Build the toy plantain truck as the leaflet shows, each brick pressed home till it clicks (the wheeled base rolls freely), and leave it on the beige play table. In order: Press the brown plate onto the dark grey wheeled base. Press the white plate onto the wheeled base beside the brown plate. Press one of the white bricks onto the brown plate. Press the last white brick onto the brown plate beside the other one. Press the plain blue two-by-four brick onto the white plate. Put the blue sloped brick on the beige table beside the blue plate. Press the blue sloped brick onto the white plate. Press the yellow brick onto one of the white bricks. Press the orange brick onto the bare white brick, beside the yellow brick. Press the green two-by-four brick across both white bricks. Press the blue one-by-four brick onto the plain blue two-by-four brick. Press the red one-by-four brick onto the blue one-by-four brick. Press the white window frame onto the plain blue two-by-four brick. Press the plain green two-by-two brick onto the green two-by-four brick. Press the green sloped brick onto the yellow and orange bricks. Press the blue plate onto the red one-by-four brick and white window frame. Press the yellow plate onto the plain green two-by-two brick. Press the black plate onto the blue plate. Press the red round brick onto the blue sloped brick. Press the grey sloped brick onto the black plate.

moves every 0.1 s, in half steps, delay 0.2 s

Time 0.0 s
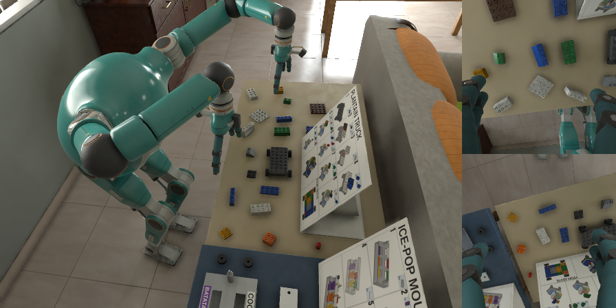C546 R485667412499600500536501593126t500425646i512574647m488574647e426622368 L535685521500600500464500407126t500575645i512426647m488426647e493638582

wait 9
R497500498 L502502501t500499500i500501500m500501500
R486494488499500497500 L514512505t500491500i500509500m500509500
R471488475499500494500 L530526509500498500500t500488500i500512500m500512500
R452482460497500493500 L550542512500494500500t500489500i500511500m500511500
R438478445497500491500 L564554517500490500500t500492500i500511500m500511500
R429474437495500489500 L571562520500484500500t500493500i500511500m500511500
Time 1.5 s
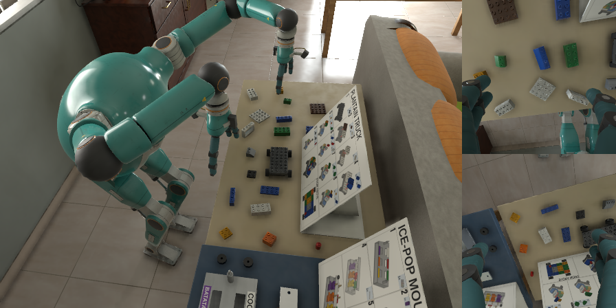C546 R480665409502600499536500593126t500425646i512574647m488574647e418622364 L539689522499600500465500406112t500565646i512436647m488436647e495640581

R423472435495500489500 L576566520499482497500t500494500i500511500m500511500
R421472434495500489500 L579568523499482497500t500494500i500511500m500511500
R424472434495500489500 L579568523501480498500t500494500i500511497m500511497
R424472434495500489500 L577570521501480498500t500493499i500511492m500511492
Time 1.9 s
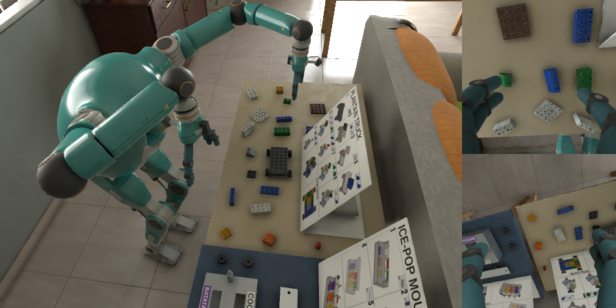C546 R465659395511599496536500593126t500425646i512574647m488574647e398626356 L555703526499600500476500403091t500557646i512449647m488449647e500646575

R424474434495500489500 L574568519499484497500t500492499i500505496m500505496
R423474435495500489500 L562562519499488497500t500491497i500505494m500505494
R425474436495500489500 L550552515501492498500t500491494
R434476445497500491500 L535542509501496498500t500493494i500500499m500500499
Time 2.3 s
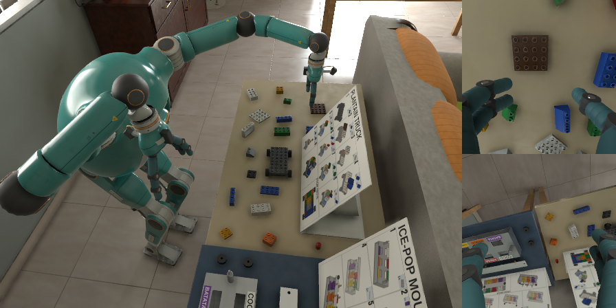C546 R448653381520598493536500593126t500425646i512574647m488574647e377633353 L571717531499600500489500401071t500548645i512460641m488460641e506655565

R445480453497500493500 L521532505t500494502i500507495m500507495
R459486465496500495500 L509518501t500501501i500502496m500502496
R473490476498502496500e468508507 L503506499t500497494
R486494488
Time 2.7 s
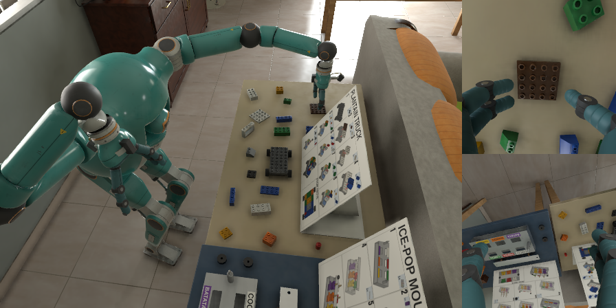C546 R435648370526596490536500593126t500425646i512574647m488574647e364639354 L578726532500600500491500400057t500539642i512465637m488465637e508660558

R496498495500500500500 L500500500500498500500t500492497i500504499m500504499
R500500500 L500500500t500501500i500499500m500499500
Lt500500499i500501500m500501500
L500500500t500502497i500498500m500498500
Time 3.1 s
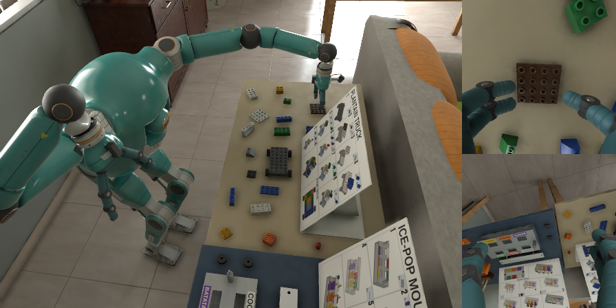C546 R432647367528596490536500593126t500425646i512574647m488574647e362640355 L578726532500600500492500400051t500535636i512467634m488467634e508660558

L502508501
L503516499
L501522498
L498524499
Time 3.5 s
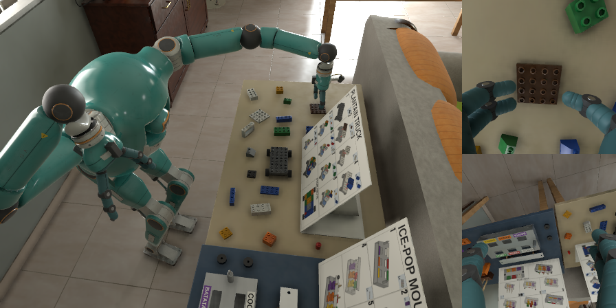C546 R432647367528596490536500593126t500425646i512574647m488574647e362640355 L578727533500600500492500400054t500536634i512466635m488466635e508660558

L500520500
L500514500
L500508500
hold
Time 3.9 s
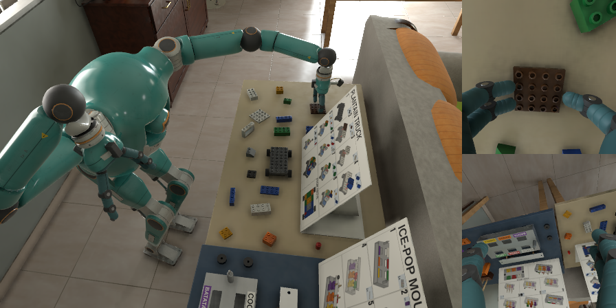C546 R432647367528596490536500593126t500425646i512574647m488574647e362640355 L578731532500600500492500400054t500536634i512465635m488465635e508663557

hold
Lt500497497i500504496m500504496
Lt500494496i500505496m500505496
Lt500495496
Li500503499m500503499
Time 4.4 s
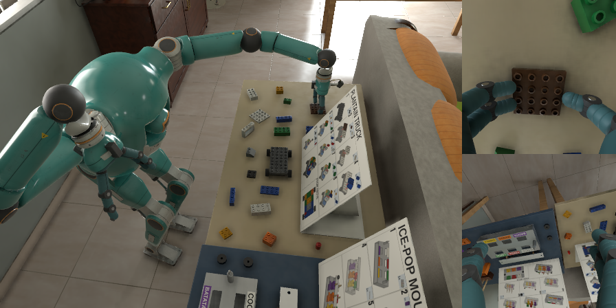C546 R432647367528596490536500593126t500425646i512574647m488574647e362640355 L578732532500600500492500400048t500534632i512469632m488469632e508663557

hold
Lt500499500i500502500m500502500
Lt500498500i500500499m500500499
Li500501500m500501500
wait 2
Lt500506504i500493505m500493505
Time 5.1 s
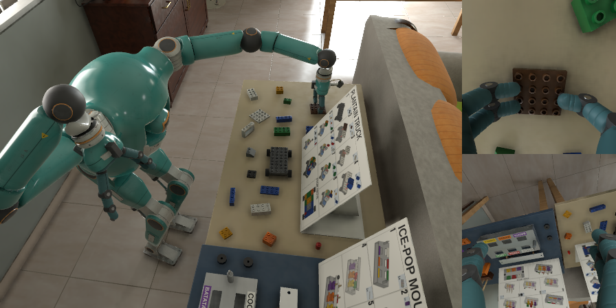C546 R432647367528596490536500593126t500425646i512574647m488574647e362640355 L578732532500600500492500400040t500529629i512472631m488472631e508663557

Lt500507504
Lt500506504i500494503m500494503
Li500495502m500495502
L501498503
L499486502i500496501m500496501
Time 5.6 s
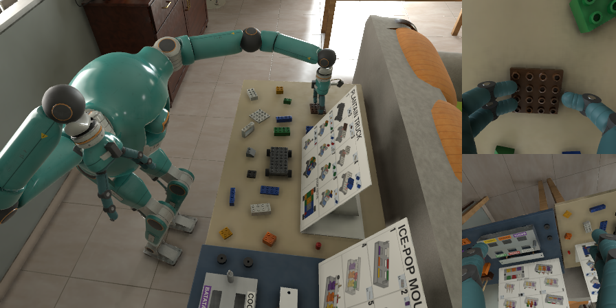C546 R432647367528596490536500593126t500425646i512574647m488574647e362640355 L578731532500600500492500400052t500536634i512467634m488467634e508662557

L500476500
L501470498i500500499m500501500
L501476498i500501500m500501500
L500488500
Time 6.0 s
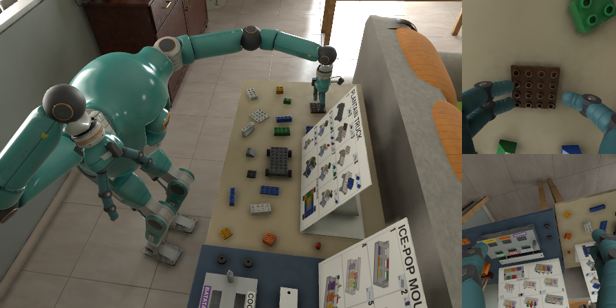C546 R432647367528596490536500593126t500425646i512574647m488574647e362640355 L578727532500600500492500400055t500536634i512463635m488463635e508660558

Li500501500
hold
hold
L494500515
L488498535500498500500
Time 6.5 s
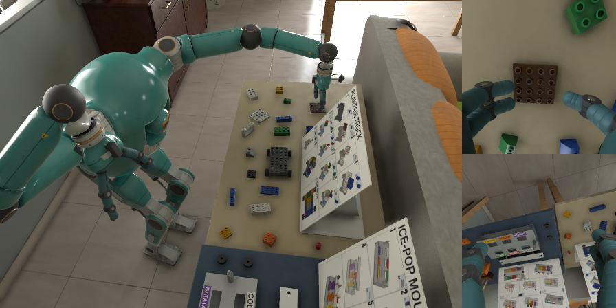C546 R432647367528596490536500593126t500425646i512574647m488574647e362640355 L578726532500600500492500400055t500536634i512464635m488464635e508660558

L481496560498494499500
L476496573498494499500e474478567
L473496586500494500500e468478568
L471494589500494500500
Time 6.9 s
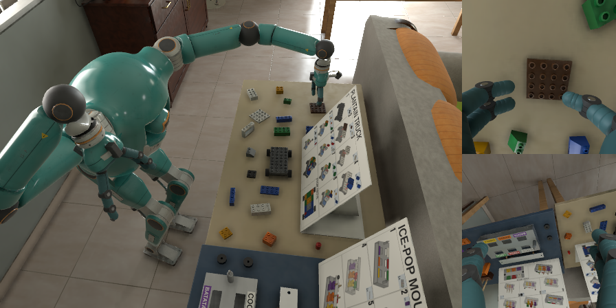C546 R432647367528596490536500593126t500425646i512574647m488574647e362640355 L575725542500600500495500400054t500536634i512464635m488464635e504657569

L469496591500494500500
L471496592500494500500
L471496592501494503500
L469496591501494503500
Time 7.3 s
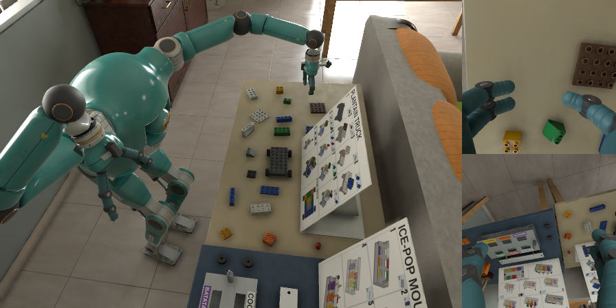C546 R432647367528596490536500593126t500425646i512574647m488574647e362640355 L569724561501600500499500400054t500536634i512464635m488464635e496654583

L469496591500494500500
L471494589500494500500
L474496577500494500500
L480498561500496500500
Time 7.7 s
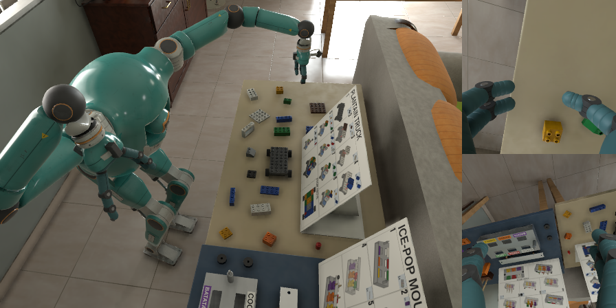C546 R432647367528596490536500593126t500425646i512574647m488574647e362640355 L563723581500600500504500400054t500536634i512464635m488464635e489652592

L486498549
L490498536500498500500
L495498518
hold
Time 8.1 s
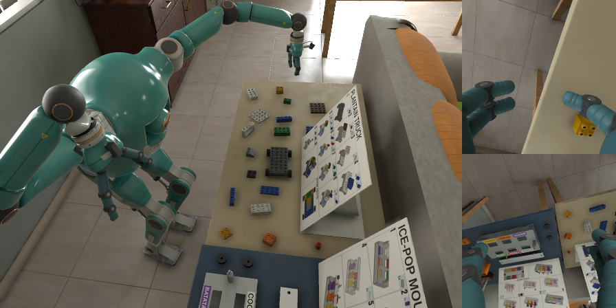C546 R432647367528596490536500593126t500425646i512574647m488574647e362640355 L559723593500600500506500400054t500536634i512464635m488464635e485651596

hold
hold
B503496497
B507489492
B512482487
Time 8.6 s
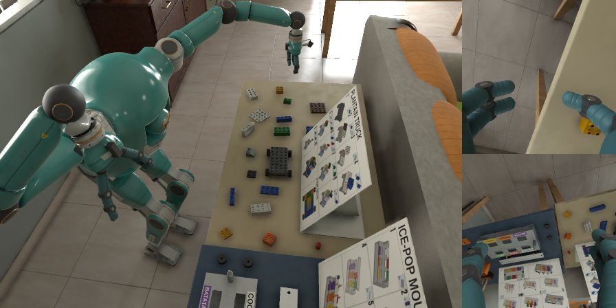C546 R432647367528596490536500593126t500425646i512574647m488574647e362640354 L559723594500600500507500400054t500536634i512464635m488464635e485651595

B517475482
L499500497 B521470478
B522467476
B522467476
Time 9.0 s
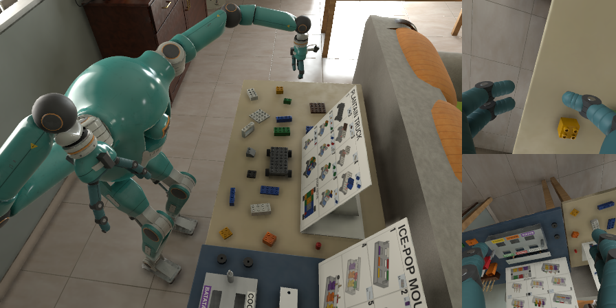C546 R429647356527596488540500592126t500425646i512574647m488574647e357640344 L565723577500600500502500400054t500536634i512464635m488464635e493651579

B521468477
B520471479
B517475482
B513482487
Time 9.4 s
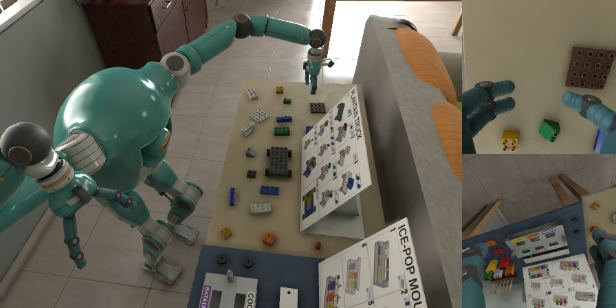C546 R423647336526596487546500589126t500425646i512574647m488574647e351640330 L574723547500600500495500400054t500536634i512464635m488464635e502651555

B507489492
hold
hold
hold
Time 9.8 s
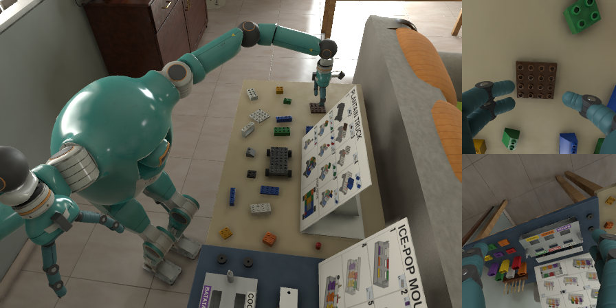C546 R419648326526596486549499587126t500425646i512574647m488574647e348640325 L578723532500600500492500400054t500536634i512464635m488464635e505651545

hold
hold
hold
hold
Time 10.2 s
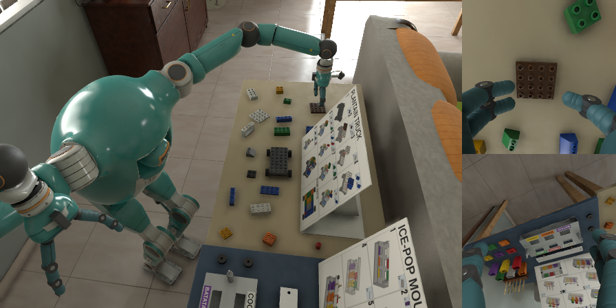C546 R419647327526596486549500587126t500425646i512574647m488574647e348640325 L578723533500600500492500400054t500536634i512464635m488464635e505651546

L500512500
L499522497500498500500
L499518497
hold
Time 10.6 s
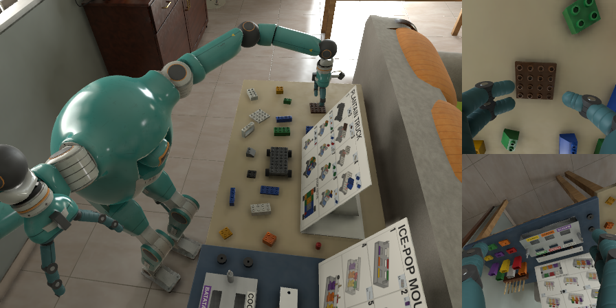C546 R419647327526596486549500587126t500425646i512574647m488574647e348640325 L578724533500600500492500400054t500536634i512464635m488464635e505651545

L500500500
hold
hold
L499504504502500501500
L500510507
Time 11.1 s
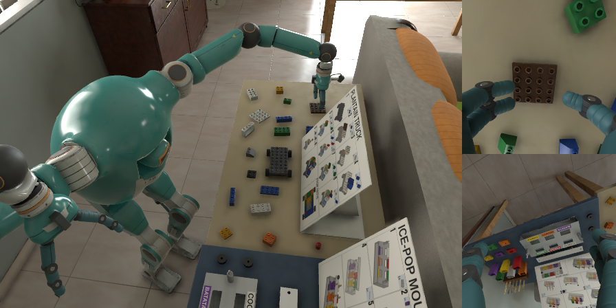C546 R419647327526596486549500587126t500425646i512574647m488574647e348640325 L578726532500600500493500400054t500536634i512464635m488464635e505651545

L502512508
L502514508
L499518504
L499524502
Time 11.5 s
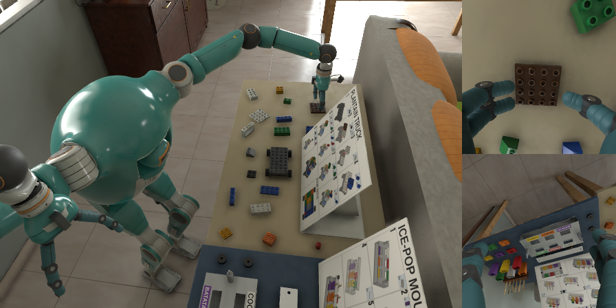C546 R419647327526596486549500587126t500425646i512574647m488574647e348640325 L578728534500600500493500400054t500536634i512464635m488464635e506652545

L500522500
L499516502
L500508500
hold
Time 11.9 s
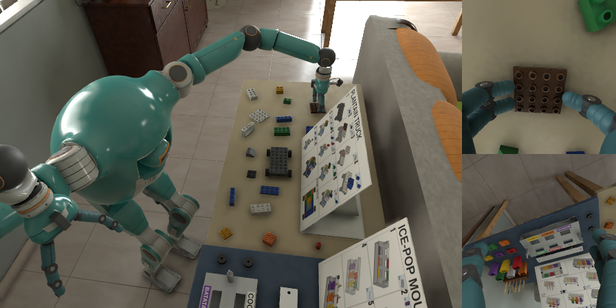C546 R419647327526596486549500587126t500425646i512574647m488574647e348640325 L578733534500600500493500400054t500536634i512464635m488464635e506654545

hold
Lt500498497i500505495m500505495
Lt500496496i500505496
Lt500496496i500505497m500505496
Lt500501502i500499500m500499500
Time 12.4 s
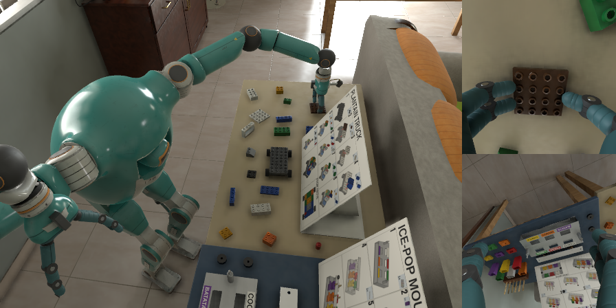C546 R419647327526596486549500587126t500425646i512574647m488574647e348640325 L578733534500600500493500400049t500534632i512468632m488468632e506654544

Lt500498501i500502499m500502500
Lt500496500i500504498m500503499
Lt500495498m500504498
Lt500494497i500505498m500505498
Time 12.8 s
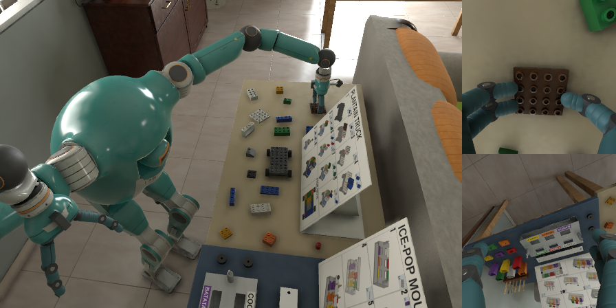C546 R419647327526596486549500587126t500425646i512574647m488574647e348640325 L578733534500600500493500400048t500534632i512469631m488469631e506654544

Lt500493496i500506498
Lt500492496m500506498
Lt500491496
Li500507498m500507498
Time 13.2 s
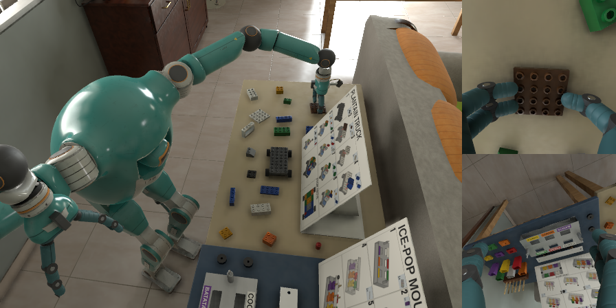C546 R419647327526596486549500587126t500425646i512574647m488574647e348640325 L578733534500600500493500400048t500534631i512469631m488469631e506654544

hold
L500498500
L495484497500498500500
L485468490500494500500
L463462472500486500500
L441466452500478500500
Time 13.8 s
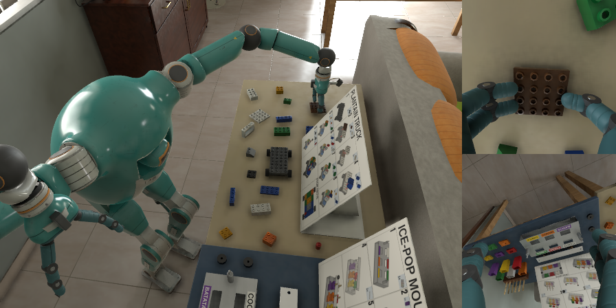C546 R419647327526596486549500587126t500425646i512574647m488574647e348640325 L576729533500600500495500400048t500534631i512469631m488469631e505652546

L430470440500466500500
L425474432499454502500
L427478426499444502500
L429480423499438502500
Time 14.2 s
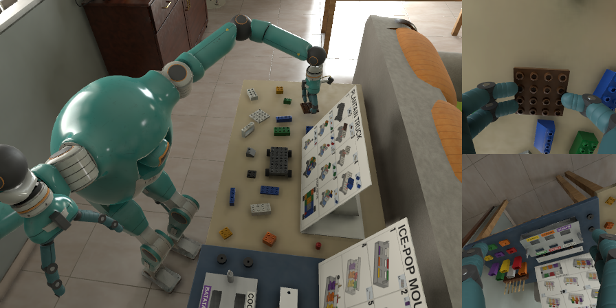C546 R419647327526596486549500587126t500425646i512574647m488574647e348640325 L562723521500600501519501402048t500534631i512469631m488469631e497645553

L433482420497434501500
L438484417498430499500
L441488413499428502500
L443490410499430502500
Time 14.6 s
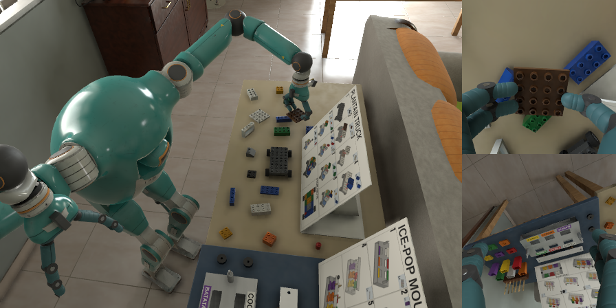C546 R419647327526596486549500587126t500425646i512574647m488574647e348640325 L547719504501600500562500422048t500534631i512469631m488469631e494643555

L448490406499434502500
L453492405499438502500e538510466
L457498403499446502500e544506453
L462502404499454502500e547512450
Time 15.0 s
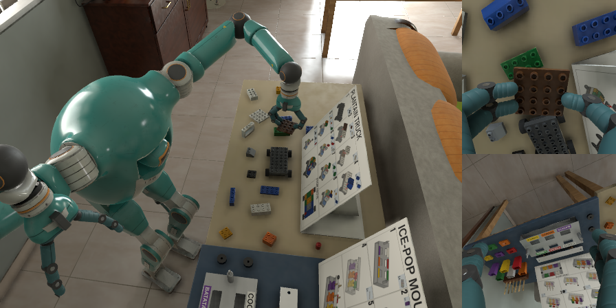C546 R419647327526596486549500587126t500425646i512574647m488574647e348640325 L536717484500600500592500460048t500534631i512469631m488469631e500645549

L468506415500466500500e544518450
L478514434500478500500e536516454
L488522458497490501500
L495526479497496501500
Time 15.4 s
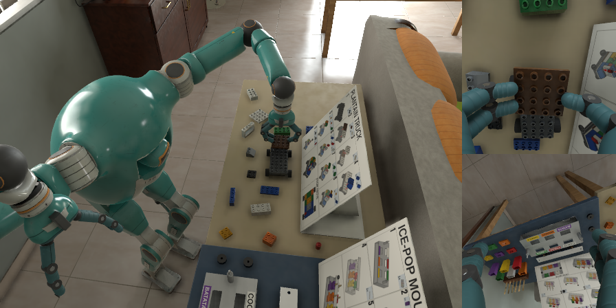C546 R419647327526596486549500587126t500425646i512574647m488574647e348640325 L529718467500600501599500485048t500534631i512469631m488469631e510648538

L499518494
hold
hold
hold
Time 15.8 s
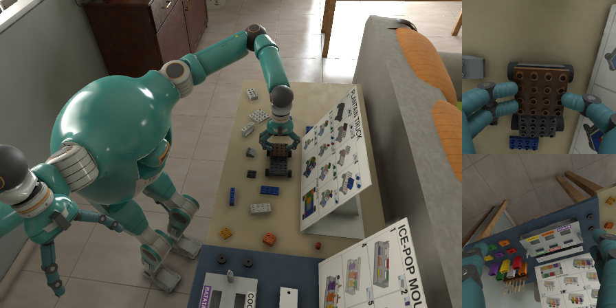C546 R419647327526596486549500587126t500425646i512574647m488574647e348640325 L528722464500600500599500487048t500534631i512469631m488469631e511649536

L499488497
L497478493
L497486483
L495502475
L498516482
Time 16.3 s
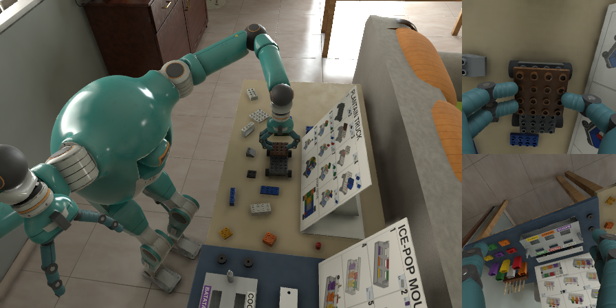C546 R419647327526596486549500587126t500425646i512574647m488574647e348640325 L528719463500600500599500487048t500534631i512469631m488469631e512649535

L500520493
L500514500
hold
hold
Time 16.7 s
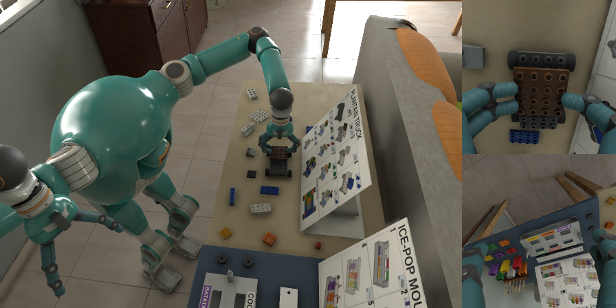C546 R419647327526596486549500587126t500425646i512574647m488574647e348640325 L527722460500600500599500487048t500534631i512469631m488469631e513651533

hold
L499488502
L501478506
L501484516
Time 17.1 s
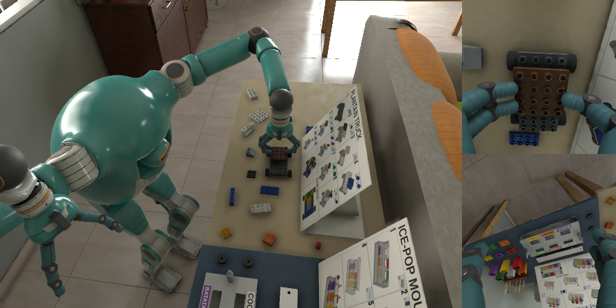C546 R419647327526596486549500587126t500425646i512574647m488574647e348640325 L527721460500600500599500487048t500534631i512469631m488469631e513650533

L503500524
L502512518
L500518507
L500514500
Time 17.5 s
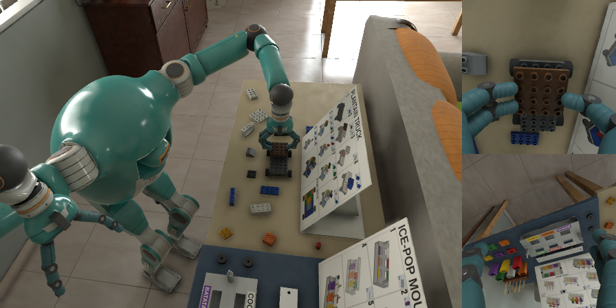C546 R419647327526596486549500587126t500425646i512574647m488574647e348640325 L528720464500600500599500487048t500534631i512469631m488469631e511649536

hold
L500500500
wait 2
L501502498502500501500
L503504499
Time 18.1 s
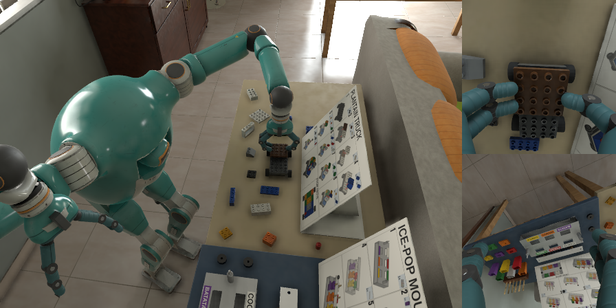C546 R419647327526596486549500587126t500425646i512574647m488574647e348640325 L528722464500600500599500487048t500534631i512469631m488469631e511650536

L501506498
L500506500
L500508500
L500508500
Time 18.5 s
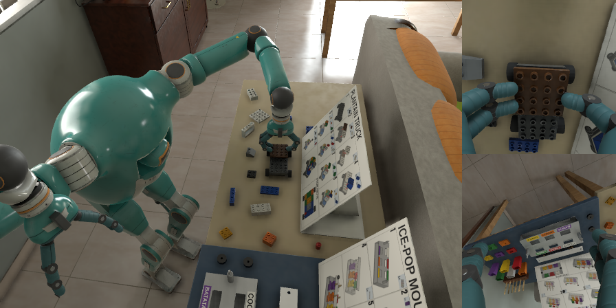C546 R419647327526596486549500587126t500425646i512574647m488574647e348640325 L528723464499600500599501487048t500534631i512469631m488469631e512651535

L500510500502500501500
L500512500
L501516503501500503500
L501520503
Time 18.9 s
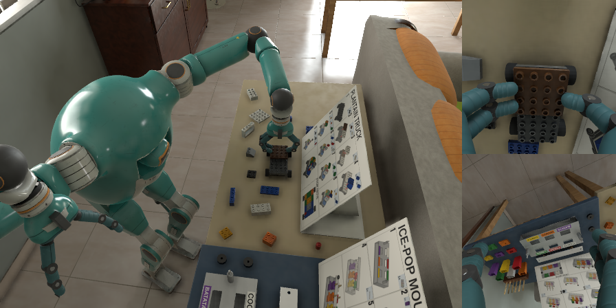C546 R419647327526596486549500587126t500425646i512574647m488574647e348640325 L528724463499600501599501487048t500534631i512469631m488469631e512651535

L501524503501500506500
L501528503
L499532504502500504500
L499536504502500504500
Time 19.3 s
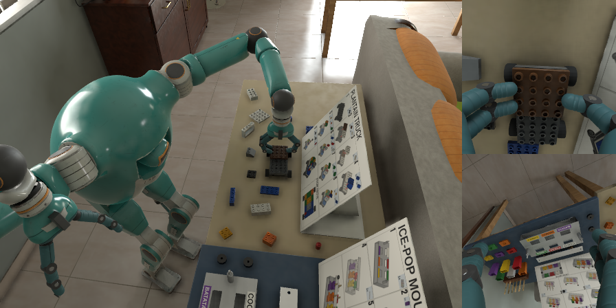C546 R419647327526595486549500587126t500425646i512574647m488574647e348640325 L528725463497600500599503487049t500534629i512468630m488468630e512652534

L499540504503500507500
L499544504
hold
L500538507502500504500
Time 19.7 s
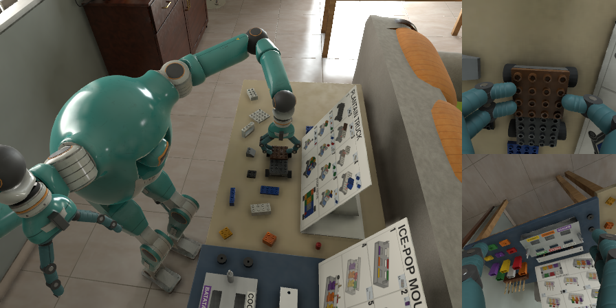C546 R419647327526595486549500587126t500425646i512574647m488574647e348640325 L528726463496600500599504487049t500534627i512467629m488467629e513653534

L499538509
hold
hold
L498538506
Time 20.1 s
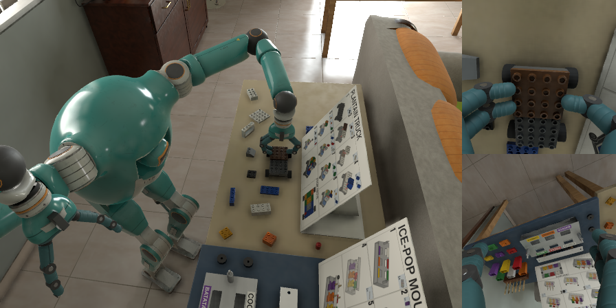C546 R418647327526595486549500587126t500425646i512574647m488574647e348640325 L528726463496600500599504487049t500533627i512467629m488467629e513653534

L498534506t500494501i500507500m500507500
L498516506502500497500t500498500i500502500m500502500
L495500507502500494500t500501500i500499502m500499502
L498494503501500496500t500502501i500497504m500497504e496486502
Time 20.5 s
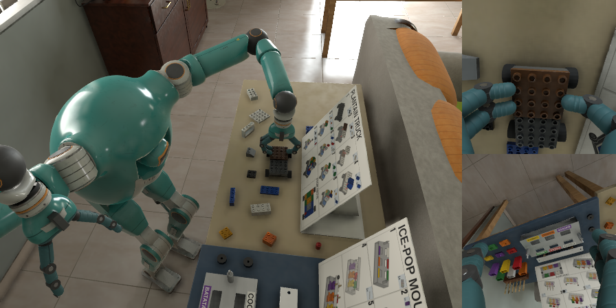C546 R419647327526595486549500587126t500425646i512574647m488574647e348640325 L528726463496600500599504487049t500534627i512467629m488467629e513652534

L499490502t500501500i500498503m500498503e497486501
L500490500t500502502i500497504m500497504e498494503
L500492500t500504507i500493510m500493510
L500490500t500509513i500496509m500497509
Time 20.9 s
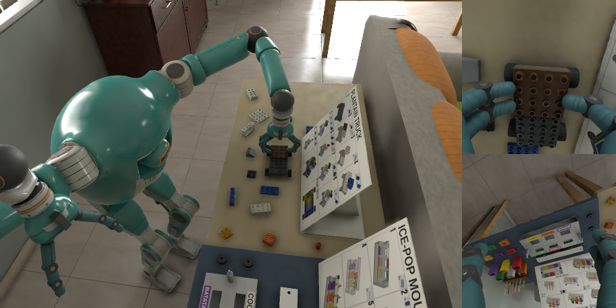C546 R419647327526596486549500587126t500425646i512574647m488574647e348640325 L528725464499600501599501487053t500535628i512465632m488465632e512650535

L500488500t500506511i500497507m500497507
L500488500t500501506i500499504m500499504
L499488502i500499502
L498482511500502500500t500499500
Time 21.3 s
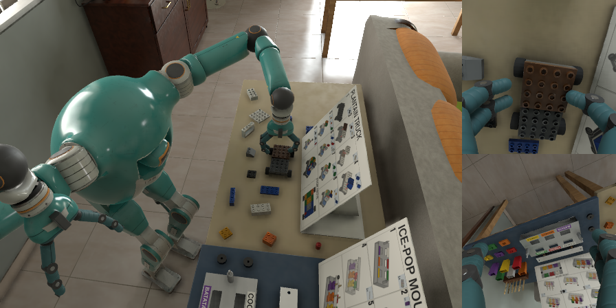C546 R419647327526596486549500587126t500425646i512574647m488574647e348640325 L528722464499600501599501487066t500543641i512459642m488460642e512650535

L494478527500504500500
L488482553500510500500t500501500
L481490577500520500500t500498498i500505493m500505493
L478496592500530500500t500495493
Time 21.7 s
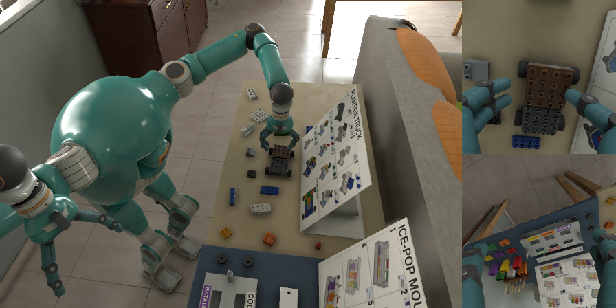C546 R419647327526596486549500587126t500425646i512574647m488574647e348640325 L527718468499600501599501484066t500541641i512458643m488458643e507647541

L478498596500536500500i500505493m500504493
L478502596500540500500m500502497
L477504598500544500500t500500502i500501500m500501500
L477506598500546500500t500498503i500503500m500503500
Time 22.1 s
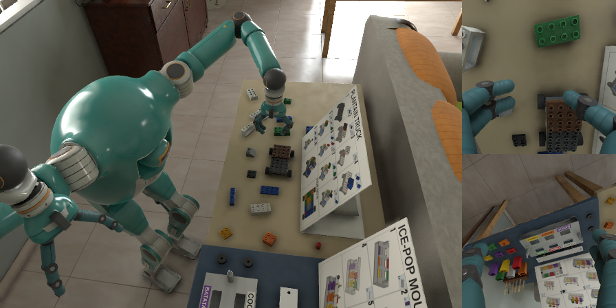C546 R419647327526596486549500587126t500425646i512574647m488574647e348640325 L523717487500600500593500462055t500537635i512465636m488464636e492641556

L478508596500544500500t500500499i500500499m500500499e413476542
L478512596502540501500t500499501i500502499m500502499
L480514593500534500500t500496499i500503499m500504498
L482520580500526500500t500501498i500499500m500499500
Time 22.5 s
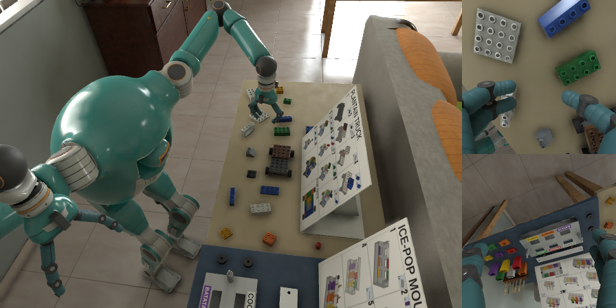C546 R419647327526596486549500587126t500425646i512574647m488574647e348640325 L518719508500600500576500435052t500535636i512466635m488466635e473635566

L486522563501516498500i500498500m500498500
L493526539503508499500
L496526519502504501500
L498516506
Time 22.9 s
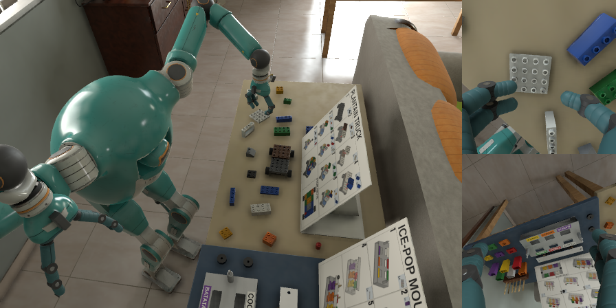C546 R419647327526596486549500587126t500425646i512574647m488574647e348640325 L515723524500600500564500423053t500536634i512466635m488466635e463632568

hold
hold
hold
L502510501
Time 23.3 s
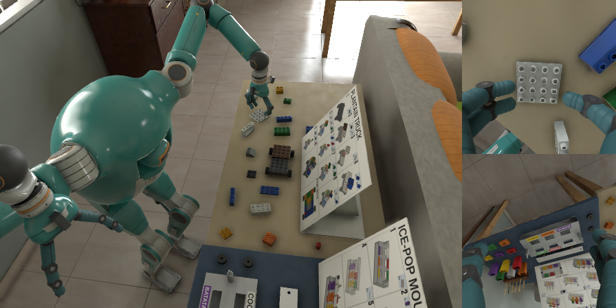C546 R419647327526596486549500587126t500425646i512574647m488574647e348640325 L514726526500600500563500422054t500536634i512465635m488465635e463632568

L501518503
L501524503
L500524500
L500522500
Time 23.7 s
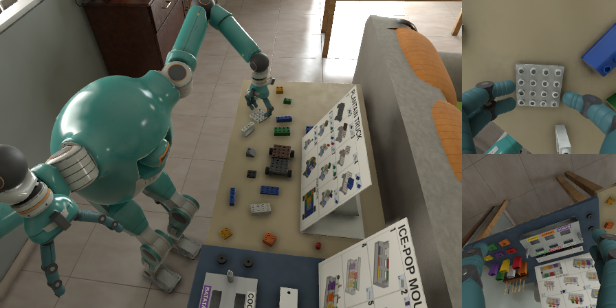C546 R419647327526596486549500587126t500425646i512574647m488574647e348640325 L514729526500600500563500423054t500536634i512465635m488465635e465632567

L500516500e506510502
Le501508503
hold
hold
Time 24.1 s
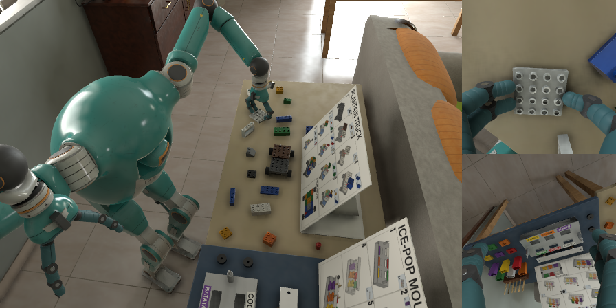C546 R419647327526596486549500587126t500425646i512574647m488574647e348640325 L515733526500600500563500423054t500536634i512465635m488465635e467634567

Lt500497498i500504496m500504496
L500502500t500495496i500505496m500505496
Lt500495496
Lt500500501i500499500m500499500
Lt500498501i500501500m500501500
Lt500497501i500503500m500502500
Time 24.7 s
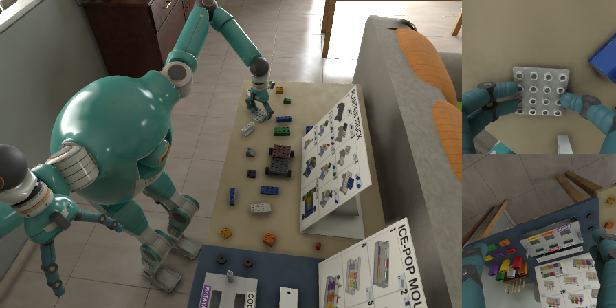C546 R419647327526596486549500587126t500425646i512574647m488574647e348640325 L514733526500600500563500423048t500534631i512469631m488469631e467634567

Lt500495498i500504498m500504498
Lt500495498
Lt500494498i500505498m500505498
Lt500493497i500505498m500505498
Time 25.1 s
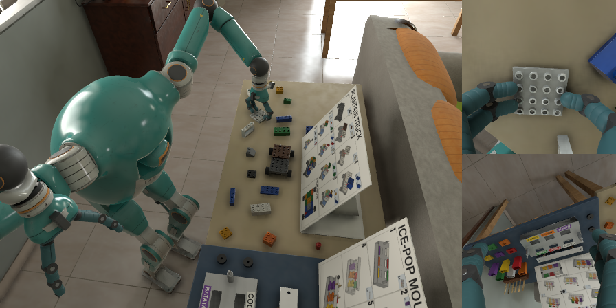C546 R419647327526596486549500587126t500425646i512574647m488574647e348640325 L514733526500600500563500423048t500534632i512469631m488469631e467634567

Lt500492497i500506498
L500496500m500506498
L499482497500498500500
L500464493
L504448473500494500500
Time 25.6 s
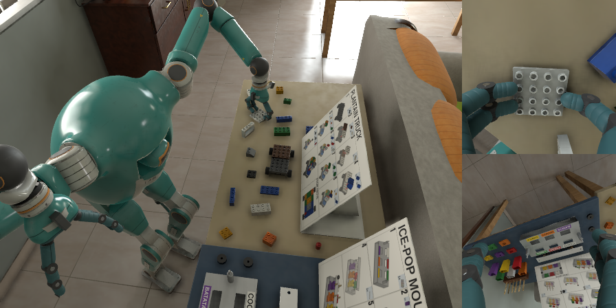C546 R419647327526596486549500587126t500425646i512574647m488574647e348640325 L514731526500600500564500423048t500534632i512469631m488469631e466634568

L508442450500488500500
L513452424500482500500
L513464410500476500500
L513476403500472500500
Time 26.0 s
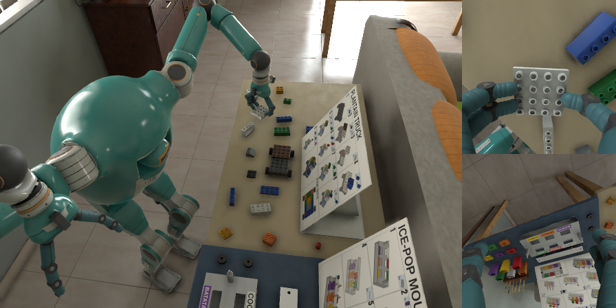C546 R419647327526596486549500587126t500425646i512574647m488574647e348640325 L516720516500600500570500428048t500534632i512469631m488469631e468634567

L515484401498470499500
L516490399497468501500
L518492399499466502500
L517496398500464500500
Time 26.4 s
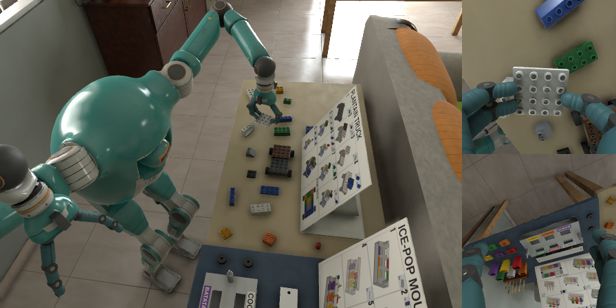C546 R419647327526596486549500587126t500425646i512574647m488574647e348640325 L519716495500600500584500445048t500534632i512469631m488469631e486639560

L517500398498464499500e582528433
L516504399498466499500t500491496
L516504399500470500500
L515508401499474502500
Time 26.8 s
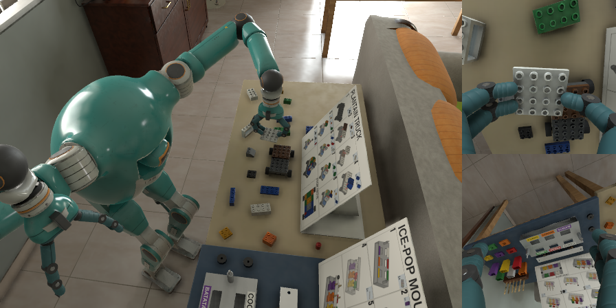C546 R419647327526596486549500587126t500425646i512574647m488574647e348640325 L522716473500600500595500469048t500534632i512469631m488469631e504645545

L513510403498478499500
L512514416498484499500
L510516432498490499500
L508520457
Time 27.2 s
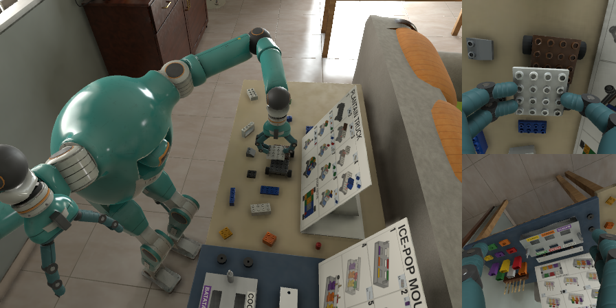C546 R419647327526596486549500587126t500425646i512574647m488574647e348640325 L525718452500600500599500485048t500534632i512468631m488468631e516651526

L503522478500498500500e509508480
L500516493e504498491
Le500498500
L499500502498500499500
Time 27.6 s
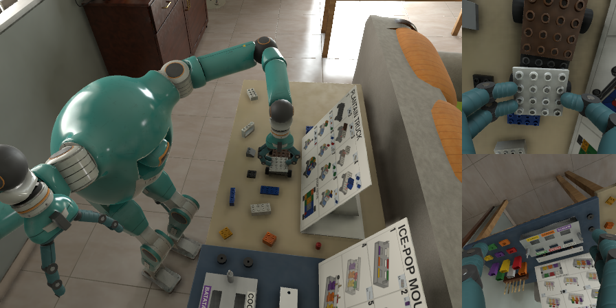C546 R419647327526596486549500587126t500425646i512574647m488574647e348640325 L526722446500600500599500487048t500534632i512468631m488468631e519653520

hold
hold
L504502505500506500500
L505502511500510500500
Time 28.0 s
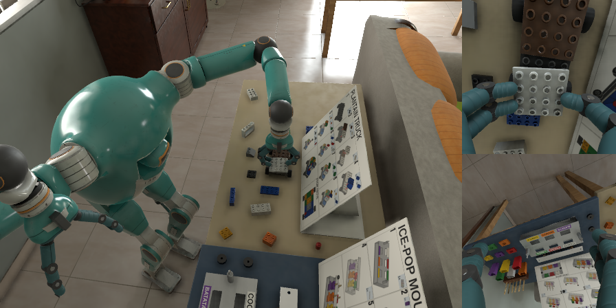C546 R419647327526596486549500587126t500425646i512574647m488574647e348640325 L526722446500600500599500487048t500534632i512468631m488468631e519653520

L505502511500510500500
L502504508500508500500
L501504506500506500500
L501504506500506500500
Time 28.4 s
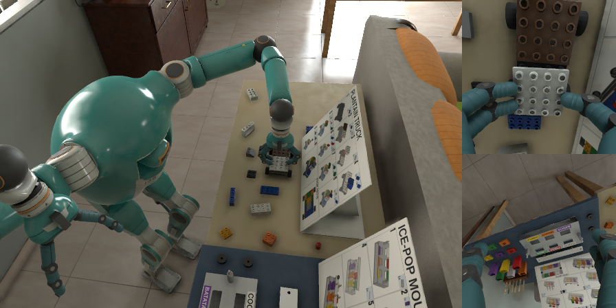C546 R419647327526596486549500587126t500425646i512574647m488574647e348640325 L526723448500600500598500480048t500534632i512468631m488468631e518653522

hold
L501504503502502501500
L502506501
L500508500
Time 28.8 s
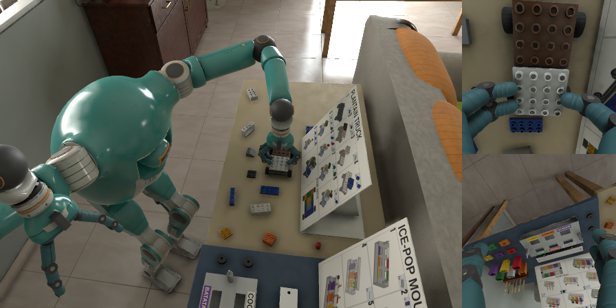C546 R419647327526596486549500587126t500425646i512574647m488574647e348640325 L527723449500600500597500478048t500534632i512468631m488468631e518654523

L500508500
L500512500
L500516500501500503500
L501520503
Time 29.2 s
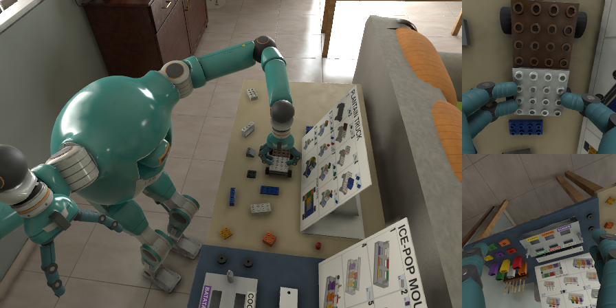C546 R419647327526596486549500587126t500425646i512574647m488574647e348640325 L527724449500600500597500477048t500533631i512468631m488468631e518654522

L501524503502500504500
L501528503502500504500
L501532503501500506500
L499538504
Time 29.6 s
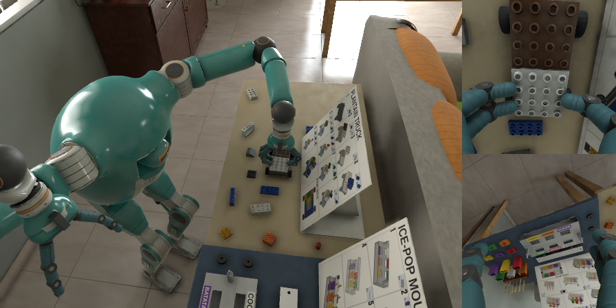C546 R419647327526596486549500587126t500425646i512574647m488574647e348640325 L527725448498600500597502477049t500533629i512467630m488467630e518655522

L499542504504500505500
L498544506504500505500
L500544507t500492502i500509500
hold
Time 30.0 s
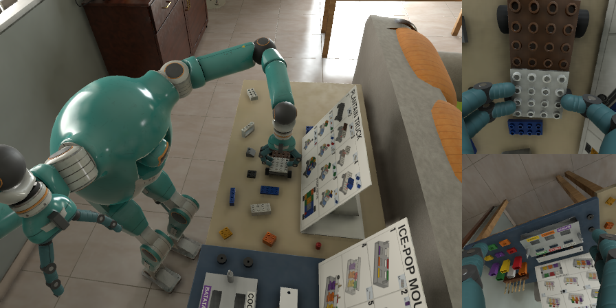C546 R418647327526595486549500587126t500425646i512574647m488574647e348640325 L527726448496600500597503477050t500533627i512466629m488466629e519655521

hold
hold
L497520508501500498500t500495501i500506500m500506500
L497504508502500494500t500499500i500502500m500502500
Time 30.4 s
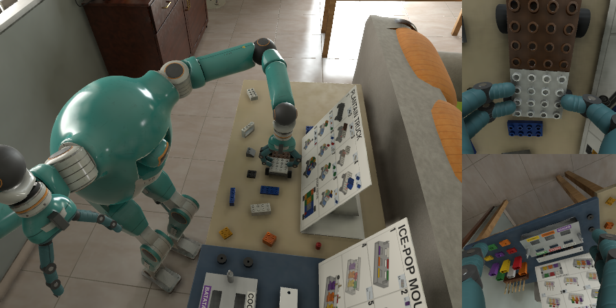C546 R418647327526595486549500587126t500425646i512574647m488574647e348640325 L527726448497600500597503477050t500533628i512466629m488466629e519656521

L498496506501500496500t500501499i500499501m500499501
L499494502t500501499i500498502m500498502
L498490499t500502502i500496505m500496505
L498490499t500503504i500495506m500495506
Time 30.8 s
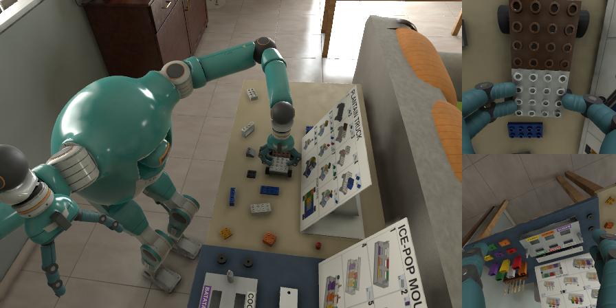C546 R419647327526596486549500587126t500425646i512574647m488574647e348640325 L527725449500600500597500477051t500534628i512467630m488467630e518655523

L500490500t500505509i500495510m500495510
L500490500t500506511i500498507m500498507
L501488498t500504509i500497507m500497507
L500484500
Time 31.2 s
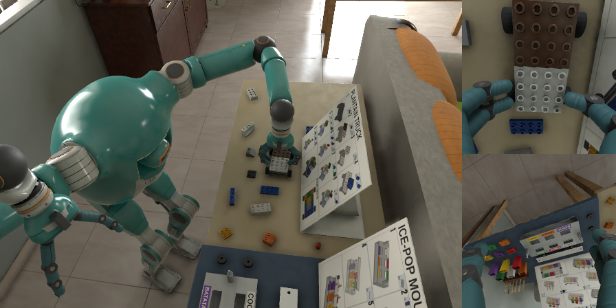C546 R419647327526596486549500587126t500425646i512574647m488574647e348640325 L527723449500600500597500477063t500540637i512460640m488460640e518654523

L499478509
L498472521500502500500
L494474547500508500500
L490482571500512500500t500498498i500504494m500504494
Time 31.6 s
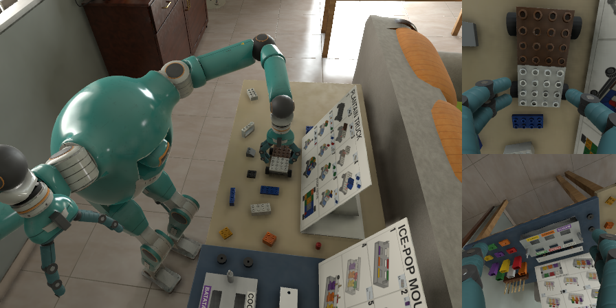C546 R419647327526596486549500587126t500425646i512574647m488574647e348640325 L527718451500600500597500477066t500542642i512458643m488458644e517652525

L486490587500518500500t500495492i500505493m500505493
L486494595500524500500t500496493i500505493m500505493
L487498597502528501500t500497495m500502496
L487500597502530501500t500499502i500501500m500501500
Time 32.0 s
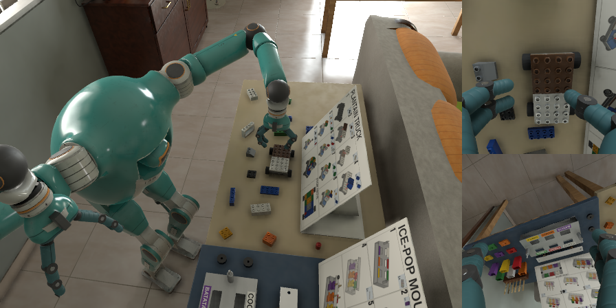C546 R419647327526596486549500587126t500425646i512574647m488574647e348640325 L524715468500600499593500464057t500537636i512464637m488464637e507647541

L485502596501532498500t500498503i500503500m500503500
L485502596500534500500t500501500i500500499m500500499
L485504596502534501500t500499500i500501499m500501499
L487506597502532501500t500496499i500504498m500504498e417474547
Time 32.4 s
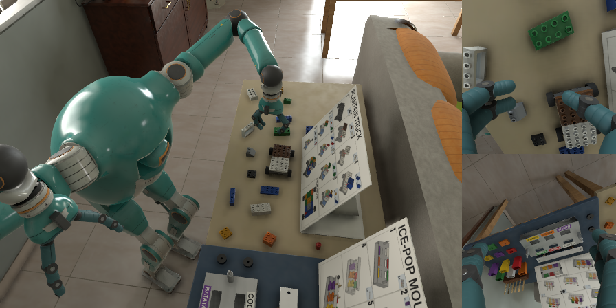C546 R419647327526596486549500587126t500425646i512574647m488574647e348640325 L521716489500600499582500443053t500536637i512466636m488466636e491641556

L487506597502528501500t500500498i500499500m500499500
L487506593500524500500
L487506583500518500500
L490504568500512500500
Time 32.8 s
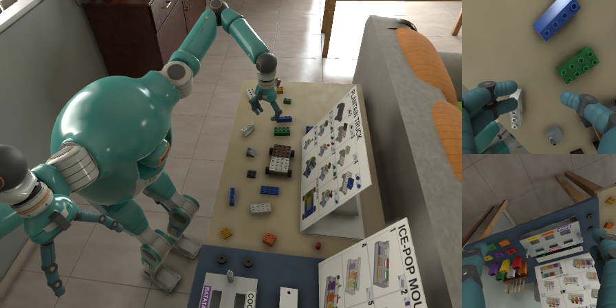C546 R419647327526596486549500587126t500425646i512574647m488574647e348640325 L519717510500600500569500427052t500535635i512466635m488466635e473635565

L494504552503506499500
L495504535503504499500
L496502519
Le494504505
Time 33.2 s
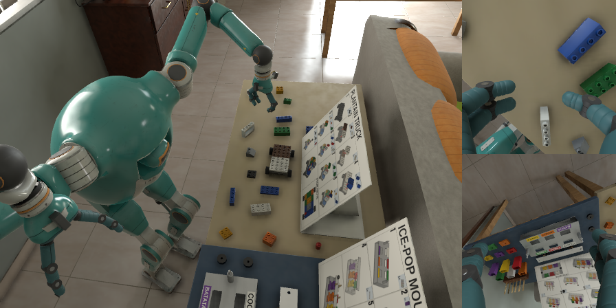C546 R419647327526596486549500587126t500425646i512574647m488574647e348640325 L517718522500600500564500423054t500536634i512465635m488465635e464632568

hold
hold
hold
B502495500
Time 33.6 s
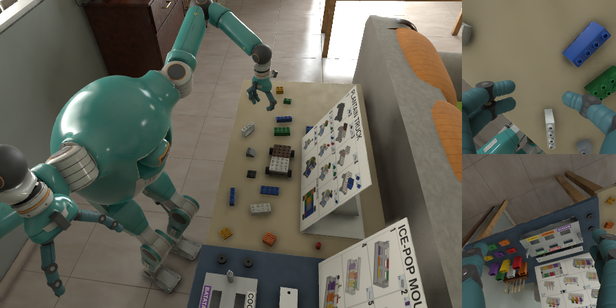C546 R419647327526596486549500587126t500425646i512574647m488574647e348640325 L517718523500600500564500423054t500536634i512465635m488465635e463633568

B505487501
B507480501
L499498494500500500500 B508478501
B507482501
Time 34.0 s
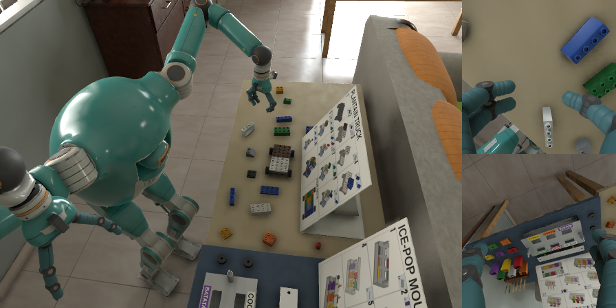C546 R419647322526596486549500587126t500425646i512574647m488574647e347640320 L516718518500600500564500423054t500536634i512465635m488465635e462633563

B504491500
L502502504
hold
hold
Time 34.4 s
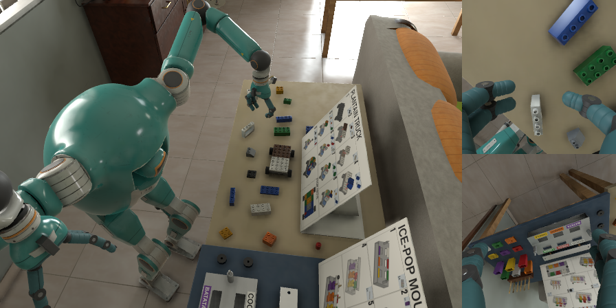C546 R418647316526596486549500587126t500425646i512574647m488574647e347640314 L515718512500600500564500423054t500536634i512465635m488465635e461633558

hold
hold
hold
hold
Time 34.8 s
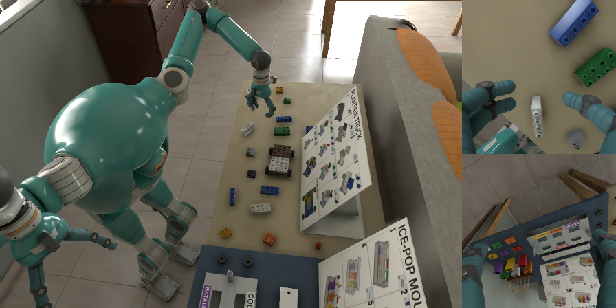C546 R418647317526596486549500587126t500425646i512574647m488574647e347640315 L515718513500600500564500423054t500536634i512465635m488465635e461633558

L503500517500504500500
L505500535500510500500
L507500551500512500500
L508500556500514500500
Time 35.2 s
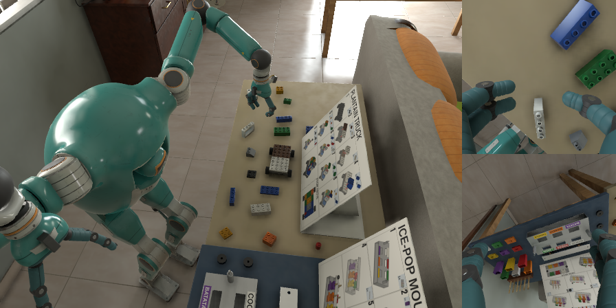C546 R418647317526596486549500587126t500425646i512574647m488574647e347640315 L516718516500600500561500421054t500536634i512465635m488465635e460632559

L506500548500512500500
L505500535500510500500
L502500518
hold
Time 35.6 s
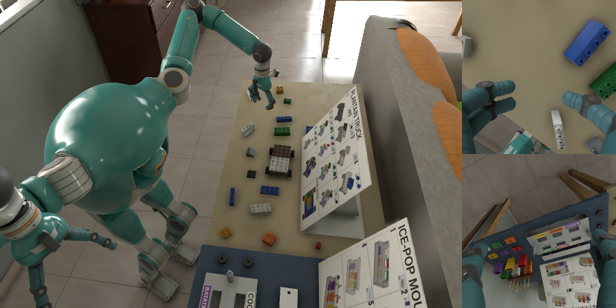C546 R418647317526596486549500587126t500425646i512574647m488574647e347640315 L517718526500600500554500416054t500536634i512465635m488465635e456631559

L500500500
hold
B499500500
B491497500
B478492499
B467488499
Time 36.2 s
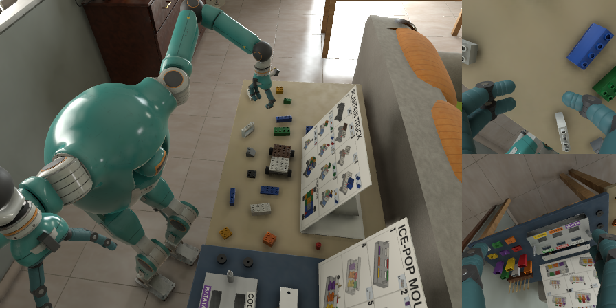C546 R418647317526596486549500587126t500425646i512574647m488574647e345640315 L517718527500600500554500416054t500536634i512465635m488465635e454631560

B466487499
B476491499
hold
hold
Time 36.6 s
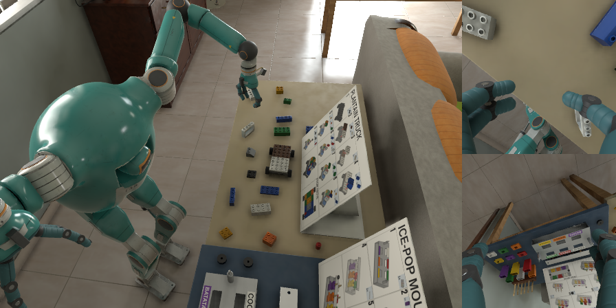C546 R401647319526595486550499587126t500425646i512574647m488574647e331640317 L502717529501600500553499415054t500536634i512465635m488465635e441631561

hold
hold
hold
hold
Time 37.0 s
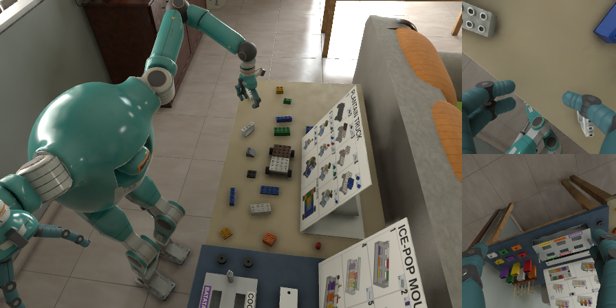C546 R403647319526596486550500587126t500425646i512574647m488574647e332640317 L503718529500600500553500415054t500536634i512465635m488465635e441631561

hold
hold
hold
L502500518500502500500
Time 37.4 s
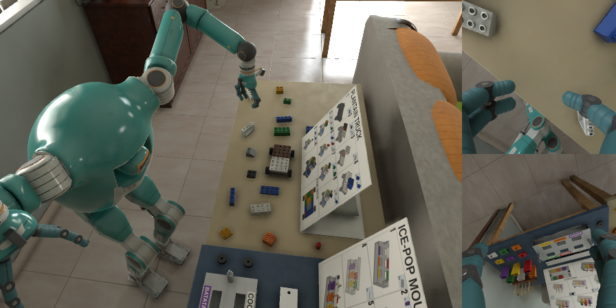C546 R403647319526596486550500587126t500425646i512574647m488574647e332640317 L503718529500600500553500415054t500536634i512465635m488465635e441631561

L504502539500506500500
L509502562500514500500
L512504578500522500500
L513506591500528500500e488510507
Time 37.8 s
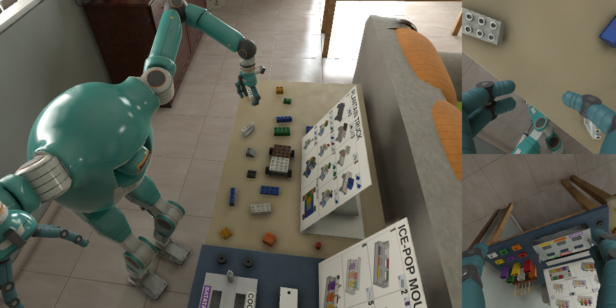C546 R403647319526596486550500587126t500425646i512574647m488574647e331640317 L504718537500600500549500413054t500536634i512465635m488465635e439631562

L513508594500530500500e493514507
L511510583502524501500e499512504
L510512567503518499500e505510503
L507516546501510498500
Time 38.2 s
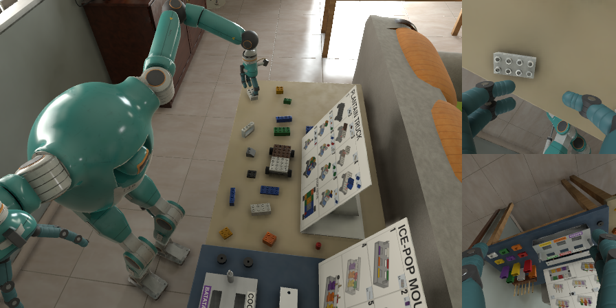C546 R403647319526596486550500587126t500425646i512574647m488574647e331640317 L507720556499600499531499405054t500536634i512465635m488465635e438633563

L505518525500504500500
L500514510
L501506503
L500500500501500498500
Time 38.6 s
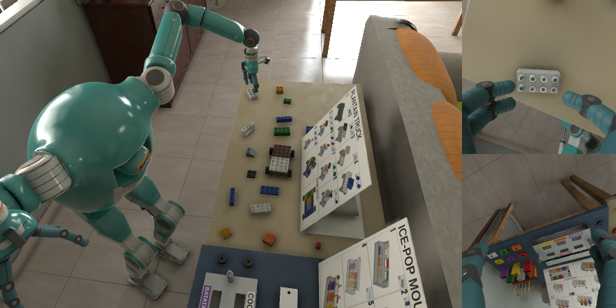C546 R403647319526596486550500587126t500425646i512574647m488574647e331640317 L508723562500600499526499403054t500536634i512465635m488465635e439635563

hold
hold
L502508501502500501500
L502518501
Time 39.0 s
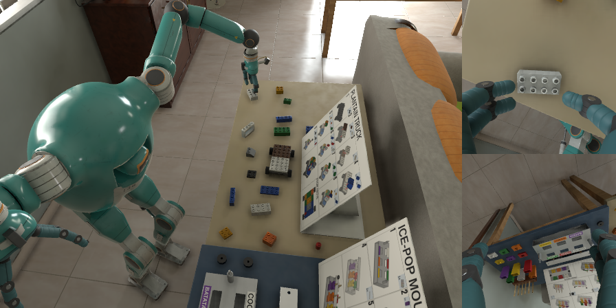C546 R403647319526596486550500587126t500425646i512574647m488574647e331640317 L508723562500600500526500403054t500536634i512465635m488465635e439635563

L502524501
L502524501
L501520498
L500514500
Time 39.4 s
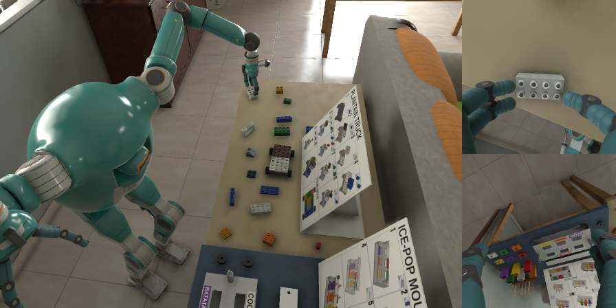C546 R403647319526596486550500587126t500425646i512574647m488574647e331640317 L509728563500600500526500403054t500536634i512465635m488465635e442635563

L500508500
hold
hold
Lt500498497i500504495m500504495
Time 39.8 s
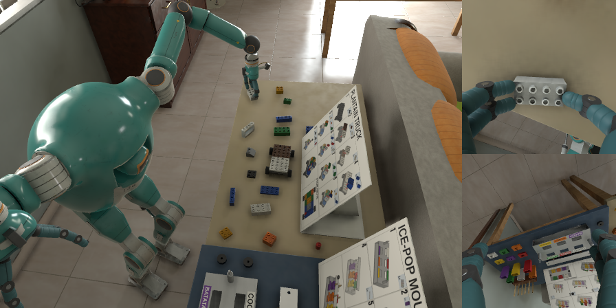C546 R403647319526596486550500587126t500425646i512574647m488574647e331640317 L509730562500600500526500403054t500536634i512465635m488465635e443635563

Lt500496495m500505495
Lt500496496i500504496
Lt500499501i500500501m500500501
Lt500495501i500503501m500503501
Lt500491499i500507499m500507499
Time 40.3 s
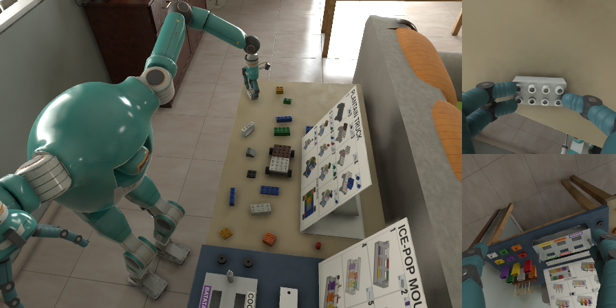C546 R403647319526596486550500587126t500425646i512574647m488574647e331640317 L509730562500600500526501403051t500535631i512467631m488467631e443635563

Lt500493498i500506498m500506498
Lt500493497
Lt500492497
Li500506498m500506498
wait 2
L500484493
L504468481
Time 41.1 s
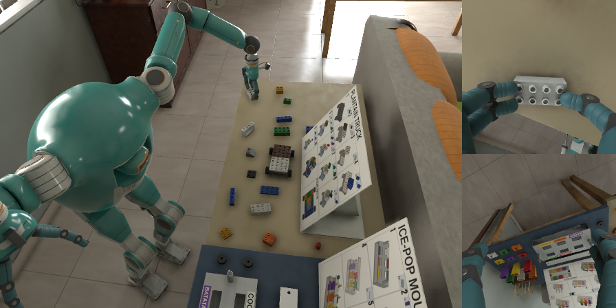C546 R403647319526596486550500587126t500425646i512574647m488574647e331640317 L509730562500600500526500403048t500533632i512468632m488468632e443635563

L509462455500504500500e496498499
L514466427500506500500e504500498
L518470410500510500500e517500497
L518474403500512500500e528500495
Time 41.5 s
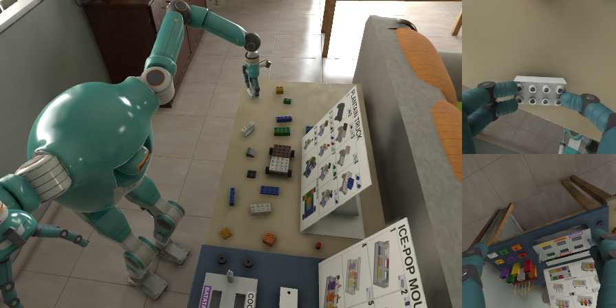C546 R403647319526596486550500587126t500425646i512574647m488574647e332640317 L510723556500600500524500403048t500533632i512468632m488468632e442635563

L520478400500514500500e537504492
L520482397499518502500
L520482397499520502500
L520484397498520499500
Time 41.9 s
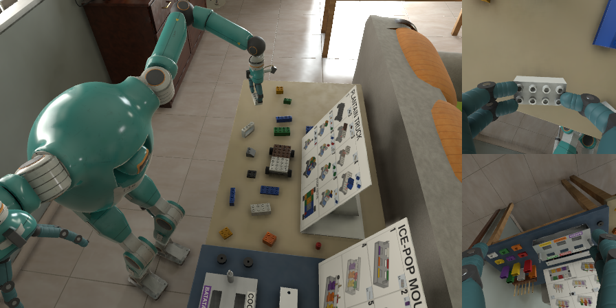C546 R403647319526596486550500587126t500425646i512574647m488574647e332640317 L514718535500600501515501401048t500533632i512468632m488468632e449635561

L520486397498520499500
L520486397499520502500
L520488397499518502500
L520490397498518499500
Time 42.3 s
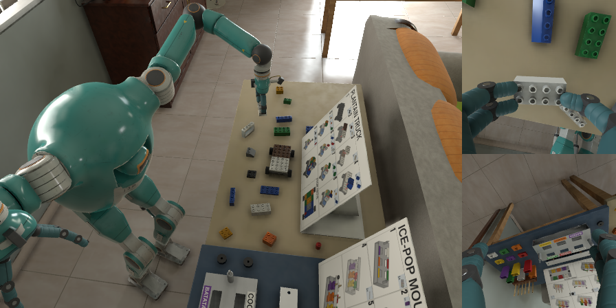C546 R403647319526596486550500587126t500425646i512574647m488574647e332640317 L518714512500600500500500400048t500533632i512468632m488468632e462637556

L520492397498518499500
L520494397500518500500
L521496398500514500500
L520500400498512499500e567516437
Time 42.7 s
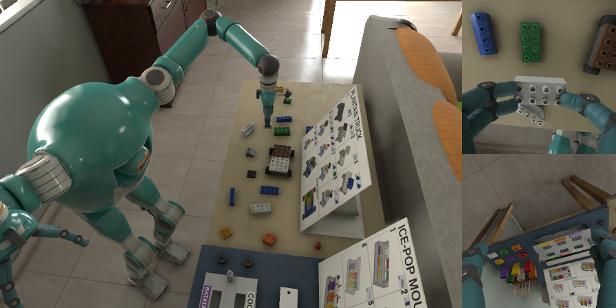C546 R403647319526596486550500587126t500425646i512574647m488574647e332640317 L521712490500600500486500401048t500533632i512468632m488468632e478642547

L517506412498508499500
L513512431498506499500
L508522460
L504526481
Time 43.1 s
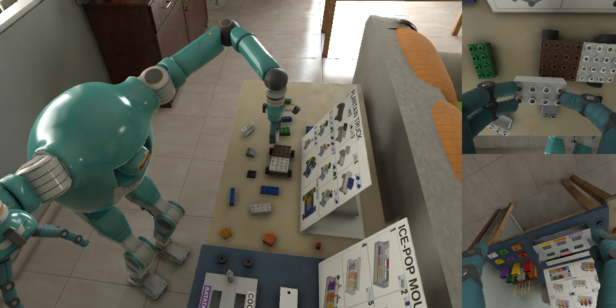C546 R403647319526596486550500587126t500425646i512574647m488574647e332640317 L525713470500600500478500402048t500533632i512468632m488468632e490645534

L502518494
hold
hold
hold
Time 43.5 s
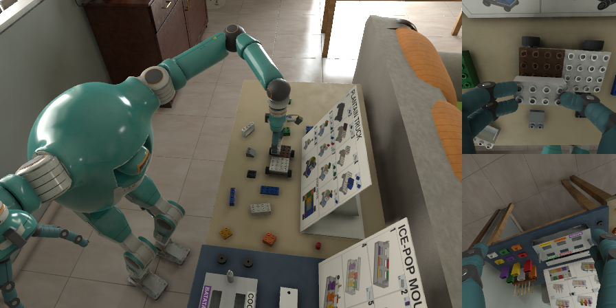C546 R403647319526596486550500587126t500425646i512574647m488574647e332640317 L526717466500600500477500403048t500533632i512468632m488468632e492647532

L501502498
L504506498500502500500
L504508498
L503508499
L502508501
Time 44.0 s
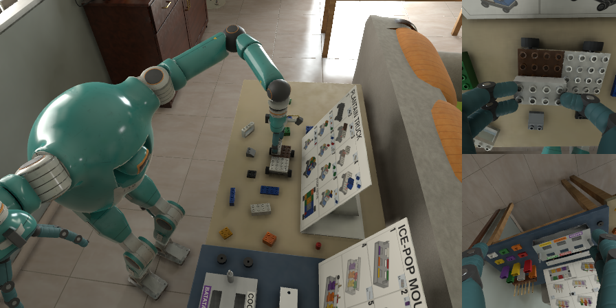C546 R403647319526596486550500587126t500425646i512574647m488574647e331640317 L527718465500600500477500403048t500533632i512468632m488468632e493647532

L500508500
L500510500502500501500
L500512500
L499518502503500499500
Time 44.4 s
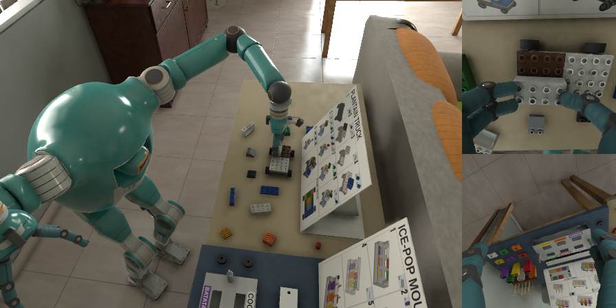C546 R403647319526596486550500587126t500425646i512574647m488574647e331640317 L527719465500600500477500403048t500533632i512468632m488468632e493648531

L499522502
L499526502504500501500
L499530502506500502500
L499532502
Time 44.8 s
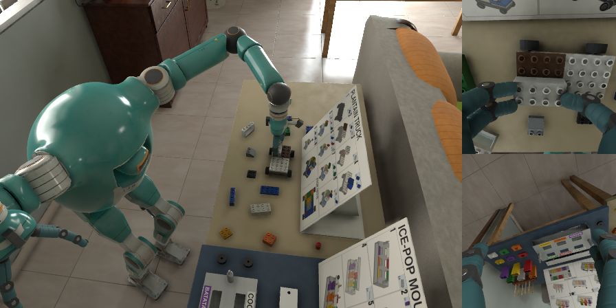C546 R402647319526596486550500587126t500425646i512574647m488574647e331640317 L527720465501600500477501403048t500533631i512468631m488468631e493648531

L499534504504500501500
hold
hold
L499532504
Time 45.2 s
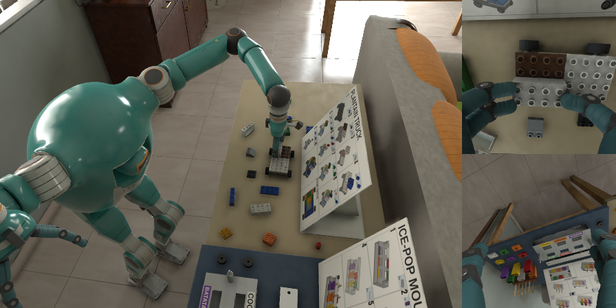C546 R402647319526595486550500587126t500425646i512574647m488574647e331640317 L527721465502600503476503403049t500533629i512467631m488467630e494649530

hold
hold
hold
L500516507498500503500t500494500i500506499m500506500
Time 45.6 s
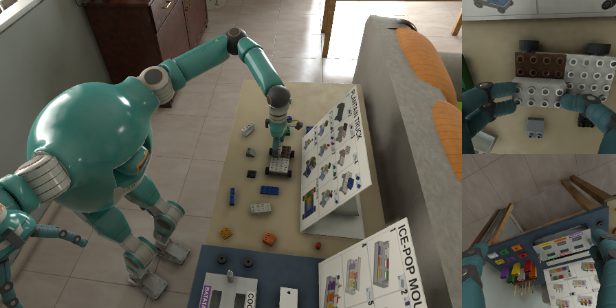C546 R402647319526595486550500587126t500425646i512574647m488574647e331640317 L527721465502600503476503403049t500533629i512467631m488467630e494649530

L500502507495500504500t500498500i500502500m500502500
L501498506495500504500t500501499i500499501m500499501
L499494502t500502499i500497503m500497503
L500492500t500503501i500496505m500496505
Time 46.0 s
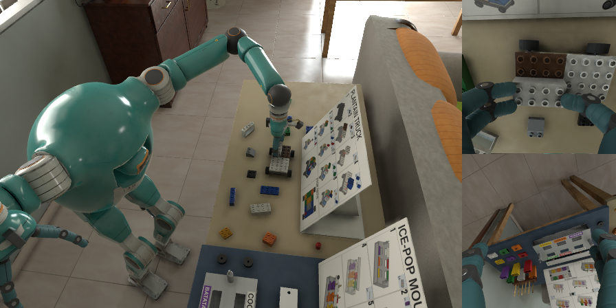C546 R403647319526596486550500587126t500425646i512574647m488574647e332640317 L527721465500600501476501403049t500533630i512467631m488467631e493648531

L500490500t500504504i500495507m500495507
L500490500t500507510i500493510m500493510
L500490500t500506511i500496507m500495508
L500488500i500498504
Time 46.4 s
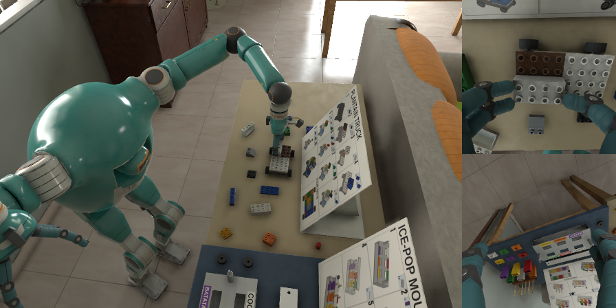C546 R403647319526596486550500587126t500425646i512574647m488574647e332640317 L527719466500600500477500403058t500537632i512462637m488462637e493648532

L499486497t500501504
L497478493500502500500
L494472481500506500500t500499500m500501500
L486474454500518500500t500500499
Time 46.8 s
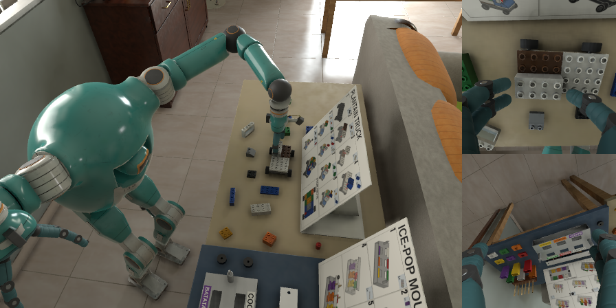C546 R403647319526596486550500587126t500425646i512574647m488574647e332640317 L527716465500600500476500403067t500542642i512458643m488458643e493647532

L478482426500532500500t500498497i500505494m500505494e527496453
L472492410500548500500t500495493i500505493m500505493
L471498405500560500500i500505493m500505493
L470506406500568500500t500497495
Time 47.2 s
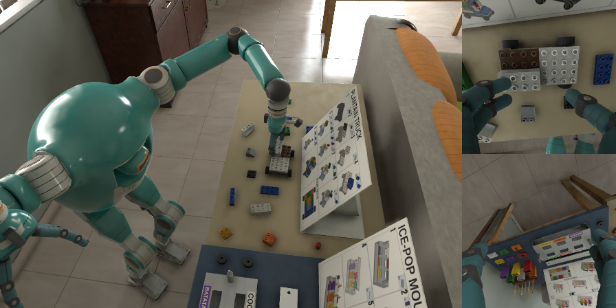C546 R403647319526596486550500587126t500425646i512574647m488574647e331640317 L523711454500600500460500408062t500541640i512462640m488461640e498647522

L471508408500572500500t500499501i500501500m500501500
L473512409500572500500t500498503i500503500m500503500
L471516408500572500500t500501500i500500499m500500499e522512415
L471520408500566500500t500500501i500501499m500501499
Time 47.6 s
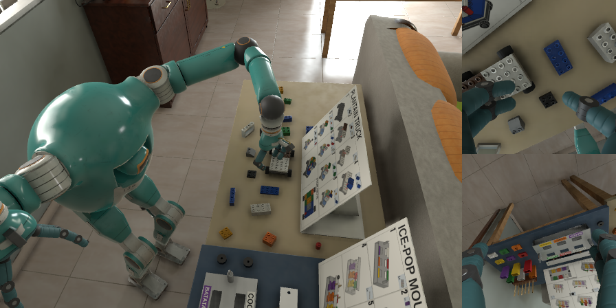C546 R403647319526596486550500587126t500425646i512574647m488574647e331640317 L516712434500600500420500440055t500536636i512465636m488465636e504650505

L472524410498558499500t500496499i500503499m500503499
L475528423498544499500t500500498i500499500m500499500
L481530439500530500500
L487530462500516500500
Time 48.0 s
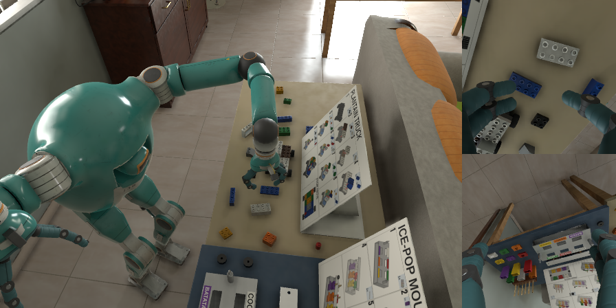C546 R403647319526596486550500587126t500425646i512574647m488574647e332640317 L510717414500600500401500483050t500534636i512467635m488467635e507654487

L494528481498506499500
L497518493
hold
L500500500500500500500
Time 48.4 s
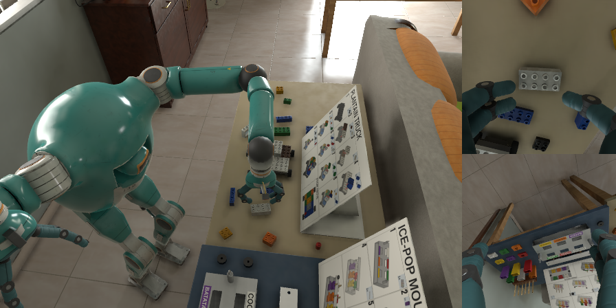C546 R403647319526596486550500587126t500425646i512574647m488574647e331640317 L508723407500600500400500494054t500536634i512465635m488465635e507657482

hold
hold
L501508498
L501518496500502500500
L499524497
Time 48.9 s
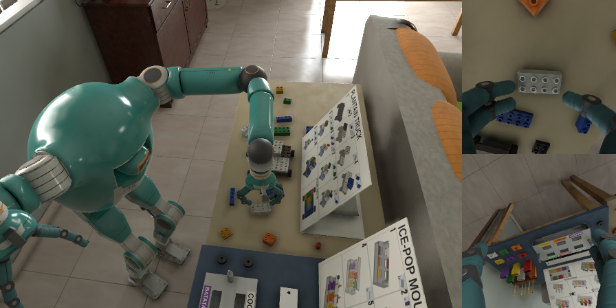C546 R403647319526596486550500587126t500425646i512574647m488574647e331640317 L508723407500600500400500494054t500536634i512465635m488465635e507658482

L500524500
L500520500
L500516500
hold
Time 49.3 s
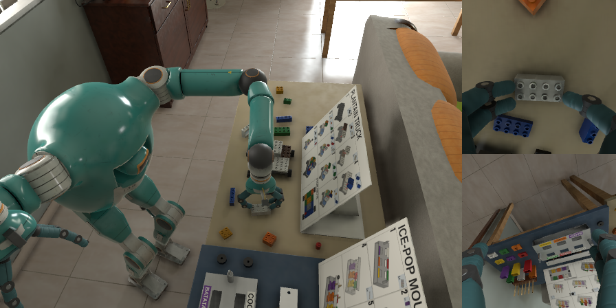C546 R403647319526596486550500587126t500425646i512574647m488574647e331640317 L507728406500600500400500494054t500536634i512465635m488465635e507660481

hold
Lt500498497i500504496m500504496
L500500500t500495495i500505496
Lm500504496
Lt500501502i500499500m500499500
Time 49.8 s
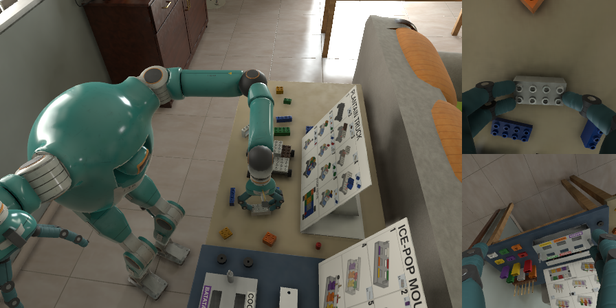C546 R403647319526596486550500587126t500425646i512574647m488574647e331640317 L507729406500600500400500494051t500535633i512467633m488467633e507661481

Lt500499502i500502500m500501500
Lt500495500i500505498m500504499
Lt500491497i500507497m500507497
hold
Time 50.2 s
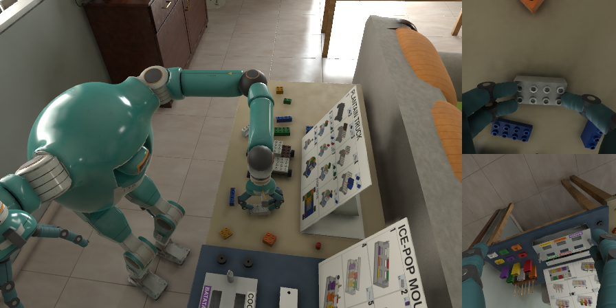C546 R403647319526596486550500587126t500425646i512574647m488574647e331640317 L507729406500600500400500494048t500534632i512469632m488468632e507661481

hold
hold
L504482505500498500500t500491496
L509464516500494500500
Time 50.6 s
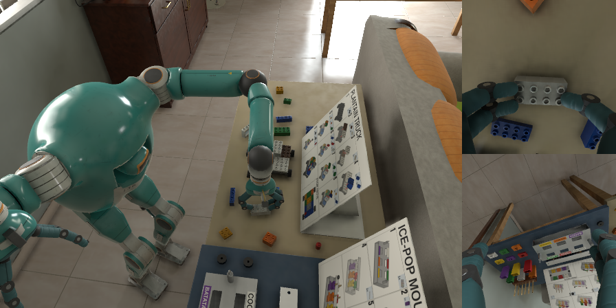C546 R403647319526596486550500587126t500425646i512574647m488574647e331640317 L507729406500600500400500494048t500534633i512469631m488469631e507661481

L519452540500482500500
L528452565500468500500e499466562
L538456582500452500500e495466579
L542460592500440500500e489470587
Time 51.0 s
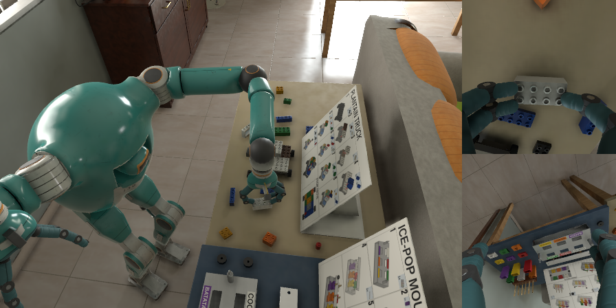C546 R403647319526596486550500587126t500425646i512574647m488574647e331640317 L510722412500600500401500485048t500534632i512469631m488469631e507655489

L544464595500430500500e484476584
L544470595502424501500e480476579
L545476597501422503500
L547478598500424500500
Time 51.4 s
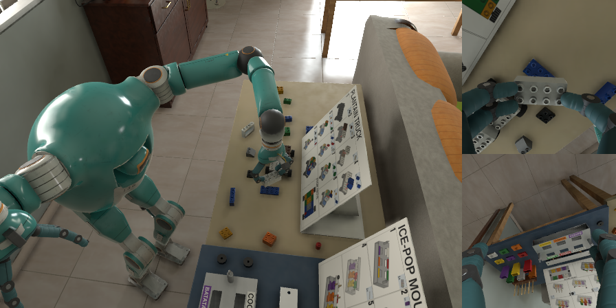C546 R403647319526596486550500587126t500425646i512574647m488574647e331640317 L520713432500600500419500442048t500534632i512469631m488469631e504650508

L546488599500432500500
L544498595500442500500
L538512579500458500500
L529526561500474500500
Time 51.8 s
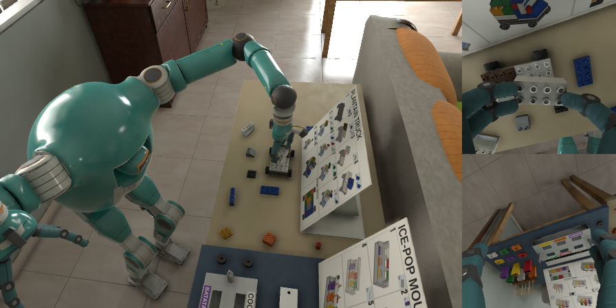C546 R403647319526596486550500587126t500425646i512574647m488574647e331640317 L530710453500600499460499408048t500534632i512469631m488469631e498647523

L517534536502486501500
L507532515503494499500
L502520501
hold
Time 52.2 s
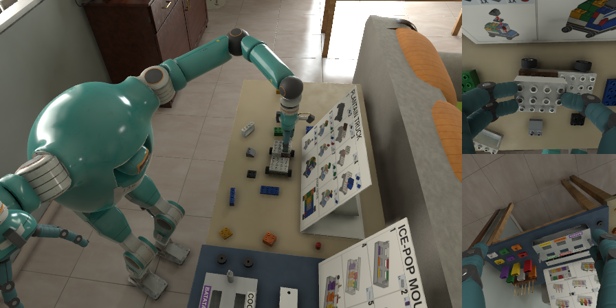C546 R403647319526596486550500587126t500425646i512574647m488574647e331640317 L535715464499600500478500403048t500534632i512469631m488469631e496649527

hold
L501500498
hold
L498504499
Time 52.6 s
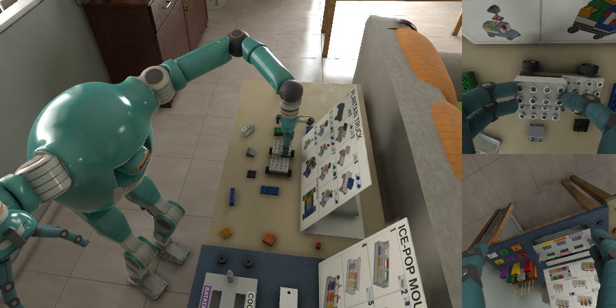C546 R403647319526596486550500587126t500425646i512574647m488574647e331640317 L535717464500600500478500403048t500534632i512469631m488469631e496649527

L496506499
L497508501
L499506502
L500506500
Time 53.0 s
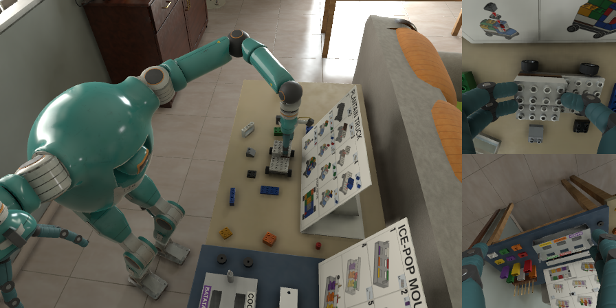C546 R403647319526596486550500587126t500425646i512574647m488574647e331640317 L535718464500600500478500403048t500534632i512469631m488469631e496649527

L500508500
L498510499
L499514502
L499520502502500501500
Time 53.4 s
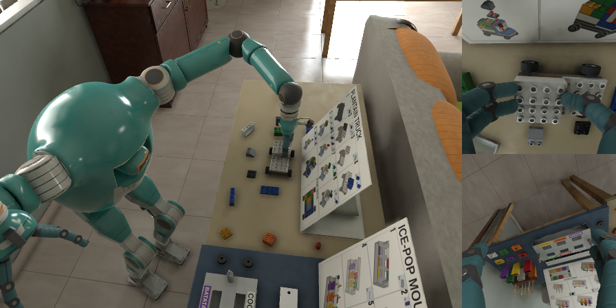C546 R403647319526596486550500587126t500425646i512574647m488574647e331640317 L535719464500600500477500403048t500534632i512469631m488469631e496650527

L499524502504500501500
L499528502
L499532502504500501500
L499538504506500502500
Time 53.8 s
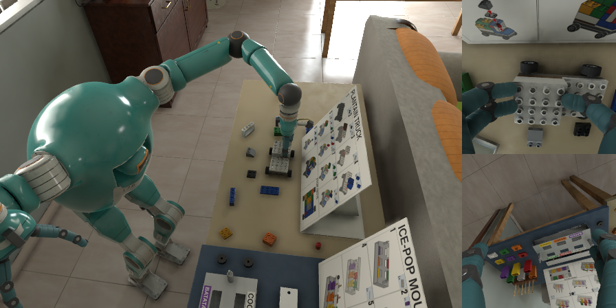C546 R402647319526595486550500587126t500425646i512574647m488574647e331640317 L535720463501600501477501403049t500534630i512468630m488468630e496650527

L499540504506500502500
L499540504
hold
L500540507
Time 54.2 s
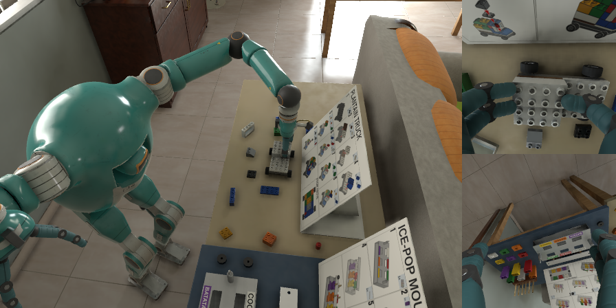C546 R402647319526595486550500587126t500425646i512574647m488574647e331640317 L535720463502600502477502403049t500533628i512467629m488467629e497651526

hold
L500538507
L500528507499498504500
L502516508495500504500
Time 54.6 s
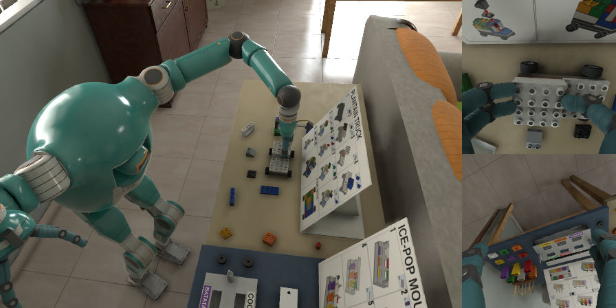C546 R402647319526595486550500587126t500425646i512574647m488574647e331640317 L535720463502600502477502403049t500534628i512467629m488467629e497651526

L502508508
L499504504499500502500e497490501
L499502502e499490497
L499502502e500498500
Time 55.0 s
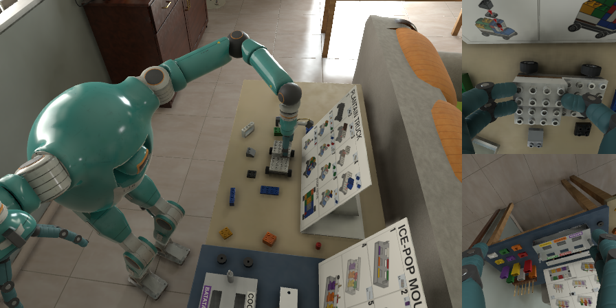C546 R403647319526596486550500587126t500425646i512574647m488574647e332640317 L535720464500600499477499403048t500534630i512468630m488468630e496649527

L499502502
hold
hold
hold
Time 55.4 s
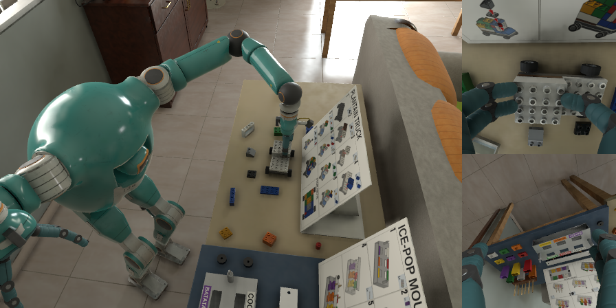C546 R403647319526596486550500587126t500425646i512574647m488574647e331640317 L535720464500600499477499403048t500534631i512468630m488468630e496649527

hold
hold
hold
L499502502
L499504502
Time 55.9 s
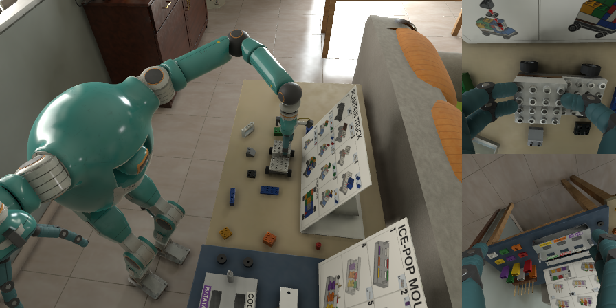C546 R403647319526596486550500587126t500425646i512574647m488574647e331640317 L535720464500600499477499403048t500534631i512468630m488468630e496649527

L499506502
L498510499
L498516499502500501500
L499520502504500501500
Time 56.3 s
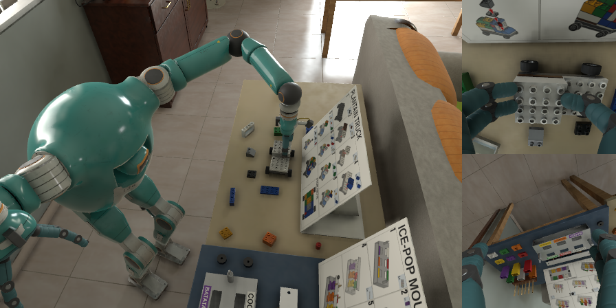C546 R403647319526596486550500587126t500425646i512574647m488574647e331640317 L535720464500600499477499403048t500534631i512468630m488468630e496649527

L501526503
L499530502504500501500
L499532502504500501500
L501534503506498502500
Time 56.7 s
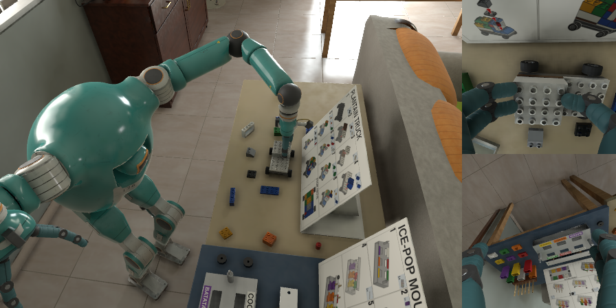C546 R402647319526596486550500587126t500425646i512574647m488574647e331640317 L535721463501600500477501403048t500534630i512468630m488468630e496650527

L499538504506498502500
L501538506
hold
hold
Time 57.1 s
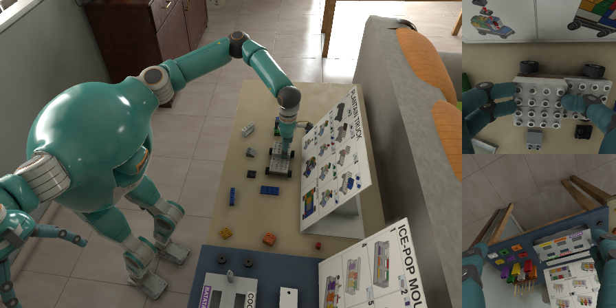C546 R402647319526595486550500587126t500425646i512574647m488574647e331640317 L534721463502600502477503403049t500533628i512467629m488467629e497650526

hold
L500522507499500502500t500496501i500504500m500504500
L502508508495500504500t500500501i500501500m500501500
L500502507t500501500i500498502m500498502
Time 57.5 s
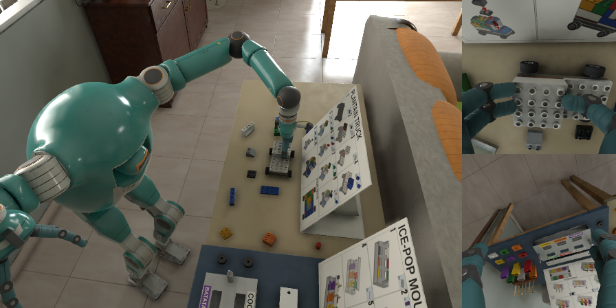C546 R402647319526595486550500587126t500425646i512574647m488574647e331640317 L534721463502600502477502403049t500534628i512467629m488467629e496650526

L501498503i500498503
L500496500t500502502i500497505m500497505
L498492499t500503504i500496506m500496506
L500490500t500509511i500491512m500493511
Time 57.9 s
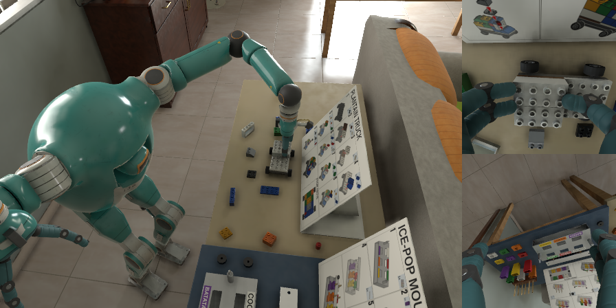C546 R403647319526596486550500587126t500425646i512574647m488574647e331640317 L535721464500600500477500403051t500534629i512467631m488466631e496650527

L500488500t500508511i500494509
L500488500t500503508i500497506m500497506
L502490501t500499504
L501480506500496500500t500496500m500500501
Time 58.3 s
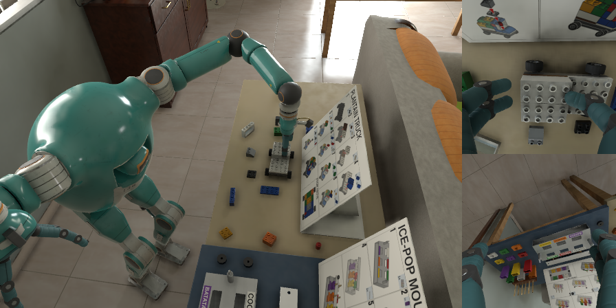C546 R403647319526596486550500587126t500425646i512574647m488574647e331640317 L534718464500600500477500403067t500542639i512458642m488458642e495649528

L501468516500490500500t500495497i500505494m500505494
L503464541500476500500t500495492i500505493
L510468567500462500500t500497493i500505493m500505493
L515478581500446500500t500500499i500500501m500500501
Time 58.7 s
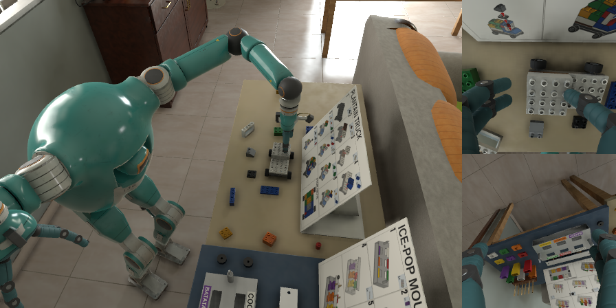C546 R403647319526596486550500587126t500425646i512574647m488574647e331640317 L535713466500600500483500402059t500538640i512462640m488462640e493647531

L518488583499434502500t500497500i500502502m500502502
L522496578499428502500t500501499i500501498m500501498
L526502571502428501500t500500502i500503498m500503498
L530506562502428501500t500498503i500505497m500505497
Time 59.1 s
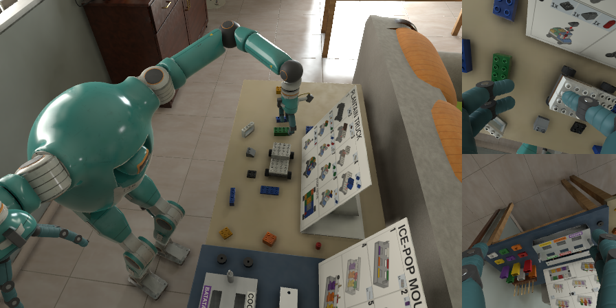C546 R403647319526596486550500587126t500425646i512574647m488574647e331640317 L538709483500600499525499403053t500535636i512464638m488464638e486644539

L536510556500428500500t500501499i500499499m500499499
L547514549500430500500t500499498i500500499m500500499
L559520538500430500500t500502497i500497500m500497500
L570528521500430500500e537516460
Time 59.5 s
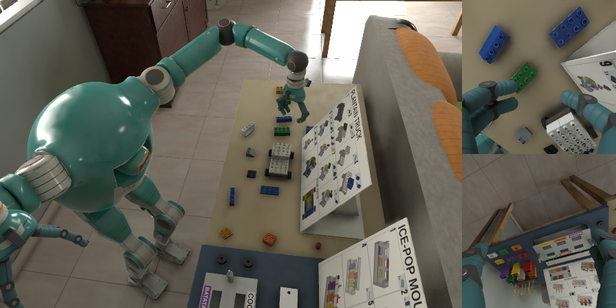C546 R403647319526596486550500587126t500425646i512574647m488574647e331640317 L546710497500600499571500430050t500535636i512467635m488467635e486645540

L577532504501434498500e545518446
L570534490501448498500
L555536484501464498500
L533534487501480498500
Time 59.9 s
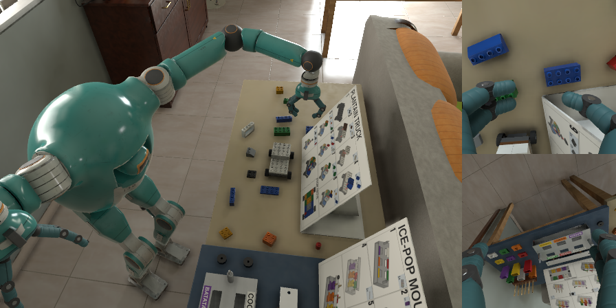C546 R403647319526596486550500587126t500425646i512574647m488574647e332640317 L561716500500600499596500473053t500536634i512465635m488465635e494650530

L517528492501492498500
L507518497
L503506499500500500500
hold
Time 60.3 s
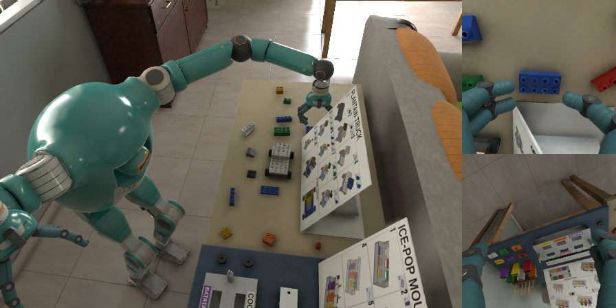C546 R403647319526596486550500587126t500425646i512574647m488574647e332640317 L567723498500600500599500486054t500536634i512465635m488465635e498653524

hold
L497508498
L497518498
L497524498
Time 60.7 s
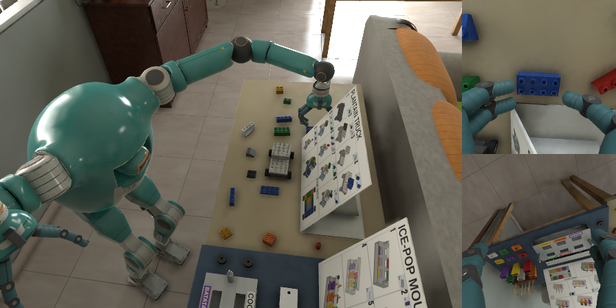C546 R403647319526596486550500587126t500425646i512574647m488574647e332640317 L567723497500600500599500486054t500536634i512465635m488465635e498654524

L498526499
L500520500
L500514500
L500508500
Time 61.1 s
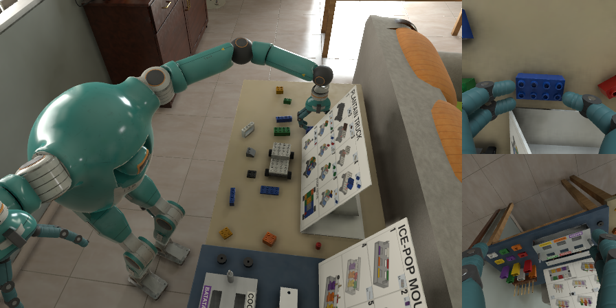C546 R403647319526596486550500587126t500425646i512574647m488574647e332640317 L567728497500600500599500486054t500536634i512465635m488465635e498656524

hold
hold
Lt500498497i500504495m500504495
Lt500495495i500505495
Lt500496497m500501499
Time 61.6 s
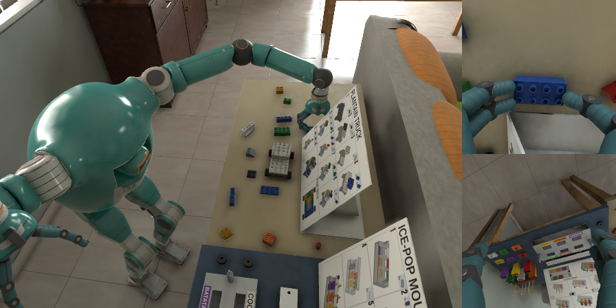C546 R403647319526596486550500587126t500425646i512574647m488574647e332640317 L567730497500600500599500486054t500536634i512465635m488465635e499656524

Lt500496500i500501501m500501501
Lt500493500i500504501m500505501
Lt500490498i500508500m500508499
Lt500490498
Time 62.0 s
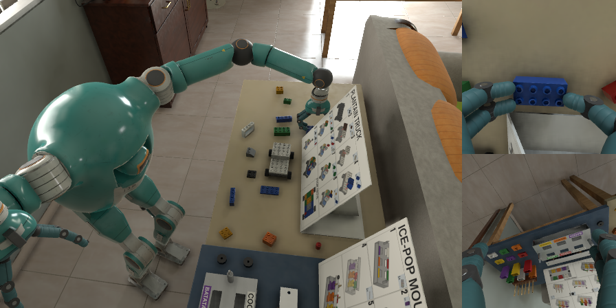C546 R403647319526596486550500587126t500425646i512574647m488574647e332640317 L567730497500600500599500486053t500536632i512465633m488465633e499656524

Lt500490496i500509498m500509497
Lt500489496i500508498
hold
hold
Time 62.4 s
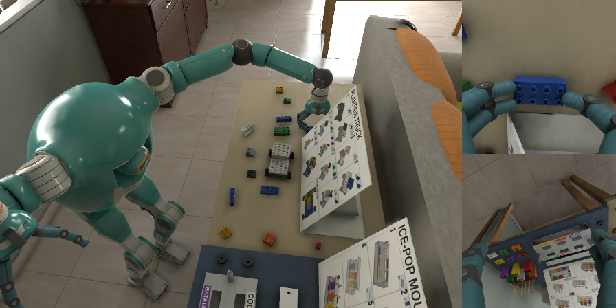C546 R403647319526596486550500587126t500425646i512574647m488574647e332640317 L567730497500600500599500486053t500536633i512466633m488466634e498656524

L500482500
L496460499
L479438498501502498500
L462426496
L440430493500502500500
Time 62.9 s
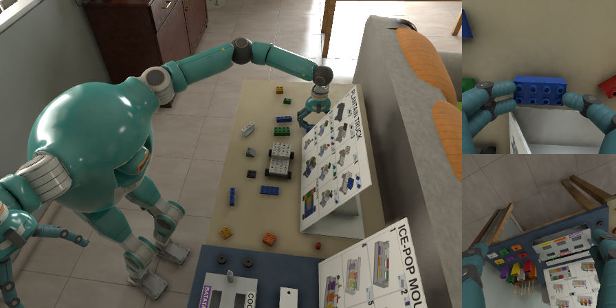C546 R403647319526596486550500587126t500425646i512574647m488574647e332640317 L566724497500600500599500486053t500536633i512466633m488466634e497652526

L423440486499504502500
L413454472499504502500
L411468461499504502500
L414480446501504503500
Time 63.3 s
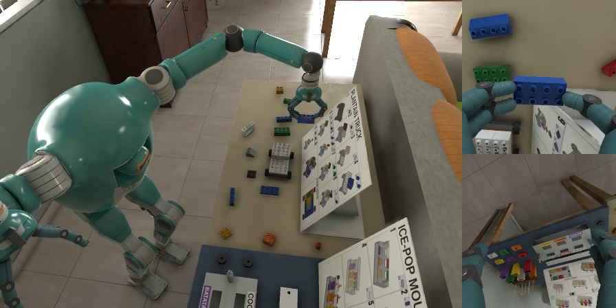C546 R403647319526596486550500587126t500425646i512574647m488574647e332640317 L552710495501600500599499483053t500536633i512466633m488466634e488645537

L423488432501504503500
L437498418499504502500
L451504408499504502500e527500468
L469510401499504502500e538500451
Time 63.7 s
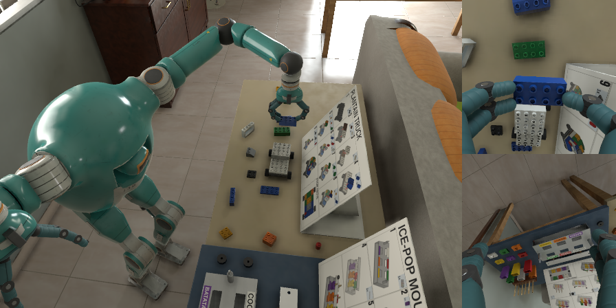C546 R403647319526596486550500587126t500425646i512574647m488574647e332640317 L535706482501600500598499481053t500536633i512466633m488466634e486644539

L481514400
L491518411499502502500
L498518428
L501522457
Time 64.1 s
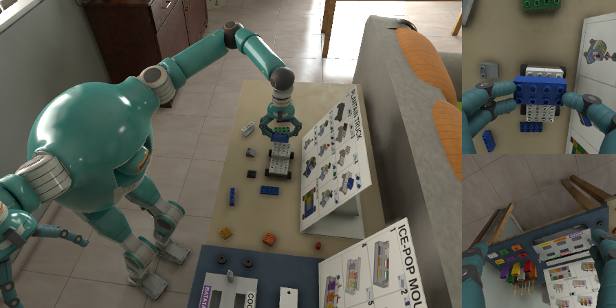C546 R403647319526596486550500587126t500425646i512574647m488574647e331640317 L528708462500600500598500478053t500536633i512466633m488466634e495645527

L500524478
L500516493
L501506498
hold
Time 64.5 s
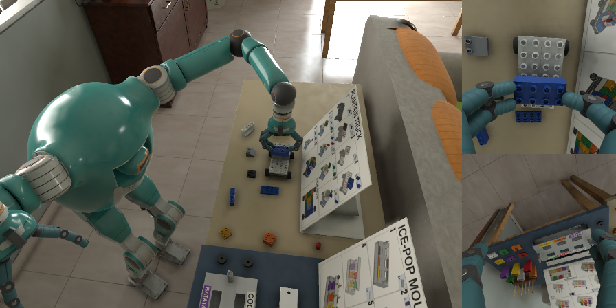C546 R403647319526596486550500587126t500425646i512574647m488574647e331640317 L528713453500600500598500478053t500536633i512466633m488466634e498647522

hold
L498490496
L497484491
L494502484
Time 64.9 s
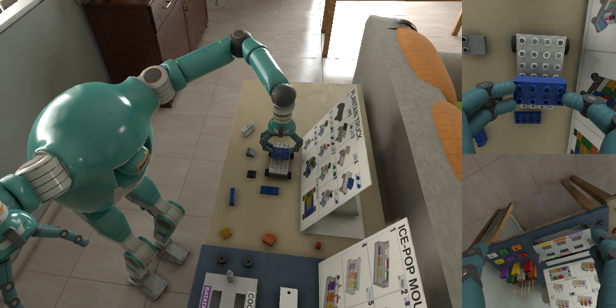C546 R403647319526596486550500587126t500425646i512574647m488574647e331640317 L528712453500600500598500478053t500536633i512466633m488466634e498647522

L494526481
L496532488
L498526496500498500500
L499514502
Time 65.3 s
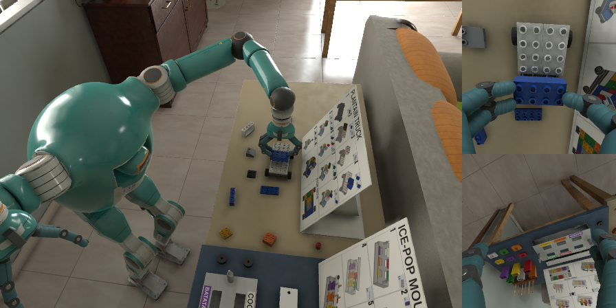C546 R403647319526596486550500587126t500425646i512574647m488574647e331640317 L527715450500600500597500478053t500536633i512466633m488466634e499648519

L500504500
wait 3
L502502501
L502506504
L502508504500502500500
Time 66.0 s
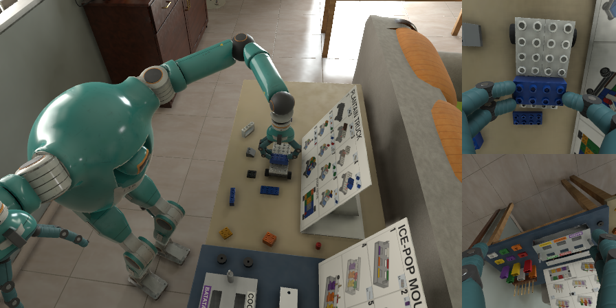C546 R403647319526596486550500587126t500425646i512574647m488574647e331640317 L527717450500600500598500479053t500536633i512466633m488466634e499649519

L503506502
L502506501
L500508500
L500510500
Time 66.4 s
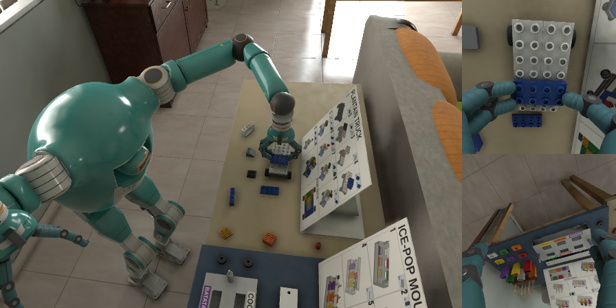C546 R403647319526596486550500587126t500425646i512574647m488574647e331640317 L527718450500600500597500478053t500536633i512466633m488466634e499649520

L500512500
L500516500501500503500
L500522500501500506500
L502526501
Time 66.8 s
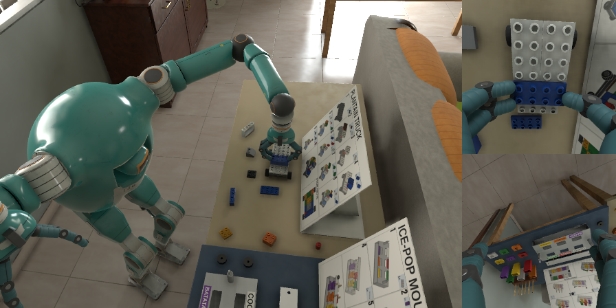C546 R403647319526596486550500587126t500425646i512574647m488574647e331640317 L527720450500600499598500478053t500536633i512466633m488466633e500650519

L502530504502500504500
L501534506504500505500
L501534503
L499534504502500504500
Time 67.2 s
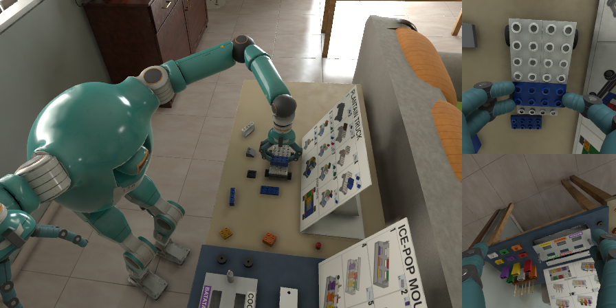C546 R402647319526596486550500587126t500425646i512574647m488574647e331640317 L528721450498600500598502478054t500535631i512464633m488464633e500651518

hold
Lt500493500i500508500m500508500
Lt500496501i500506500m500506500
hold
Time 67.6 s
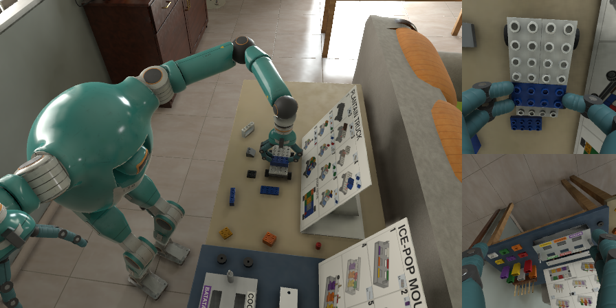C546 R402647319526595486550500587126t500425646i512574647m488574647e331640317 L528721450497600500597503478054t500535630i512464632m488464632e500651518

L499530504
L499526504502500501500t500497500i500504500m500504500
L498512506502500497500t500499500i500501500m500501500
L498498506500500493500t500501501i500499501m500499501
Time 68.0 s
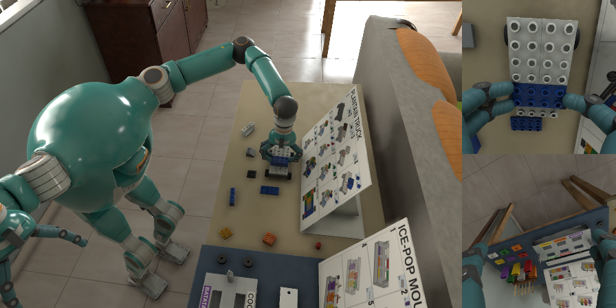C546 R402647319526596486550500587126t500425646i512574647m488574647e331640317 L528721450497600500597503478054t500536630i512464632m488464632e500651518

L498494503t500501503i500498503m500498503
L497490501t500500501i500499501m500499501
L500490500t500501503i500498503m500498503
L500490500t500504506i500494509m500494509
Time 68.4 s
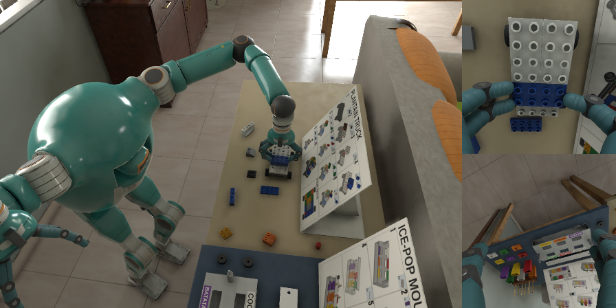C546 R403647319526596486550500587126t500425646i512574647m488574647e332640317 L527721450500600500598500478057t500537632i512463634m488463634e500650520

L500490500t500505509i500495509m500495509
L500490500
L500488500
L500484500i500501501m500501501e498488499
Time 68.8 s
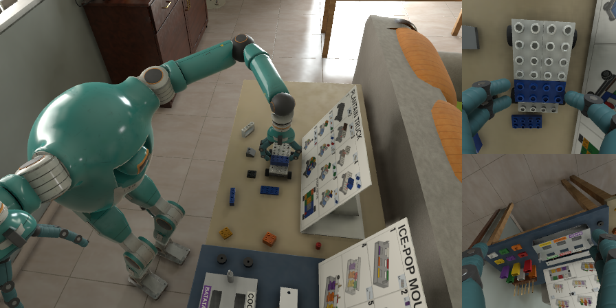C546 R403647319526596486550500587126t500425646i512574647m488574647e331640317 L527718450500600500598500478067t500541639i512457642m488457642e499650520

L500474500
L500468500
L500478500t500501500
hold
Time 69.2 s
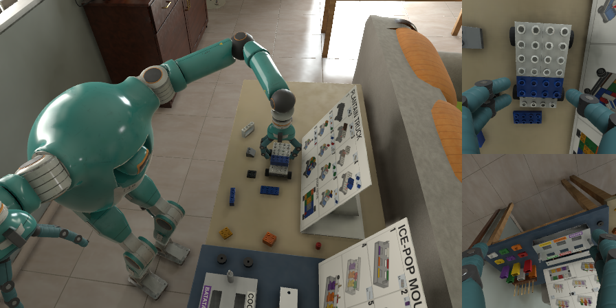C546 R403647319526596486550500587126t500425646i512574647m488574647e331640317 L527714450500600500598500478067t500542642i512458643m488458643e499647520

hold
hold
Lt500502502i500498501m500498501
Lt500511505i500490504m500490504
Lt500522505i500479504m500479504
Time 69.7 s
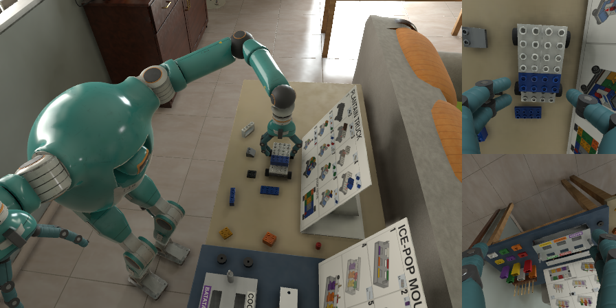C546 R403647319526596486550500587126t500425646i512574647m488574647e331640317 L527712450500600500598500478068t500543642i512458643m488458644e499647520

Lt500524503i500477503m500477503
Lt500520500i500479500m500479500
Li500487499m500487499
Lt500507498
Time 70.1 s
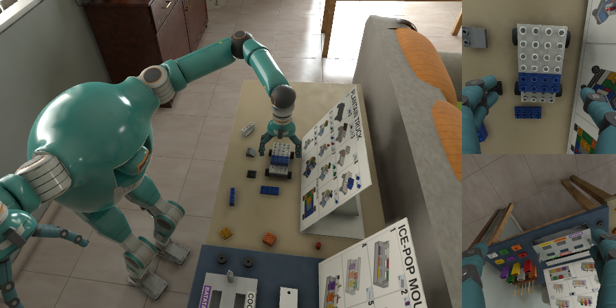C546 R403647319526596486550500587126t500425646i512574647m488574647e331640317 L527712450500600500598500478119t500569647i512432648m488432648e499647520

hold
Lt500501499i500501500m500501500
L500496510t500491500i500509500m500509500
L504490527t500487500i500512500m500512500
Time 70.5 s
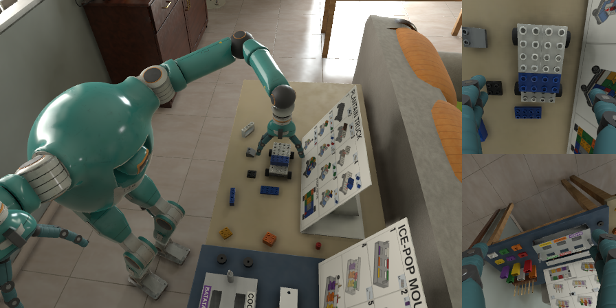C546 R403647319526596486550500587126t500425646i512574647m488574647e331640317 L527712450500600500598500478126t500575645i512426647m488426647e499647520

L508488552504498501500t500488500i500511500m500511500
L514494575507498500500t500492499i500510499m500510499
L517498592510498500500t500494500i500511500m500510500
L518502602514496500500t500495500i500511500m500511500
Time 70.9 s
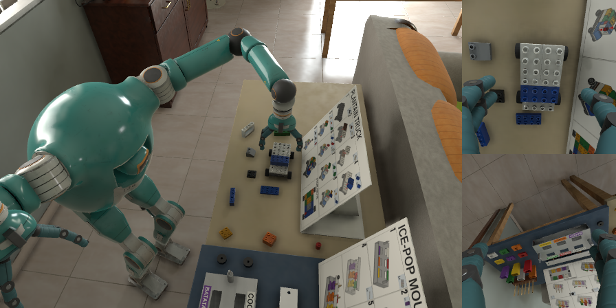C546 R403647319526596486550500587126t500425646i512574647m488574647e331640317 L529710461500600502598501479103t500561646i512440647m488440647e495646526

L516504603516494501500t500494500i500512500m500511500
L516508603517494500500t500493500i500504500m500504500
L518510605519496501500t500492500i500504500m500504500
L518512605519496501500t500492500i500503500m500503500
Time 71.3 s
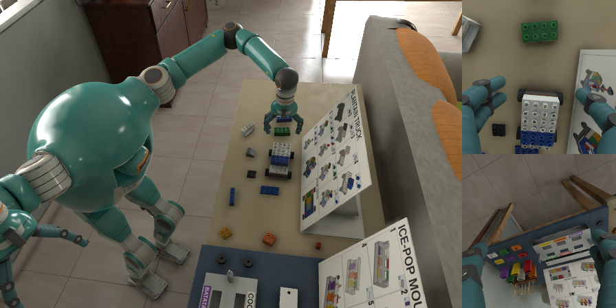C546 R403647319526596486550500587126t500425646i512574647m488574647e331640317 L533711483500599513598503482084t500554646i512453647m488452647e489645536

L516516603517494500500t500501500
L518518602516496499500t500497500i500508499m500507499
L517520592513496499500i500501500m500501500
L513524577508498498500t500495500i500503500m500503500
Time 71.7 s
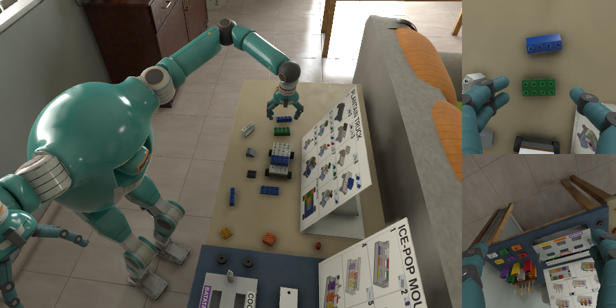C546 R403647319526596486550500587126t500425646i512574647m488574647e331640317 L537714506499597525599505486076t500550646i512456647m488456647e484644542

L507526553t500498500i500497500m500498500
L506528531503500499500i500498500
L504522512
hold
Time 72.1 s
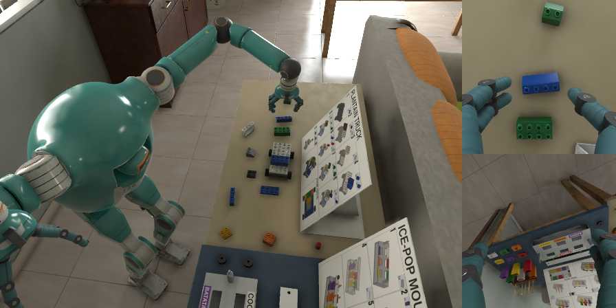C546 R403647319526596486550500587126t500425646i512574647m488574647e331640317 L539720518499596529599505487072t500546646i512457646m488456647e481645545

hold
Li500501500m500501500
L500500500t500498500i500502500m500502500
Lt500493500i500505500m500506500
Lt500497500i500502500m500502500
Lt500500499i500499500
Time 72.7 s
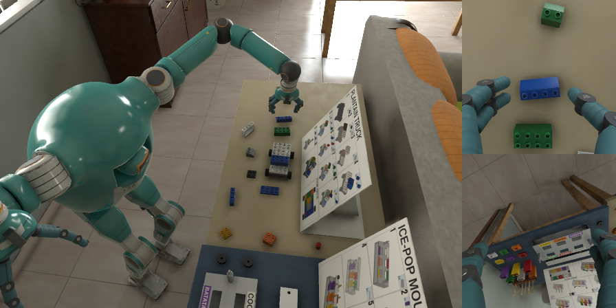C546 R403647319526596486550500587126t500425646i512574647m488574647e331640317 L539721518499596529599505487071t500545646i512457647m488457646e482645544

Lt500502500i500498500
Lm500499500
Lm500499500
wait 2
L500506500
L500518500
L501526498
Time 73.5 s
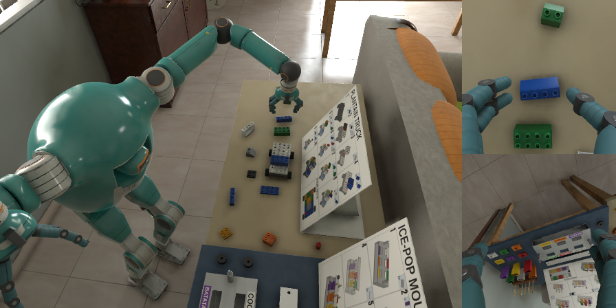C546 R403647319526596486550500587126t500425646i512574647m488574647e331640317 L539721519499596529599505487069t500543646i512458647m488458646e482645544

L501530498t500499500i500501500m500501500
L500528500t500495500i500505500m500505500
L499522502
L500514500t500495500i500505500m500505500
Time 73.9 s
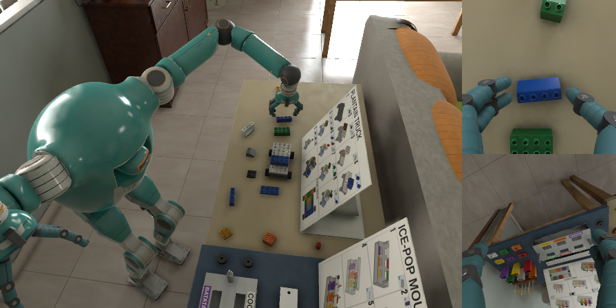C546 R403647319526596486550500587126t500425646i512574647m488574647e331640317 L540727518499596529599505487068t500543646i512458647m488458646e483646543

Lt500495500i500505500m500505500
Lt500493499i500505500m500506500
Lt500481496i500513498m500515498
Lt500473493i500518496m500522496
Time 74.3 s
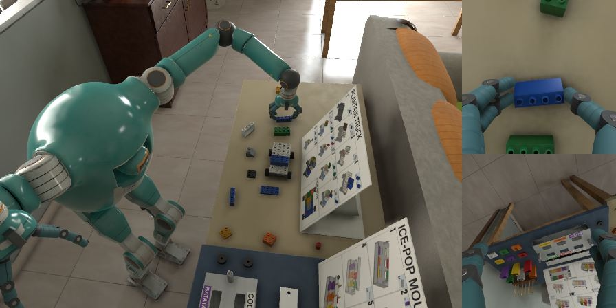C546 R403647319526596486550500587126t500425646i512574647m488574647e331640317 L540729518499596529599505487059t500539646i512464647m488462647e483647543

L499488497t500471491i500519495m500526494
L499470494499506502500t500473491m500530493
L496456478495522507500t500471490i500512497m500539490
L490450454492540512500
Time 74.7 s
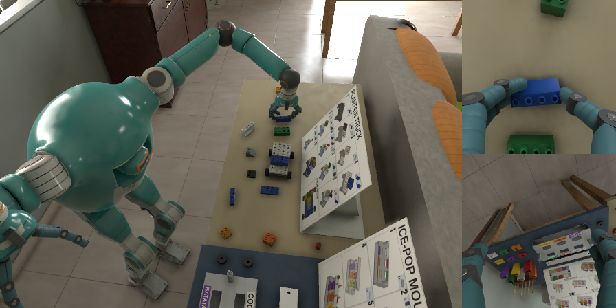C546 R403647319526596486550500587126t500425646i512574647m488574647e331640317 L539727518499596529599505487044t500531644i512482643m488458647e483646544

L489454442490556515500i500505499
L489466442488566518500m500541489
L490476444488568518500e508492488
L490480447487570515500
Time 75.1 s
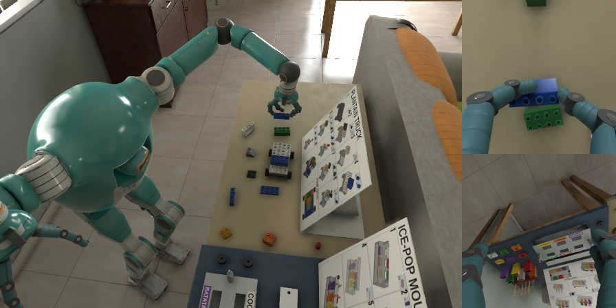C546 R403647319526596486550500587126t500425646i512574647m488574647e331640317 L537717508499597524588512455039t500530644i512491640m488457647e483645543

L491482450485570514500
L490486454485570514500
L492488456485572511500
L493488457485572507500
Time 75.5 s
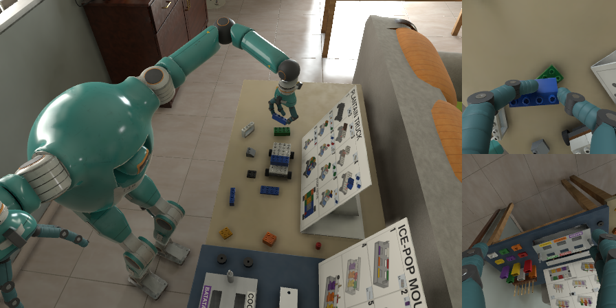C546 R403647319526596486550500587126t500425646i512574647m488574647e331640317 L535713497497599515552514416039t500530644i512491640m488457647e484644541

L492490458484572506500
L492490458484572506500
L491492460485572504500
L492492458484572501500
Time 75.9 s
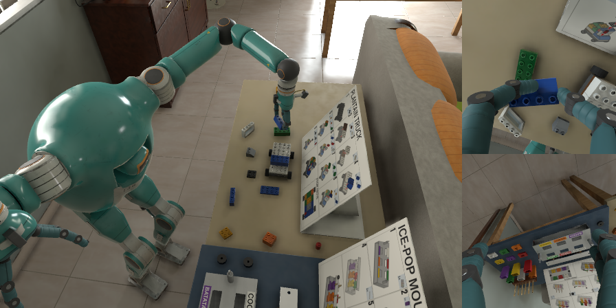C546 R403647319526596486550500587126t500425646i512574647m488574647e331640317 L533711488497600505501505400039t500530644i512491640m488457647e485644540

L492492458486572500500
L492492458485572497500e506496492
L492494458483572496500e506496492
L492494458485570494500e505498493
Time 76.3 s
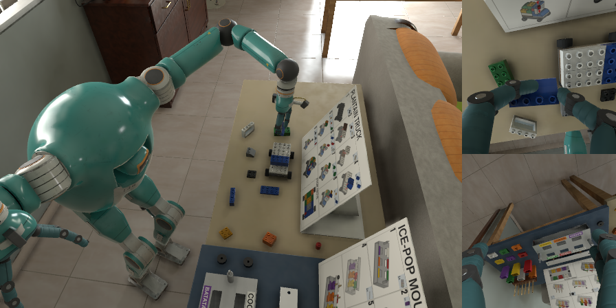C546 R403647319526596486550500587126t500425646i512574647m488574647e331640317 L531709478496600496450494414039t500530644i512491640m488457647e487644539

L491494457485570494500
L490494454484572491500
L490496452483572489500t500474492
L490496447483572489500
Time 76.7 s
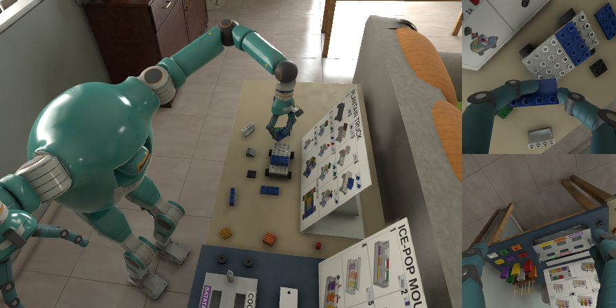C546 R403647319526596486550500587126t500425646i512574647m488574647e332640317 L529708469495599486413489452039t500530644i512491640m488457647e488644537

L489496442483570486500
L488500436484568484500
L488504433486560485500
L488510433489548488500e523504467
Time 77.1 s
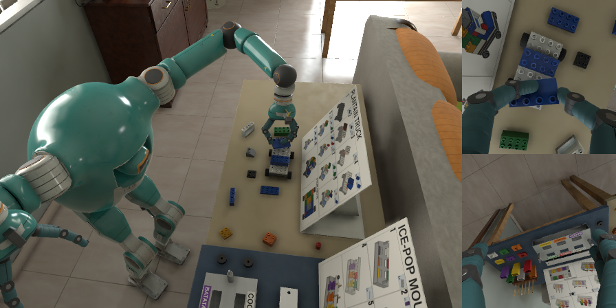C546 R403647319526596486550500587126t500425646i512574647m488574647e332640317 L527707457494597477400495504039t500530645i512491640m488457647e491646533

L491518450491532492500e518506474
L495524472495516497500
L498524492498506499500
hold
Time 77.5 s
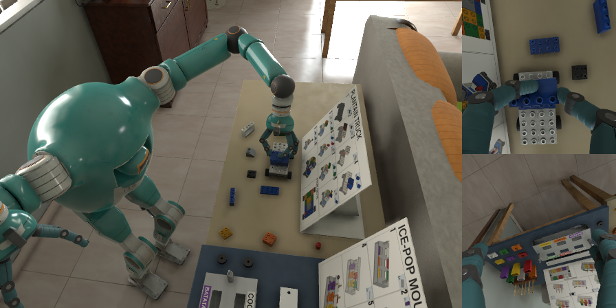C546 R403647319526596486550500587126t500425646i512574647m488574647e331640317 L524710444493596471406504535039t500530645i512491640m488457647e495648528

L500502500
hold
hold
L500504500
L498510499499500497500
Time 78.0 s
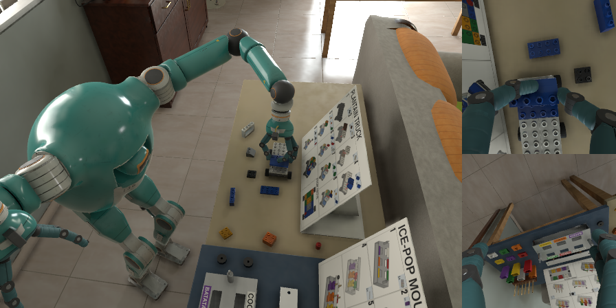C546 R403647319526596486550500587126t500425646i512574647m488574647e331640317 L524712444493595471407505537039t500530645i512491640m488457647e495648528

L498514499
L497514501501498498500
L498514499
L498514499
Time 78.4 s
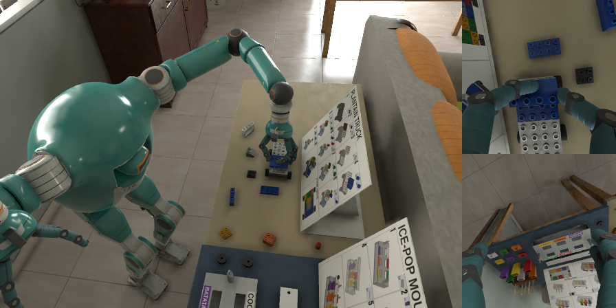C546 R403647319526596486550500587126t500425646i512574647m488574647e331640317 L524714444495596471407506536039t500530645i512491640m488457647e495649528

L500514500
L500514500501500498500
L500512500
L498510499
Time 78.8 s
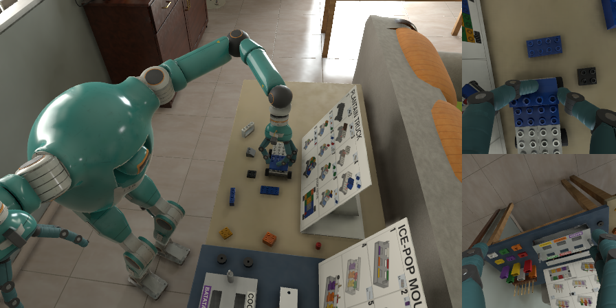C546 R403647319526596486550500587126t500425646i512574647m488574647e331640317 L524717444495596471407506536039t500530645i512491640m488457647e496650528

L500510500
L500512500
L500516500
L502522501
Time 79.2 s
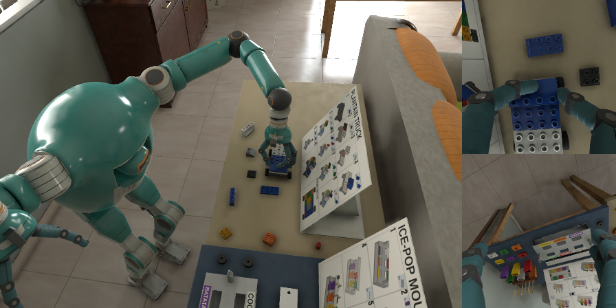C546 R403647319526596486550500587126t500425646i512574647m488574647e331640317 L524719443496596471407507536039t500530645i512491640m488457647e496650528

L501526503
L501530503t500470489m500537492
L502536504
L502540504
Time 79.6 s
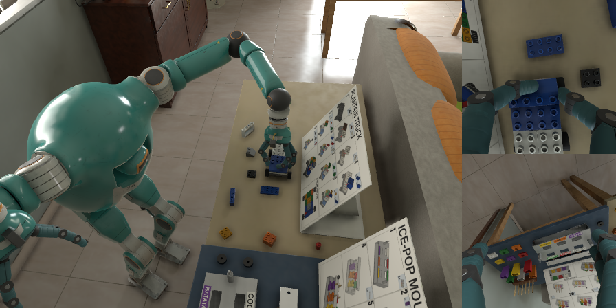C546 R402647319526595486550500587126t500425646i512574647m488574647e331640317 L524719443497596471407508536038t500530644i512491640m488457647e496651528

L504542505
L505540506
hold
hold
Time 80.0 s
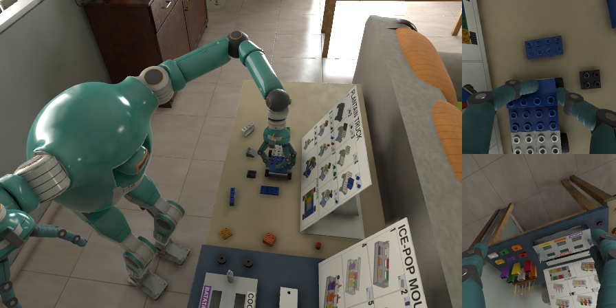C546 R402647319526595486550500587126t500425646i512574647m488574647e331640317 L523720443497595470407508536037t500527643i512491640m488455646e496651528

hold
L505528506
L505516506
L505510503
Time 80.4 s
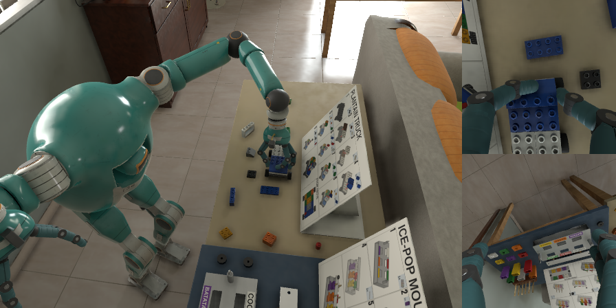C546 R402647319526595486550500587126t500425646i512574647m488574647e331640317 L523720443497595470407508536037t500527643i512491640m488454646e496651528

L505506503
L503504502
L504502501
hold
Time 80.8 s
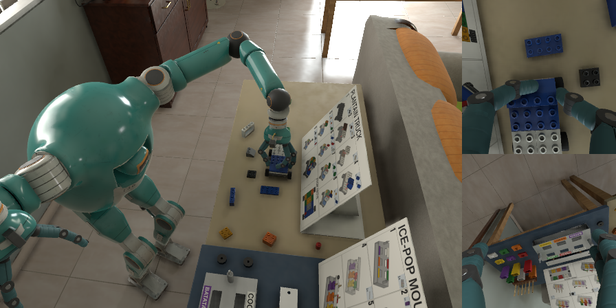C546 R403647319526596486550500587126t500425646i512574647m488574647e331640317 L523719443496596471407507536037t500527644i512491640m488454647e496651528

hold
Lt500475490m500542491
hold
hold
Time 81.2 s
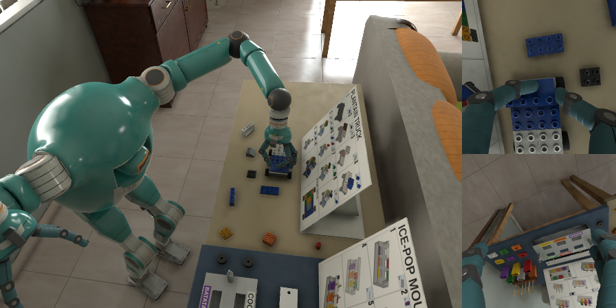C546 R403647319526596486550500587126t500425646i512574647m488574647e331640317 L524719443496596472407507536037t500526644i512491640m488453647e496651528

L498504503
L495504504
L495504504
L496504502
L496506502
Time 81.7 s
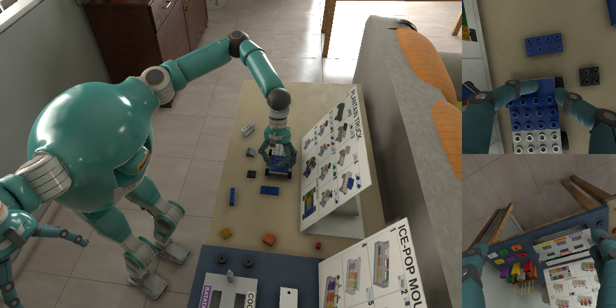C546 R403647319526596486550500587126t500425646i512574647m488574647e331640317 L523719444496596471407507536037t500526644i512491640m488453647e495650528

L498510503
L499514502501498503500
L499518502
L499524502
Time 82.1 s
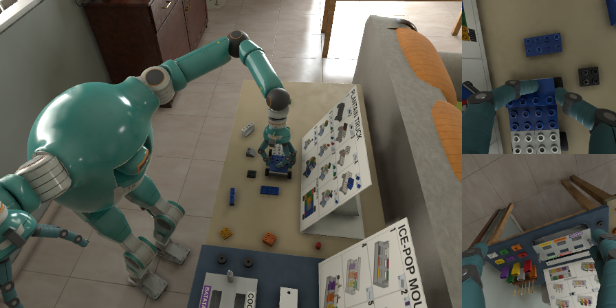C546 R403647319526596486550500587126t500425646i512574647m488574647e331640317 L523719444497596471407508535037t500526644i512491640m488453647e495651529

L498528503
L499532504m500541491
L499538504
L501542506
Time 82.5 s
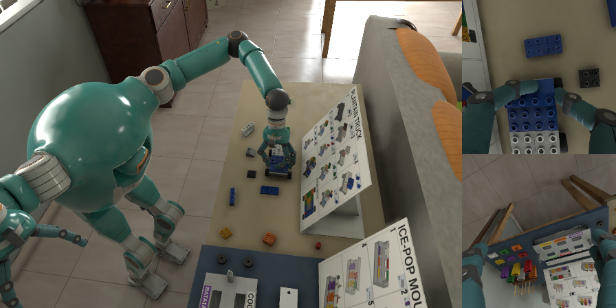C546 R402647319526595486550500587126t500425646i512574647m488574647e331640317 L523720443498595470407509535036t500525643i512491640m488452646e495651529

L501546506
hold
L502546508
L502546508
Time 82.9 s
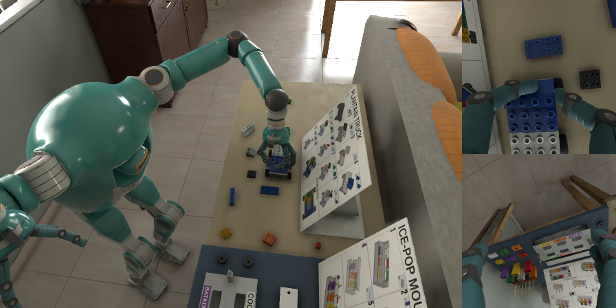C546 R402647319526595486550500587126t500425646i512574647m488574647e331640317 L523720443498595469407509535036t500525642i512491640m488452646e495651529

hold
hold
L500534507e503504495
L502522508e502500497
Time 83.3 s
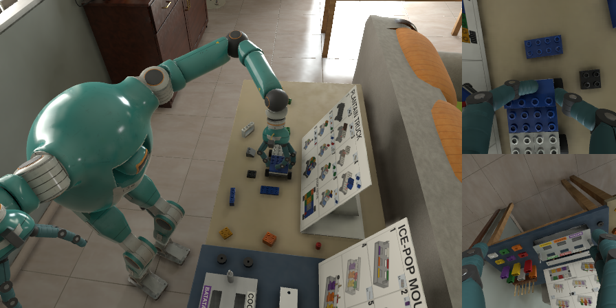C546 R402647319526595486550500587126t500425646i512574647m488574647e331640317 L523720443498595469407509535036t500525642i512491639m488452646e495651529

L501514506e502500497
L501510503e502500497
L501508503
L499506502
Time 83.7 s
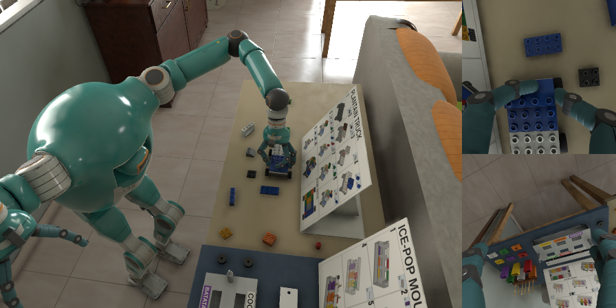C546 R403647319526596486550500587126t500425646i512574647m488574647e331640317 L523719444497596471407508535036t500525643i512491640m488452646e495650529

hold
hold
hold
L499506504
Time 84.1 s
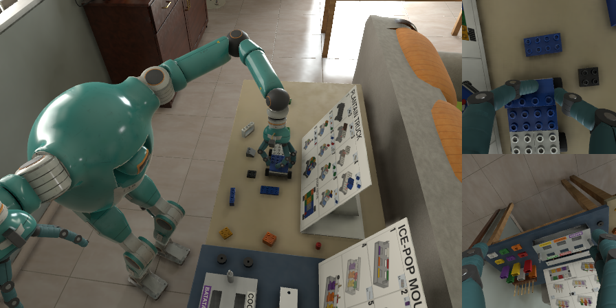C546 R403647319526596486550500587126t500425646i512574647m488574647e331640317 L523719444497596471407507535036t500525643i512491640m488452646e495650528

hold
L498508503499500502500
hold
L498512503
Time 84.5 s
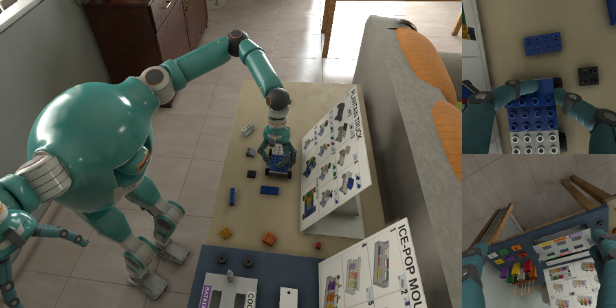C546 R403647319526596486550500587126t500425646i512574647m488574647e331640317 L523719444497596471407508535036t500525643i512491640m488452646e495650529

L499516502
L498522503
L498526503
L499532504
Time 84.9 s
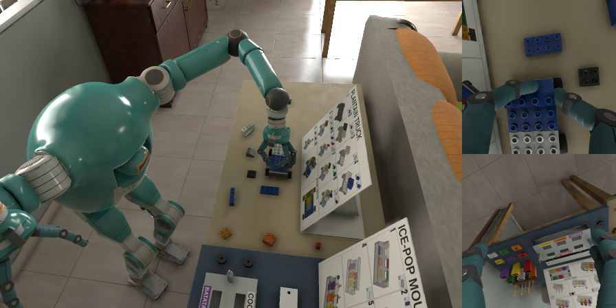C546 R402647319526595486550500587126t500425646i512574647m488574647e331640317 L523720444497595470407509535036t500525643i512491640m488452646e495650529

L499536504
L499542504
L498548506
L500552507
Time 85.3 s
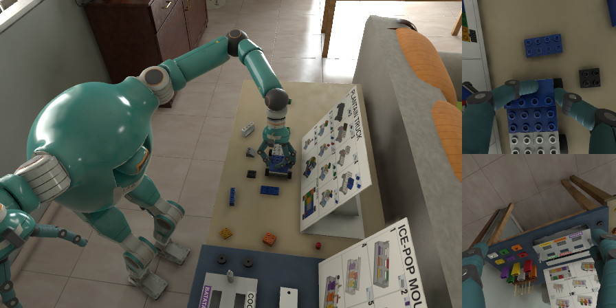C546 R402647319526595486550500587126t500425646i512574647m488574647e331640317 L523720443498595469407510535036t500525642i512491640m488452646e495650529

hold
hold
hold
L500538510
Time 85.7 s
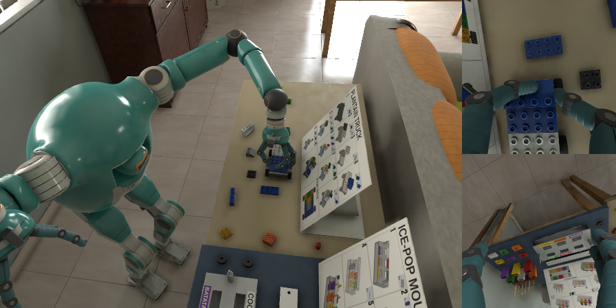C546 R402647319526595486550500587126t500425646i512574647m488574647e331640317 L523720443499595468407510535036t500524642i512491639m488452646e495650529

L500526510
L501520506505500506500
L499514504
L501512503
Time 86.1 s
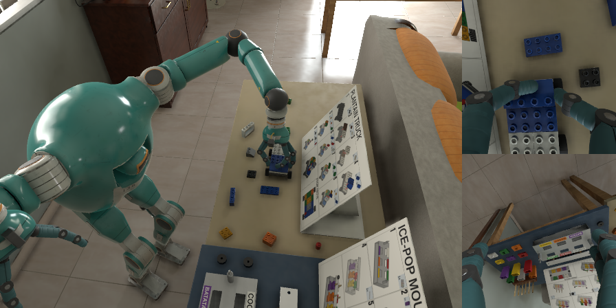C546 R403647319526596486550500587126t500425646i512574647m488574647e331640317 L523720444498595470407509535036t500525642i512491640m488452646e495650529

L499510502
hold
hold
hold
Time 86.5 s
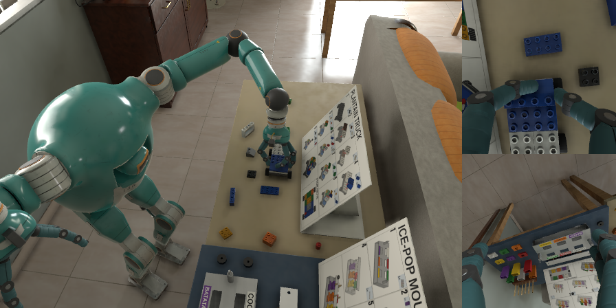C546 R403647319526596486550500587126t500425646i512574647m488574647e332640317 L523720444497595470407508535036t500525643i512491640m488452646e495650529

hold
L499510504
L498510506
L498512506501500503500
hold
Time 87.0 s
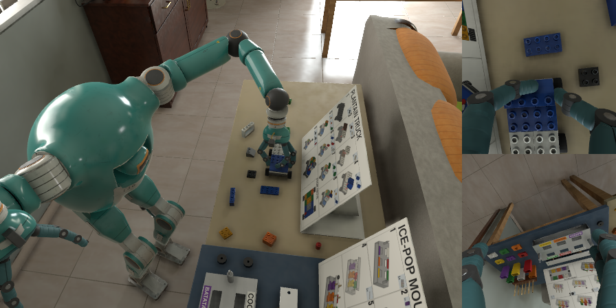C546 R403647319526596486550500587126t500425646i512574647m488574647e331640317 L523720444497595470407508535036t500525643i512491640m488452646e495650529

L498514503
L498516503
L498520503
L498526503
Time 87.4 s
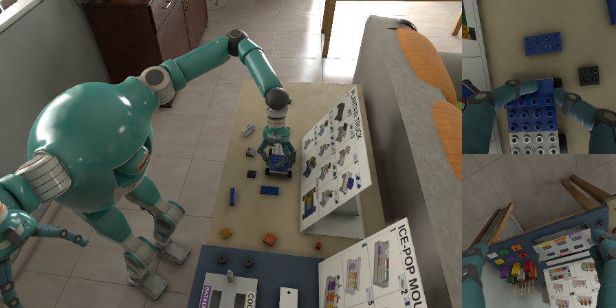C546 R403647319526596486550500587126t500425646i512574647m488574647e331640317 L523720444497595470407509535036t500525643i512491640m488452646e494650530

L498530503
L497536505
L497540505
L498546506
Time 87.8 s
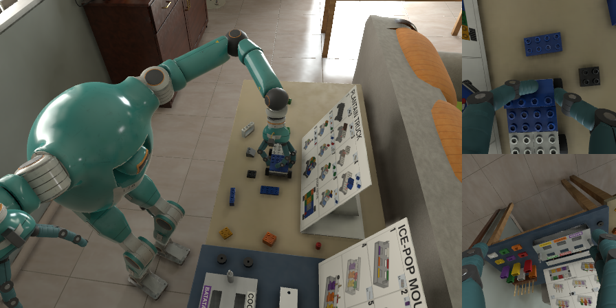C546 R402647319526595486550500587126t500425646i512574647m488574647e331640317 L523720444498595469407509535036t500524643i512491640m488452646e494650530

L498550506
L499554509
L499556509
hold
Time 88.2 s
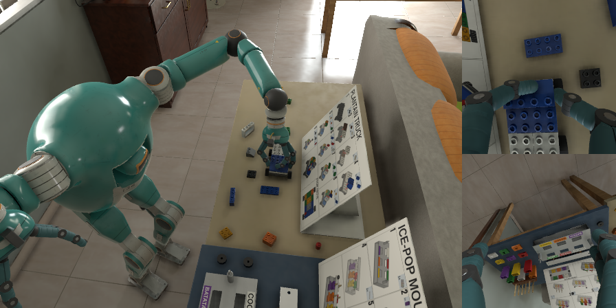C546 R402647319526595486550500587126t500425646i512574647m488574647e331640317 L523720444499595468407511535036t500524642i512490639m488451646e494651530

hold
L506504499500500500500
hold
L505508496
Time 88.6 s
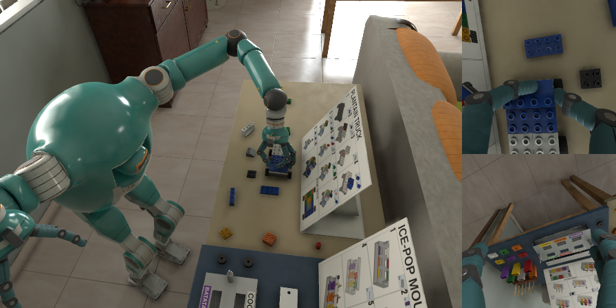C546 R402647319526595486550500587126t500425646i512574647m488574647e331640317 L523720444499595468407511535036t500524642i512490639m488451646e494650531

hold
hold
hold
L497510505504500505500
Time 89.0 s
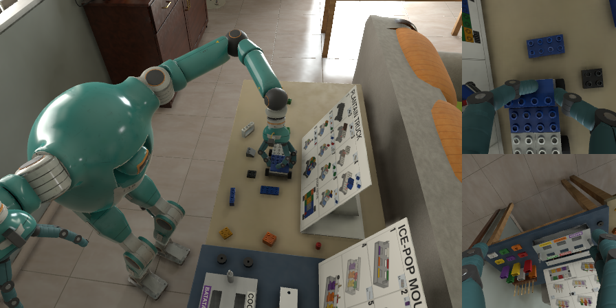C546 R403647319526596486550500587126t500425646i512574647m488574647e332640317 L523720443499594467407511535036t500525643i512491640m488452646e494651530

L494510508505500506500
hold
hold
hold
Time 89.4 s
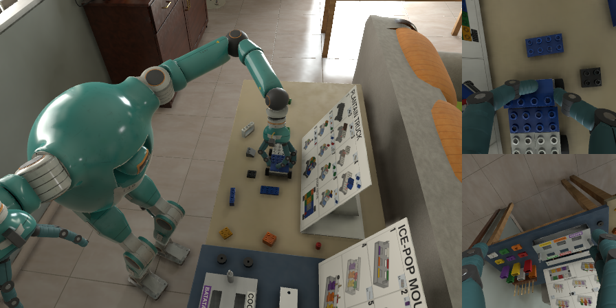C546 R403647319526596486550500587126t500425646i512574647m488574647e331640317 L523720444498595469407509535036t500524643i512491640m488451646e494651530

L498508503
hold
L496508502502500504500
hold
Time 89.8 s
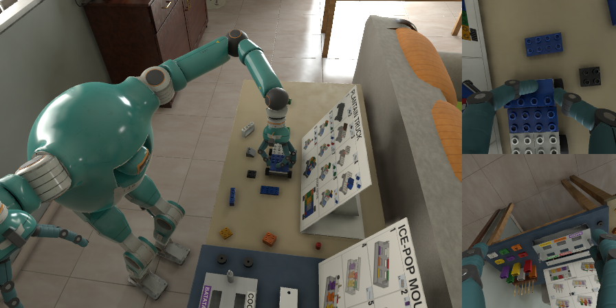C546 R403647319526596486550500587126t500425646i512574647m488574647e331640317 L523720444498595469407509535036t500524643i512491640m488451646e494650530

hold
hold
L497508505
L495508507
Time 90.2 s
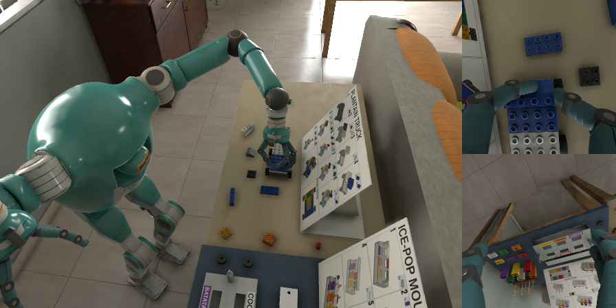C546 R403647319526596486550500587126t500425646i512574647m488574647e331640317 L523720444498595469407509535036t500524643i512491641m488451646e494650530

hold
hold
L496510502
L498514503
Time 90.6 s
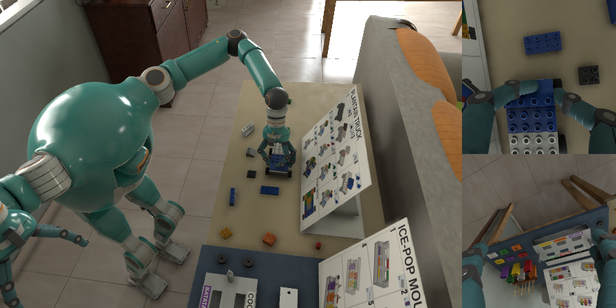C546 R403647319526596486550500587126t500425646i512574647m488574647e331640317 L523720445498595469407509535036t500524643i512491641m488451646e494650530

L498518503
L497522505
L497528505
L497534505
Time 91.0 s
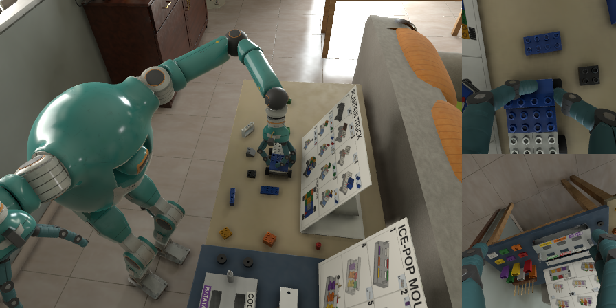C546 R402647319526596486550500587126t500425646i512574647m488574647e331640317 L523720445498595469407510535036t500524643i512491640m488451646e494650531

L497538505
L497542505
L498548506
L497552508
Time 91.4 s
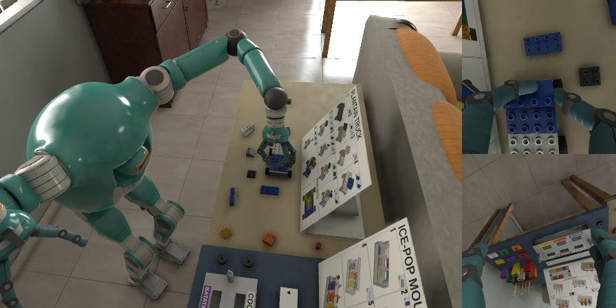C546 R402647319526595486550500587126t500425646i512574647m488574647e331640317 L523720444499595468407511535036t500524642i512490640m488451646e494651531

hold
L499552509
hold
hold
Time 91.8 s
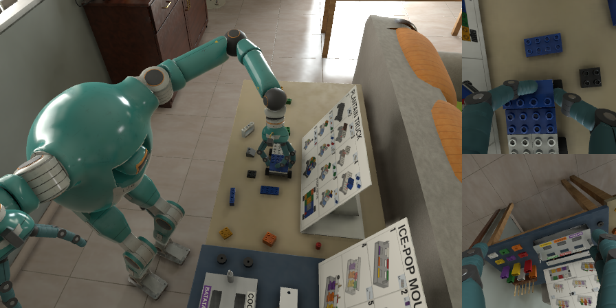C546 R402647319526595486550500587126t500425646i512574647m488574647e331640317 L523720444499594467407511535036t500524642i512490639m488451646e494651531

L499538509
L499528509
L498520506
L497514505
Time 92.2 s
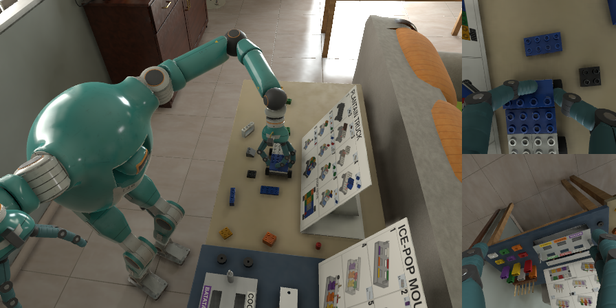C546 R402647319526596486550500587126t500425646i512574647m488574647e331640317 L523720445499595468407510535036t500524642i512490639m488451646e494651531

L498512503
hold
L496512502
hold
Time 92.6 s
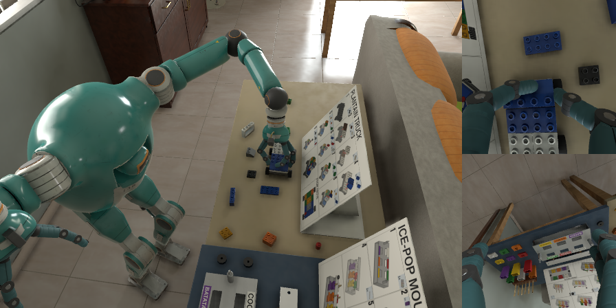C546 R403647319526596486550500587126t500425646i512574647m488574647e332640317 L523720445498595469407509535036t500524643i512491640m488451646e494651531

hold
hold
L497512505
L497512508502502504500
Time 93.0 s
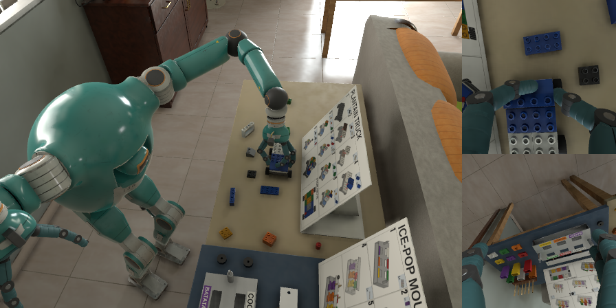C546 R403647319526596486550500587126t500425646i512574647m488574647e331640317 L523720445498595469407509535036t500524643i512490640m488451646e494651531

hold
hold
L495514504
L495516504
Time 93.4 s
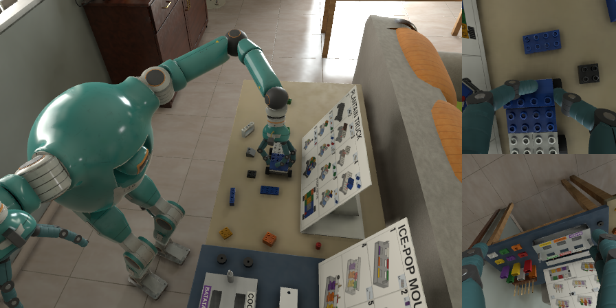C546 R403647319526596486550500587126t500425646i512574647m488574647e331640317 L523720445498595469407510536036t500524643i512490640m488451646e494651531

L497522505
L497526505
L497532505
L497536505
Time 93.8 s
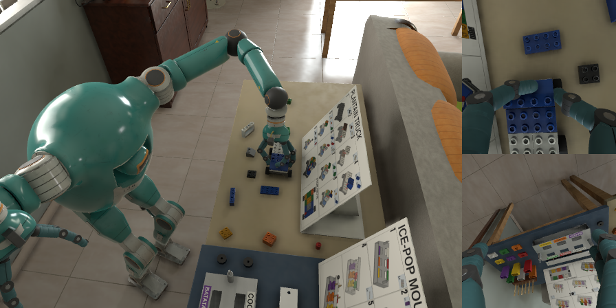C546 R402647319526595486550500587126t500425646i512574647m488574647e331640317 L523720445498595468407510536036t500524643i512490640m488451646e494651531

L497542505
L495546507
L497552508
L497556508
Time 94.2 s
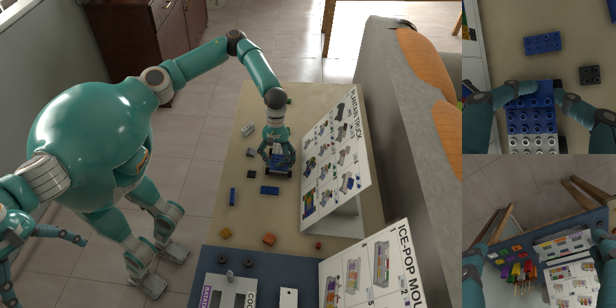C546 R402647319526595486550500587126t500425646i512574647m488574647e331640317 L523720445499594467407511536036t500524642i512490639m488451646e494651531

hold
L498556511
hold
hold
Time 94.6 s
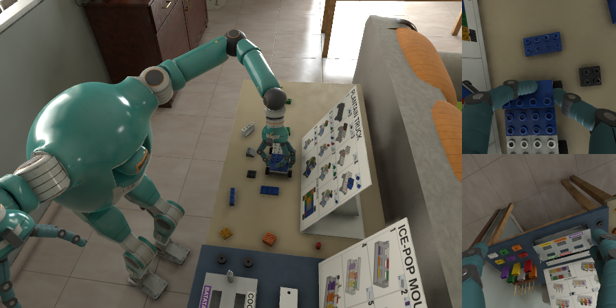C546 R402647319526595486550500587126t500425646i512574647m488574647e331640317 L522723446499595469407510536036t500523642i512490640m488450646e494652531

Lt500476491i500502500m500543492
hold
hold
hold
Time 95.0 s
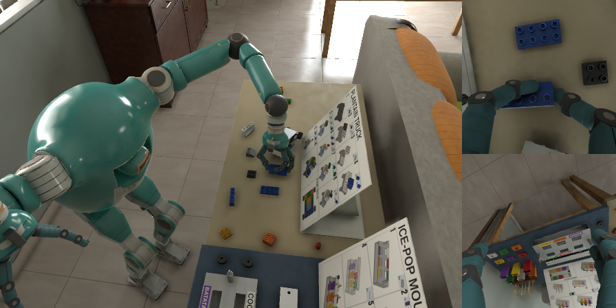C546 R403647319526596486550500587126t500425646i512574647m488574647e332640317 L522727446496595470407508536035t500524643i512492641m488452646e495653530

hold
Lt500475489i500499500
L498498499
L495490489
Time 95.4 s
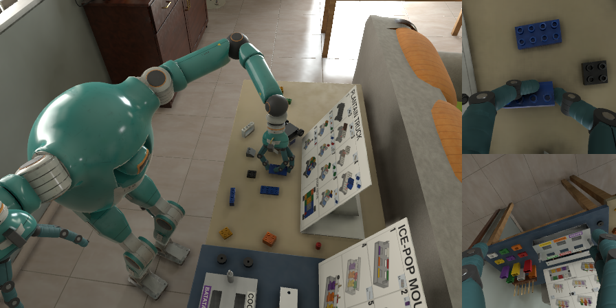C546 R403647319526596486550500587126t500425646i512574647m488574647e331640317 L522727446496595470407508536035t500524643i512492641m488451647e495653530

L490482476497500501500
L478480451489500502500e509496484
L467486429481500504500e512500479
L458494416472500505500
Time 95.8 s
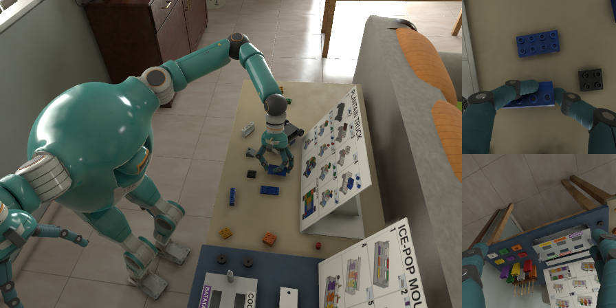C546 R403647319526596486550500587126t500425646i512574647m488574647e331640317 L520724440496594467407508535036t500524643i512491641m488451647e496653528

L456500412467500506500
L456506412465500505500
L458514413468500505500
L463524426475500505500
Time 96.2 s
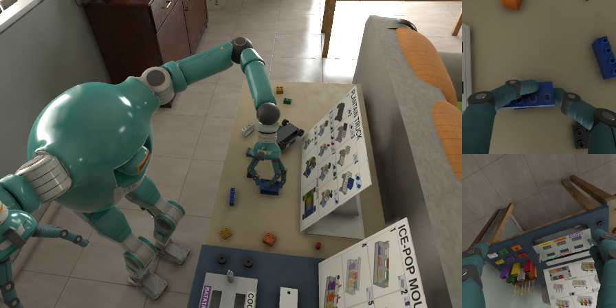C546 R403647319526596486550500587126t500425646i512574647m488574647e332640317 L510723421492584447406512533036t500524643i512491641m488451647e498657524

L472532442483500503500
L485536468490500500500e509520480
L495534489
L498520499
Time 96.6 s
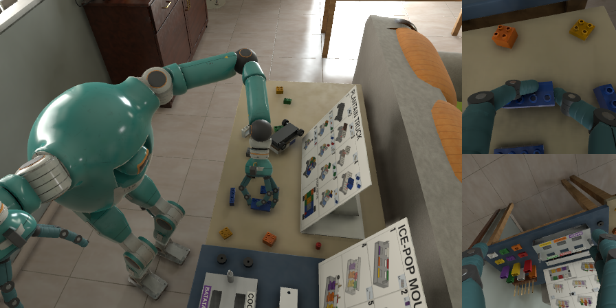C546 R403647319526596486550500587126t500425646i512574647m488574647e332640317 L504729409490576436406514531036t500524643i512491641m488451647e501663518

L499512502
Lt500477490i500501499
hold
Lt500481494i500501500m500535496
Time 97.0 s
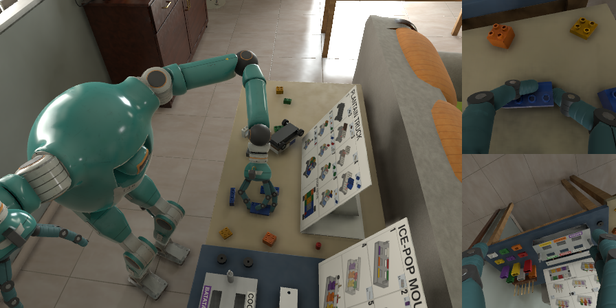C546 R403647319526596486550500587126t500425646i512574647m488574647e332640317 L504731408490575435406514531035t500523642i512491640m488450647e502664517

L502508501t500493498m500515500
L502506501t500501500i500499500m500499500
L502504501t500502500i500497500m500499500
Lt500503500i500496500m500498500
L501502503t500505501i500495501m500498500
Lt500520503i500477505m500490500
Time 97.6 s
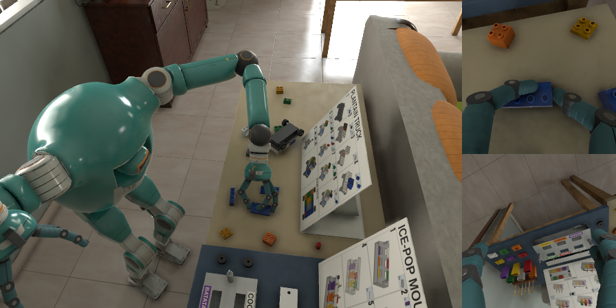C546 R403647319526596486550500587126t500425646i512574647m488574647e332640317 L504731408490575435406514531039t500524642i512489640m488446647e502664517

L501500503t500525503i500471506m500488500
L499498502t500528502i500474504m500494500
L499486504502500501500t500524500i500485501m500501499
L500470510502498504500t500521499i500490500
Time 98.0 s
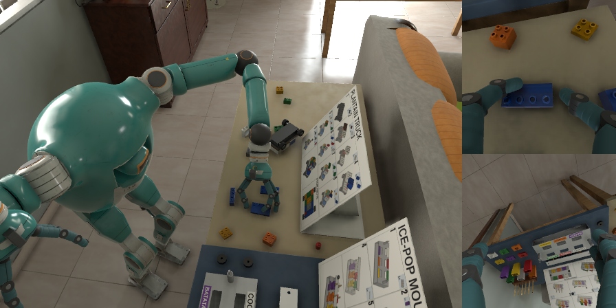C546 R403647319526596486550500587126t500425646i512574647m488574647e332640317 L504730408490575435406514531075t500542645i512464646m488436647e501663518

L513454531505488511500t500505500m500503500
L525450556508478520500t500494501m500504500
L532454573511466534500t500490501i500498500m500506500
L533462579516456545500t500492501m500507500
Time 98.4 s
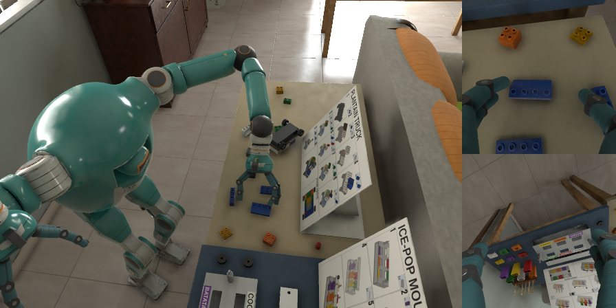C546 R403647319526596486550500587126t500425646i512574647m488574647e332640317 L507721415489577437403505523092t500556645i512454646m488440647e499658523

L533468576520448548500m500507500
L530472569520446548500m500507500
L529476564520446548500m500506500
L527480560522446546500
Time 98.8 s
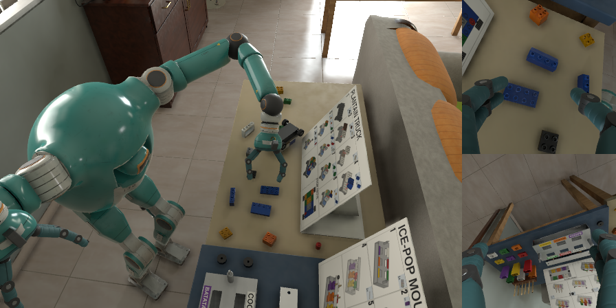C546 R403647319526596486550500587126t500425646i512574647m488574647e332640317 L514714431485581443405472485080t500549646i512454646m488449646e493652532

L525484559524446543500
L525486556524446543500e490480508
L523486555525444541500m500501500
L525486556526442540500
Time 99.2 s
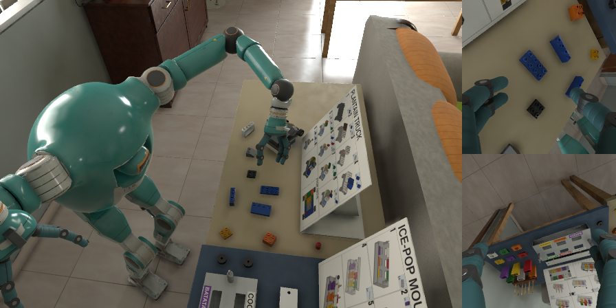C546 R403647319526596486550500587126t500425646i512574647m488574647e332640317 L519710444479584450434450444078t500548646i512454646m488452646e491649535

R500500500 L525488559528442541500
L526490557527444538500
L526490557528442536500
L526492561531442536500
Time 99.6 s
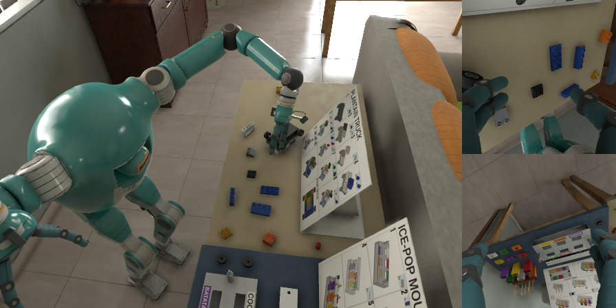C546 R403647319526596486550500587126t500425646i512574647m488574647e332640317 L525708456474586457480452415078t500548646i512454646m488453646e489647536

L528494565532442534500
L530498569531442533500
L533504576530442530500
L534514581531444529500
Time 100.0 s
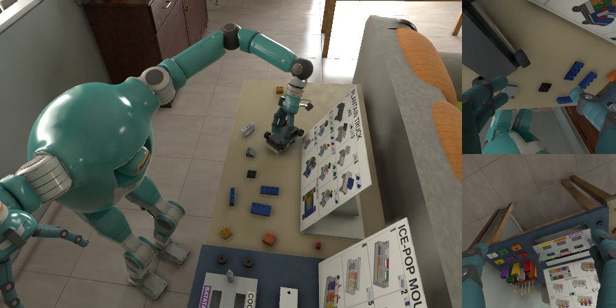C546 R403647319526596486550500587126t500425646i512574647m488574647e332640317 L531706470469588465530474408078t500548646i512454646m488453646e490647536

L531526572526456523500
L523538555519470515500
L513540531512484508500
L507536512506492502500e503502495
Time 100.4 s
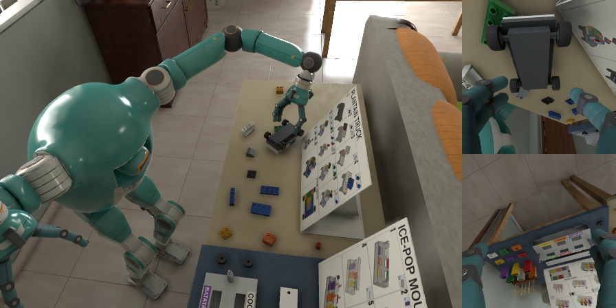C546 R403647319526596486550500587126t500425646i512574647m488574647e332640317 L538711486464589470561498421078t500548646i512454646m488453646e491649535

L503522502
L500508500
hold
hold
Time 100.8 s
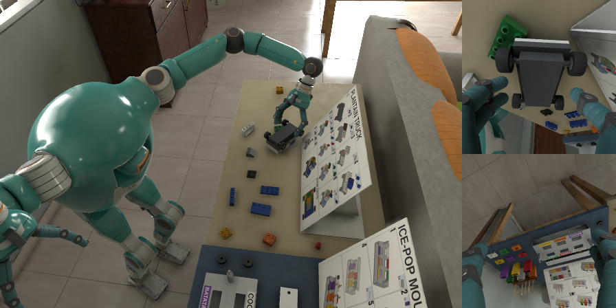C546 R403647319526596486550500587126t500425646i512574647m488574647e331640317 L538716487465589471564500423078t500548646i512454646m488453646e492649534

L495502497500498500500
L491508492
L488522489
L486534488i500501500
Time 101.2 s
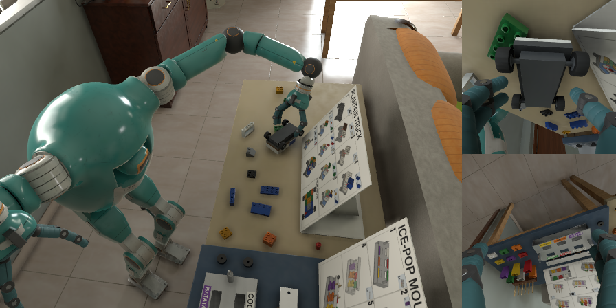C546 R403647319526596486550500587126t500425646i512574647m488574647e331640317 L537717486465589471565501424078t500548646i512454646m488453646e491649534

L486536488t500497500i500503500m500503500
L486532488i500502500
L490526490t500496500i500504500m500504500
L493518493t500489499i500509500m500509500
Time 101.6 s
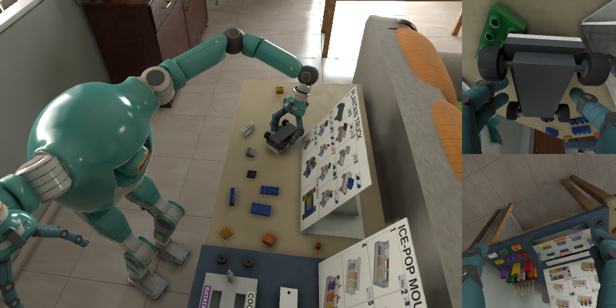C546 R403647319526596486550500587126t500425646i512574647m488574647e331640317 L534724484465589471565501424074t500547646i512455646m488455646e491651535

L497510498t500499500i500502500m500502500
Lt500502500i500498500m500499500
Lt500505500
L500500500t500495500i500505500m500505500
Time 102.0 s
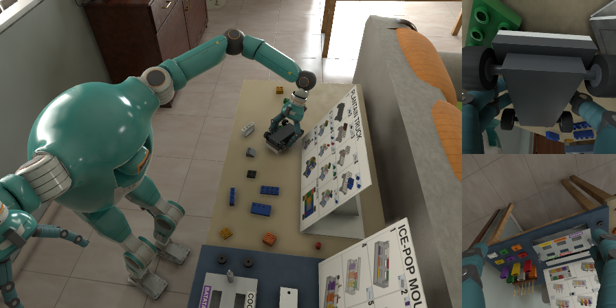C546 R403647319526596486550500587126t500425646i512574647m488574647e331640317 L533727483465589471565501424067t500543646i512459646m488459646e491652535

Lt500489500i500511500m500511500
Lt500493500i500505500m500505500
Lt500484497i500512498m500512498
Lt500474493i500519496m500519496
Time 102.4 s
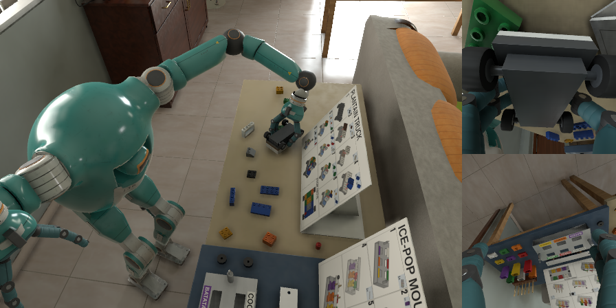C546 R403647319526596486550500587126t500425646i512574647m488574647e331640317 L533727483465589471565500424060t500539646i512462647m488462647e491652535

Lt500472493i500521496m500521496
Lt500471492i500523495m500523495
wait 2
L500484500
L499470502
L498470499504498498500
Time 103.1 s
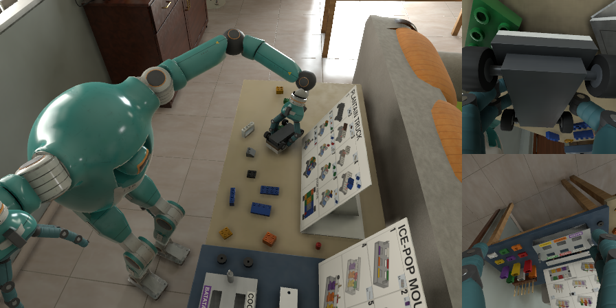C546 R403647319526596486550500587126t500425646i512574647m488574647e331640317 L533726483465589471565501424057t500537645i512463646m488463646e491651535

L498478496509496494500
L497476491515494489500
L496472488519494486500
L494472484525494485500
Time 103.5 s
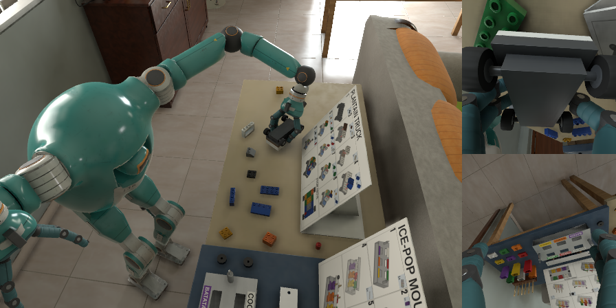C546 R403647319526596486550500587126t500425646i512574647m488574647e331640317 L533720482470592476567502426057t500537645i512463646m488463646e489648537

L494474484526492484500
L494476484526492484500
L494478484526492484500
L494482484527492482500
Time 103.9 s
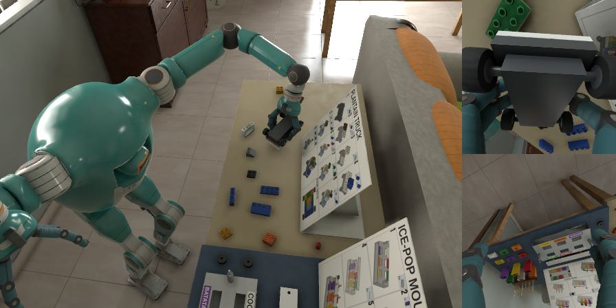C546 R403647319526596486550500587126t500425646i512574647m488574647e331640317 L532715480482598492571507430057t500537645i512463646m488463646e489646536

L494486484527494482500
L495488482527494482500
L495490482527492482500e518492471
L494494484524492483500e519494469
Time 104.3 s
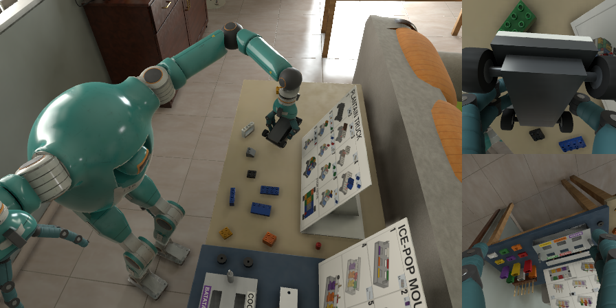C546 R403647319526596486550500587126t500425646i512574647m488574647e331640317 L531712477496599511576510436057t500537645i512463646m488463646e492645532

L496496485526492484500e520494463
L496498485527492482500e523500460
L495498482527492482500e523502455
L494502484527492482500
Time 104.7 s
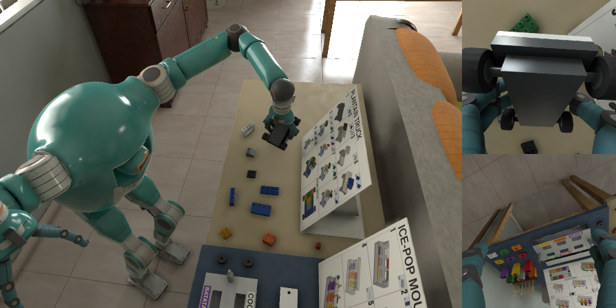C546 R403647319526596486550500587126t500425646i512574647m488574647e331640317 L531711474508595530581511442057t500537645i512463646m488463646e496644524

L494504484527492482500
L496506485525492481500
L496508485527492482500
L494510484527492482500e519504440
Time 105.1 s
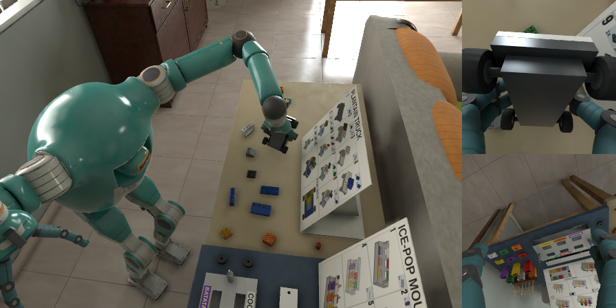C546 R403647319526596486550500587126t500425646i512574647m488574647e332640317 L530711471519586548586510450057t500537645i512463646m488463646e501645514

L494512484526492484500e516498434
L496514485526492484500e513496431
L496516485527494482500e510496425
L495516487527494482500e508500425
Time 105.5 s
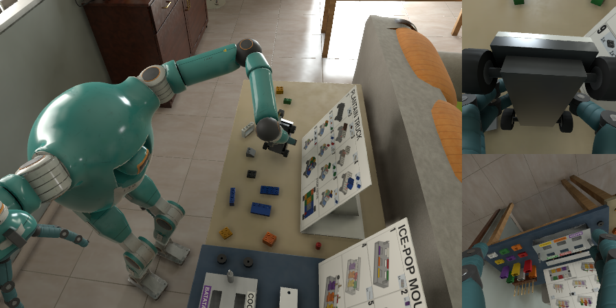C546 R403647319526596486550500587126t500425646i512574647m488574647e331640317 L529713468526571565590507457057t500537645i512463646m488463646e504645500

L496516485524492483500e504504423
L496516488523492484500e501504428
L495514489519494486500e498504436
L497510491514496490500e495498451
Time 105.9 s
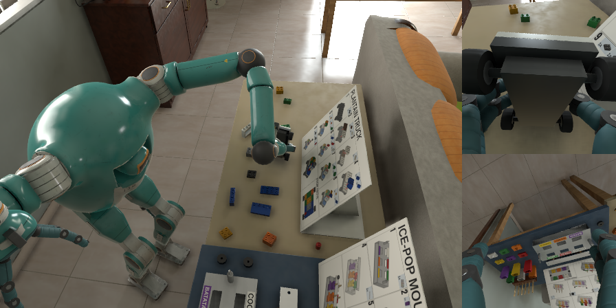C546 R403647319526596486550500587126t500425646i512574647m488574647e332640317 L528717466530554579593503462057t500537645i512463646m488463646e505646484

L499508494509498494500e496500463
L499504497505498496500
hold
hold
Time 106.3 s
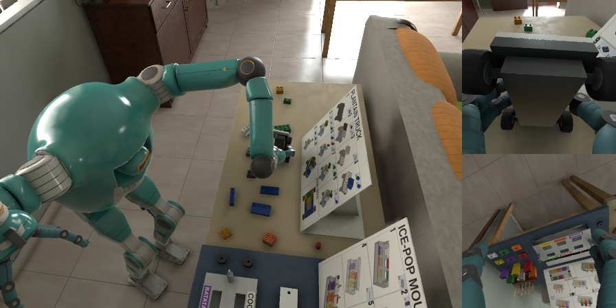C546 R403647319526596486550500587126t500425646i512574647m488574647e331640317 L528718464531546583594500465057t500537645i512463646m488463646e504646476

hold
hold
L500502500496500502500
L500504500493500503500e498488506
L500506500492500502500e497484498
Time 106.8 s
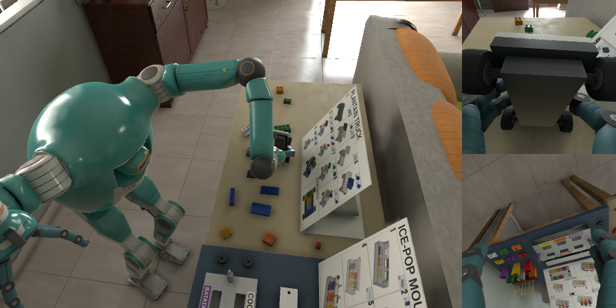C546 R403647319526596486550500587126t500425646i512574647m488574647e331640317 L528718464531547583594500465057t500537645i512463646m488463646e505646476

L500508500493500503500
L500508500
L500510500
L500508500
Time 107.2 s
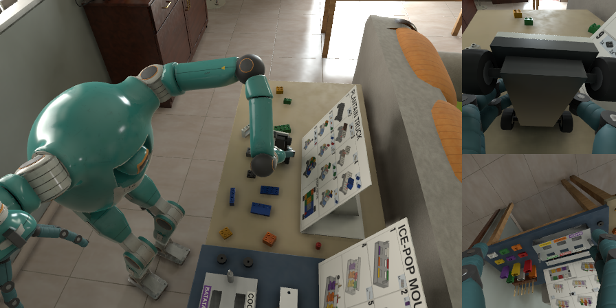C546 R403647319526596486550500587126t500425646i512574647m488574647e331640318 L528720465530551581594501465057t500537645i512463646m488463646e504644476

L500506500
L500500500
hold
hold
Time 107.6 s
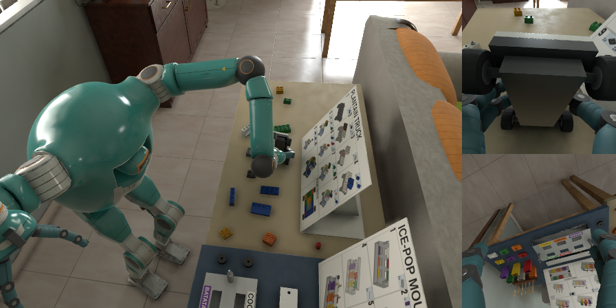C546 R403647319526596486550500587126t500425646i512574647m488574647e331640318 L528721464530551581594500465057t500537645i512463646m488463646e504645476

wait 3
L500498500t500481496i500515497m500515497
Lt500496500i500504500m500504500
Lt500501500i500499500m500499500
Lt500502500i500498500m500498500
Lt500503500i500497500m500497500
L501498498t500505500i500495500m500495500
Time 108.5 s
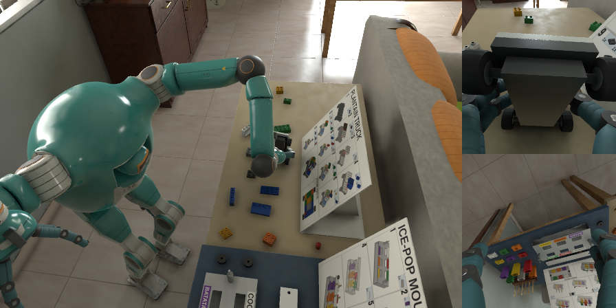C546 R403647319526596486550500587126t500425646i512574647m488574647e331640318 L528721464530551581594500465062t500540645i512461646m488461646e504645476

L497494491t500514500i500486500m500487500
L492488480t500512500i500488500m500489500e493484478
L487480467t500508500i500492500e488474465
L484474455e487478462
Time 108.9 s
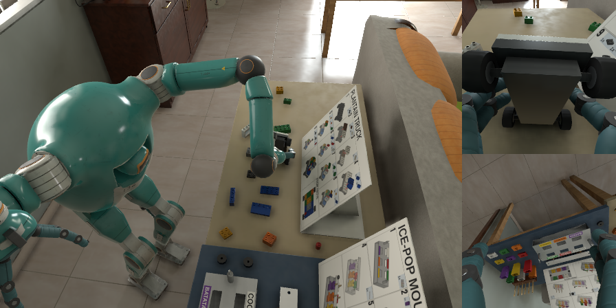C546 R403647319526596486550500587126t500425646i512574647m488574647e331640318 L527719463530551581594500465083t500551646i512450647m488451647e504643474

L482470449e485480458
L481464446497500501500e481470458
L483454454487500505500e482454488
L488444468472500510500
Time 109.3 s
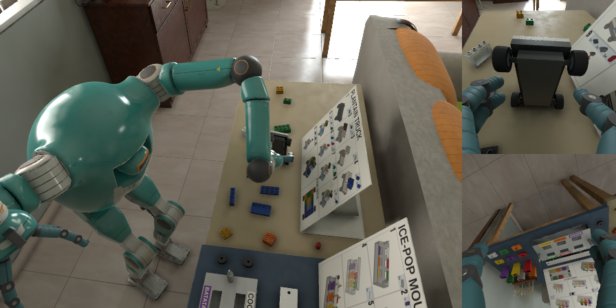C546 R403647319526596486550500587126t500425646i512574647m488574647e331639318 L523713452530551580594500465087t500553646i512448647m488449647e500638465

L495450489465500512500
L503458507467500513500
L506466516468500512500
L507468522468500512500
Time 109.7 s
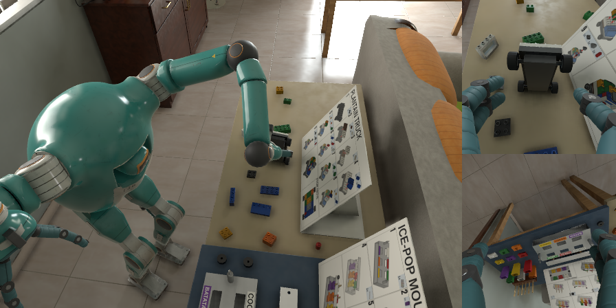C546 R403647319526596486550500587126t500425646i512574647m488574647e331640317 L522703448525570567594500465088t500553646i512448647m488449647e499628476

L509470526465500512500
L511474530465500512500
L511476530468500512500
L512480532468500512500
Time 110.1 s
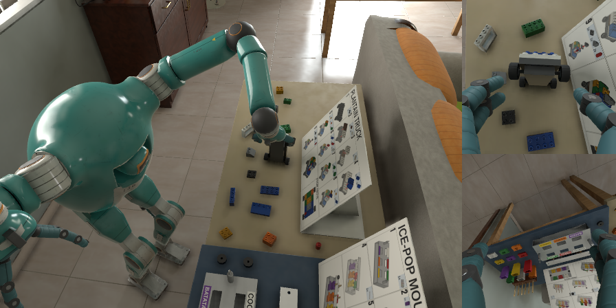C546 R403647319526596486550500587126t500425646i512574647m488574647e331640317 L523697453518587546593500464088t500553646i512448647m488449647e498625496

L512484535468500512500
L513488538468500512500
L513492538468500512500
L514496536467500513500
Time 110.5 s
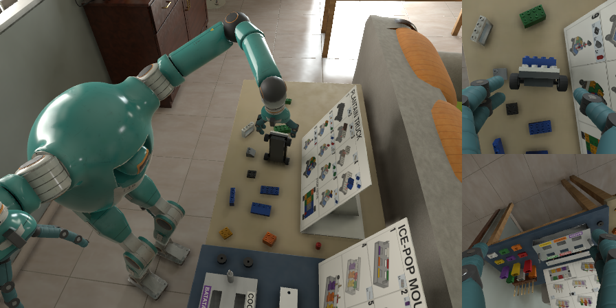C546 R403647319526596486550500587126t500425646i512574647m488574647e331640317 L526693460509597524593500464088t500553646i512448647m488449647e494627516

L514500536467500513500
L513504538468500512500
L512508535466500511500
L512512532467500513500
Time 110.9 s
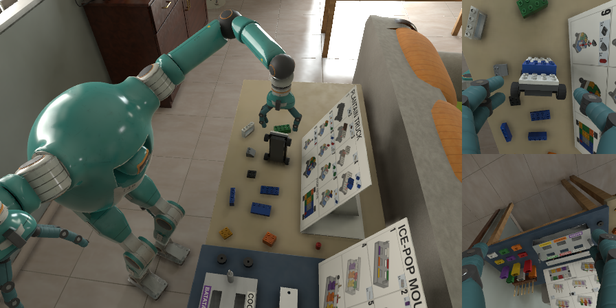C546 R403647319526596486550500587126t500425646i512574647m488574647e331640317 L529693467500600499593500464088t500553646i512448647m488449647e489633531

L512516532467500513500
L511520530468500512500
L509524526466498511500
L507526522465500512500
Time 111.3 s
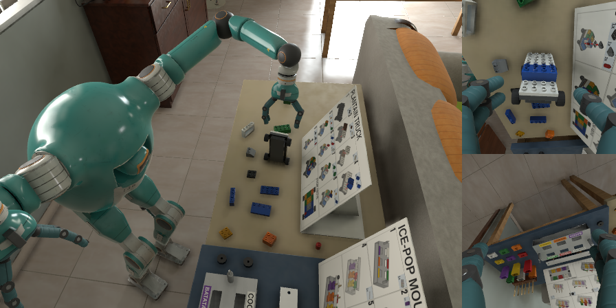C546 R403647319526596486550500587126t500425646i512574647m488574647e331640317 L531697473490596475593500464088t500553646i512448647m488449647e483638540

L505528521467500513500
L506530516468500512500
L505532511466500511500
L502534508466500511500
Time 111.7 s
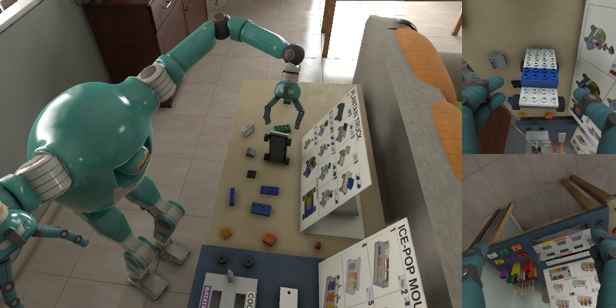C546 R403647319526596486550500587126t500425646i512574647m488574647e331640317 L532702477481586452594500465088t500553646i512448647m488449647e480641545

L499534502468500512500
L499534494468500512500
L499522494480500508500
hold
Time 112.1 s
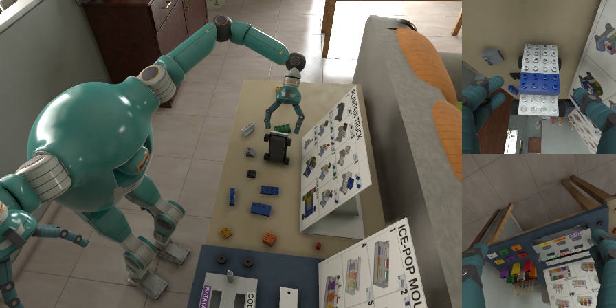C546 R403647319526596486550500587126t500425646i512574647m488574647e331640317 L532709477474569432594500465088t500553646i512448647m488449647e482643544

hold
hold
hold
L498510492t500497500i500501500m500501500
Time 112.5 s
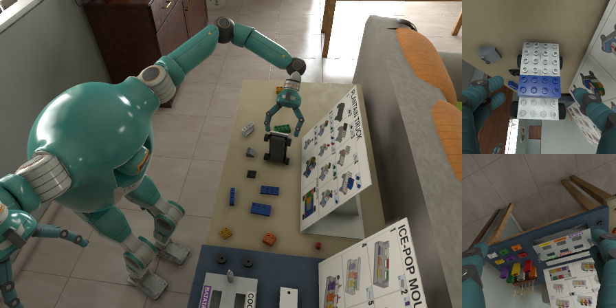C546 R403647319526596486550500587126t500425646i512574647m488574647e331640317 L532710476474567430594500465088t500553646i512448647m488449647e482644543

L495520482t500491500i500505500m500506500
L491524477t500495500i500503500m500504500
L490524476t500497500i500505500m500505500
L491522477i500504500
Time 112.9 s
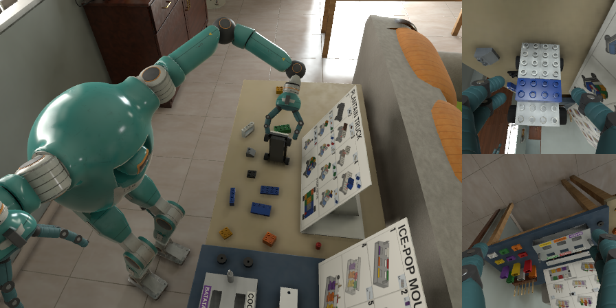C546 R403647319526596486550500587126t500425646i512574647m488574647e331640317 L531713473473567431594501465078t500547646i512451647m488452647e484644542

L494520481t500499500i500504500m500503500
L494516484t500498500
L496510488i500503500m500503500
L499504494t500492500i500508500m500508500
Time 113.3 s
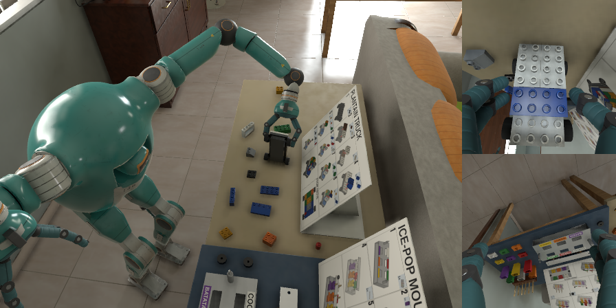C546 R403647319526596486550500587126t500425646i512574647m488574647e331640317 L529718469473567431594501465074t500547646i512455647m488455647e485645541

Lt500499500i500502500m500502500
Lt500492500i500507500m500507500
Lt500495500
Li500505500m500505500
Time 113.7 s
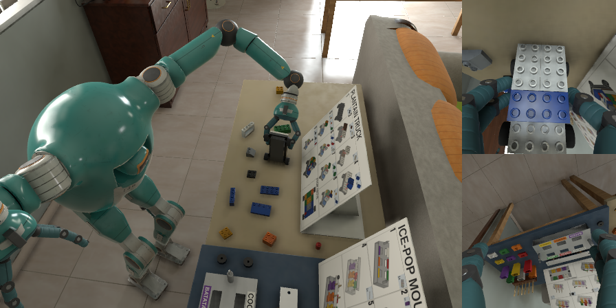C546 R403647319526596486550500587126t500425646i512574647m488574647e331640317 L529718468473567431594501465065t500542646i512460647m488460647e485645540

Lt500496500i500503500m500503500
L500500500t500485497i500511498m500510498
Lt500475494i500518497m500518497
Lt500472492i500522495m500522495
Lt500471492i500523495m500523495
Li500524495m500524495
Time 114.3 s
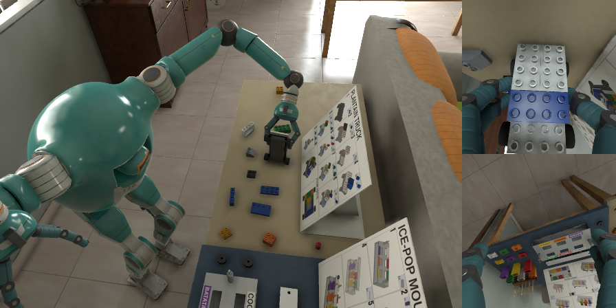C546 R403647319526596486550500587126t500425646i512574647m488574647e331640317 L529718468474567431594501465058t500538645i512463646m488463646e485645540

hold
hold
L500492500
L500486500
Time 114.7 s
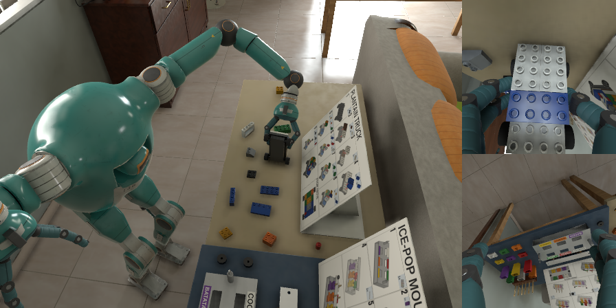C546 R403647319526596486550500587126t500425646i512574647m488574647e331640317 L529718468473567431594501465057t500537645i512463646m488463646e485645540

L500484500506500499500
L498488499512500496500
L498488499518500495500e494486501
L499488497523498494500e496484499
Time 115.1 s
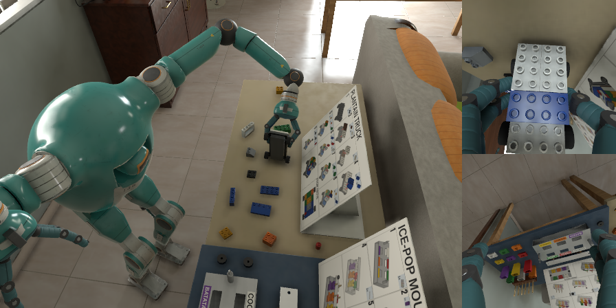C546 R403647319526596486550500587126t500425646i512574647m488574647e331640317 L529716468474569433594501465057t500537645i512463646m488463646e484644541

L498488496527498492500
L498490496531498490500
L498488496533498491500
L499490494533498491500
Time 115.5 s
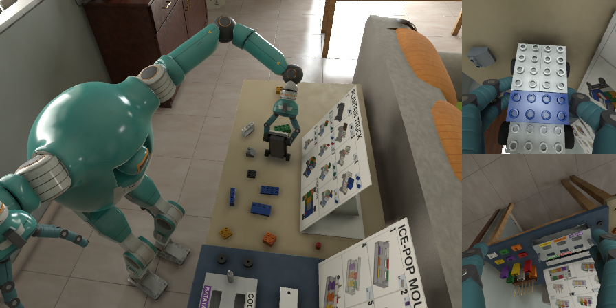C546 R403647319526596486550500587126t500425646i512574647m488574647e331640318 L529714468479581446594502466057t500537645i512463646m488463646e484641541

L499492494533498491500
L497494493533498491500
L497496493533498491500
L497500493533498491500
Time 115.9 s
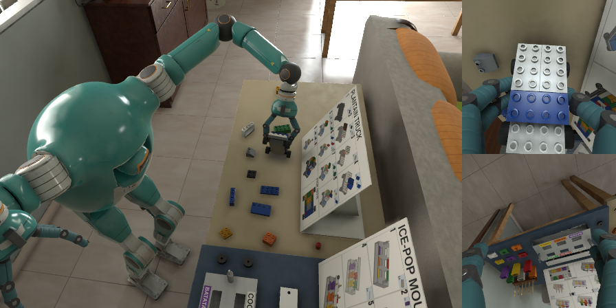C546 R403647319526596486550500587126t500425646i512574647m488574647e331640318 L529712468486593467595503468057t500537645i512463646m488463646e486639538

L497500493533498491500e520480463
L497502493534498489500
L497504493534498489500
L497508493533498491500
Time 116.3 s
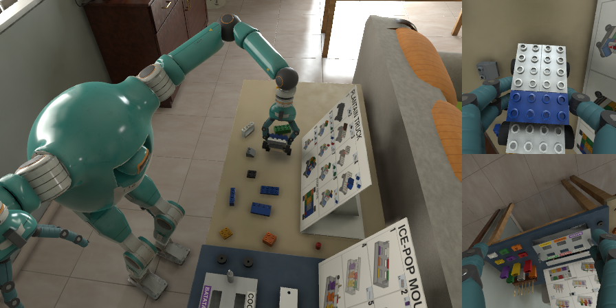C546 R403647319526596486550500587126t500425646i512574647m488574647e331639318 L528712467493599491595504470057t500537645i512463646m488463646e490635530

L497508493533496491500e522478443
L497508493533496491500e522480440
L497508491533498491500
L497512493533498491500
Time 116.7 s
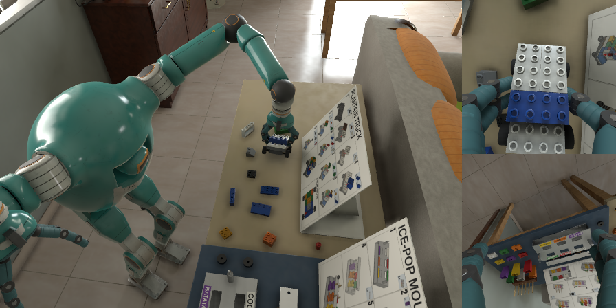C546 R403647319526596486550500587126t500425646i512574647m488574647e331640318 L528714466501599516596503474057t500537645i512463646m488463646e495631518

L497514493533498491500
L497514493533498491500
L497516491533498491500
L496516492533498491500
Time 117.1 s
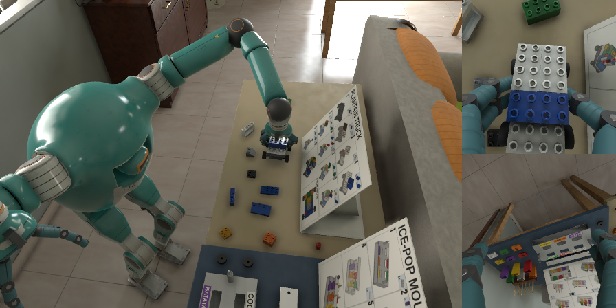C546 R403647319526596486550500587126t500425646i512574647m488574647e331639318 L528717465507592540597503476057t500537645i512463646m488463646e499631504

L497516493530498492500
L499514494525498493500
L499510497518498495500
L498508499512500496500
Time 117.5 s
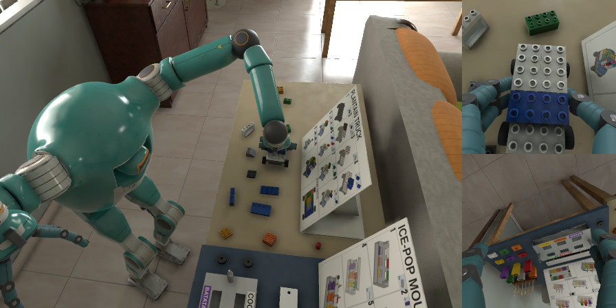C546 R403647319526596486550500587126t500425646i512574647m488574647e331639318 L527720464513579559597501478057t500537645i512463646m488463646e502633489

L498508499e499500480
L498510499
L500508500500500500500
L500508500
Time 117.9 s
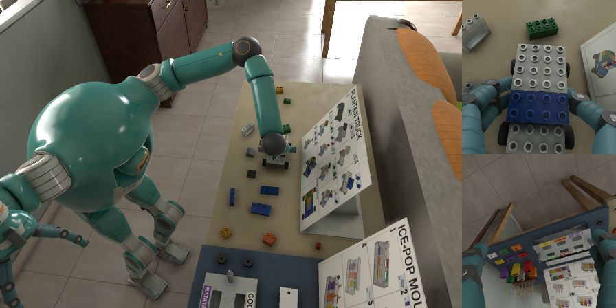C546 R403647319526596486550500587126t500425646i512574647m488574647e331640317 L527722464514574565598501478057t500537645i512463646m488463646e502634484

hold
hold
hold
hold
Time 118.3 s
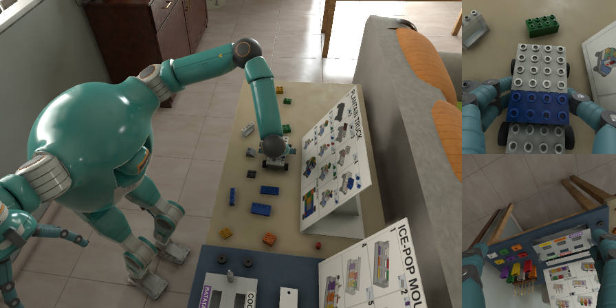C546 R403647319526596486550500587126t500425646i512574647m488574647e331640317 L527723464514574565598501478057t500537645i512463646m488463646e502635484

hold
Lt500480496i500516497m500516497
Lt500494499i500505499m500505499
Lt500501500i500499500m500499500
Lt500502500i500498500m500498500
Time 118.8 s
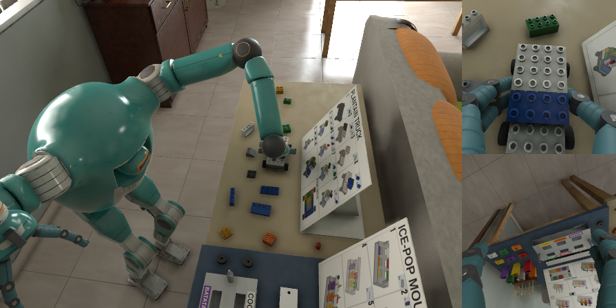C546 R403647319526596486550500587126t500425646i512574647m488574647e331640317 L527723464514574565598501478058t500538645i512463646m488463646e502635484

Lt500503500i500497500m500497500
Lt500504500i500496500m500496500
Lt500508500i500493500m500493500
Lt500506500
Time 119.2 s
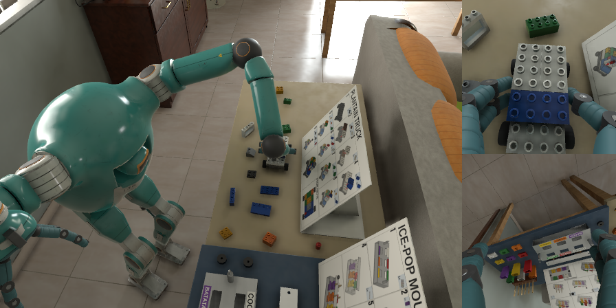C546 R403647319526596486550500587126t500425646i512574647m488574647e331640317 L527723464514574565598501478065t500542645i512460646m488460646e502635484

hold
Lt500501500
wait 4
L500498500
L500496500
L500490500
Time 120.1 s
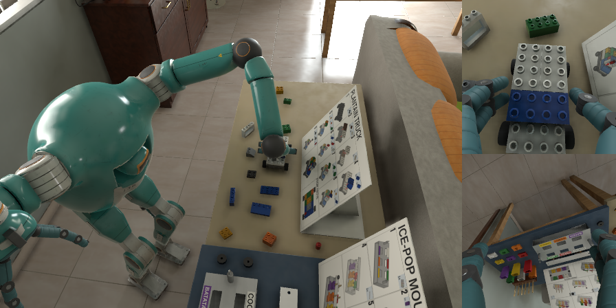C546 R403647319526596486550500587126t500425646i512574647m488574647e331640317 L527723464514574565598501478076t500547645i512454646m488454646e502635484

L500474500
L497458493497500501500
L489452466489498502500
L481456439481498504500t500499500i500501500m500501500
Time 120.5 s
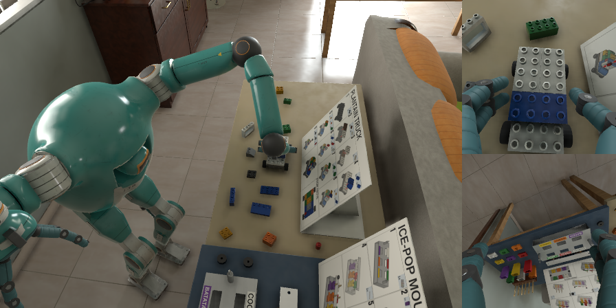C546 R403647319526596486550500587126t500425646i512574647m488574647e331640317 L527719464514575565598501478076t500547645i512454646m488454646e501632486

L475466427471496504500t500493500i500505500m500505500
L475478427465496505500t500496500i500503500m500503500
L478488434462496506500t500491500i500507500m500507500
L481492439462494506500t500501500i500501500m500501500e496492519
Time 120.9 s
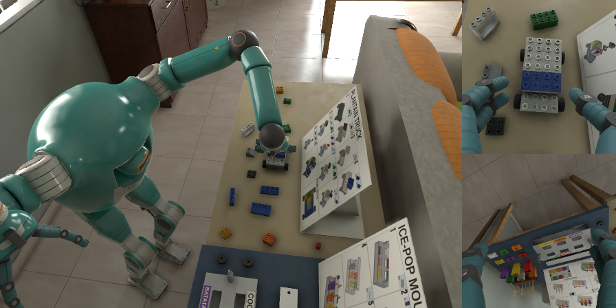C546 R403647319526596486550500587126t500425646i512574647m488574647e331640317 L522711451511585551598499480070t500544645i512456646m488456646e500628487

L482494444462494506500
L481496443461496507500i500498500m500498500
L481500446463496508500
L483500447463494508500
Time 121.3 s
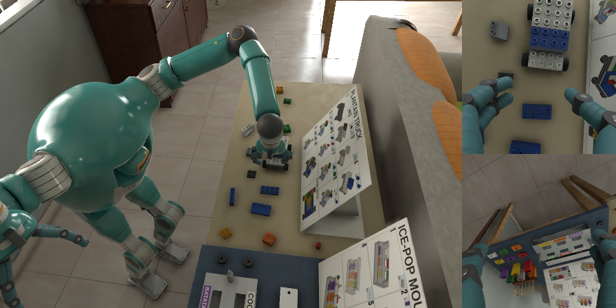C546 R403647319526596486550500587126t500425646i512574647m488574647e331640317 L518710437506596527599499484067t500543645i512459646m488459646e500627491

L482504444463494508500
L480508440461496507500
L478514436461496507500
L478520434464494510500e507518505
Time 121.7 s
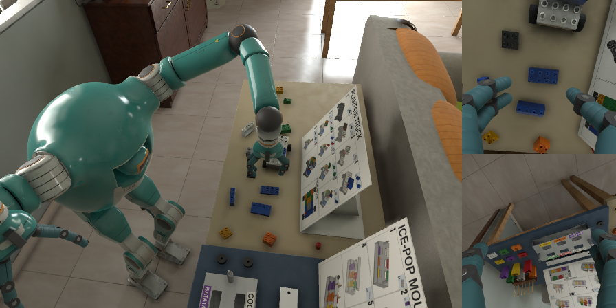C546 R403647319526596486550500587126t500425646i512574647m488574647e331640317 L514710424499600499599501487069t500544645i512458646m488458646e500630496

L480530438471496507500
L485536448478498504500
L490538469486498503500
L496534488493498503500
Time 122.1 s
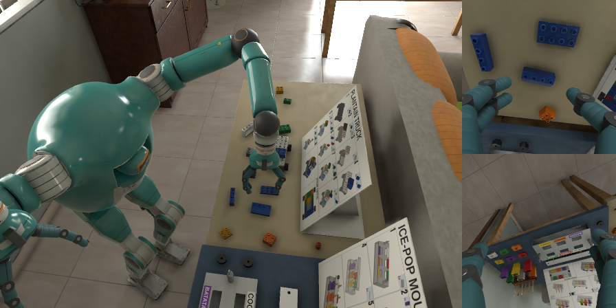C546 R403647319526596486550500587126t500425646i512574647m488574647e331640317 L509715410494597476599504490069t500544645i512458646m488458646e502635494

L498520496
L500506500
hold
hold
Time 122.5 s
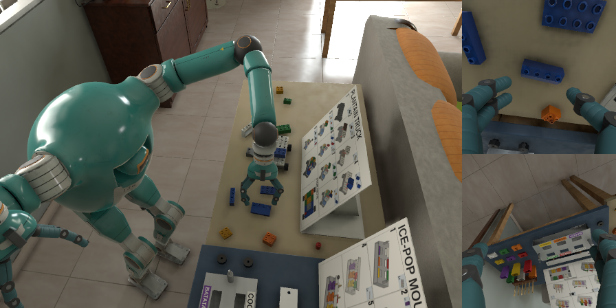C546 R403647319526596486550500587126t500425646i512574647m488574647e331640318 L508721407493596472599505491069t500544645i512458646m488458646e503638493

L502512501500504500500
L503522502498508499500
L502528501
L502528501t500496500i500504500m500504500
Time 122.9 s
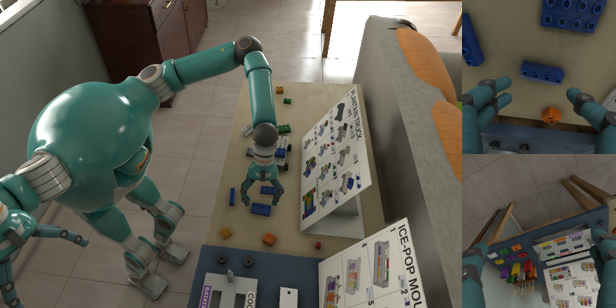C546 R403647319526596486550500587126t500425646i512574647m488574647e331640317 L508723408492595471599505488069t500544645i512458646m488458646e504639494

L501526498t500495500i500505500m500505500
L500520500t500495500i500505500m500505500
L500510500t500495500i500505500m500505500
Lt500495500
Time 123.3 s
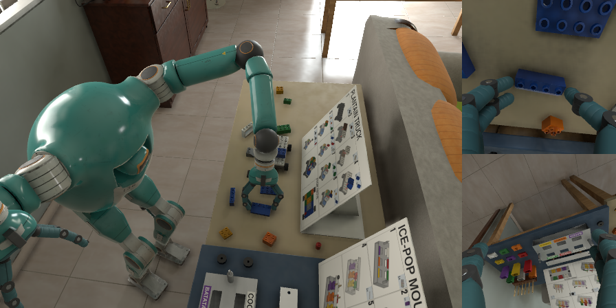C546 R403647319526596486550500587126t500425646i512574647m488574647e331640317 L508728408492595471599505487061t500540645i512462647m488462646e504642492

Lt500483497i500513498m500512498
Lt500473493i500521496m500519496
L501500503t500472492i500524495m500519496
L503488507t500473491i500529493m500514496
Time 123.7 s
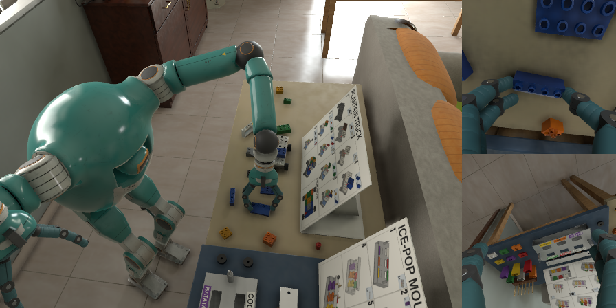C546 R403647319526596486550500587126t500425646i512574647m488574647e331640317 L508729408492595471599504487051t500535645i512461646m488473645e504642492

L506474516t500471490i500538491m500512497
L514466539i500540490
L523466562e485478560
L529468578500498500500i500542489e482486572
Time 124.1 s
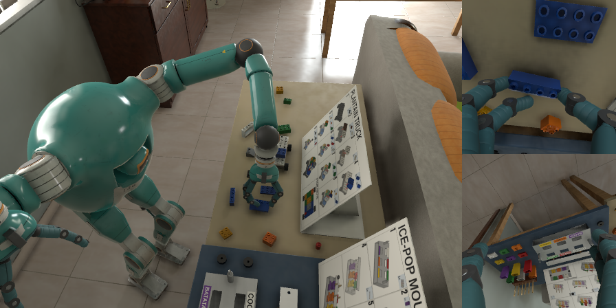C546 R403647319526596486550500587126t500425646i512574647m488574647e331640318 L510724412492595471599504487040t500530644i512457647m488489641e503640498

L530472584e479492577
L531476586502498501500
L531474586502498501500
L531478586
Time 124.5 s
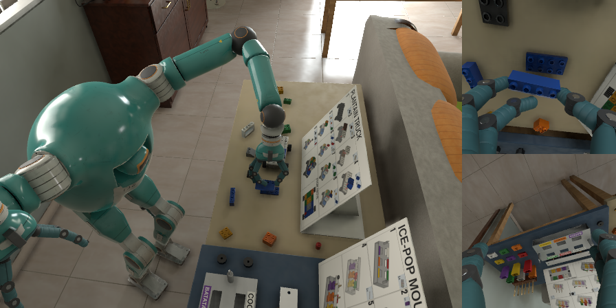C546 R403647319526596486550500587126t500425646i512574647m488574647e331639318 L516718429492595471599504489039t500530644i512457647m488491640e499638514

L532482585500498500500
L528488575
L524494560501498498500
L514506536
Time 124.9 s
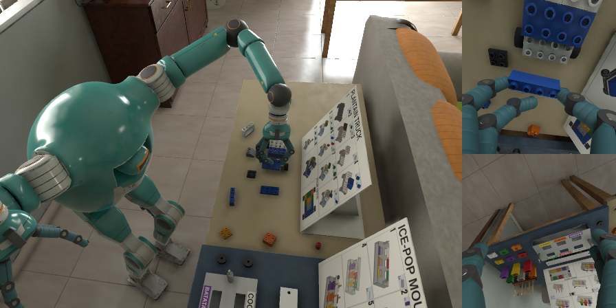C546 R403647319526596486550500587126t500425646i512574647m488574647e331639318 L523714447493595470599505490039t500530644i512457647m488491640e493639528

L506516519
L503514507502500501500
hold
hold
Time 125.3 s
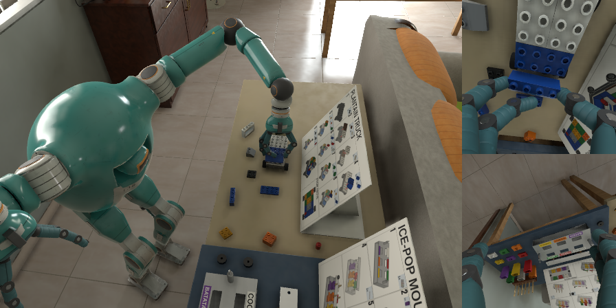C546 R403647319526596486550500587126t500425646i512574647m488574647e331639318 L525716452493596471599505491039t500530644i512457647m488491640e491640531

hold
L503502502499500502500
L505506506
L505506506501498503500
L504506505499498504500
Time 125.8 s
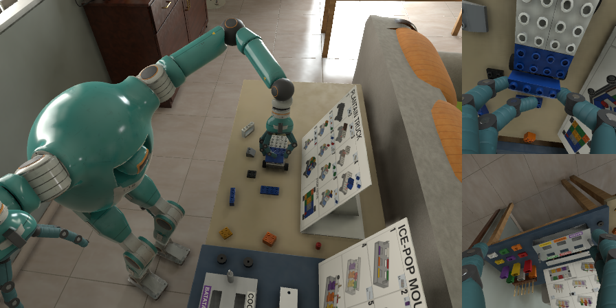C546 R403647319526596486550500587126t500425646i512574647m488574647e331639318 L526716453492595471599505491039t500530644i512457647m488491640e491640531

hold
L503502502
Lt500474492
hold
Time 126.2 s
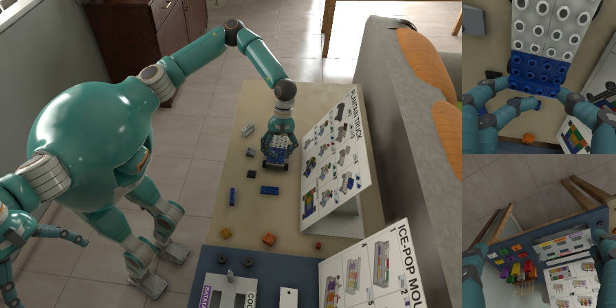C546 R403647319526596486550500587126t500425646i512574647m488574647e331639318 L526717453490595471599507491039t500530644i512457647m488491640e492640530

hold
L498502499
L498504499501502503500
hold
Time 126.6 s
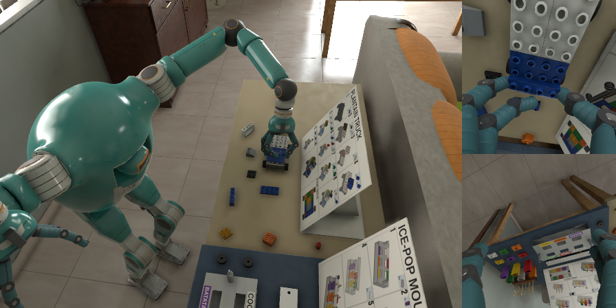C546 R403647319526596486550500587126t500425646i512574647m488574647e331639318 L527717454490595471599507491039t500530645i512457647m488491640e492640530

L500504500499500502500
L500506500
L499506502
L499510502
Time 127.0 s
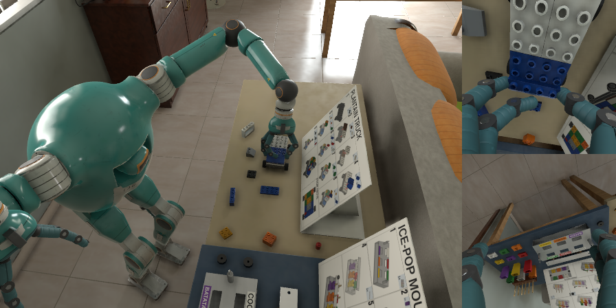C546 R403647319526596486550500587126t500425646i512574647m488574647e331639318 L526718453489595470599509491039t500530645i512457647m488491640e492641530

L502512501
hold
hold
hold
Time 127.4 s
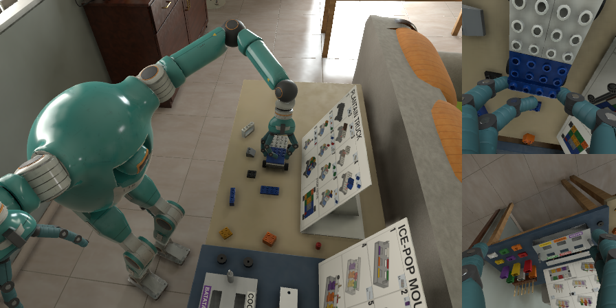C546 R403647319526596486550500587126t500425646i512574647m488574647e331639318 L526718453489595470599508491038t500530644i512457647m488491640e492641530

L501506503
L501502503
L500498500
L500496500
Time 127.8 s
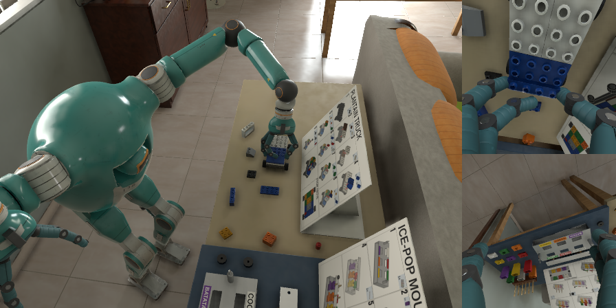C546 R403647319526596486550500587126t500425646i512574647m488574647e331639318 L526718454489595470599509491038t500530645i512457647m488491640e492641530

L500494500
hold
L502498501
L501502503
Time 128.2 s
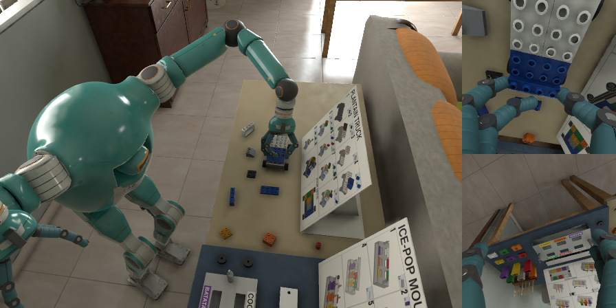C546 R403647319526596486550500587126t500425646i512574647m488574647e331639318 L526717454489595470599509491039t500530645i512457647m488491640e492641530

L501504503
L501504503
hold
L501504503
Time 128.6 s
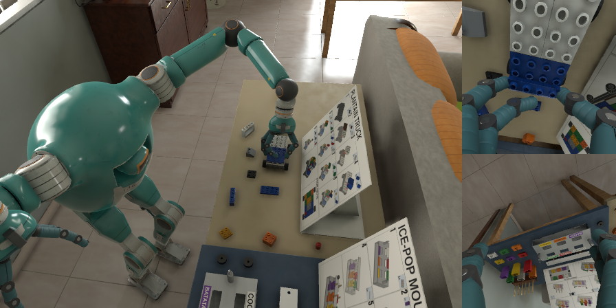C546 R403647319526596486550500587126t500425646i512574647m488574647e331639318 L527718454489595470599509491039t500530645i512457647m488491640e492641530

L501504503
L501504503
L500506500
L500508500
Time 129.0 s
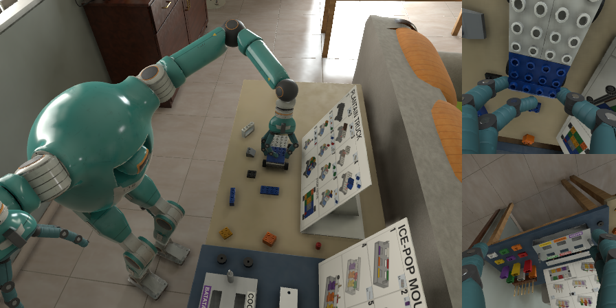C546 R403647319526596486550500587126t500425646i512574647m488574647e331639318 L527718454489595470599509491039t500530645i512457647m488491640e492641531

L500508500
L502510501
hold
hold
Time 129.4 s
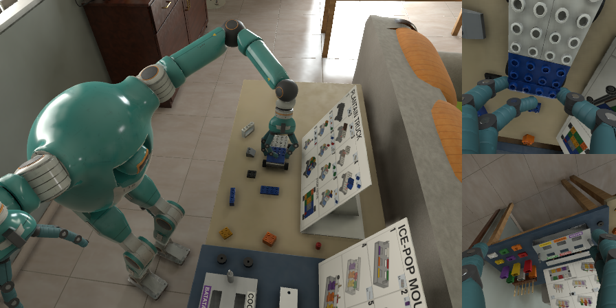C546 R403647319526596486550500587126t500425646i512574647m488574647e331639318 L527719454489595470599509491038t500530645i512457647m488491640e492641530

hold
L500514500
L499518502
L501520503e502496494
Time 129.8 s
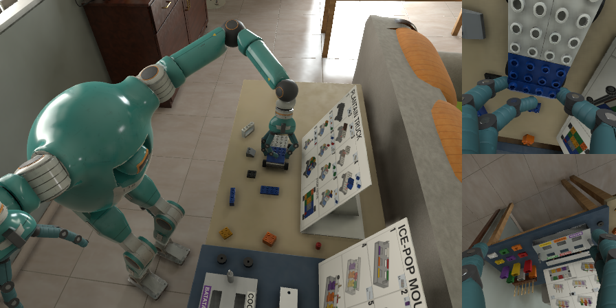C546 R403647319526596486550500587126t500425646i512574647m488574647e331639318 L527719454489595470599509491038t500529645i512457647m488491640e492641530

L501524503
L499526502t500472489i500538492
L499528504
L499528504
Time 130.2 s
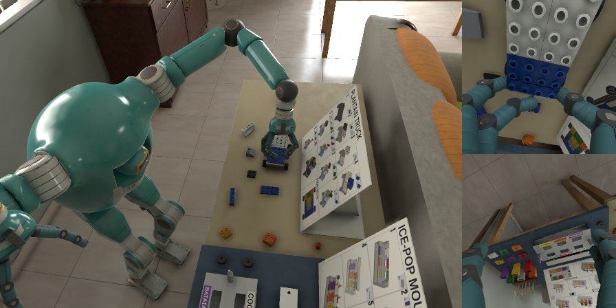C546 R402647319526596486550500587126t500425646i512574647m488574647e331640317 L527719454489595470599508491038t500528644i512455646m488491640e492640530

hold
hold
hold
L497526505
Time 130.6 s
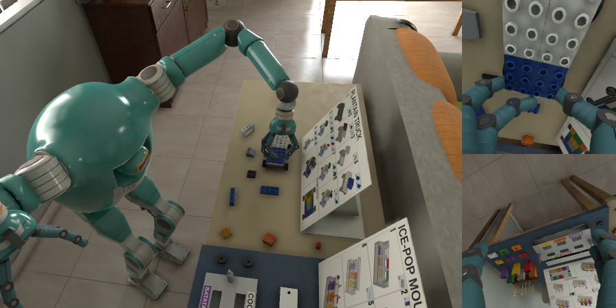C546 R402647319526596486550500587126t500425646i512574647m488574647e331640317 L527720454489595470599508491037t500527643i512454646m488491640e492640530

L497528505
L497530505
L497532505
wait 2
L497532505506500499500
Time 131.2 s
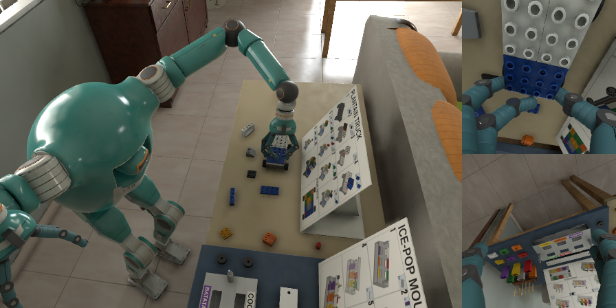C546 R402647319526596486550500587126t500425646i512574647m488574647e331640317 L527720454489595469599509491037t500527643i512454646m488491640e492641529

L495534504511500498500
L495534504512500496500
L497534505511500498500
hold
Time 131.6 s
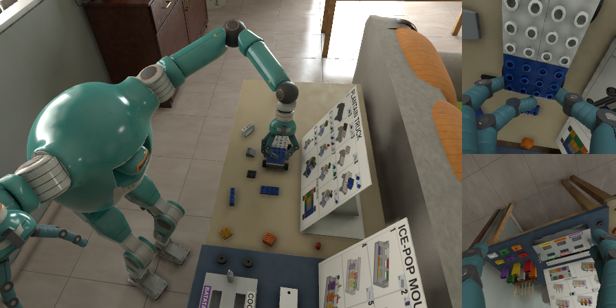C546 R402647319526596486550500587126t500425646i512574647m488574647e331640317 L527720454490596474599507491037t500527643i512454646m488491640e493640528

L495534507506498499500
hold
hold
L497536508
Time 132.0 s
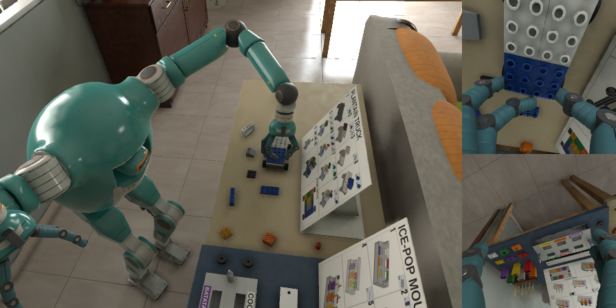C546 R402647319526596486550500587126t500425646i512574647m488574647e331640317 L527720453491597476599507492037t500527643i512454646m488491640e493640527

hold
L497532508502500501500t500480494i500531496m500500501
L497516508496500502500t500493498i500511500
L495498507491500503500t500501500i500500501m500499500
L495496504492500502500t500502500i500498500m500498500
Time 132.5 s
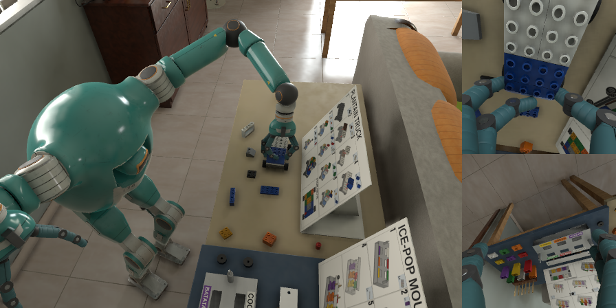C546 R402647319526596486550500587126t500425646i512574647m488574647e331640317 L527720454490596475599508491038t500527643i512453646m488491640e493640528

L497496501t500502500i500497500m500496500
L498496499t500503500i500496500m500495501
L499496497t500513501i500492500m500478505
L500496500t500513502i500495500m500475506
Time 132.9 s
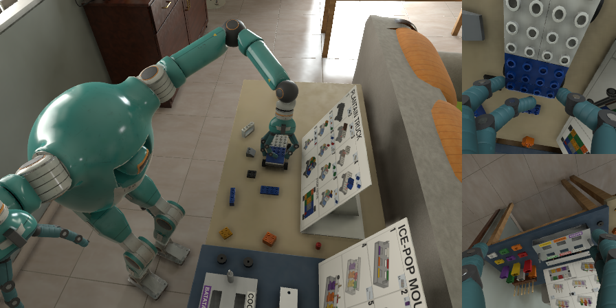C546 R403647319526596486550500587126t500425646i512574647m488574647e331640317 L527719454489595471599509491043t500530643i512451647m488488640e492640530

L502492501t500510502i500499500m500477505
L501480506i500504500m500486502
L501468516500502500500i500506500
L504466547499508497500i500507500m500496500
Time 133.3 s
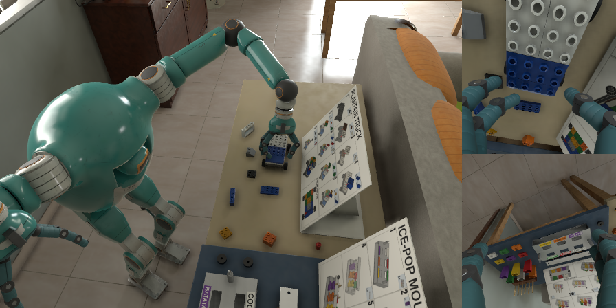C546 R403647319526596486550500587126t500425646i512574647m488574647e331640317 L527718454489595471599508491071t500543645i512446647m488463646e491640531

L509472579502516494500t500496500i500503500m500505500
L510480599503524492500t500488500i500510500m500512500
L511488604504530491500t500488500i500512500m500512500
L513492608503536488500t500488500i500512500m500506500
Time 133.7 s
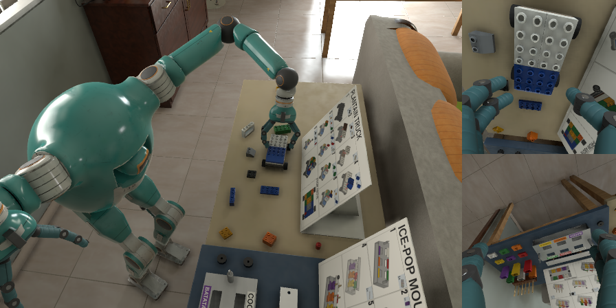C546 R403647319526596486550500587126t500425646i512574647m488574647e331640317 L528711467490596472598505483068t500542646i512452647m488461647e484640540

L513494608505542486500t500495500i500512500m500505500
L511496607507548486500t500499500i500508500m500501500
L511496607509552484500t500492498i500505499m500508499
L512500610507554486500t500498500i500503500m500502500
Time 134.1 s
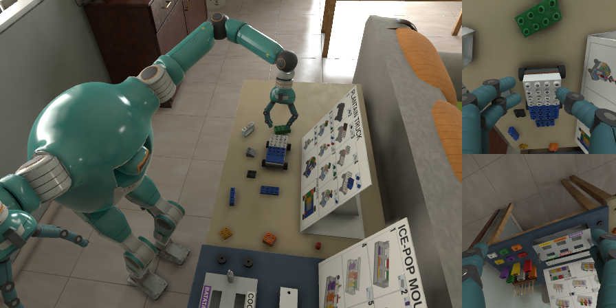C546 R403647319526596486550500587126t500425646i512574647m488574647e331640317 L531709490492597477590497456044t500529646i512466647m488471647e476642549

L512500610509556487500t500496499i500503499m500503499
L511502607509558487500t500502500i500504500m500499500
L511504607511558488500t500502500e475510519
L511506607510556490500t500502501e480510515
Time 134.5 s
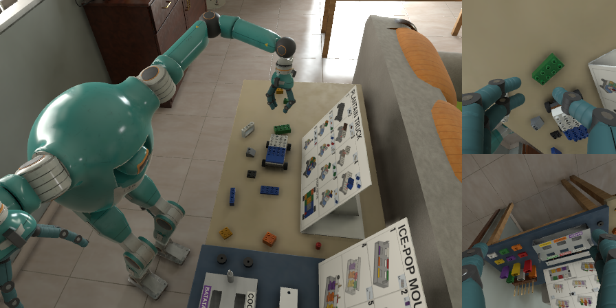C546 R403647319526596486550500587126t500425646i512574647m488574647e331640317 L534709513494599485564492424036t500526645i512471646m488475646e469642554

L513508606508552491500e485508511
L512512610510550492500
L511514607509546494500
L513518606508540496500
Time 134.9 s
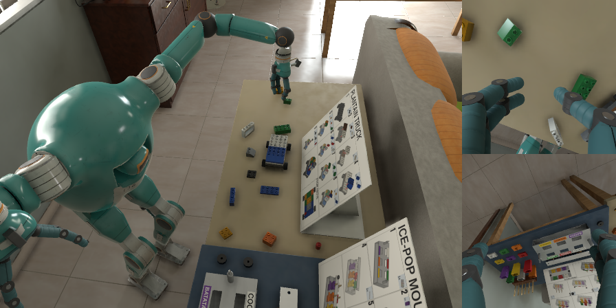C546 R403647319526596486550500587126t500425646i512574647m488574647e331639318 L537710537497600493529494404037t500528646i512473646m488474646e465644557

L512522603508534496500
L511526587507526497500
L507530568504516498500
L505532542503508499500
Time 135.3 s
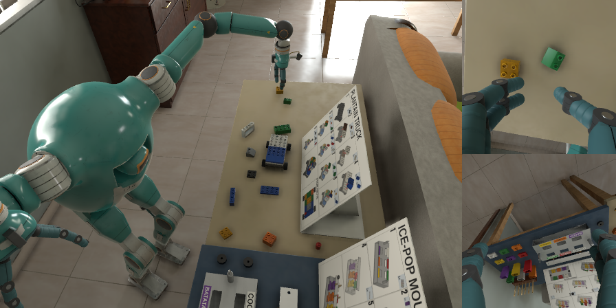C546 R403647319526596486550500587126t500425646i512574647m488574647e331639318 L540714560499600498501498400037t500528646i512473646m488474646e467644556

L504530519503504499500
L501520506
hold
hold
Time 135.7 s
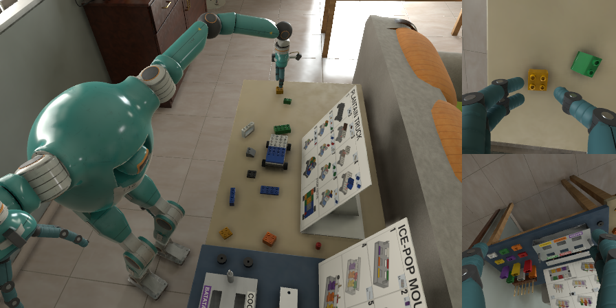C546 R403647319526596486550500587126t500425646i512574647m488574647e331639318 L541721567499600500495500400037t500528646i512473646m488474646e469644554

L500500500
L500502500
L499510502
L499520502
L500526500
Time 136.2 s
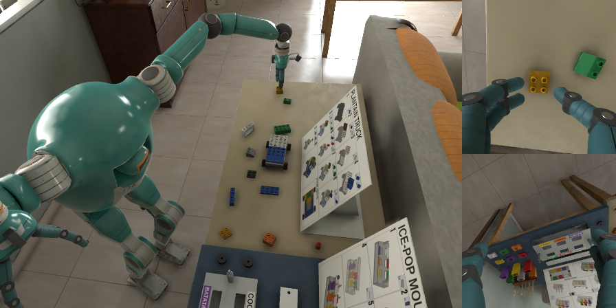C546 R403647319526596486550500587126t500425646i512574647m488574647e331639318 L541721567500600500495500400037t500528646i512473646m488474646e470644554

L498528499t500495500i500503501m500503501
L500524500499500497500i500504501m500504501
L500518500t500495500i500505500m500504500
L500510500500500500500t500497499i500502499
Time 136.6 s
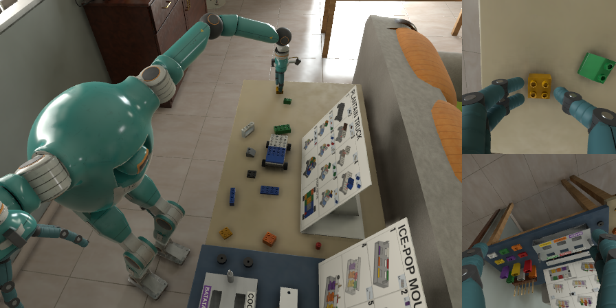C546 R403647319526596486550500587126t500425646i512574647m488574647e331639318 L540727568500600500495500400034t500525646i512474647m488475647e471644553

Lt500492497i500506498m500506498
Lt500487495i500509497m500509497
Lt500486495i500511497m500511497
L498498499t500482494i500514496m500515496
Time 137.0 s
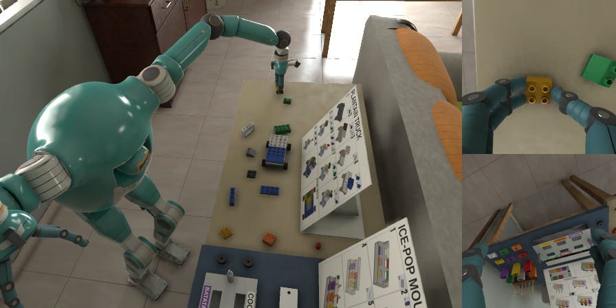C546 R403647319526596486550500587126t500425646i512574647m488574647e331639318 L541729568500600500495500400028t500522645i512477646m488477646e471645553

L498484492t500473488i500522492m500522492
L497468479t500471486i500523491m500524491
L494458452500502500500t500471485i500524491m500525490
L489458427
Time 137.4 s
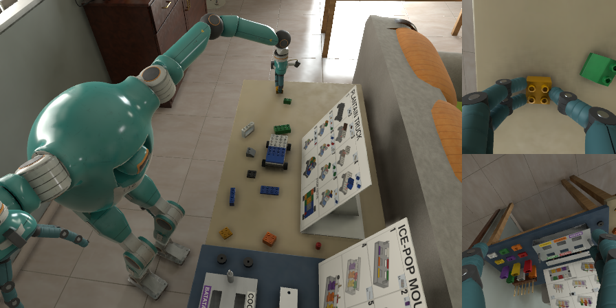C546 R403647319526596486550500587126t500425646i512574647m488574647e331639318 L540726566500600500495500400025t500521645i512478646m488478646e469644554

L487464409500504500500
L485468398500506500500
L484470392500508500500
L483474394499508502500
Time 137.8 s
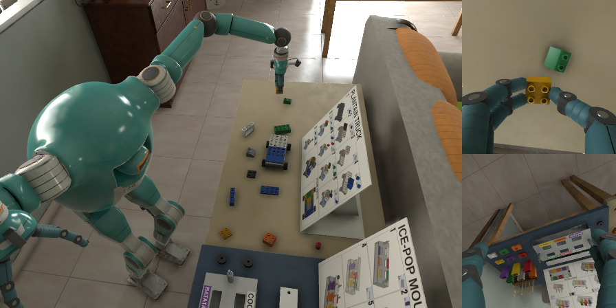C546 R403647319526596486550500587126t500425646i512574647m488574647e331639318 L538718550501600500492500400025t500520644i512478646m488478646e464643557

L485476395499508502500
L486478393499510502500e520504489
L485480391499510502500
L485482391497508501500
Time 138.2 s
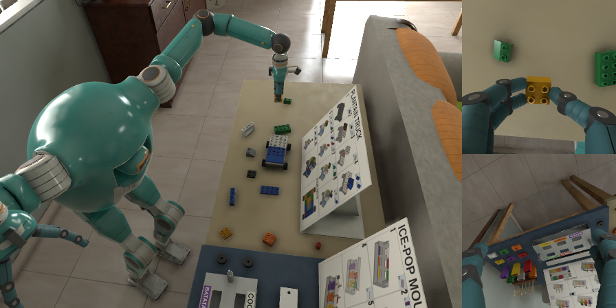C546 R403647319526596486550500587126t500425646i512574647m488574647e331640317 L534712527501600501486501401025t500520644i512478646m488478646e466642556

L483484391499508502500
L483486391499508502500
L484490392500508500500
L485494395500506500500
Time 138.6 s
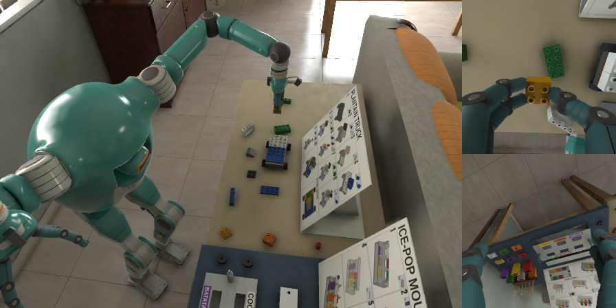C546 R403647319526596486550500587126t500425646i512574647m488574647e331640317 L530708503500600500480500402025t500520644i512478646m488478646e474641550

L487500406499504502500
L489508424e536492462
L493520454
L497524479498502499500
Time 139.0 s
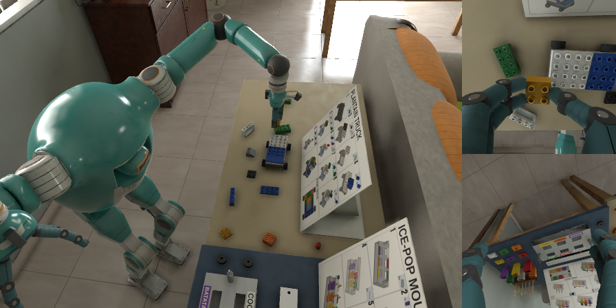C546 R403647319526596486550500587126t500425646i512574647m488574647e331640317 L527708482500600501476500403025t500520644i512478646m488478646e483640541

L499518494
L501506498
hold
hold
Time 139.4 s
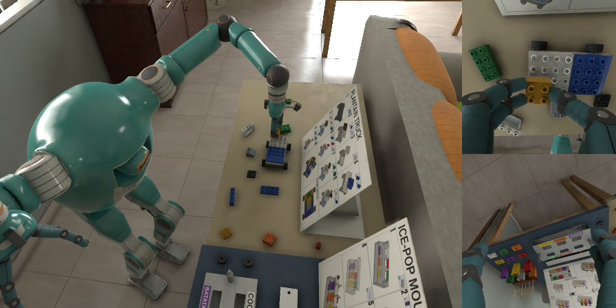C546 R403647319526596486550500587126t500425646i512574647m488574647e331640318 L526712478500600500475500403025t500520644i512478646m488478646e485640539

L499500502
L499502502503498499500
L497504501
hold
L500504500
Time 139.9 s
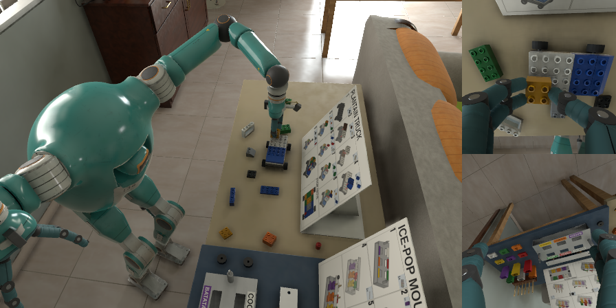C546 R403647319526596486550500587126t500425646i512574647m488574647e331640318 L526712478500600501476501403025t500520644i512478646m488478646e485640539

L500504500
L500504500
hold
hold
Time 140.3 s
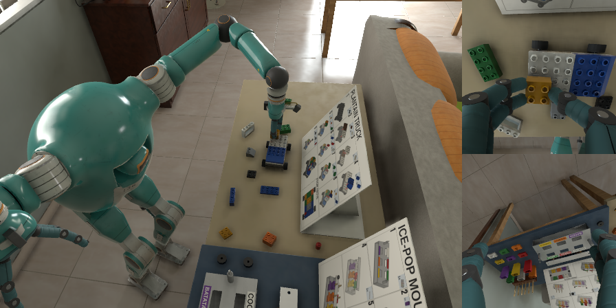C546 R403647319526596486550500587126t500425646i512574647m488574647e331640317 L526713478500600501476501403025t500520644i512478646m488478646e485640539

hold
L500502500
L500506500
L500510500
L500510500
L500514500
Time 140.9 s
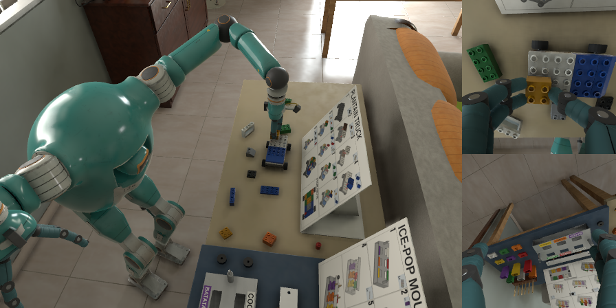C546 R403647319526596486550500587126t500425646i512574647m488574647e331640317 L526714478500600501476501403025t500520644i512478646m488478646e485641539

L499518502
L501520503t500472487m500526489
L501518503
L501520503
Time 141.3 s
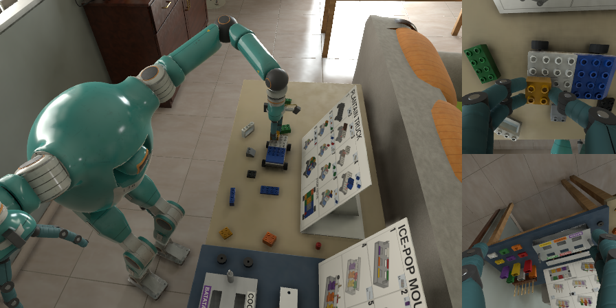C546 R403647319526596486550500587126t500425646i512574647m488574647e331640318 L526715478501600501476501403025t500520644i512478646m488478646e486641539

Lt500471486m500524491
L501518503
hold
hold
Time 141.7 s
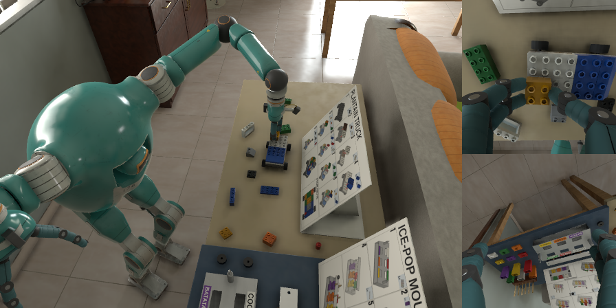C546 R402647319526596486550500587126t500425646i512574647m488574647e331640318 L526715478501600501476501403025t500520644i512478646m488478646e486641539

hold
L501510503t500478490i500519494m500519494
L501502503t500492498i500507499m500507499
L501500503t500501500i500499500m500499500
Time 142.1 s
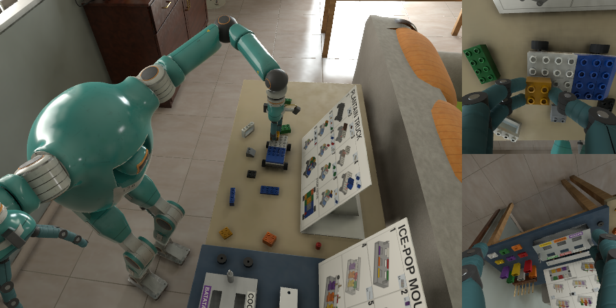C546 R402647319526596486550500587126t500425646i512574647m488574647e331640318 L526715478501600501476501403025t500520644i512478646m488478646e486641539

Lt500502500i500498500m500498500
L500500500t500502500i500497500m500497500
L501494498
L499480494
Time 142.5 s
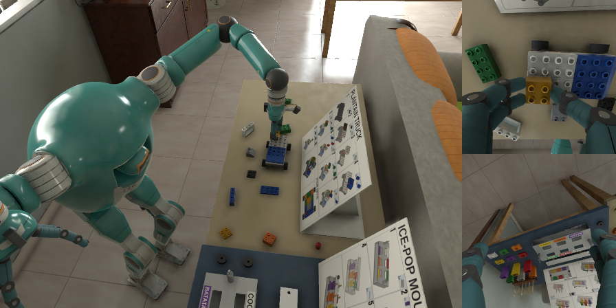C546 R403647319526596486550500587126t500425646i512574647m488574647e331640317 L526715478500600501476501403030t500523645i512476646m488476646e486641539

L498470482t500501500
L494472455500494500500t500503500
L492480424500488500500
L491490404500484500500e542486435
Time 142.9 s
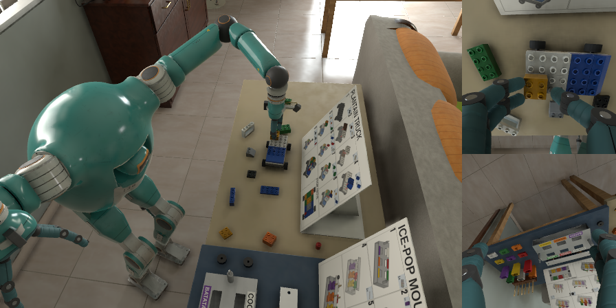C546 R403647319526596486550500587126t500425646i512574647m488574647e331640317 L525710475500600501477501403032t500524645i512474646m488474646e487640536

L490496398500478500500t500501501e543484423
L488498397500472500500t500501501
L488502397498470499500
L489504396498466499500
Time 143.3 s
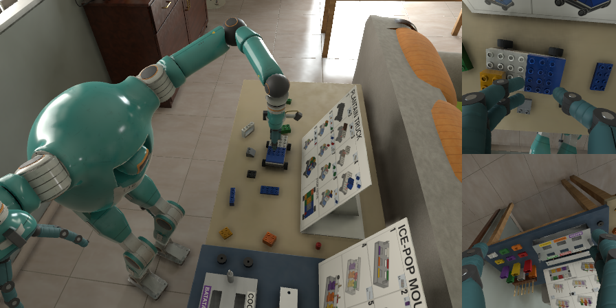C546 R403647319526596486550500587126t500425646i512574647m488574647e331640317 L523708455500600502491502400035t500526645i512474646m488474646e496637520

L489508396497464501500
L489508396497464501500e522498408
L488508397500464500500e515496404
L488510397500464500500e511504403
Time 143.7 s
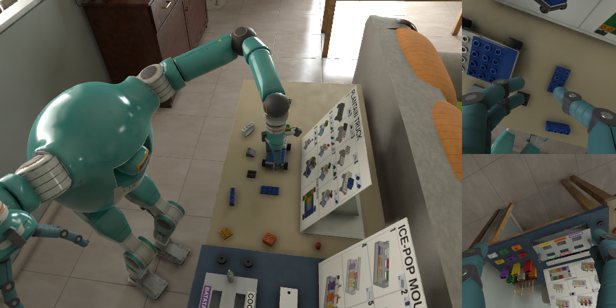C546 R403647319526596486550500587126t500425646i512574647m488574647e331640317 L520709432500600501516501401036t500527646i512474646m488474646e502637501

L488512397498464499500e505508404
L490514398498466499500e498510407
L490514398498468499500e492512405
L488520400497472501500e488518404
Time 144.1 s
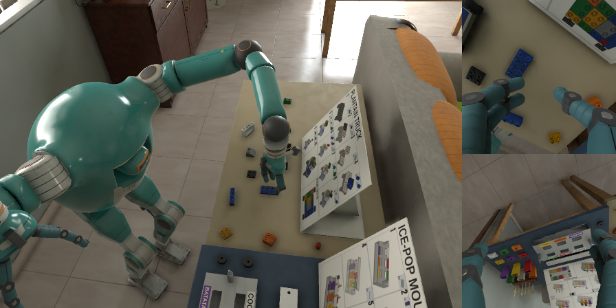C546 R403647319526596486550500587126t500425646i512574647m488574647e331640317 L518711410500600501542501409036t500527646i512474646m488474646e503639479

L489522403498478499500
L492524417500484500500
L493524432500490500500
L496526456498494499500
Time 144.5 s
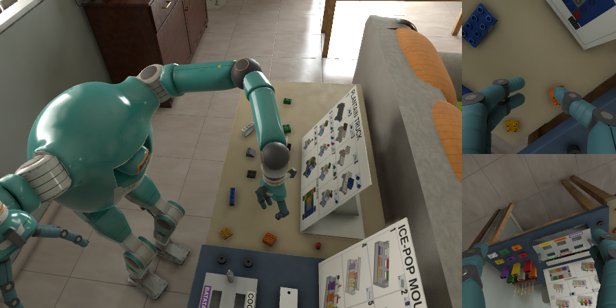C546 R403647319526596486550500587126t500425646i512574647m488574647e331640317 L515716389500600501558501419036t500527646i512474646m488474646e499644459

L497524476
L498516492
hold
hold
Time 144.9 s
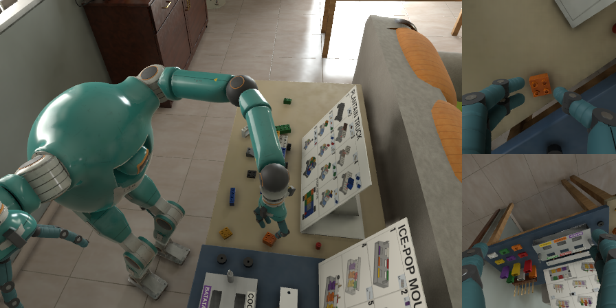C546 R403647319526596486550500587126t500425646i512574647m488574647e331640317 L514721381500600500561500421036t500527646i512474646m488474646e497647452

hold
L501510498
L501522496
L499530497
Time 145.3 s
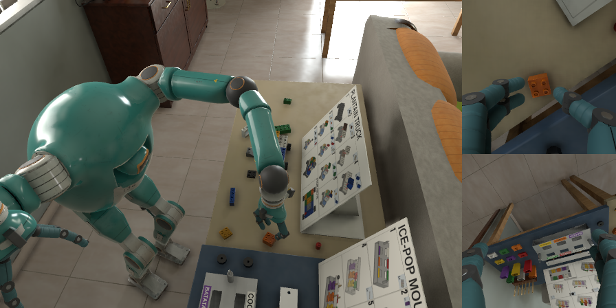C546 R403647319526596486550500587126t500425646i512574647m488574647e331640318 L514722380500600500561500421036t500527646i512474646m488474646e497648452

L500528500t500495500i500504500m500504500
L500524500t500494500m500505500
L500518500i500504500
L500510500t500495500i500504500m500505500
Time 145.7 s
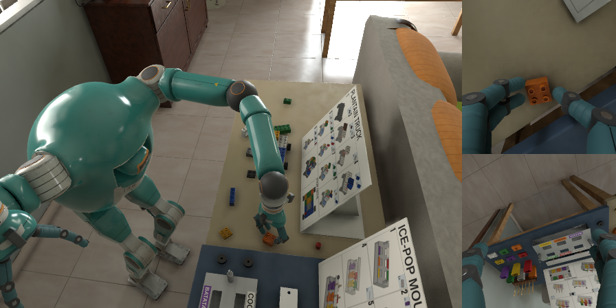C546 R403647319526596486550500587126t500425646i512574647m488574647e331640318 L514727380500600500561500421030t500524646i512477646m488477646e497651451

Lt500499500i500501500m500501500
Lt500490496i500506498m500507498
Lt500482492i500512496m500514495
L499500502t500475488i500517493m500520492
L499484504t500472486i500517493m500525490
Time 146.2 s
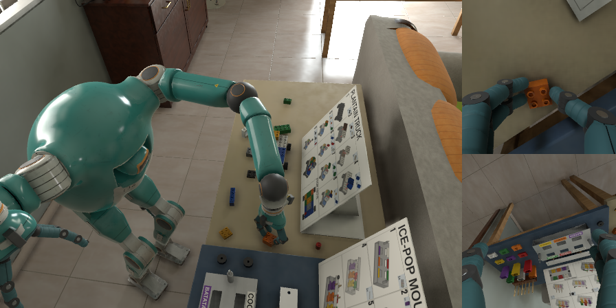C546 R403647319526596486550500587126t500425646i512574647m488574647e331640318 L514728380500600500561500421024t500520645i512481646m488478647e497652451

L503464514500502500500t500475488i500510496
L510452538500508500500t500481492i500501500m500524491
L515450563500516500500i500501501m500525491
L519456586500524500500t500481491i500502500m500526490
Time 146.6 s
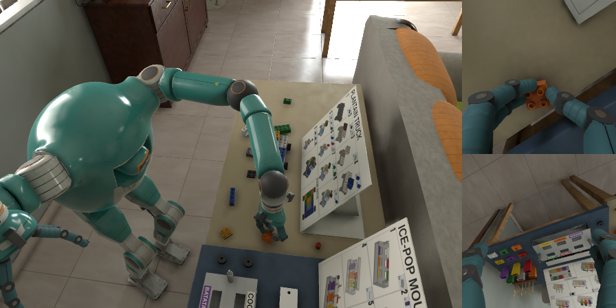C546 R403647319526596486550500587126t500425646i512574647m488574647e331640318 L514724382500600500560500420017t500517644i512490642m488476647e499648456

L521462597500530500500t500482492i500501500m500525490
L523468601500536500500t500481492i500502500m500527490e514470597
L523474601502540501500t500482492i500501500m500526490
L522478602502544501500
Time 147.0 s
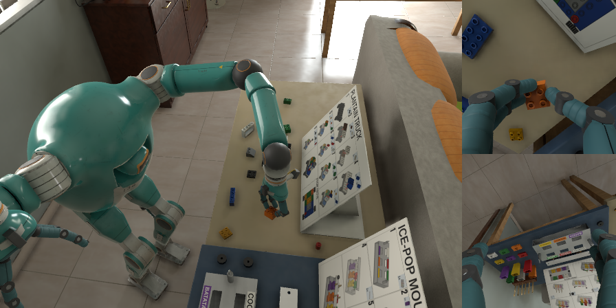C546 R403647319526596486550500587126t500425646i512574647m488574647e331640318 L519715401501600499544499410017t500517644i512489643m488476647e503641476

L524480603502548501500
L524482603502548501500
L522484602500548500500t500481491m500527489
L523486605500548500500t500478489i500504499m500530487
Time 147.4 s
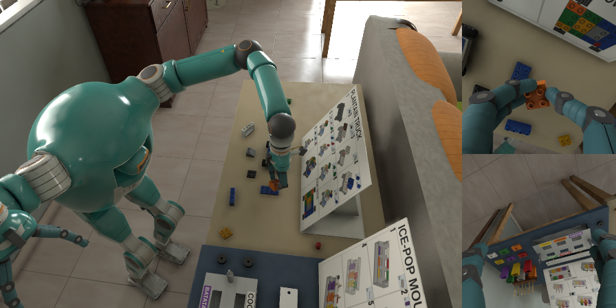C546 R403647319526596486550500587126t500425646i512574647m488574647e331640318 L524710423500600500512500401017t500517644i512489643m488476647e503639497

L523488605500548500500t500482492i500500501m500526489e476496585
L524492603502544501500t500481491i500501500m500527488
L524494603503540499500t500478489i500503499m500530487
L524496603503536499500t500479490m500529487
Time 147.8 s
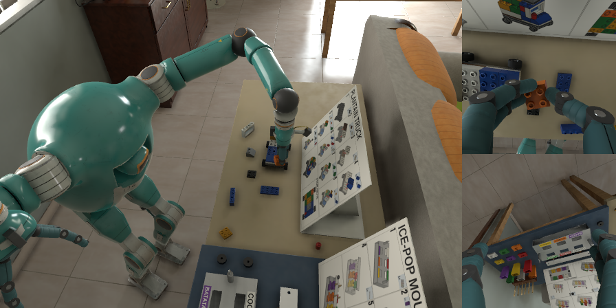C546 R403647319526596486550500587126t500425646i512574647m488574647e331640318 L529707446500600499477499403017t500516644i512489643m488476647e498639516

L522500602500530500500t500482492i500499501m500526489
L519506588500522500500
L515512571502514501500
L509520543
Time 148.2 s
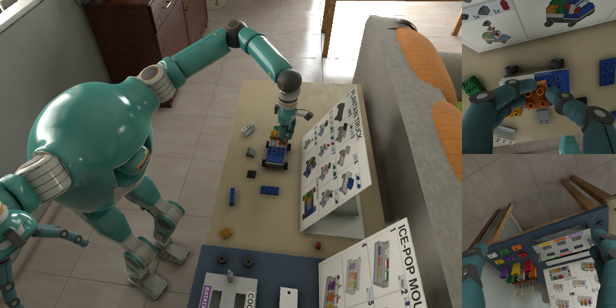C546 R403647319526596486550500587126t500425646i512574647m488574647e331640318 L534707467500600499454499411017t500517644i512489643m488476647e491640531

L505526521501502498500
L503520507
hold
hold
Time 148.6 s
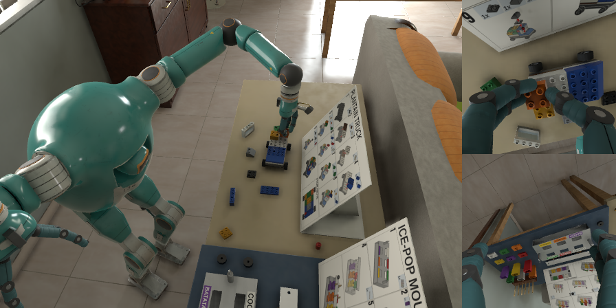C546 R403647319526596486550500587126t500425646i512574647m488574647e331640317 L536711476500600500450500414017t500517644i512489644m488476647e490641534

hold
L497500498502502494500
L493500495503504488500i500498501m500527488
L493500495503502488500
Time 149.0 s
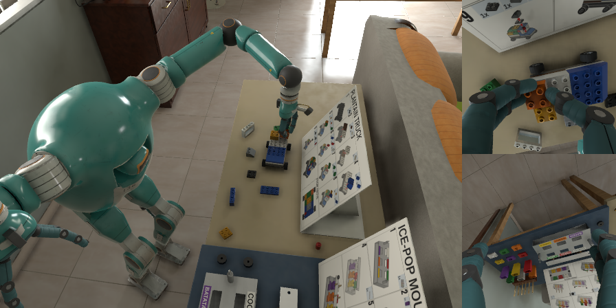C546 R403647319526596486550500587126t500425646i512574647m488574647e331640318 L536711475502600501449502414017t500517644i512489644m488476647e489641534

L493500495502502489500
L495500497502502489500
L497502498504502491500
L497502498
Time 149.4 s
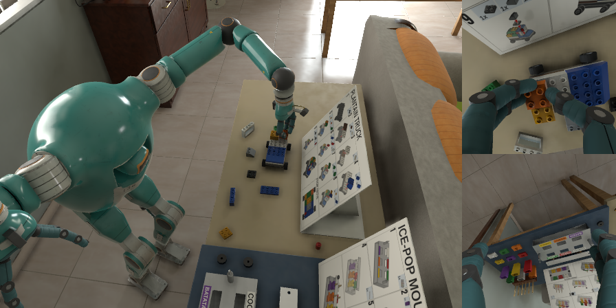C546 R403647319526596486550500587126t500425646i512574647m488574647e331640317 L535711475511599503448508415017t500517644i512489644m488476647e488641535

L497502498501500496500
L498502499501500496500
L499502502
L500504500
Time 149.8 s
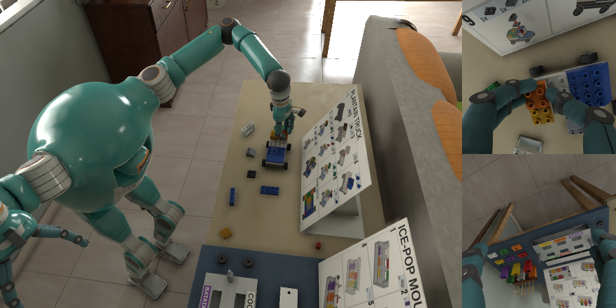C546 R403647319526596486550500587126t500425646i512574647m488574647e331640317 L534712474515599504448511415017t500517644i512489644m488476647e488641536

L500504500t500483493i500497502m500528488
hold
hold
hold
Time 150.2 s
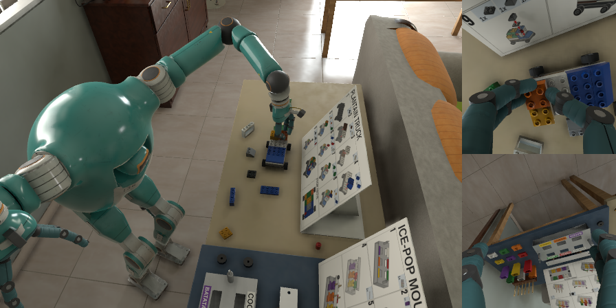C546 R403647319526596486550500587126t500425646i512574647m488574647e331640317 L534712474515599504448511415017t500517644i512489644m488476647e488641536

L499502502t500481492i500499501m500529487
L501506503t500482492i500512494
L501508503t500480491i500515493m500529487
L501512503t500477488m500533483
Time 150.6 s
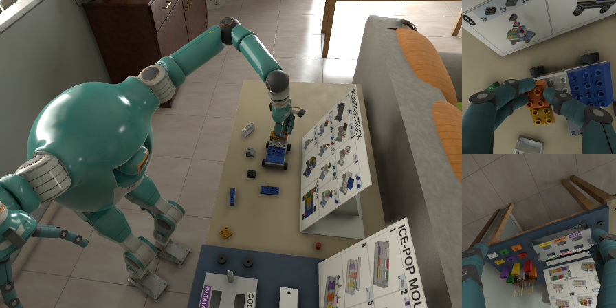C546 R403647319526596486550500587126t500425646i512574647m488574647e331640318 L534712474515599504448512415013t500514643i512489644m488478646e488641536

L500514500
L500516500m500534483
L499516502t500478489m500533483
L499520502m500535482
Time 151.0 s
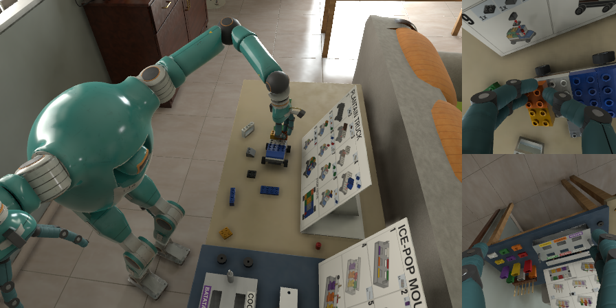C546 R403647319526596486550500587126t500425646i512574647m488574647e331640318 L534713474515599504448512415011t500512642i512490644m488478646e488641536

L500518500
L499514502
L499512502
Lt500480491i500512494
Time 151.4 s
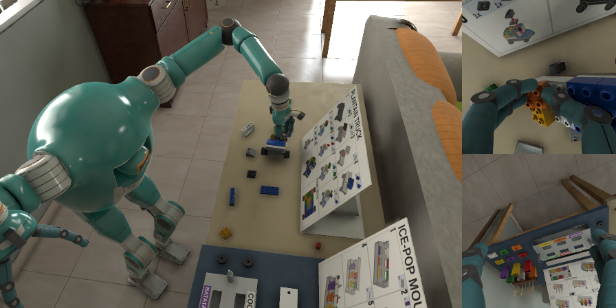C546 R403647319526596486550500587126t500425646i512574647m488574647e331640318 L534715474515599503448511415010t500511642i512490644m488477647e488642536

hold
Lt500485494i500511495m500529486
Lt500488496i500508496m500526487
L498508503t500492498i500505497m500523490
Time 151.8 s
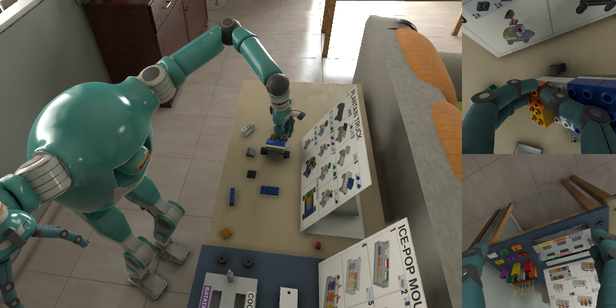C546 R403647319526596486550500587126t500425646i512574647m488574647e331640318 L535716474515599503448511415007t500510642i512491644m488480646e488642536

L498506503t500496500i500502499m500519493
L496504502t500500501i500499500m500515495
Lt500503502i500496501m500510497
L497502501t500504502i500493502m500508498
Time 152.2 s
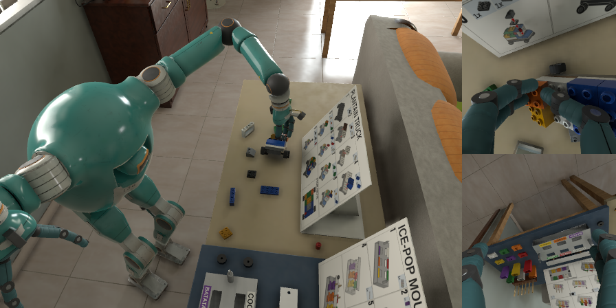C546 R403647319526596486550500587126t500425646i512574647m488574647e331640318 L535715474515599503448511415008t500510643i512491644m488479647e488642536

hold
Lm500510497
L499502502t500498500i500500501m500506499
Li500502499e499492497
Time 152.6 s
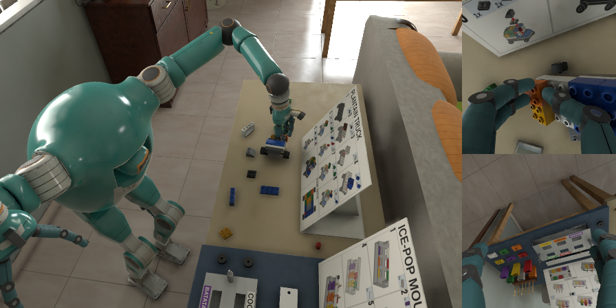C546 R403647319526596486550500587126t500425646i512574647m488574647e331640317 L534715474515599504448511415011t500513644i512485646m488486645e488642536

hold
Li500502500m500503500
Li500501500
Li500501500
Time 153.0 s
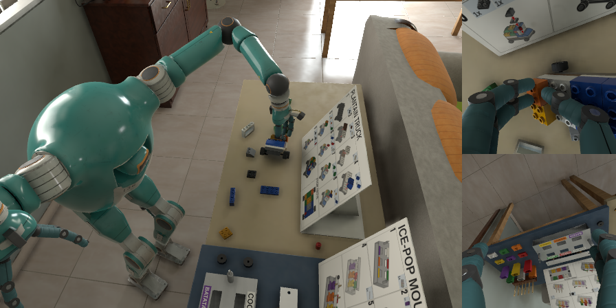C546 R403647319526596486550500587126t500425646i512574647m488574647e331640317 L534715475515599504448511415008t500511644i512487645m488486646e488641535

Lt500498500i500501500m500503499
Li500501500m500503499
L500502500501500498500i500501500
L499500497504500498500t500498499i500502500m500504499
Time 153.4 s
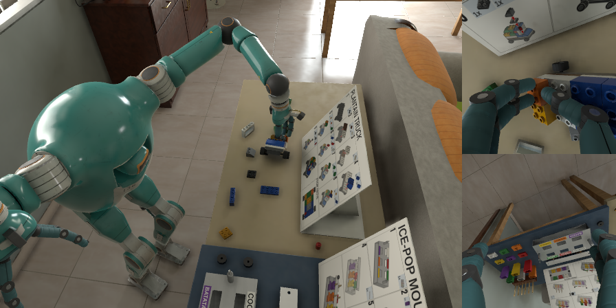C546 R403647319526596486550500587126t500425646i512574647m488574647e331640317 L534715475515599504448511415006t500511644i512488645m488487646e488641535

L501498496509500497500i500501500
L499496494515500496500m500502500
L497496491521500495500t500499500i500499500m500501500
L496496488525500493500
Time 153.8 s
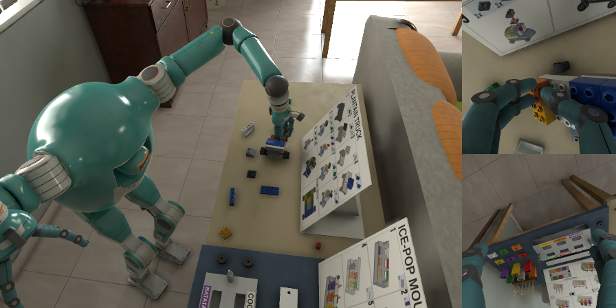C546 R403647319526596486550500587126t500425646i512574647m488574647e331640317 L534715474517598510448518416005t500510644i512489645m488488646e490641533

L497496486526500491500
L496498488526500494500
L496500488525500493500
L497500491522500493500
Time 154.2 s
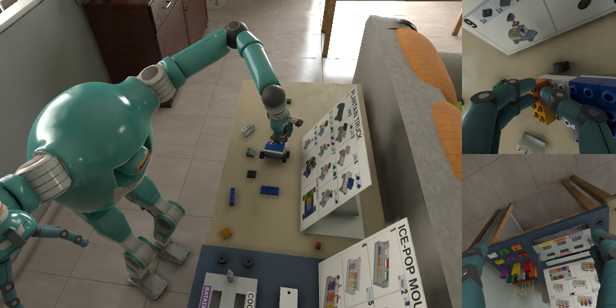C546 R403647319526596486550500587126t500425646i512574647m488574647e331640317 L533714472523593528450536422005t500510644i512488645m488488646e495640524

L497502493518500495500
L499502494514500497500
L499502494508500498500t500501501i500500501m500501500
hold
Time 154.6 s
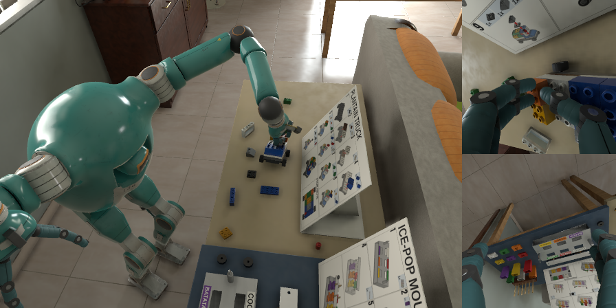C546 R403647319526596486550500587126t500425646i512574647m488574647e331640317 L533713470526587541451548427005t500510644i512488645m488487646e499641516

hold
L501502503500500500500i500499500
Lt500501500
L500502500m500501500
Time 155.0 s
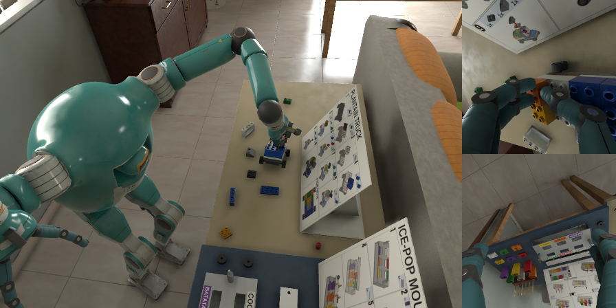C546 R403647319526596486550500587126t500425646i512574647m488574647e331640317 L533713470527587542452550428006t500511645i512488646m488487646e499641515

Lm500500501
L500502500500500500500
L499502497506500499500
L497502493512500496500t500502501m500501500
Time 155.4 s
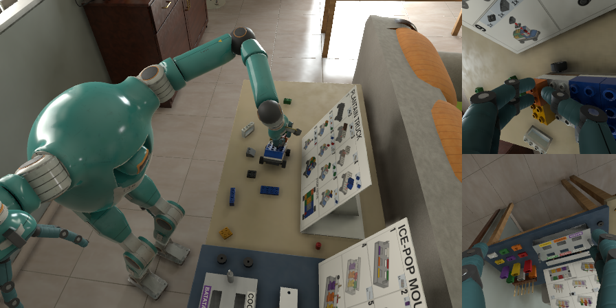C546 R403647319526596486550500587126t500425646i512574647m488574647e331640317 L533713470527586543452551429008t500512645i512487646m488486647e499641515

L497504491516500494500
L499504494512500496500m500502499
Lt500501500
hold
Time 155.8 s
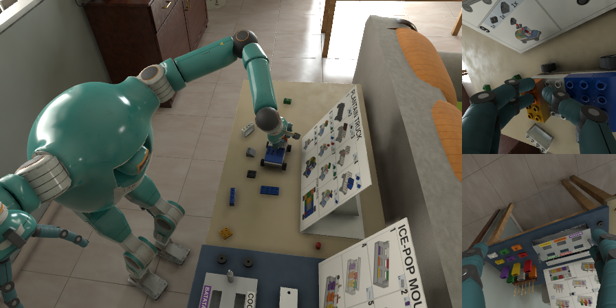C546 R403647319526596486550500587126t500425646i512574647m488574647e331640317 L532713469530581551453559434009t500513646i512487646m488486647e502641509

L500500500500500500500
Lm500502500
L500498500
L501488503496500502500
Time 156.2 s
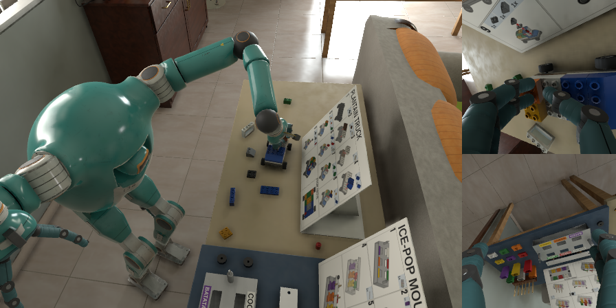C546 R403647319526596486550500587126t500425646i512574647m488574647e331640318 L533713469530581551453559434009t500514646i512487646m488487646e502641509

L501476503492500504500t500504500i500496501m500497500
L503474507485500507500t500513500i500488501m500487500
L505478511478500511500t500514500i500487500m500485500
L505482513473500515500
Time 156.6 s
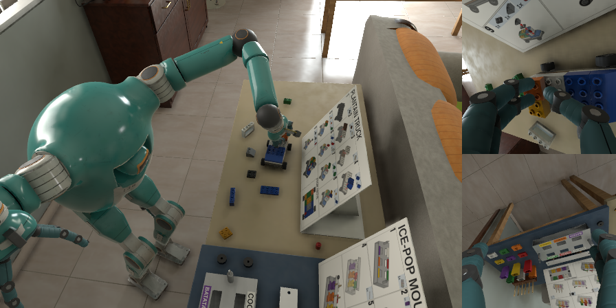C546 R403647319526596486550500587126t500425646i512574647m488574647e331640318 L533709469527584546452554431017t500518646i512483647m488485647e500640513

L505484513471500517500
L505488513471498517500
L505490513471498517500
L506492516471500517500
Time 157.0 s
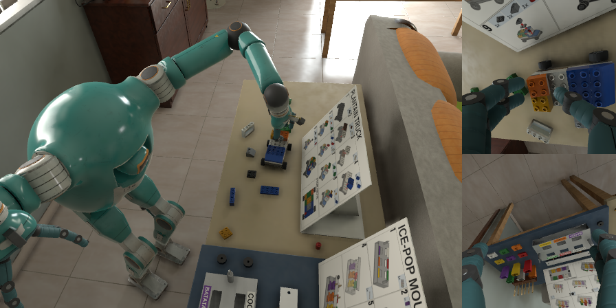C546 R403647319526596486550500587126t500425646i512574647m488574647e331640318 L534706472516595528447532422037t500528646i512474646m488473647e495639524

L506492519470500516500
L506494519474500514500
L506496516480500511500
L505506511487500508500
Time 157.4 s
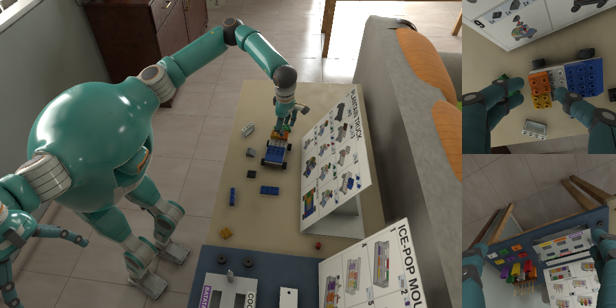C546 R403647319526596486550500587126t500425646i512574647m488574647e331640318 L535705475505600508445509417038t500528646i512474646m488473647e490640533

L503512507489498505500
L502512504
L501504503
hold
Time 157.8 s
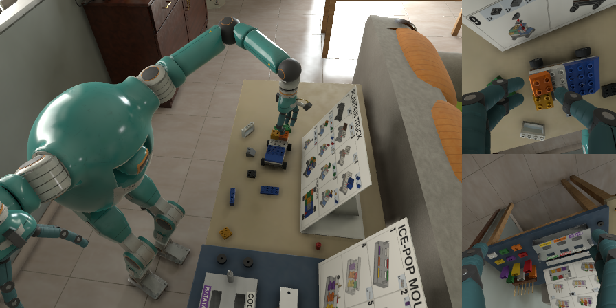C546 R403647319526596486550500587126t500425646i512574647m488574647e331640317 L535706476500600500445500416038t500528646i512474646m488473647e488641535

hold
L497502491500490500500t500495500i500504500m500504500
L491502482502478501500m500505500
L489504478502472501500t500494500i500504500m500505500
L489506478500472500500t500497499i500501500m500502500
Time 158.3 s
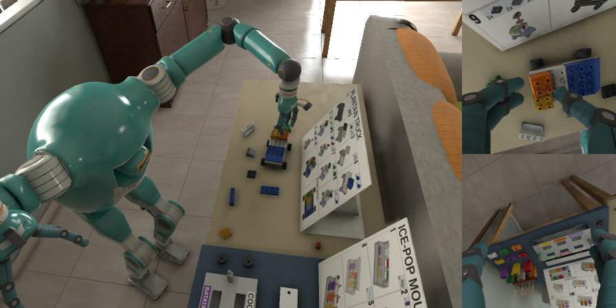C546 R403647319526596486550500587126t500425646i512574647m488574647e331640318 L535706475500600500450500414034t500526646i512475646m488475647e489641534

L490506479499476502500t500491497i500507498m500507498
L491506484499480502500t500497500i500501500m500502500
L496508492500488500500t500493498i500505499m500505499
L499510497t500504501i500499501m500499501
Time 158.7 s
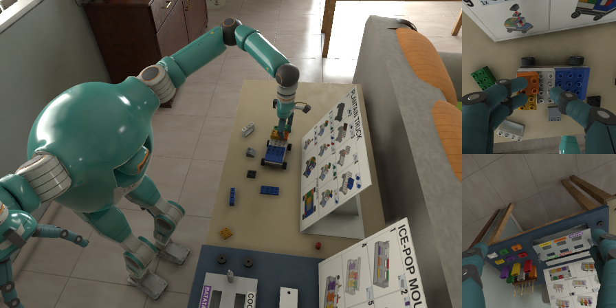C546 R403647319526596486550500587126t500425646i512574647m488574647e331640317 L532707471499600500467500406022t500519644i512480646m488480646e491641532

L500512500t500504501
L500510500m500498501
L500508500
L501508503
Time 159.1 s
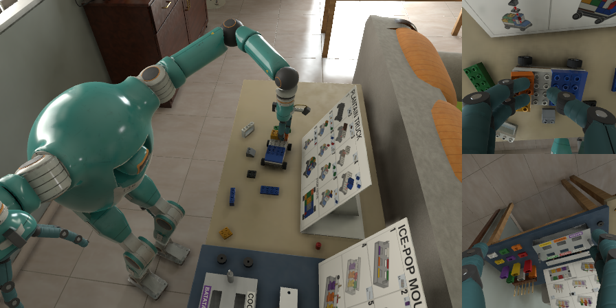C546 R403647319526596486550500587126t500425646i512574647m488574647e331640317 L532710470500600500470500404023t500520645i512480646m488481646e491641532

L501508506
L501508506
Lm500499500
Li500499501
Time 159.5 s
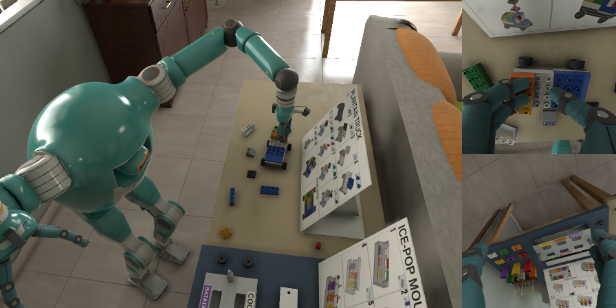C546 R403647319526596486550500587126t500425646i512574647m488574647e331640317 L532711471500600500470500405024t500521645i512480646m488481646e491642532

hold
Lm500498501
Li500498501
Lm500497501
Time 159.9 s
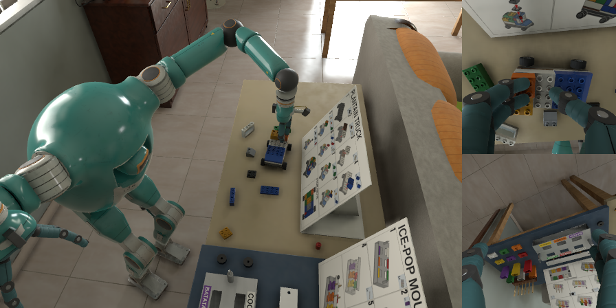C546 R403647319526596486550500587126t500425646i512574647m488574647e331640318 L532711471500600500470500405024t500521645i512481646m488481646e491642532

L501508503e498494499
L501510503i500498501
L501512503
L501514503i500498501
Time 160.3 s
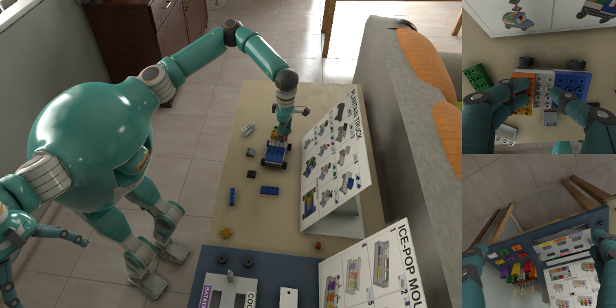C546 R403647319526596486550500587126t500425646i512574647m488574647e331640317 L532711471500600501470501405024t500521645i512480646m488480646e491641532

L501514503i500497501
L501514503
Lm500497502
hold
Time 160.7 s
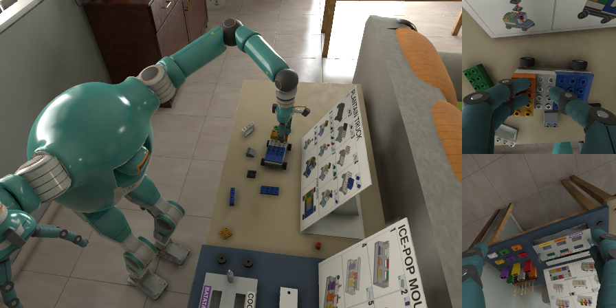C546 R403647319526596486550500587126t500425646i512574647m488574647e331640317 L532712471500600501470501404024t500521645i512481646m488480646e491641532

Li500496502m500496502
hold
hold
L499514502m500496502
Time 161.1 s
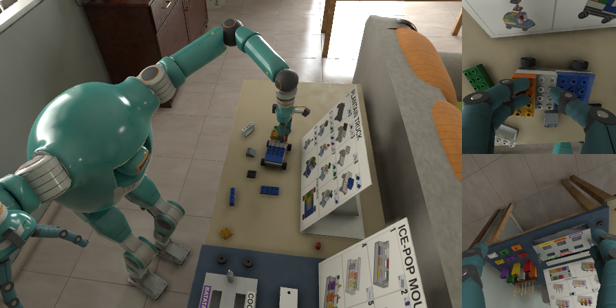C546 R403647319526596486550500587126t500425646i512574647m488574647e331640317 L532712471500600501470501404024t500521645i512481646m488480646e491641532

L499516502i500495501
Li500495502m500496503
L501518503
hold
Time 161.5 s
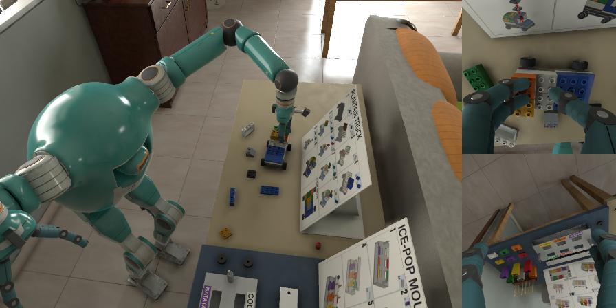C546 R402647319526596486550500587126t500425646i512574647m488574647e331640317 L532712471500600501470501404024t500521645i512480646m488480646e491641532

Lm500495503
hold
hold
hold
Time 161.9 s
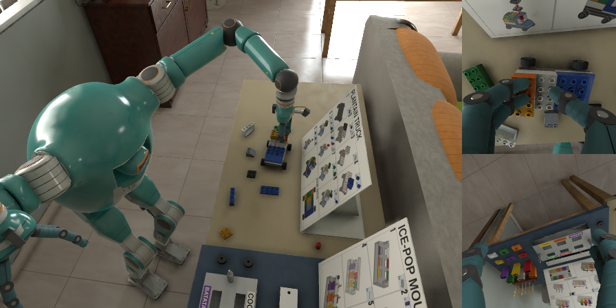C546 R402647319526596486550500587126t500425646i512574647m488574647e331640317 L532712471500600501470501405024t500521645i512480647m488480646e491641532

L499512502
L499504502
L501500503i500495501
L501494503
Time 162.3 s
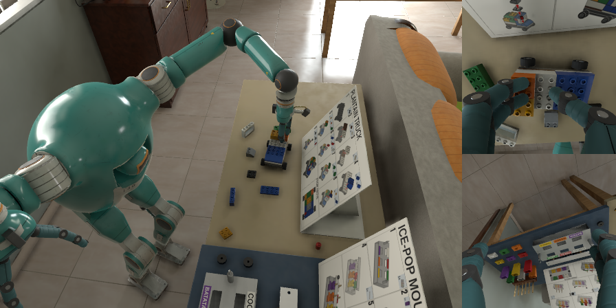C546 R403647319526596486550500587126t500425646i512574647m488574647e331640317 L532711471500600501470501405026t500521645i512478647m488478648e491641532

L499490502i500499500m500498500
L500488500i500503499
L500486500i500504499m500503498
L500486500i500504499
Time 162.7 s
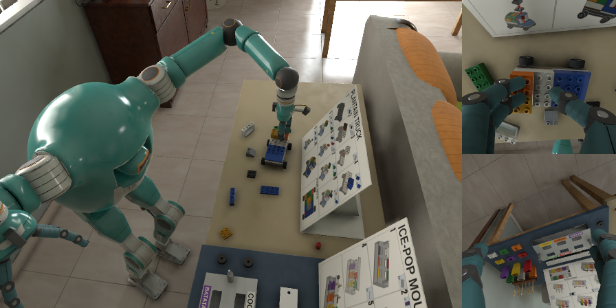C546 R403647319526596486550500587126t500425646i512574647m488574647e331640317 L532710471500600500470500405029t500521645i512476648m488476648e490641532

hold
Lm500502499
hold
L500500500
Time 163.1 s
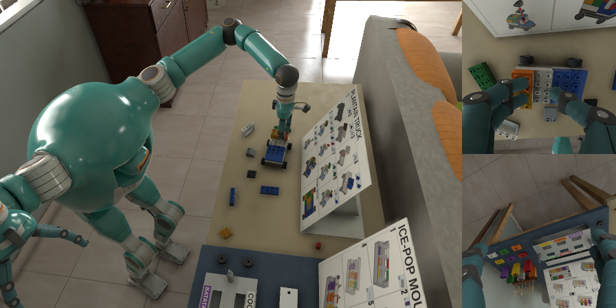C546 R403647319526596486550500587126t500425646i512574647m488574647e331640317 L532708471500600500470500405025t500521645i512479647m488479646e490640533

hold
Lt500508503i500493502m500493503
Lt500525506i500475505m500476505
Lt500541503i500463503m500460503
Lt500546497i500455497m500459498
Lt500531495m500468495
Lt500516495
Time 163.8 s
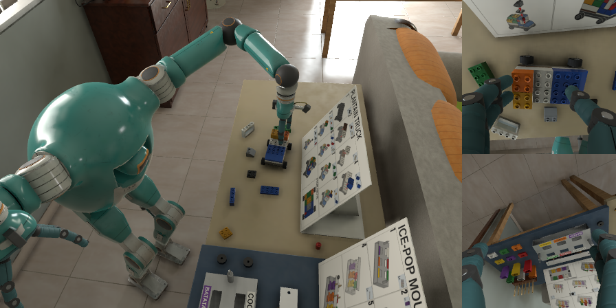C546 R403647319526596486550500587126t500425646i512574647m488574647e331640317 L532708471500600500470500405098t500559650i512445651m488444651e490640533

Li500493498
hold
L501498503t500496500i500504500m500503500
L502490511500506500500t500488500i500512500m500511500
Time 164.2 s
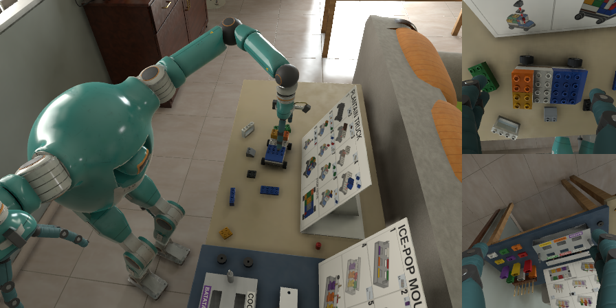C546 R403647319526596486550500587126t500425646i512574647m488574647e331640317 L532708471500600500470500405126t500575646i512426647m488427647e490640533

L504482527500514500500t500488500m500511500
L504484547500530500500t500490499i500510499m500510499
L505492564500546500500t500493499i500511499m500510499
L506500569500558500500t500494500i500511500m500511500
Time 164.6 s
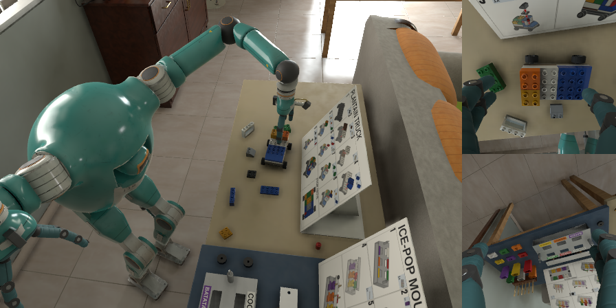C546 R403647319526596486550500587126t500425646i512574647m488574647e331640317 L533705477500600500459500409106t500562646i512439647m488439647e487640536

L506508565500564500500t500495500i500512500m500512500
L505516559500566500500t500494500i500513497m500512498
L506524555500566500500t500493500i500512493m500512494
L505536549501568498500t500492500i500506496m500509493
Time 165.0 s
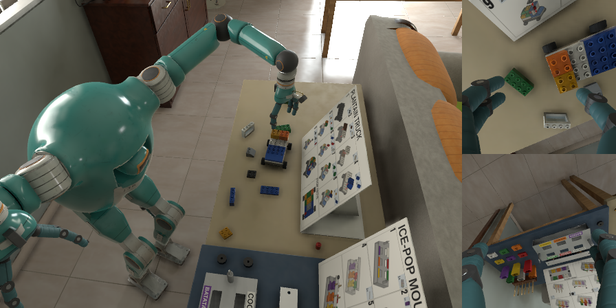C546 R403647319526596486550500587126t500425646i512574647m488574647e331640317 L534706491500600500423500436085t500555645i512453646m488453646e481641544

L504546544501566498500t500491499i500504494m500506493
L503552534500554500500t500491495
L503554521500540500500t500491492i500502497
L500546510500524500500t500494500i500505498m500504499
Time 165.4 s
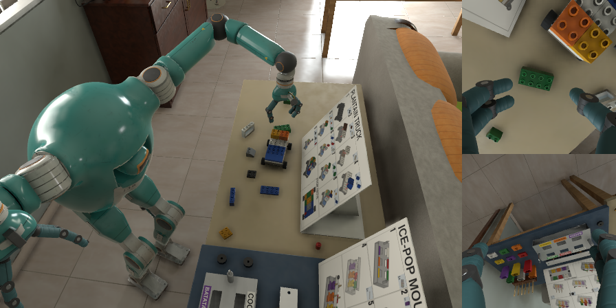C546 R403647319526596486550500587126t500425646i512574647m488574647e331640317 L535715500500600500403500477065t500545644i512462639m488463638e478642547

L501534503500512500500t500500501i500502497m500502497
L500518500t500497495
L500506500t500495496i500501500m500501500
Lt500489496i500506499m500506499
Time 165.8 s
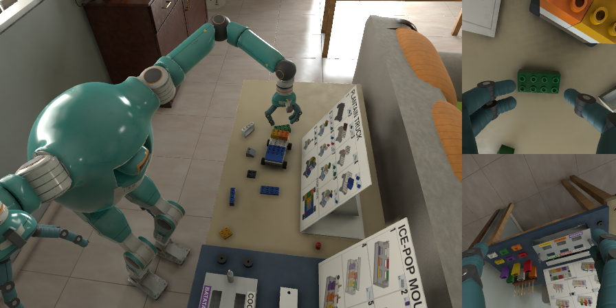C546 R403647319526596486550500587126t500425646i512574647m488574647e331640317 L536723502500600500401500489057t500539641i512465636m488466635e479643546

Lt500500497i500500499m500499500
L500500500t500500499i500501499m500501499
Lt500497497i500503498m500503498
Lt500502498i500498500m500498500
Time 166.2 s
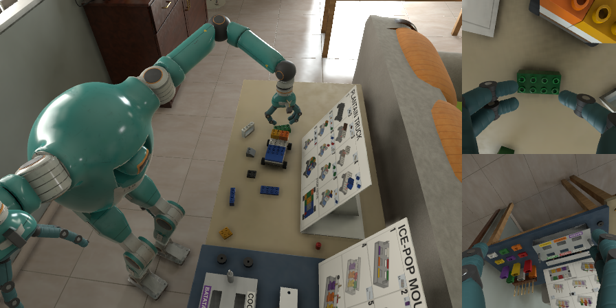C546 R403647319526596486550500587126t500425646i512574647m488574647e331640317 L536723502500600500401500489050t500534636i512467635m488467635e479643546

hold
L500502500i500496501
L501508498
L501518498501500498500m500499500
L501524498
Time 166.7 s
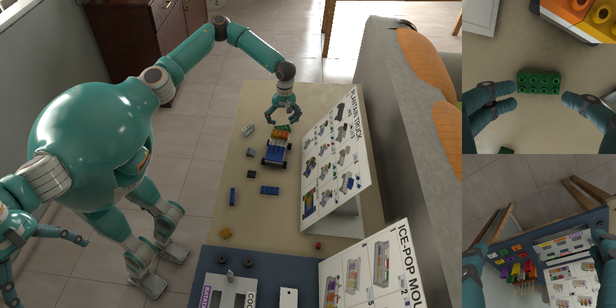C546 R403647319526596486550500587126t500425646i512574647m488574647e331640317 L536723502500600500401500488053t500536634i512466635m488466635e479643546

L499524497
L500520500
L500514500
L500508500
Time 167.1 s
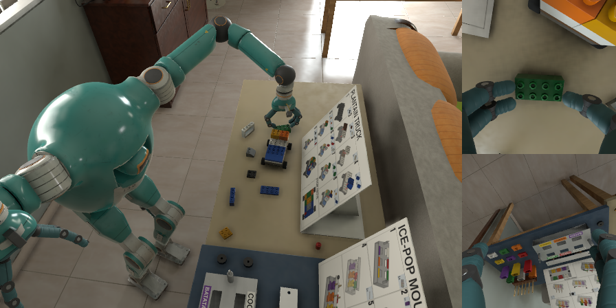C546 R403647319526596486550500587126t500425646i512574647m488574647e331640317 L536728501500600500401500488054t500536634i512465635m488465635e480644545

hold
hold
Lt500495496i500505496m500505496
Lt500499499
Li500499500m500499500
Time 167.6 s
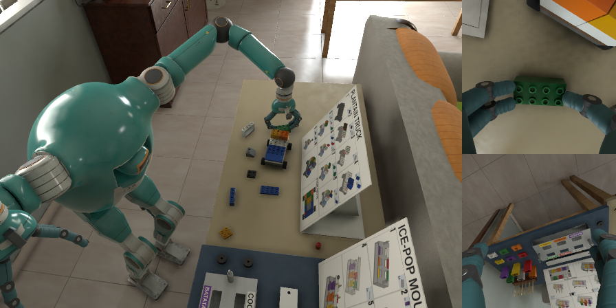C546 R403647319526596486550500587126t500425646i512574647m488574647e331640317 L536730501500600500401501488054t500536634i512465635m488465635e481644545

Lt500495499i500501501m500501501
Lt500491498i500503501m500503501
Lt500490498i500508499m500508499
Li500509498m500509498
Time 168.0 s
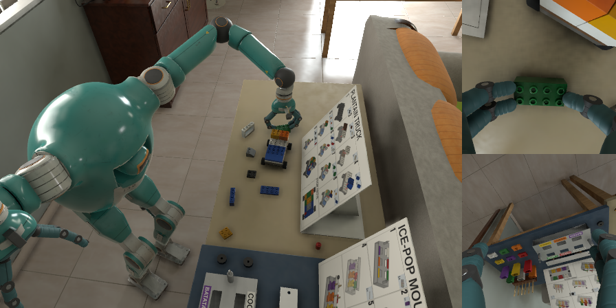C546 R403647319526596486550500587126t500425646i512574647m488574647e331640317 L536730501500600500401500488053t500535633i512465634m488465634e481644545

Lt500491497
Li500509497m500509497
hold
hold
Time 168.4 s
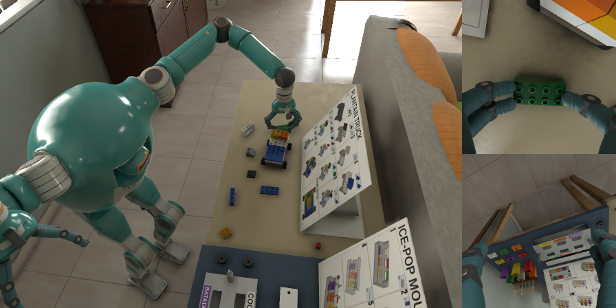C546 R403647319526596486550500587126t500425646i512574647m488574647e331640317 L536730501500600500401500488053t500535633i512466634m488466634e481644545

L500484500
L500464500500502500500
L499442494500508500500
L497428486500514500500
L492422473502520501500
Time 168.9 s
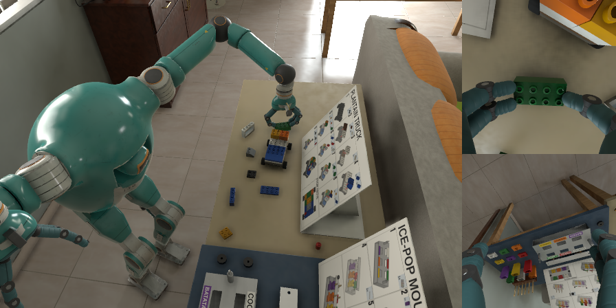C546 R403647319526596486550500587126t500425646i512574647m488574647e331640317 L536723501501600500400501491053t500536633i512466634m488466634e479643546

L488424458502526501500
L485436441499530502500
L482452427499530502500e524488473
L480472419500528500500
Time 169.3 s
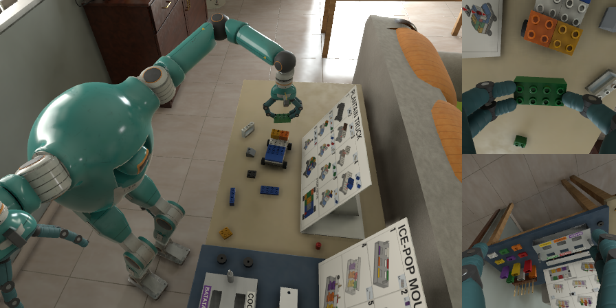C546 R403647319526596486550500587126t500425646i512574647m488574647e331640317 L533707492500600500400500509053t500536633i512466634m488466634e480642545

L480488416500524500500
L480508426502518501500
L486516439500512500500
L492522463
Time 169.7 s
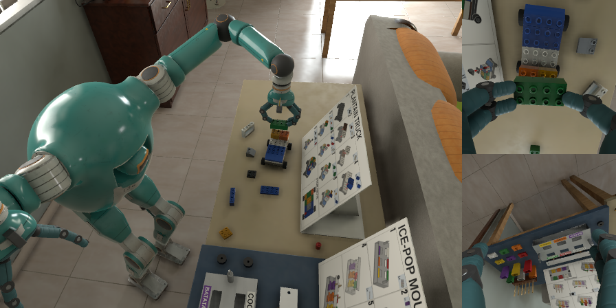C546 R403647319526596486550500587126t500425646i512574647m488574647e331640317 L529704475500600501404500527053t500536633i512466634m488466634e487640537

L496524485499502502500
L499516497
L500506500
hold
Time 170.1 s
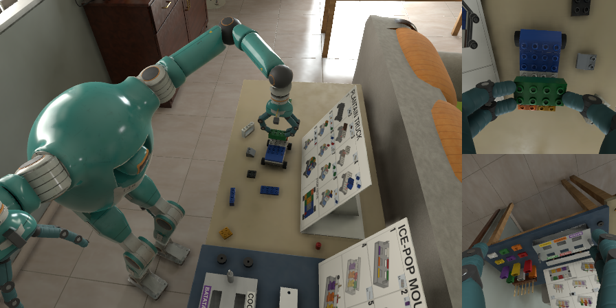C546 R403647319526596486550500587126t500425646i512574647m488574647e331640317 L528708470500600500404499530053t500536633i512466634m488466634e489641534

L500500500
hold
L502506501
L502510501
L502512501
L502512501
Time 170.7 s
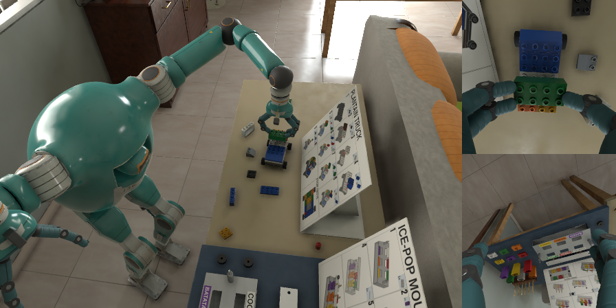C546 R403647319526596486550500587126t500425646i512574647m488574647e331640317 L528709470500600500404499530053t500536633i512466634m488466634e489641534

L502512501
L502512501
L502512501
L502510501
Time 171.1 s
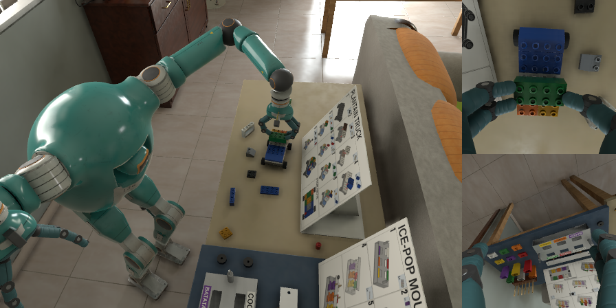C546 R403647319526596486550500587126t500425646i512574647m488574647e331640318 L528711471499600500404499530053t500536633i512466634m488466634e490642534

L500508500
L500506500500502500500
L500504500
hold
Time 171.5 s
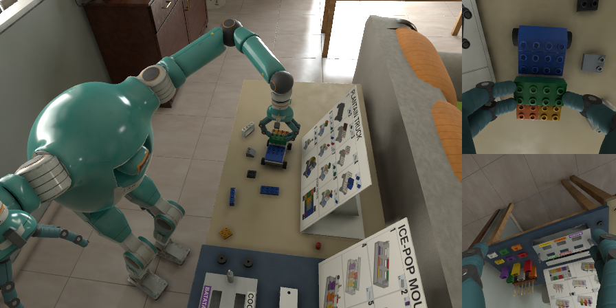C546 R403647319526596486550500587126t500425646i512574647m488574647e331640318 L528713471499600500405499530053t500536633i512466634m488466634e490642534

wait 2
L499500502
L497502501
L497504501
L500506500
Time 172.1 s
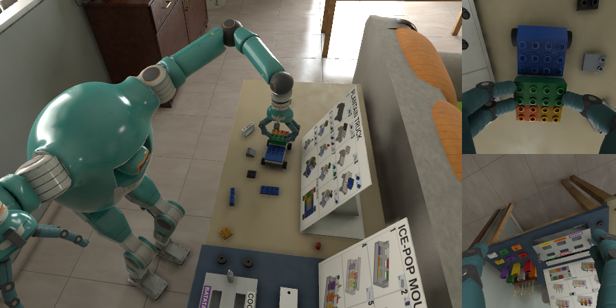C546 R403647319526596486550500587126t500425646i512574647m488574647e331640317 L528714471499600500405499530053t500536633i512466634m488466634e490642534

L502508501499500497500
L500514500
L500518500
L500524500499500497500
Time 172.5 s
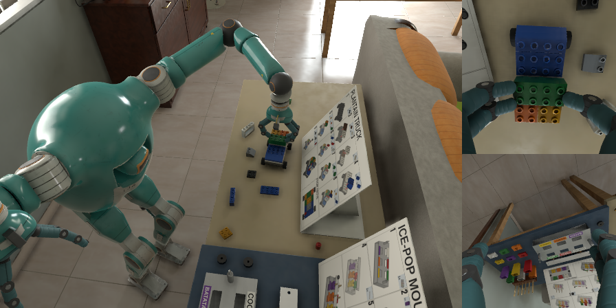C546 R403647319526596486550500587126t500425646i512574647m488574647e331640318 L528714471501600500405501530053t500536633i512466633m488466634e489642534

L501528503
L501532506499500497500
L501538506
L501542506501500498500t500490500i500507500m500507500
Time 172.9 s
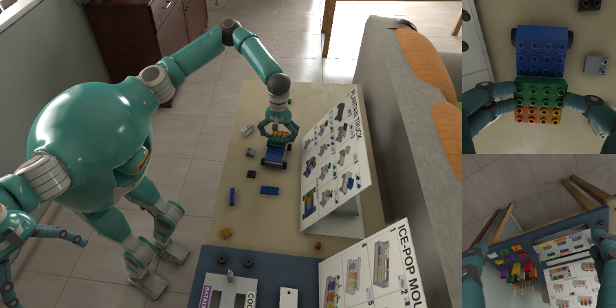C546 R402647319526595486550500587126t500425646i512574647m488574647e331640318 L528715470503600499405503530054t500537631i512466633m488466633e489643535

hold
Lt500491501i500506500m500506500
Lt500494502i500504501m500503501
hold
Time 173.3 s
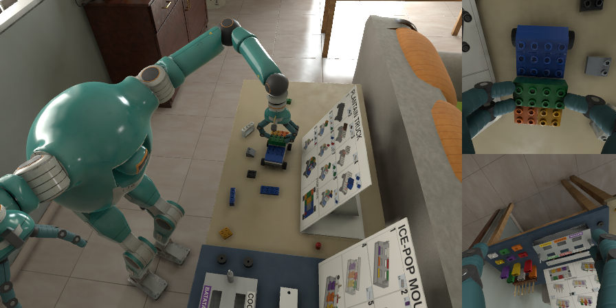C546 R402647319526595486550499587126t500425646i512574647m488574647e331640318 L528715470505600498405505530054t500537629i512465632m488465632e489643535

hold
L503526507503500507500e507500490
L504514505505500511500e509496487
L502508504
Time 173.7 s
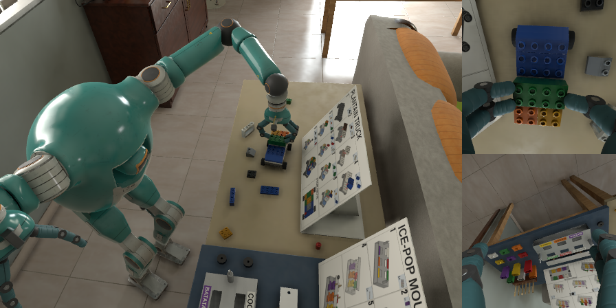C546 R402647319526595486550500587126t500425646i512574647m488574647e331640317 L528715470504600498405504531054t500537630i512465632m488465632e489642535

L501502503502500504500
L501498503
L502494501
L501494498t500494499i500504499m500504499
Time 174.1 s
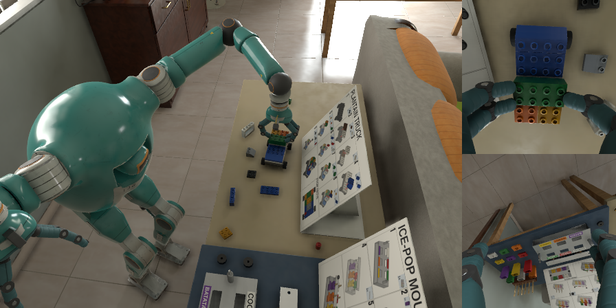C546 R403647319526596486550500587126t500425646i512574647m488574647e331639318 L528714471500600500405500530053t500536632i512466634m488466634e489642534

Li500505499m500505499
L500498500t500493498i500506498m500506498
Lt500493497i500507498m500507498
Lt500492497
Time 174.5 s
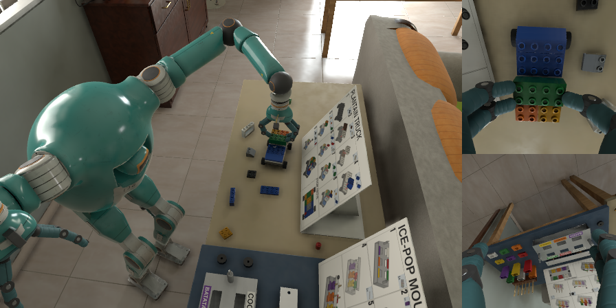C546 R403647319526596486550500587126t500425646i512574647m488574647e331639318 L528714471500600500405500531053t500536633i512466634m488466634e490641534

hold
L502502501t500490497i500508498m500508498
L501502503500498500500
L499504502
L500504500
L500506500
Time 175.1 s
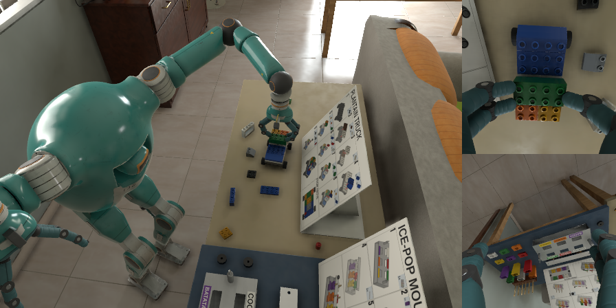C546 R403647319526596486550500587126t500425646i512574647m488574647e331639318 L528714471500600500404500530053t500536633i512466634m488466634e489642534

L500510500498500499500
L500514500
L499518502
L499522502499500497500
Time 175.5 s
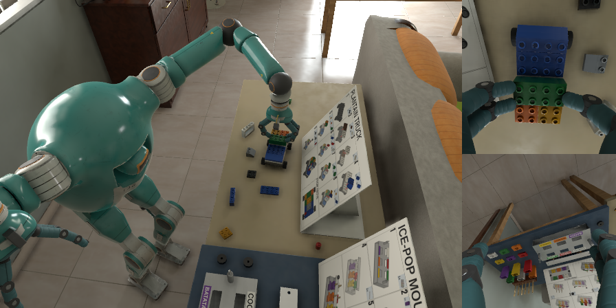C546 R403647319526596486550500587126t500425646i512574647m488574647e331639318 L528715471501600499404501530053t500536633i512466634m488466634e489642535

L501526503
L499530504499500497500
L499532504
L499536504501500498500
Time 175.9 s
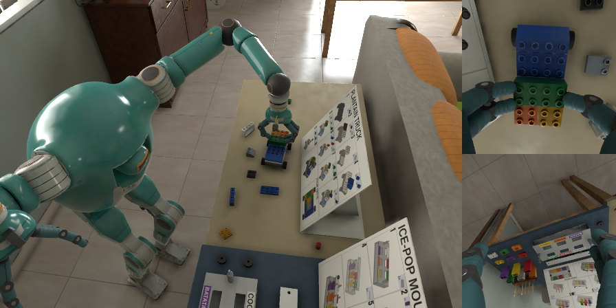C546 R402647319526595486550500587126t500425646i512574647m488574647e331639318 L528716471503600498405504530053t500536631i512466633m488466633e489642535

hold
hold
hold
hold
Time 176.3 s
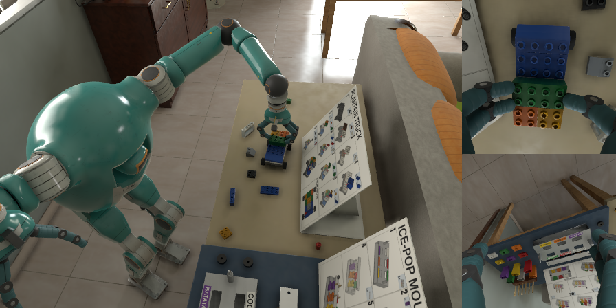C546 R402647319526595486550500587126t500425646i512574647m488574647e331639318 L528716471505600498405505530054t500536630i512465633m488465633e489642536

hold
hold
Lt500491500i500507499m500507499
Lt500495501i500505500m500505500
hold
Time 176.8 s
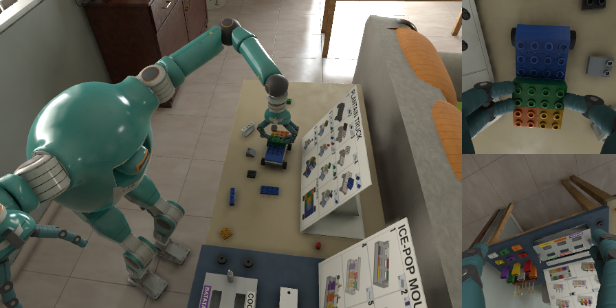C546 R402647319526595486550500587126t500425646i512574647m488574647e331639318 L528717471505600498405505530054t500536630i512465633m488465633e489642536

hold
hold
hold
L501526506i500504500m500504500
L502514504503500507500t500498501i500502500m500502500
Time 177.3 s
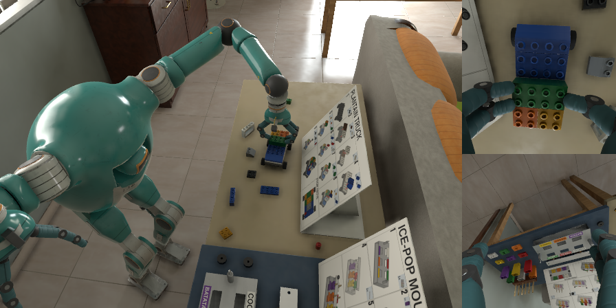C546 R402647319526595486550500587126t500425646i512574647m488574647e331639318 L528717471505600498405505530054t500536629i512465633m488465632e489642536

L502500504503500509500t500500501i500500501m500500501
L503494502503500507500t500501501i500498503m500498503
L502492501502500504500i500499501m500499501
L500492500t500501501i500498502m500498502
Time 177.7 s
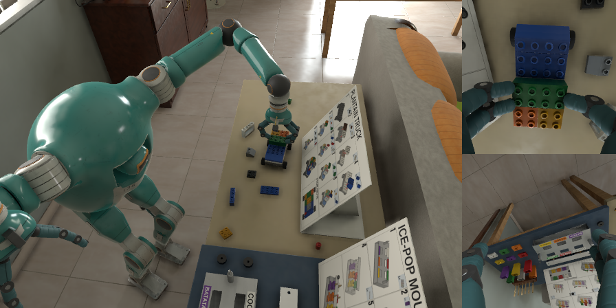C546 R403647319526596486550500587126t500425646i512574647m488574647e331640318 L528716471501600499405501530054t500537630i512465633m488465633e489642535

L500492500t500504505i500495506m500495506
L500490500t500505510i500494509m500494509
L500490500i500496507m500496507
L500488500t500501506
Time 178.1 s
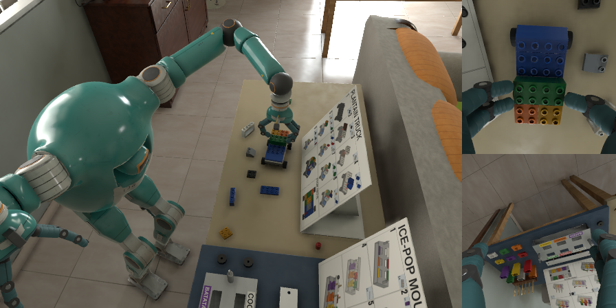C546 R403647319526596486550500587126t500425646i512574647m488574647e331639318 L528714471500600500405500530062t500539634i512460638m488460638e489642534

L500486500i500501501m500501501
L500476500
L500468500t500499500
L500476500t500501500
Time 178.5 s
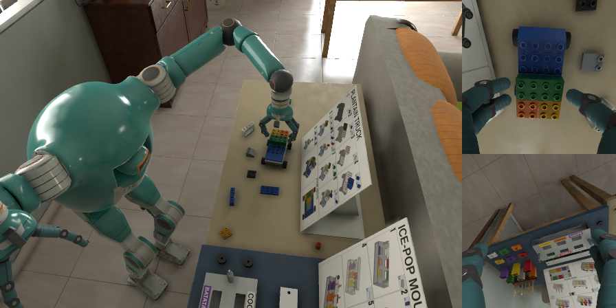C546 R403647319526596486550500587126t500425646i512574647m488574647e331639318 L528711471500600500405500530067t500542642i512458643m488458643e489641535

Lt500501500
hold
hold
Lt500502501i500499501m500499501
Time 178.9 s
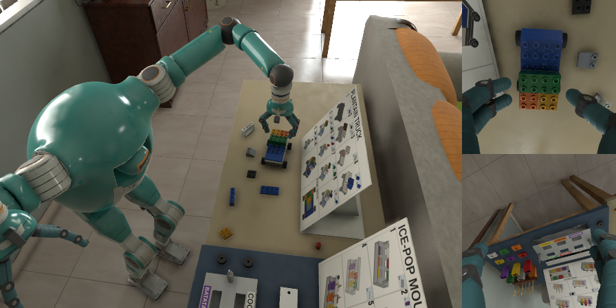C546 R403647319526596486550500587126t500425646i512574647m488574647e331639318 L528707471500600500405500530067t500543642i512458643m488458643e489641535

Lt500510504i500491504m500491504
Lt500521505i500482505m500482505
Lt500527503i500473503m500473503
Lt500522500i500481501m500481501
Lt500513498i500486498m500486498
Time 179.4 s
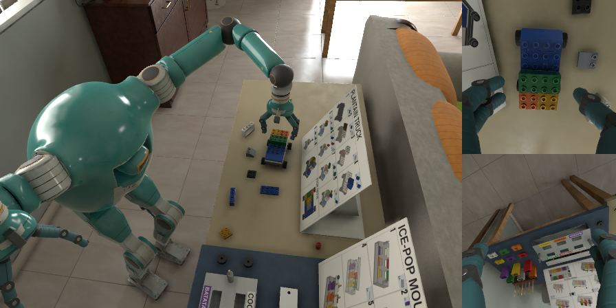C546 R403647319526596486550500587126t500425646i512574647m488574647e331639318 L528707471500600500405500530105t500562647i512440648m488440648e489641535

Lt500506499m500494499
Lt500502499i500496499
hold
L495494497500498500500t500491500i500509500m500509500
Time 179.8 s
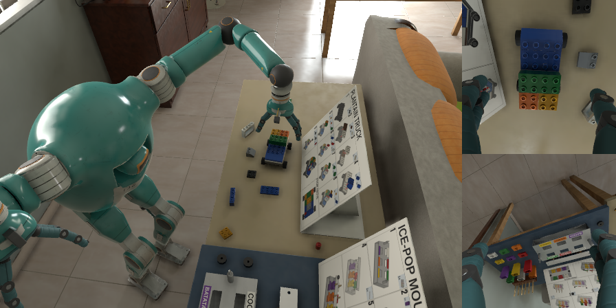C546 R403647319526596486550500587126t500425646i512574647m488574647e331639318 L528707471500600500405500530126t500576646i512427647m488426647e489641535

L487484487500494500500t500488500i500512500m500512500
L473480469500482500500t500488500i500511500m500511500
L457486449500466500500t500491499i500511499m500510499e511490481
L446496437500450500500t500493500i500511500m500511500e516486470
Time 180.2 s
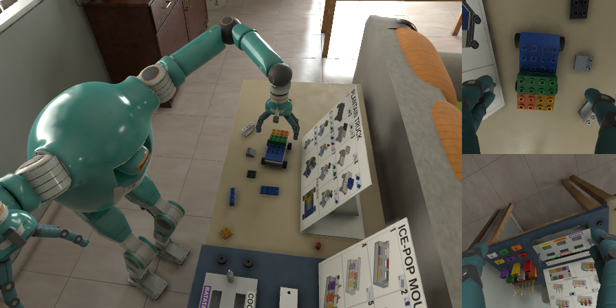C546 R403647319526596486550500587126t500425646i512574647m488574647e331639318 L525705468500600500403500523110t500564646i512437647m488437647e489640534

L445504436500436500500t500494500i500511500m500511500
L447508439499430502500t500494500i500512500m500512500
L451510444499428502500t500493500i500505500m500504500
L454510447499426502500t500493500i500505500m500504500
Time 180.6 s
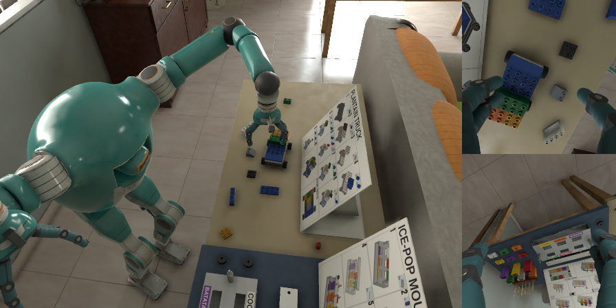C546 R403647319526596486550500587126t500425646i512574647m488574647e331640317 L514705455500600500402500480089t500556646i512450647m488450647e493638527

L456510448500426500500t500492500m500503500
L457512449500428500500t500501500i500503500e518490456
L458514452499428502500t500497500i500507500m500507500e515488457
L456516451499426502500t500497500i500501500m500501500
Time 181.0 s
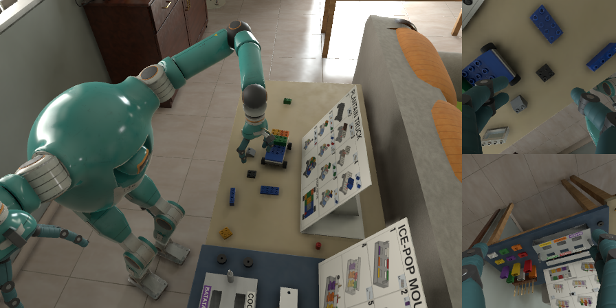C546 R403647319526596486550500587126t500425646i512574647m488574647e331640317 L504707444500600500426500433077t500549646i512455647m488454647e497637518

L456518448500426500500i500502500m500503500
L452522443500428500500i500497500m500498500
L447526439499430502500i500498500e515496428
L447530442499438502500
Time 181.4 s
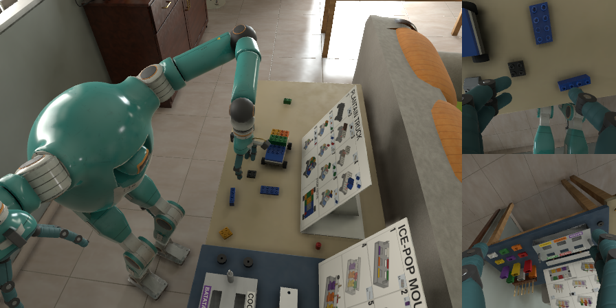C546 R403647319526596486550500587126t500425646i512574647m488574647e331640317 L494711433500600501471501404072t500546646i512457647m488457647e501636505

L455530450498454499500
L467532463500472500500
L483532479500486500500
L494524491500494500500t500499500i500501500m500501500
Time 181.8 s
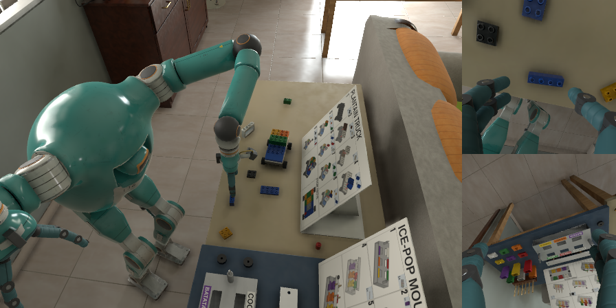C546 R403647319526596486550500587126t500425646i512574647m488574647e331639318 L484718422500600500506500400073t500546646i512456647m488456647e503637491

Lt500494500i500505500m500504500
Lt500498500i500502500m500501500
L500500500t500493499i500506499m500506499
Lt500501500i500499500m500499500
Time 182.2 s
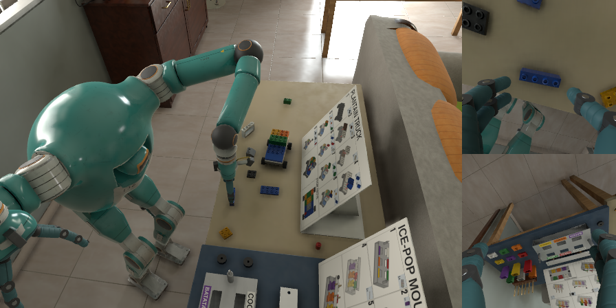C546 R403647319526596486550500587126t500425646i512574647m488574647e331639318 L483721421500600501509501400066t500542646i512459647m488458647e504639489

Lm500499500
Lt500503500
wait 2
L500510500
L498522499497498501500
L498530499
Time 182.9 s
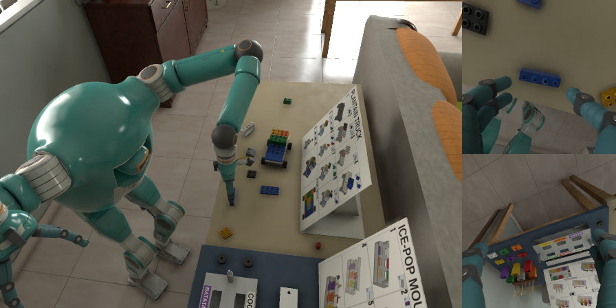C546 R403647319526596486550500587126t500425646i512574647m488574647e331639318 L483722421500600500508500400068t500543645i512458647m488458647e504639489

L500532500t500496500i500504500m500504500
L501528498t500495500i500505500m500505500
L500520500t500495500i500505500m500505500
L500510500t500495500i500505500m500505500
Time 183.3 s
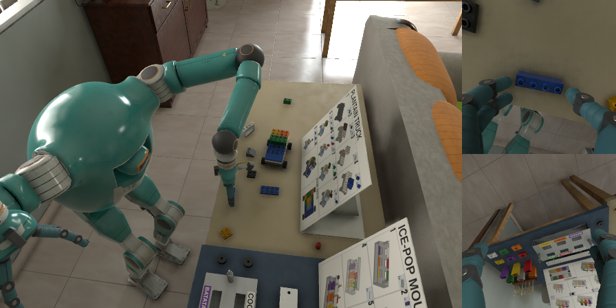C546 R403647319526596486550500587126t500425646i512574647m488574647e331640318 L483728421500600499509499400063t500541645i512460647m488460647e505643488

Lt500495500
Lt500483497i500513498m500512498
Lt500473493i500521496m500519496
L502498501t500472492i500524495m500519496
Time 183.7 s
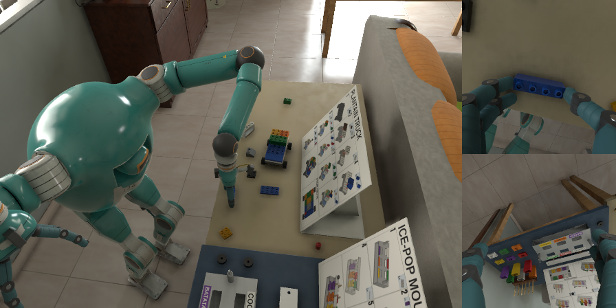C546 R403647319526596486550500587126t500425646i512574647m488574647e331639318 L483729421500600499509499400056t500537645i512462647m488466646e505643488

L504484505500498500500t500473491i500529493m500514496e495482504
L512466511500494500500t500471490i500538490m500512496e493476517
L530454528500482500500t500474492m500507498
L548452547500466500500t500477493i500535493m500502500
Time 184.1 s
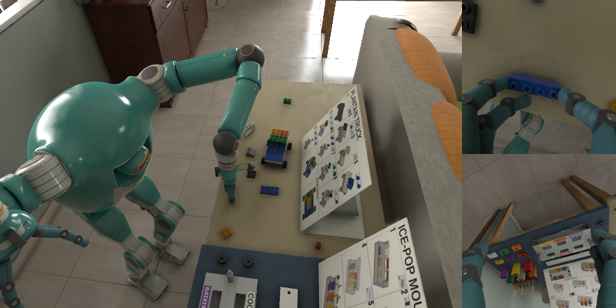C546 R403647319526596486550500587126t500425646i512574647m488574647e331640318 L484726422500600499511499401042t500531644i512457647m488486642e504641490

L560454561500448500500t500479494i500532494m500498502
L566460567502434501500t500481495i500531495m500496502
L567466565502428501500t500482496i500530495m500496502e477486572
L565470564502424501500t500484496i500529495m500496501e476486563
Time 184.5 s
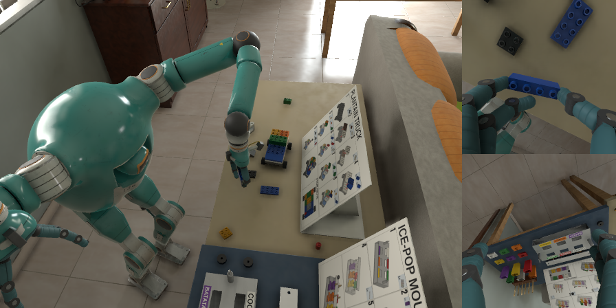C546 R403647319526596486550500587126t500425646i512574647m488574647e331640318 L496716433500600499546500411041t500530644i512457647m488488642e501637506

L567472565500424500500i500531494
L569476566500424500500t500485496
L571480570502430501500i500532494m500498500
L571484570503438499500m500499500
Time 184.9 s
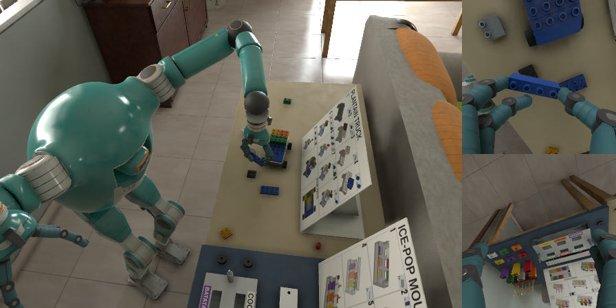C546 R403647319526596486550500587126t500425646i512574647m488574647e331640317 L511710447500600499586500450043t500531645i512457647m488484643e496636520

L562494562501454498500t500484496
L551506549500470500500t500482495m500501500
L532518531500484500500t500481495i500532493
L513524513501494498500
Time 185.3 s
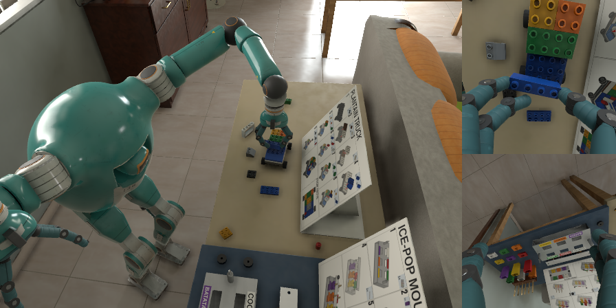C546 R403647319526596486550500587126t500425646i512574647m488574647e331640317 L524708460499600500599500483044t500532645i512458647m488483643e493638527

L505518503
hold
L500502500
hold
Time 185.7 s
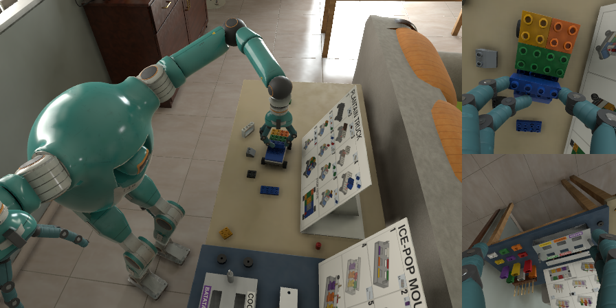C546 R403647319526596486550500587126t500425646i512574647m488574647e331640317 L526712462500600500599500486043t500532645i512458647m488484643e493639528

Lt500483495i500531493
L502500504502498501500
L504502508
L504502508
L503502507500498500500
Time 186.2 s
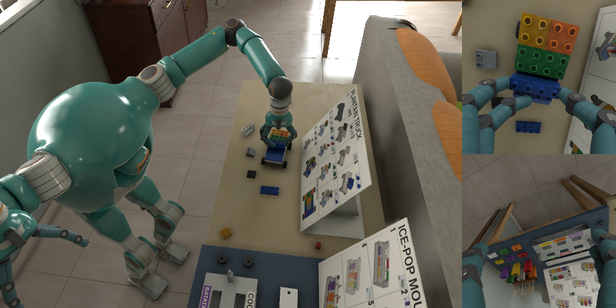C546 R403647319526596486550500587126t500425646i512574647m488574647e331640317 L527712463500600501599500487044t500532645i512458647m488484643e493639528

L501502506
L501502503
L502504501
L500504500
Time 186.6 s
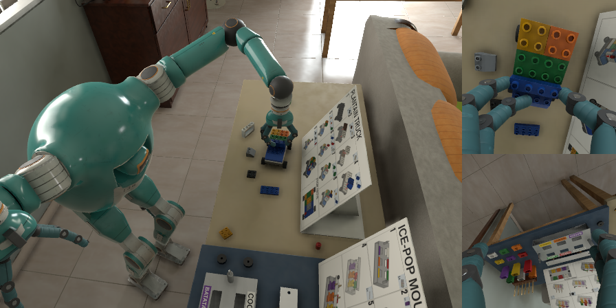C546 R403647319526596486550500587126t500425646i512574647m488574647e331640317 L527713464500600501599500488044t500532645i512458647m488484643e492639528

L500504500
hold
hold
hold
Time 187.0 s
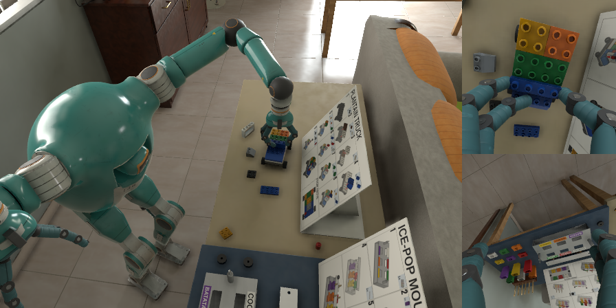C546 R403647319526596486550500587126t500425646i512574647m488574647e331640317 L527713464500600501599500488044t500532645i512458647m488484643e493639528

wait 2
L500504500
L500506500e501494496
L500508500
L500510500
L500514500
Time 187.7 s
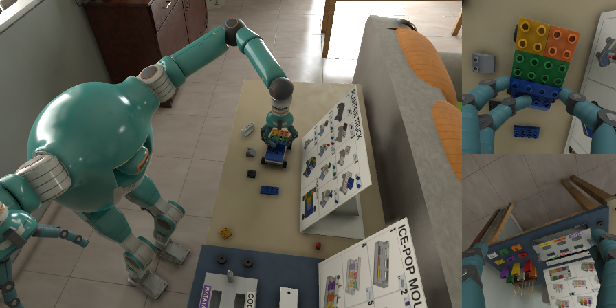C546 R403647319526596486550500587126t500425646i512574647m488574647e331640317 L527714464500600501599500488044t500532645i512459647m488484643e493638528

L500516500t500482496i500528495m500499500
L501520503
L501520503
Li500530494
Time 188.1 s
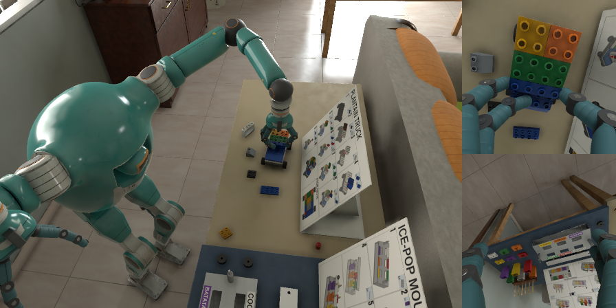C546 R403647319526596486550500587126t500425646i512574647m488574647e331640318 L527715464500600501599500488044t500532645i512459647m488483643e493639528

Lt500479494i500527496m500501500
hold
hold
L498508503t500490498i500514499
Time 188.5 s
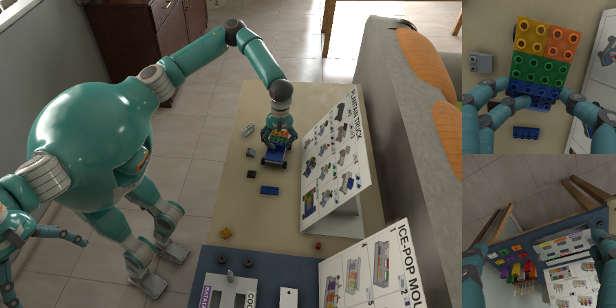C546 R403647319526596486550500587126t500425646i512574647m488574647e331640318 L527715464500600501599500488043t500531644i512458646m488484643e493639528

L498500503t500501500i500501500m500499500
L499500502t500502500i500499500m500498500
L499500502500500500500t500503500i500498500m500496500
Lt500503500i500497500m500495500
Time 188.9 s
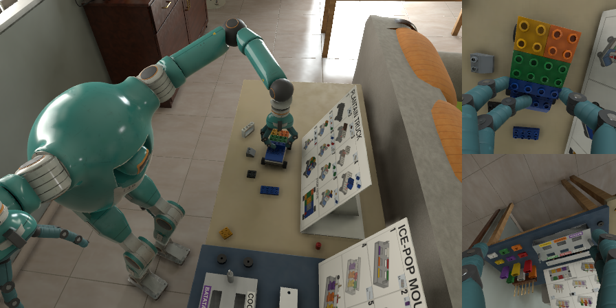C546 R403647319526596486550500587126t500425646i512574647m488574647e331640317 L527715464499600501599501488047t500534645i512457646m488483643e493639528

L500498500t500508500i500493500m500486502
L500496500t500509501i500494500m500480503
L500492500t500506501i500498500m500482503
L500480500500502500500i500503500m500488501
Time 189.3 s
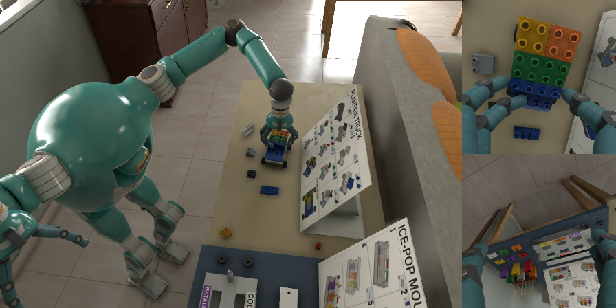C546 R403647319526596486550500587126t500425646i512574647m488574647e331640317 L527715464499600501599501488063t500541645i512451647m488471645e493639528

L500464500500504500500i500506500m500494500
L500450500498514499500i500506500
L500444500498522499500t500496500m500505500
L500450500500520500500t500488500i500510500m500512500
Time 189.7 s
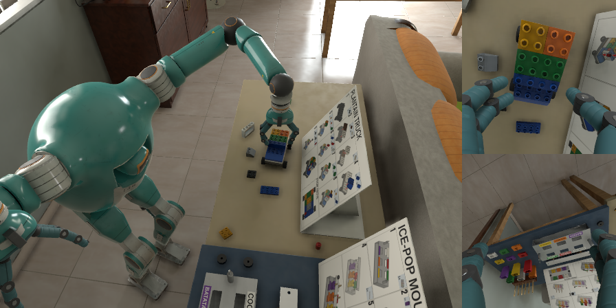C546 R403647319526596486550500587126t500425646i512574647m488574647e331640317 L527708464500600500599500483069t500543646i512456647m488459646e492637529

L500464500500514500500t500488500i500512500m500512500
L500482500t500488500i500512500m500512500
Lt500488500i500512500m500512500
L500500500t500488500i500512500m500510500
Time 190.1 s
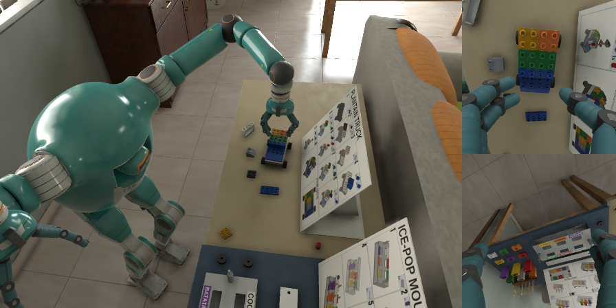C546 R403647319526596486550500587126t500425646i512574647m488574647e331640317 L527700464500600500596500472046t500532646i512467647m488471646e491636530

Lt500494500i500512500m500504500
Lt500496500i500505500m500504500
Lm500499500
Lt500494498i500502499m500503499 B499502499
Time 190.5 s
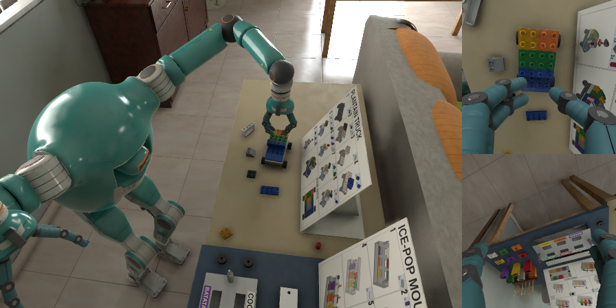C546 R403647319526596486550500587126t500425646i512574647m488574647e331640317 L527699464500600500596500472025t500521646i512479647m488479646e491636530

Lt500499500i500501500m500500501 B499505498
Lt500496498i500504499m500503499 B498508496
Lt500502501i500501501m500501501 B497511495
Li500501500 B495515494
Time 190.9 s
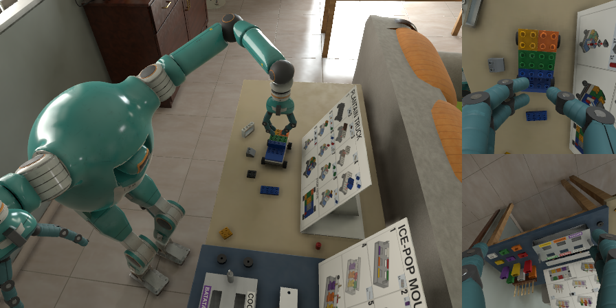C546 R402647321526596486550500587126t500425646i512574647m488574647e331640320 L528699465500600500596500472020t500518645i512480646m488481646e492636531

B495518492
B494520491
B494522490
B493525489
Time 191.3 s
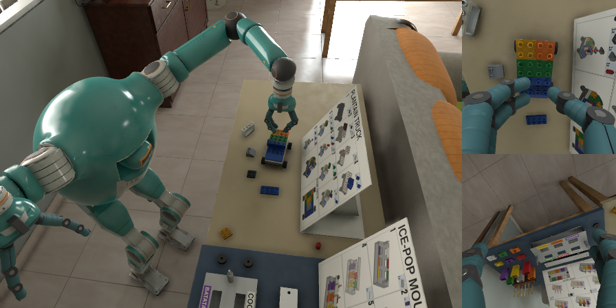C546 R401647328525596485552500585126t500425646i512574647m488574647e330640328 L530699469500600500595500470021t500520646i512481646m488481647e495636536

B492528487
B491530486
B491532486
B491534485
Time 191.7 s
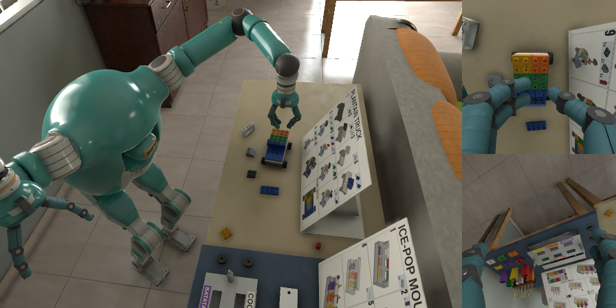C546 R400647339525596484555500583126t500425646i512574647m488574647e328640342 L533699475500600500594500466021t500520646i512481646m488482647e501636543

B490535484
B490536484
B489538484
B489539483
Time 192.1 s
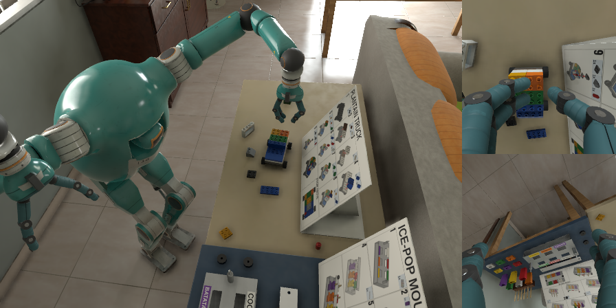C546 R398647353524596483559500581126t500425646i512574647m488574647e327640359 L538699483500600500592500462021t500520646i512481646m488482647e509636552

B489540482
B489540482
B489540482
B489539482
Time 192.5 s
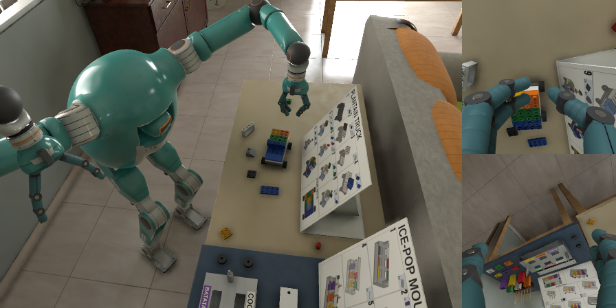C546 R398647369523596482563500578126t500425646i512574647m488574647e327640379 L544700491500600500590500457021t500520646i512481646m488482647e519636562

B489539482
B489539483
B489539483
B490537483
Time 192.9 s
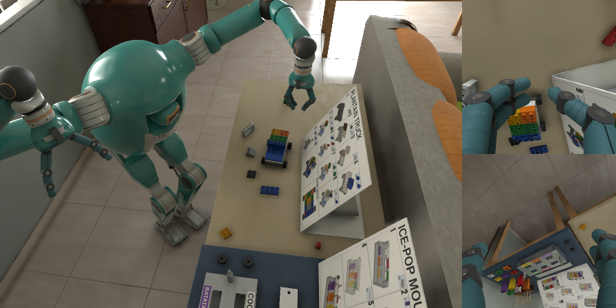C546 R398647385522596480567500574126t500425646i512574647m488574647e328640399 L551699499500600500588500452021t500520646i512481646m488482647e529636571

B490536484
B490534485
B491533485
B491531486
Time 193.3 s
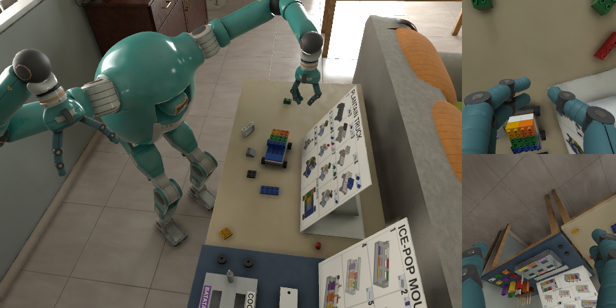C546 R399647400521596479571500571126t500425646i512574647m488574647e329640417 L557700507500600500585500448021t500520646i512481646m488482647e539636580

B492528487
B493526488
B493524489
B494521491
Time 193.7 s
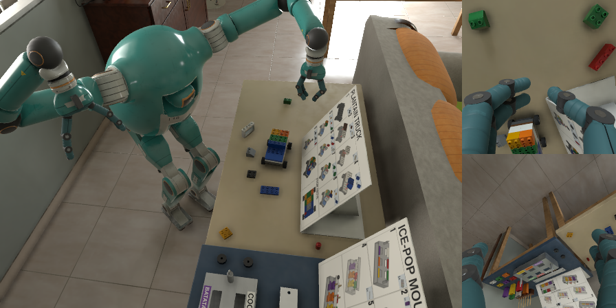C546 R400647412520596478574500568126t500425646i512574647m488574647e331640431 L562699512500600500583500445021t500520646i512481646m488482647e547636585

B495518492
B495515493
B496513494
B497510496
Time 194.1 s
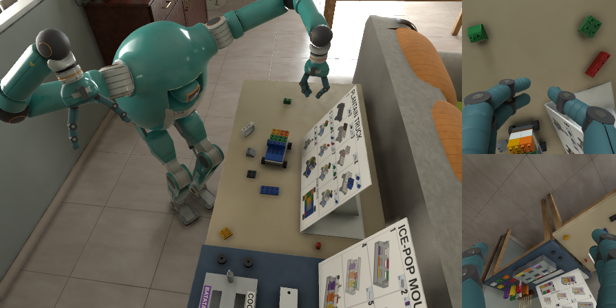C546 R401647419520596478575500566126t500425646i512574647m488574647e333640441 L566700515500600500582500442021t500520646i512481646m488482647e553636589

B498506498
B499503499
hold
hold
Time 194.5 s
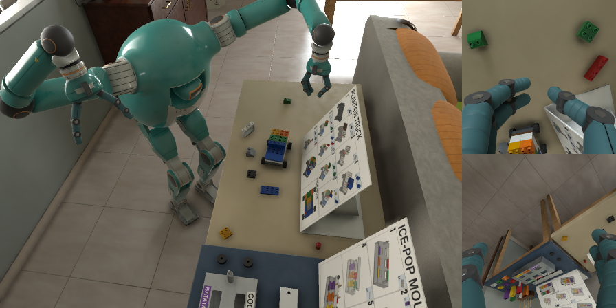C546 R402647422519596478576500565126t500425646i512574647m488574647e334640444 L567700517500600500581500442021t500520646i512481646m488482647e555636591

hold
L513508492500502500500
L527516482500506500500
L544526472500514500500
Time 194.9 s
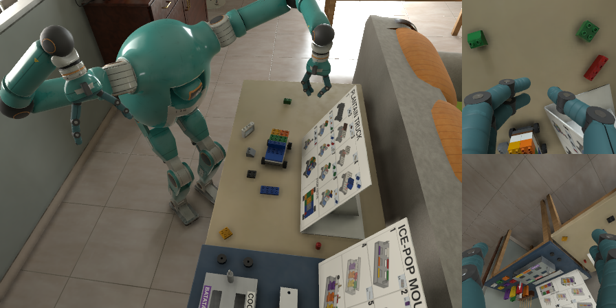C546 R402647422520596478576500565126t500425646i512574647m488574647e334640444 L568700516500600500581500441021t500520646i512481646m488482647e555636590

L555532465500520500500
L563536461500528500500
L565540458501534498500
L565542458499536497500
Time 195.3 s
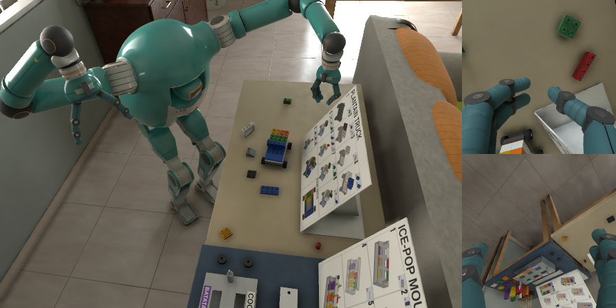C546 R402647422519596478576500565126t500425646i512574647m488574647e334640444 L579707509499600500572501430021t500520646i512481646m488482647e557639580

L564544459498532499500
L557540466498524499500
L545536473499518497500
L530530482499510497500
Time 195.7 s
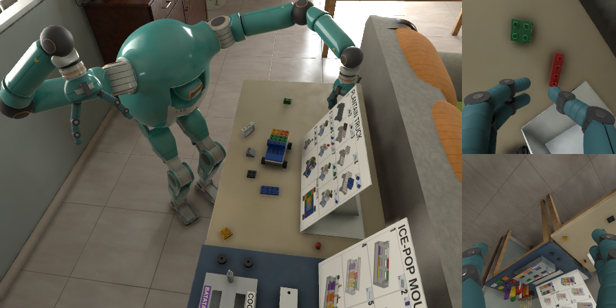C546 R402647422519596478576500565126t500425646i512574647m488574647e334640444 L593716500499600500554501416021t500520646i512481646m488482647e559645566

L514524490e500510478
L505514496e500500490
hold
hold
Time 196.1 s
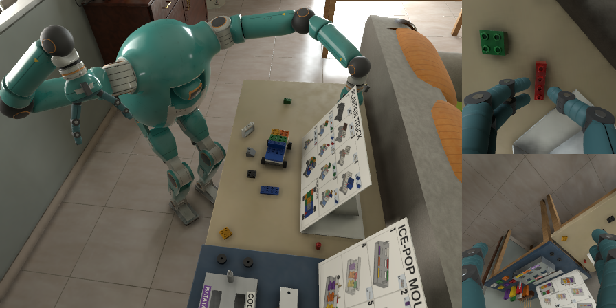C546 R402647422520596478576500565126t500425646i512574647m488574647e334639444 L597721498500600500550500413021t500520646i512481646m488482647e559648561

hold
L500510500500502500500
L499522497
L499530497
L500530500t500495500i500504501m500505500
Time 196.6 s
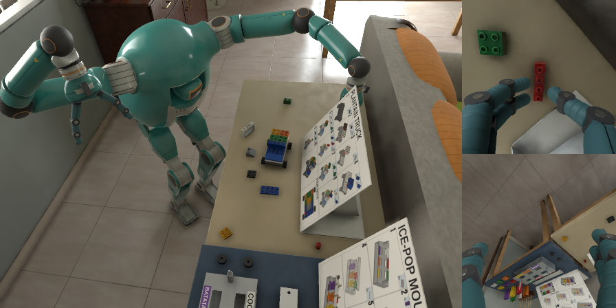C546 R402647422520596478576500565126t500425646i512574647m488574647e334640444 L597722498500600500549500413021t500520646i512481646m488482647e559649560

L501526503t500494500m500506500
L500518500i500505500
L500510500t500497499i500503499m500503499
L500506500t500493497i500505497m500506497
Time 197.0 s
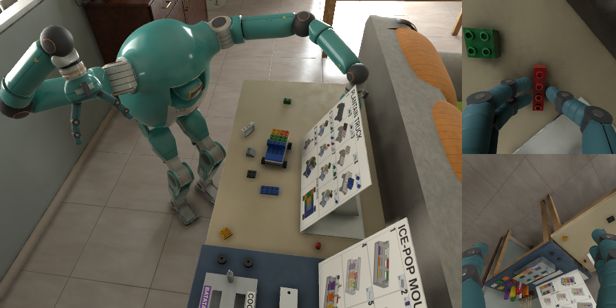C546 R402647422519596478576500565126t500425646i512574647m488574647e334640444 L597728497500600500549500413014t500515646i512484647m488485647e559651560

Lt500490495i500507497m500509496
Lt500491496m500508497
L497500501t500487494i500510497m500512496
L493486503t500478489i500517493m500519492
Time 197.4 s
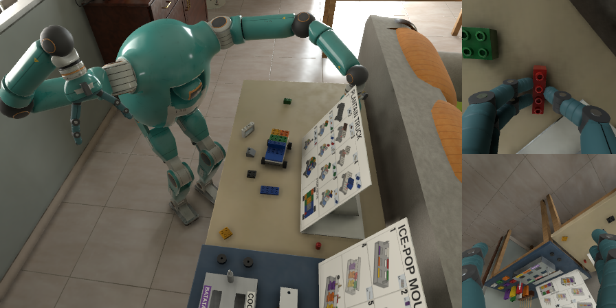C546 R402647422520596478576500565126t500425646i512574647m488574647e334640444 L597729497500600500549500413011t500514645i512486646m488486646e559652560

L484470509500502500500t500472484i500522490m500524489
L460460519500506500500t500472483m500524488
L435462528500510500500i500522490
L417464533500516500500t500472484
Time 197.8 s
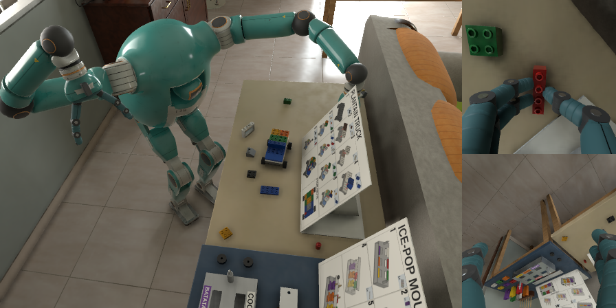C546 R402647422519596478576500565126t500425646i512574647m488574647e334640444 L594725499500600500548500412009t500513644i512486646m488487646e559648565

L409466530500520500500
L405468522502524501500
L402470515501528503500e492476533
L403468504501532503500
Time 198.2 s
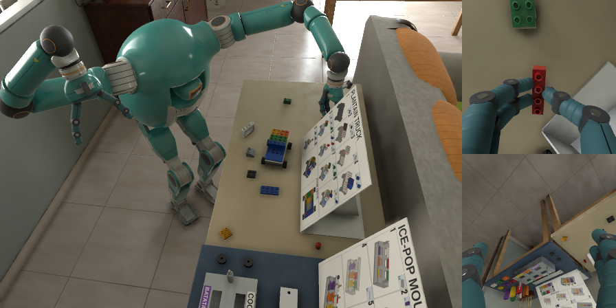C546 R402647422520596478576500565126t500425646i512574647m488574647e334640444 L576717505501600500537499407009t500513644i512486646m488487646e558642578

L404468492502534501500
L404470473502534501500
L409474459501534503500
L417474443501532503500e496480439
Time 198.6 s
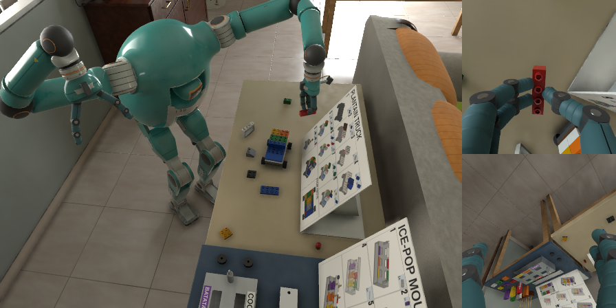C546 R402647422519596478576500565126t500425646i512574647m488574647e334640444 L555710506501600500514500401009t500513644i512486646m488487646e557638578

L427476433500532500500
L438480421500530500500
L445484414499528502500
L454488408499524502500
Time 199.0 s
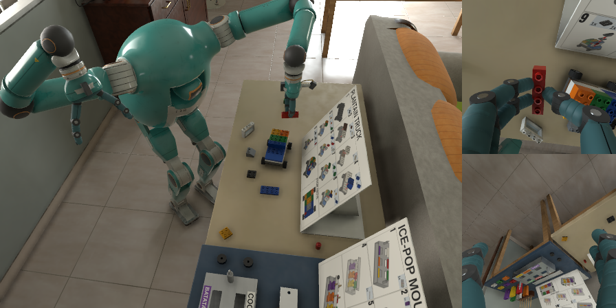C546 R402647422519596478576500565126t500425646i512574647m488574647e334640444 L538705493501600500489500401009t500513644i512486646m488487646e556635562

L463494409500520500500
L472500418500514500500
L479506432500508500500e474502436
L489516459498504499500
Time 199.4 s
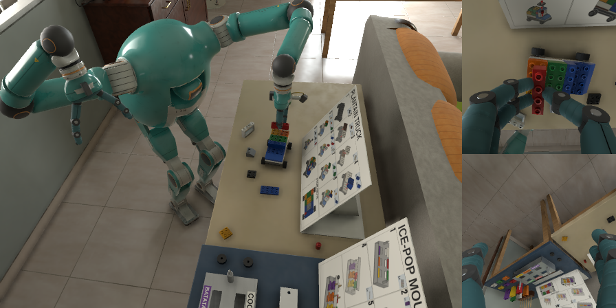C546 R402647422519596478576500565126t500425646i512574647m488574647e334640444 L528703474500600501473501404009t500513644i512486646m488487646e551636543

L496522481
L499518494
L501506498499500502500t500473485i500523489m500525488
hold
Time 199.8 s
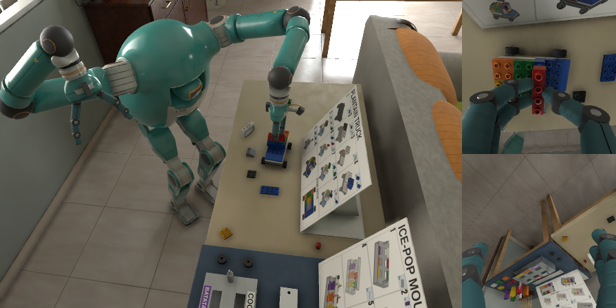C546 R402647422519596478576500565126t500425646i512574647m488574647e334640444 L526707466500600500470501405009t500513644i512486646m488487646e548637537

hold
L500502500503500499500
L500502500504502498500
L500504500506502499500
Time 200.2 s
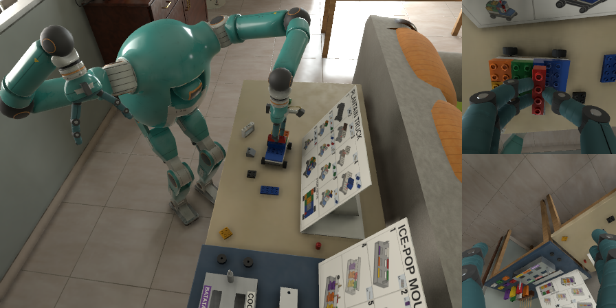C546 R402647422520596478576500565126t500425646i512574647m488574647e334640444 L526707466500600500470500405009t500513644i512486646m488487646e548637537

L502502501506502499500
L502504501
L500504500501500498500
L500504500
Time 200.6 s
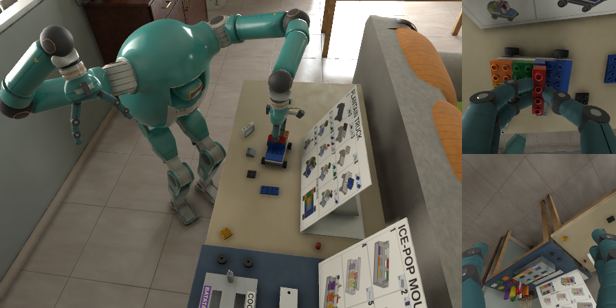C546 R402647422519596478576500565126t500425646i512574647m488574647e334640444 L526707466501600504469504405009t500513644i512486646m488487646e547638535

L500504500
hold
hold
hold
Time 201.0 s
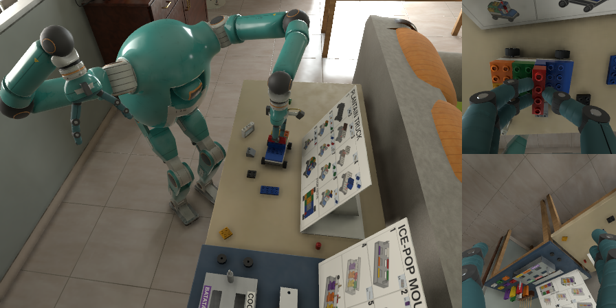C546 R402647422519596478576500565126t500425646i512574647m488574647e334640444 L527708466501600504469505405009t500513644i512486646m488487646e547638535

hold
L500502500
L500504500
L500506500
L500508500
L500510500
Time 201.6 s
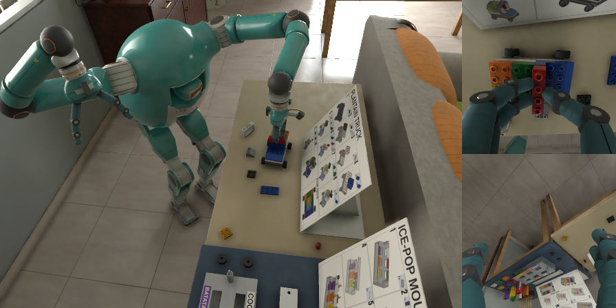C546 R402647422519596478576500565126t500425646i512574647m488574647e334640444 L526709466501600504469504405009t500513644i512486646m488487646e547638535

L500514500
L500518500
L501520503
L501520503
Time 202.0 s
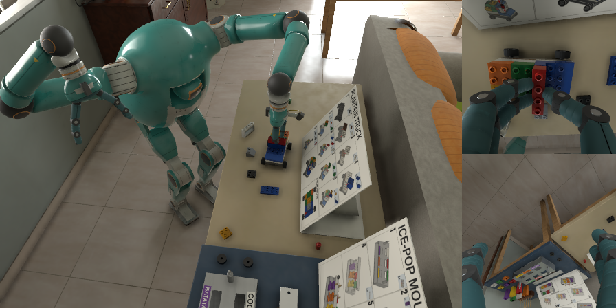C546 R402647422520596478576500565126t500425646i512574647m488574647e334640444 L526710466501600504469504405009t500513644i512486646m488487646e547639534

hold
Lt500473484m500524489
L501520503
hold
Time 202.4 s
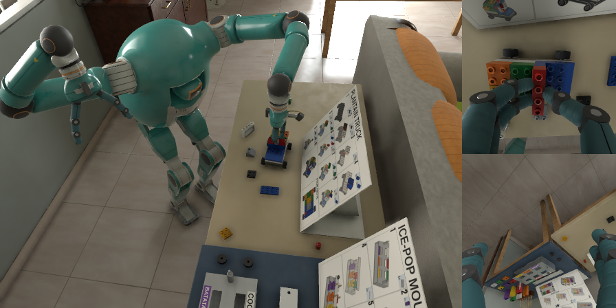C546 R401647422520596478576500565126t500425646i512574647m488574647e334640444 L526710466502600503469504405009t500513644i512486646m488487646e547639534

hold
hold
L501510503t500480490i500516493m500517493
L501504503t500494498i500505499m500505499
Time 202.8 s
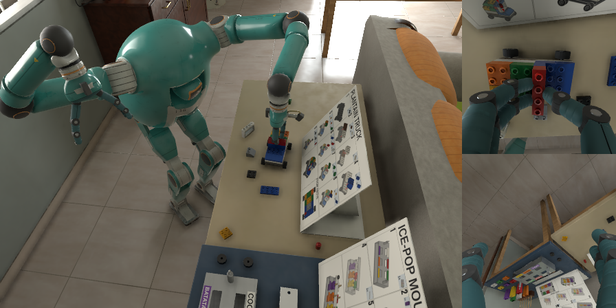C546 R401647422520596478576500565126t500425646i512574647m488574647e334640444 L526710466502600503469504405009t500512644i512486646m488487646e547639534

L501502503t500501500i500499500m500499500
L501500503t500502500i500498500m500498500
Lt500502500i500498500m500498500
L500496500
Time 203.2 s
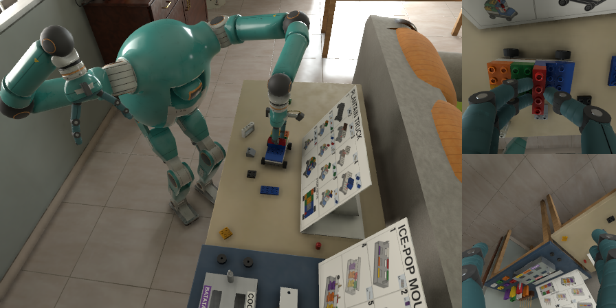C546 R402647422519596478576500565126t500425646i512574647m488574647e334640444 L526710466501600504469504405013t500515644i512484646m488485647e547639534

L499478502500502500500i500499500
L494460508500504500500t500503500i500497500m500496500
L476462532499514502500t500513500i500488500m500487500
L455476559499524502500t500522501i500480500m500479500
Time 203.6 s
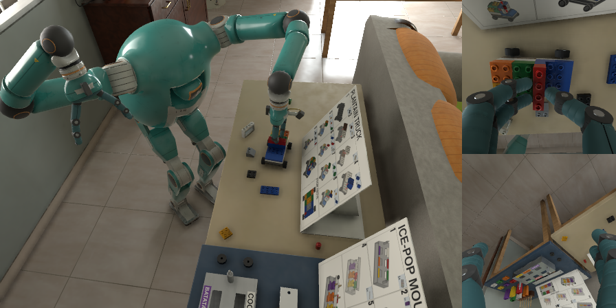C546 R402647422520596478576500565126t500425646i512574647m488574647e334640444 L526706467501600504467504406016t500517645i512483646m488483647e547637536

L442502577499536502500t500521501i500480500m500479500e518486548
L439522582496546502500i500486500e517496546
L441538583496550502500t500507500e518508541
L443544580499546502500e514512529
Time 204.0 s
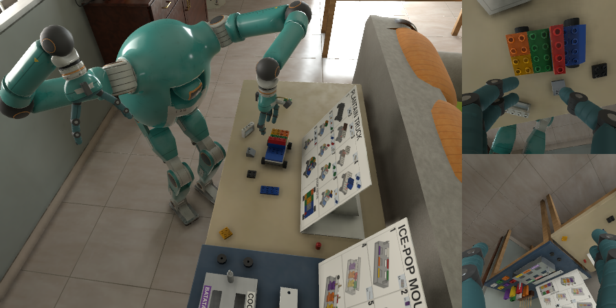C546 R402647422520596478576500565126t500425646i512574647m488574647e334640444 L515705482501600502445502417059t500539646i512463646m488462647e551634545

L451544568499536502500m500499500e509512518
L461540553499524502500i500499500
L473536535501514503500
L484530520502506501500t500502500i500497500m500498500
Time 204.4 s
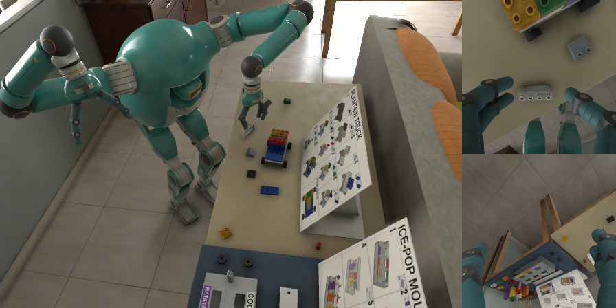C546 R402647422520596478576500565126t500425646i512574647m488574647e334640444 L504714497501600500424500435064t500541646i512460646m488460647e554637550

L492518509
L499506502i500498500
hold
hold
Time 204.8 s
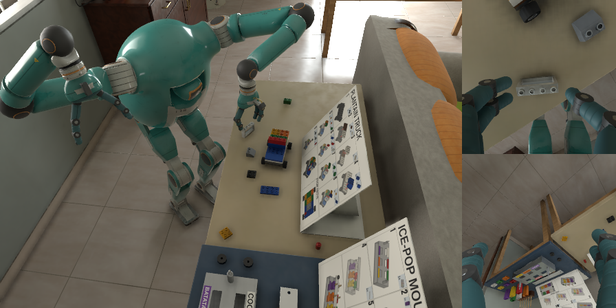C546 R402647422519596478576500565126t500425646i512574647m488574647e334640444 L502718499500600500422500437068t500543645i512458646m488458647e554639549

L500500500
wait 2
L499512504
L498524506
L499530504
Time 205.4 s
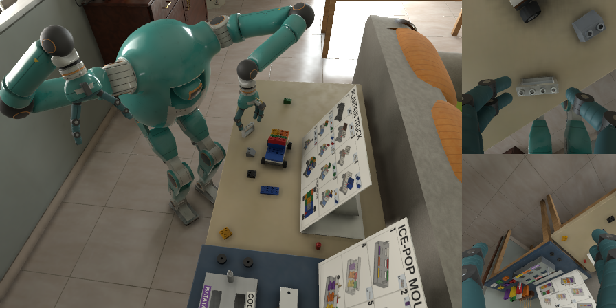C546 R402647422520596478576500565126t500425646i512574647m488574647e334640444 L502719500500600500422500437068t500543645i512458646m488458647e554639550

L499530502t500496500i500504500m500504500
L500526500t500495500i500505500m500505500
L500518500t500495500i500505500m500505500
L500510500t500495500i500505500m500505500
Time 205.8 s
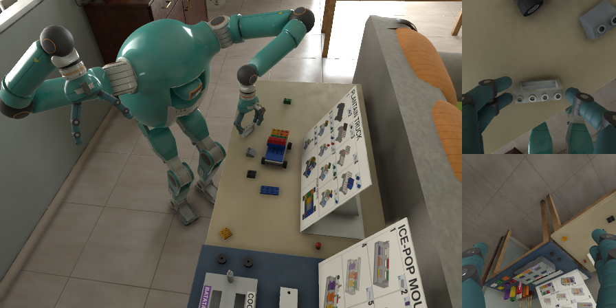C546 R402647422519596478576500565126t500425646i512574647m488574647e334640444 L502725500500600501422500437063t500540646i512460647m488460647e555643548

Lt500494499
Lt500482496i500512498m500514498
Lt500472492i500519495m500522495
L500498500498502499500t500472492i500518496m500524495
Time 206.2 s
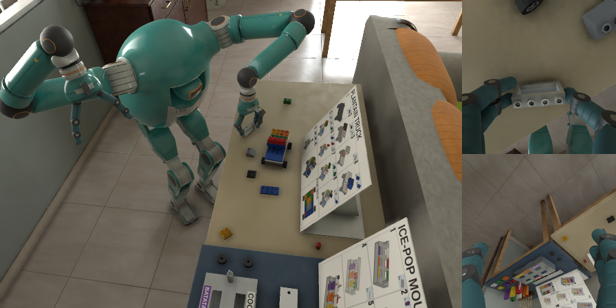C546 R402647422520596478576500565126t500425646i512574647m488574647e334640444 L502726500500600500422500437056t500537645i512466646m488462647e555644548

L502482497t500473492i500513497m500529493
L502460489499506502500t500472491i500511498m500538491
L504442469500516500500t500474492e491468496
L507432447500528500500t500476492i500504499m500534493e484464481
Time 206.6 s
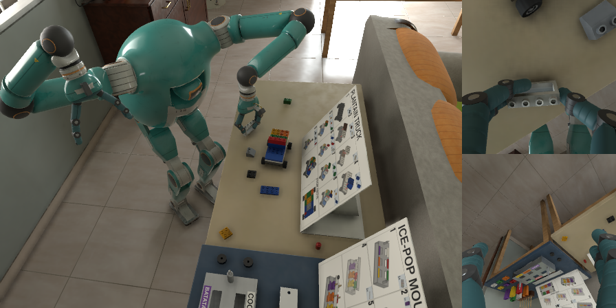C546 R402647422519596478576500565126t500425646i512574647m488574647e334640444 L502722499500600500421500439042t500530644i512485642m488457647e555642549

L511430430502542501500t500480494i500499501m500532494
L515430421500552500500t500482496i500496502m500531495
L520434417500562500500t500484496i500494502m500529495
L529436415500568500500t500485496m500528495
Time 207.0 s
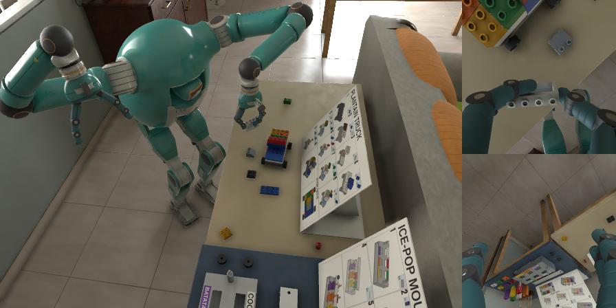C546 R402647422519596478576500565126t500425646i512574647m488574647e334640444 L505707485500600500407500464041t500530644i512488642m488457647e551636543

L538440417501568498500t500486497i500496501m500527496
L548448423499568497500m500530495e477494463
L563478436498562499500m500531494e488506475
L570510454498552499500t500484496
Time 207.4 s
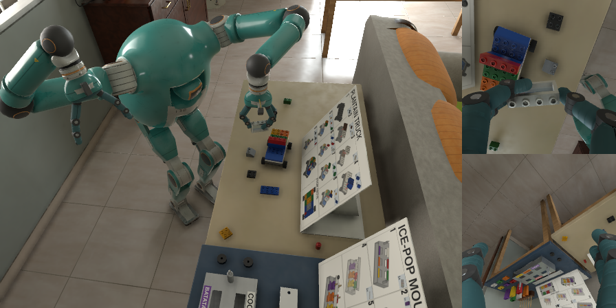C546 R402647422519596478576500565126t500425646i512574647m488574647e334640444 L512694467500600501401500513044t500531645i512483644m488457647e546635534

L554542474500538500500
L528560490498526499500
L510556500498514499500
L503540502
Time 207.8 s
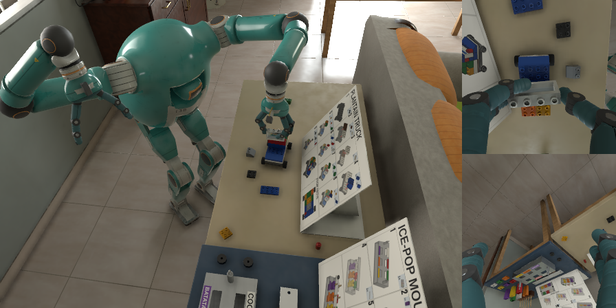C546 R402647422519596478576500565126t500425646i512574647m488574647e334639444 L523701461500600500409500542044t500532645i512482644m488458647e547641532

L502520501
hold
L498500499
hold
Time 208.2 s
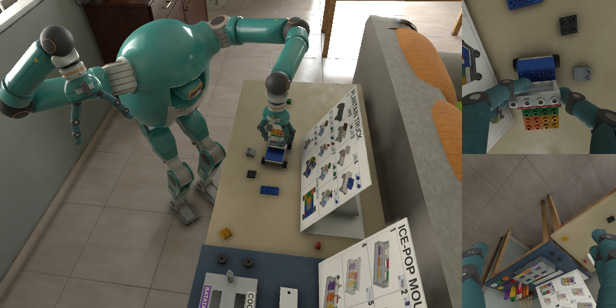C546 R402647422520596478576500565126t500425646i512574647m488574647e334639444 L524707461500600500410500544044t500532645i512482644m488458647e547644532

hold
L499504502500502500500
L498508503
L498510503499502497500
L498510503
L499508502
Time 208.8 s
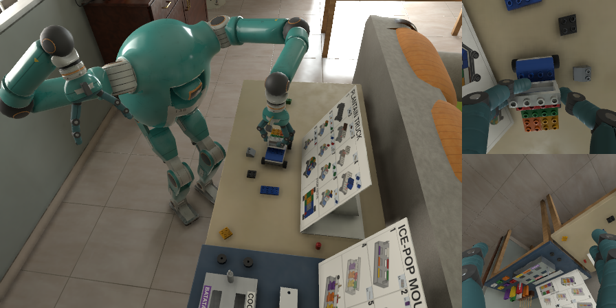C546 R402647422519596478576500565126t500425646i512574647m488574647e334639444 L523708461500600500411500545044t500532645i512482644m488458647e548644532

L501508503
L502508501
L500506500
hold
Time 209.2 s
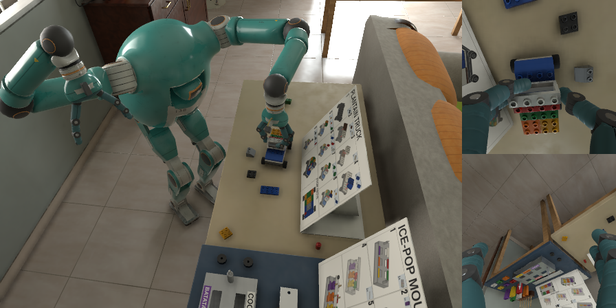C546 R402647422519596478576500565126t500425646i512574647m488574647e334639444 L523710462501600500411501545044t500532645i512482644m488458647e548645532

L500502500
hold
L500500500
hold
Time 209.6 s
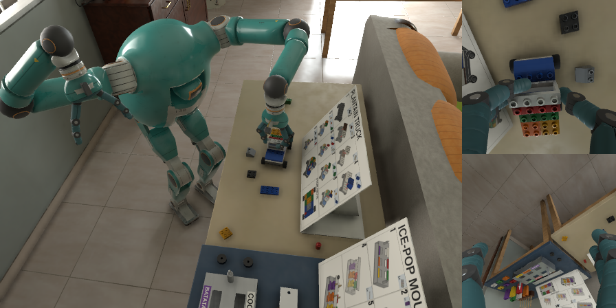C546 R402647422519596478576500565126t500425646i512574647m488574647e334639444 L523710462501600500411501545044t500532645i512482644m488458647e548645532

hold
L500502500
L500504500
L500506500
L500508500
L500510500
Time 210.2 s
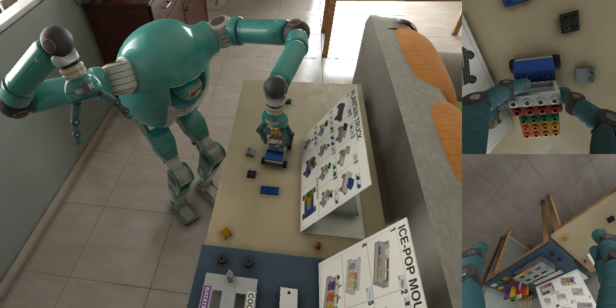C546 R402647422519596478576500565126t500425646i512574647m488574647e334639444 L523711462501600500411501545044t500532645i512482644m488458647e548645532

L500514500t500484496m500527495
L502518501
L501520503
L501520503
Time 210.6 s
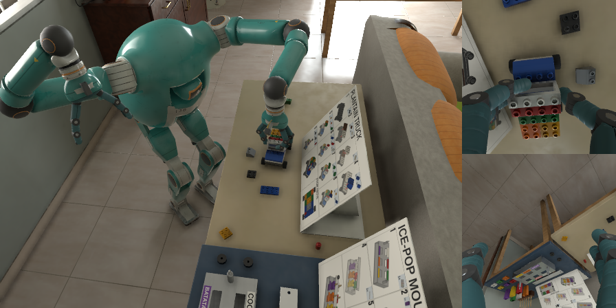C546 R402647422520596478576500565126t500425646i512574647m488574647e334639444 L523712462501600499411501545044t500532645i512482644m488458647e548646532

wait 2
Lm500529495
hold
Lt500488497m500522497
L502508501t500496499m500508500
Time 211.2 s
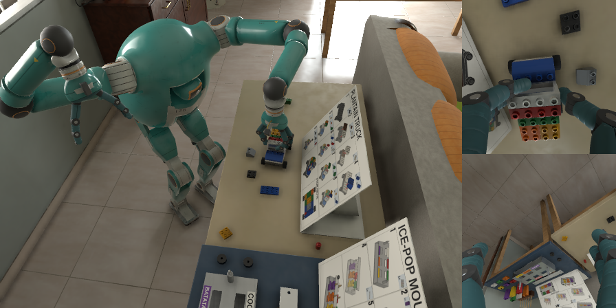C546 R401647422520596478576500565126t500425646i512574647m488574647e334639444 L523712462501600499411502545044t500531645i512482644m488458647e548646532

L502500501t500501500i500499500m500499500
L502500501t500502500i500498500m500498500
Lt500503500i500496500m500497500
L500500500t500504500i500495500m500496500
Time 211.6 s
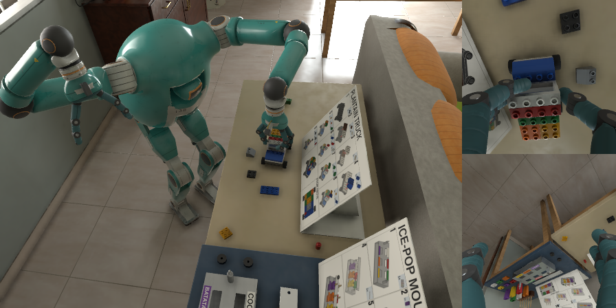C546 R402647422519596478576500565126t500425646i512574647m488574647e334640444 L523712462501600500411501545048t500533645i512482644m488456647e548646532

L500498500t500510500i500481502m500492500
L500496500t500508500i500481502m500495500
L500492500i500484502m500499500
L501478503i500491501m500504500
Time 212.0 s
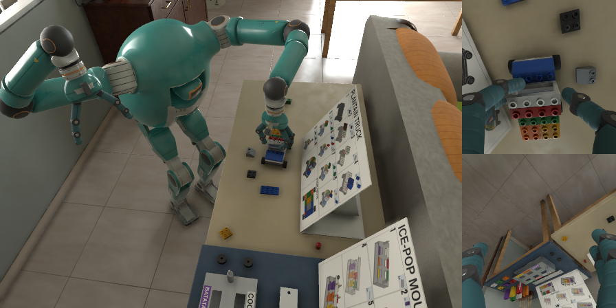C546 R402647422520596478576500565126t500425646i512574647m488574647e334639444 L523712462501600500411501545066t500541645i512467646m488449647e548646532

L505466511m500506500e500476510
L515462535500496500500m500507500
L529466561500492500500t500495501i500505500m500503500
L542476577500488500500t500488501i500512500m500510500
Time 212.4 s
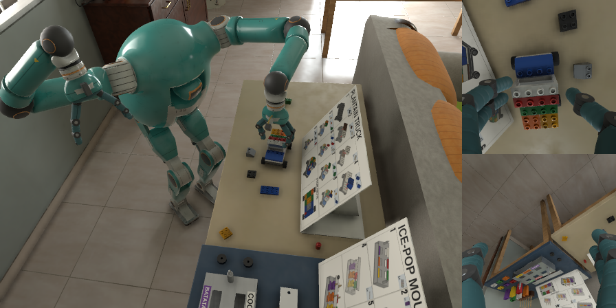C546 R402647422519596478576500565126t500425646i512574647m488574647e334640444 L524706465501600500410501544069t500543645i512459646m488455647e549642536

L549486584502486501500t500488500i500512500m500512500
L553494585502484501500t500489500i500511500m500512500
L558498581502480501500t500495500i500505500m500512500e520496591
L563500577502478501500t500496500i500504500m500505500e512492588
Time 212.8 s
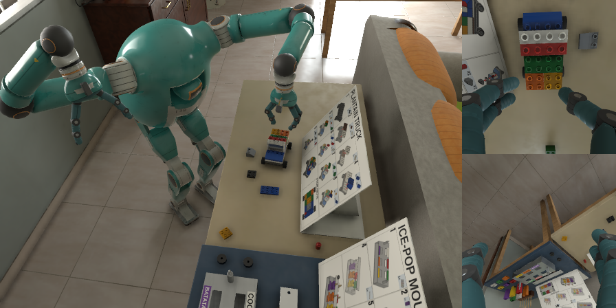C546 R402647422520596478576500565126t500425646i512574647m488574647e334640444 L535702482501600500406501535046t500531646i512470647m488466647e556640555

L568504574500476500500m500505500
L573506567500476500500t500496499i500503499m500502499
L578510563502476501500t500499500i500501500m500503500
L583512557502474501500
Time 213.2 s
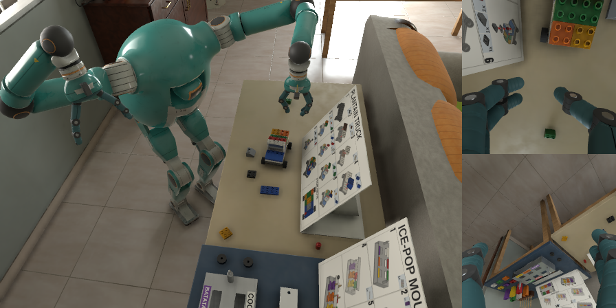C546 R402647422520596478576500565126t500425646i512574647m488574647e334640444 L549702498501600500402501518037t500527645i512474646m488472647e558640573

L586514552500474500500t500501500
L588516545501476498500t500501500
L589520539501476498500e497504525
L592522532500478500500e499504512
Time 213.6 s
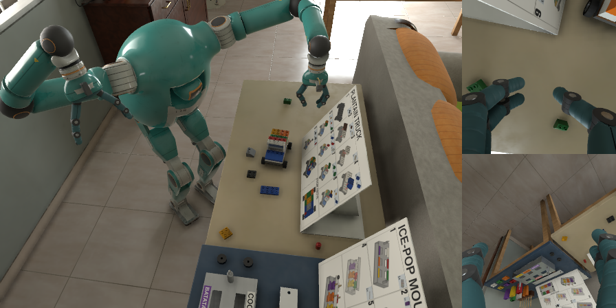C546 R402647422520596478576500565126t500425646i512574647m488574647e334640444 L568705509500600500400500499036t500527645i512474646m488474647e558642584

L595524528500480500500
L593530523500482500500
L589532515501486498500
L575534510501490498500
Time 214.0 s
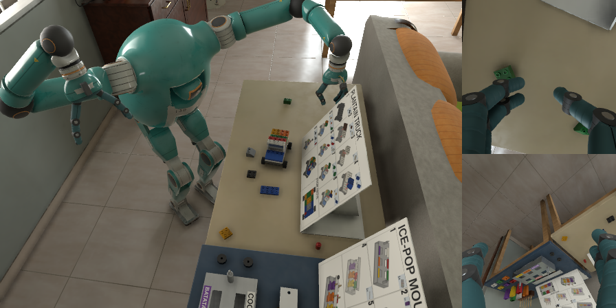C546 R402647422520596478576500565126t500425646i512574647m488574647e334639444 L588711515499600500401499484036t500527645i512474646m488474647e558644584

L559536506499494497500
L535536502499496497500
L516530501
L504518501
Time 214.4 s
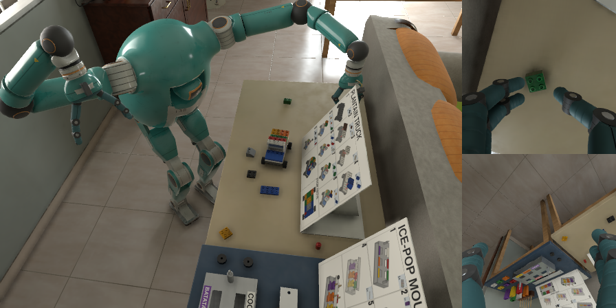C546 R402647422519596478576500565126t500425646i512574647m488574647e334639444 L601718517500600500402500478036t500527645i512474646m488474647e560649578

hold
L500500500
hold
L500502500
L495512504
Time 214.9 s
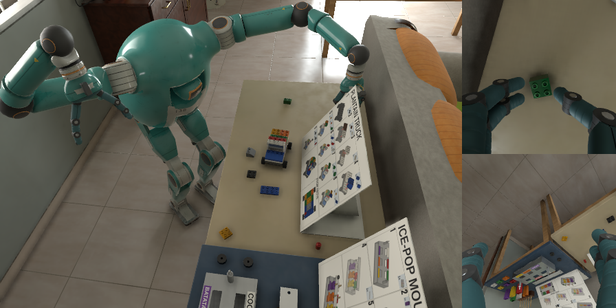C546 R402647422520596478576500565126t500425646i512574647m488574647e334639444 L602721517500600500402501478036t500527645i512474646m488474647e560650578

L491522506499500502500
L494530505
L499532502t500496500i500504500m500505500
L500528500t500495500i500505500
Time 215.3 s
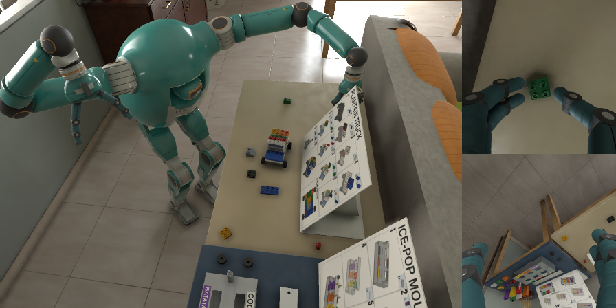C546 R402647422520596478576500565126t500425646i512574647m488574647e334639444 L600725518500600500402500478036t500527645i512474646m488474647e560651579

L501520498i500505500m500505500
L500510500t500495500i500505500m500505500
Lt500495499i500503499m500505499
Lt500484494i500511496m500513495
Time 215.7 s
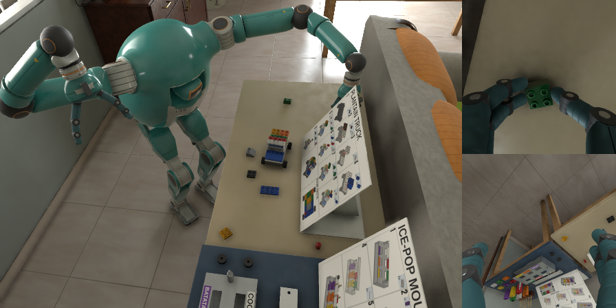C546 R402647422520596478576500565126t500425646i512574647m488574647e334639444 L600729517500600500402500478027t500523646i512479647m488478647e560653579

L500502500t500475488i500518492m500521491
Lt500478490i500514495m500520492
Li500509497m500522492
L497492498500498500500t500474488i500512496m500527489
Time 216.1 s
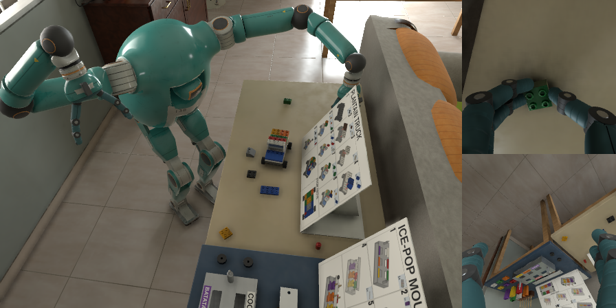C546 R402647422519596478576500565126t500425646i512574647m488574647e334639444 L600729518500600500402500478019t500519644i512487644m488478647e560653579

L488476497500496500500t500479491i500508498m500523491
L469464489500486500500t500481492i500506498m500522492e495476511
L440462478500470500500m500523491e495472511
L419466469500454500500e494474513
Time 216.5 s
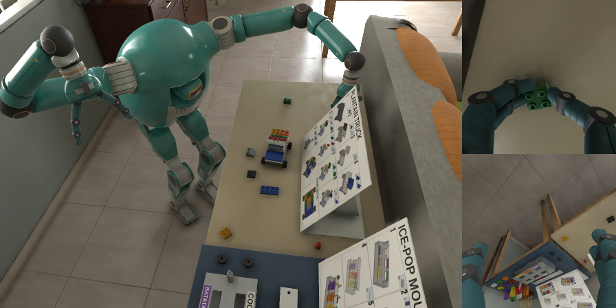C546 R402647422519596478576500565126t500425646i512574647m488574647e334639444 L597725517500600500404500473019t500519644i512487644m488478647e560650580

L412470466500438500500e496478502
L413470465499426502500t500478490i500508497m500526489
L416476467501420503500t500476488i500510496m500528488
L423478467501420503500t500473486i500512495m500530486
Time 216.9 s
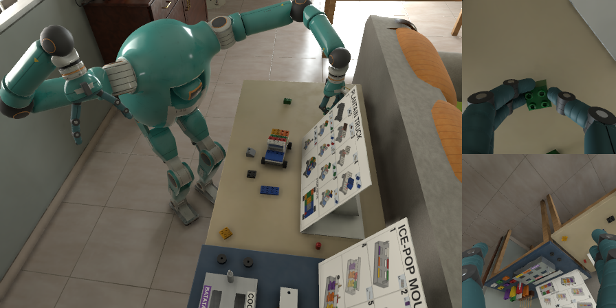C546 R402647422519596478576500565126t500425646i512574647m488574647e334640444 L579718510501600500424500435019t500519644i512487644m488478647e559645581

L429480466499420502500
L432480468500420500500m500531486
L432480468500420500500e498484472
L434480465499420502500e497482466
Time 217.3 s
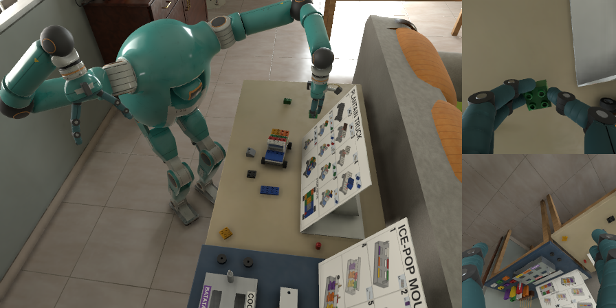C546 R402647422519596478576500565126t500425646i512574647m488574647e334640444 L563714503501600500473500404018t500518644i512488644m488478647e559643577

L434480462499420502500e496482463
L433480459501420503500
L432478454501420503500
L429476444499424502500
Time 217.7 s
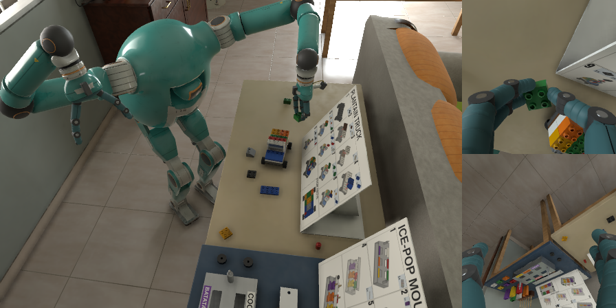C546 R402647422519596478576500565126t500425646i512574647m488574647e334640444 L549709495500600500531500405018t500518644i512488644m488478647e558639569

L428474436500428500500
L435478432500438500500e478480422
L450488434499456502500e476484428
L469504450499474502500
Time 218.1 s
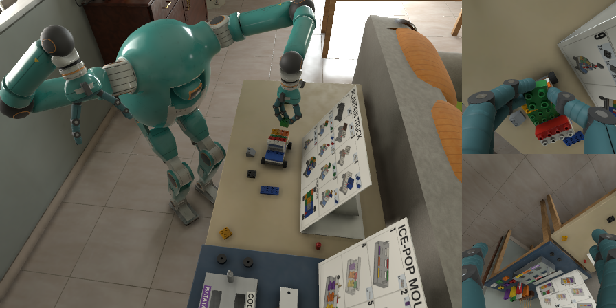C546 R402647422519596478576500565126t500425646i512574647m488574647e334640444 L534704482500600500574500433018t500518644i512488644m488478647e554636554

L488520472500488500500t500475488i500509497m500530486
L498524489500496500500t500481492i500504499m500526489
Lm500525490
L500502500i500504499
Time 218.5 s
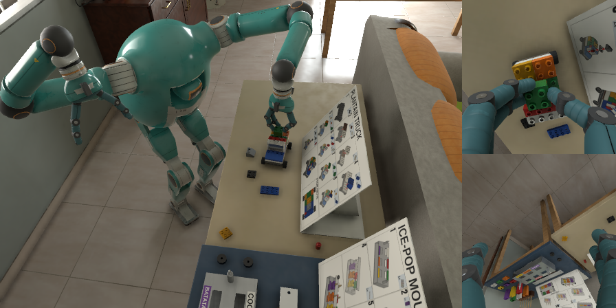C546 R402647422519596478576500565126t500425646i512574647m488574647e334640444 L530707475500600500582500443019t500518644i512487644m488478647e552636546

hold
hold
L499502497502500501500
L501502496
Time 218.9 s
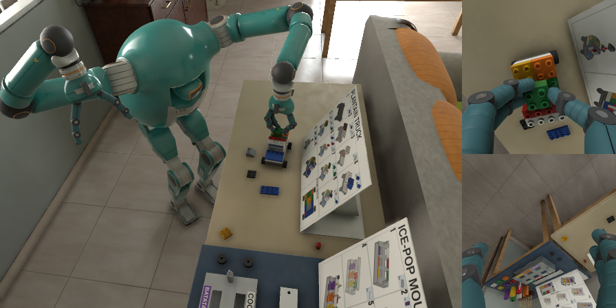C546 R402647422520596478576500565126t500425646i512574647m488574647e334640444 L530707475500600500582500443019t500518644i512487645m488478647e552637546

L499502494502500504500
L499502494
L501502496502500501500
L499502497502500501500
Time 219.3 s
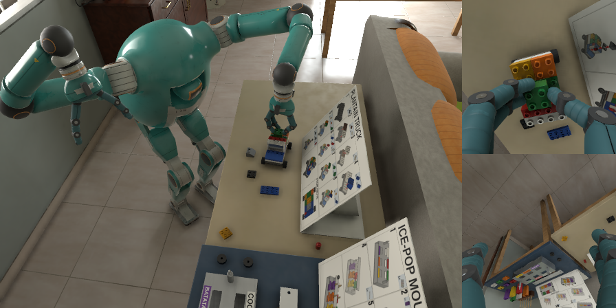C546 R402647422519596478576500565126t500425646i512574647m488574647e334640444 L529708474498600501582503443019t500518644i512487645m488478647e552637544

hold
L501502498
L501504498
L500506500
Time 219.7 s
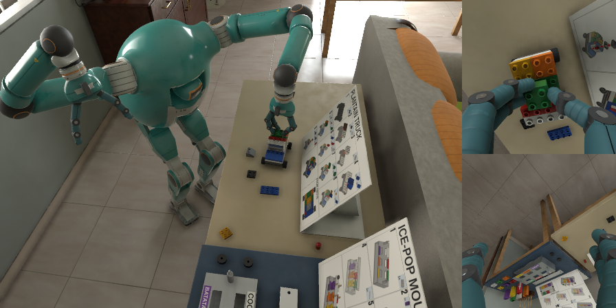C546 R402647422519596478576500565126t500425646i512574647m488574647e334640444 L529708474497600502582503443019t500518644i512487645m488478647e552638544

Lt500481492i500504499m500526489
hold
hold
L500504500
L500506500
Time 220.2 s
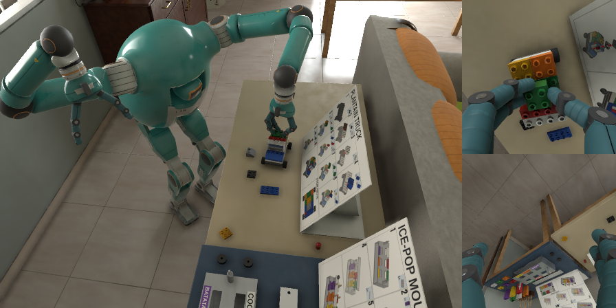C546 R402647422519596478576500565126t500425646i512574647m488574647e334640444 L529709474497600502582503443019t500519644i512487645m488478647e552638544

L500508500
L500510500
L500514500t500478490i500506498m500528487
L502518501t500476489i500508498m500530486
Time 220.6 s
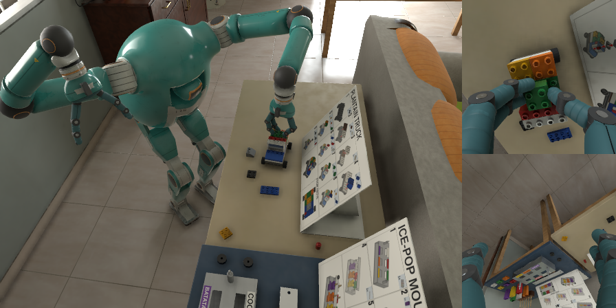C546 R402647422520596478576500565126t500425646i512574647m488574647e334640444 L529709473497600502582503443019t500519644i512487645m488478647e552639543

L502520501t500473487i500510497m500532485
L501520503m500532485
hold
Li500508498
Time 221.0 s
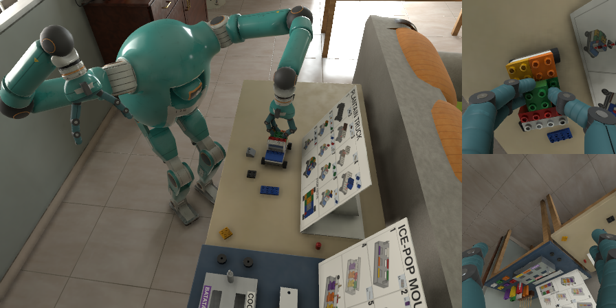C546 R401647422520596478576500565126t500425646i512574647m488574647e334640444 L529710473497600501582503443018t500518644i512488644m488478646e552639543

hold
hold
L501510503t500486495i500504499m500517494
L501502503t500499500i500500499m500501500
L501502503t500501500i500499500m500499500
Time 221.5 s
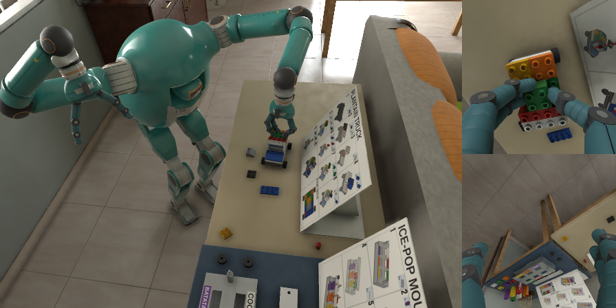C546 R401647422520596478576500565126t500425646i512574647m488574647e334640444 L529710473497600501582503443018t500518644i512489645m488478646e552639543

L502500501t500503500i500497500m500498500
L500498500t500503500i500496500m500498500
L499494502m500498500
L504484508t500501500
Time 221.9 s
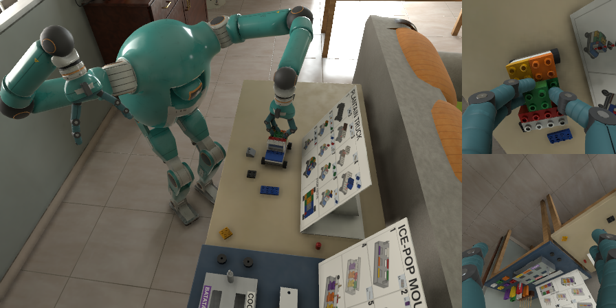C546 R402647422519596478576500565126t500425646i512574647m488574647e334640444 L530710474497600502582503443023t500521644i512487645m488475647e552639543

L511474520500502500500t500502500i500492501
L526476547500506500500t500503501i500492502m500501500
L542486573500512500500t500503501i500492502m500501500
L559494584498518499500t500503501i500495501
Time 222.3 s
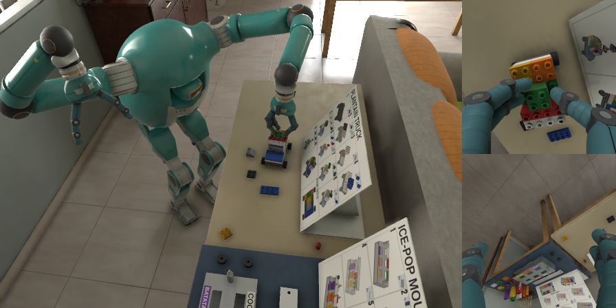C546 R402647422520596478576500565126t500425646i512574647m488574647e334640444 L531706476498600502581503442029t500523644i512481645m488474647e553637549

L569498584498522499500e515498595
L578498578498526499500m500499500
L583498569498528499500
L590502559499526497500
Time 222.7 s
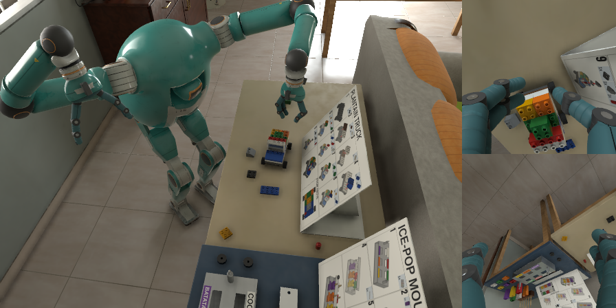C546 R402647422520596478576500565126t500425646i512574647m488574647e334640444 L545705494498600501572502431035t500526646i512475647m488474647e557637570

L596504551499524497500
L588502538501518498500
L574500526501512498500
L555500516499508497500e499498504
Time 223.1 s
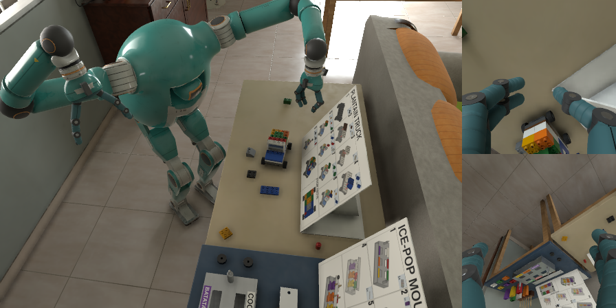C546 R402647422520596478576500565126t500425646i512574647m488574647e334640444 L564705506499600500558500419036t500527646i512474647m488474647e558640581

L539502510
L521500505
hold
L501500498500500500500
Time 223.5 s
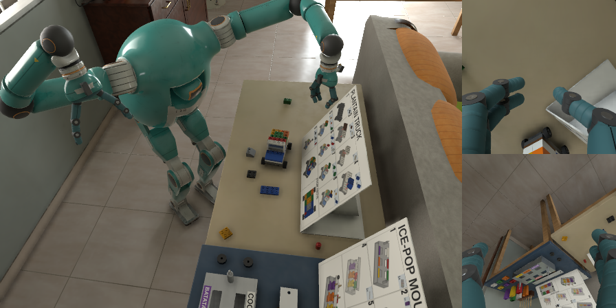C546 R402647422520596478576500565126t500425646i512574647m488574647e334640444 L575705509500600500554500416036t500527646i512474647m488474647e558640582

hold
hold
hold
B500498501
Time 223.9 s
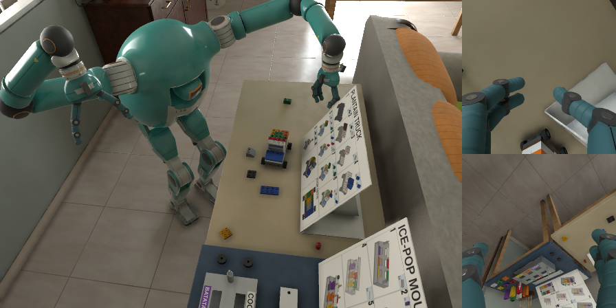C546 R402647422519596478576500565126t500425646i512574647m488574647e334640444 L576705509500600500554500416036t500527646i512474647m488474647e558640582

B501496504
B502493507
B503489509
B504486512
B504484515
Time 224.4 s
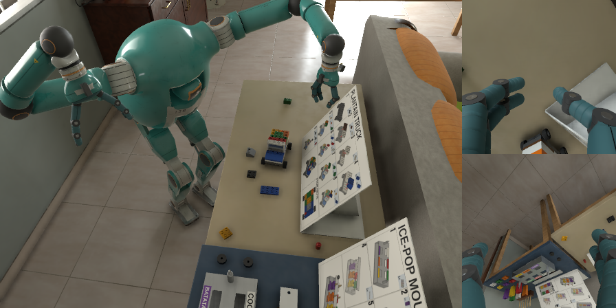C546 R402647420520596478575500566126t500425646i512574647m488574647e334640440 L575705509500600500555500417036t500527646i512474647m488474647e555640582

B505481517
B505478519
B506475521
B507473524
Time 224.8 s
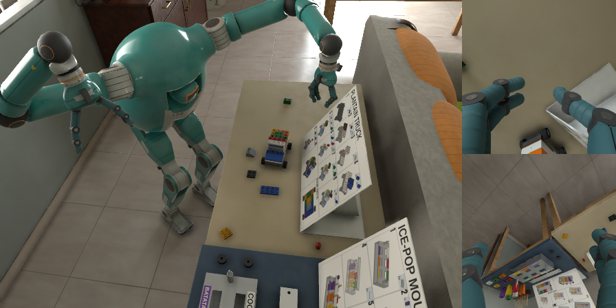C546 R404647413521596479572500570126t500425646i512574647m488574647e335640429 L573705510500600500559500419036t500527646i512474647m488474647e549640582

B508471526
B509470528
B509468529
B509466530
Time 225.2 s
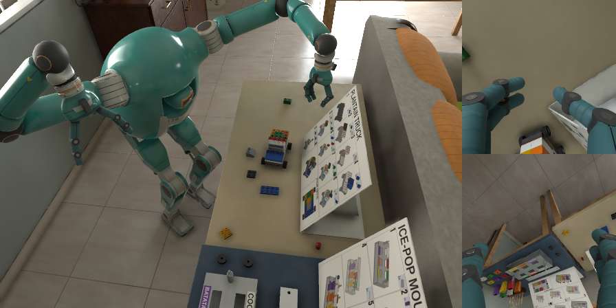C546 R408647402522596481566500575126t500425646i512574647m488574647e338640413 L568705511500600500565500424036t500527646i512474647m488474647e540640581

B510464532
B510462533
B510462534
B511461535
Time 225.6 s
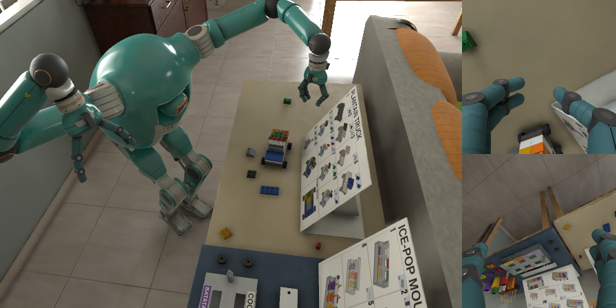C546 R413647388524596483559500581126t500425646i512574647m488574647e343640392 L563705512500600500572500430036t500527646i512474647m488474647e528640579

B511461535
B511461535
B511461535
B511460536
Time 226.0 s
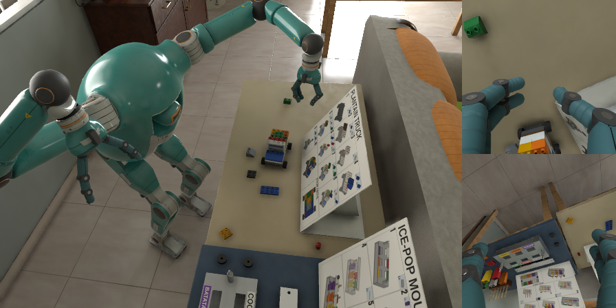C546 R421647374526596485550500586126t500425646i512574647m488574647e351640370 L557705513500600500579500438036t500527646i512474647m488474647e515640575

B511461535
B511461534
B510463533
B509464532
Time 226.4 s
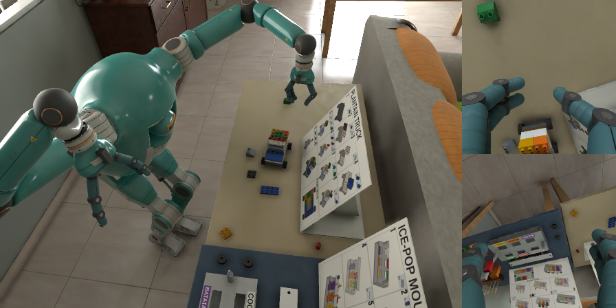C546 R431647360527596488541500591126t500425646i512574647m488574647e361640349 L552705513500600500585500447036t500527646i512474647m488474647e503640570

B509465531
B509467530
B509469528
B508470526
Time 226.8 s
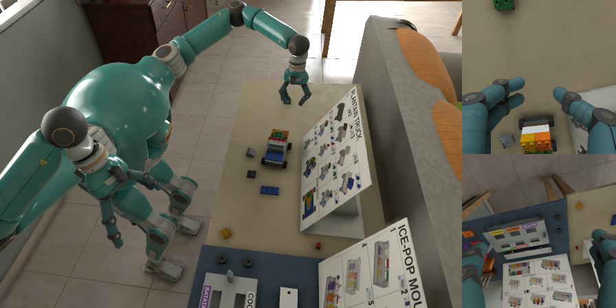C546 R440647349528596491532500595126t500425646i512574647m488574647e372640331 L546705512500600500589500455036t500527646i512474647m488474647e492640565

B507472524
B507475523
B506478520
B505480518
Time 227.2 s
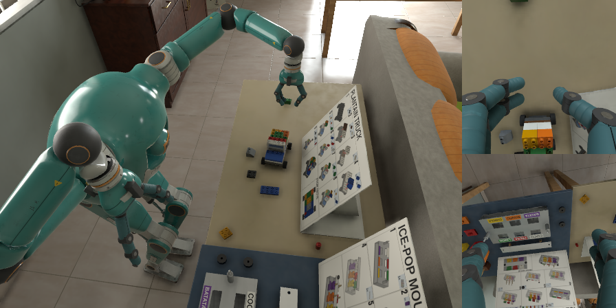C546 R449647340529596493525500597126t500425646i512574647m488574647e382640318 L542705511500600500593500462036t500527646i512474647m488474647e485640560

B504483515
B504486513
B503488510
B502491507
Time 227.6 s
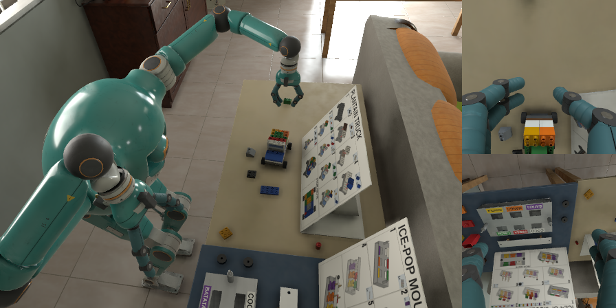C546 R455647335529596495520500598126t500425646i512574647m488574647e389640310 L539705510500600500594500467036t500527646i512474647m488474647e480640556

B501495505
hold
hold
hold
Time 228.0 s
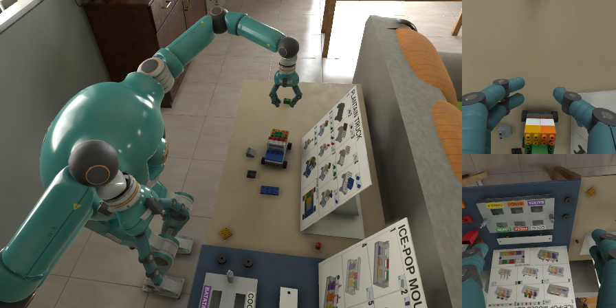C546 R458647333529596495518500598126t500425646i512574647m488574647e391640307 L538705510500600500595500469036t500527646i512474647m488474647e478640555

hold
hold
L503504517500502500500
L508510534500504500500
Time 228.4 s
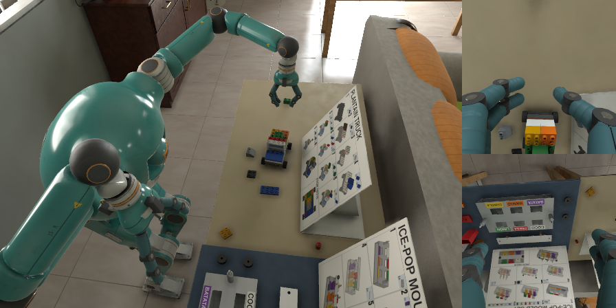C546 R458647333529596495518500598126t500425646i512574647m488574647e391640307 L538705510500600500595500469036t500527646i512474647m488474647e478640555

L513518555500508500500
L517522570500512500500
L518526580500518500500
L520526584500522500500
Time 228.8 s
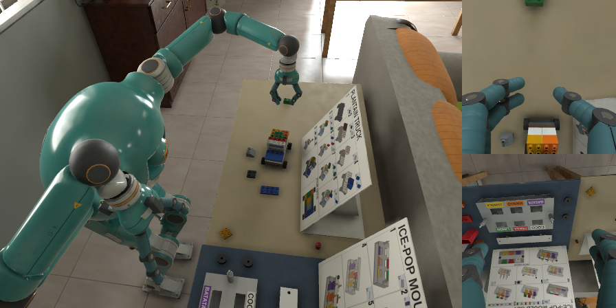C546 R458647333529596495518500598126t500425646i512574647m488574647e391640307 L540708519500600500594500465036t500527646i512474647m488474647e476642558

L520528584500524500500
L518530583501522498500
L516530572503516499500
L514528558503510499500
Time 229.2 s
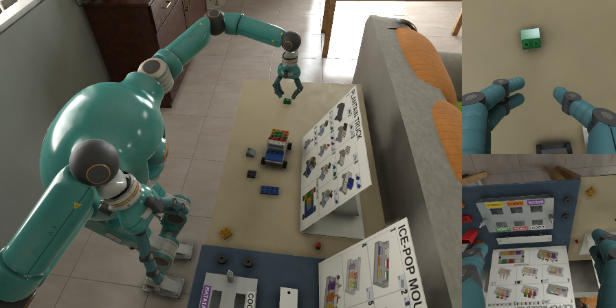C546 R458647333529596495518500598126t500425646i512574647m488574647e391640307 L545714537500600499587500450036t500527646i512474647m488474647e474645561

L510526536500506500500
L505522521
L502514508
hold
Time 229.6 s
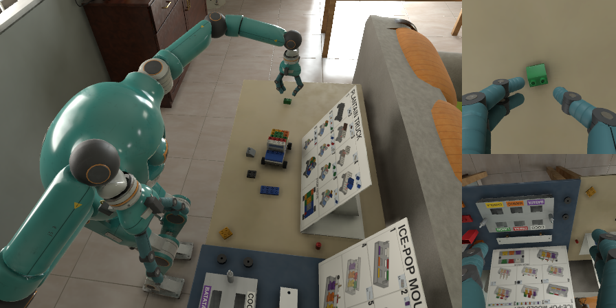C546 R458647333529596495518500598126t500425646i512574647m488574647e391640307 L547720547499600500583500444036t500527646i512474647m488474647e475648560

hold
hold
L501510503501502498500e504496498
L502522504
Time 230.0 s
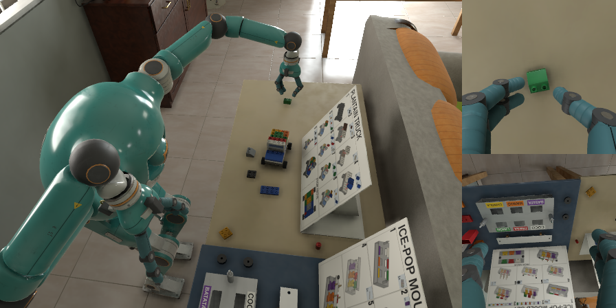C546 R458647333529596495518500598126t500425646i512574647m488574647e391640307 L547721548500600500583500444036t500527646i512474647m488474647e475648561

L502528501
L500532500t500496500i500504500m500504500
L500526500t500495500i500505500m500505500
L500520500t500495500i500505500m500505500
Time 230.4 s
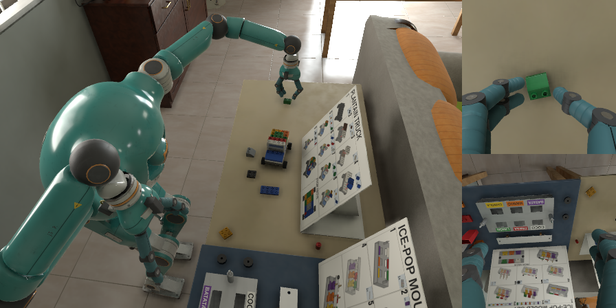C546 R458647333529596495518500598126t500425646i512574647m488574647e391639307 L548727549500600500583500444034t500526646i512475647m488474647e476649560

L500510500t500495500i500505500m500505500
Lt500496499i500503499m500503499
Lt500486495i500510497m500511497
Lt500477490i500517494m500517494
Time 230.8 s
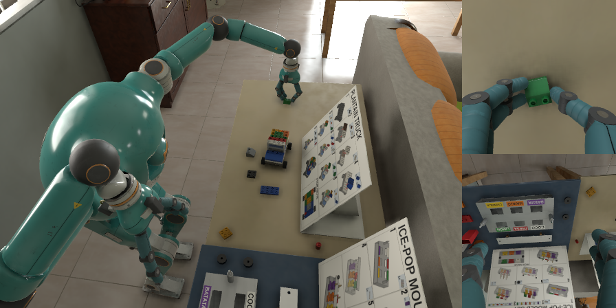C546 R458647333529596495518500598126t500425646i512574647m488574647e391639307 L548729549500600500583500444027t500522646i512479647m488478647e476650560

L498500499t500481492i500512496m500516495
L498486496t500479490i500508497m500521492
L496468488t500477488m500527489
L493456461t500483492i500497501m500525490
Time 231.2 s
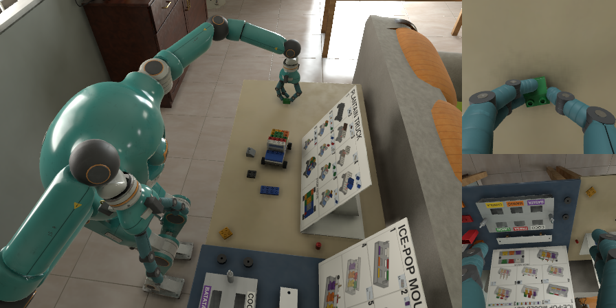C546 R458647333529596495518500598126t500425646i512574647m488574647e391639307 L547728548500600500583500444016t500517644i512492642m488475647e476649560

L487454438t500485493i500496502
L484456421m500526490
L482460413
L480462409e509482487
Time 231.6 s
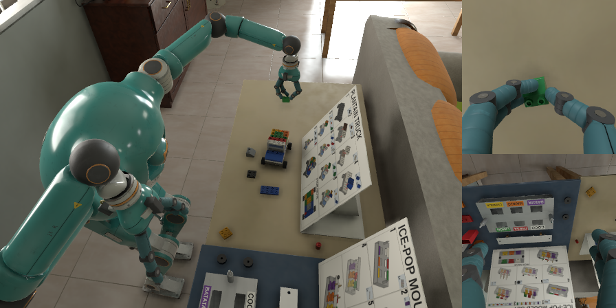C546 R458647333529596495518500598126t500425646i512574647m488574647e391639307 L545719536501600500583500444016t500516643i512490643m488475647e475646560

L481464407e515482481
L480468406499498502500e521484476
L480470406
L480472406
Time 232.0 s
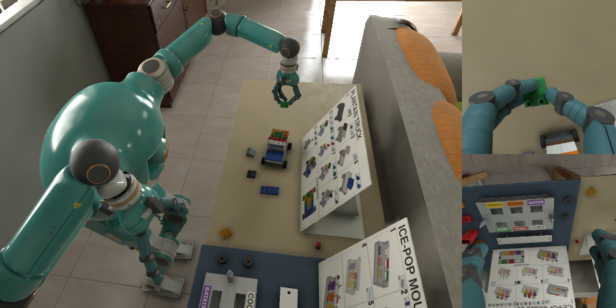C546 R458647333529596495518500598126t500425646i512574647m488574647e391640307 L540711516501600501583500444016t500516643i512490643m488475647e477642557

L480472406
L480474406
L481478407
L482484417t500485494i500498502m500527489e528488459
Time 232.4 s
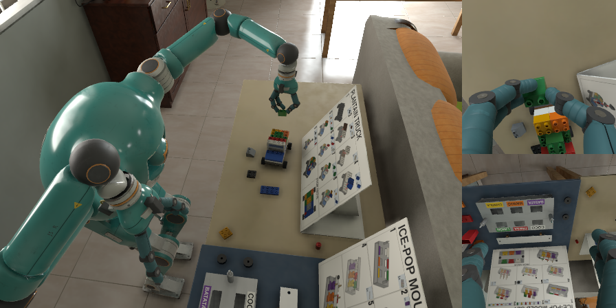C546 R458647333529596495518500598126t500425646i512574647m488574647e391640307 L536705496500600501583500444016t500516643i512490643m488475647e483640550

L486490432499500502500e522488464
L491504457e514492476
L495516479e508500488
L498512492e504508498
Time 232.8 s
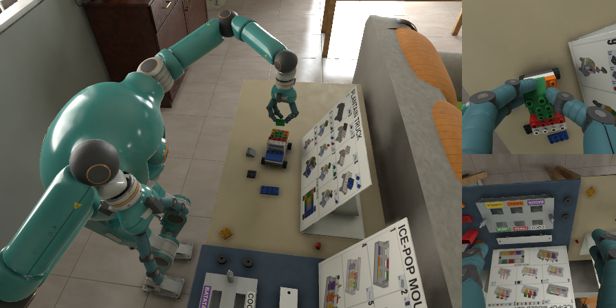C546 R458647333529596495518500598126t500425646i512574647m488574647e391640307 L532703482500600500583500444017t500517644i512489644m488476647e488638542

Le503506499
hold
L500500500
hold
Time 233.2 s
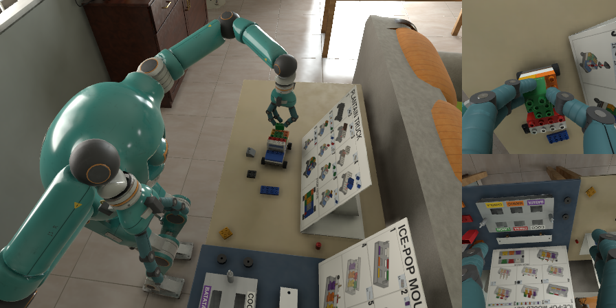C546 R458647333529596495518500598126t500425646i512574647m488574647e391639307 L532704481500600500583500445017t500517644i512489644m488476647e489638542

hold
L501502498503500502500
L501504496508502503500
L500506493509502504500
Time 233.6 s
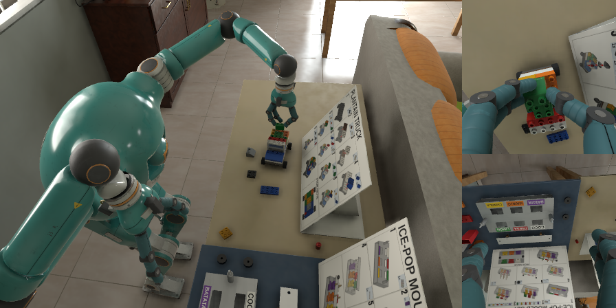C546 R458647333529596495518500598126t500425646i512574647m488574647e391639307 L532705481499600501583501444017t500517644i512489644m488476647e489639541

L500506493508500503500
L500506493507500505500
L501506496505502503500
L499508497504502501500
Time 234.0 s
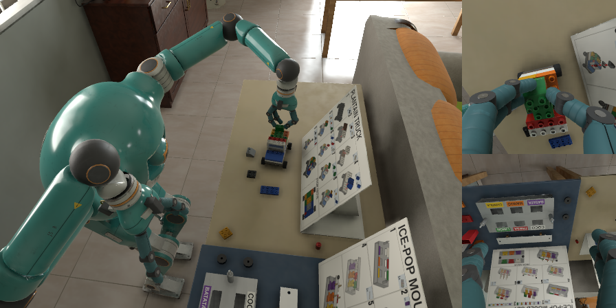C546 R458647333529596495518500598126t500425646i512574647m488574647e391639307 L532706479496600507583507444017t500517644i512489644m488476647e492639537

L499508497504500501500i500498501m500527488
L499506497
L501506498502500501500
L500506500
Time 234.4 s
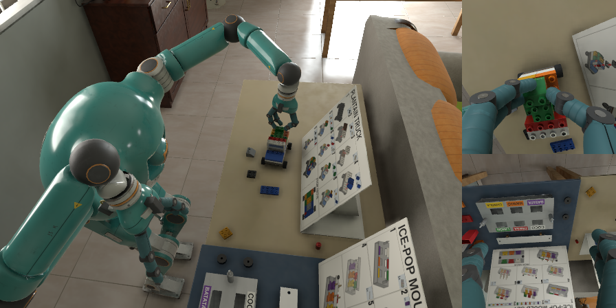C546 R458647333529596495518500598126t500425646i512574647m488574647e391639307 L532708479496599510582509444017t500517644i512489644m488476647e493639535

L500506500
hold
hold
hold
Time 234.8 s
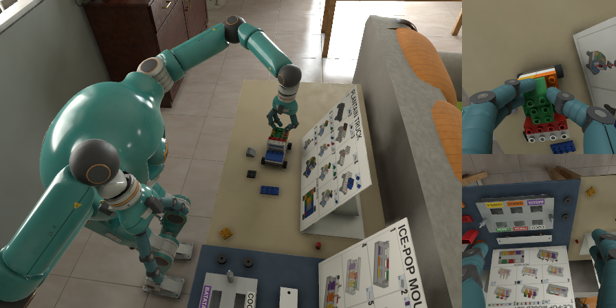C546 R458647333529596495518500598126t500425646i512574647m488574647e391639307 L532709479495599510582510444018t500517644i512489645m488476647e493640535

hold
L500502500
L498504499
L498506499
L500508500
Lt500483492m500527487
L499508502t500480490i500501500m500530486
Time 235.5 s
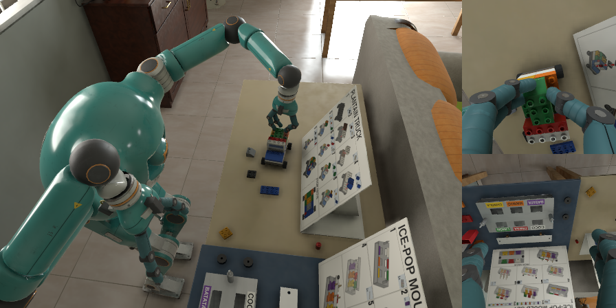C546 R458647333529596495518500598126t500425646i512574647m488574647e391639307 L532709479496599510582509444018t500517644i512488645m488476646e493640535

Lt500477488i500503499m500532484
Lt500476488i500505499
Lm500533484
Li500504499
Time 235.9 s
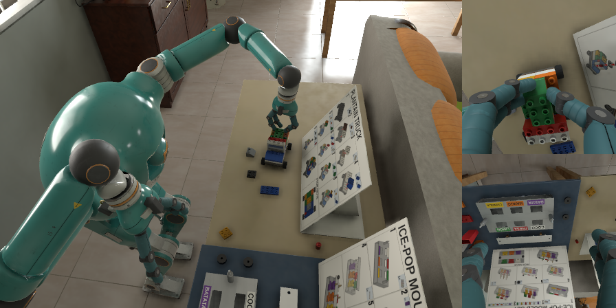C546 R458647333529596495518500598126t500425646i512574647m488574647e391639307 L532709479496599510582509444017t500517644i512488644m488476646e493640535

L499510502
L499514502
L499516502
L499514502
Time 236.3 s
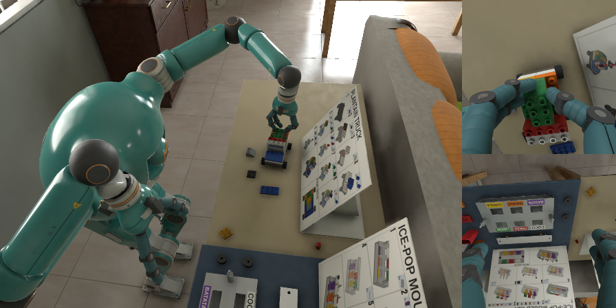C546 R458647333529596495518500598126t500425646i512574647m488574647e391639307 L532710479496599510582509444017t500517644i512489644m488476646e493640535

L501516503
L501518503
hold
hold
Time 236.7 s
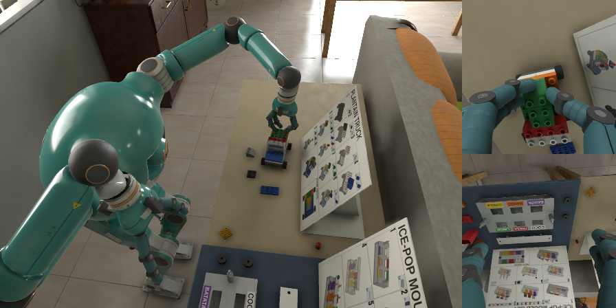C546 R458647333529596495518500598126t500425646i512574647m488574647e391639307 L532710479496599510582509444017t500516643i512489644m488476646e493641535

hold
L499510502
L499506502t500479490i500501501m500529487
L501502503t500483493i500498502m500526489
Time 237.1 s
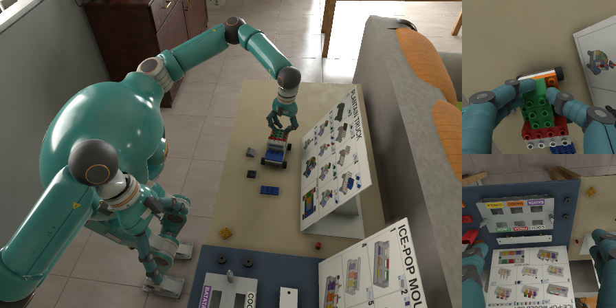C546 R458647333529596495518500598126t500425646i512574647m488574647e391640307 L532710478496599510582509444017t500516643i512489644m488476646e493641534

L499500502t500489496i500497502m500519493
L499500502t500496498i500499500m500507498
Lt500501500m500499500
Lt500502500i500498500m500498500
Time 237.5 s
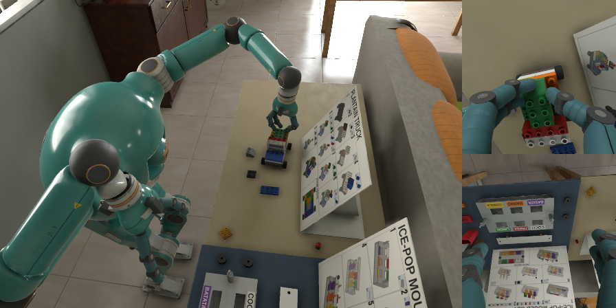C546 R458647333529596495518500598126t500425646i512574647m488574647e391640307 L532710479496599510582509444018t500517644i512489644m488476646e493640535

Lt500502500i500496500m500497500
L500500500t500502500
hold
Lm500501500
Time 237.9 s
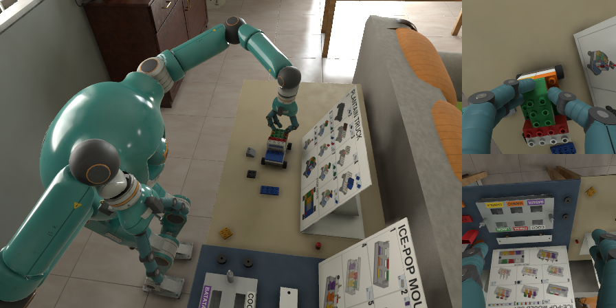C546 R458647333529596495518500598126t500425646i512574647m488574647e391639307 L532710479495599510582510444023t500520644i512486644m488473646e493640535

Lt500501500i500496501m500504500
Lt500503500i500493501
L500498500t500504501i500492502m500502500
L500496500m500502500
L500494500i500497501
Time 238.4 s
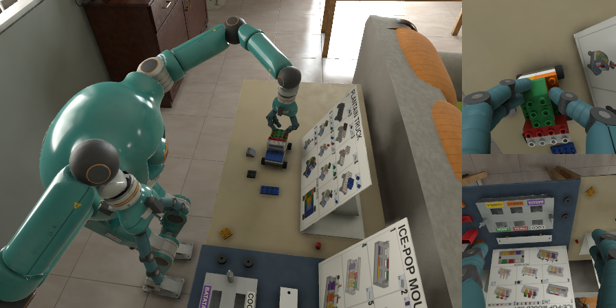C546 R458647333529596495518500598126t500425646i512574647m488574647e391639307 L532710479495599510582510444028t500522644i512481645m488474646e493640535

L500484500
L500474500m500502500
L500472500m500501500
L500476500t500501500i500499500
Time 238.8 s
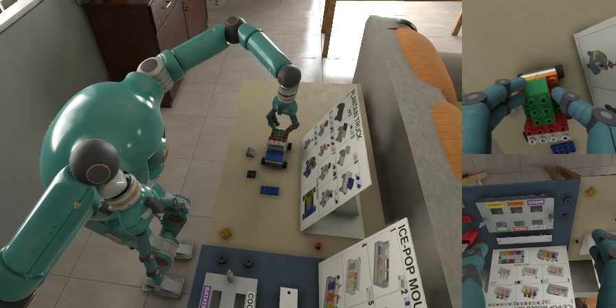C546 R458647333529596495518500598126t500425646i512574647m488574647e391639307 L532707479495599510582510444031t500524645i512477646m488475646e493639535

L500486500m500499500
hold
hold
Lt500501500i500499500
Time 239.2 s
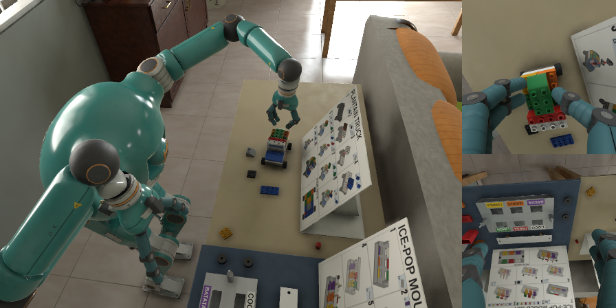C546 R458647333529596495518500598126t500425646i512574647m488574647e391639307 L532703479495599510582510444033t500525645i512476646m488475646e492638535

Lt500508503i500492502m500493502
Lt500521505i500477504m500477504
Lt500539503i500466503m500463503
Lt500538499i500459498m500463499
Lt500529495i500470496m500472496
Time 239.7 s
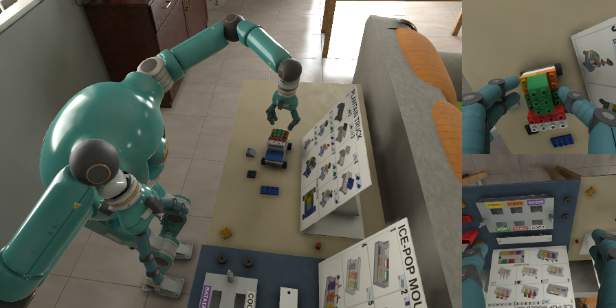C546 R458647333529596495518500598126t500425646i512574647m488574647e391639307 L532703479495599510582510444073t500546650i512456650m488455651e492638535

Lt500515496m500484496
hold
hold
hold
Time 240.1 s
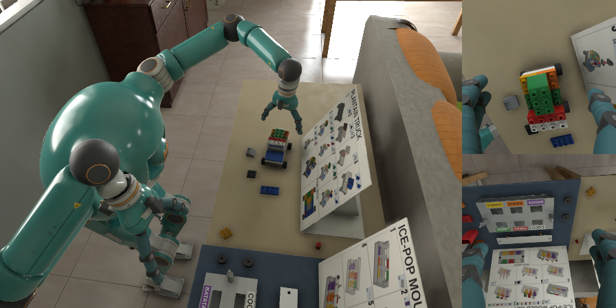C546 R458647333529596495518500598126t500425646i512574647m488574647e391639307 L532703479495599510582510444126t500574646i512427647m488427647e492638535

L497490486499504502500t500496500i500504500m500504500
L491482467499508502500t500488500i500512500m500512500e505484479
L484482443497516501500i500512500
L478488422497528501500t500490499i500511499m500510499
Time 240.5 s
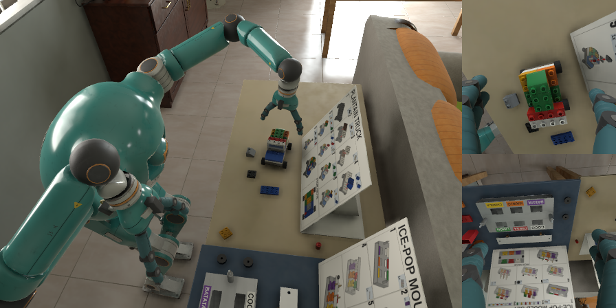C546 R458647333529596495518500598126t500425646i512574647m488574647e391640307 L531702476495599510580510441121t500570646i512432647m488432647e493637533

L476496411494542501500t500493499i500511499m500510499
L473502404493554503500t500494500i500511500m500511500
L472512403492562502500t500494500i500513500m500512500
L472520403492566502500t500494500i500513496m500512497
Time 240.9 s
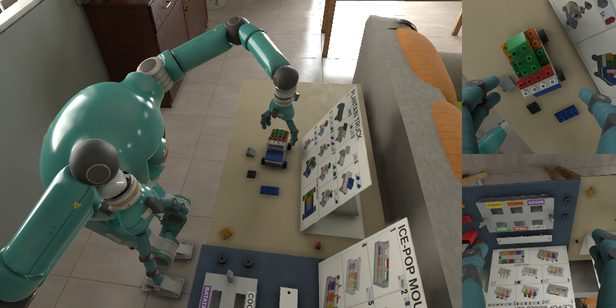C546 R458647333529596495518500598126t500425646i512574647m488574647e391640307 L526700457496600508560508420095t500559645i512446646m488446646e497637521

L474532407493566500500t500492500i500512492m500512493
L475544413493564500500t500492500i500513485m500513487e516524438
L479558425493558500500t500491499i500512488m500513487e514532444
L482570437494550498500t500491495i500511492m500511491e512538455
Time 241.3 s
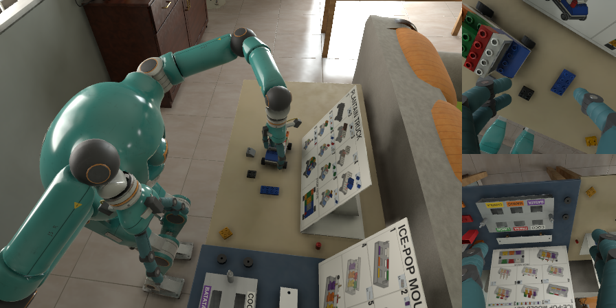C546 R458647333529596495518500598126t500425646i512574647m488574647e391640307 L520707437498600504515504401071t500550646i512463638m488462640e501641507

L489572459495538497500t500490491i500503497m500509496
L494566477497524498500t500490487i500504499m500502498
L497552491498512499500t500488488i500503500m500503499
L498538496498506499500t500490492i500505500m500504500
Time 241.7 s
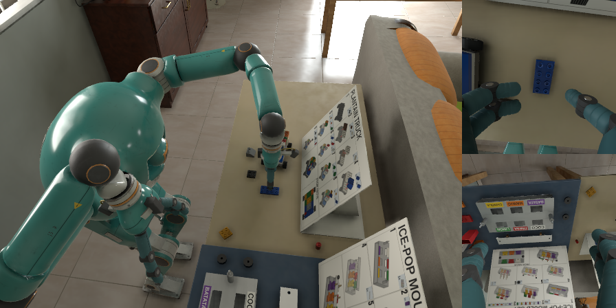C546 R458647333529596495518500598126t500425646i512574647m488574647e391640307 L517722427500600501486501401048t500538637i512472631m488473631e503649500

L500520500t500492497i500504500
Lt500494499
Lt500505503i500501500m500501500
Lt500497500
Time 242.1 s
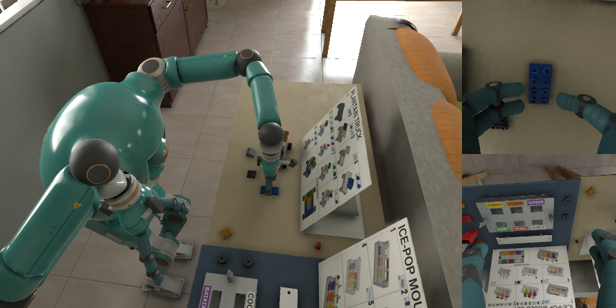C546 R458647333529596495518500598126t500425646i512574647m488574647e391640307 L517727427500600500483500401033t500527629i512477630m488477631e504652499

hold
hold
hold
L501508498
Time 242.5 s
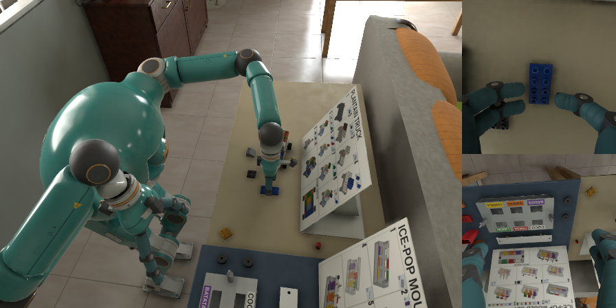C546 R458647333529596495518500598126t500425646i512574647m488574647e391640307 L517727427500600500483500401030t500524629i512477630m488477631e504652499

L501518498501500503500
L501524498
L501524498
L498520499
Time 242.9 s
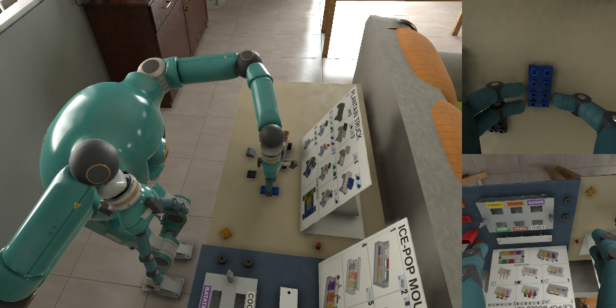C546 R458647333529596495518500598126t500425646i512574647m488574647e391640307 L517730427499600500483500401030t500524629i512477630m488477631e504654499

L500514500
L500508500
hold
hold
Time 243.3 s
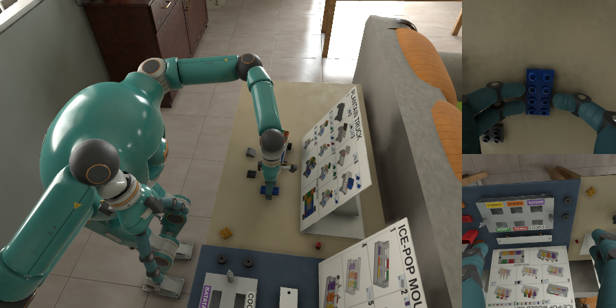C546 R458647333529596495518500598126t500425646i512574647m488574647e391640307 L517733427499600500483500401030t500524629i512477630m488477631e504656498

Lt500497500i500504500m500504500
Lt500496500i500505500m500505500
Li500505500m500505500
Lt500497500i500505500m500505500
Lt500497500i500505500m500505500
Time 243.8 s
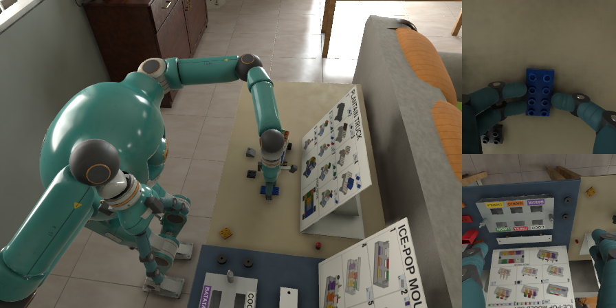C546 R458647333529596495518500598126t500425646i512574647m488574647e391640307 L517733427499600500483500401023t500521629i512480630m488480631e504656498

Lt500497500i500505500m500505500
Lt500501500i500501500m500501500
Lt500498498i500502498m500502498
Lt500495496i500504497m500504497
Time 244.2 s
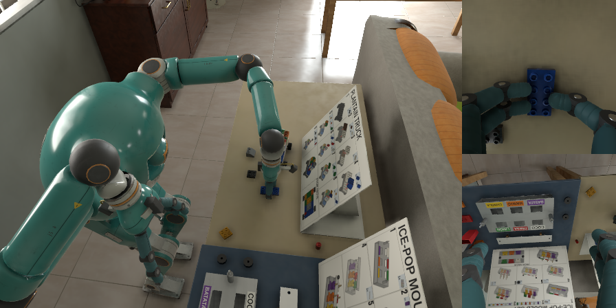C546 R458647333529596495518500598126t500425646i512574647m488574647e391640307 L517733427499600500483500401018t500520630i512484631m488484631e504656498

Lt500492496i500505497m500505497
hold
Lt500491496i500507497m500507497
hold
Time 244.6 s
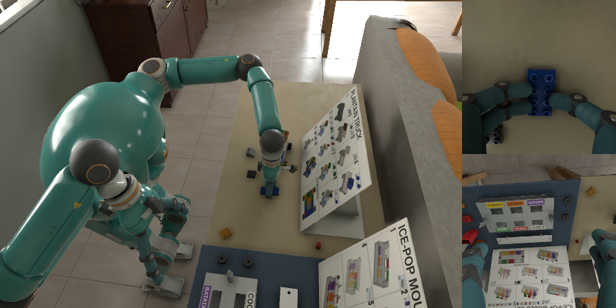C546 R458647333529596495518500598126t500425646i512574647m488574647e391640307 L517733427499600500483500401018t500520630i512484630m488484630e504656498

hold
L501484506
L503466514500502500500
L506448531500504500500
L510438548500506500500
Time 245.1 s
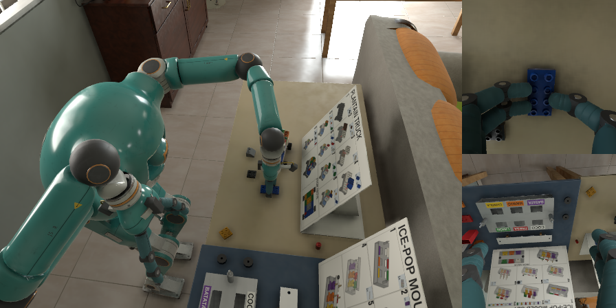C546 R458647333529596495518500598126t500425646i512574647m488574647e391640307 L517730428499600500482500402018t500520630i512484630m488484631e504654500

L514432561500506500500
L514434568500508500500e484456562
L516434572500510500500
L515436573500512500500
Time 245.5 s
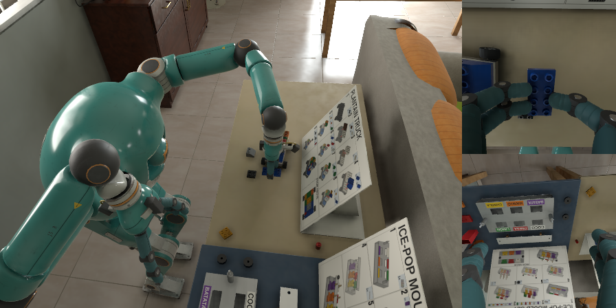C546 R458647333529596495518500598126t500425646i512574647m488574647e391640307 L520716440500600500478500402018t500520630i512484630m488484631e502646512

L516440576500510500500
L516450579502508501500
L515474571503506499500
L513500555
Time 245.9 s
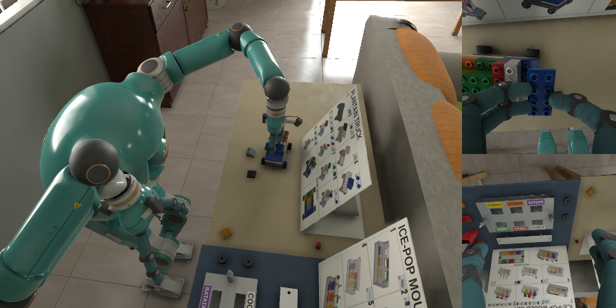C546 R458647333529596495518500598126t500425646i512574647m488574647e391640307 L524703456500600500471500404018t500520630i512484630m488484631e497640527

L507520532500502500500
L504526512
L502518501
L500508500
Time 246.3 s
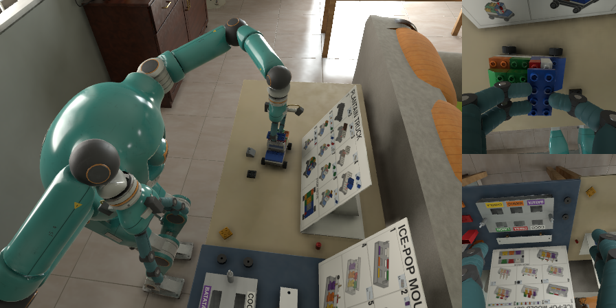C546 R458647333529596495518500598126t500425646i512574647m488574647e391640307 L525705464500600500469500405018t500520630i512484630m488484631e494642533

hold
L500500500
hold
L501500498499500502500
hold
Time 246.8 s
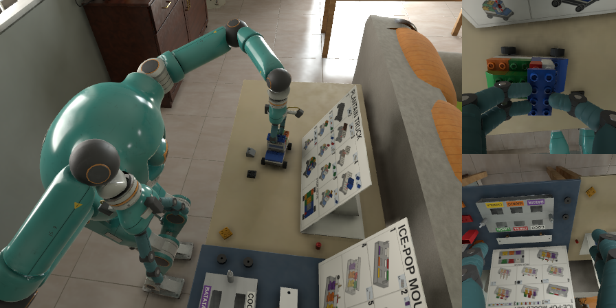C546 R458647333529596495518500598126t500425646i512574647m488574647e391640307 L525706464500600500469500405018t500520630i512484630m488484631e495642533

L501502498499500502500
L503502499498500503500
L503502499
L500502500
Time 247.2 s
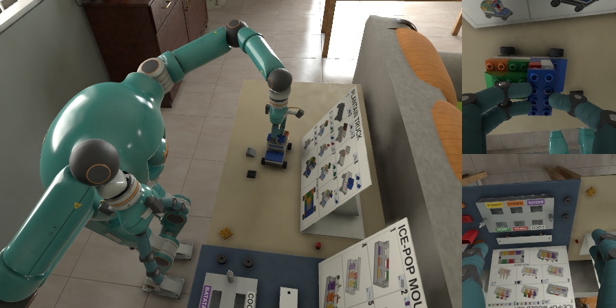C546 R458647333529596495518500598126t500425646i512574647m488574647e391640307 L526707464498600499469498405018t500520630i512484630m488484631e495643533

L500504500
L500504500
L500504500
hold
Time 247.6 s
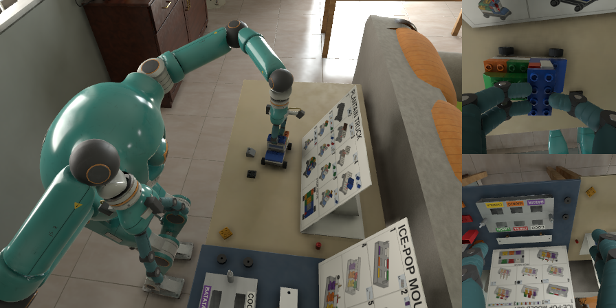C546 R458647333529596495518500598126t500425646i512574647m488574647e391640307 L526707464498600498469498405018t500520630i512484630m488484631e495643533

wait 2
L500502500
L500506500
L500510500
L500512500
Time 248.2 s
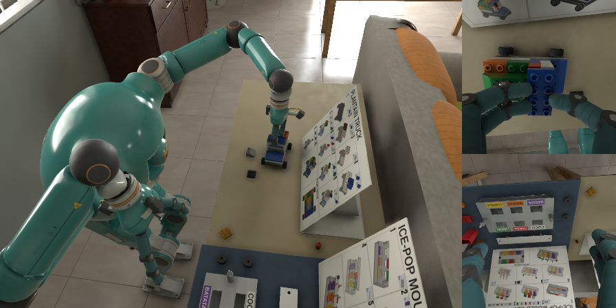C546 R458647333529596495518500598126t500425646i512574647m488574647e391640307 L526708464498600498469498405018t500520630i512484630m488484631e495644533

L500516500
L500520500500500500500
L499524502
L501526503t500491495i500506498m500506499
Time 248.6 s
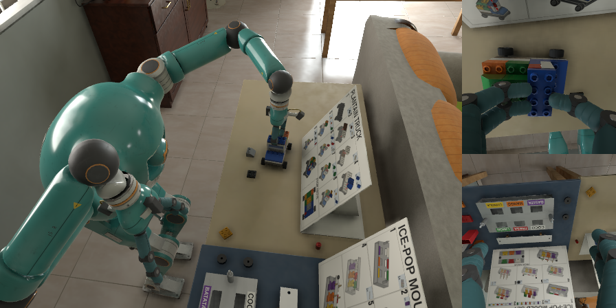C546 R458647333529596495518500598126t500425646i512574647m488574647e391640307 L526709464498600498469498405018t500520630i512484630m488485630e495644533

L501530503t500491496i500507498m500507498
L501534503e503504495
L501534503e503504495
L501538506e503512499
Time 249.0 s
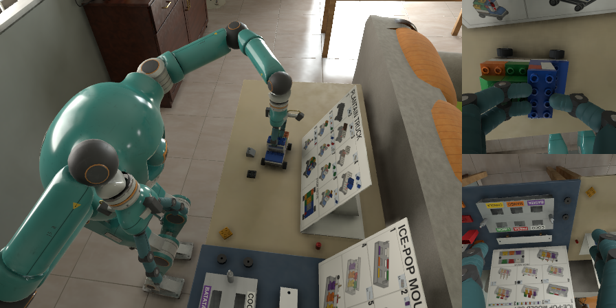C546 R458647333529596495518500598126t500425646i512574647m488574647e391640307 L526710463499600497469497405019t500521629i512485629m488485629e495644533

L501538506
hold
hold
hold
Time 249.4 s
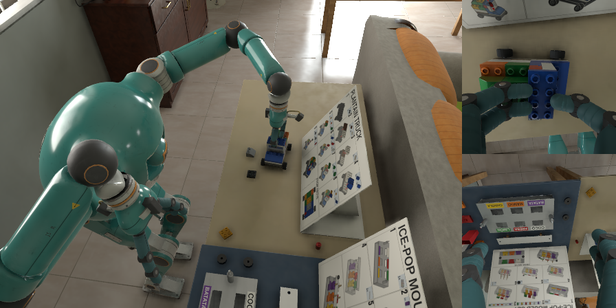C546 R457647333529595495518500598126t500425646i512574647m488574647e391640307 L526710463500600497469497405019t500521628i512485628m488485628e495644533

L501518506
L501504506
L501498503
L501494503t500493497i500505498m500505498
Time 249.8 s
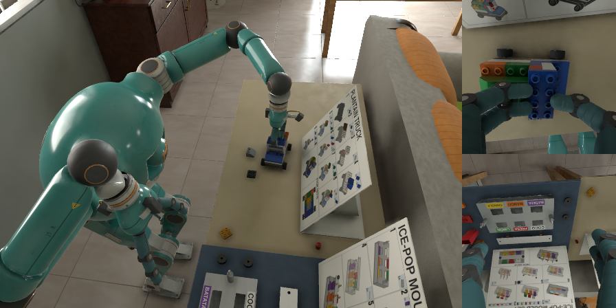C546 R458647333529596495518500598126t500425646i512574647m488574647e391640307 L526710463499600498469498405019t500521629i512485629m488485629e495644533

L500494500t500498499i500502499m500502499
L500494500t500501499i500499499m500500499
L500494500t500502499i500498499m500498499
L500492500t500502499
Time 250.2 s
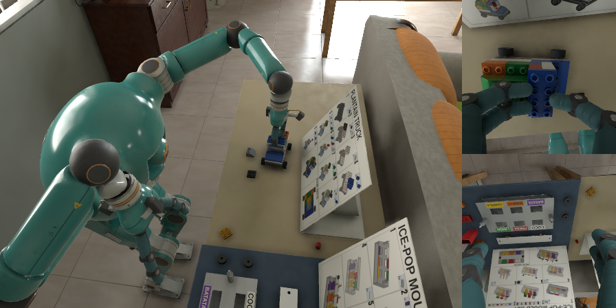C546 R458647333529596495518500598126t500425646i512574647m488574647e391640307 L526709464498600498469498405018t500520630i512485631m488485630e495643533

L500492500t500501500i500497500m500497500
L498488499t500499501m500497501
L494480491i500498501
L487476477500498500500t500502500i500495501m500495501
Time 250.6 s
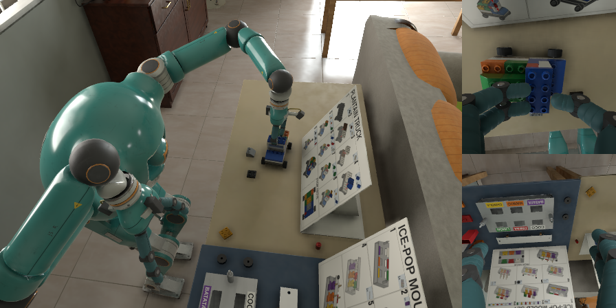C546 R458647333529596495518500598126t500425646i512574647m488574647e391640307 L526707464498600498469498405022t500522629i512482630m488483629e495643533

L472484452500492500500
L458496427500484500500
L449506414500478500500t500501500e521490434
L447512408502472501500e520490429
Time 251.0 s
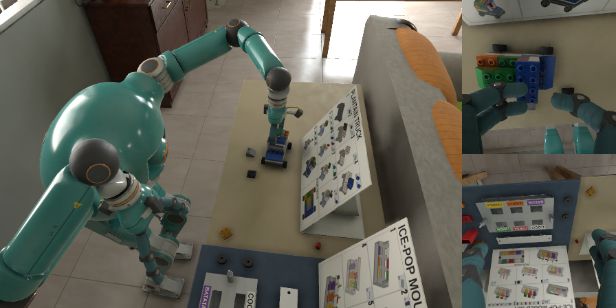C546 R458647333529596495518500598126t500425646i512574647m488574647e391640307 L521704457498600498473498404028t500523629i512478631m488478630e497641526

L445516407502466501500e519496419
L445518407500464500500e515498418
L444522408500460500500e510500417
L444522408500458500500e506502410
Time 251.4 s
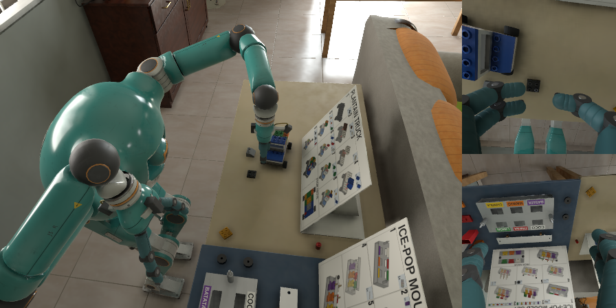C546 R458647333529596495518500598126t500425646i512574647m488574647e391640307 L510706437499600499495499400029t500524629i512477631m488478631e501639509

L445524407500458500500e501504406
L447526408500458500500e496506407
L447530411500460500500e489508403
L447532411500462500500
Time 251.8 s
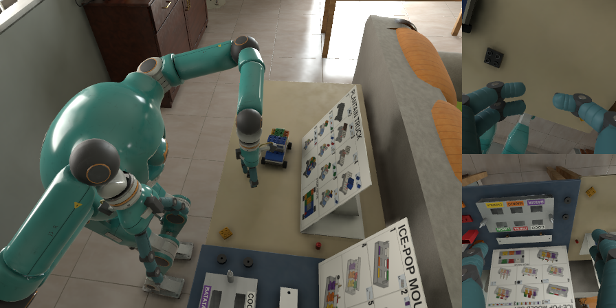C546 R458647333529596495518500598126t500425646i512574647m488574647e391639307 L497711417499600500525500403029t500524629i512477631m488478631e501640489

L447532411500468500500
L449534414500472500500
L456536426498480499500
L466534443498488499500
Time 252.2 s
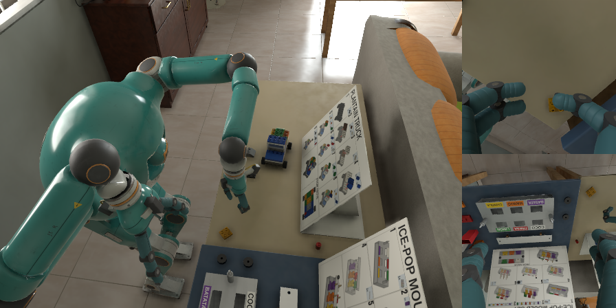C546 R458647333529596495518500598126t500425646i512574647m488574647e391639307 L486718398499600501549501413029t500524629i512477631m488478631e496644468

L479532464500492500500
L488528479
L494518491
hold
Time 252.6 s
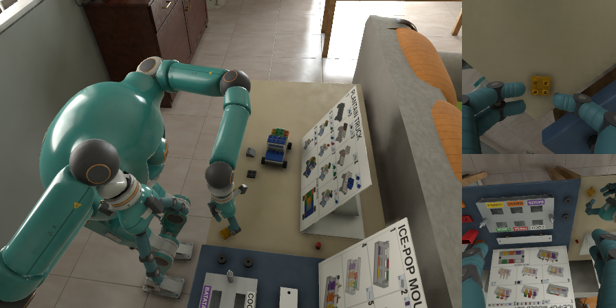C546 R458647333529596495518500598126t500425646i512574647m488574647e391639307 L479725387500600501557501418029t500524629i512477631m488478631e492649458

hold
hold
L501508503498500499500
L501518503
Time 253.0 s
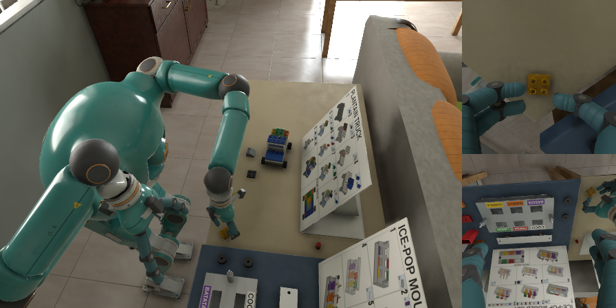C546 R458647333529596495518500598126t500425646i512574647m488574647e391639307 L479727387500600501557501418029t500524629i512477631m488478631e492649458

L501524503
L500524500
L500520500
L500514500
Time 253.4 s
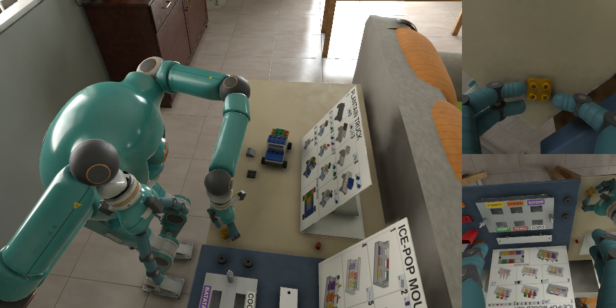C546 R458647333529596495518500598126t500425646i512574647m488574647e391639307 L479731387500600500557500418029t500524629i512477631m488478631e492651458

hold
L500502500
Lt500495500i500504500m500504500
Lt500494500i500505500m500505500
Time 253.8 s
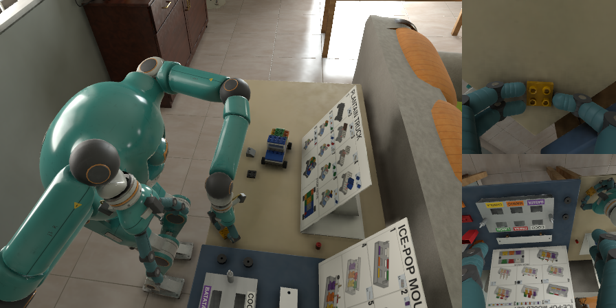C546 R458647333529596495518500598126t500425646i512574647m488574647e391639307 L479733387500600500557500418029t500524629i512477631m488478631e492652458

Li500505500m500505500
Lt500497500i500505500m500505500
Lt500498500i500505500m500505500
L500502500t500503500i500501500m500501500
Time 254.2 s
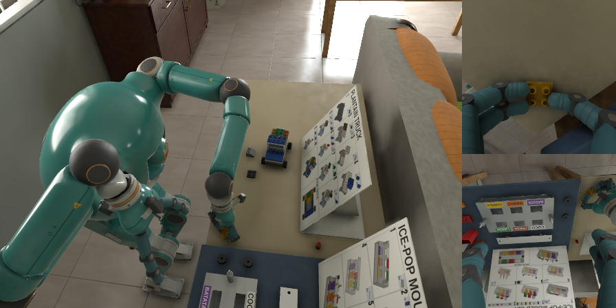C546 R458647333529596495518500598126t500425646i512574647m488574647e391639307 L479733387500600500557500418019t500518629i512482631m488483631e492652458

L500502500t500499498i500502498m500502498
Lt500496496i500504497m500503497
Lt500491496i500507497m500507497
Lt500492497
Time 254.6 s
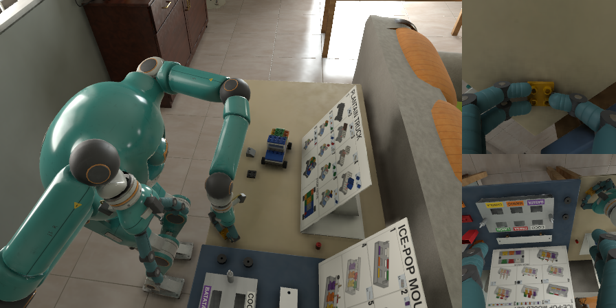C546 R458647333529596495518500598126t500425646i512574647m488574647e391639307 L479733387500600500557500418019t500520629i512484630m488484630e492653458

hold
Lt500492496
hold
L502498501
L502482504
L507462512
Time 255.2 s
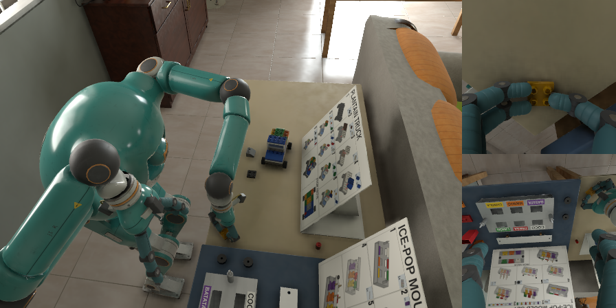C546 R458647333529596495518500598126t500425646i512574647m488574647e391639307 L479733387500600500557500418018t500519630i512484631m488484631e492652458

L519450532499496502500
L532446556499492502500
L542448577500488500500
L546454585500484500500e522456585
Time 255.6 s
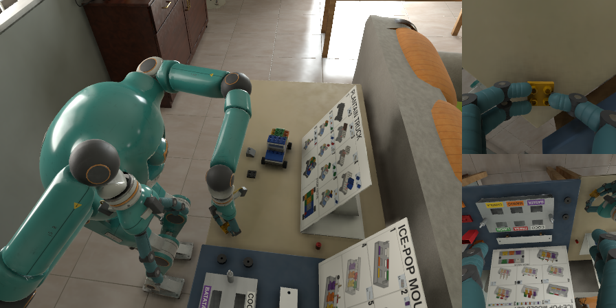C546 R458647333529596495518500598126t500425646i512574647m488574647e391639307 L482725392500600499559499419018t500519630i512484631m488484631e496646466

L549460587502480501500e518466590
L550464590502478501500e514476592
L552468591502478501500e507474592
L550470593502476501500e502478596
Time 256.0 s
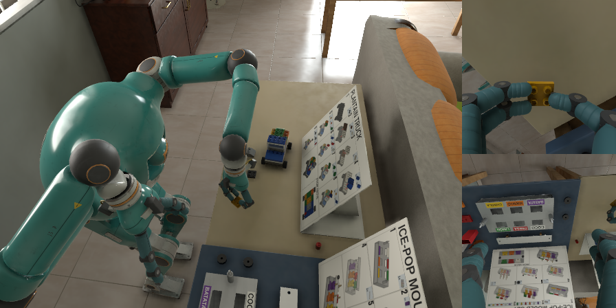C546 R458647333529596495518500598126t500425646i512574647m488574647e391640307 L492715410500600499569499428018t500519630i512484631m488484631e500639486

L550472593502474501500e497484593
L553474592503474499500
L553476592503474499500
L550478593500476500500
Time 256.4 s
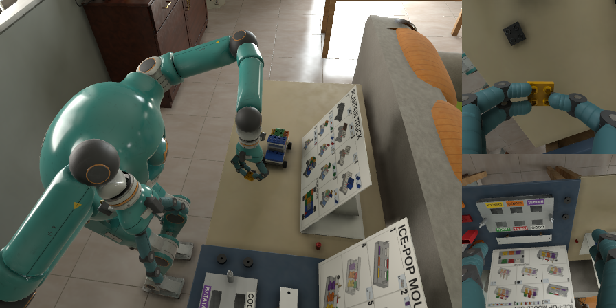C546 R458647333529596495518500598126t500425646i512574647m488574647e391640307 L503709430500600499581500441018t500519630i512484631m488484631e500635506

L551482596500478500500
L554484595502480501500
L554486595502482501500e475494565
L552490591501484498500
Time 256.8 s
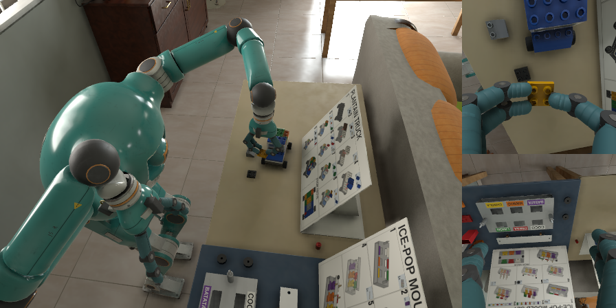C546 R458647333529596495518500598126t500425646i512574647m488574647e391640307 L515704450500600499590500456018t500519630i512484631m488484631e496635524

L545496579501488498500
L535506565
L523518540502498501500
L511524520500498500500
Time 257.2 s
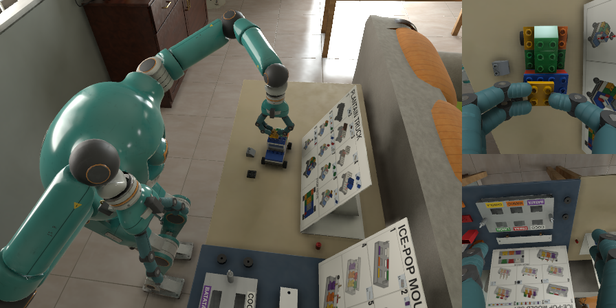C546 R458647333529596495518500598126t500425646i512574647m488574647e391640307 L525703468500600500594500466018t500519630i512484631m488484631e491635536

L504516505501498498500
L502506501
hold
L500500500
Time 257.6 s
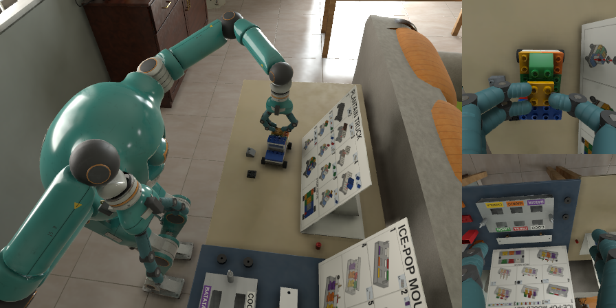C546 R458647333529596495518500598126t500425646i512574647m488574647e391640307 L528706472500600500594500467018t500519630i512484631m488484631e491637537

hold
L498502499
L499502497
L499504497
hold
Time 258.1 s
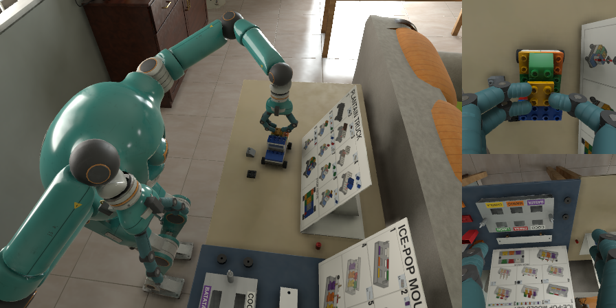C546 R458647333529596495518500598126t500425646i512574647m488574647e391640307 L528707472500600500594500467018t500519630i512484631m488484631e491637537

L500504500
L500504500
L500504500
hold
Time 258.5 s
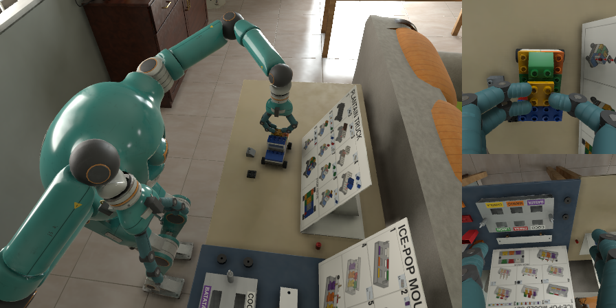C546 R458647333529596495518500598126t500425646i512574647m488574647e391640307 L528708472500600500594500467018t500519630i512484631m488484631e491637537

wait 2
L500502500
L500506500
L500510500
L500512500
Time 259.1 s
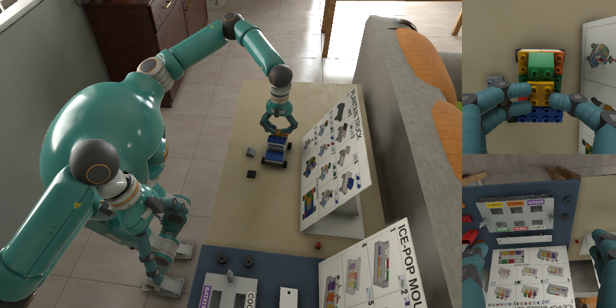C546 R458647333529596495518500598126t500425646i512574647m488574647e391640307 L528708472500600500594500467018t500519630i512484631m488484631e491637536

L500516500
L499520502
L501522503
L501524503
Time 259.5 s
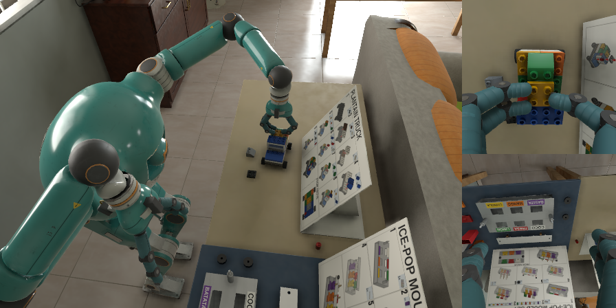C546 R458647333529596495518500598126t500425646i512574647m488574647e391640307 L528709472501600500594499467018t500519629i512484631m488484630e492638536

hold
hold
hold
L501510503
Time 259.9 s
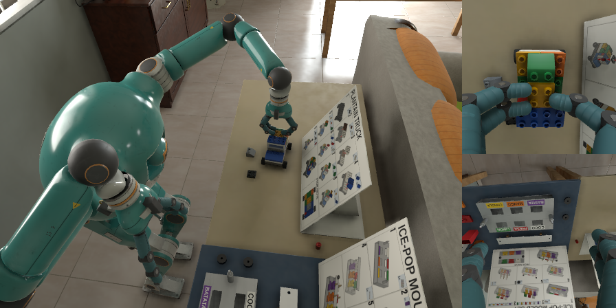C546 R458647333529595495518500598126t500425646i512574647m488574647e391640307 L528710472501600500594499467019t500520629i512484630m488484629e492638537

L501502503
L501498503
L502496501t500494497i500505498m500505499
L500496500t500498499i500502499m500502499
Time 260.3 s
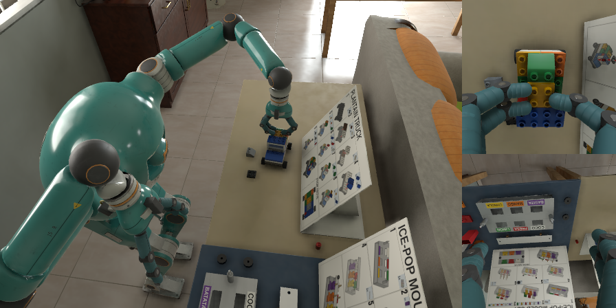C546 R458647333529596495518500598126t500425646i512574647m488574647e391640307 L528710472500600500594500467018t500520629i512484630m488484630e492638537

L500496500t500501499i500499499m500499499
L500494500t500502499i500498499m500498499
L500492500i500498500
L500490500t500501500i500497500m500498500
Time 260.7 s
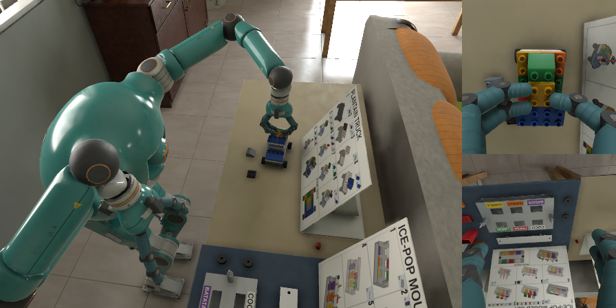C546 R458647333529596495518500598126t500425646i512574647m488574647e391640307 L528709472500600500594500467019t500520629i512484630m488484629e491638537

L498488499m500498501
L491482492t500499500m500498501
L480478479t500502500i500496500m500495501
L461488458500496500500i500496501e504482481
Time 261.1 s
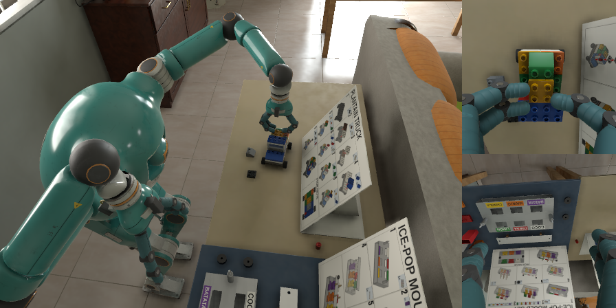C546 R458647333529596495518500598126t500425646i512574647m488574647e391640307 L527707472500600500594500467023t500522629i512481630m488482630e491637537

L443502439500494500500
L433516428500492500500
L430530428499488502500
L434550433499488502500
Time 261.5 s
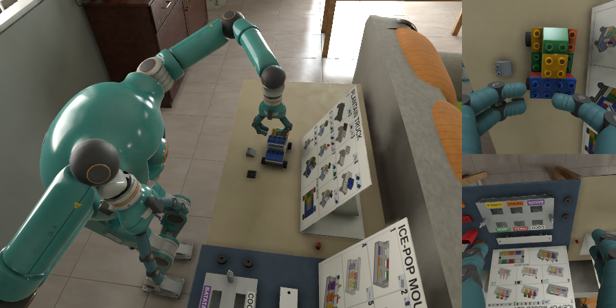C546 R458647333529596495518500598126t500425646i512574647m488574647e391640307 L518705462501600500595500470028t500523629i512478631m488478630e493634530

L441564440499488502500
L459568457499492502500e521520456
L475564473500494500500
L489552488
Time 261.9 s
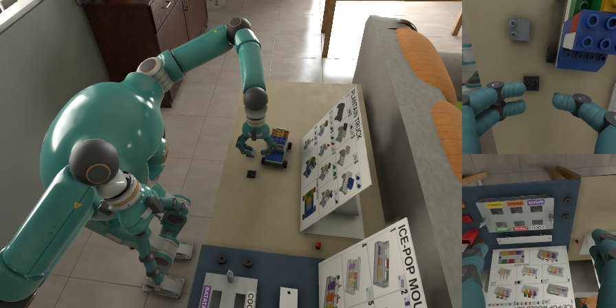C546 R458647333529596495518500598126t500425646i512574647m488574647e391640307 L504716448500600500598500479029t500523629i512477631m488478630e498638519

L496540495
L500522500
hold
hold
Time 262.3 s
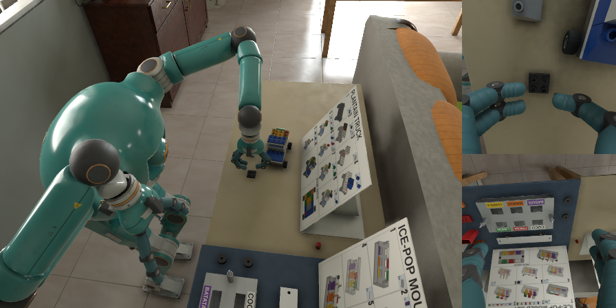C546 R458647333529596495518500598126t500425646i512574647m488574647e391640307 L502727446500600501598500480029t500523629i512477631m488478630e500642516

hold
L500508500
L500518500497500501500
L502524501
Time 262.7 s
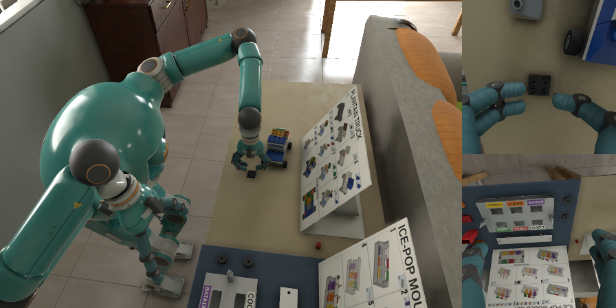C546 R458647333529596495518500598126t500425646i512574647m488574647e391640307 L502727446500600500598500480029t500523629i512477631m488478630e500642516

L502522501
L500518500
L500514500
L500508500
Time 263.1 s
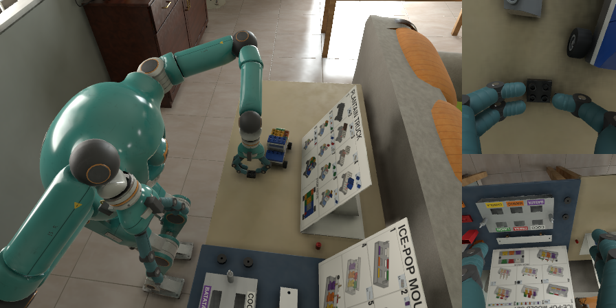C546 R458647333529596495518500598126t500425646i512574647m488574647e391640307 L502732446500600499598500480029t500523629i512477631m488478630e501645516

hold
hold
Lt500494500i500505499m500505500
hold
Li500505500
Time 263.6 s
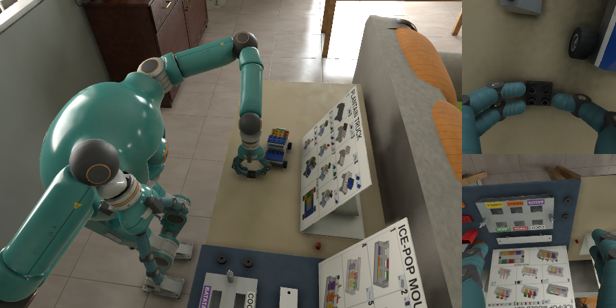C546 R458647333529596495518500598126t500425646i512574647m488574647e391640307 L502733446500600499598500480027t500523629i512478631m488478630e501646516

Lt500497500i500505500m500505500
Li500505500m500505500
Lt500501499i500501499m500501499
L500502500t500498498i500503498m500503498
Lt500495496i500504497m500504497
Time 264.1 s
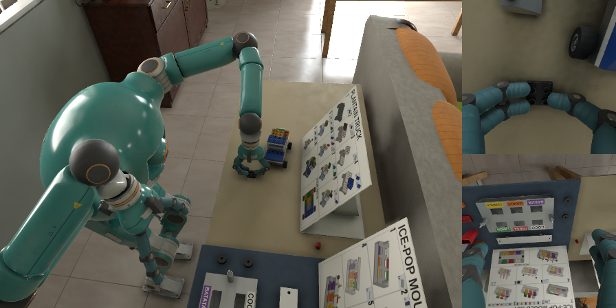C546 R458647333529596495518500598126t500425646i512574647m488574647e391640307 L502733446500600499598500480018t500519630i512483631m488483631e501646516

Lt500494497
Lt500492497i500506498m500506498
hold
hold
L500484500i500507497
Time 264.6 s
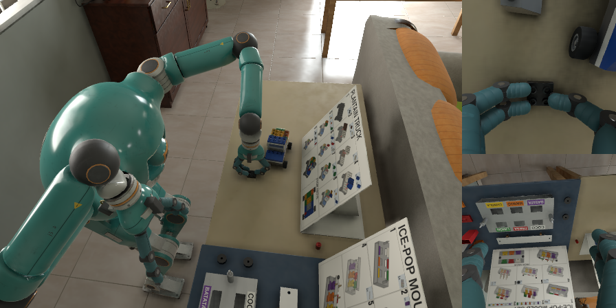C546 R458647333529596495518500598126t500425646i512574647m488574647e391640307 L502733446500600499598500480018t500519629i512483631m488483631e501646516

L502466501
L507444505500502500500
L514428512500504500500
L525422520500506500500e482460526
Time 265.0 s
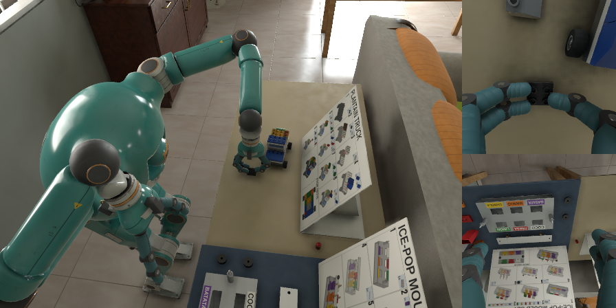C546 R458647333529596495518500598126t500425646i512574647m488574647e391640307 L503726446500600499598500480018t500519630i512483631m488483631e500642518

L535424527502508501500e481462528
L544430535503508499500e480470532
L551436539501508498500e481480535
L554446545500508500500e483486532
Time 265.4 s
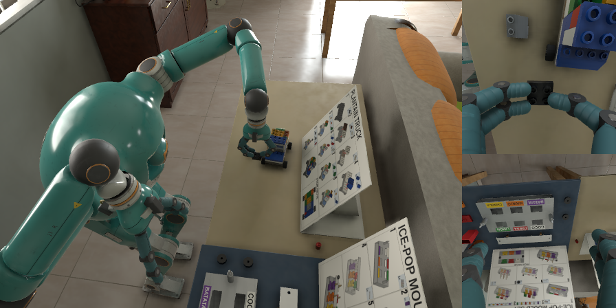C546 R458647333529596495518500598126t500425646i512574647m488574647e391640307 L510710452500600500597500475018t500519630i512483631m488483631e496635524

L558458547502506501500
L555478543502504501500
L546500536500504500500
L527518521
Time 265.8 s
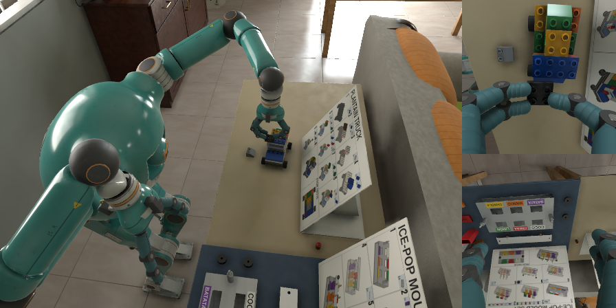C546 R458647333529596495518500598126t500425646i512574647m488574647e391639307 L522701461499600500595501470018t500519630i512483631m488483631e493633530

L510524507
L500518500501500498500
L500506500
hold
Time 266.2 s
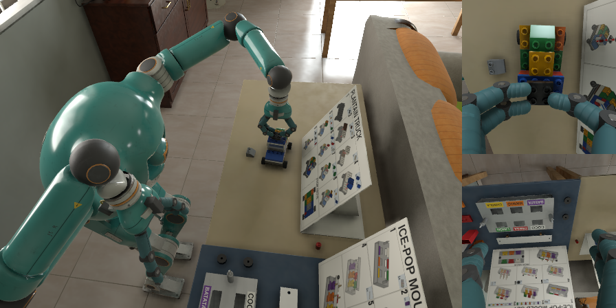C546 R458647333529596495518500598126t500425646i512574647m488574647e391639307 L525705464500600500595500469018t500519630i512483631m488483631e493636531

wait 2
L502500501
L502502501498500499500
hold
L500502500
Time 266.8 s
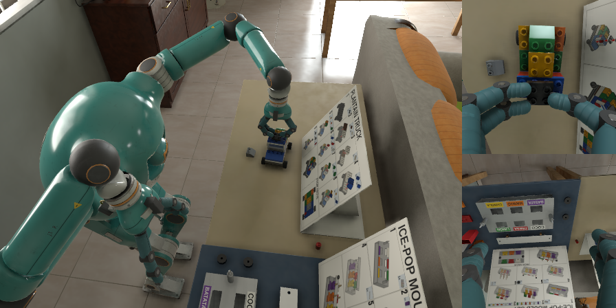C546 R458647333529596495518500598126t500425646i512574647m488574647e391639307 L526705464500600500595500469018t500519630i512483631m488483631e493636532

L500504500
hold
L500502500
hold
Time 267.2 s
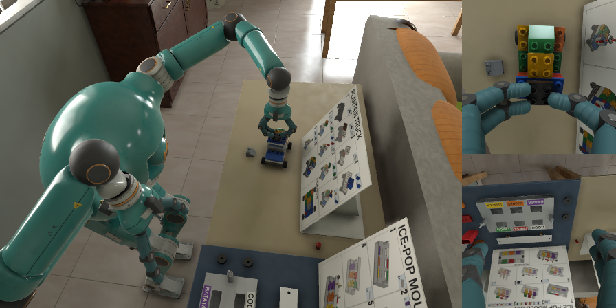C546 R458647333529596495518500598126t500425646i512574647m488574647e391639307 L526706464501600499595499469018t500519630i512483631m488483631e493636532

hold
L500504500
L500506500
L500510500
L500512500
L500514500
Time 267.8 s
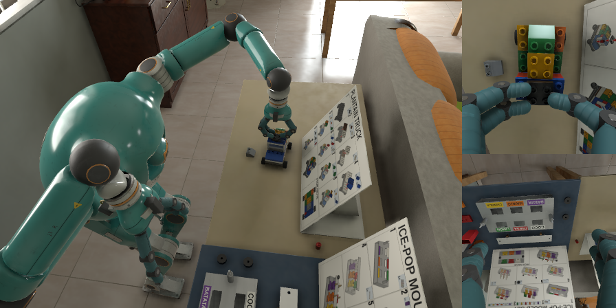C546 R458647333529596495518500598126t500425646i512574647m488574647e391639307 L526706464501600499595499469018t500519630i512483631m488483631e493636532

L502520501
L502522501
L502520501
L502520501
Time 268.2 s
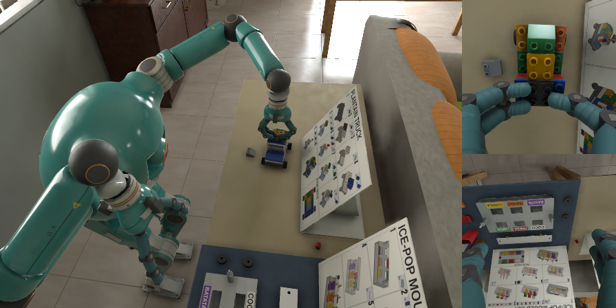C546 R458647333529596495518500598126t500425646i512574647m488574647e391639307 L526708464501600499595499469018t500519630i512483630m488483630e494637532

hold
hold
hold
L501508503
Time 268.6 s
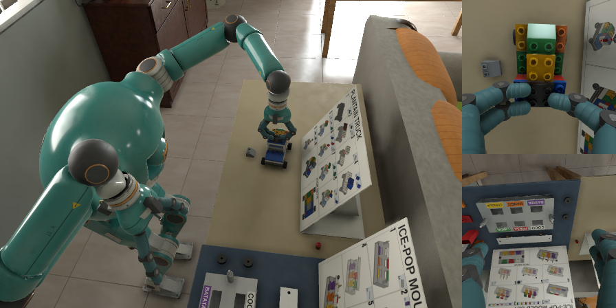C546 R458647333529596495518500598126t500425646i512574647m488574647e391639307 L526708464501600499595499469019t500519629i512483630m488483630e494637532

L501498503
L502494501
L502494501t500494497i500505498m500505498
L500492500t500498498i500502499m500502499
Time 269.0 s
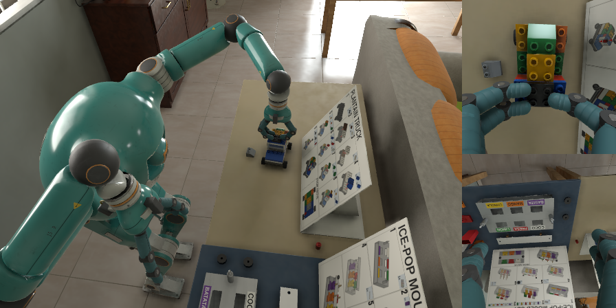C546 R458647333529596495518500598126t500425646i512574647m488574647e391639307 L526708464500600499595499469018t500519630i512483631m488484630e494637532

Lt500501500i500499500m500499500
L500494500t500502500i500498500m500498500
L500492500t500502500
L500490500i500498500m500498500
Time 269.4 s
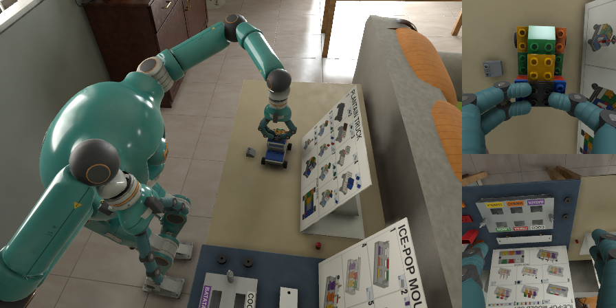C546 R458647333529596495518500598126t500425646i512574647m488574647e391639307 L526707464501600499595499469019t500519630i512483631m488484630e493637532

L500488500
L500482500t500500499i500499500m500499500
L500474500
L500472500m500499500
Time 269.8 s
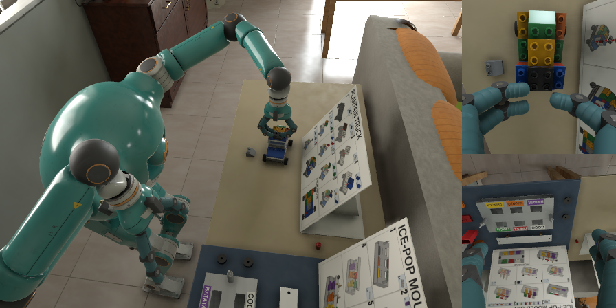C546 R458647333529596495518500598126t500425646i512574647m488574647e391639307 L526704464501600499595499469022t500521630i512481631m488482630e493636532

L500476500
L500486500
hold
hold
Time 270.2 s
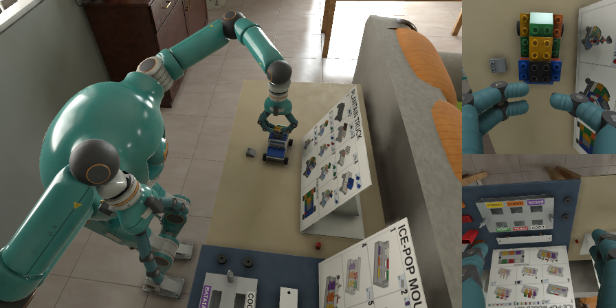C546 R458647333529596495518500598126t500425646i512574647m488574647e391639307 L526699464501600499595499469023t500521629i512481631m488481630e492634532

hold
Lt500502503i500498502m500498502
Lt500513512i500486511m500487511
Lt500531518i500466517m500467517
Lt500545514i500458514m500458514
Lt500537506i500463506m500463506
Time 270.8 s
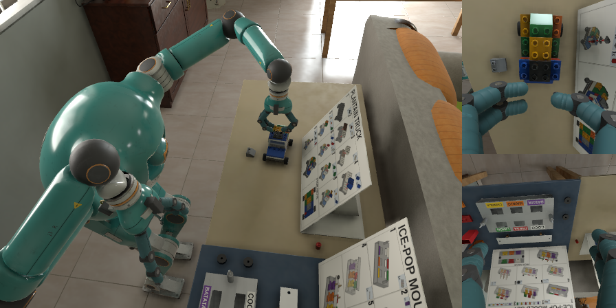C546 R458647333529596495518500598126t500425646i512574647m488574647e391639307 L526699464501600499595499469038t500528637i512473638m488473638e492634532

Lt500524499i500479500
Lt500512497i500487498m500487498
hold
hold
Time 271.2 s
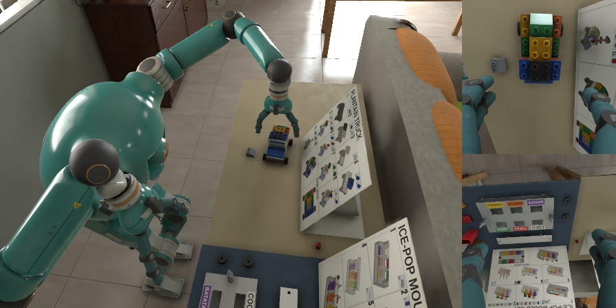C546 R458647333529596495518500598126t500425646i512574647m488574647e391639307 L526699464501600499595499469123t500571647i512432648m488432648e492634532

L492494494500510500500t500501500e498490496
L486488488500522500500t500495500i500503500m500504500
L478492483500538500500t500487500i500511500m500512500
L474502482502552501500i500511500m500512500
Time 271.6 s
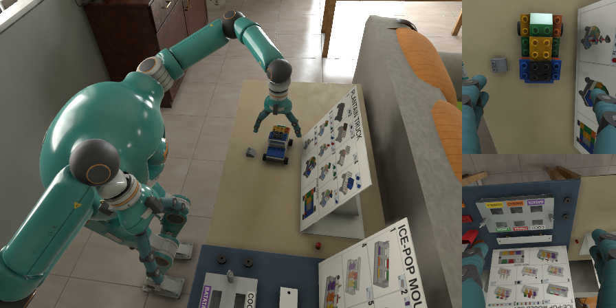C546 R458647333529596495518500598126t500425646i512574647m488574647e391640307 L525698463501600499593499464126t500575645i512427647m488427647e492632531

L475508483502554501500t500490499i500510499m500511499
L480508484500546500500t500493500i500510500m500511500
L481508485500534500500t500494500i500511500m500512500
L480508486500524500500t500495500i500511500m500512500
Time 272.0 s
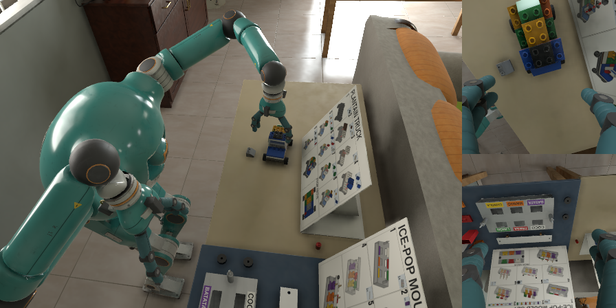C546 R458647333529596495518500598126t500425646i512574647m488574647e391640307 L520698460500600500575500434103t500561645i512440647m488441647e493634530

L488506492500512500500t500494500i500511500m500512500
Lt500493500i500511500m500512500
Lt500492500i500511500m500512500
Lt500491500i500511500m500512500
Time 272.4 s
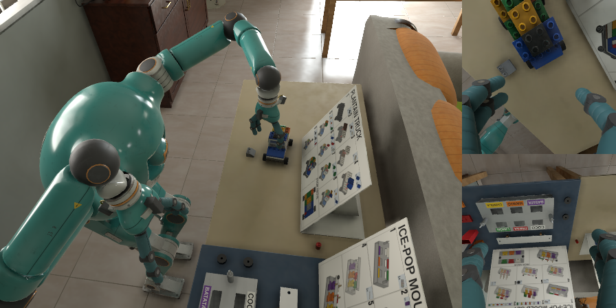C546 R458647333529596495518500598126t500425646i512574647m488574647e391639307 L516700458500600500564500423083t500554646i512453647m488456647e494634529

Lt500491500i500512500m500512500
Lt500491500i500512500m500512500 B501500498
Lt500491500i500513500m500512500 B505501489
Lt500488500i500513500m500511500 B512502474
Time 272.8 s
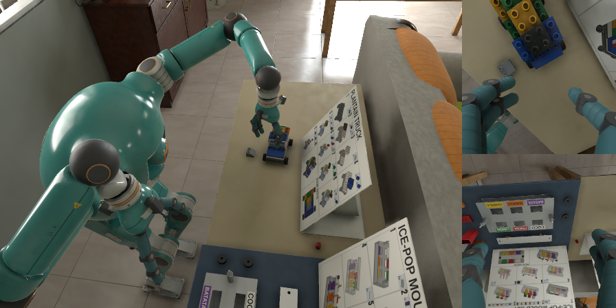C546 R458647333529596495518500598126t500425646i512574647m488574647e391640307 L517700458500600500564500423059t500544646i512466647m488469647e494634529

Lt500488500i500507500m500505500 B521503457
Lt500488500i500506500m500504500 B527504444
Lt500487500i500504500 B531504436
Lt500498499i500504499m500503499 B531504434
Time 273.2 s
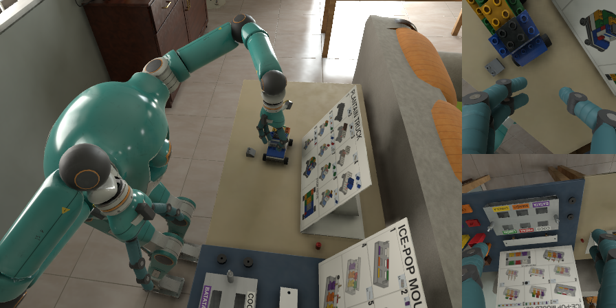C546 R453647327529595492527500596126t500425646i512574647m488574647e383640308 L523699446500600500557500418034t500531646i512479647m488480647e511634516

Lt500495498i500507498m500506498 B530504437
Lt500498499i500502499m500501499 B525503446
Lt500492499i500504499m500503499 B519502460
Lt500489497i500506498m500506498 B510502477
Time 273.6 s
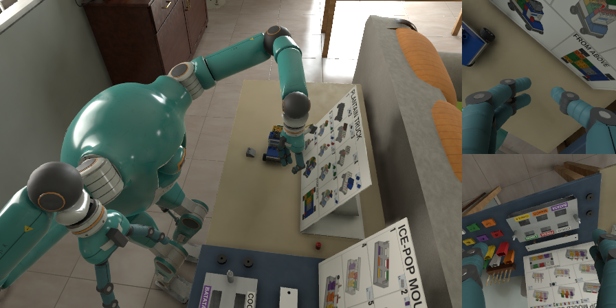C546 R443647316527596487545500590126t500425646i512574647m488574647e370640310 L534700419500600500540500408021t500523645i512484646m488484646e534634491

Lt500500501i500498501m500498501
Lt500502502
hold
hold
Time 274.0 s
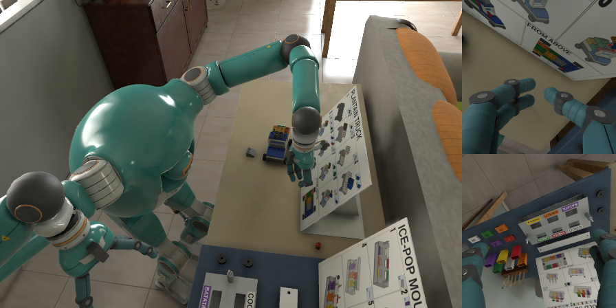C546 R439647313526596486550500587126t500425646i512574647m488574647e367640311 L536700410500600500535500406013t500516644i512486646m488486645e539634485

hold
Li500499500
hold
hold
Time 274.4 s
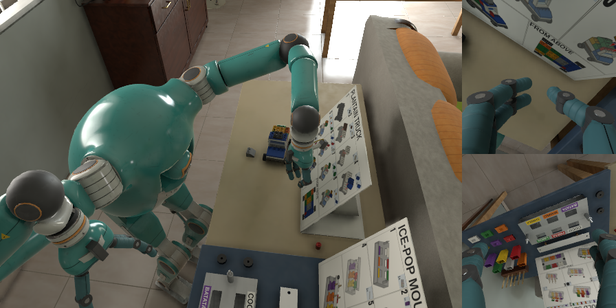C546 R439647313526596486550500587126t500425646i512574647m488574647e367640311 L536700410500600500535500406019t500519646i512483647m488483646e538634485

L492504483500510500500
L484508463501522498500
L478512444503542499500
L478514436503560499500
L480516438503572499500
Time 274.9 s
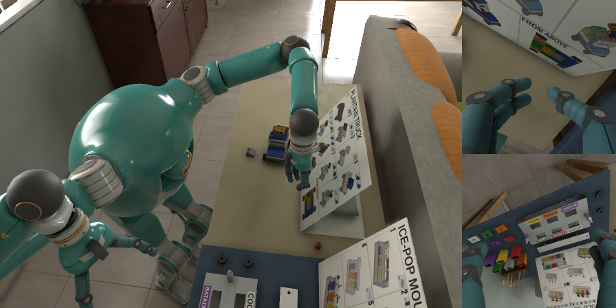C546 R439647313526596486550500587126t500425646i512574647m488574647e367639311 L534701405500600501524500403019t500519646i512482647m488483646e539635478

L484516443504576498500
L490516447504578498500e491510438
L493514449504578501500
L497516452504578501500
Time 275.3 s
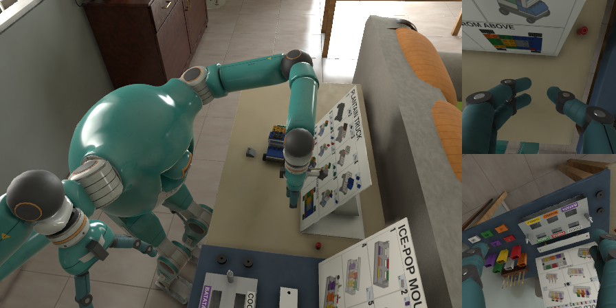C546 R439647313526596486550500587126t500425646i512574647m488574647e367639311 L530704392502600503471504404019t500519646i512482647m488483646e538639463

L500518454504578501500
L508518457504578501500
L514520459506580502500
L523524460506580502500
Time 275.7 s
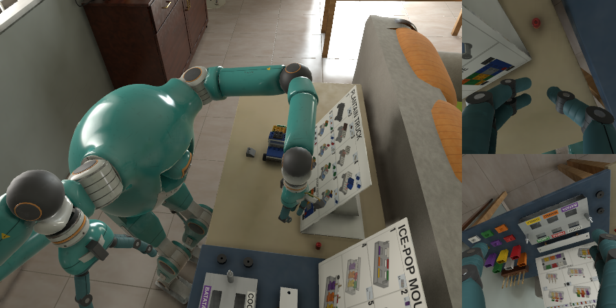C546 R439647313526596486550500587126t500425646i512574647m488574647e367639311 L529708382503600506423506436019t500519646i512482647m488483646e536643452

L529524464507578505500
L542526471507578505500
L550528476505578503500
L553530486506566502500
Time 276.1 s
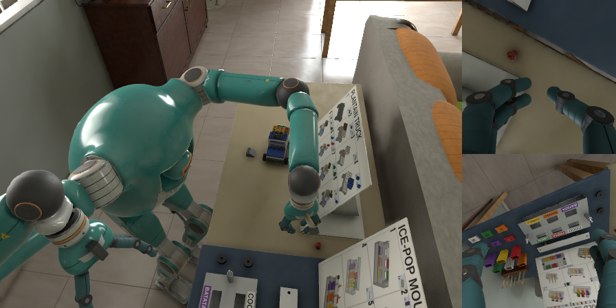C546 R439647313526596486550500587126t500425646i512574647m488574647e367639311 L535713374504600509401505490019t500519646i512482647m488483646e532649443

L553528493506552502500
L541526497503534502500
L527524499500518500500
L514514500500508500500
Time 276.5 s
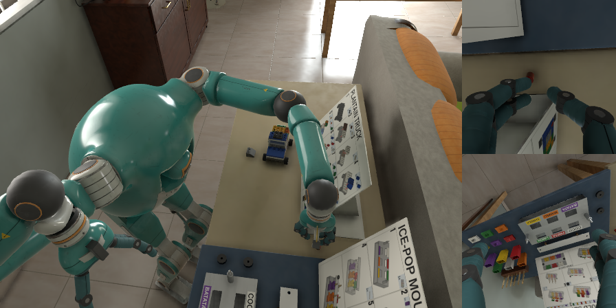C546 R439647313526596486550500587126t500425646i512574647m488574647e367639311 L546719371506599511406502534019t500519646i512482647m488483646e530655438

L504504501
hold
hold
L497512498499500497500
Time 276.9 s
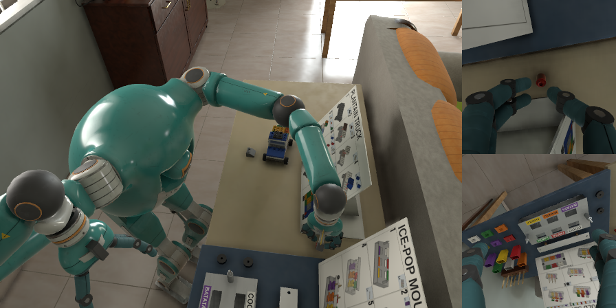C546 R439647313526596486550500587126t500425646i512574647m488574647e367639311 L548721371506599510408501539019t500519646i512482647m488483646e530656438

L495522494
L495530494
L498530499t500495500i500504500m500504500
L500526500t500494500i500505500
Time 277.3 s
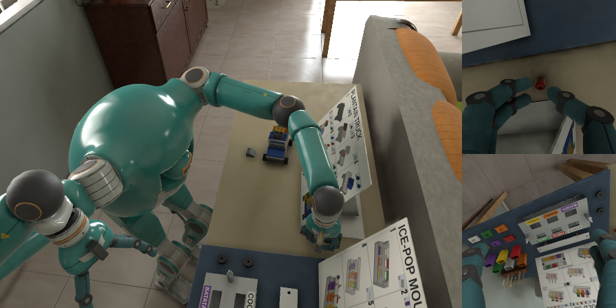C546 R439647313526596486550500587126t500425646i512574647m488574647e367639311 L548724370507599510408503539019t500519646i512482647m488483646e530658437

L500518500t500494500i500505500m500505500
L500510500t500494500i500505500m500505500
Lt500499500i500505500m500499500
L500502500i500505500m500499500
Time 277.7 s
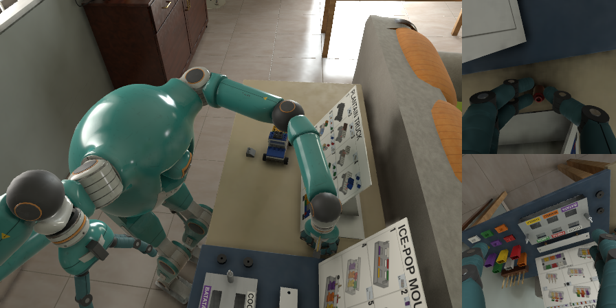C546 R439647313526596486550500587126t500425646i512574647m488574647e367639311 L547729370507599510408503539010t500514646i512487647m488486647e530660437

Li500506500
Li500506500
Lt500495498i500502499m500504499
Lt500492497i500502498m500506498
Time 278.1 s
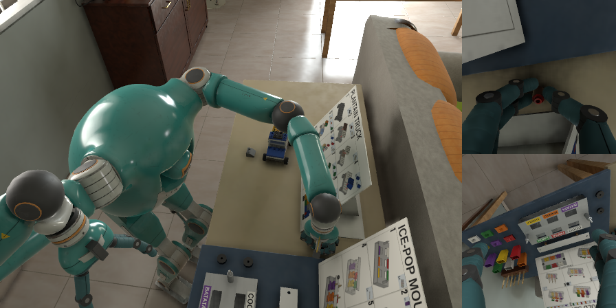C546 R439647313526596486550500587126t500425646i512574647m488574647e367640311 L547729370507599510408503539007t500513646i512493647m488485647e530660437

Lt500494497i500500498m500505498
L500498500t500495498i500501499m500506498
L492484502m500507498
L479470503499502502500
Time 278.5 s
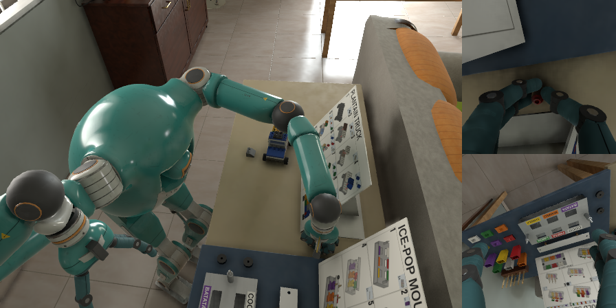C546 R439647313526596486550500587126t500425646i512574647m488574647e367639311 L547730370507599510408502539003t500511645i512496645m488485647e530660437

L453460509496506502500
L430456517494510505500t500495499e519458540
L425448531490514508500m500508498e525456556
L432446546492518509500t500494498i500501500m500509497
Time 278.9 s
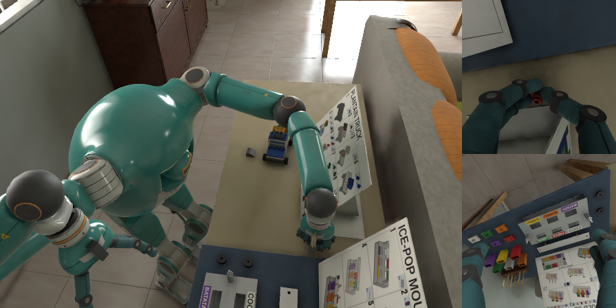C546 R439647313526596486550500587126t500425646i512574647m488574647e367639311 L540723372506599508409502542003t500511645i512496645m488485647e533654443

L457452555493516507500t500493497i500502499m500510496
L482460555494510505500t500492496i500503499m500511496
L498470545497506505500t500491496
L506480533499504504500i500502499m500512496
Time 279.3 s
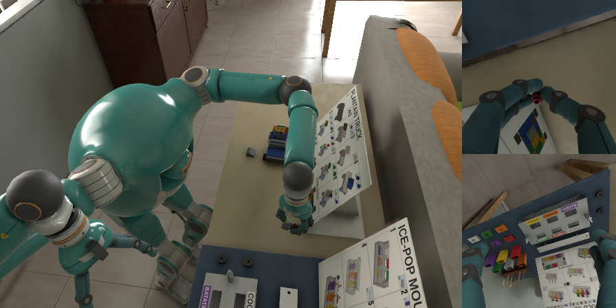C546 R439647313526596486550500587126t500425646i512574647m488574647e367639311 L528712382502600501414501552002t500510645i512497645m488485647e538647457

L506490519i500502499
Lm500512495
hold
hold
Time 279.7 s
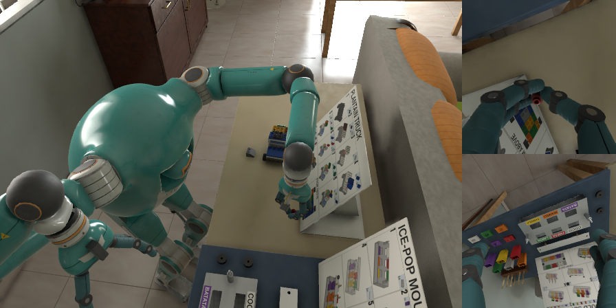C546 R439647313526596486550500587126t500425646i512574647m488574647e367639311 L529709388500600500416500554001t500510645i512499644m488485647e539646462

B499501500
B497505500
B495510500
B492515500
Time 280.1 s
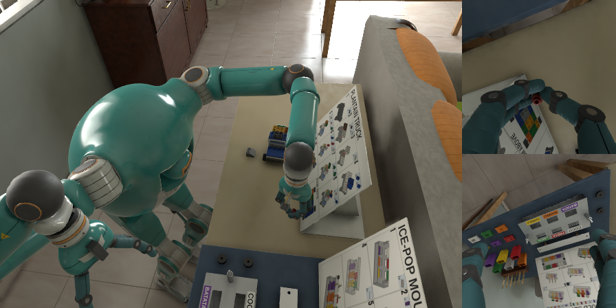C546 R439648313526596486550500587126t500425646i512574647m488574647e367639312 L529709388500600500416500554001t500510645i512499644m488485647e539646463

B489520500
B487525500
B485529500
B483532500
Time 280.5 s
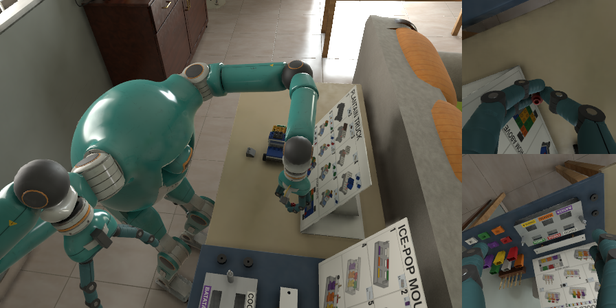C546 R439648321526596486550500587126t500425646i512574647m488574647e367639321 L529709396500600500416500554001t500510645i512499644m488485647e540646472

B482534501
B482535501
B481536500
B480537500
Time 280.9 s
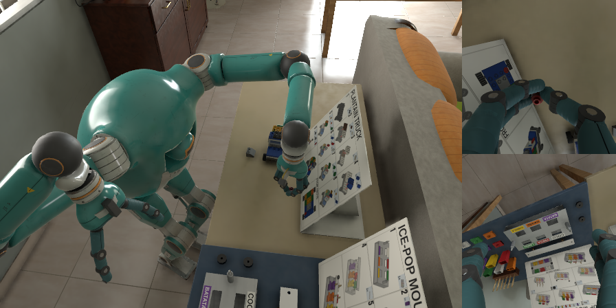C546 R440647337526596486550500587126t500425646i512574647m488574647e368639338 L530709412500600500416500553001t500510645i512499644m488485647e540646488

B481537500
B482535500
L501500498 B483533500
B484530500
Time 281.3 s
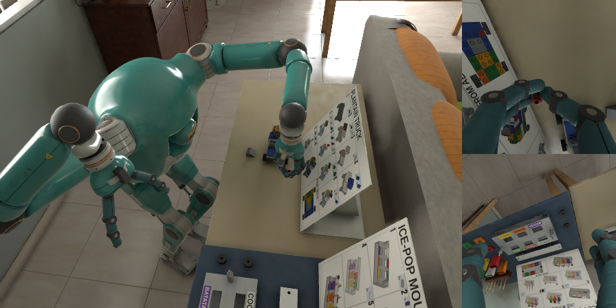C546 R440647355526596486550500587126t500425646i512574647m488574647e369639355 L531709430500600500416500554001t500510645i512499644m488485647e541646506

B486526500
B488522500
B491518500
B493513500
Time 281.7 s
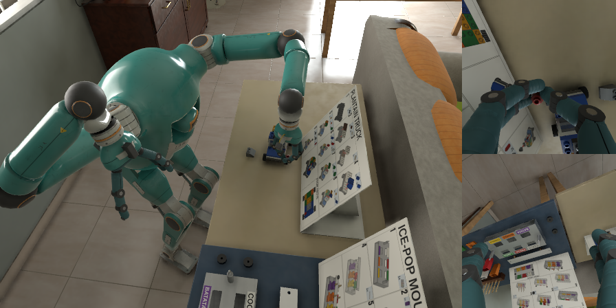C546 R441647369526596485550500587126t500425646i512574647m488574647e369639369 L531708444500600500416500553001t500510645i512499644m488485647e541646519

B496507500
hold
hold
Lt500492497m500513495
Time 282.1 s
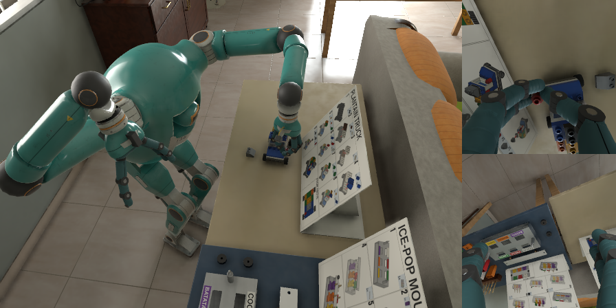C546 R441647375526596485550500587126t500425646i512574647m488574647e369639373 L531708450500600500416500554001t500510645i512499644m488485647e541646524

hold
hold
hold
hold
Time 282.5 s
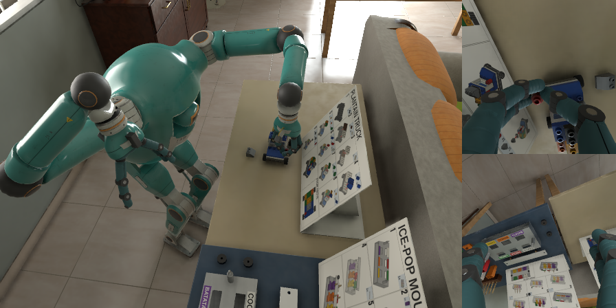C546 R441647374526596486550500587126t500425646i512574647m488574647e369639373 L531709449500600500416500553001t500510645i512499644m488485647e541646523

L489500509501502498500
L475498522503504492500
L461498532505506486500
L452500538508510481500
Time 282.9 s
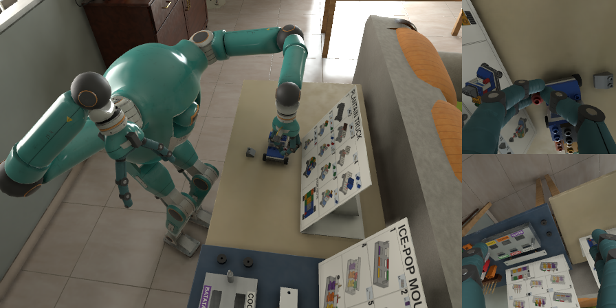C546 R441647374526596486550500587126t500425646i512574647m488574647e369639373 L529708451502600501416501555001t500510645i512499644m488485647e541645524

L454506539510510482500
L460512533509508487500
L476518520506504492500
L490522508
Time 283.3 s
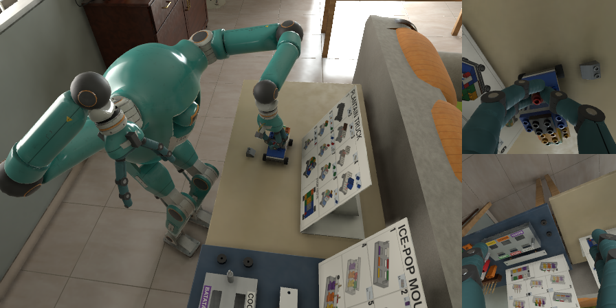C546 R441647374526596486550500587126t500425646i512574647m488574647e369639373 L520710459515599506421508560001t500510645i512499644m488485647e541643524

L496516502
hold
hold
L499502504501500503500
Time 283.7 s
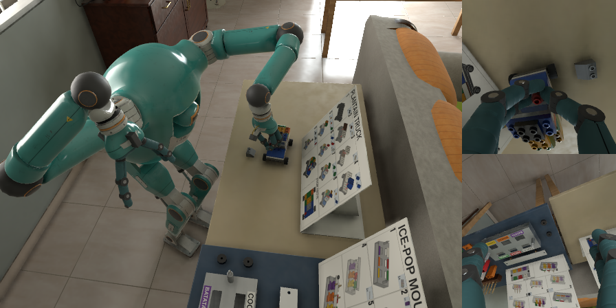C546 R441647374526596486550500587126t500425646i512574647m488574647e369639373 L518713461516598507421509561001t500510645i512499644m488485647e541644524

L499502509502500504500
L499502509502500504500
L499500509
L500500507501500503500
L498502506501500503500
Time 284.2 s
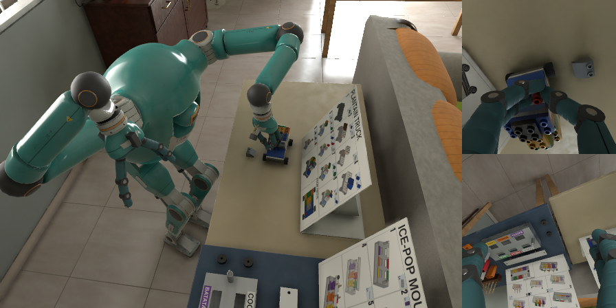C546 R441647374526596486550500587126t500425646i512574647m488574647e369639373 L518713462514599508421506561001t500510645i512499644m488485647e541644525

hold
L499502502
L500502500
L502504501
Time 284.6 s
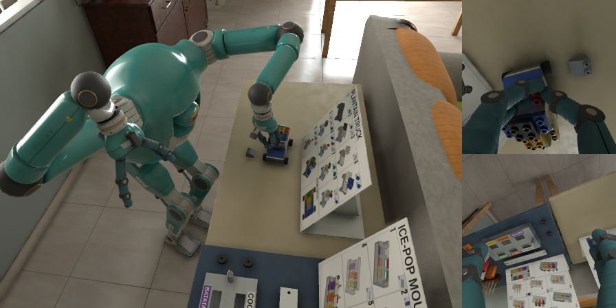C546 R441647374526596486550500587126t500425646i512574647m488574647e369639373 L518713463513599508421505561001t500510645i512499644m488485647e541645526

L500504500
L500502500t500493497m500514494
hold
hold
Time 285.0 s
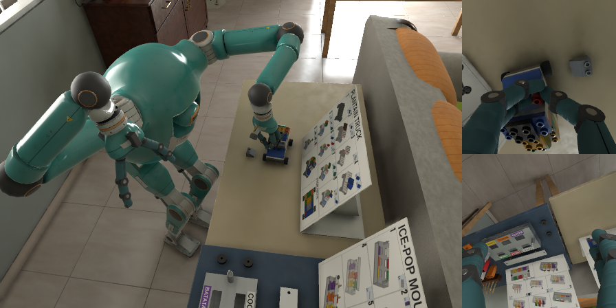C546 R441647374526596486550500587126t500425646i512574647m488574647e369639373 L518714463513599508421505561001t500510645i512499644m488485647e541645526

hold
L500502500
L500504500
L500506500
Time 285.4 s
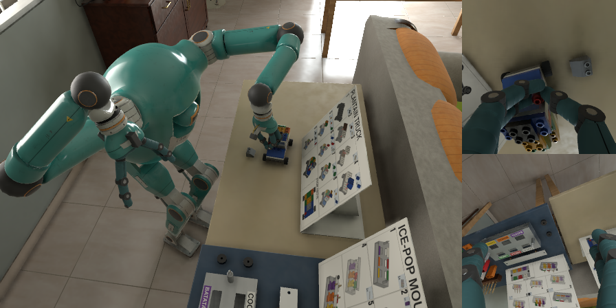C546 R441647374526596486550500587126t500425646i512574647m488574647e369639373 L518714463513599508421505561001t500510645i512499644m488486646e541645526

L500506500
L500508500t500493497i500499500m500512495
L500510500t500494498m500510496
L502512501t500493497m500511496
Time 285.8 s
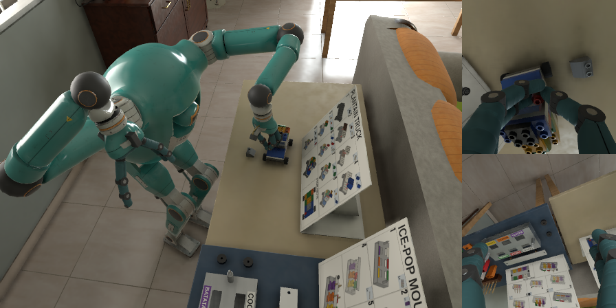C546 R441647374526596486550500587126t500425646i512574647m488574647e369639373 L518715463513599508421505561001t500511645i512499644m488486646e542646526

Lt500492497i500501500
Lm500512496
Lt500492497i500502499m500513495
hold
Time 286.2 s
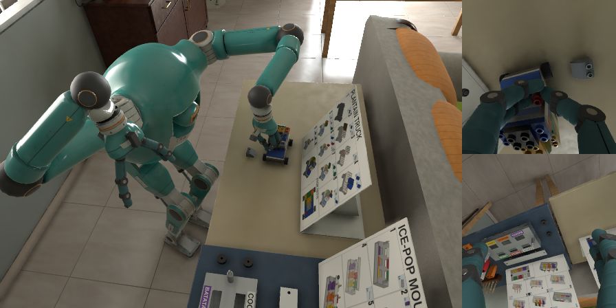C546 R441647374526596486550500587126t500425646i512574647m488574647e369639373 L518716463513599508421505561001t500510645i512499644m488486646e542646526

hold
L502510501e501498503
L502512501
L499512502
L500514500
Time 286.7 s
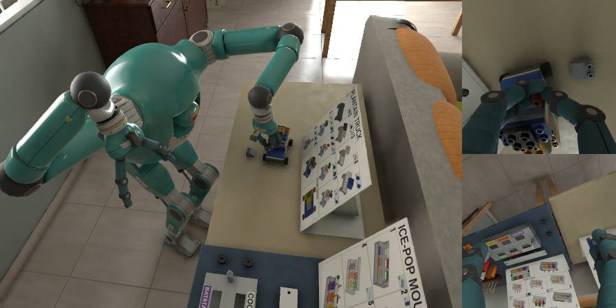C546 R441647374526596486550500587126t500425646i512574647m488574647e369639373 L518716463513599508421506561000t500510645i512499643m488486646e541645526

hold
hold
L501512503
hold
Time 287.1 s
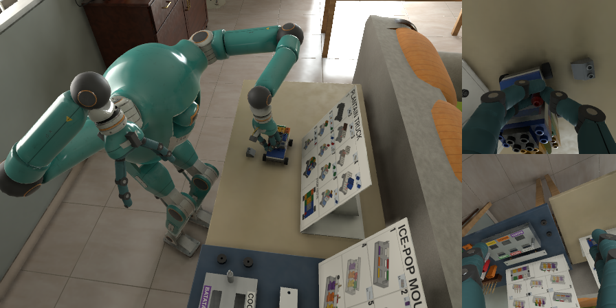C546 R441647374526596486550500587126t500425646i512574647m488574647e369639373 L518716463513599508421506561000t500510645i512499643m488486646e541645525

hold
hold
Lt500493498m500511496
L501504503t500497499m500506498
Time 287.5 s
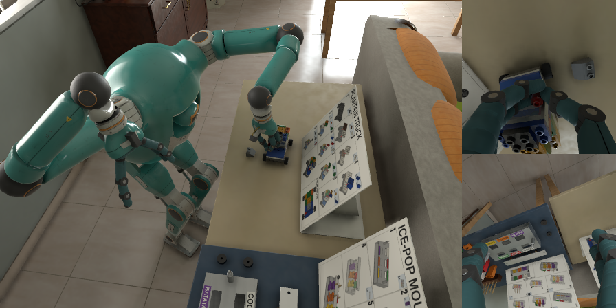C546 R441647374526596486550500587126t500425646i512574647m488574647e369639373 L518716463513599508421506561000t500510645i512499643m488486646e541645525

L501498503t500501500i500499500m500500501
L500498500t500502500i500498500m500499500
L500498500t500503500i500497500m500498500
L500496500t500504499i500495500m500497499
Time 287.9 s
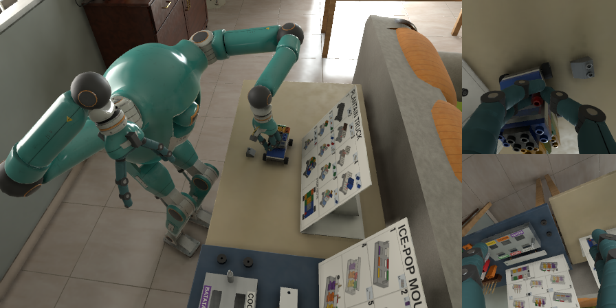C546 R441647374526596486550500587126t500425646i512574647m488574647e369639373 L518716463513599508421505561003t500511645i512499643m488484647e541645526

L500492500t500503500m500497500
L500478500499502502500t500503500i500493501
L499460502501508503500t500505500i500489502m500497500
L491442506501524506500t500512500i500482502m500490500
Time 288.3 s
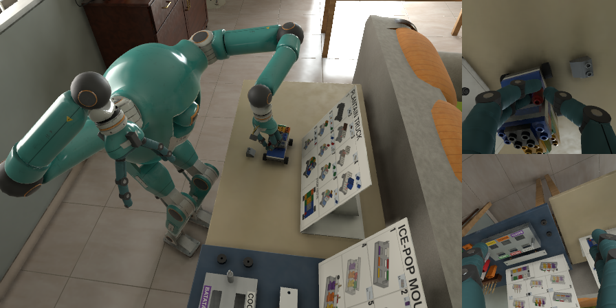C546 R441647374526596486550500587126t500425646i512574647m488574647e369639373 L518713463512599508421505561010t500515645i512494643m488481646e541644526

L480436511502542508500i500484502m500493500
L465464520500558510500
L453504526499566512500e504504522
L456538526498568513500e508524520
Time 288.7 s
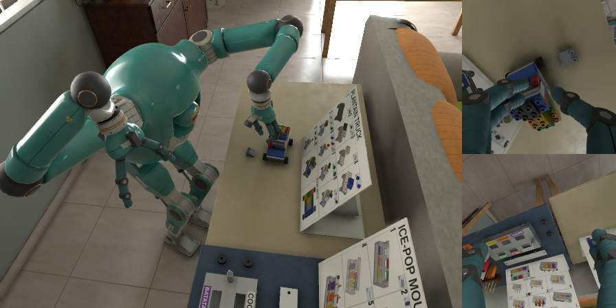C546 R441647374526596486550500587126t500425646i512574647m488574647e369639373 L514703466509599505442501581033t500526645i512477646m488474646e541640530

L464556521499566512500e512536518
L475562515499554509500
L483562510497542508500
L491552506497526505500
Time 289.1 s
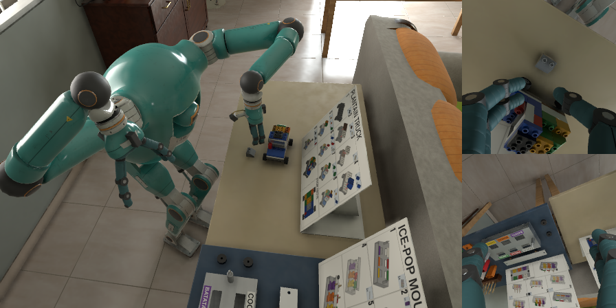C546 R441647374526596486550500587126t500425646i512574647m488574647e369639373 L506713470502600501485499599035t500527645i512475646m488474646e543646533

L498536503499512502500
L500518500
hold
hold
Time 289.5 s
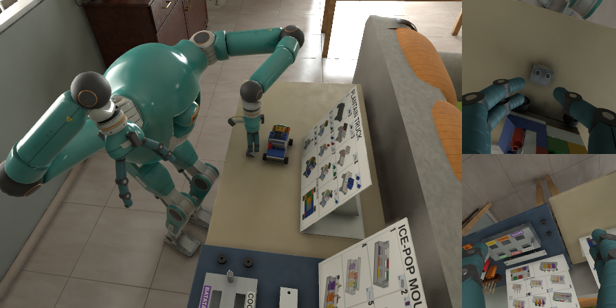C546 R441647374526596486550500587126t500425646i512574647m488574647e369639373 L504721471500600500498500600035t500527645i512475646m488474646e544652534

L500500500
L499502502
L498512503
L497520505
L498526503
L499528502t500497500i500503500m500504500
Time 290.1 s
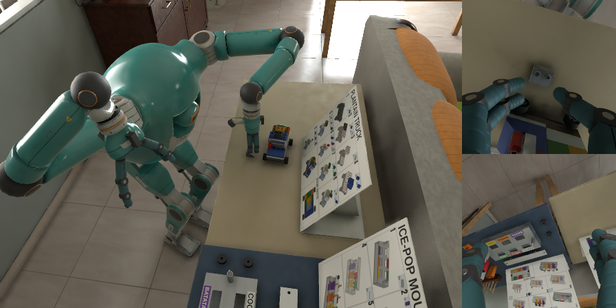C546 R441647374526596486550500587126t500425646i512574647m488574647e369639373 L504723472500600500497500600035t500527645i512475646m488474646e544654534

L500526500t500496500m500505500
L500518500i500504500
L500510500t500496500i500504500m500505500
Lt500499500m500504500
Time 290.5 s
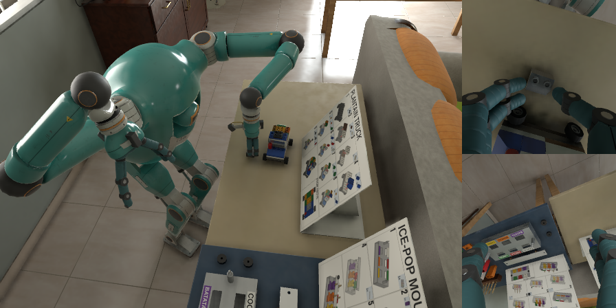C546 R441647374526596486550500587126t500425646i512574647m488574647e369639373 L504728472500600500498500600030t500524645i512477646m488477646e544657534

Lt500495499i500503499m500504499
Lt500484494i500512496m500511496
L500498500t500473488i500520492m500518492
L500482500500496500500t500473487i500523491m500518492
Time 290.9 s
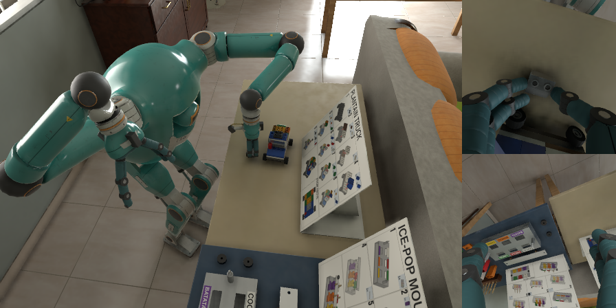C546 R441647374526596486550500587126t500425646i512574647m488574647e369639373 L504729472500600500498500600025t500522645i512478646m488482646e544657534

L502460501500490500500t500475488i500529489m500514494
L503438499500470500500t500479490i500533487m500507498e499454512
L506422499499450502500i500536486
L508420498500436500500i500537485
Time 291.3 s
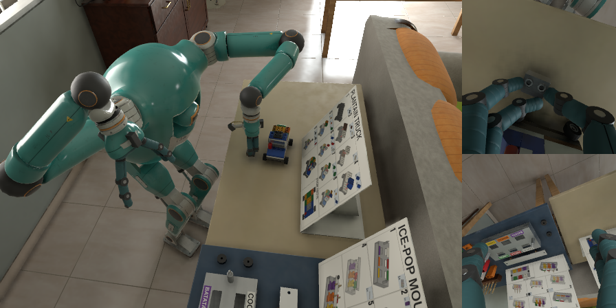C546 R441647374526596486550500587126t500425646i512574647m488574647e369639373 L504723472500600500491500600009t500513642i512473647m488501638e544652535

L512428501500428500500
L514434500500424500500
L520438499500424500500e491458513
L528444498502424501500e491460516
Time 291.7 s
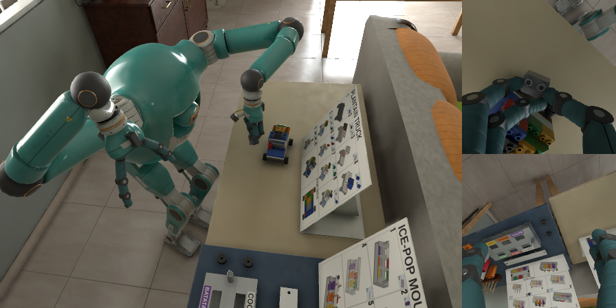C546 R441647374526596486550500587126t500425646i512574647m488574647e369639373 L506707472500600500445500584009t500514642i512473647m488503638e543643538

L536448498502426501500e493470517
L550460498500426500500e494478520
L566474496500428500500e495484521
L567500498500440500500
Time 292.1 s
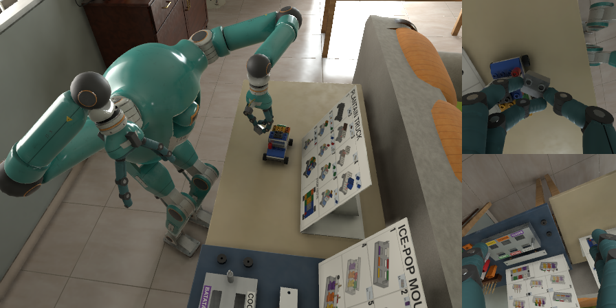C546 R441647374526596486550500587126t500425646i512574647m488574647e369639373 L513695471500600500409500542009t500514643i512474647m488503638e541636541

L560520497500456500500
L538532497500476500500
L518530498498490499500t500480491i500537484m500501500
L504520501
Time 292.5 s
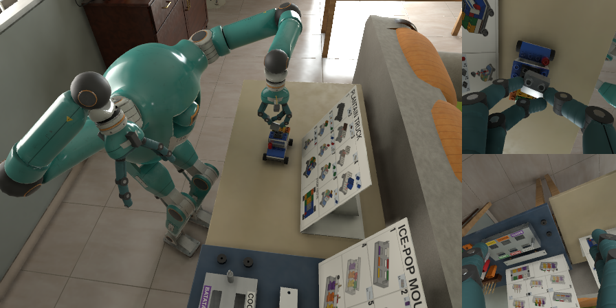C546 R441647374526596486550500587126t500425646i512574647m488574647e369639373 L526696471499600500400499503009t500514643i512473647m488503638e541637544

L500506500
hold
hold
L497502501498498496500
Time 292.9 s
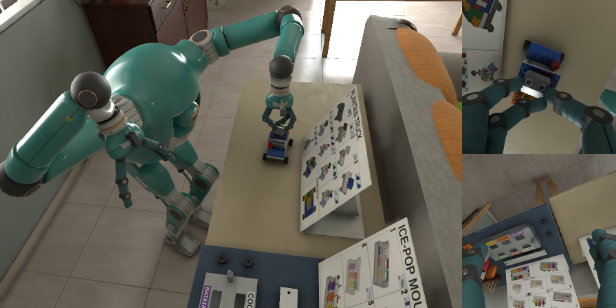C546 R441647374526596486550500587126t500425646i512574647m488574647e369639373 L527699470500600500400500500008t500514643i512474647m488503638e542638544

L493502500497496493500
L493502500497496493500
L494502501497496493500
L496502502
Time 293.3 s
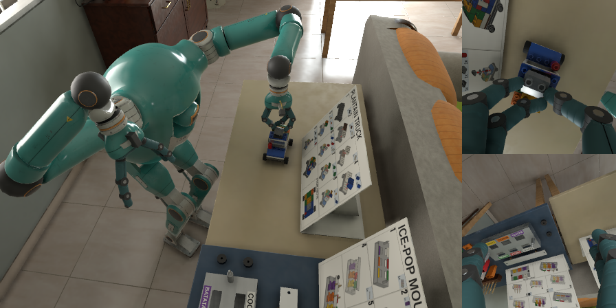C546 R441647374526596486550500587126t500425646i512574647m488574647e369639373 L526699470503600498400503499008t500514643i512474647m488503638e542638544

L497502501498498496500
L498502499
L498502499t500481491i500538483
L498504499
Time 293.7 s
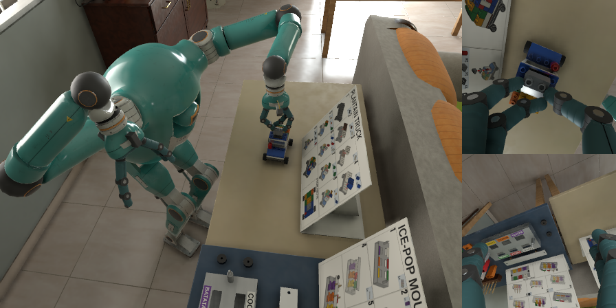C546 R441647374526596486550500587126t500425646i512574647m488574647e369639373 L526700470507600497400507497008t500514643i512474647m488503638e542638545

L500506500
hold
hold
hold
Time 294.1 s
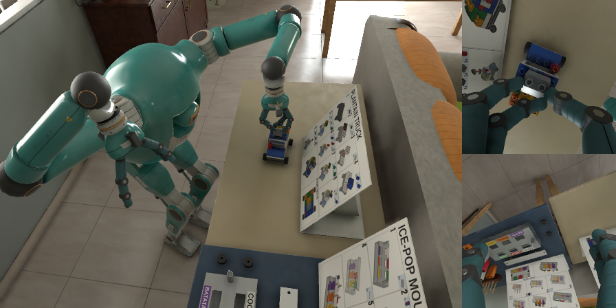C546 R441647374526596486550500587126t500425646i512574647m488574647e369639373 L525701470507600497400506497009t500514643i512474647m488503638e542638545

hold
L499502502
L499504502
L500506500
L500510500
L500514500
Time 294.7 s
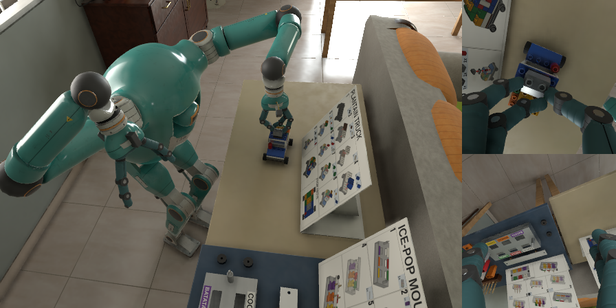C546 R441647374526596486550500587126t500425646i512574647m488574647e369639373 L525701470507600497400507497009t500514643i512474647m488503638e542638545

L502516501
L502520501
L501524503
L501528503t500475486i500531489
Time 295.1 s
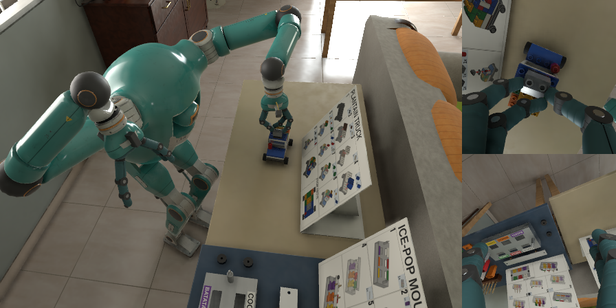C546 R441647374526596486550500587126t500425646i512574647m488574647e369639373 L525701470507600496400507497009t500515644i512475647m488503638e542639545

hold
hold
L505526503
hold
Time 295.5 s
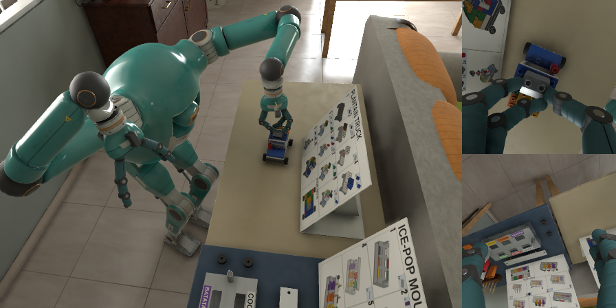C546 R440647374526595486550500587126t500425646i512574647m488574647e369639373 L525702470508600495400508497007t500513642i512473647m488504638e542639545

L505524503
L505516503
L505510503
L504506501
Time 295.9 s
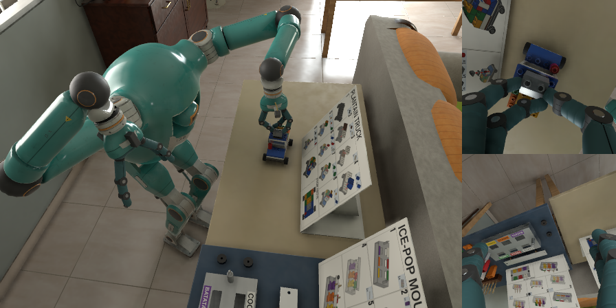C546 R440647374526596486550500587126t500425646i512574647m488574647e369639373 L525702470508600495400508497007t500513642i512473647m488504638e542639545

L504502501
L503498502
L502492501t500479489i500536487m500501500
hold
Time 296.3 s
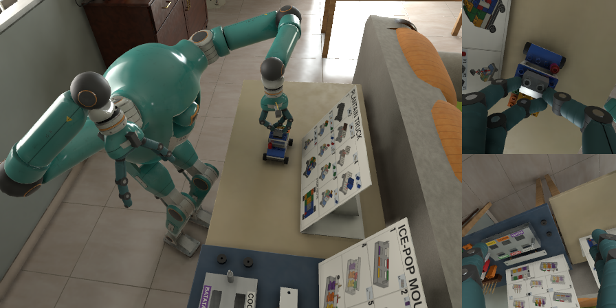C546 R441647374526596486550500587126t500425646i512574647m488574647e369639373 L525701470507600497400507497007t500511642i512471648m488503638e542639545

hold
hold
L497500501498500496500
L496500502496500492500e497490505
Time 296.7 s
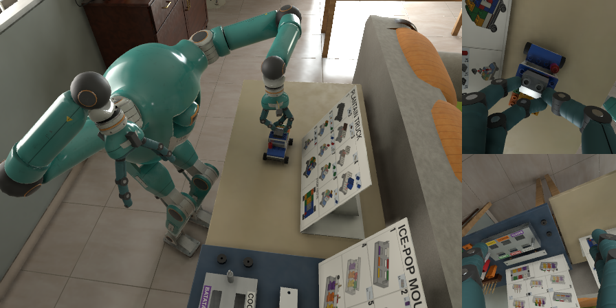C546 R441647374526596486550500587126t500425646i512574647m488574647e369639373 L525700471507600497400507497007t500511642i512471648m488503638e542638545

L499500502496500492500
L499502502497502493500
L499502502497502493500
hold
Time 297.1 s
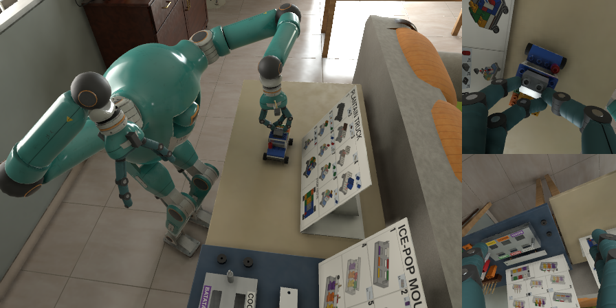C546 R441647374526596486550500587126t500425646i512574647m488574647e369639373 L525700471511599494401511496007t500511642i512471648m488503638e541637546

L497500501499500497500
L498502499498500499500
L500504500
hold
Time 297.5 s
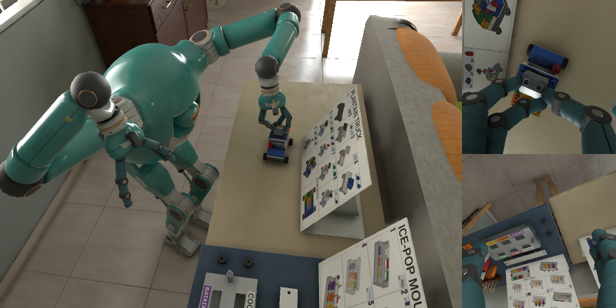C546 R441647374526596486550500587126t500425646i512574647m488574647e369639373 L525701471514599493401514497007t500511642i512471648m488503638e541637546

L500502500i500537485
L500502500
hold
hold
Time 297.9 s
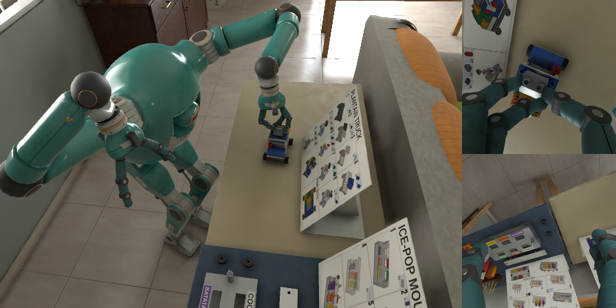C546 R441647374526596486550500587126t500425646i512574647m488574647e369639373 L525701471514599492401514497007t500511642i512471648m488503638e541637546

L500504500
L500506500
L500510500
L500512500
L499514502
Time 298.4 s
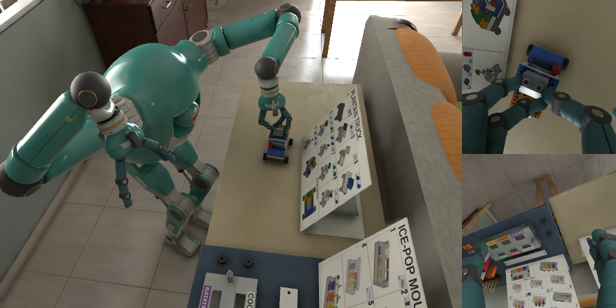C546 R441647374526596486550500587126t500425646i512574647m488574647e369639373 L525702471514599492401514497007t500511642i512471648m488503638e541638546

L499518502
L502518501
L501520503
L501522503
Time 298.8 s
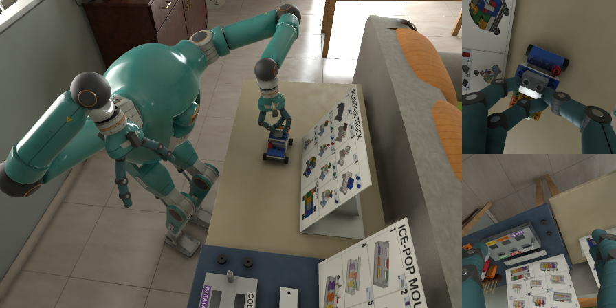C546 R441647374526596486550500587126t500425646i512574647m488574647e369639373 L525703471515599492401515497007t500511642i512471648m488503638e542638546

Lt500479488i500536487
hold
hold
L502510504t500489495i500519495
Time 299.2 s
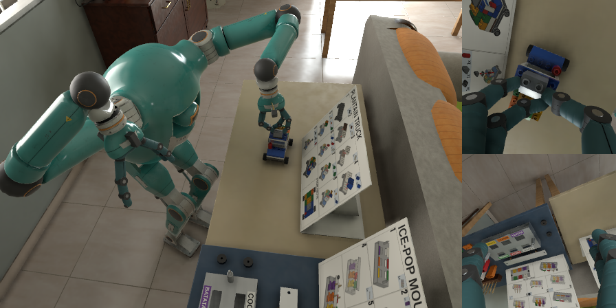C546 R441647374526596486550500587126t500425646i512574647m488574647e369639373 L525703471515598491401515497006t500511641i512471648m488504637e542638546

L501502503t500500501i500501500
L502500501t500502500i500499500m500499500
Lt500503500i500498500m500497500
L500500500t500503500i500497500m500496500
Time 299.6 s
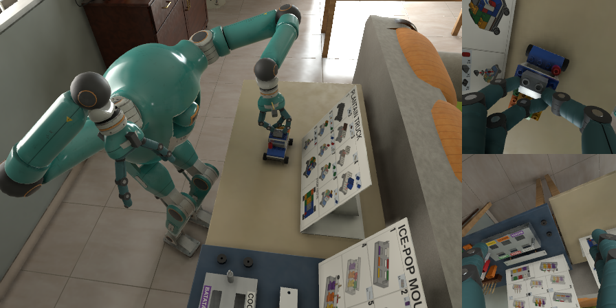C546 R441647374526596486550500587126t500425646i512574647m488574647e369639373 L525703471514599492401514497008t500512642i512469648m488503638e542638546

L500492500t500507501i500497499m500487504
L500472500t500509503i500499499m500480507
L500452500t500509503i500503499m500480507
L500442500t500506502i500505499m500485505e491470503
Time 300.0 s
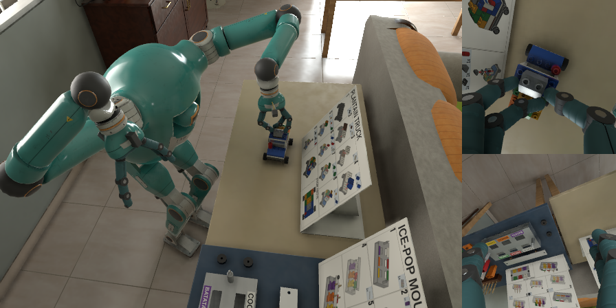C546 R441647374526596486550500587126t500425646i512574647m488574647e369639373 L525701471514599493401514497019t500517643i512466648m488496640e541637546

L500442500t500504501i500507499m500491502e489468502
L500442500i500507499m500495501
L500444500i500505500m500497501
L500442500
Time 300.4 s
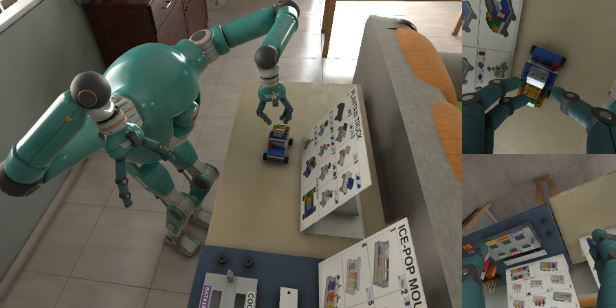C546 R441647374526596486550500587126t500425646i512574647m488574647e369639373 L525689471514599492401514497033t500525645i512471647m488478646e539631547

L500448500
L500466500
hold
hold
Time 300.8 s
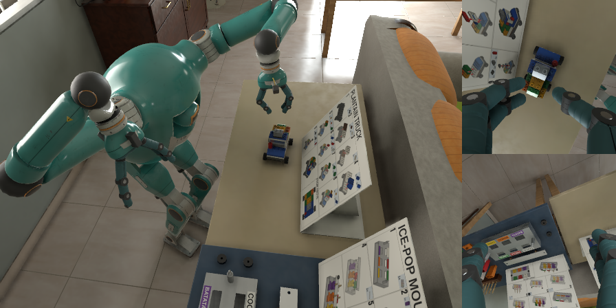C546 R441647374526596486550500587126t500425646i512574647m488574647e369639373 L525678471514599492401514497033t500525645i512475647m488476647e538627547

hold
hold
hold
hold
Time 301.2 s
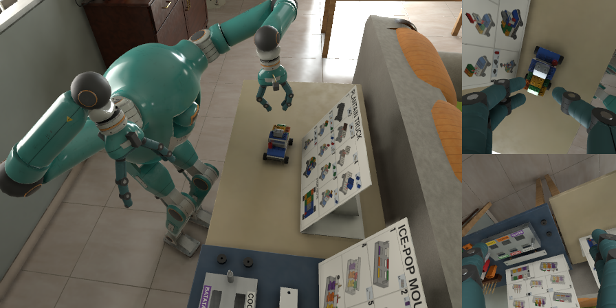C546 R441647374526596486550500587126t500425646i512574647m488574647e369639373 L525677471514599493401514497033t500525645i512475647m488476647e538627547

hold
hold
hold
hold
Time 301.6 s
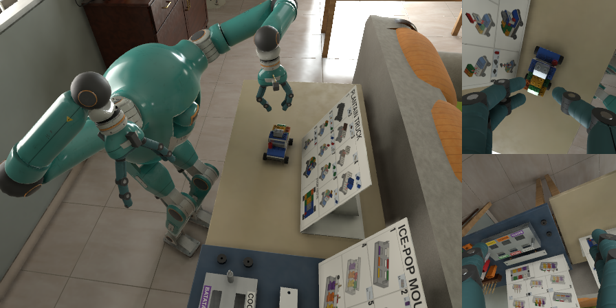C546 R441647374526596486550500587126t500425646i512574647m488574647e369639373 L525677471514599493401514497033t500525645i512475647m488476647e538627547

hold
hold
hold
hold
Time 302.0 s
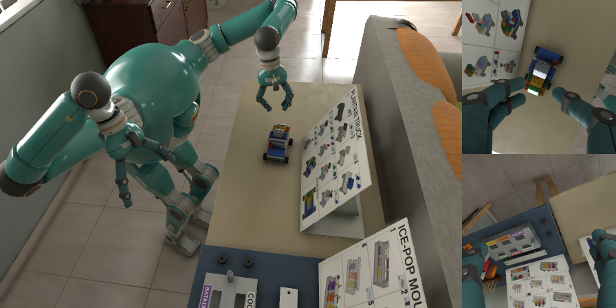C546 R441647374526596486550500587126t500425646i512574647m488574647e369639373 L525677471514599493401514497033t500525645i512475647m488476647e538627547

done
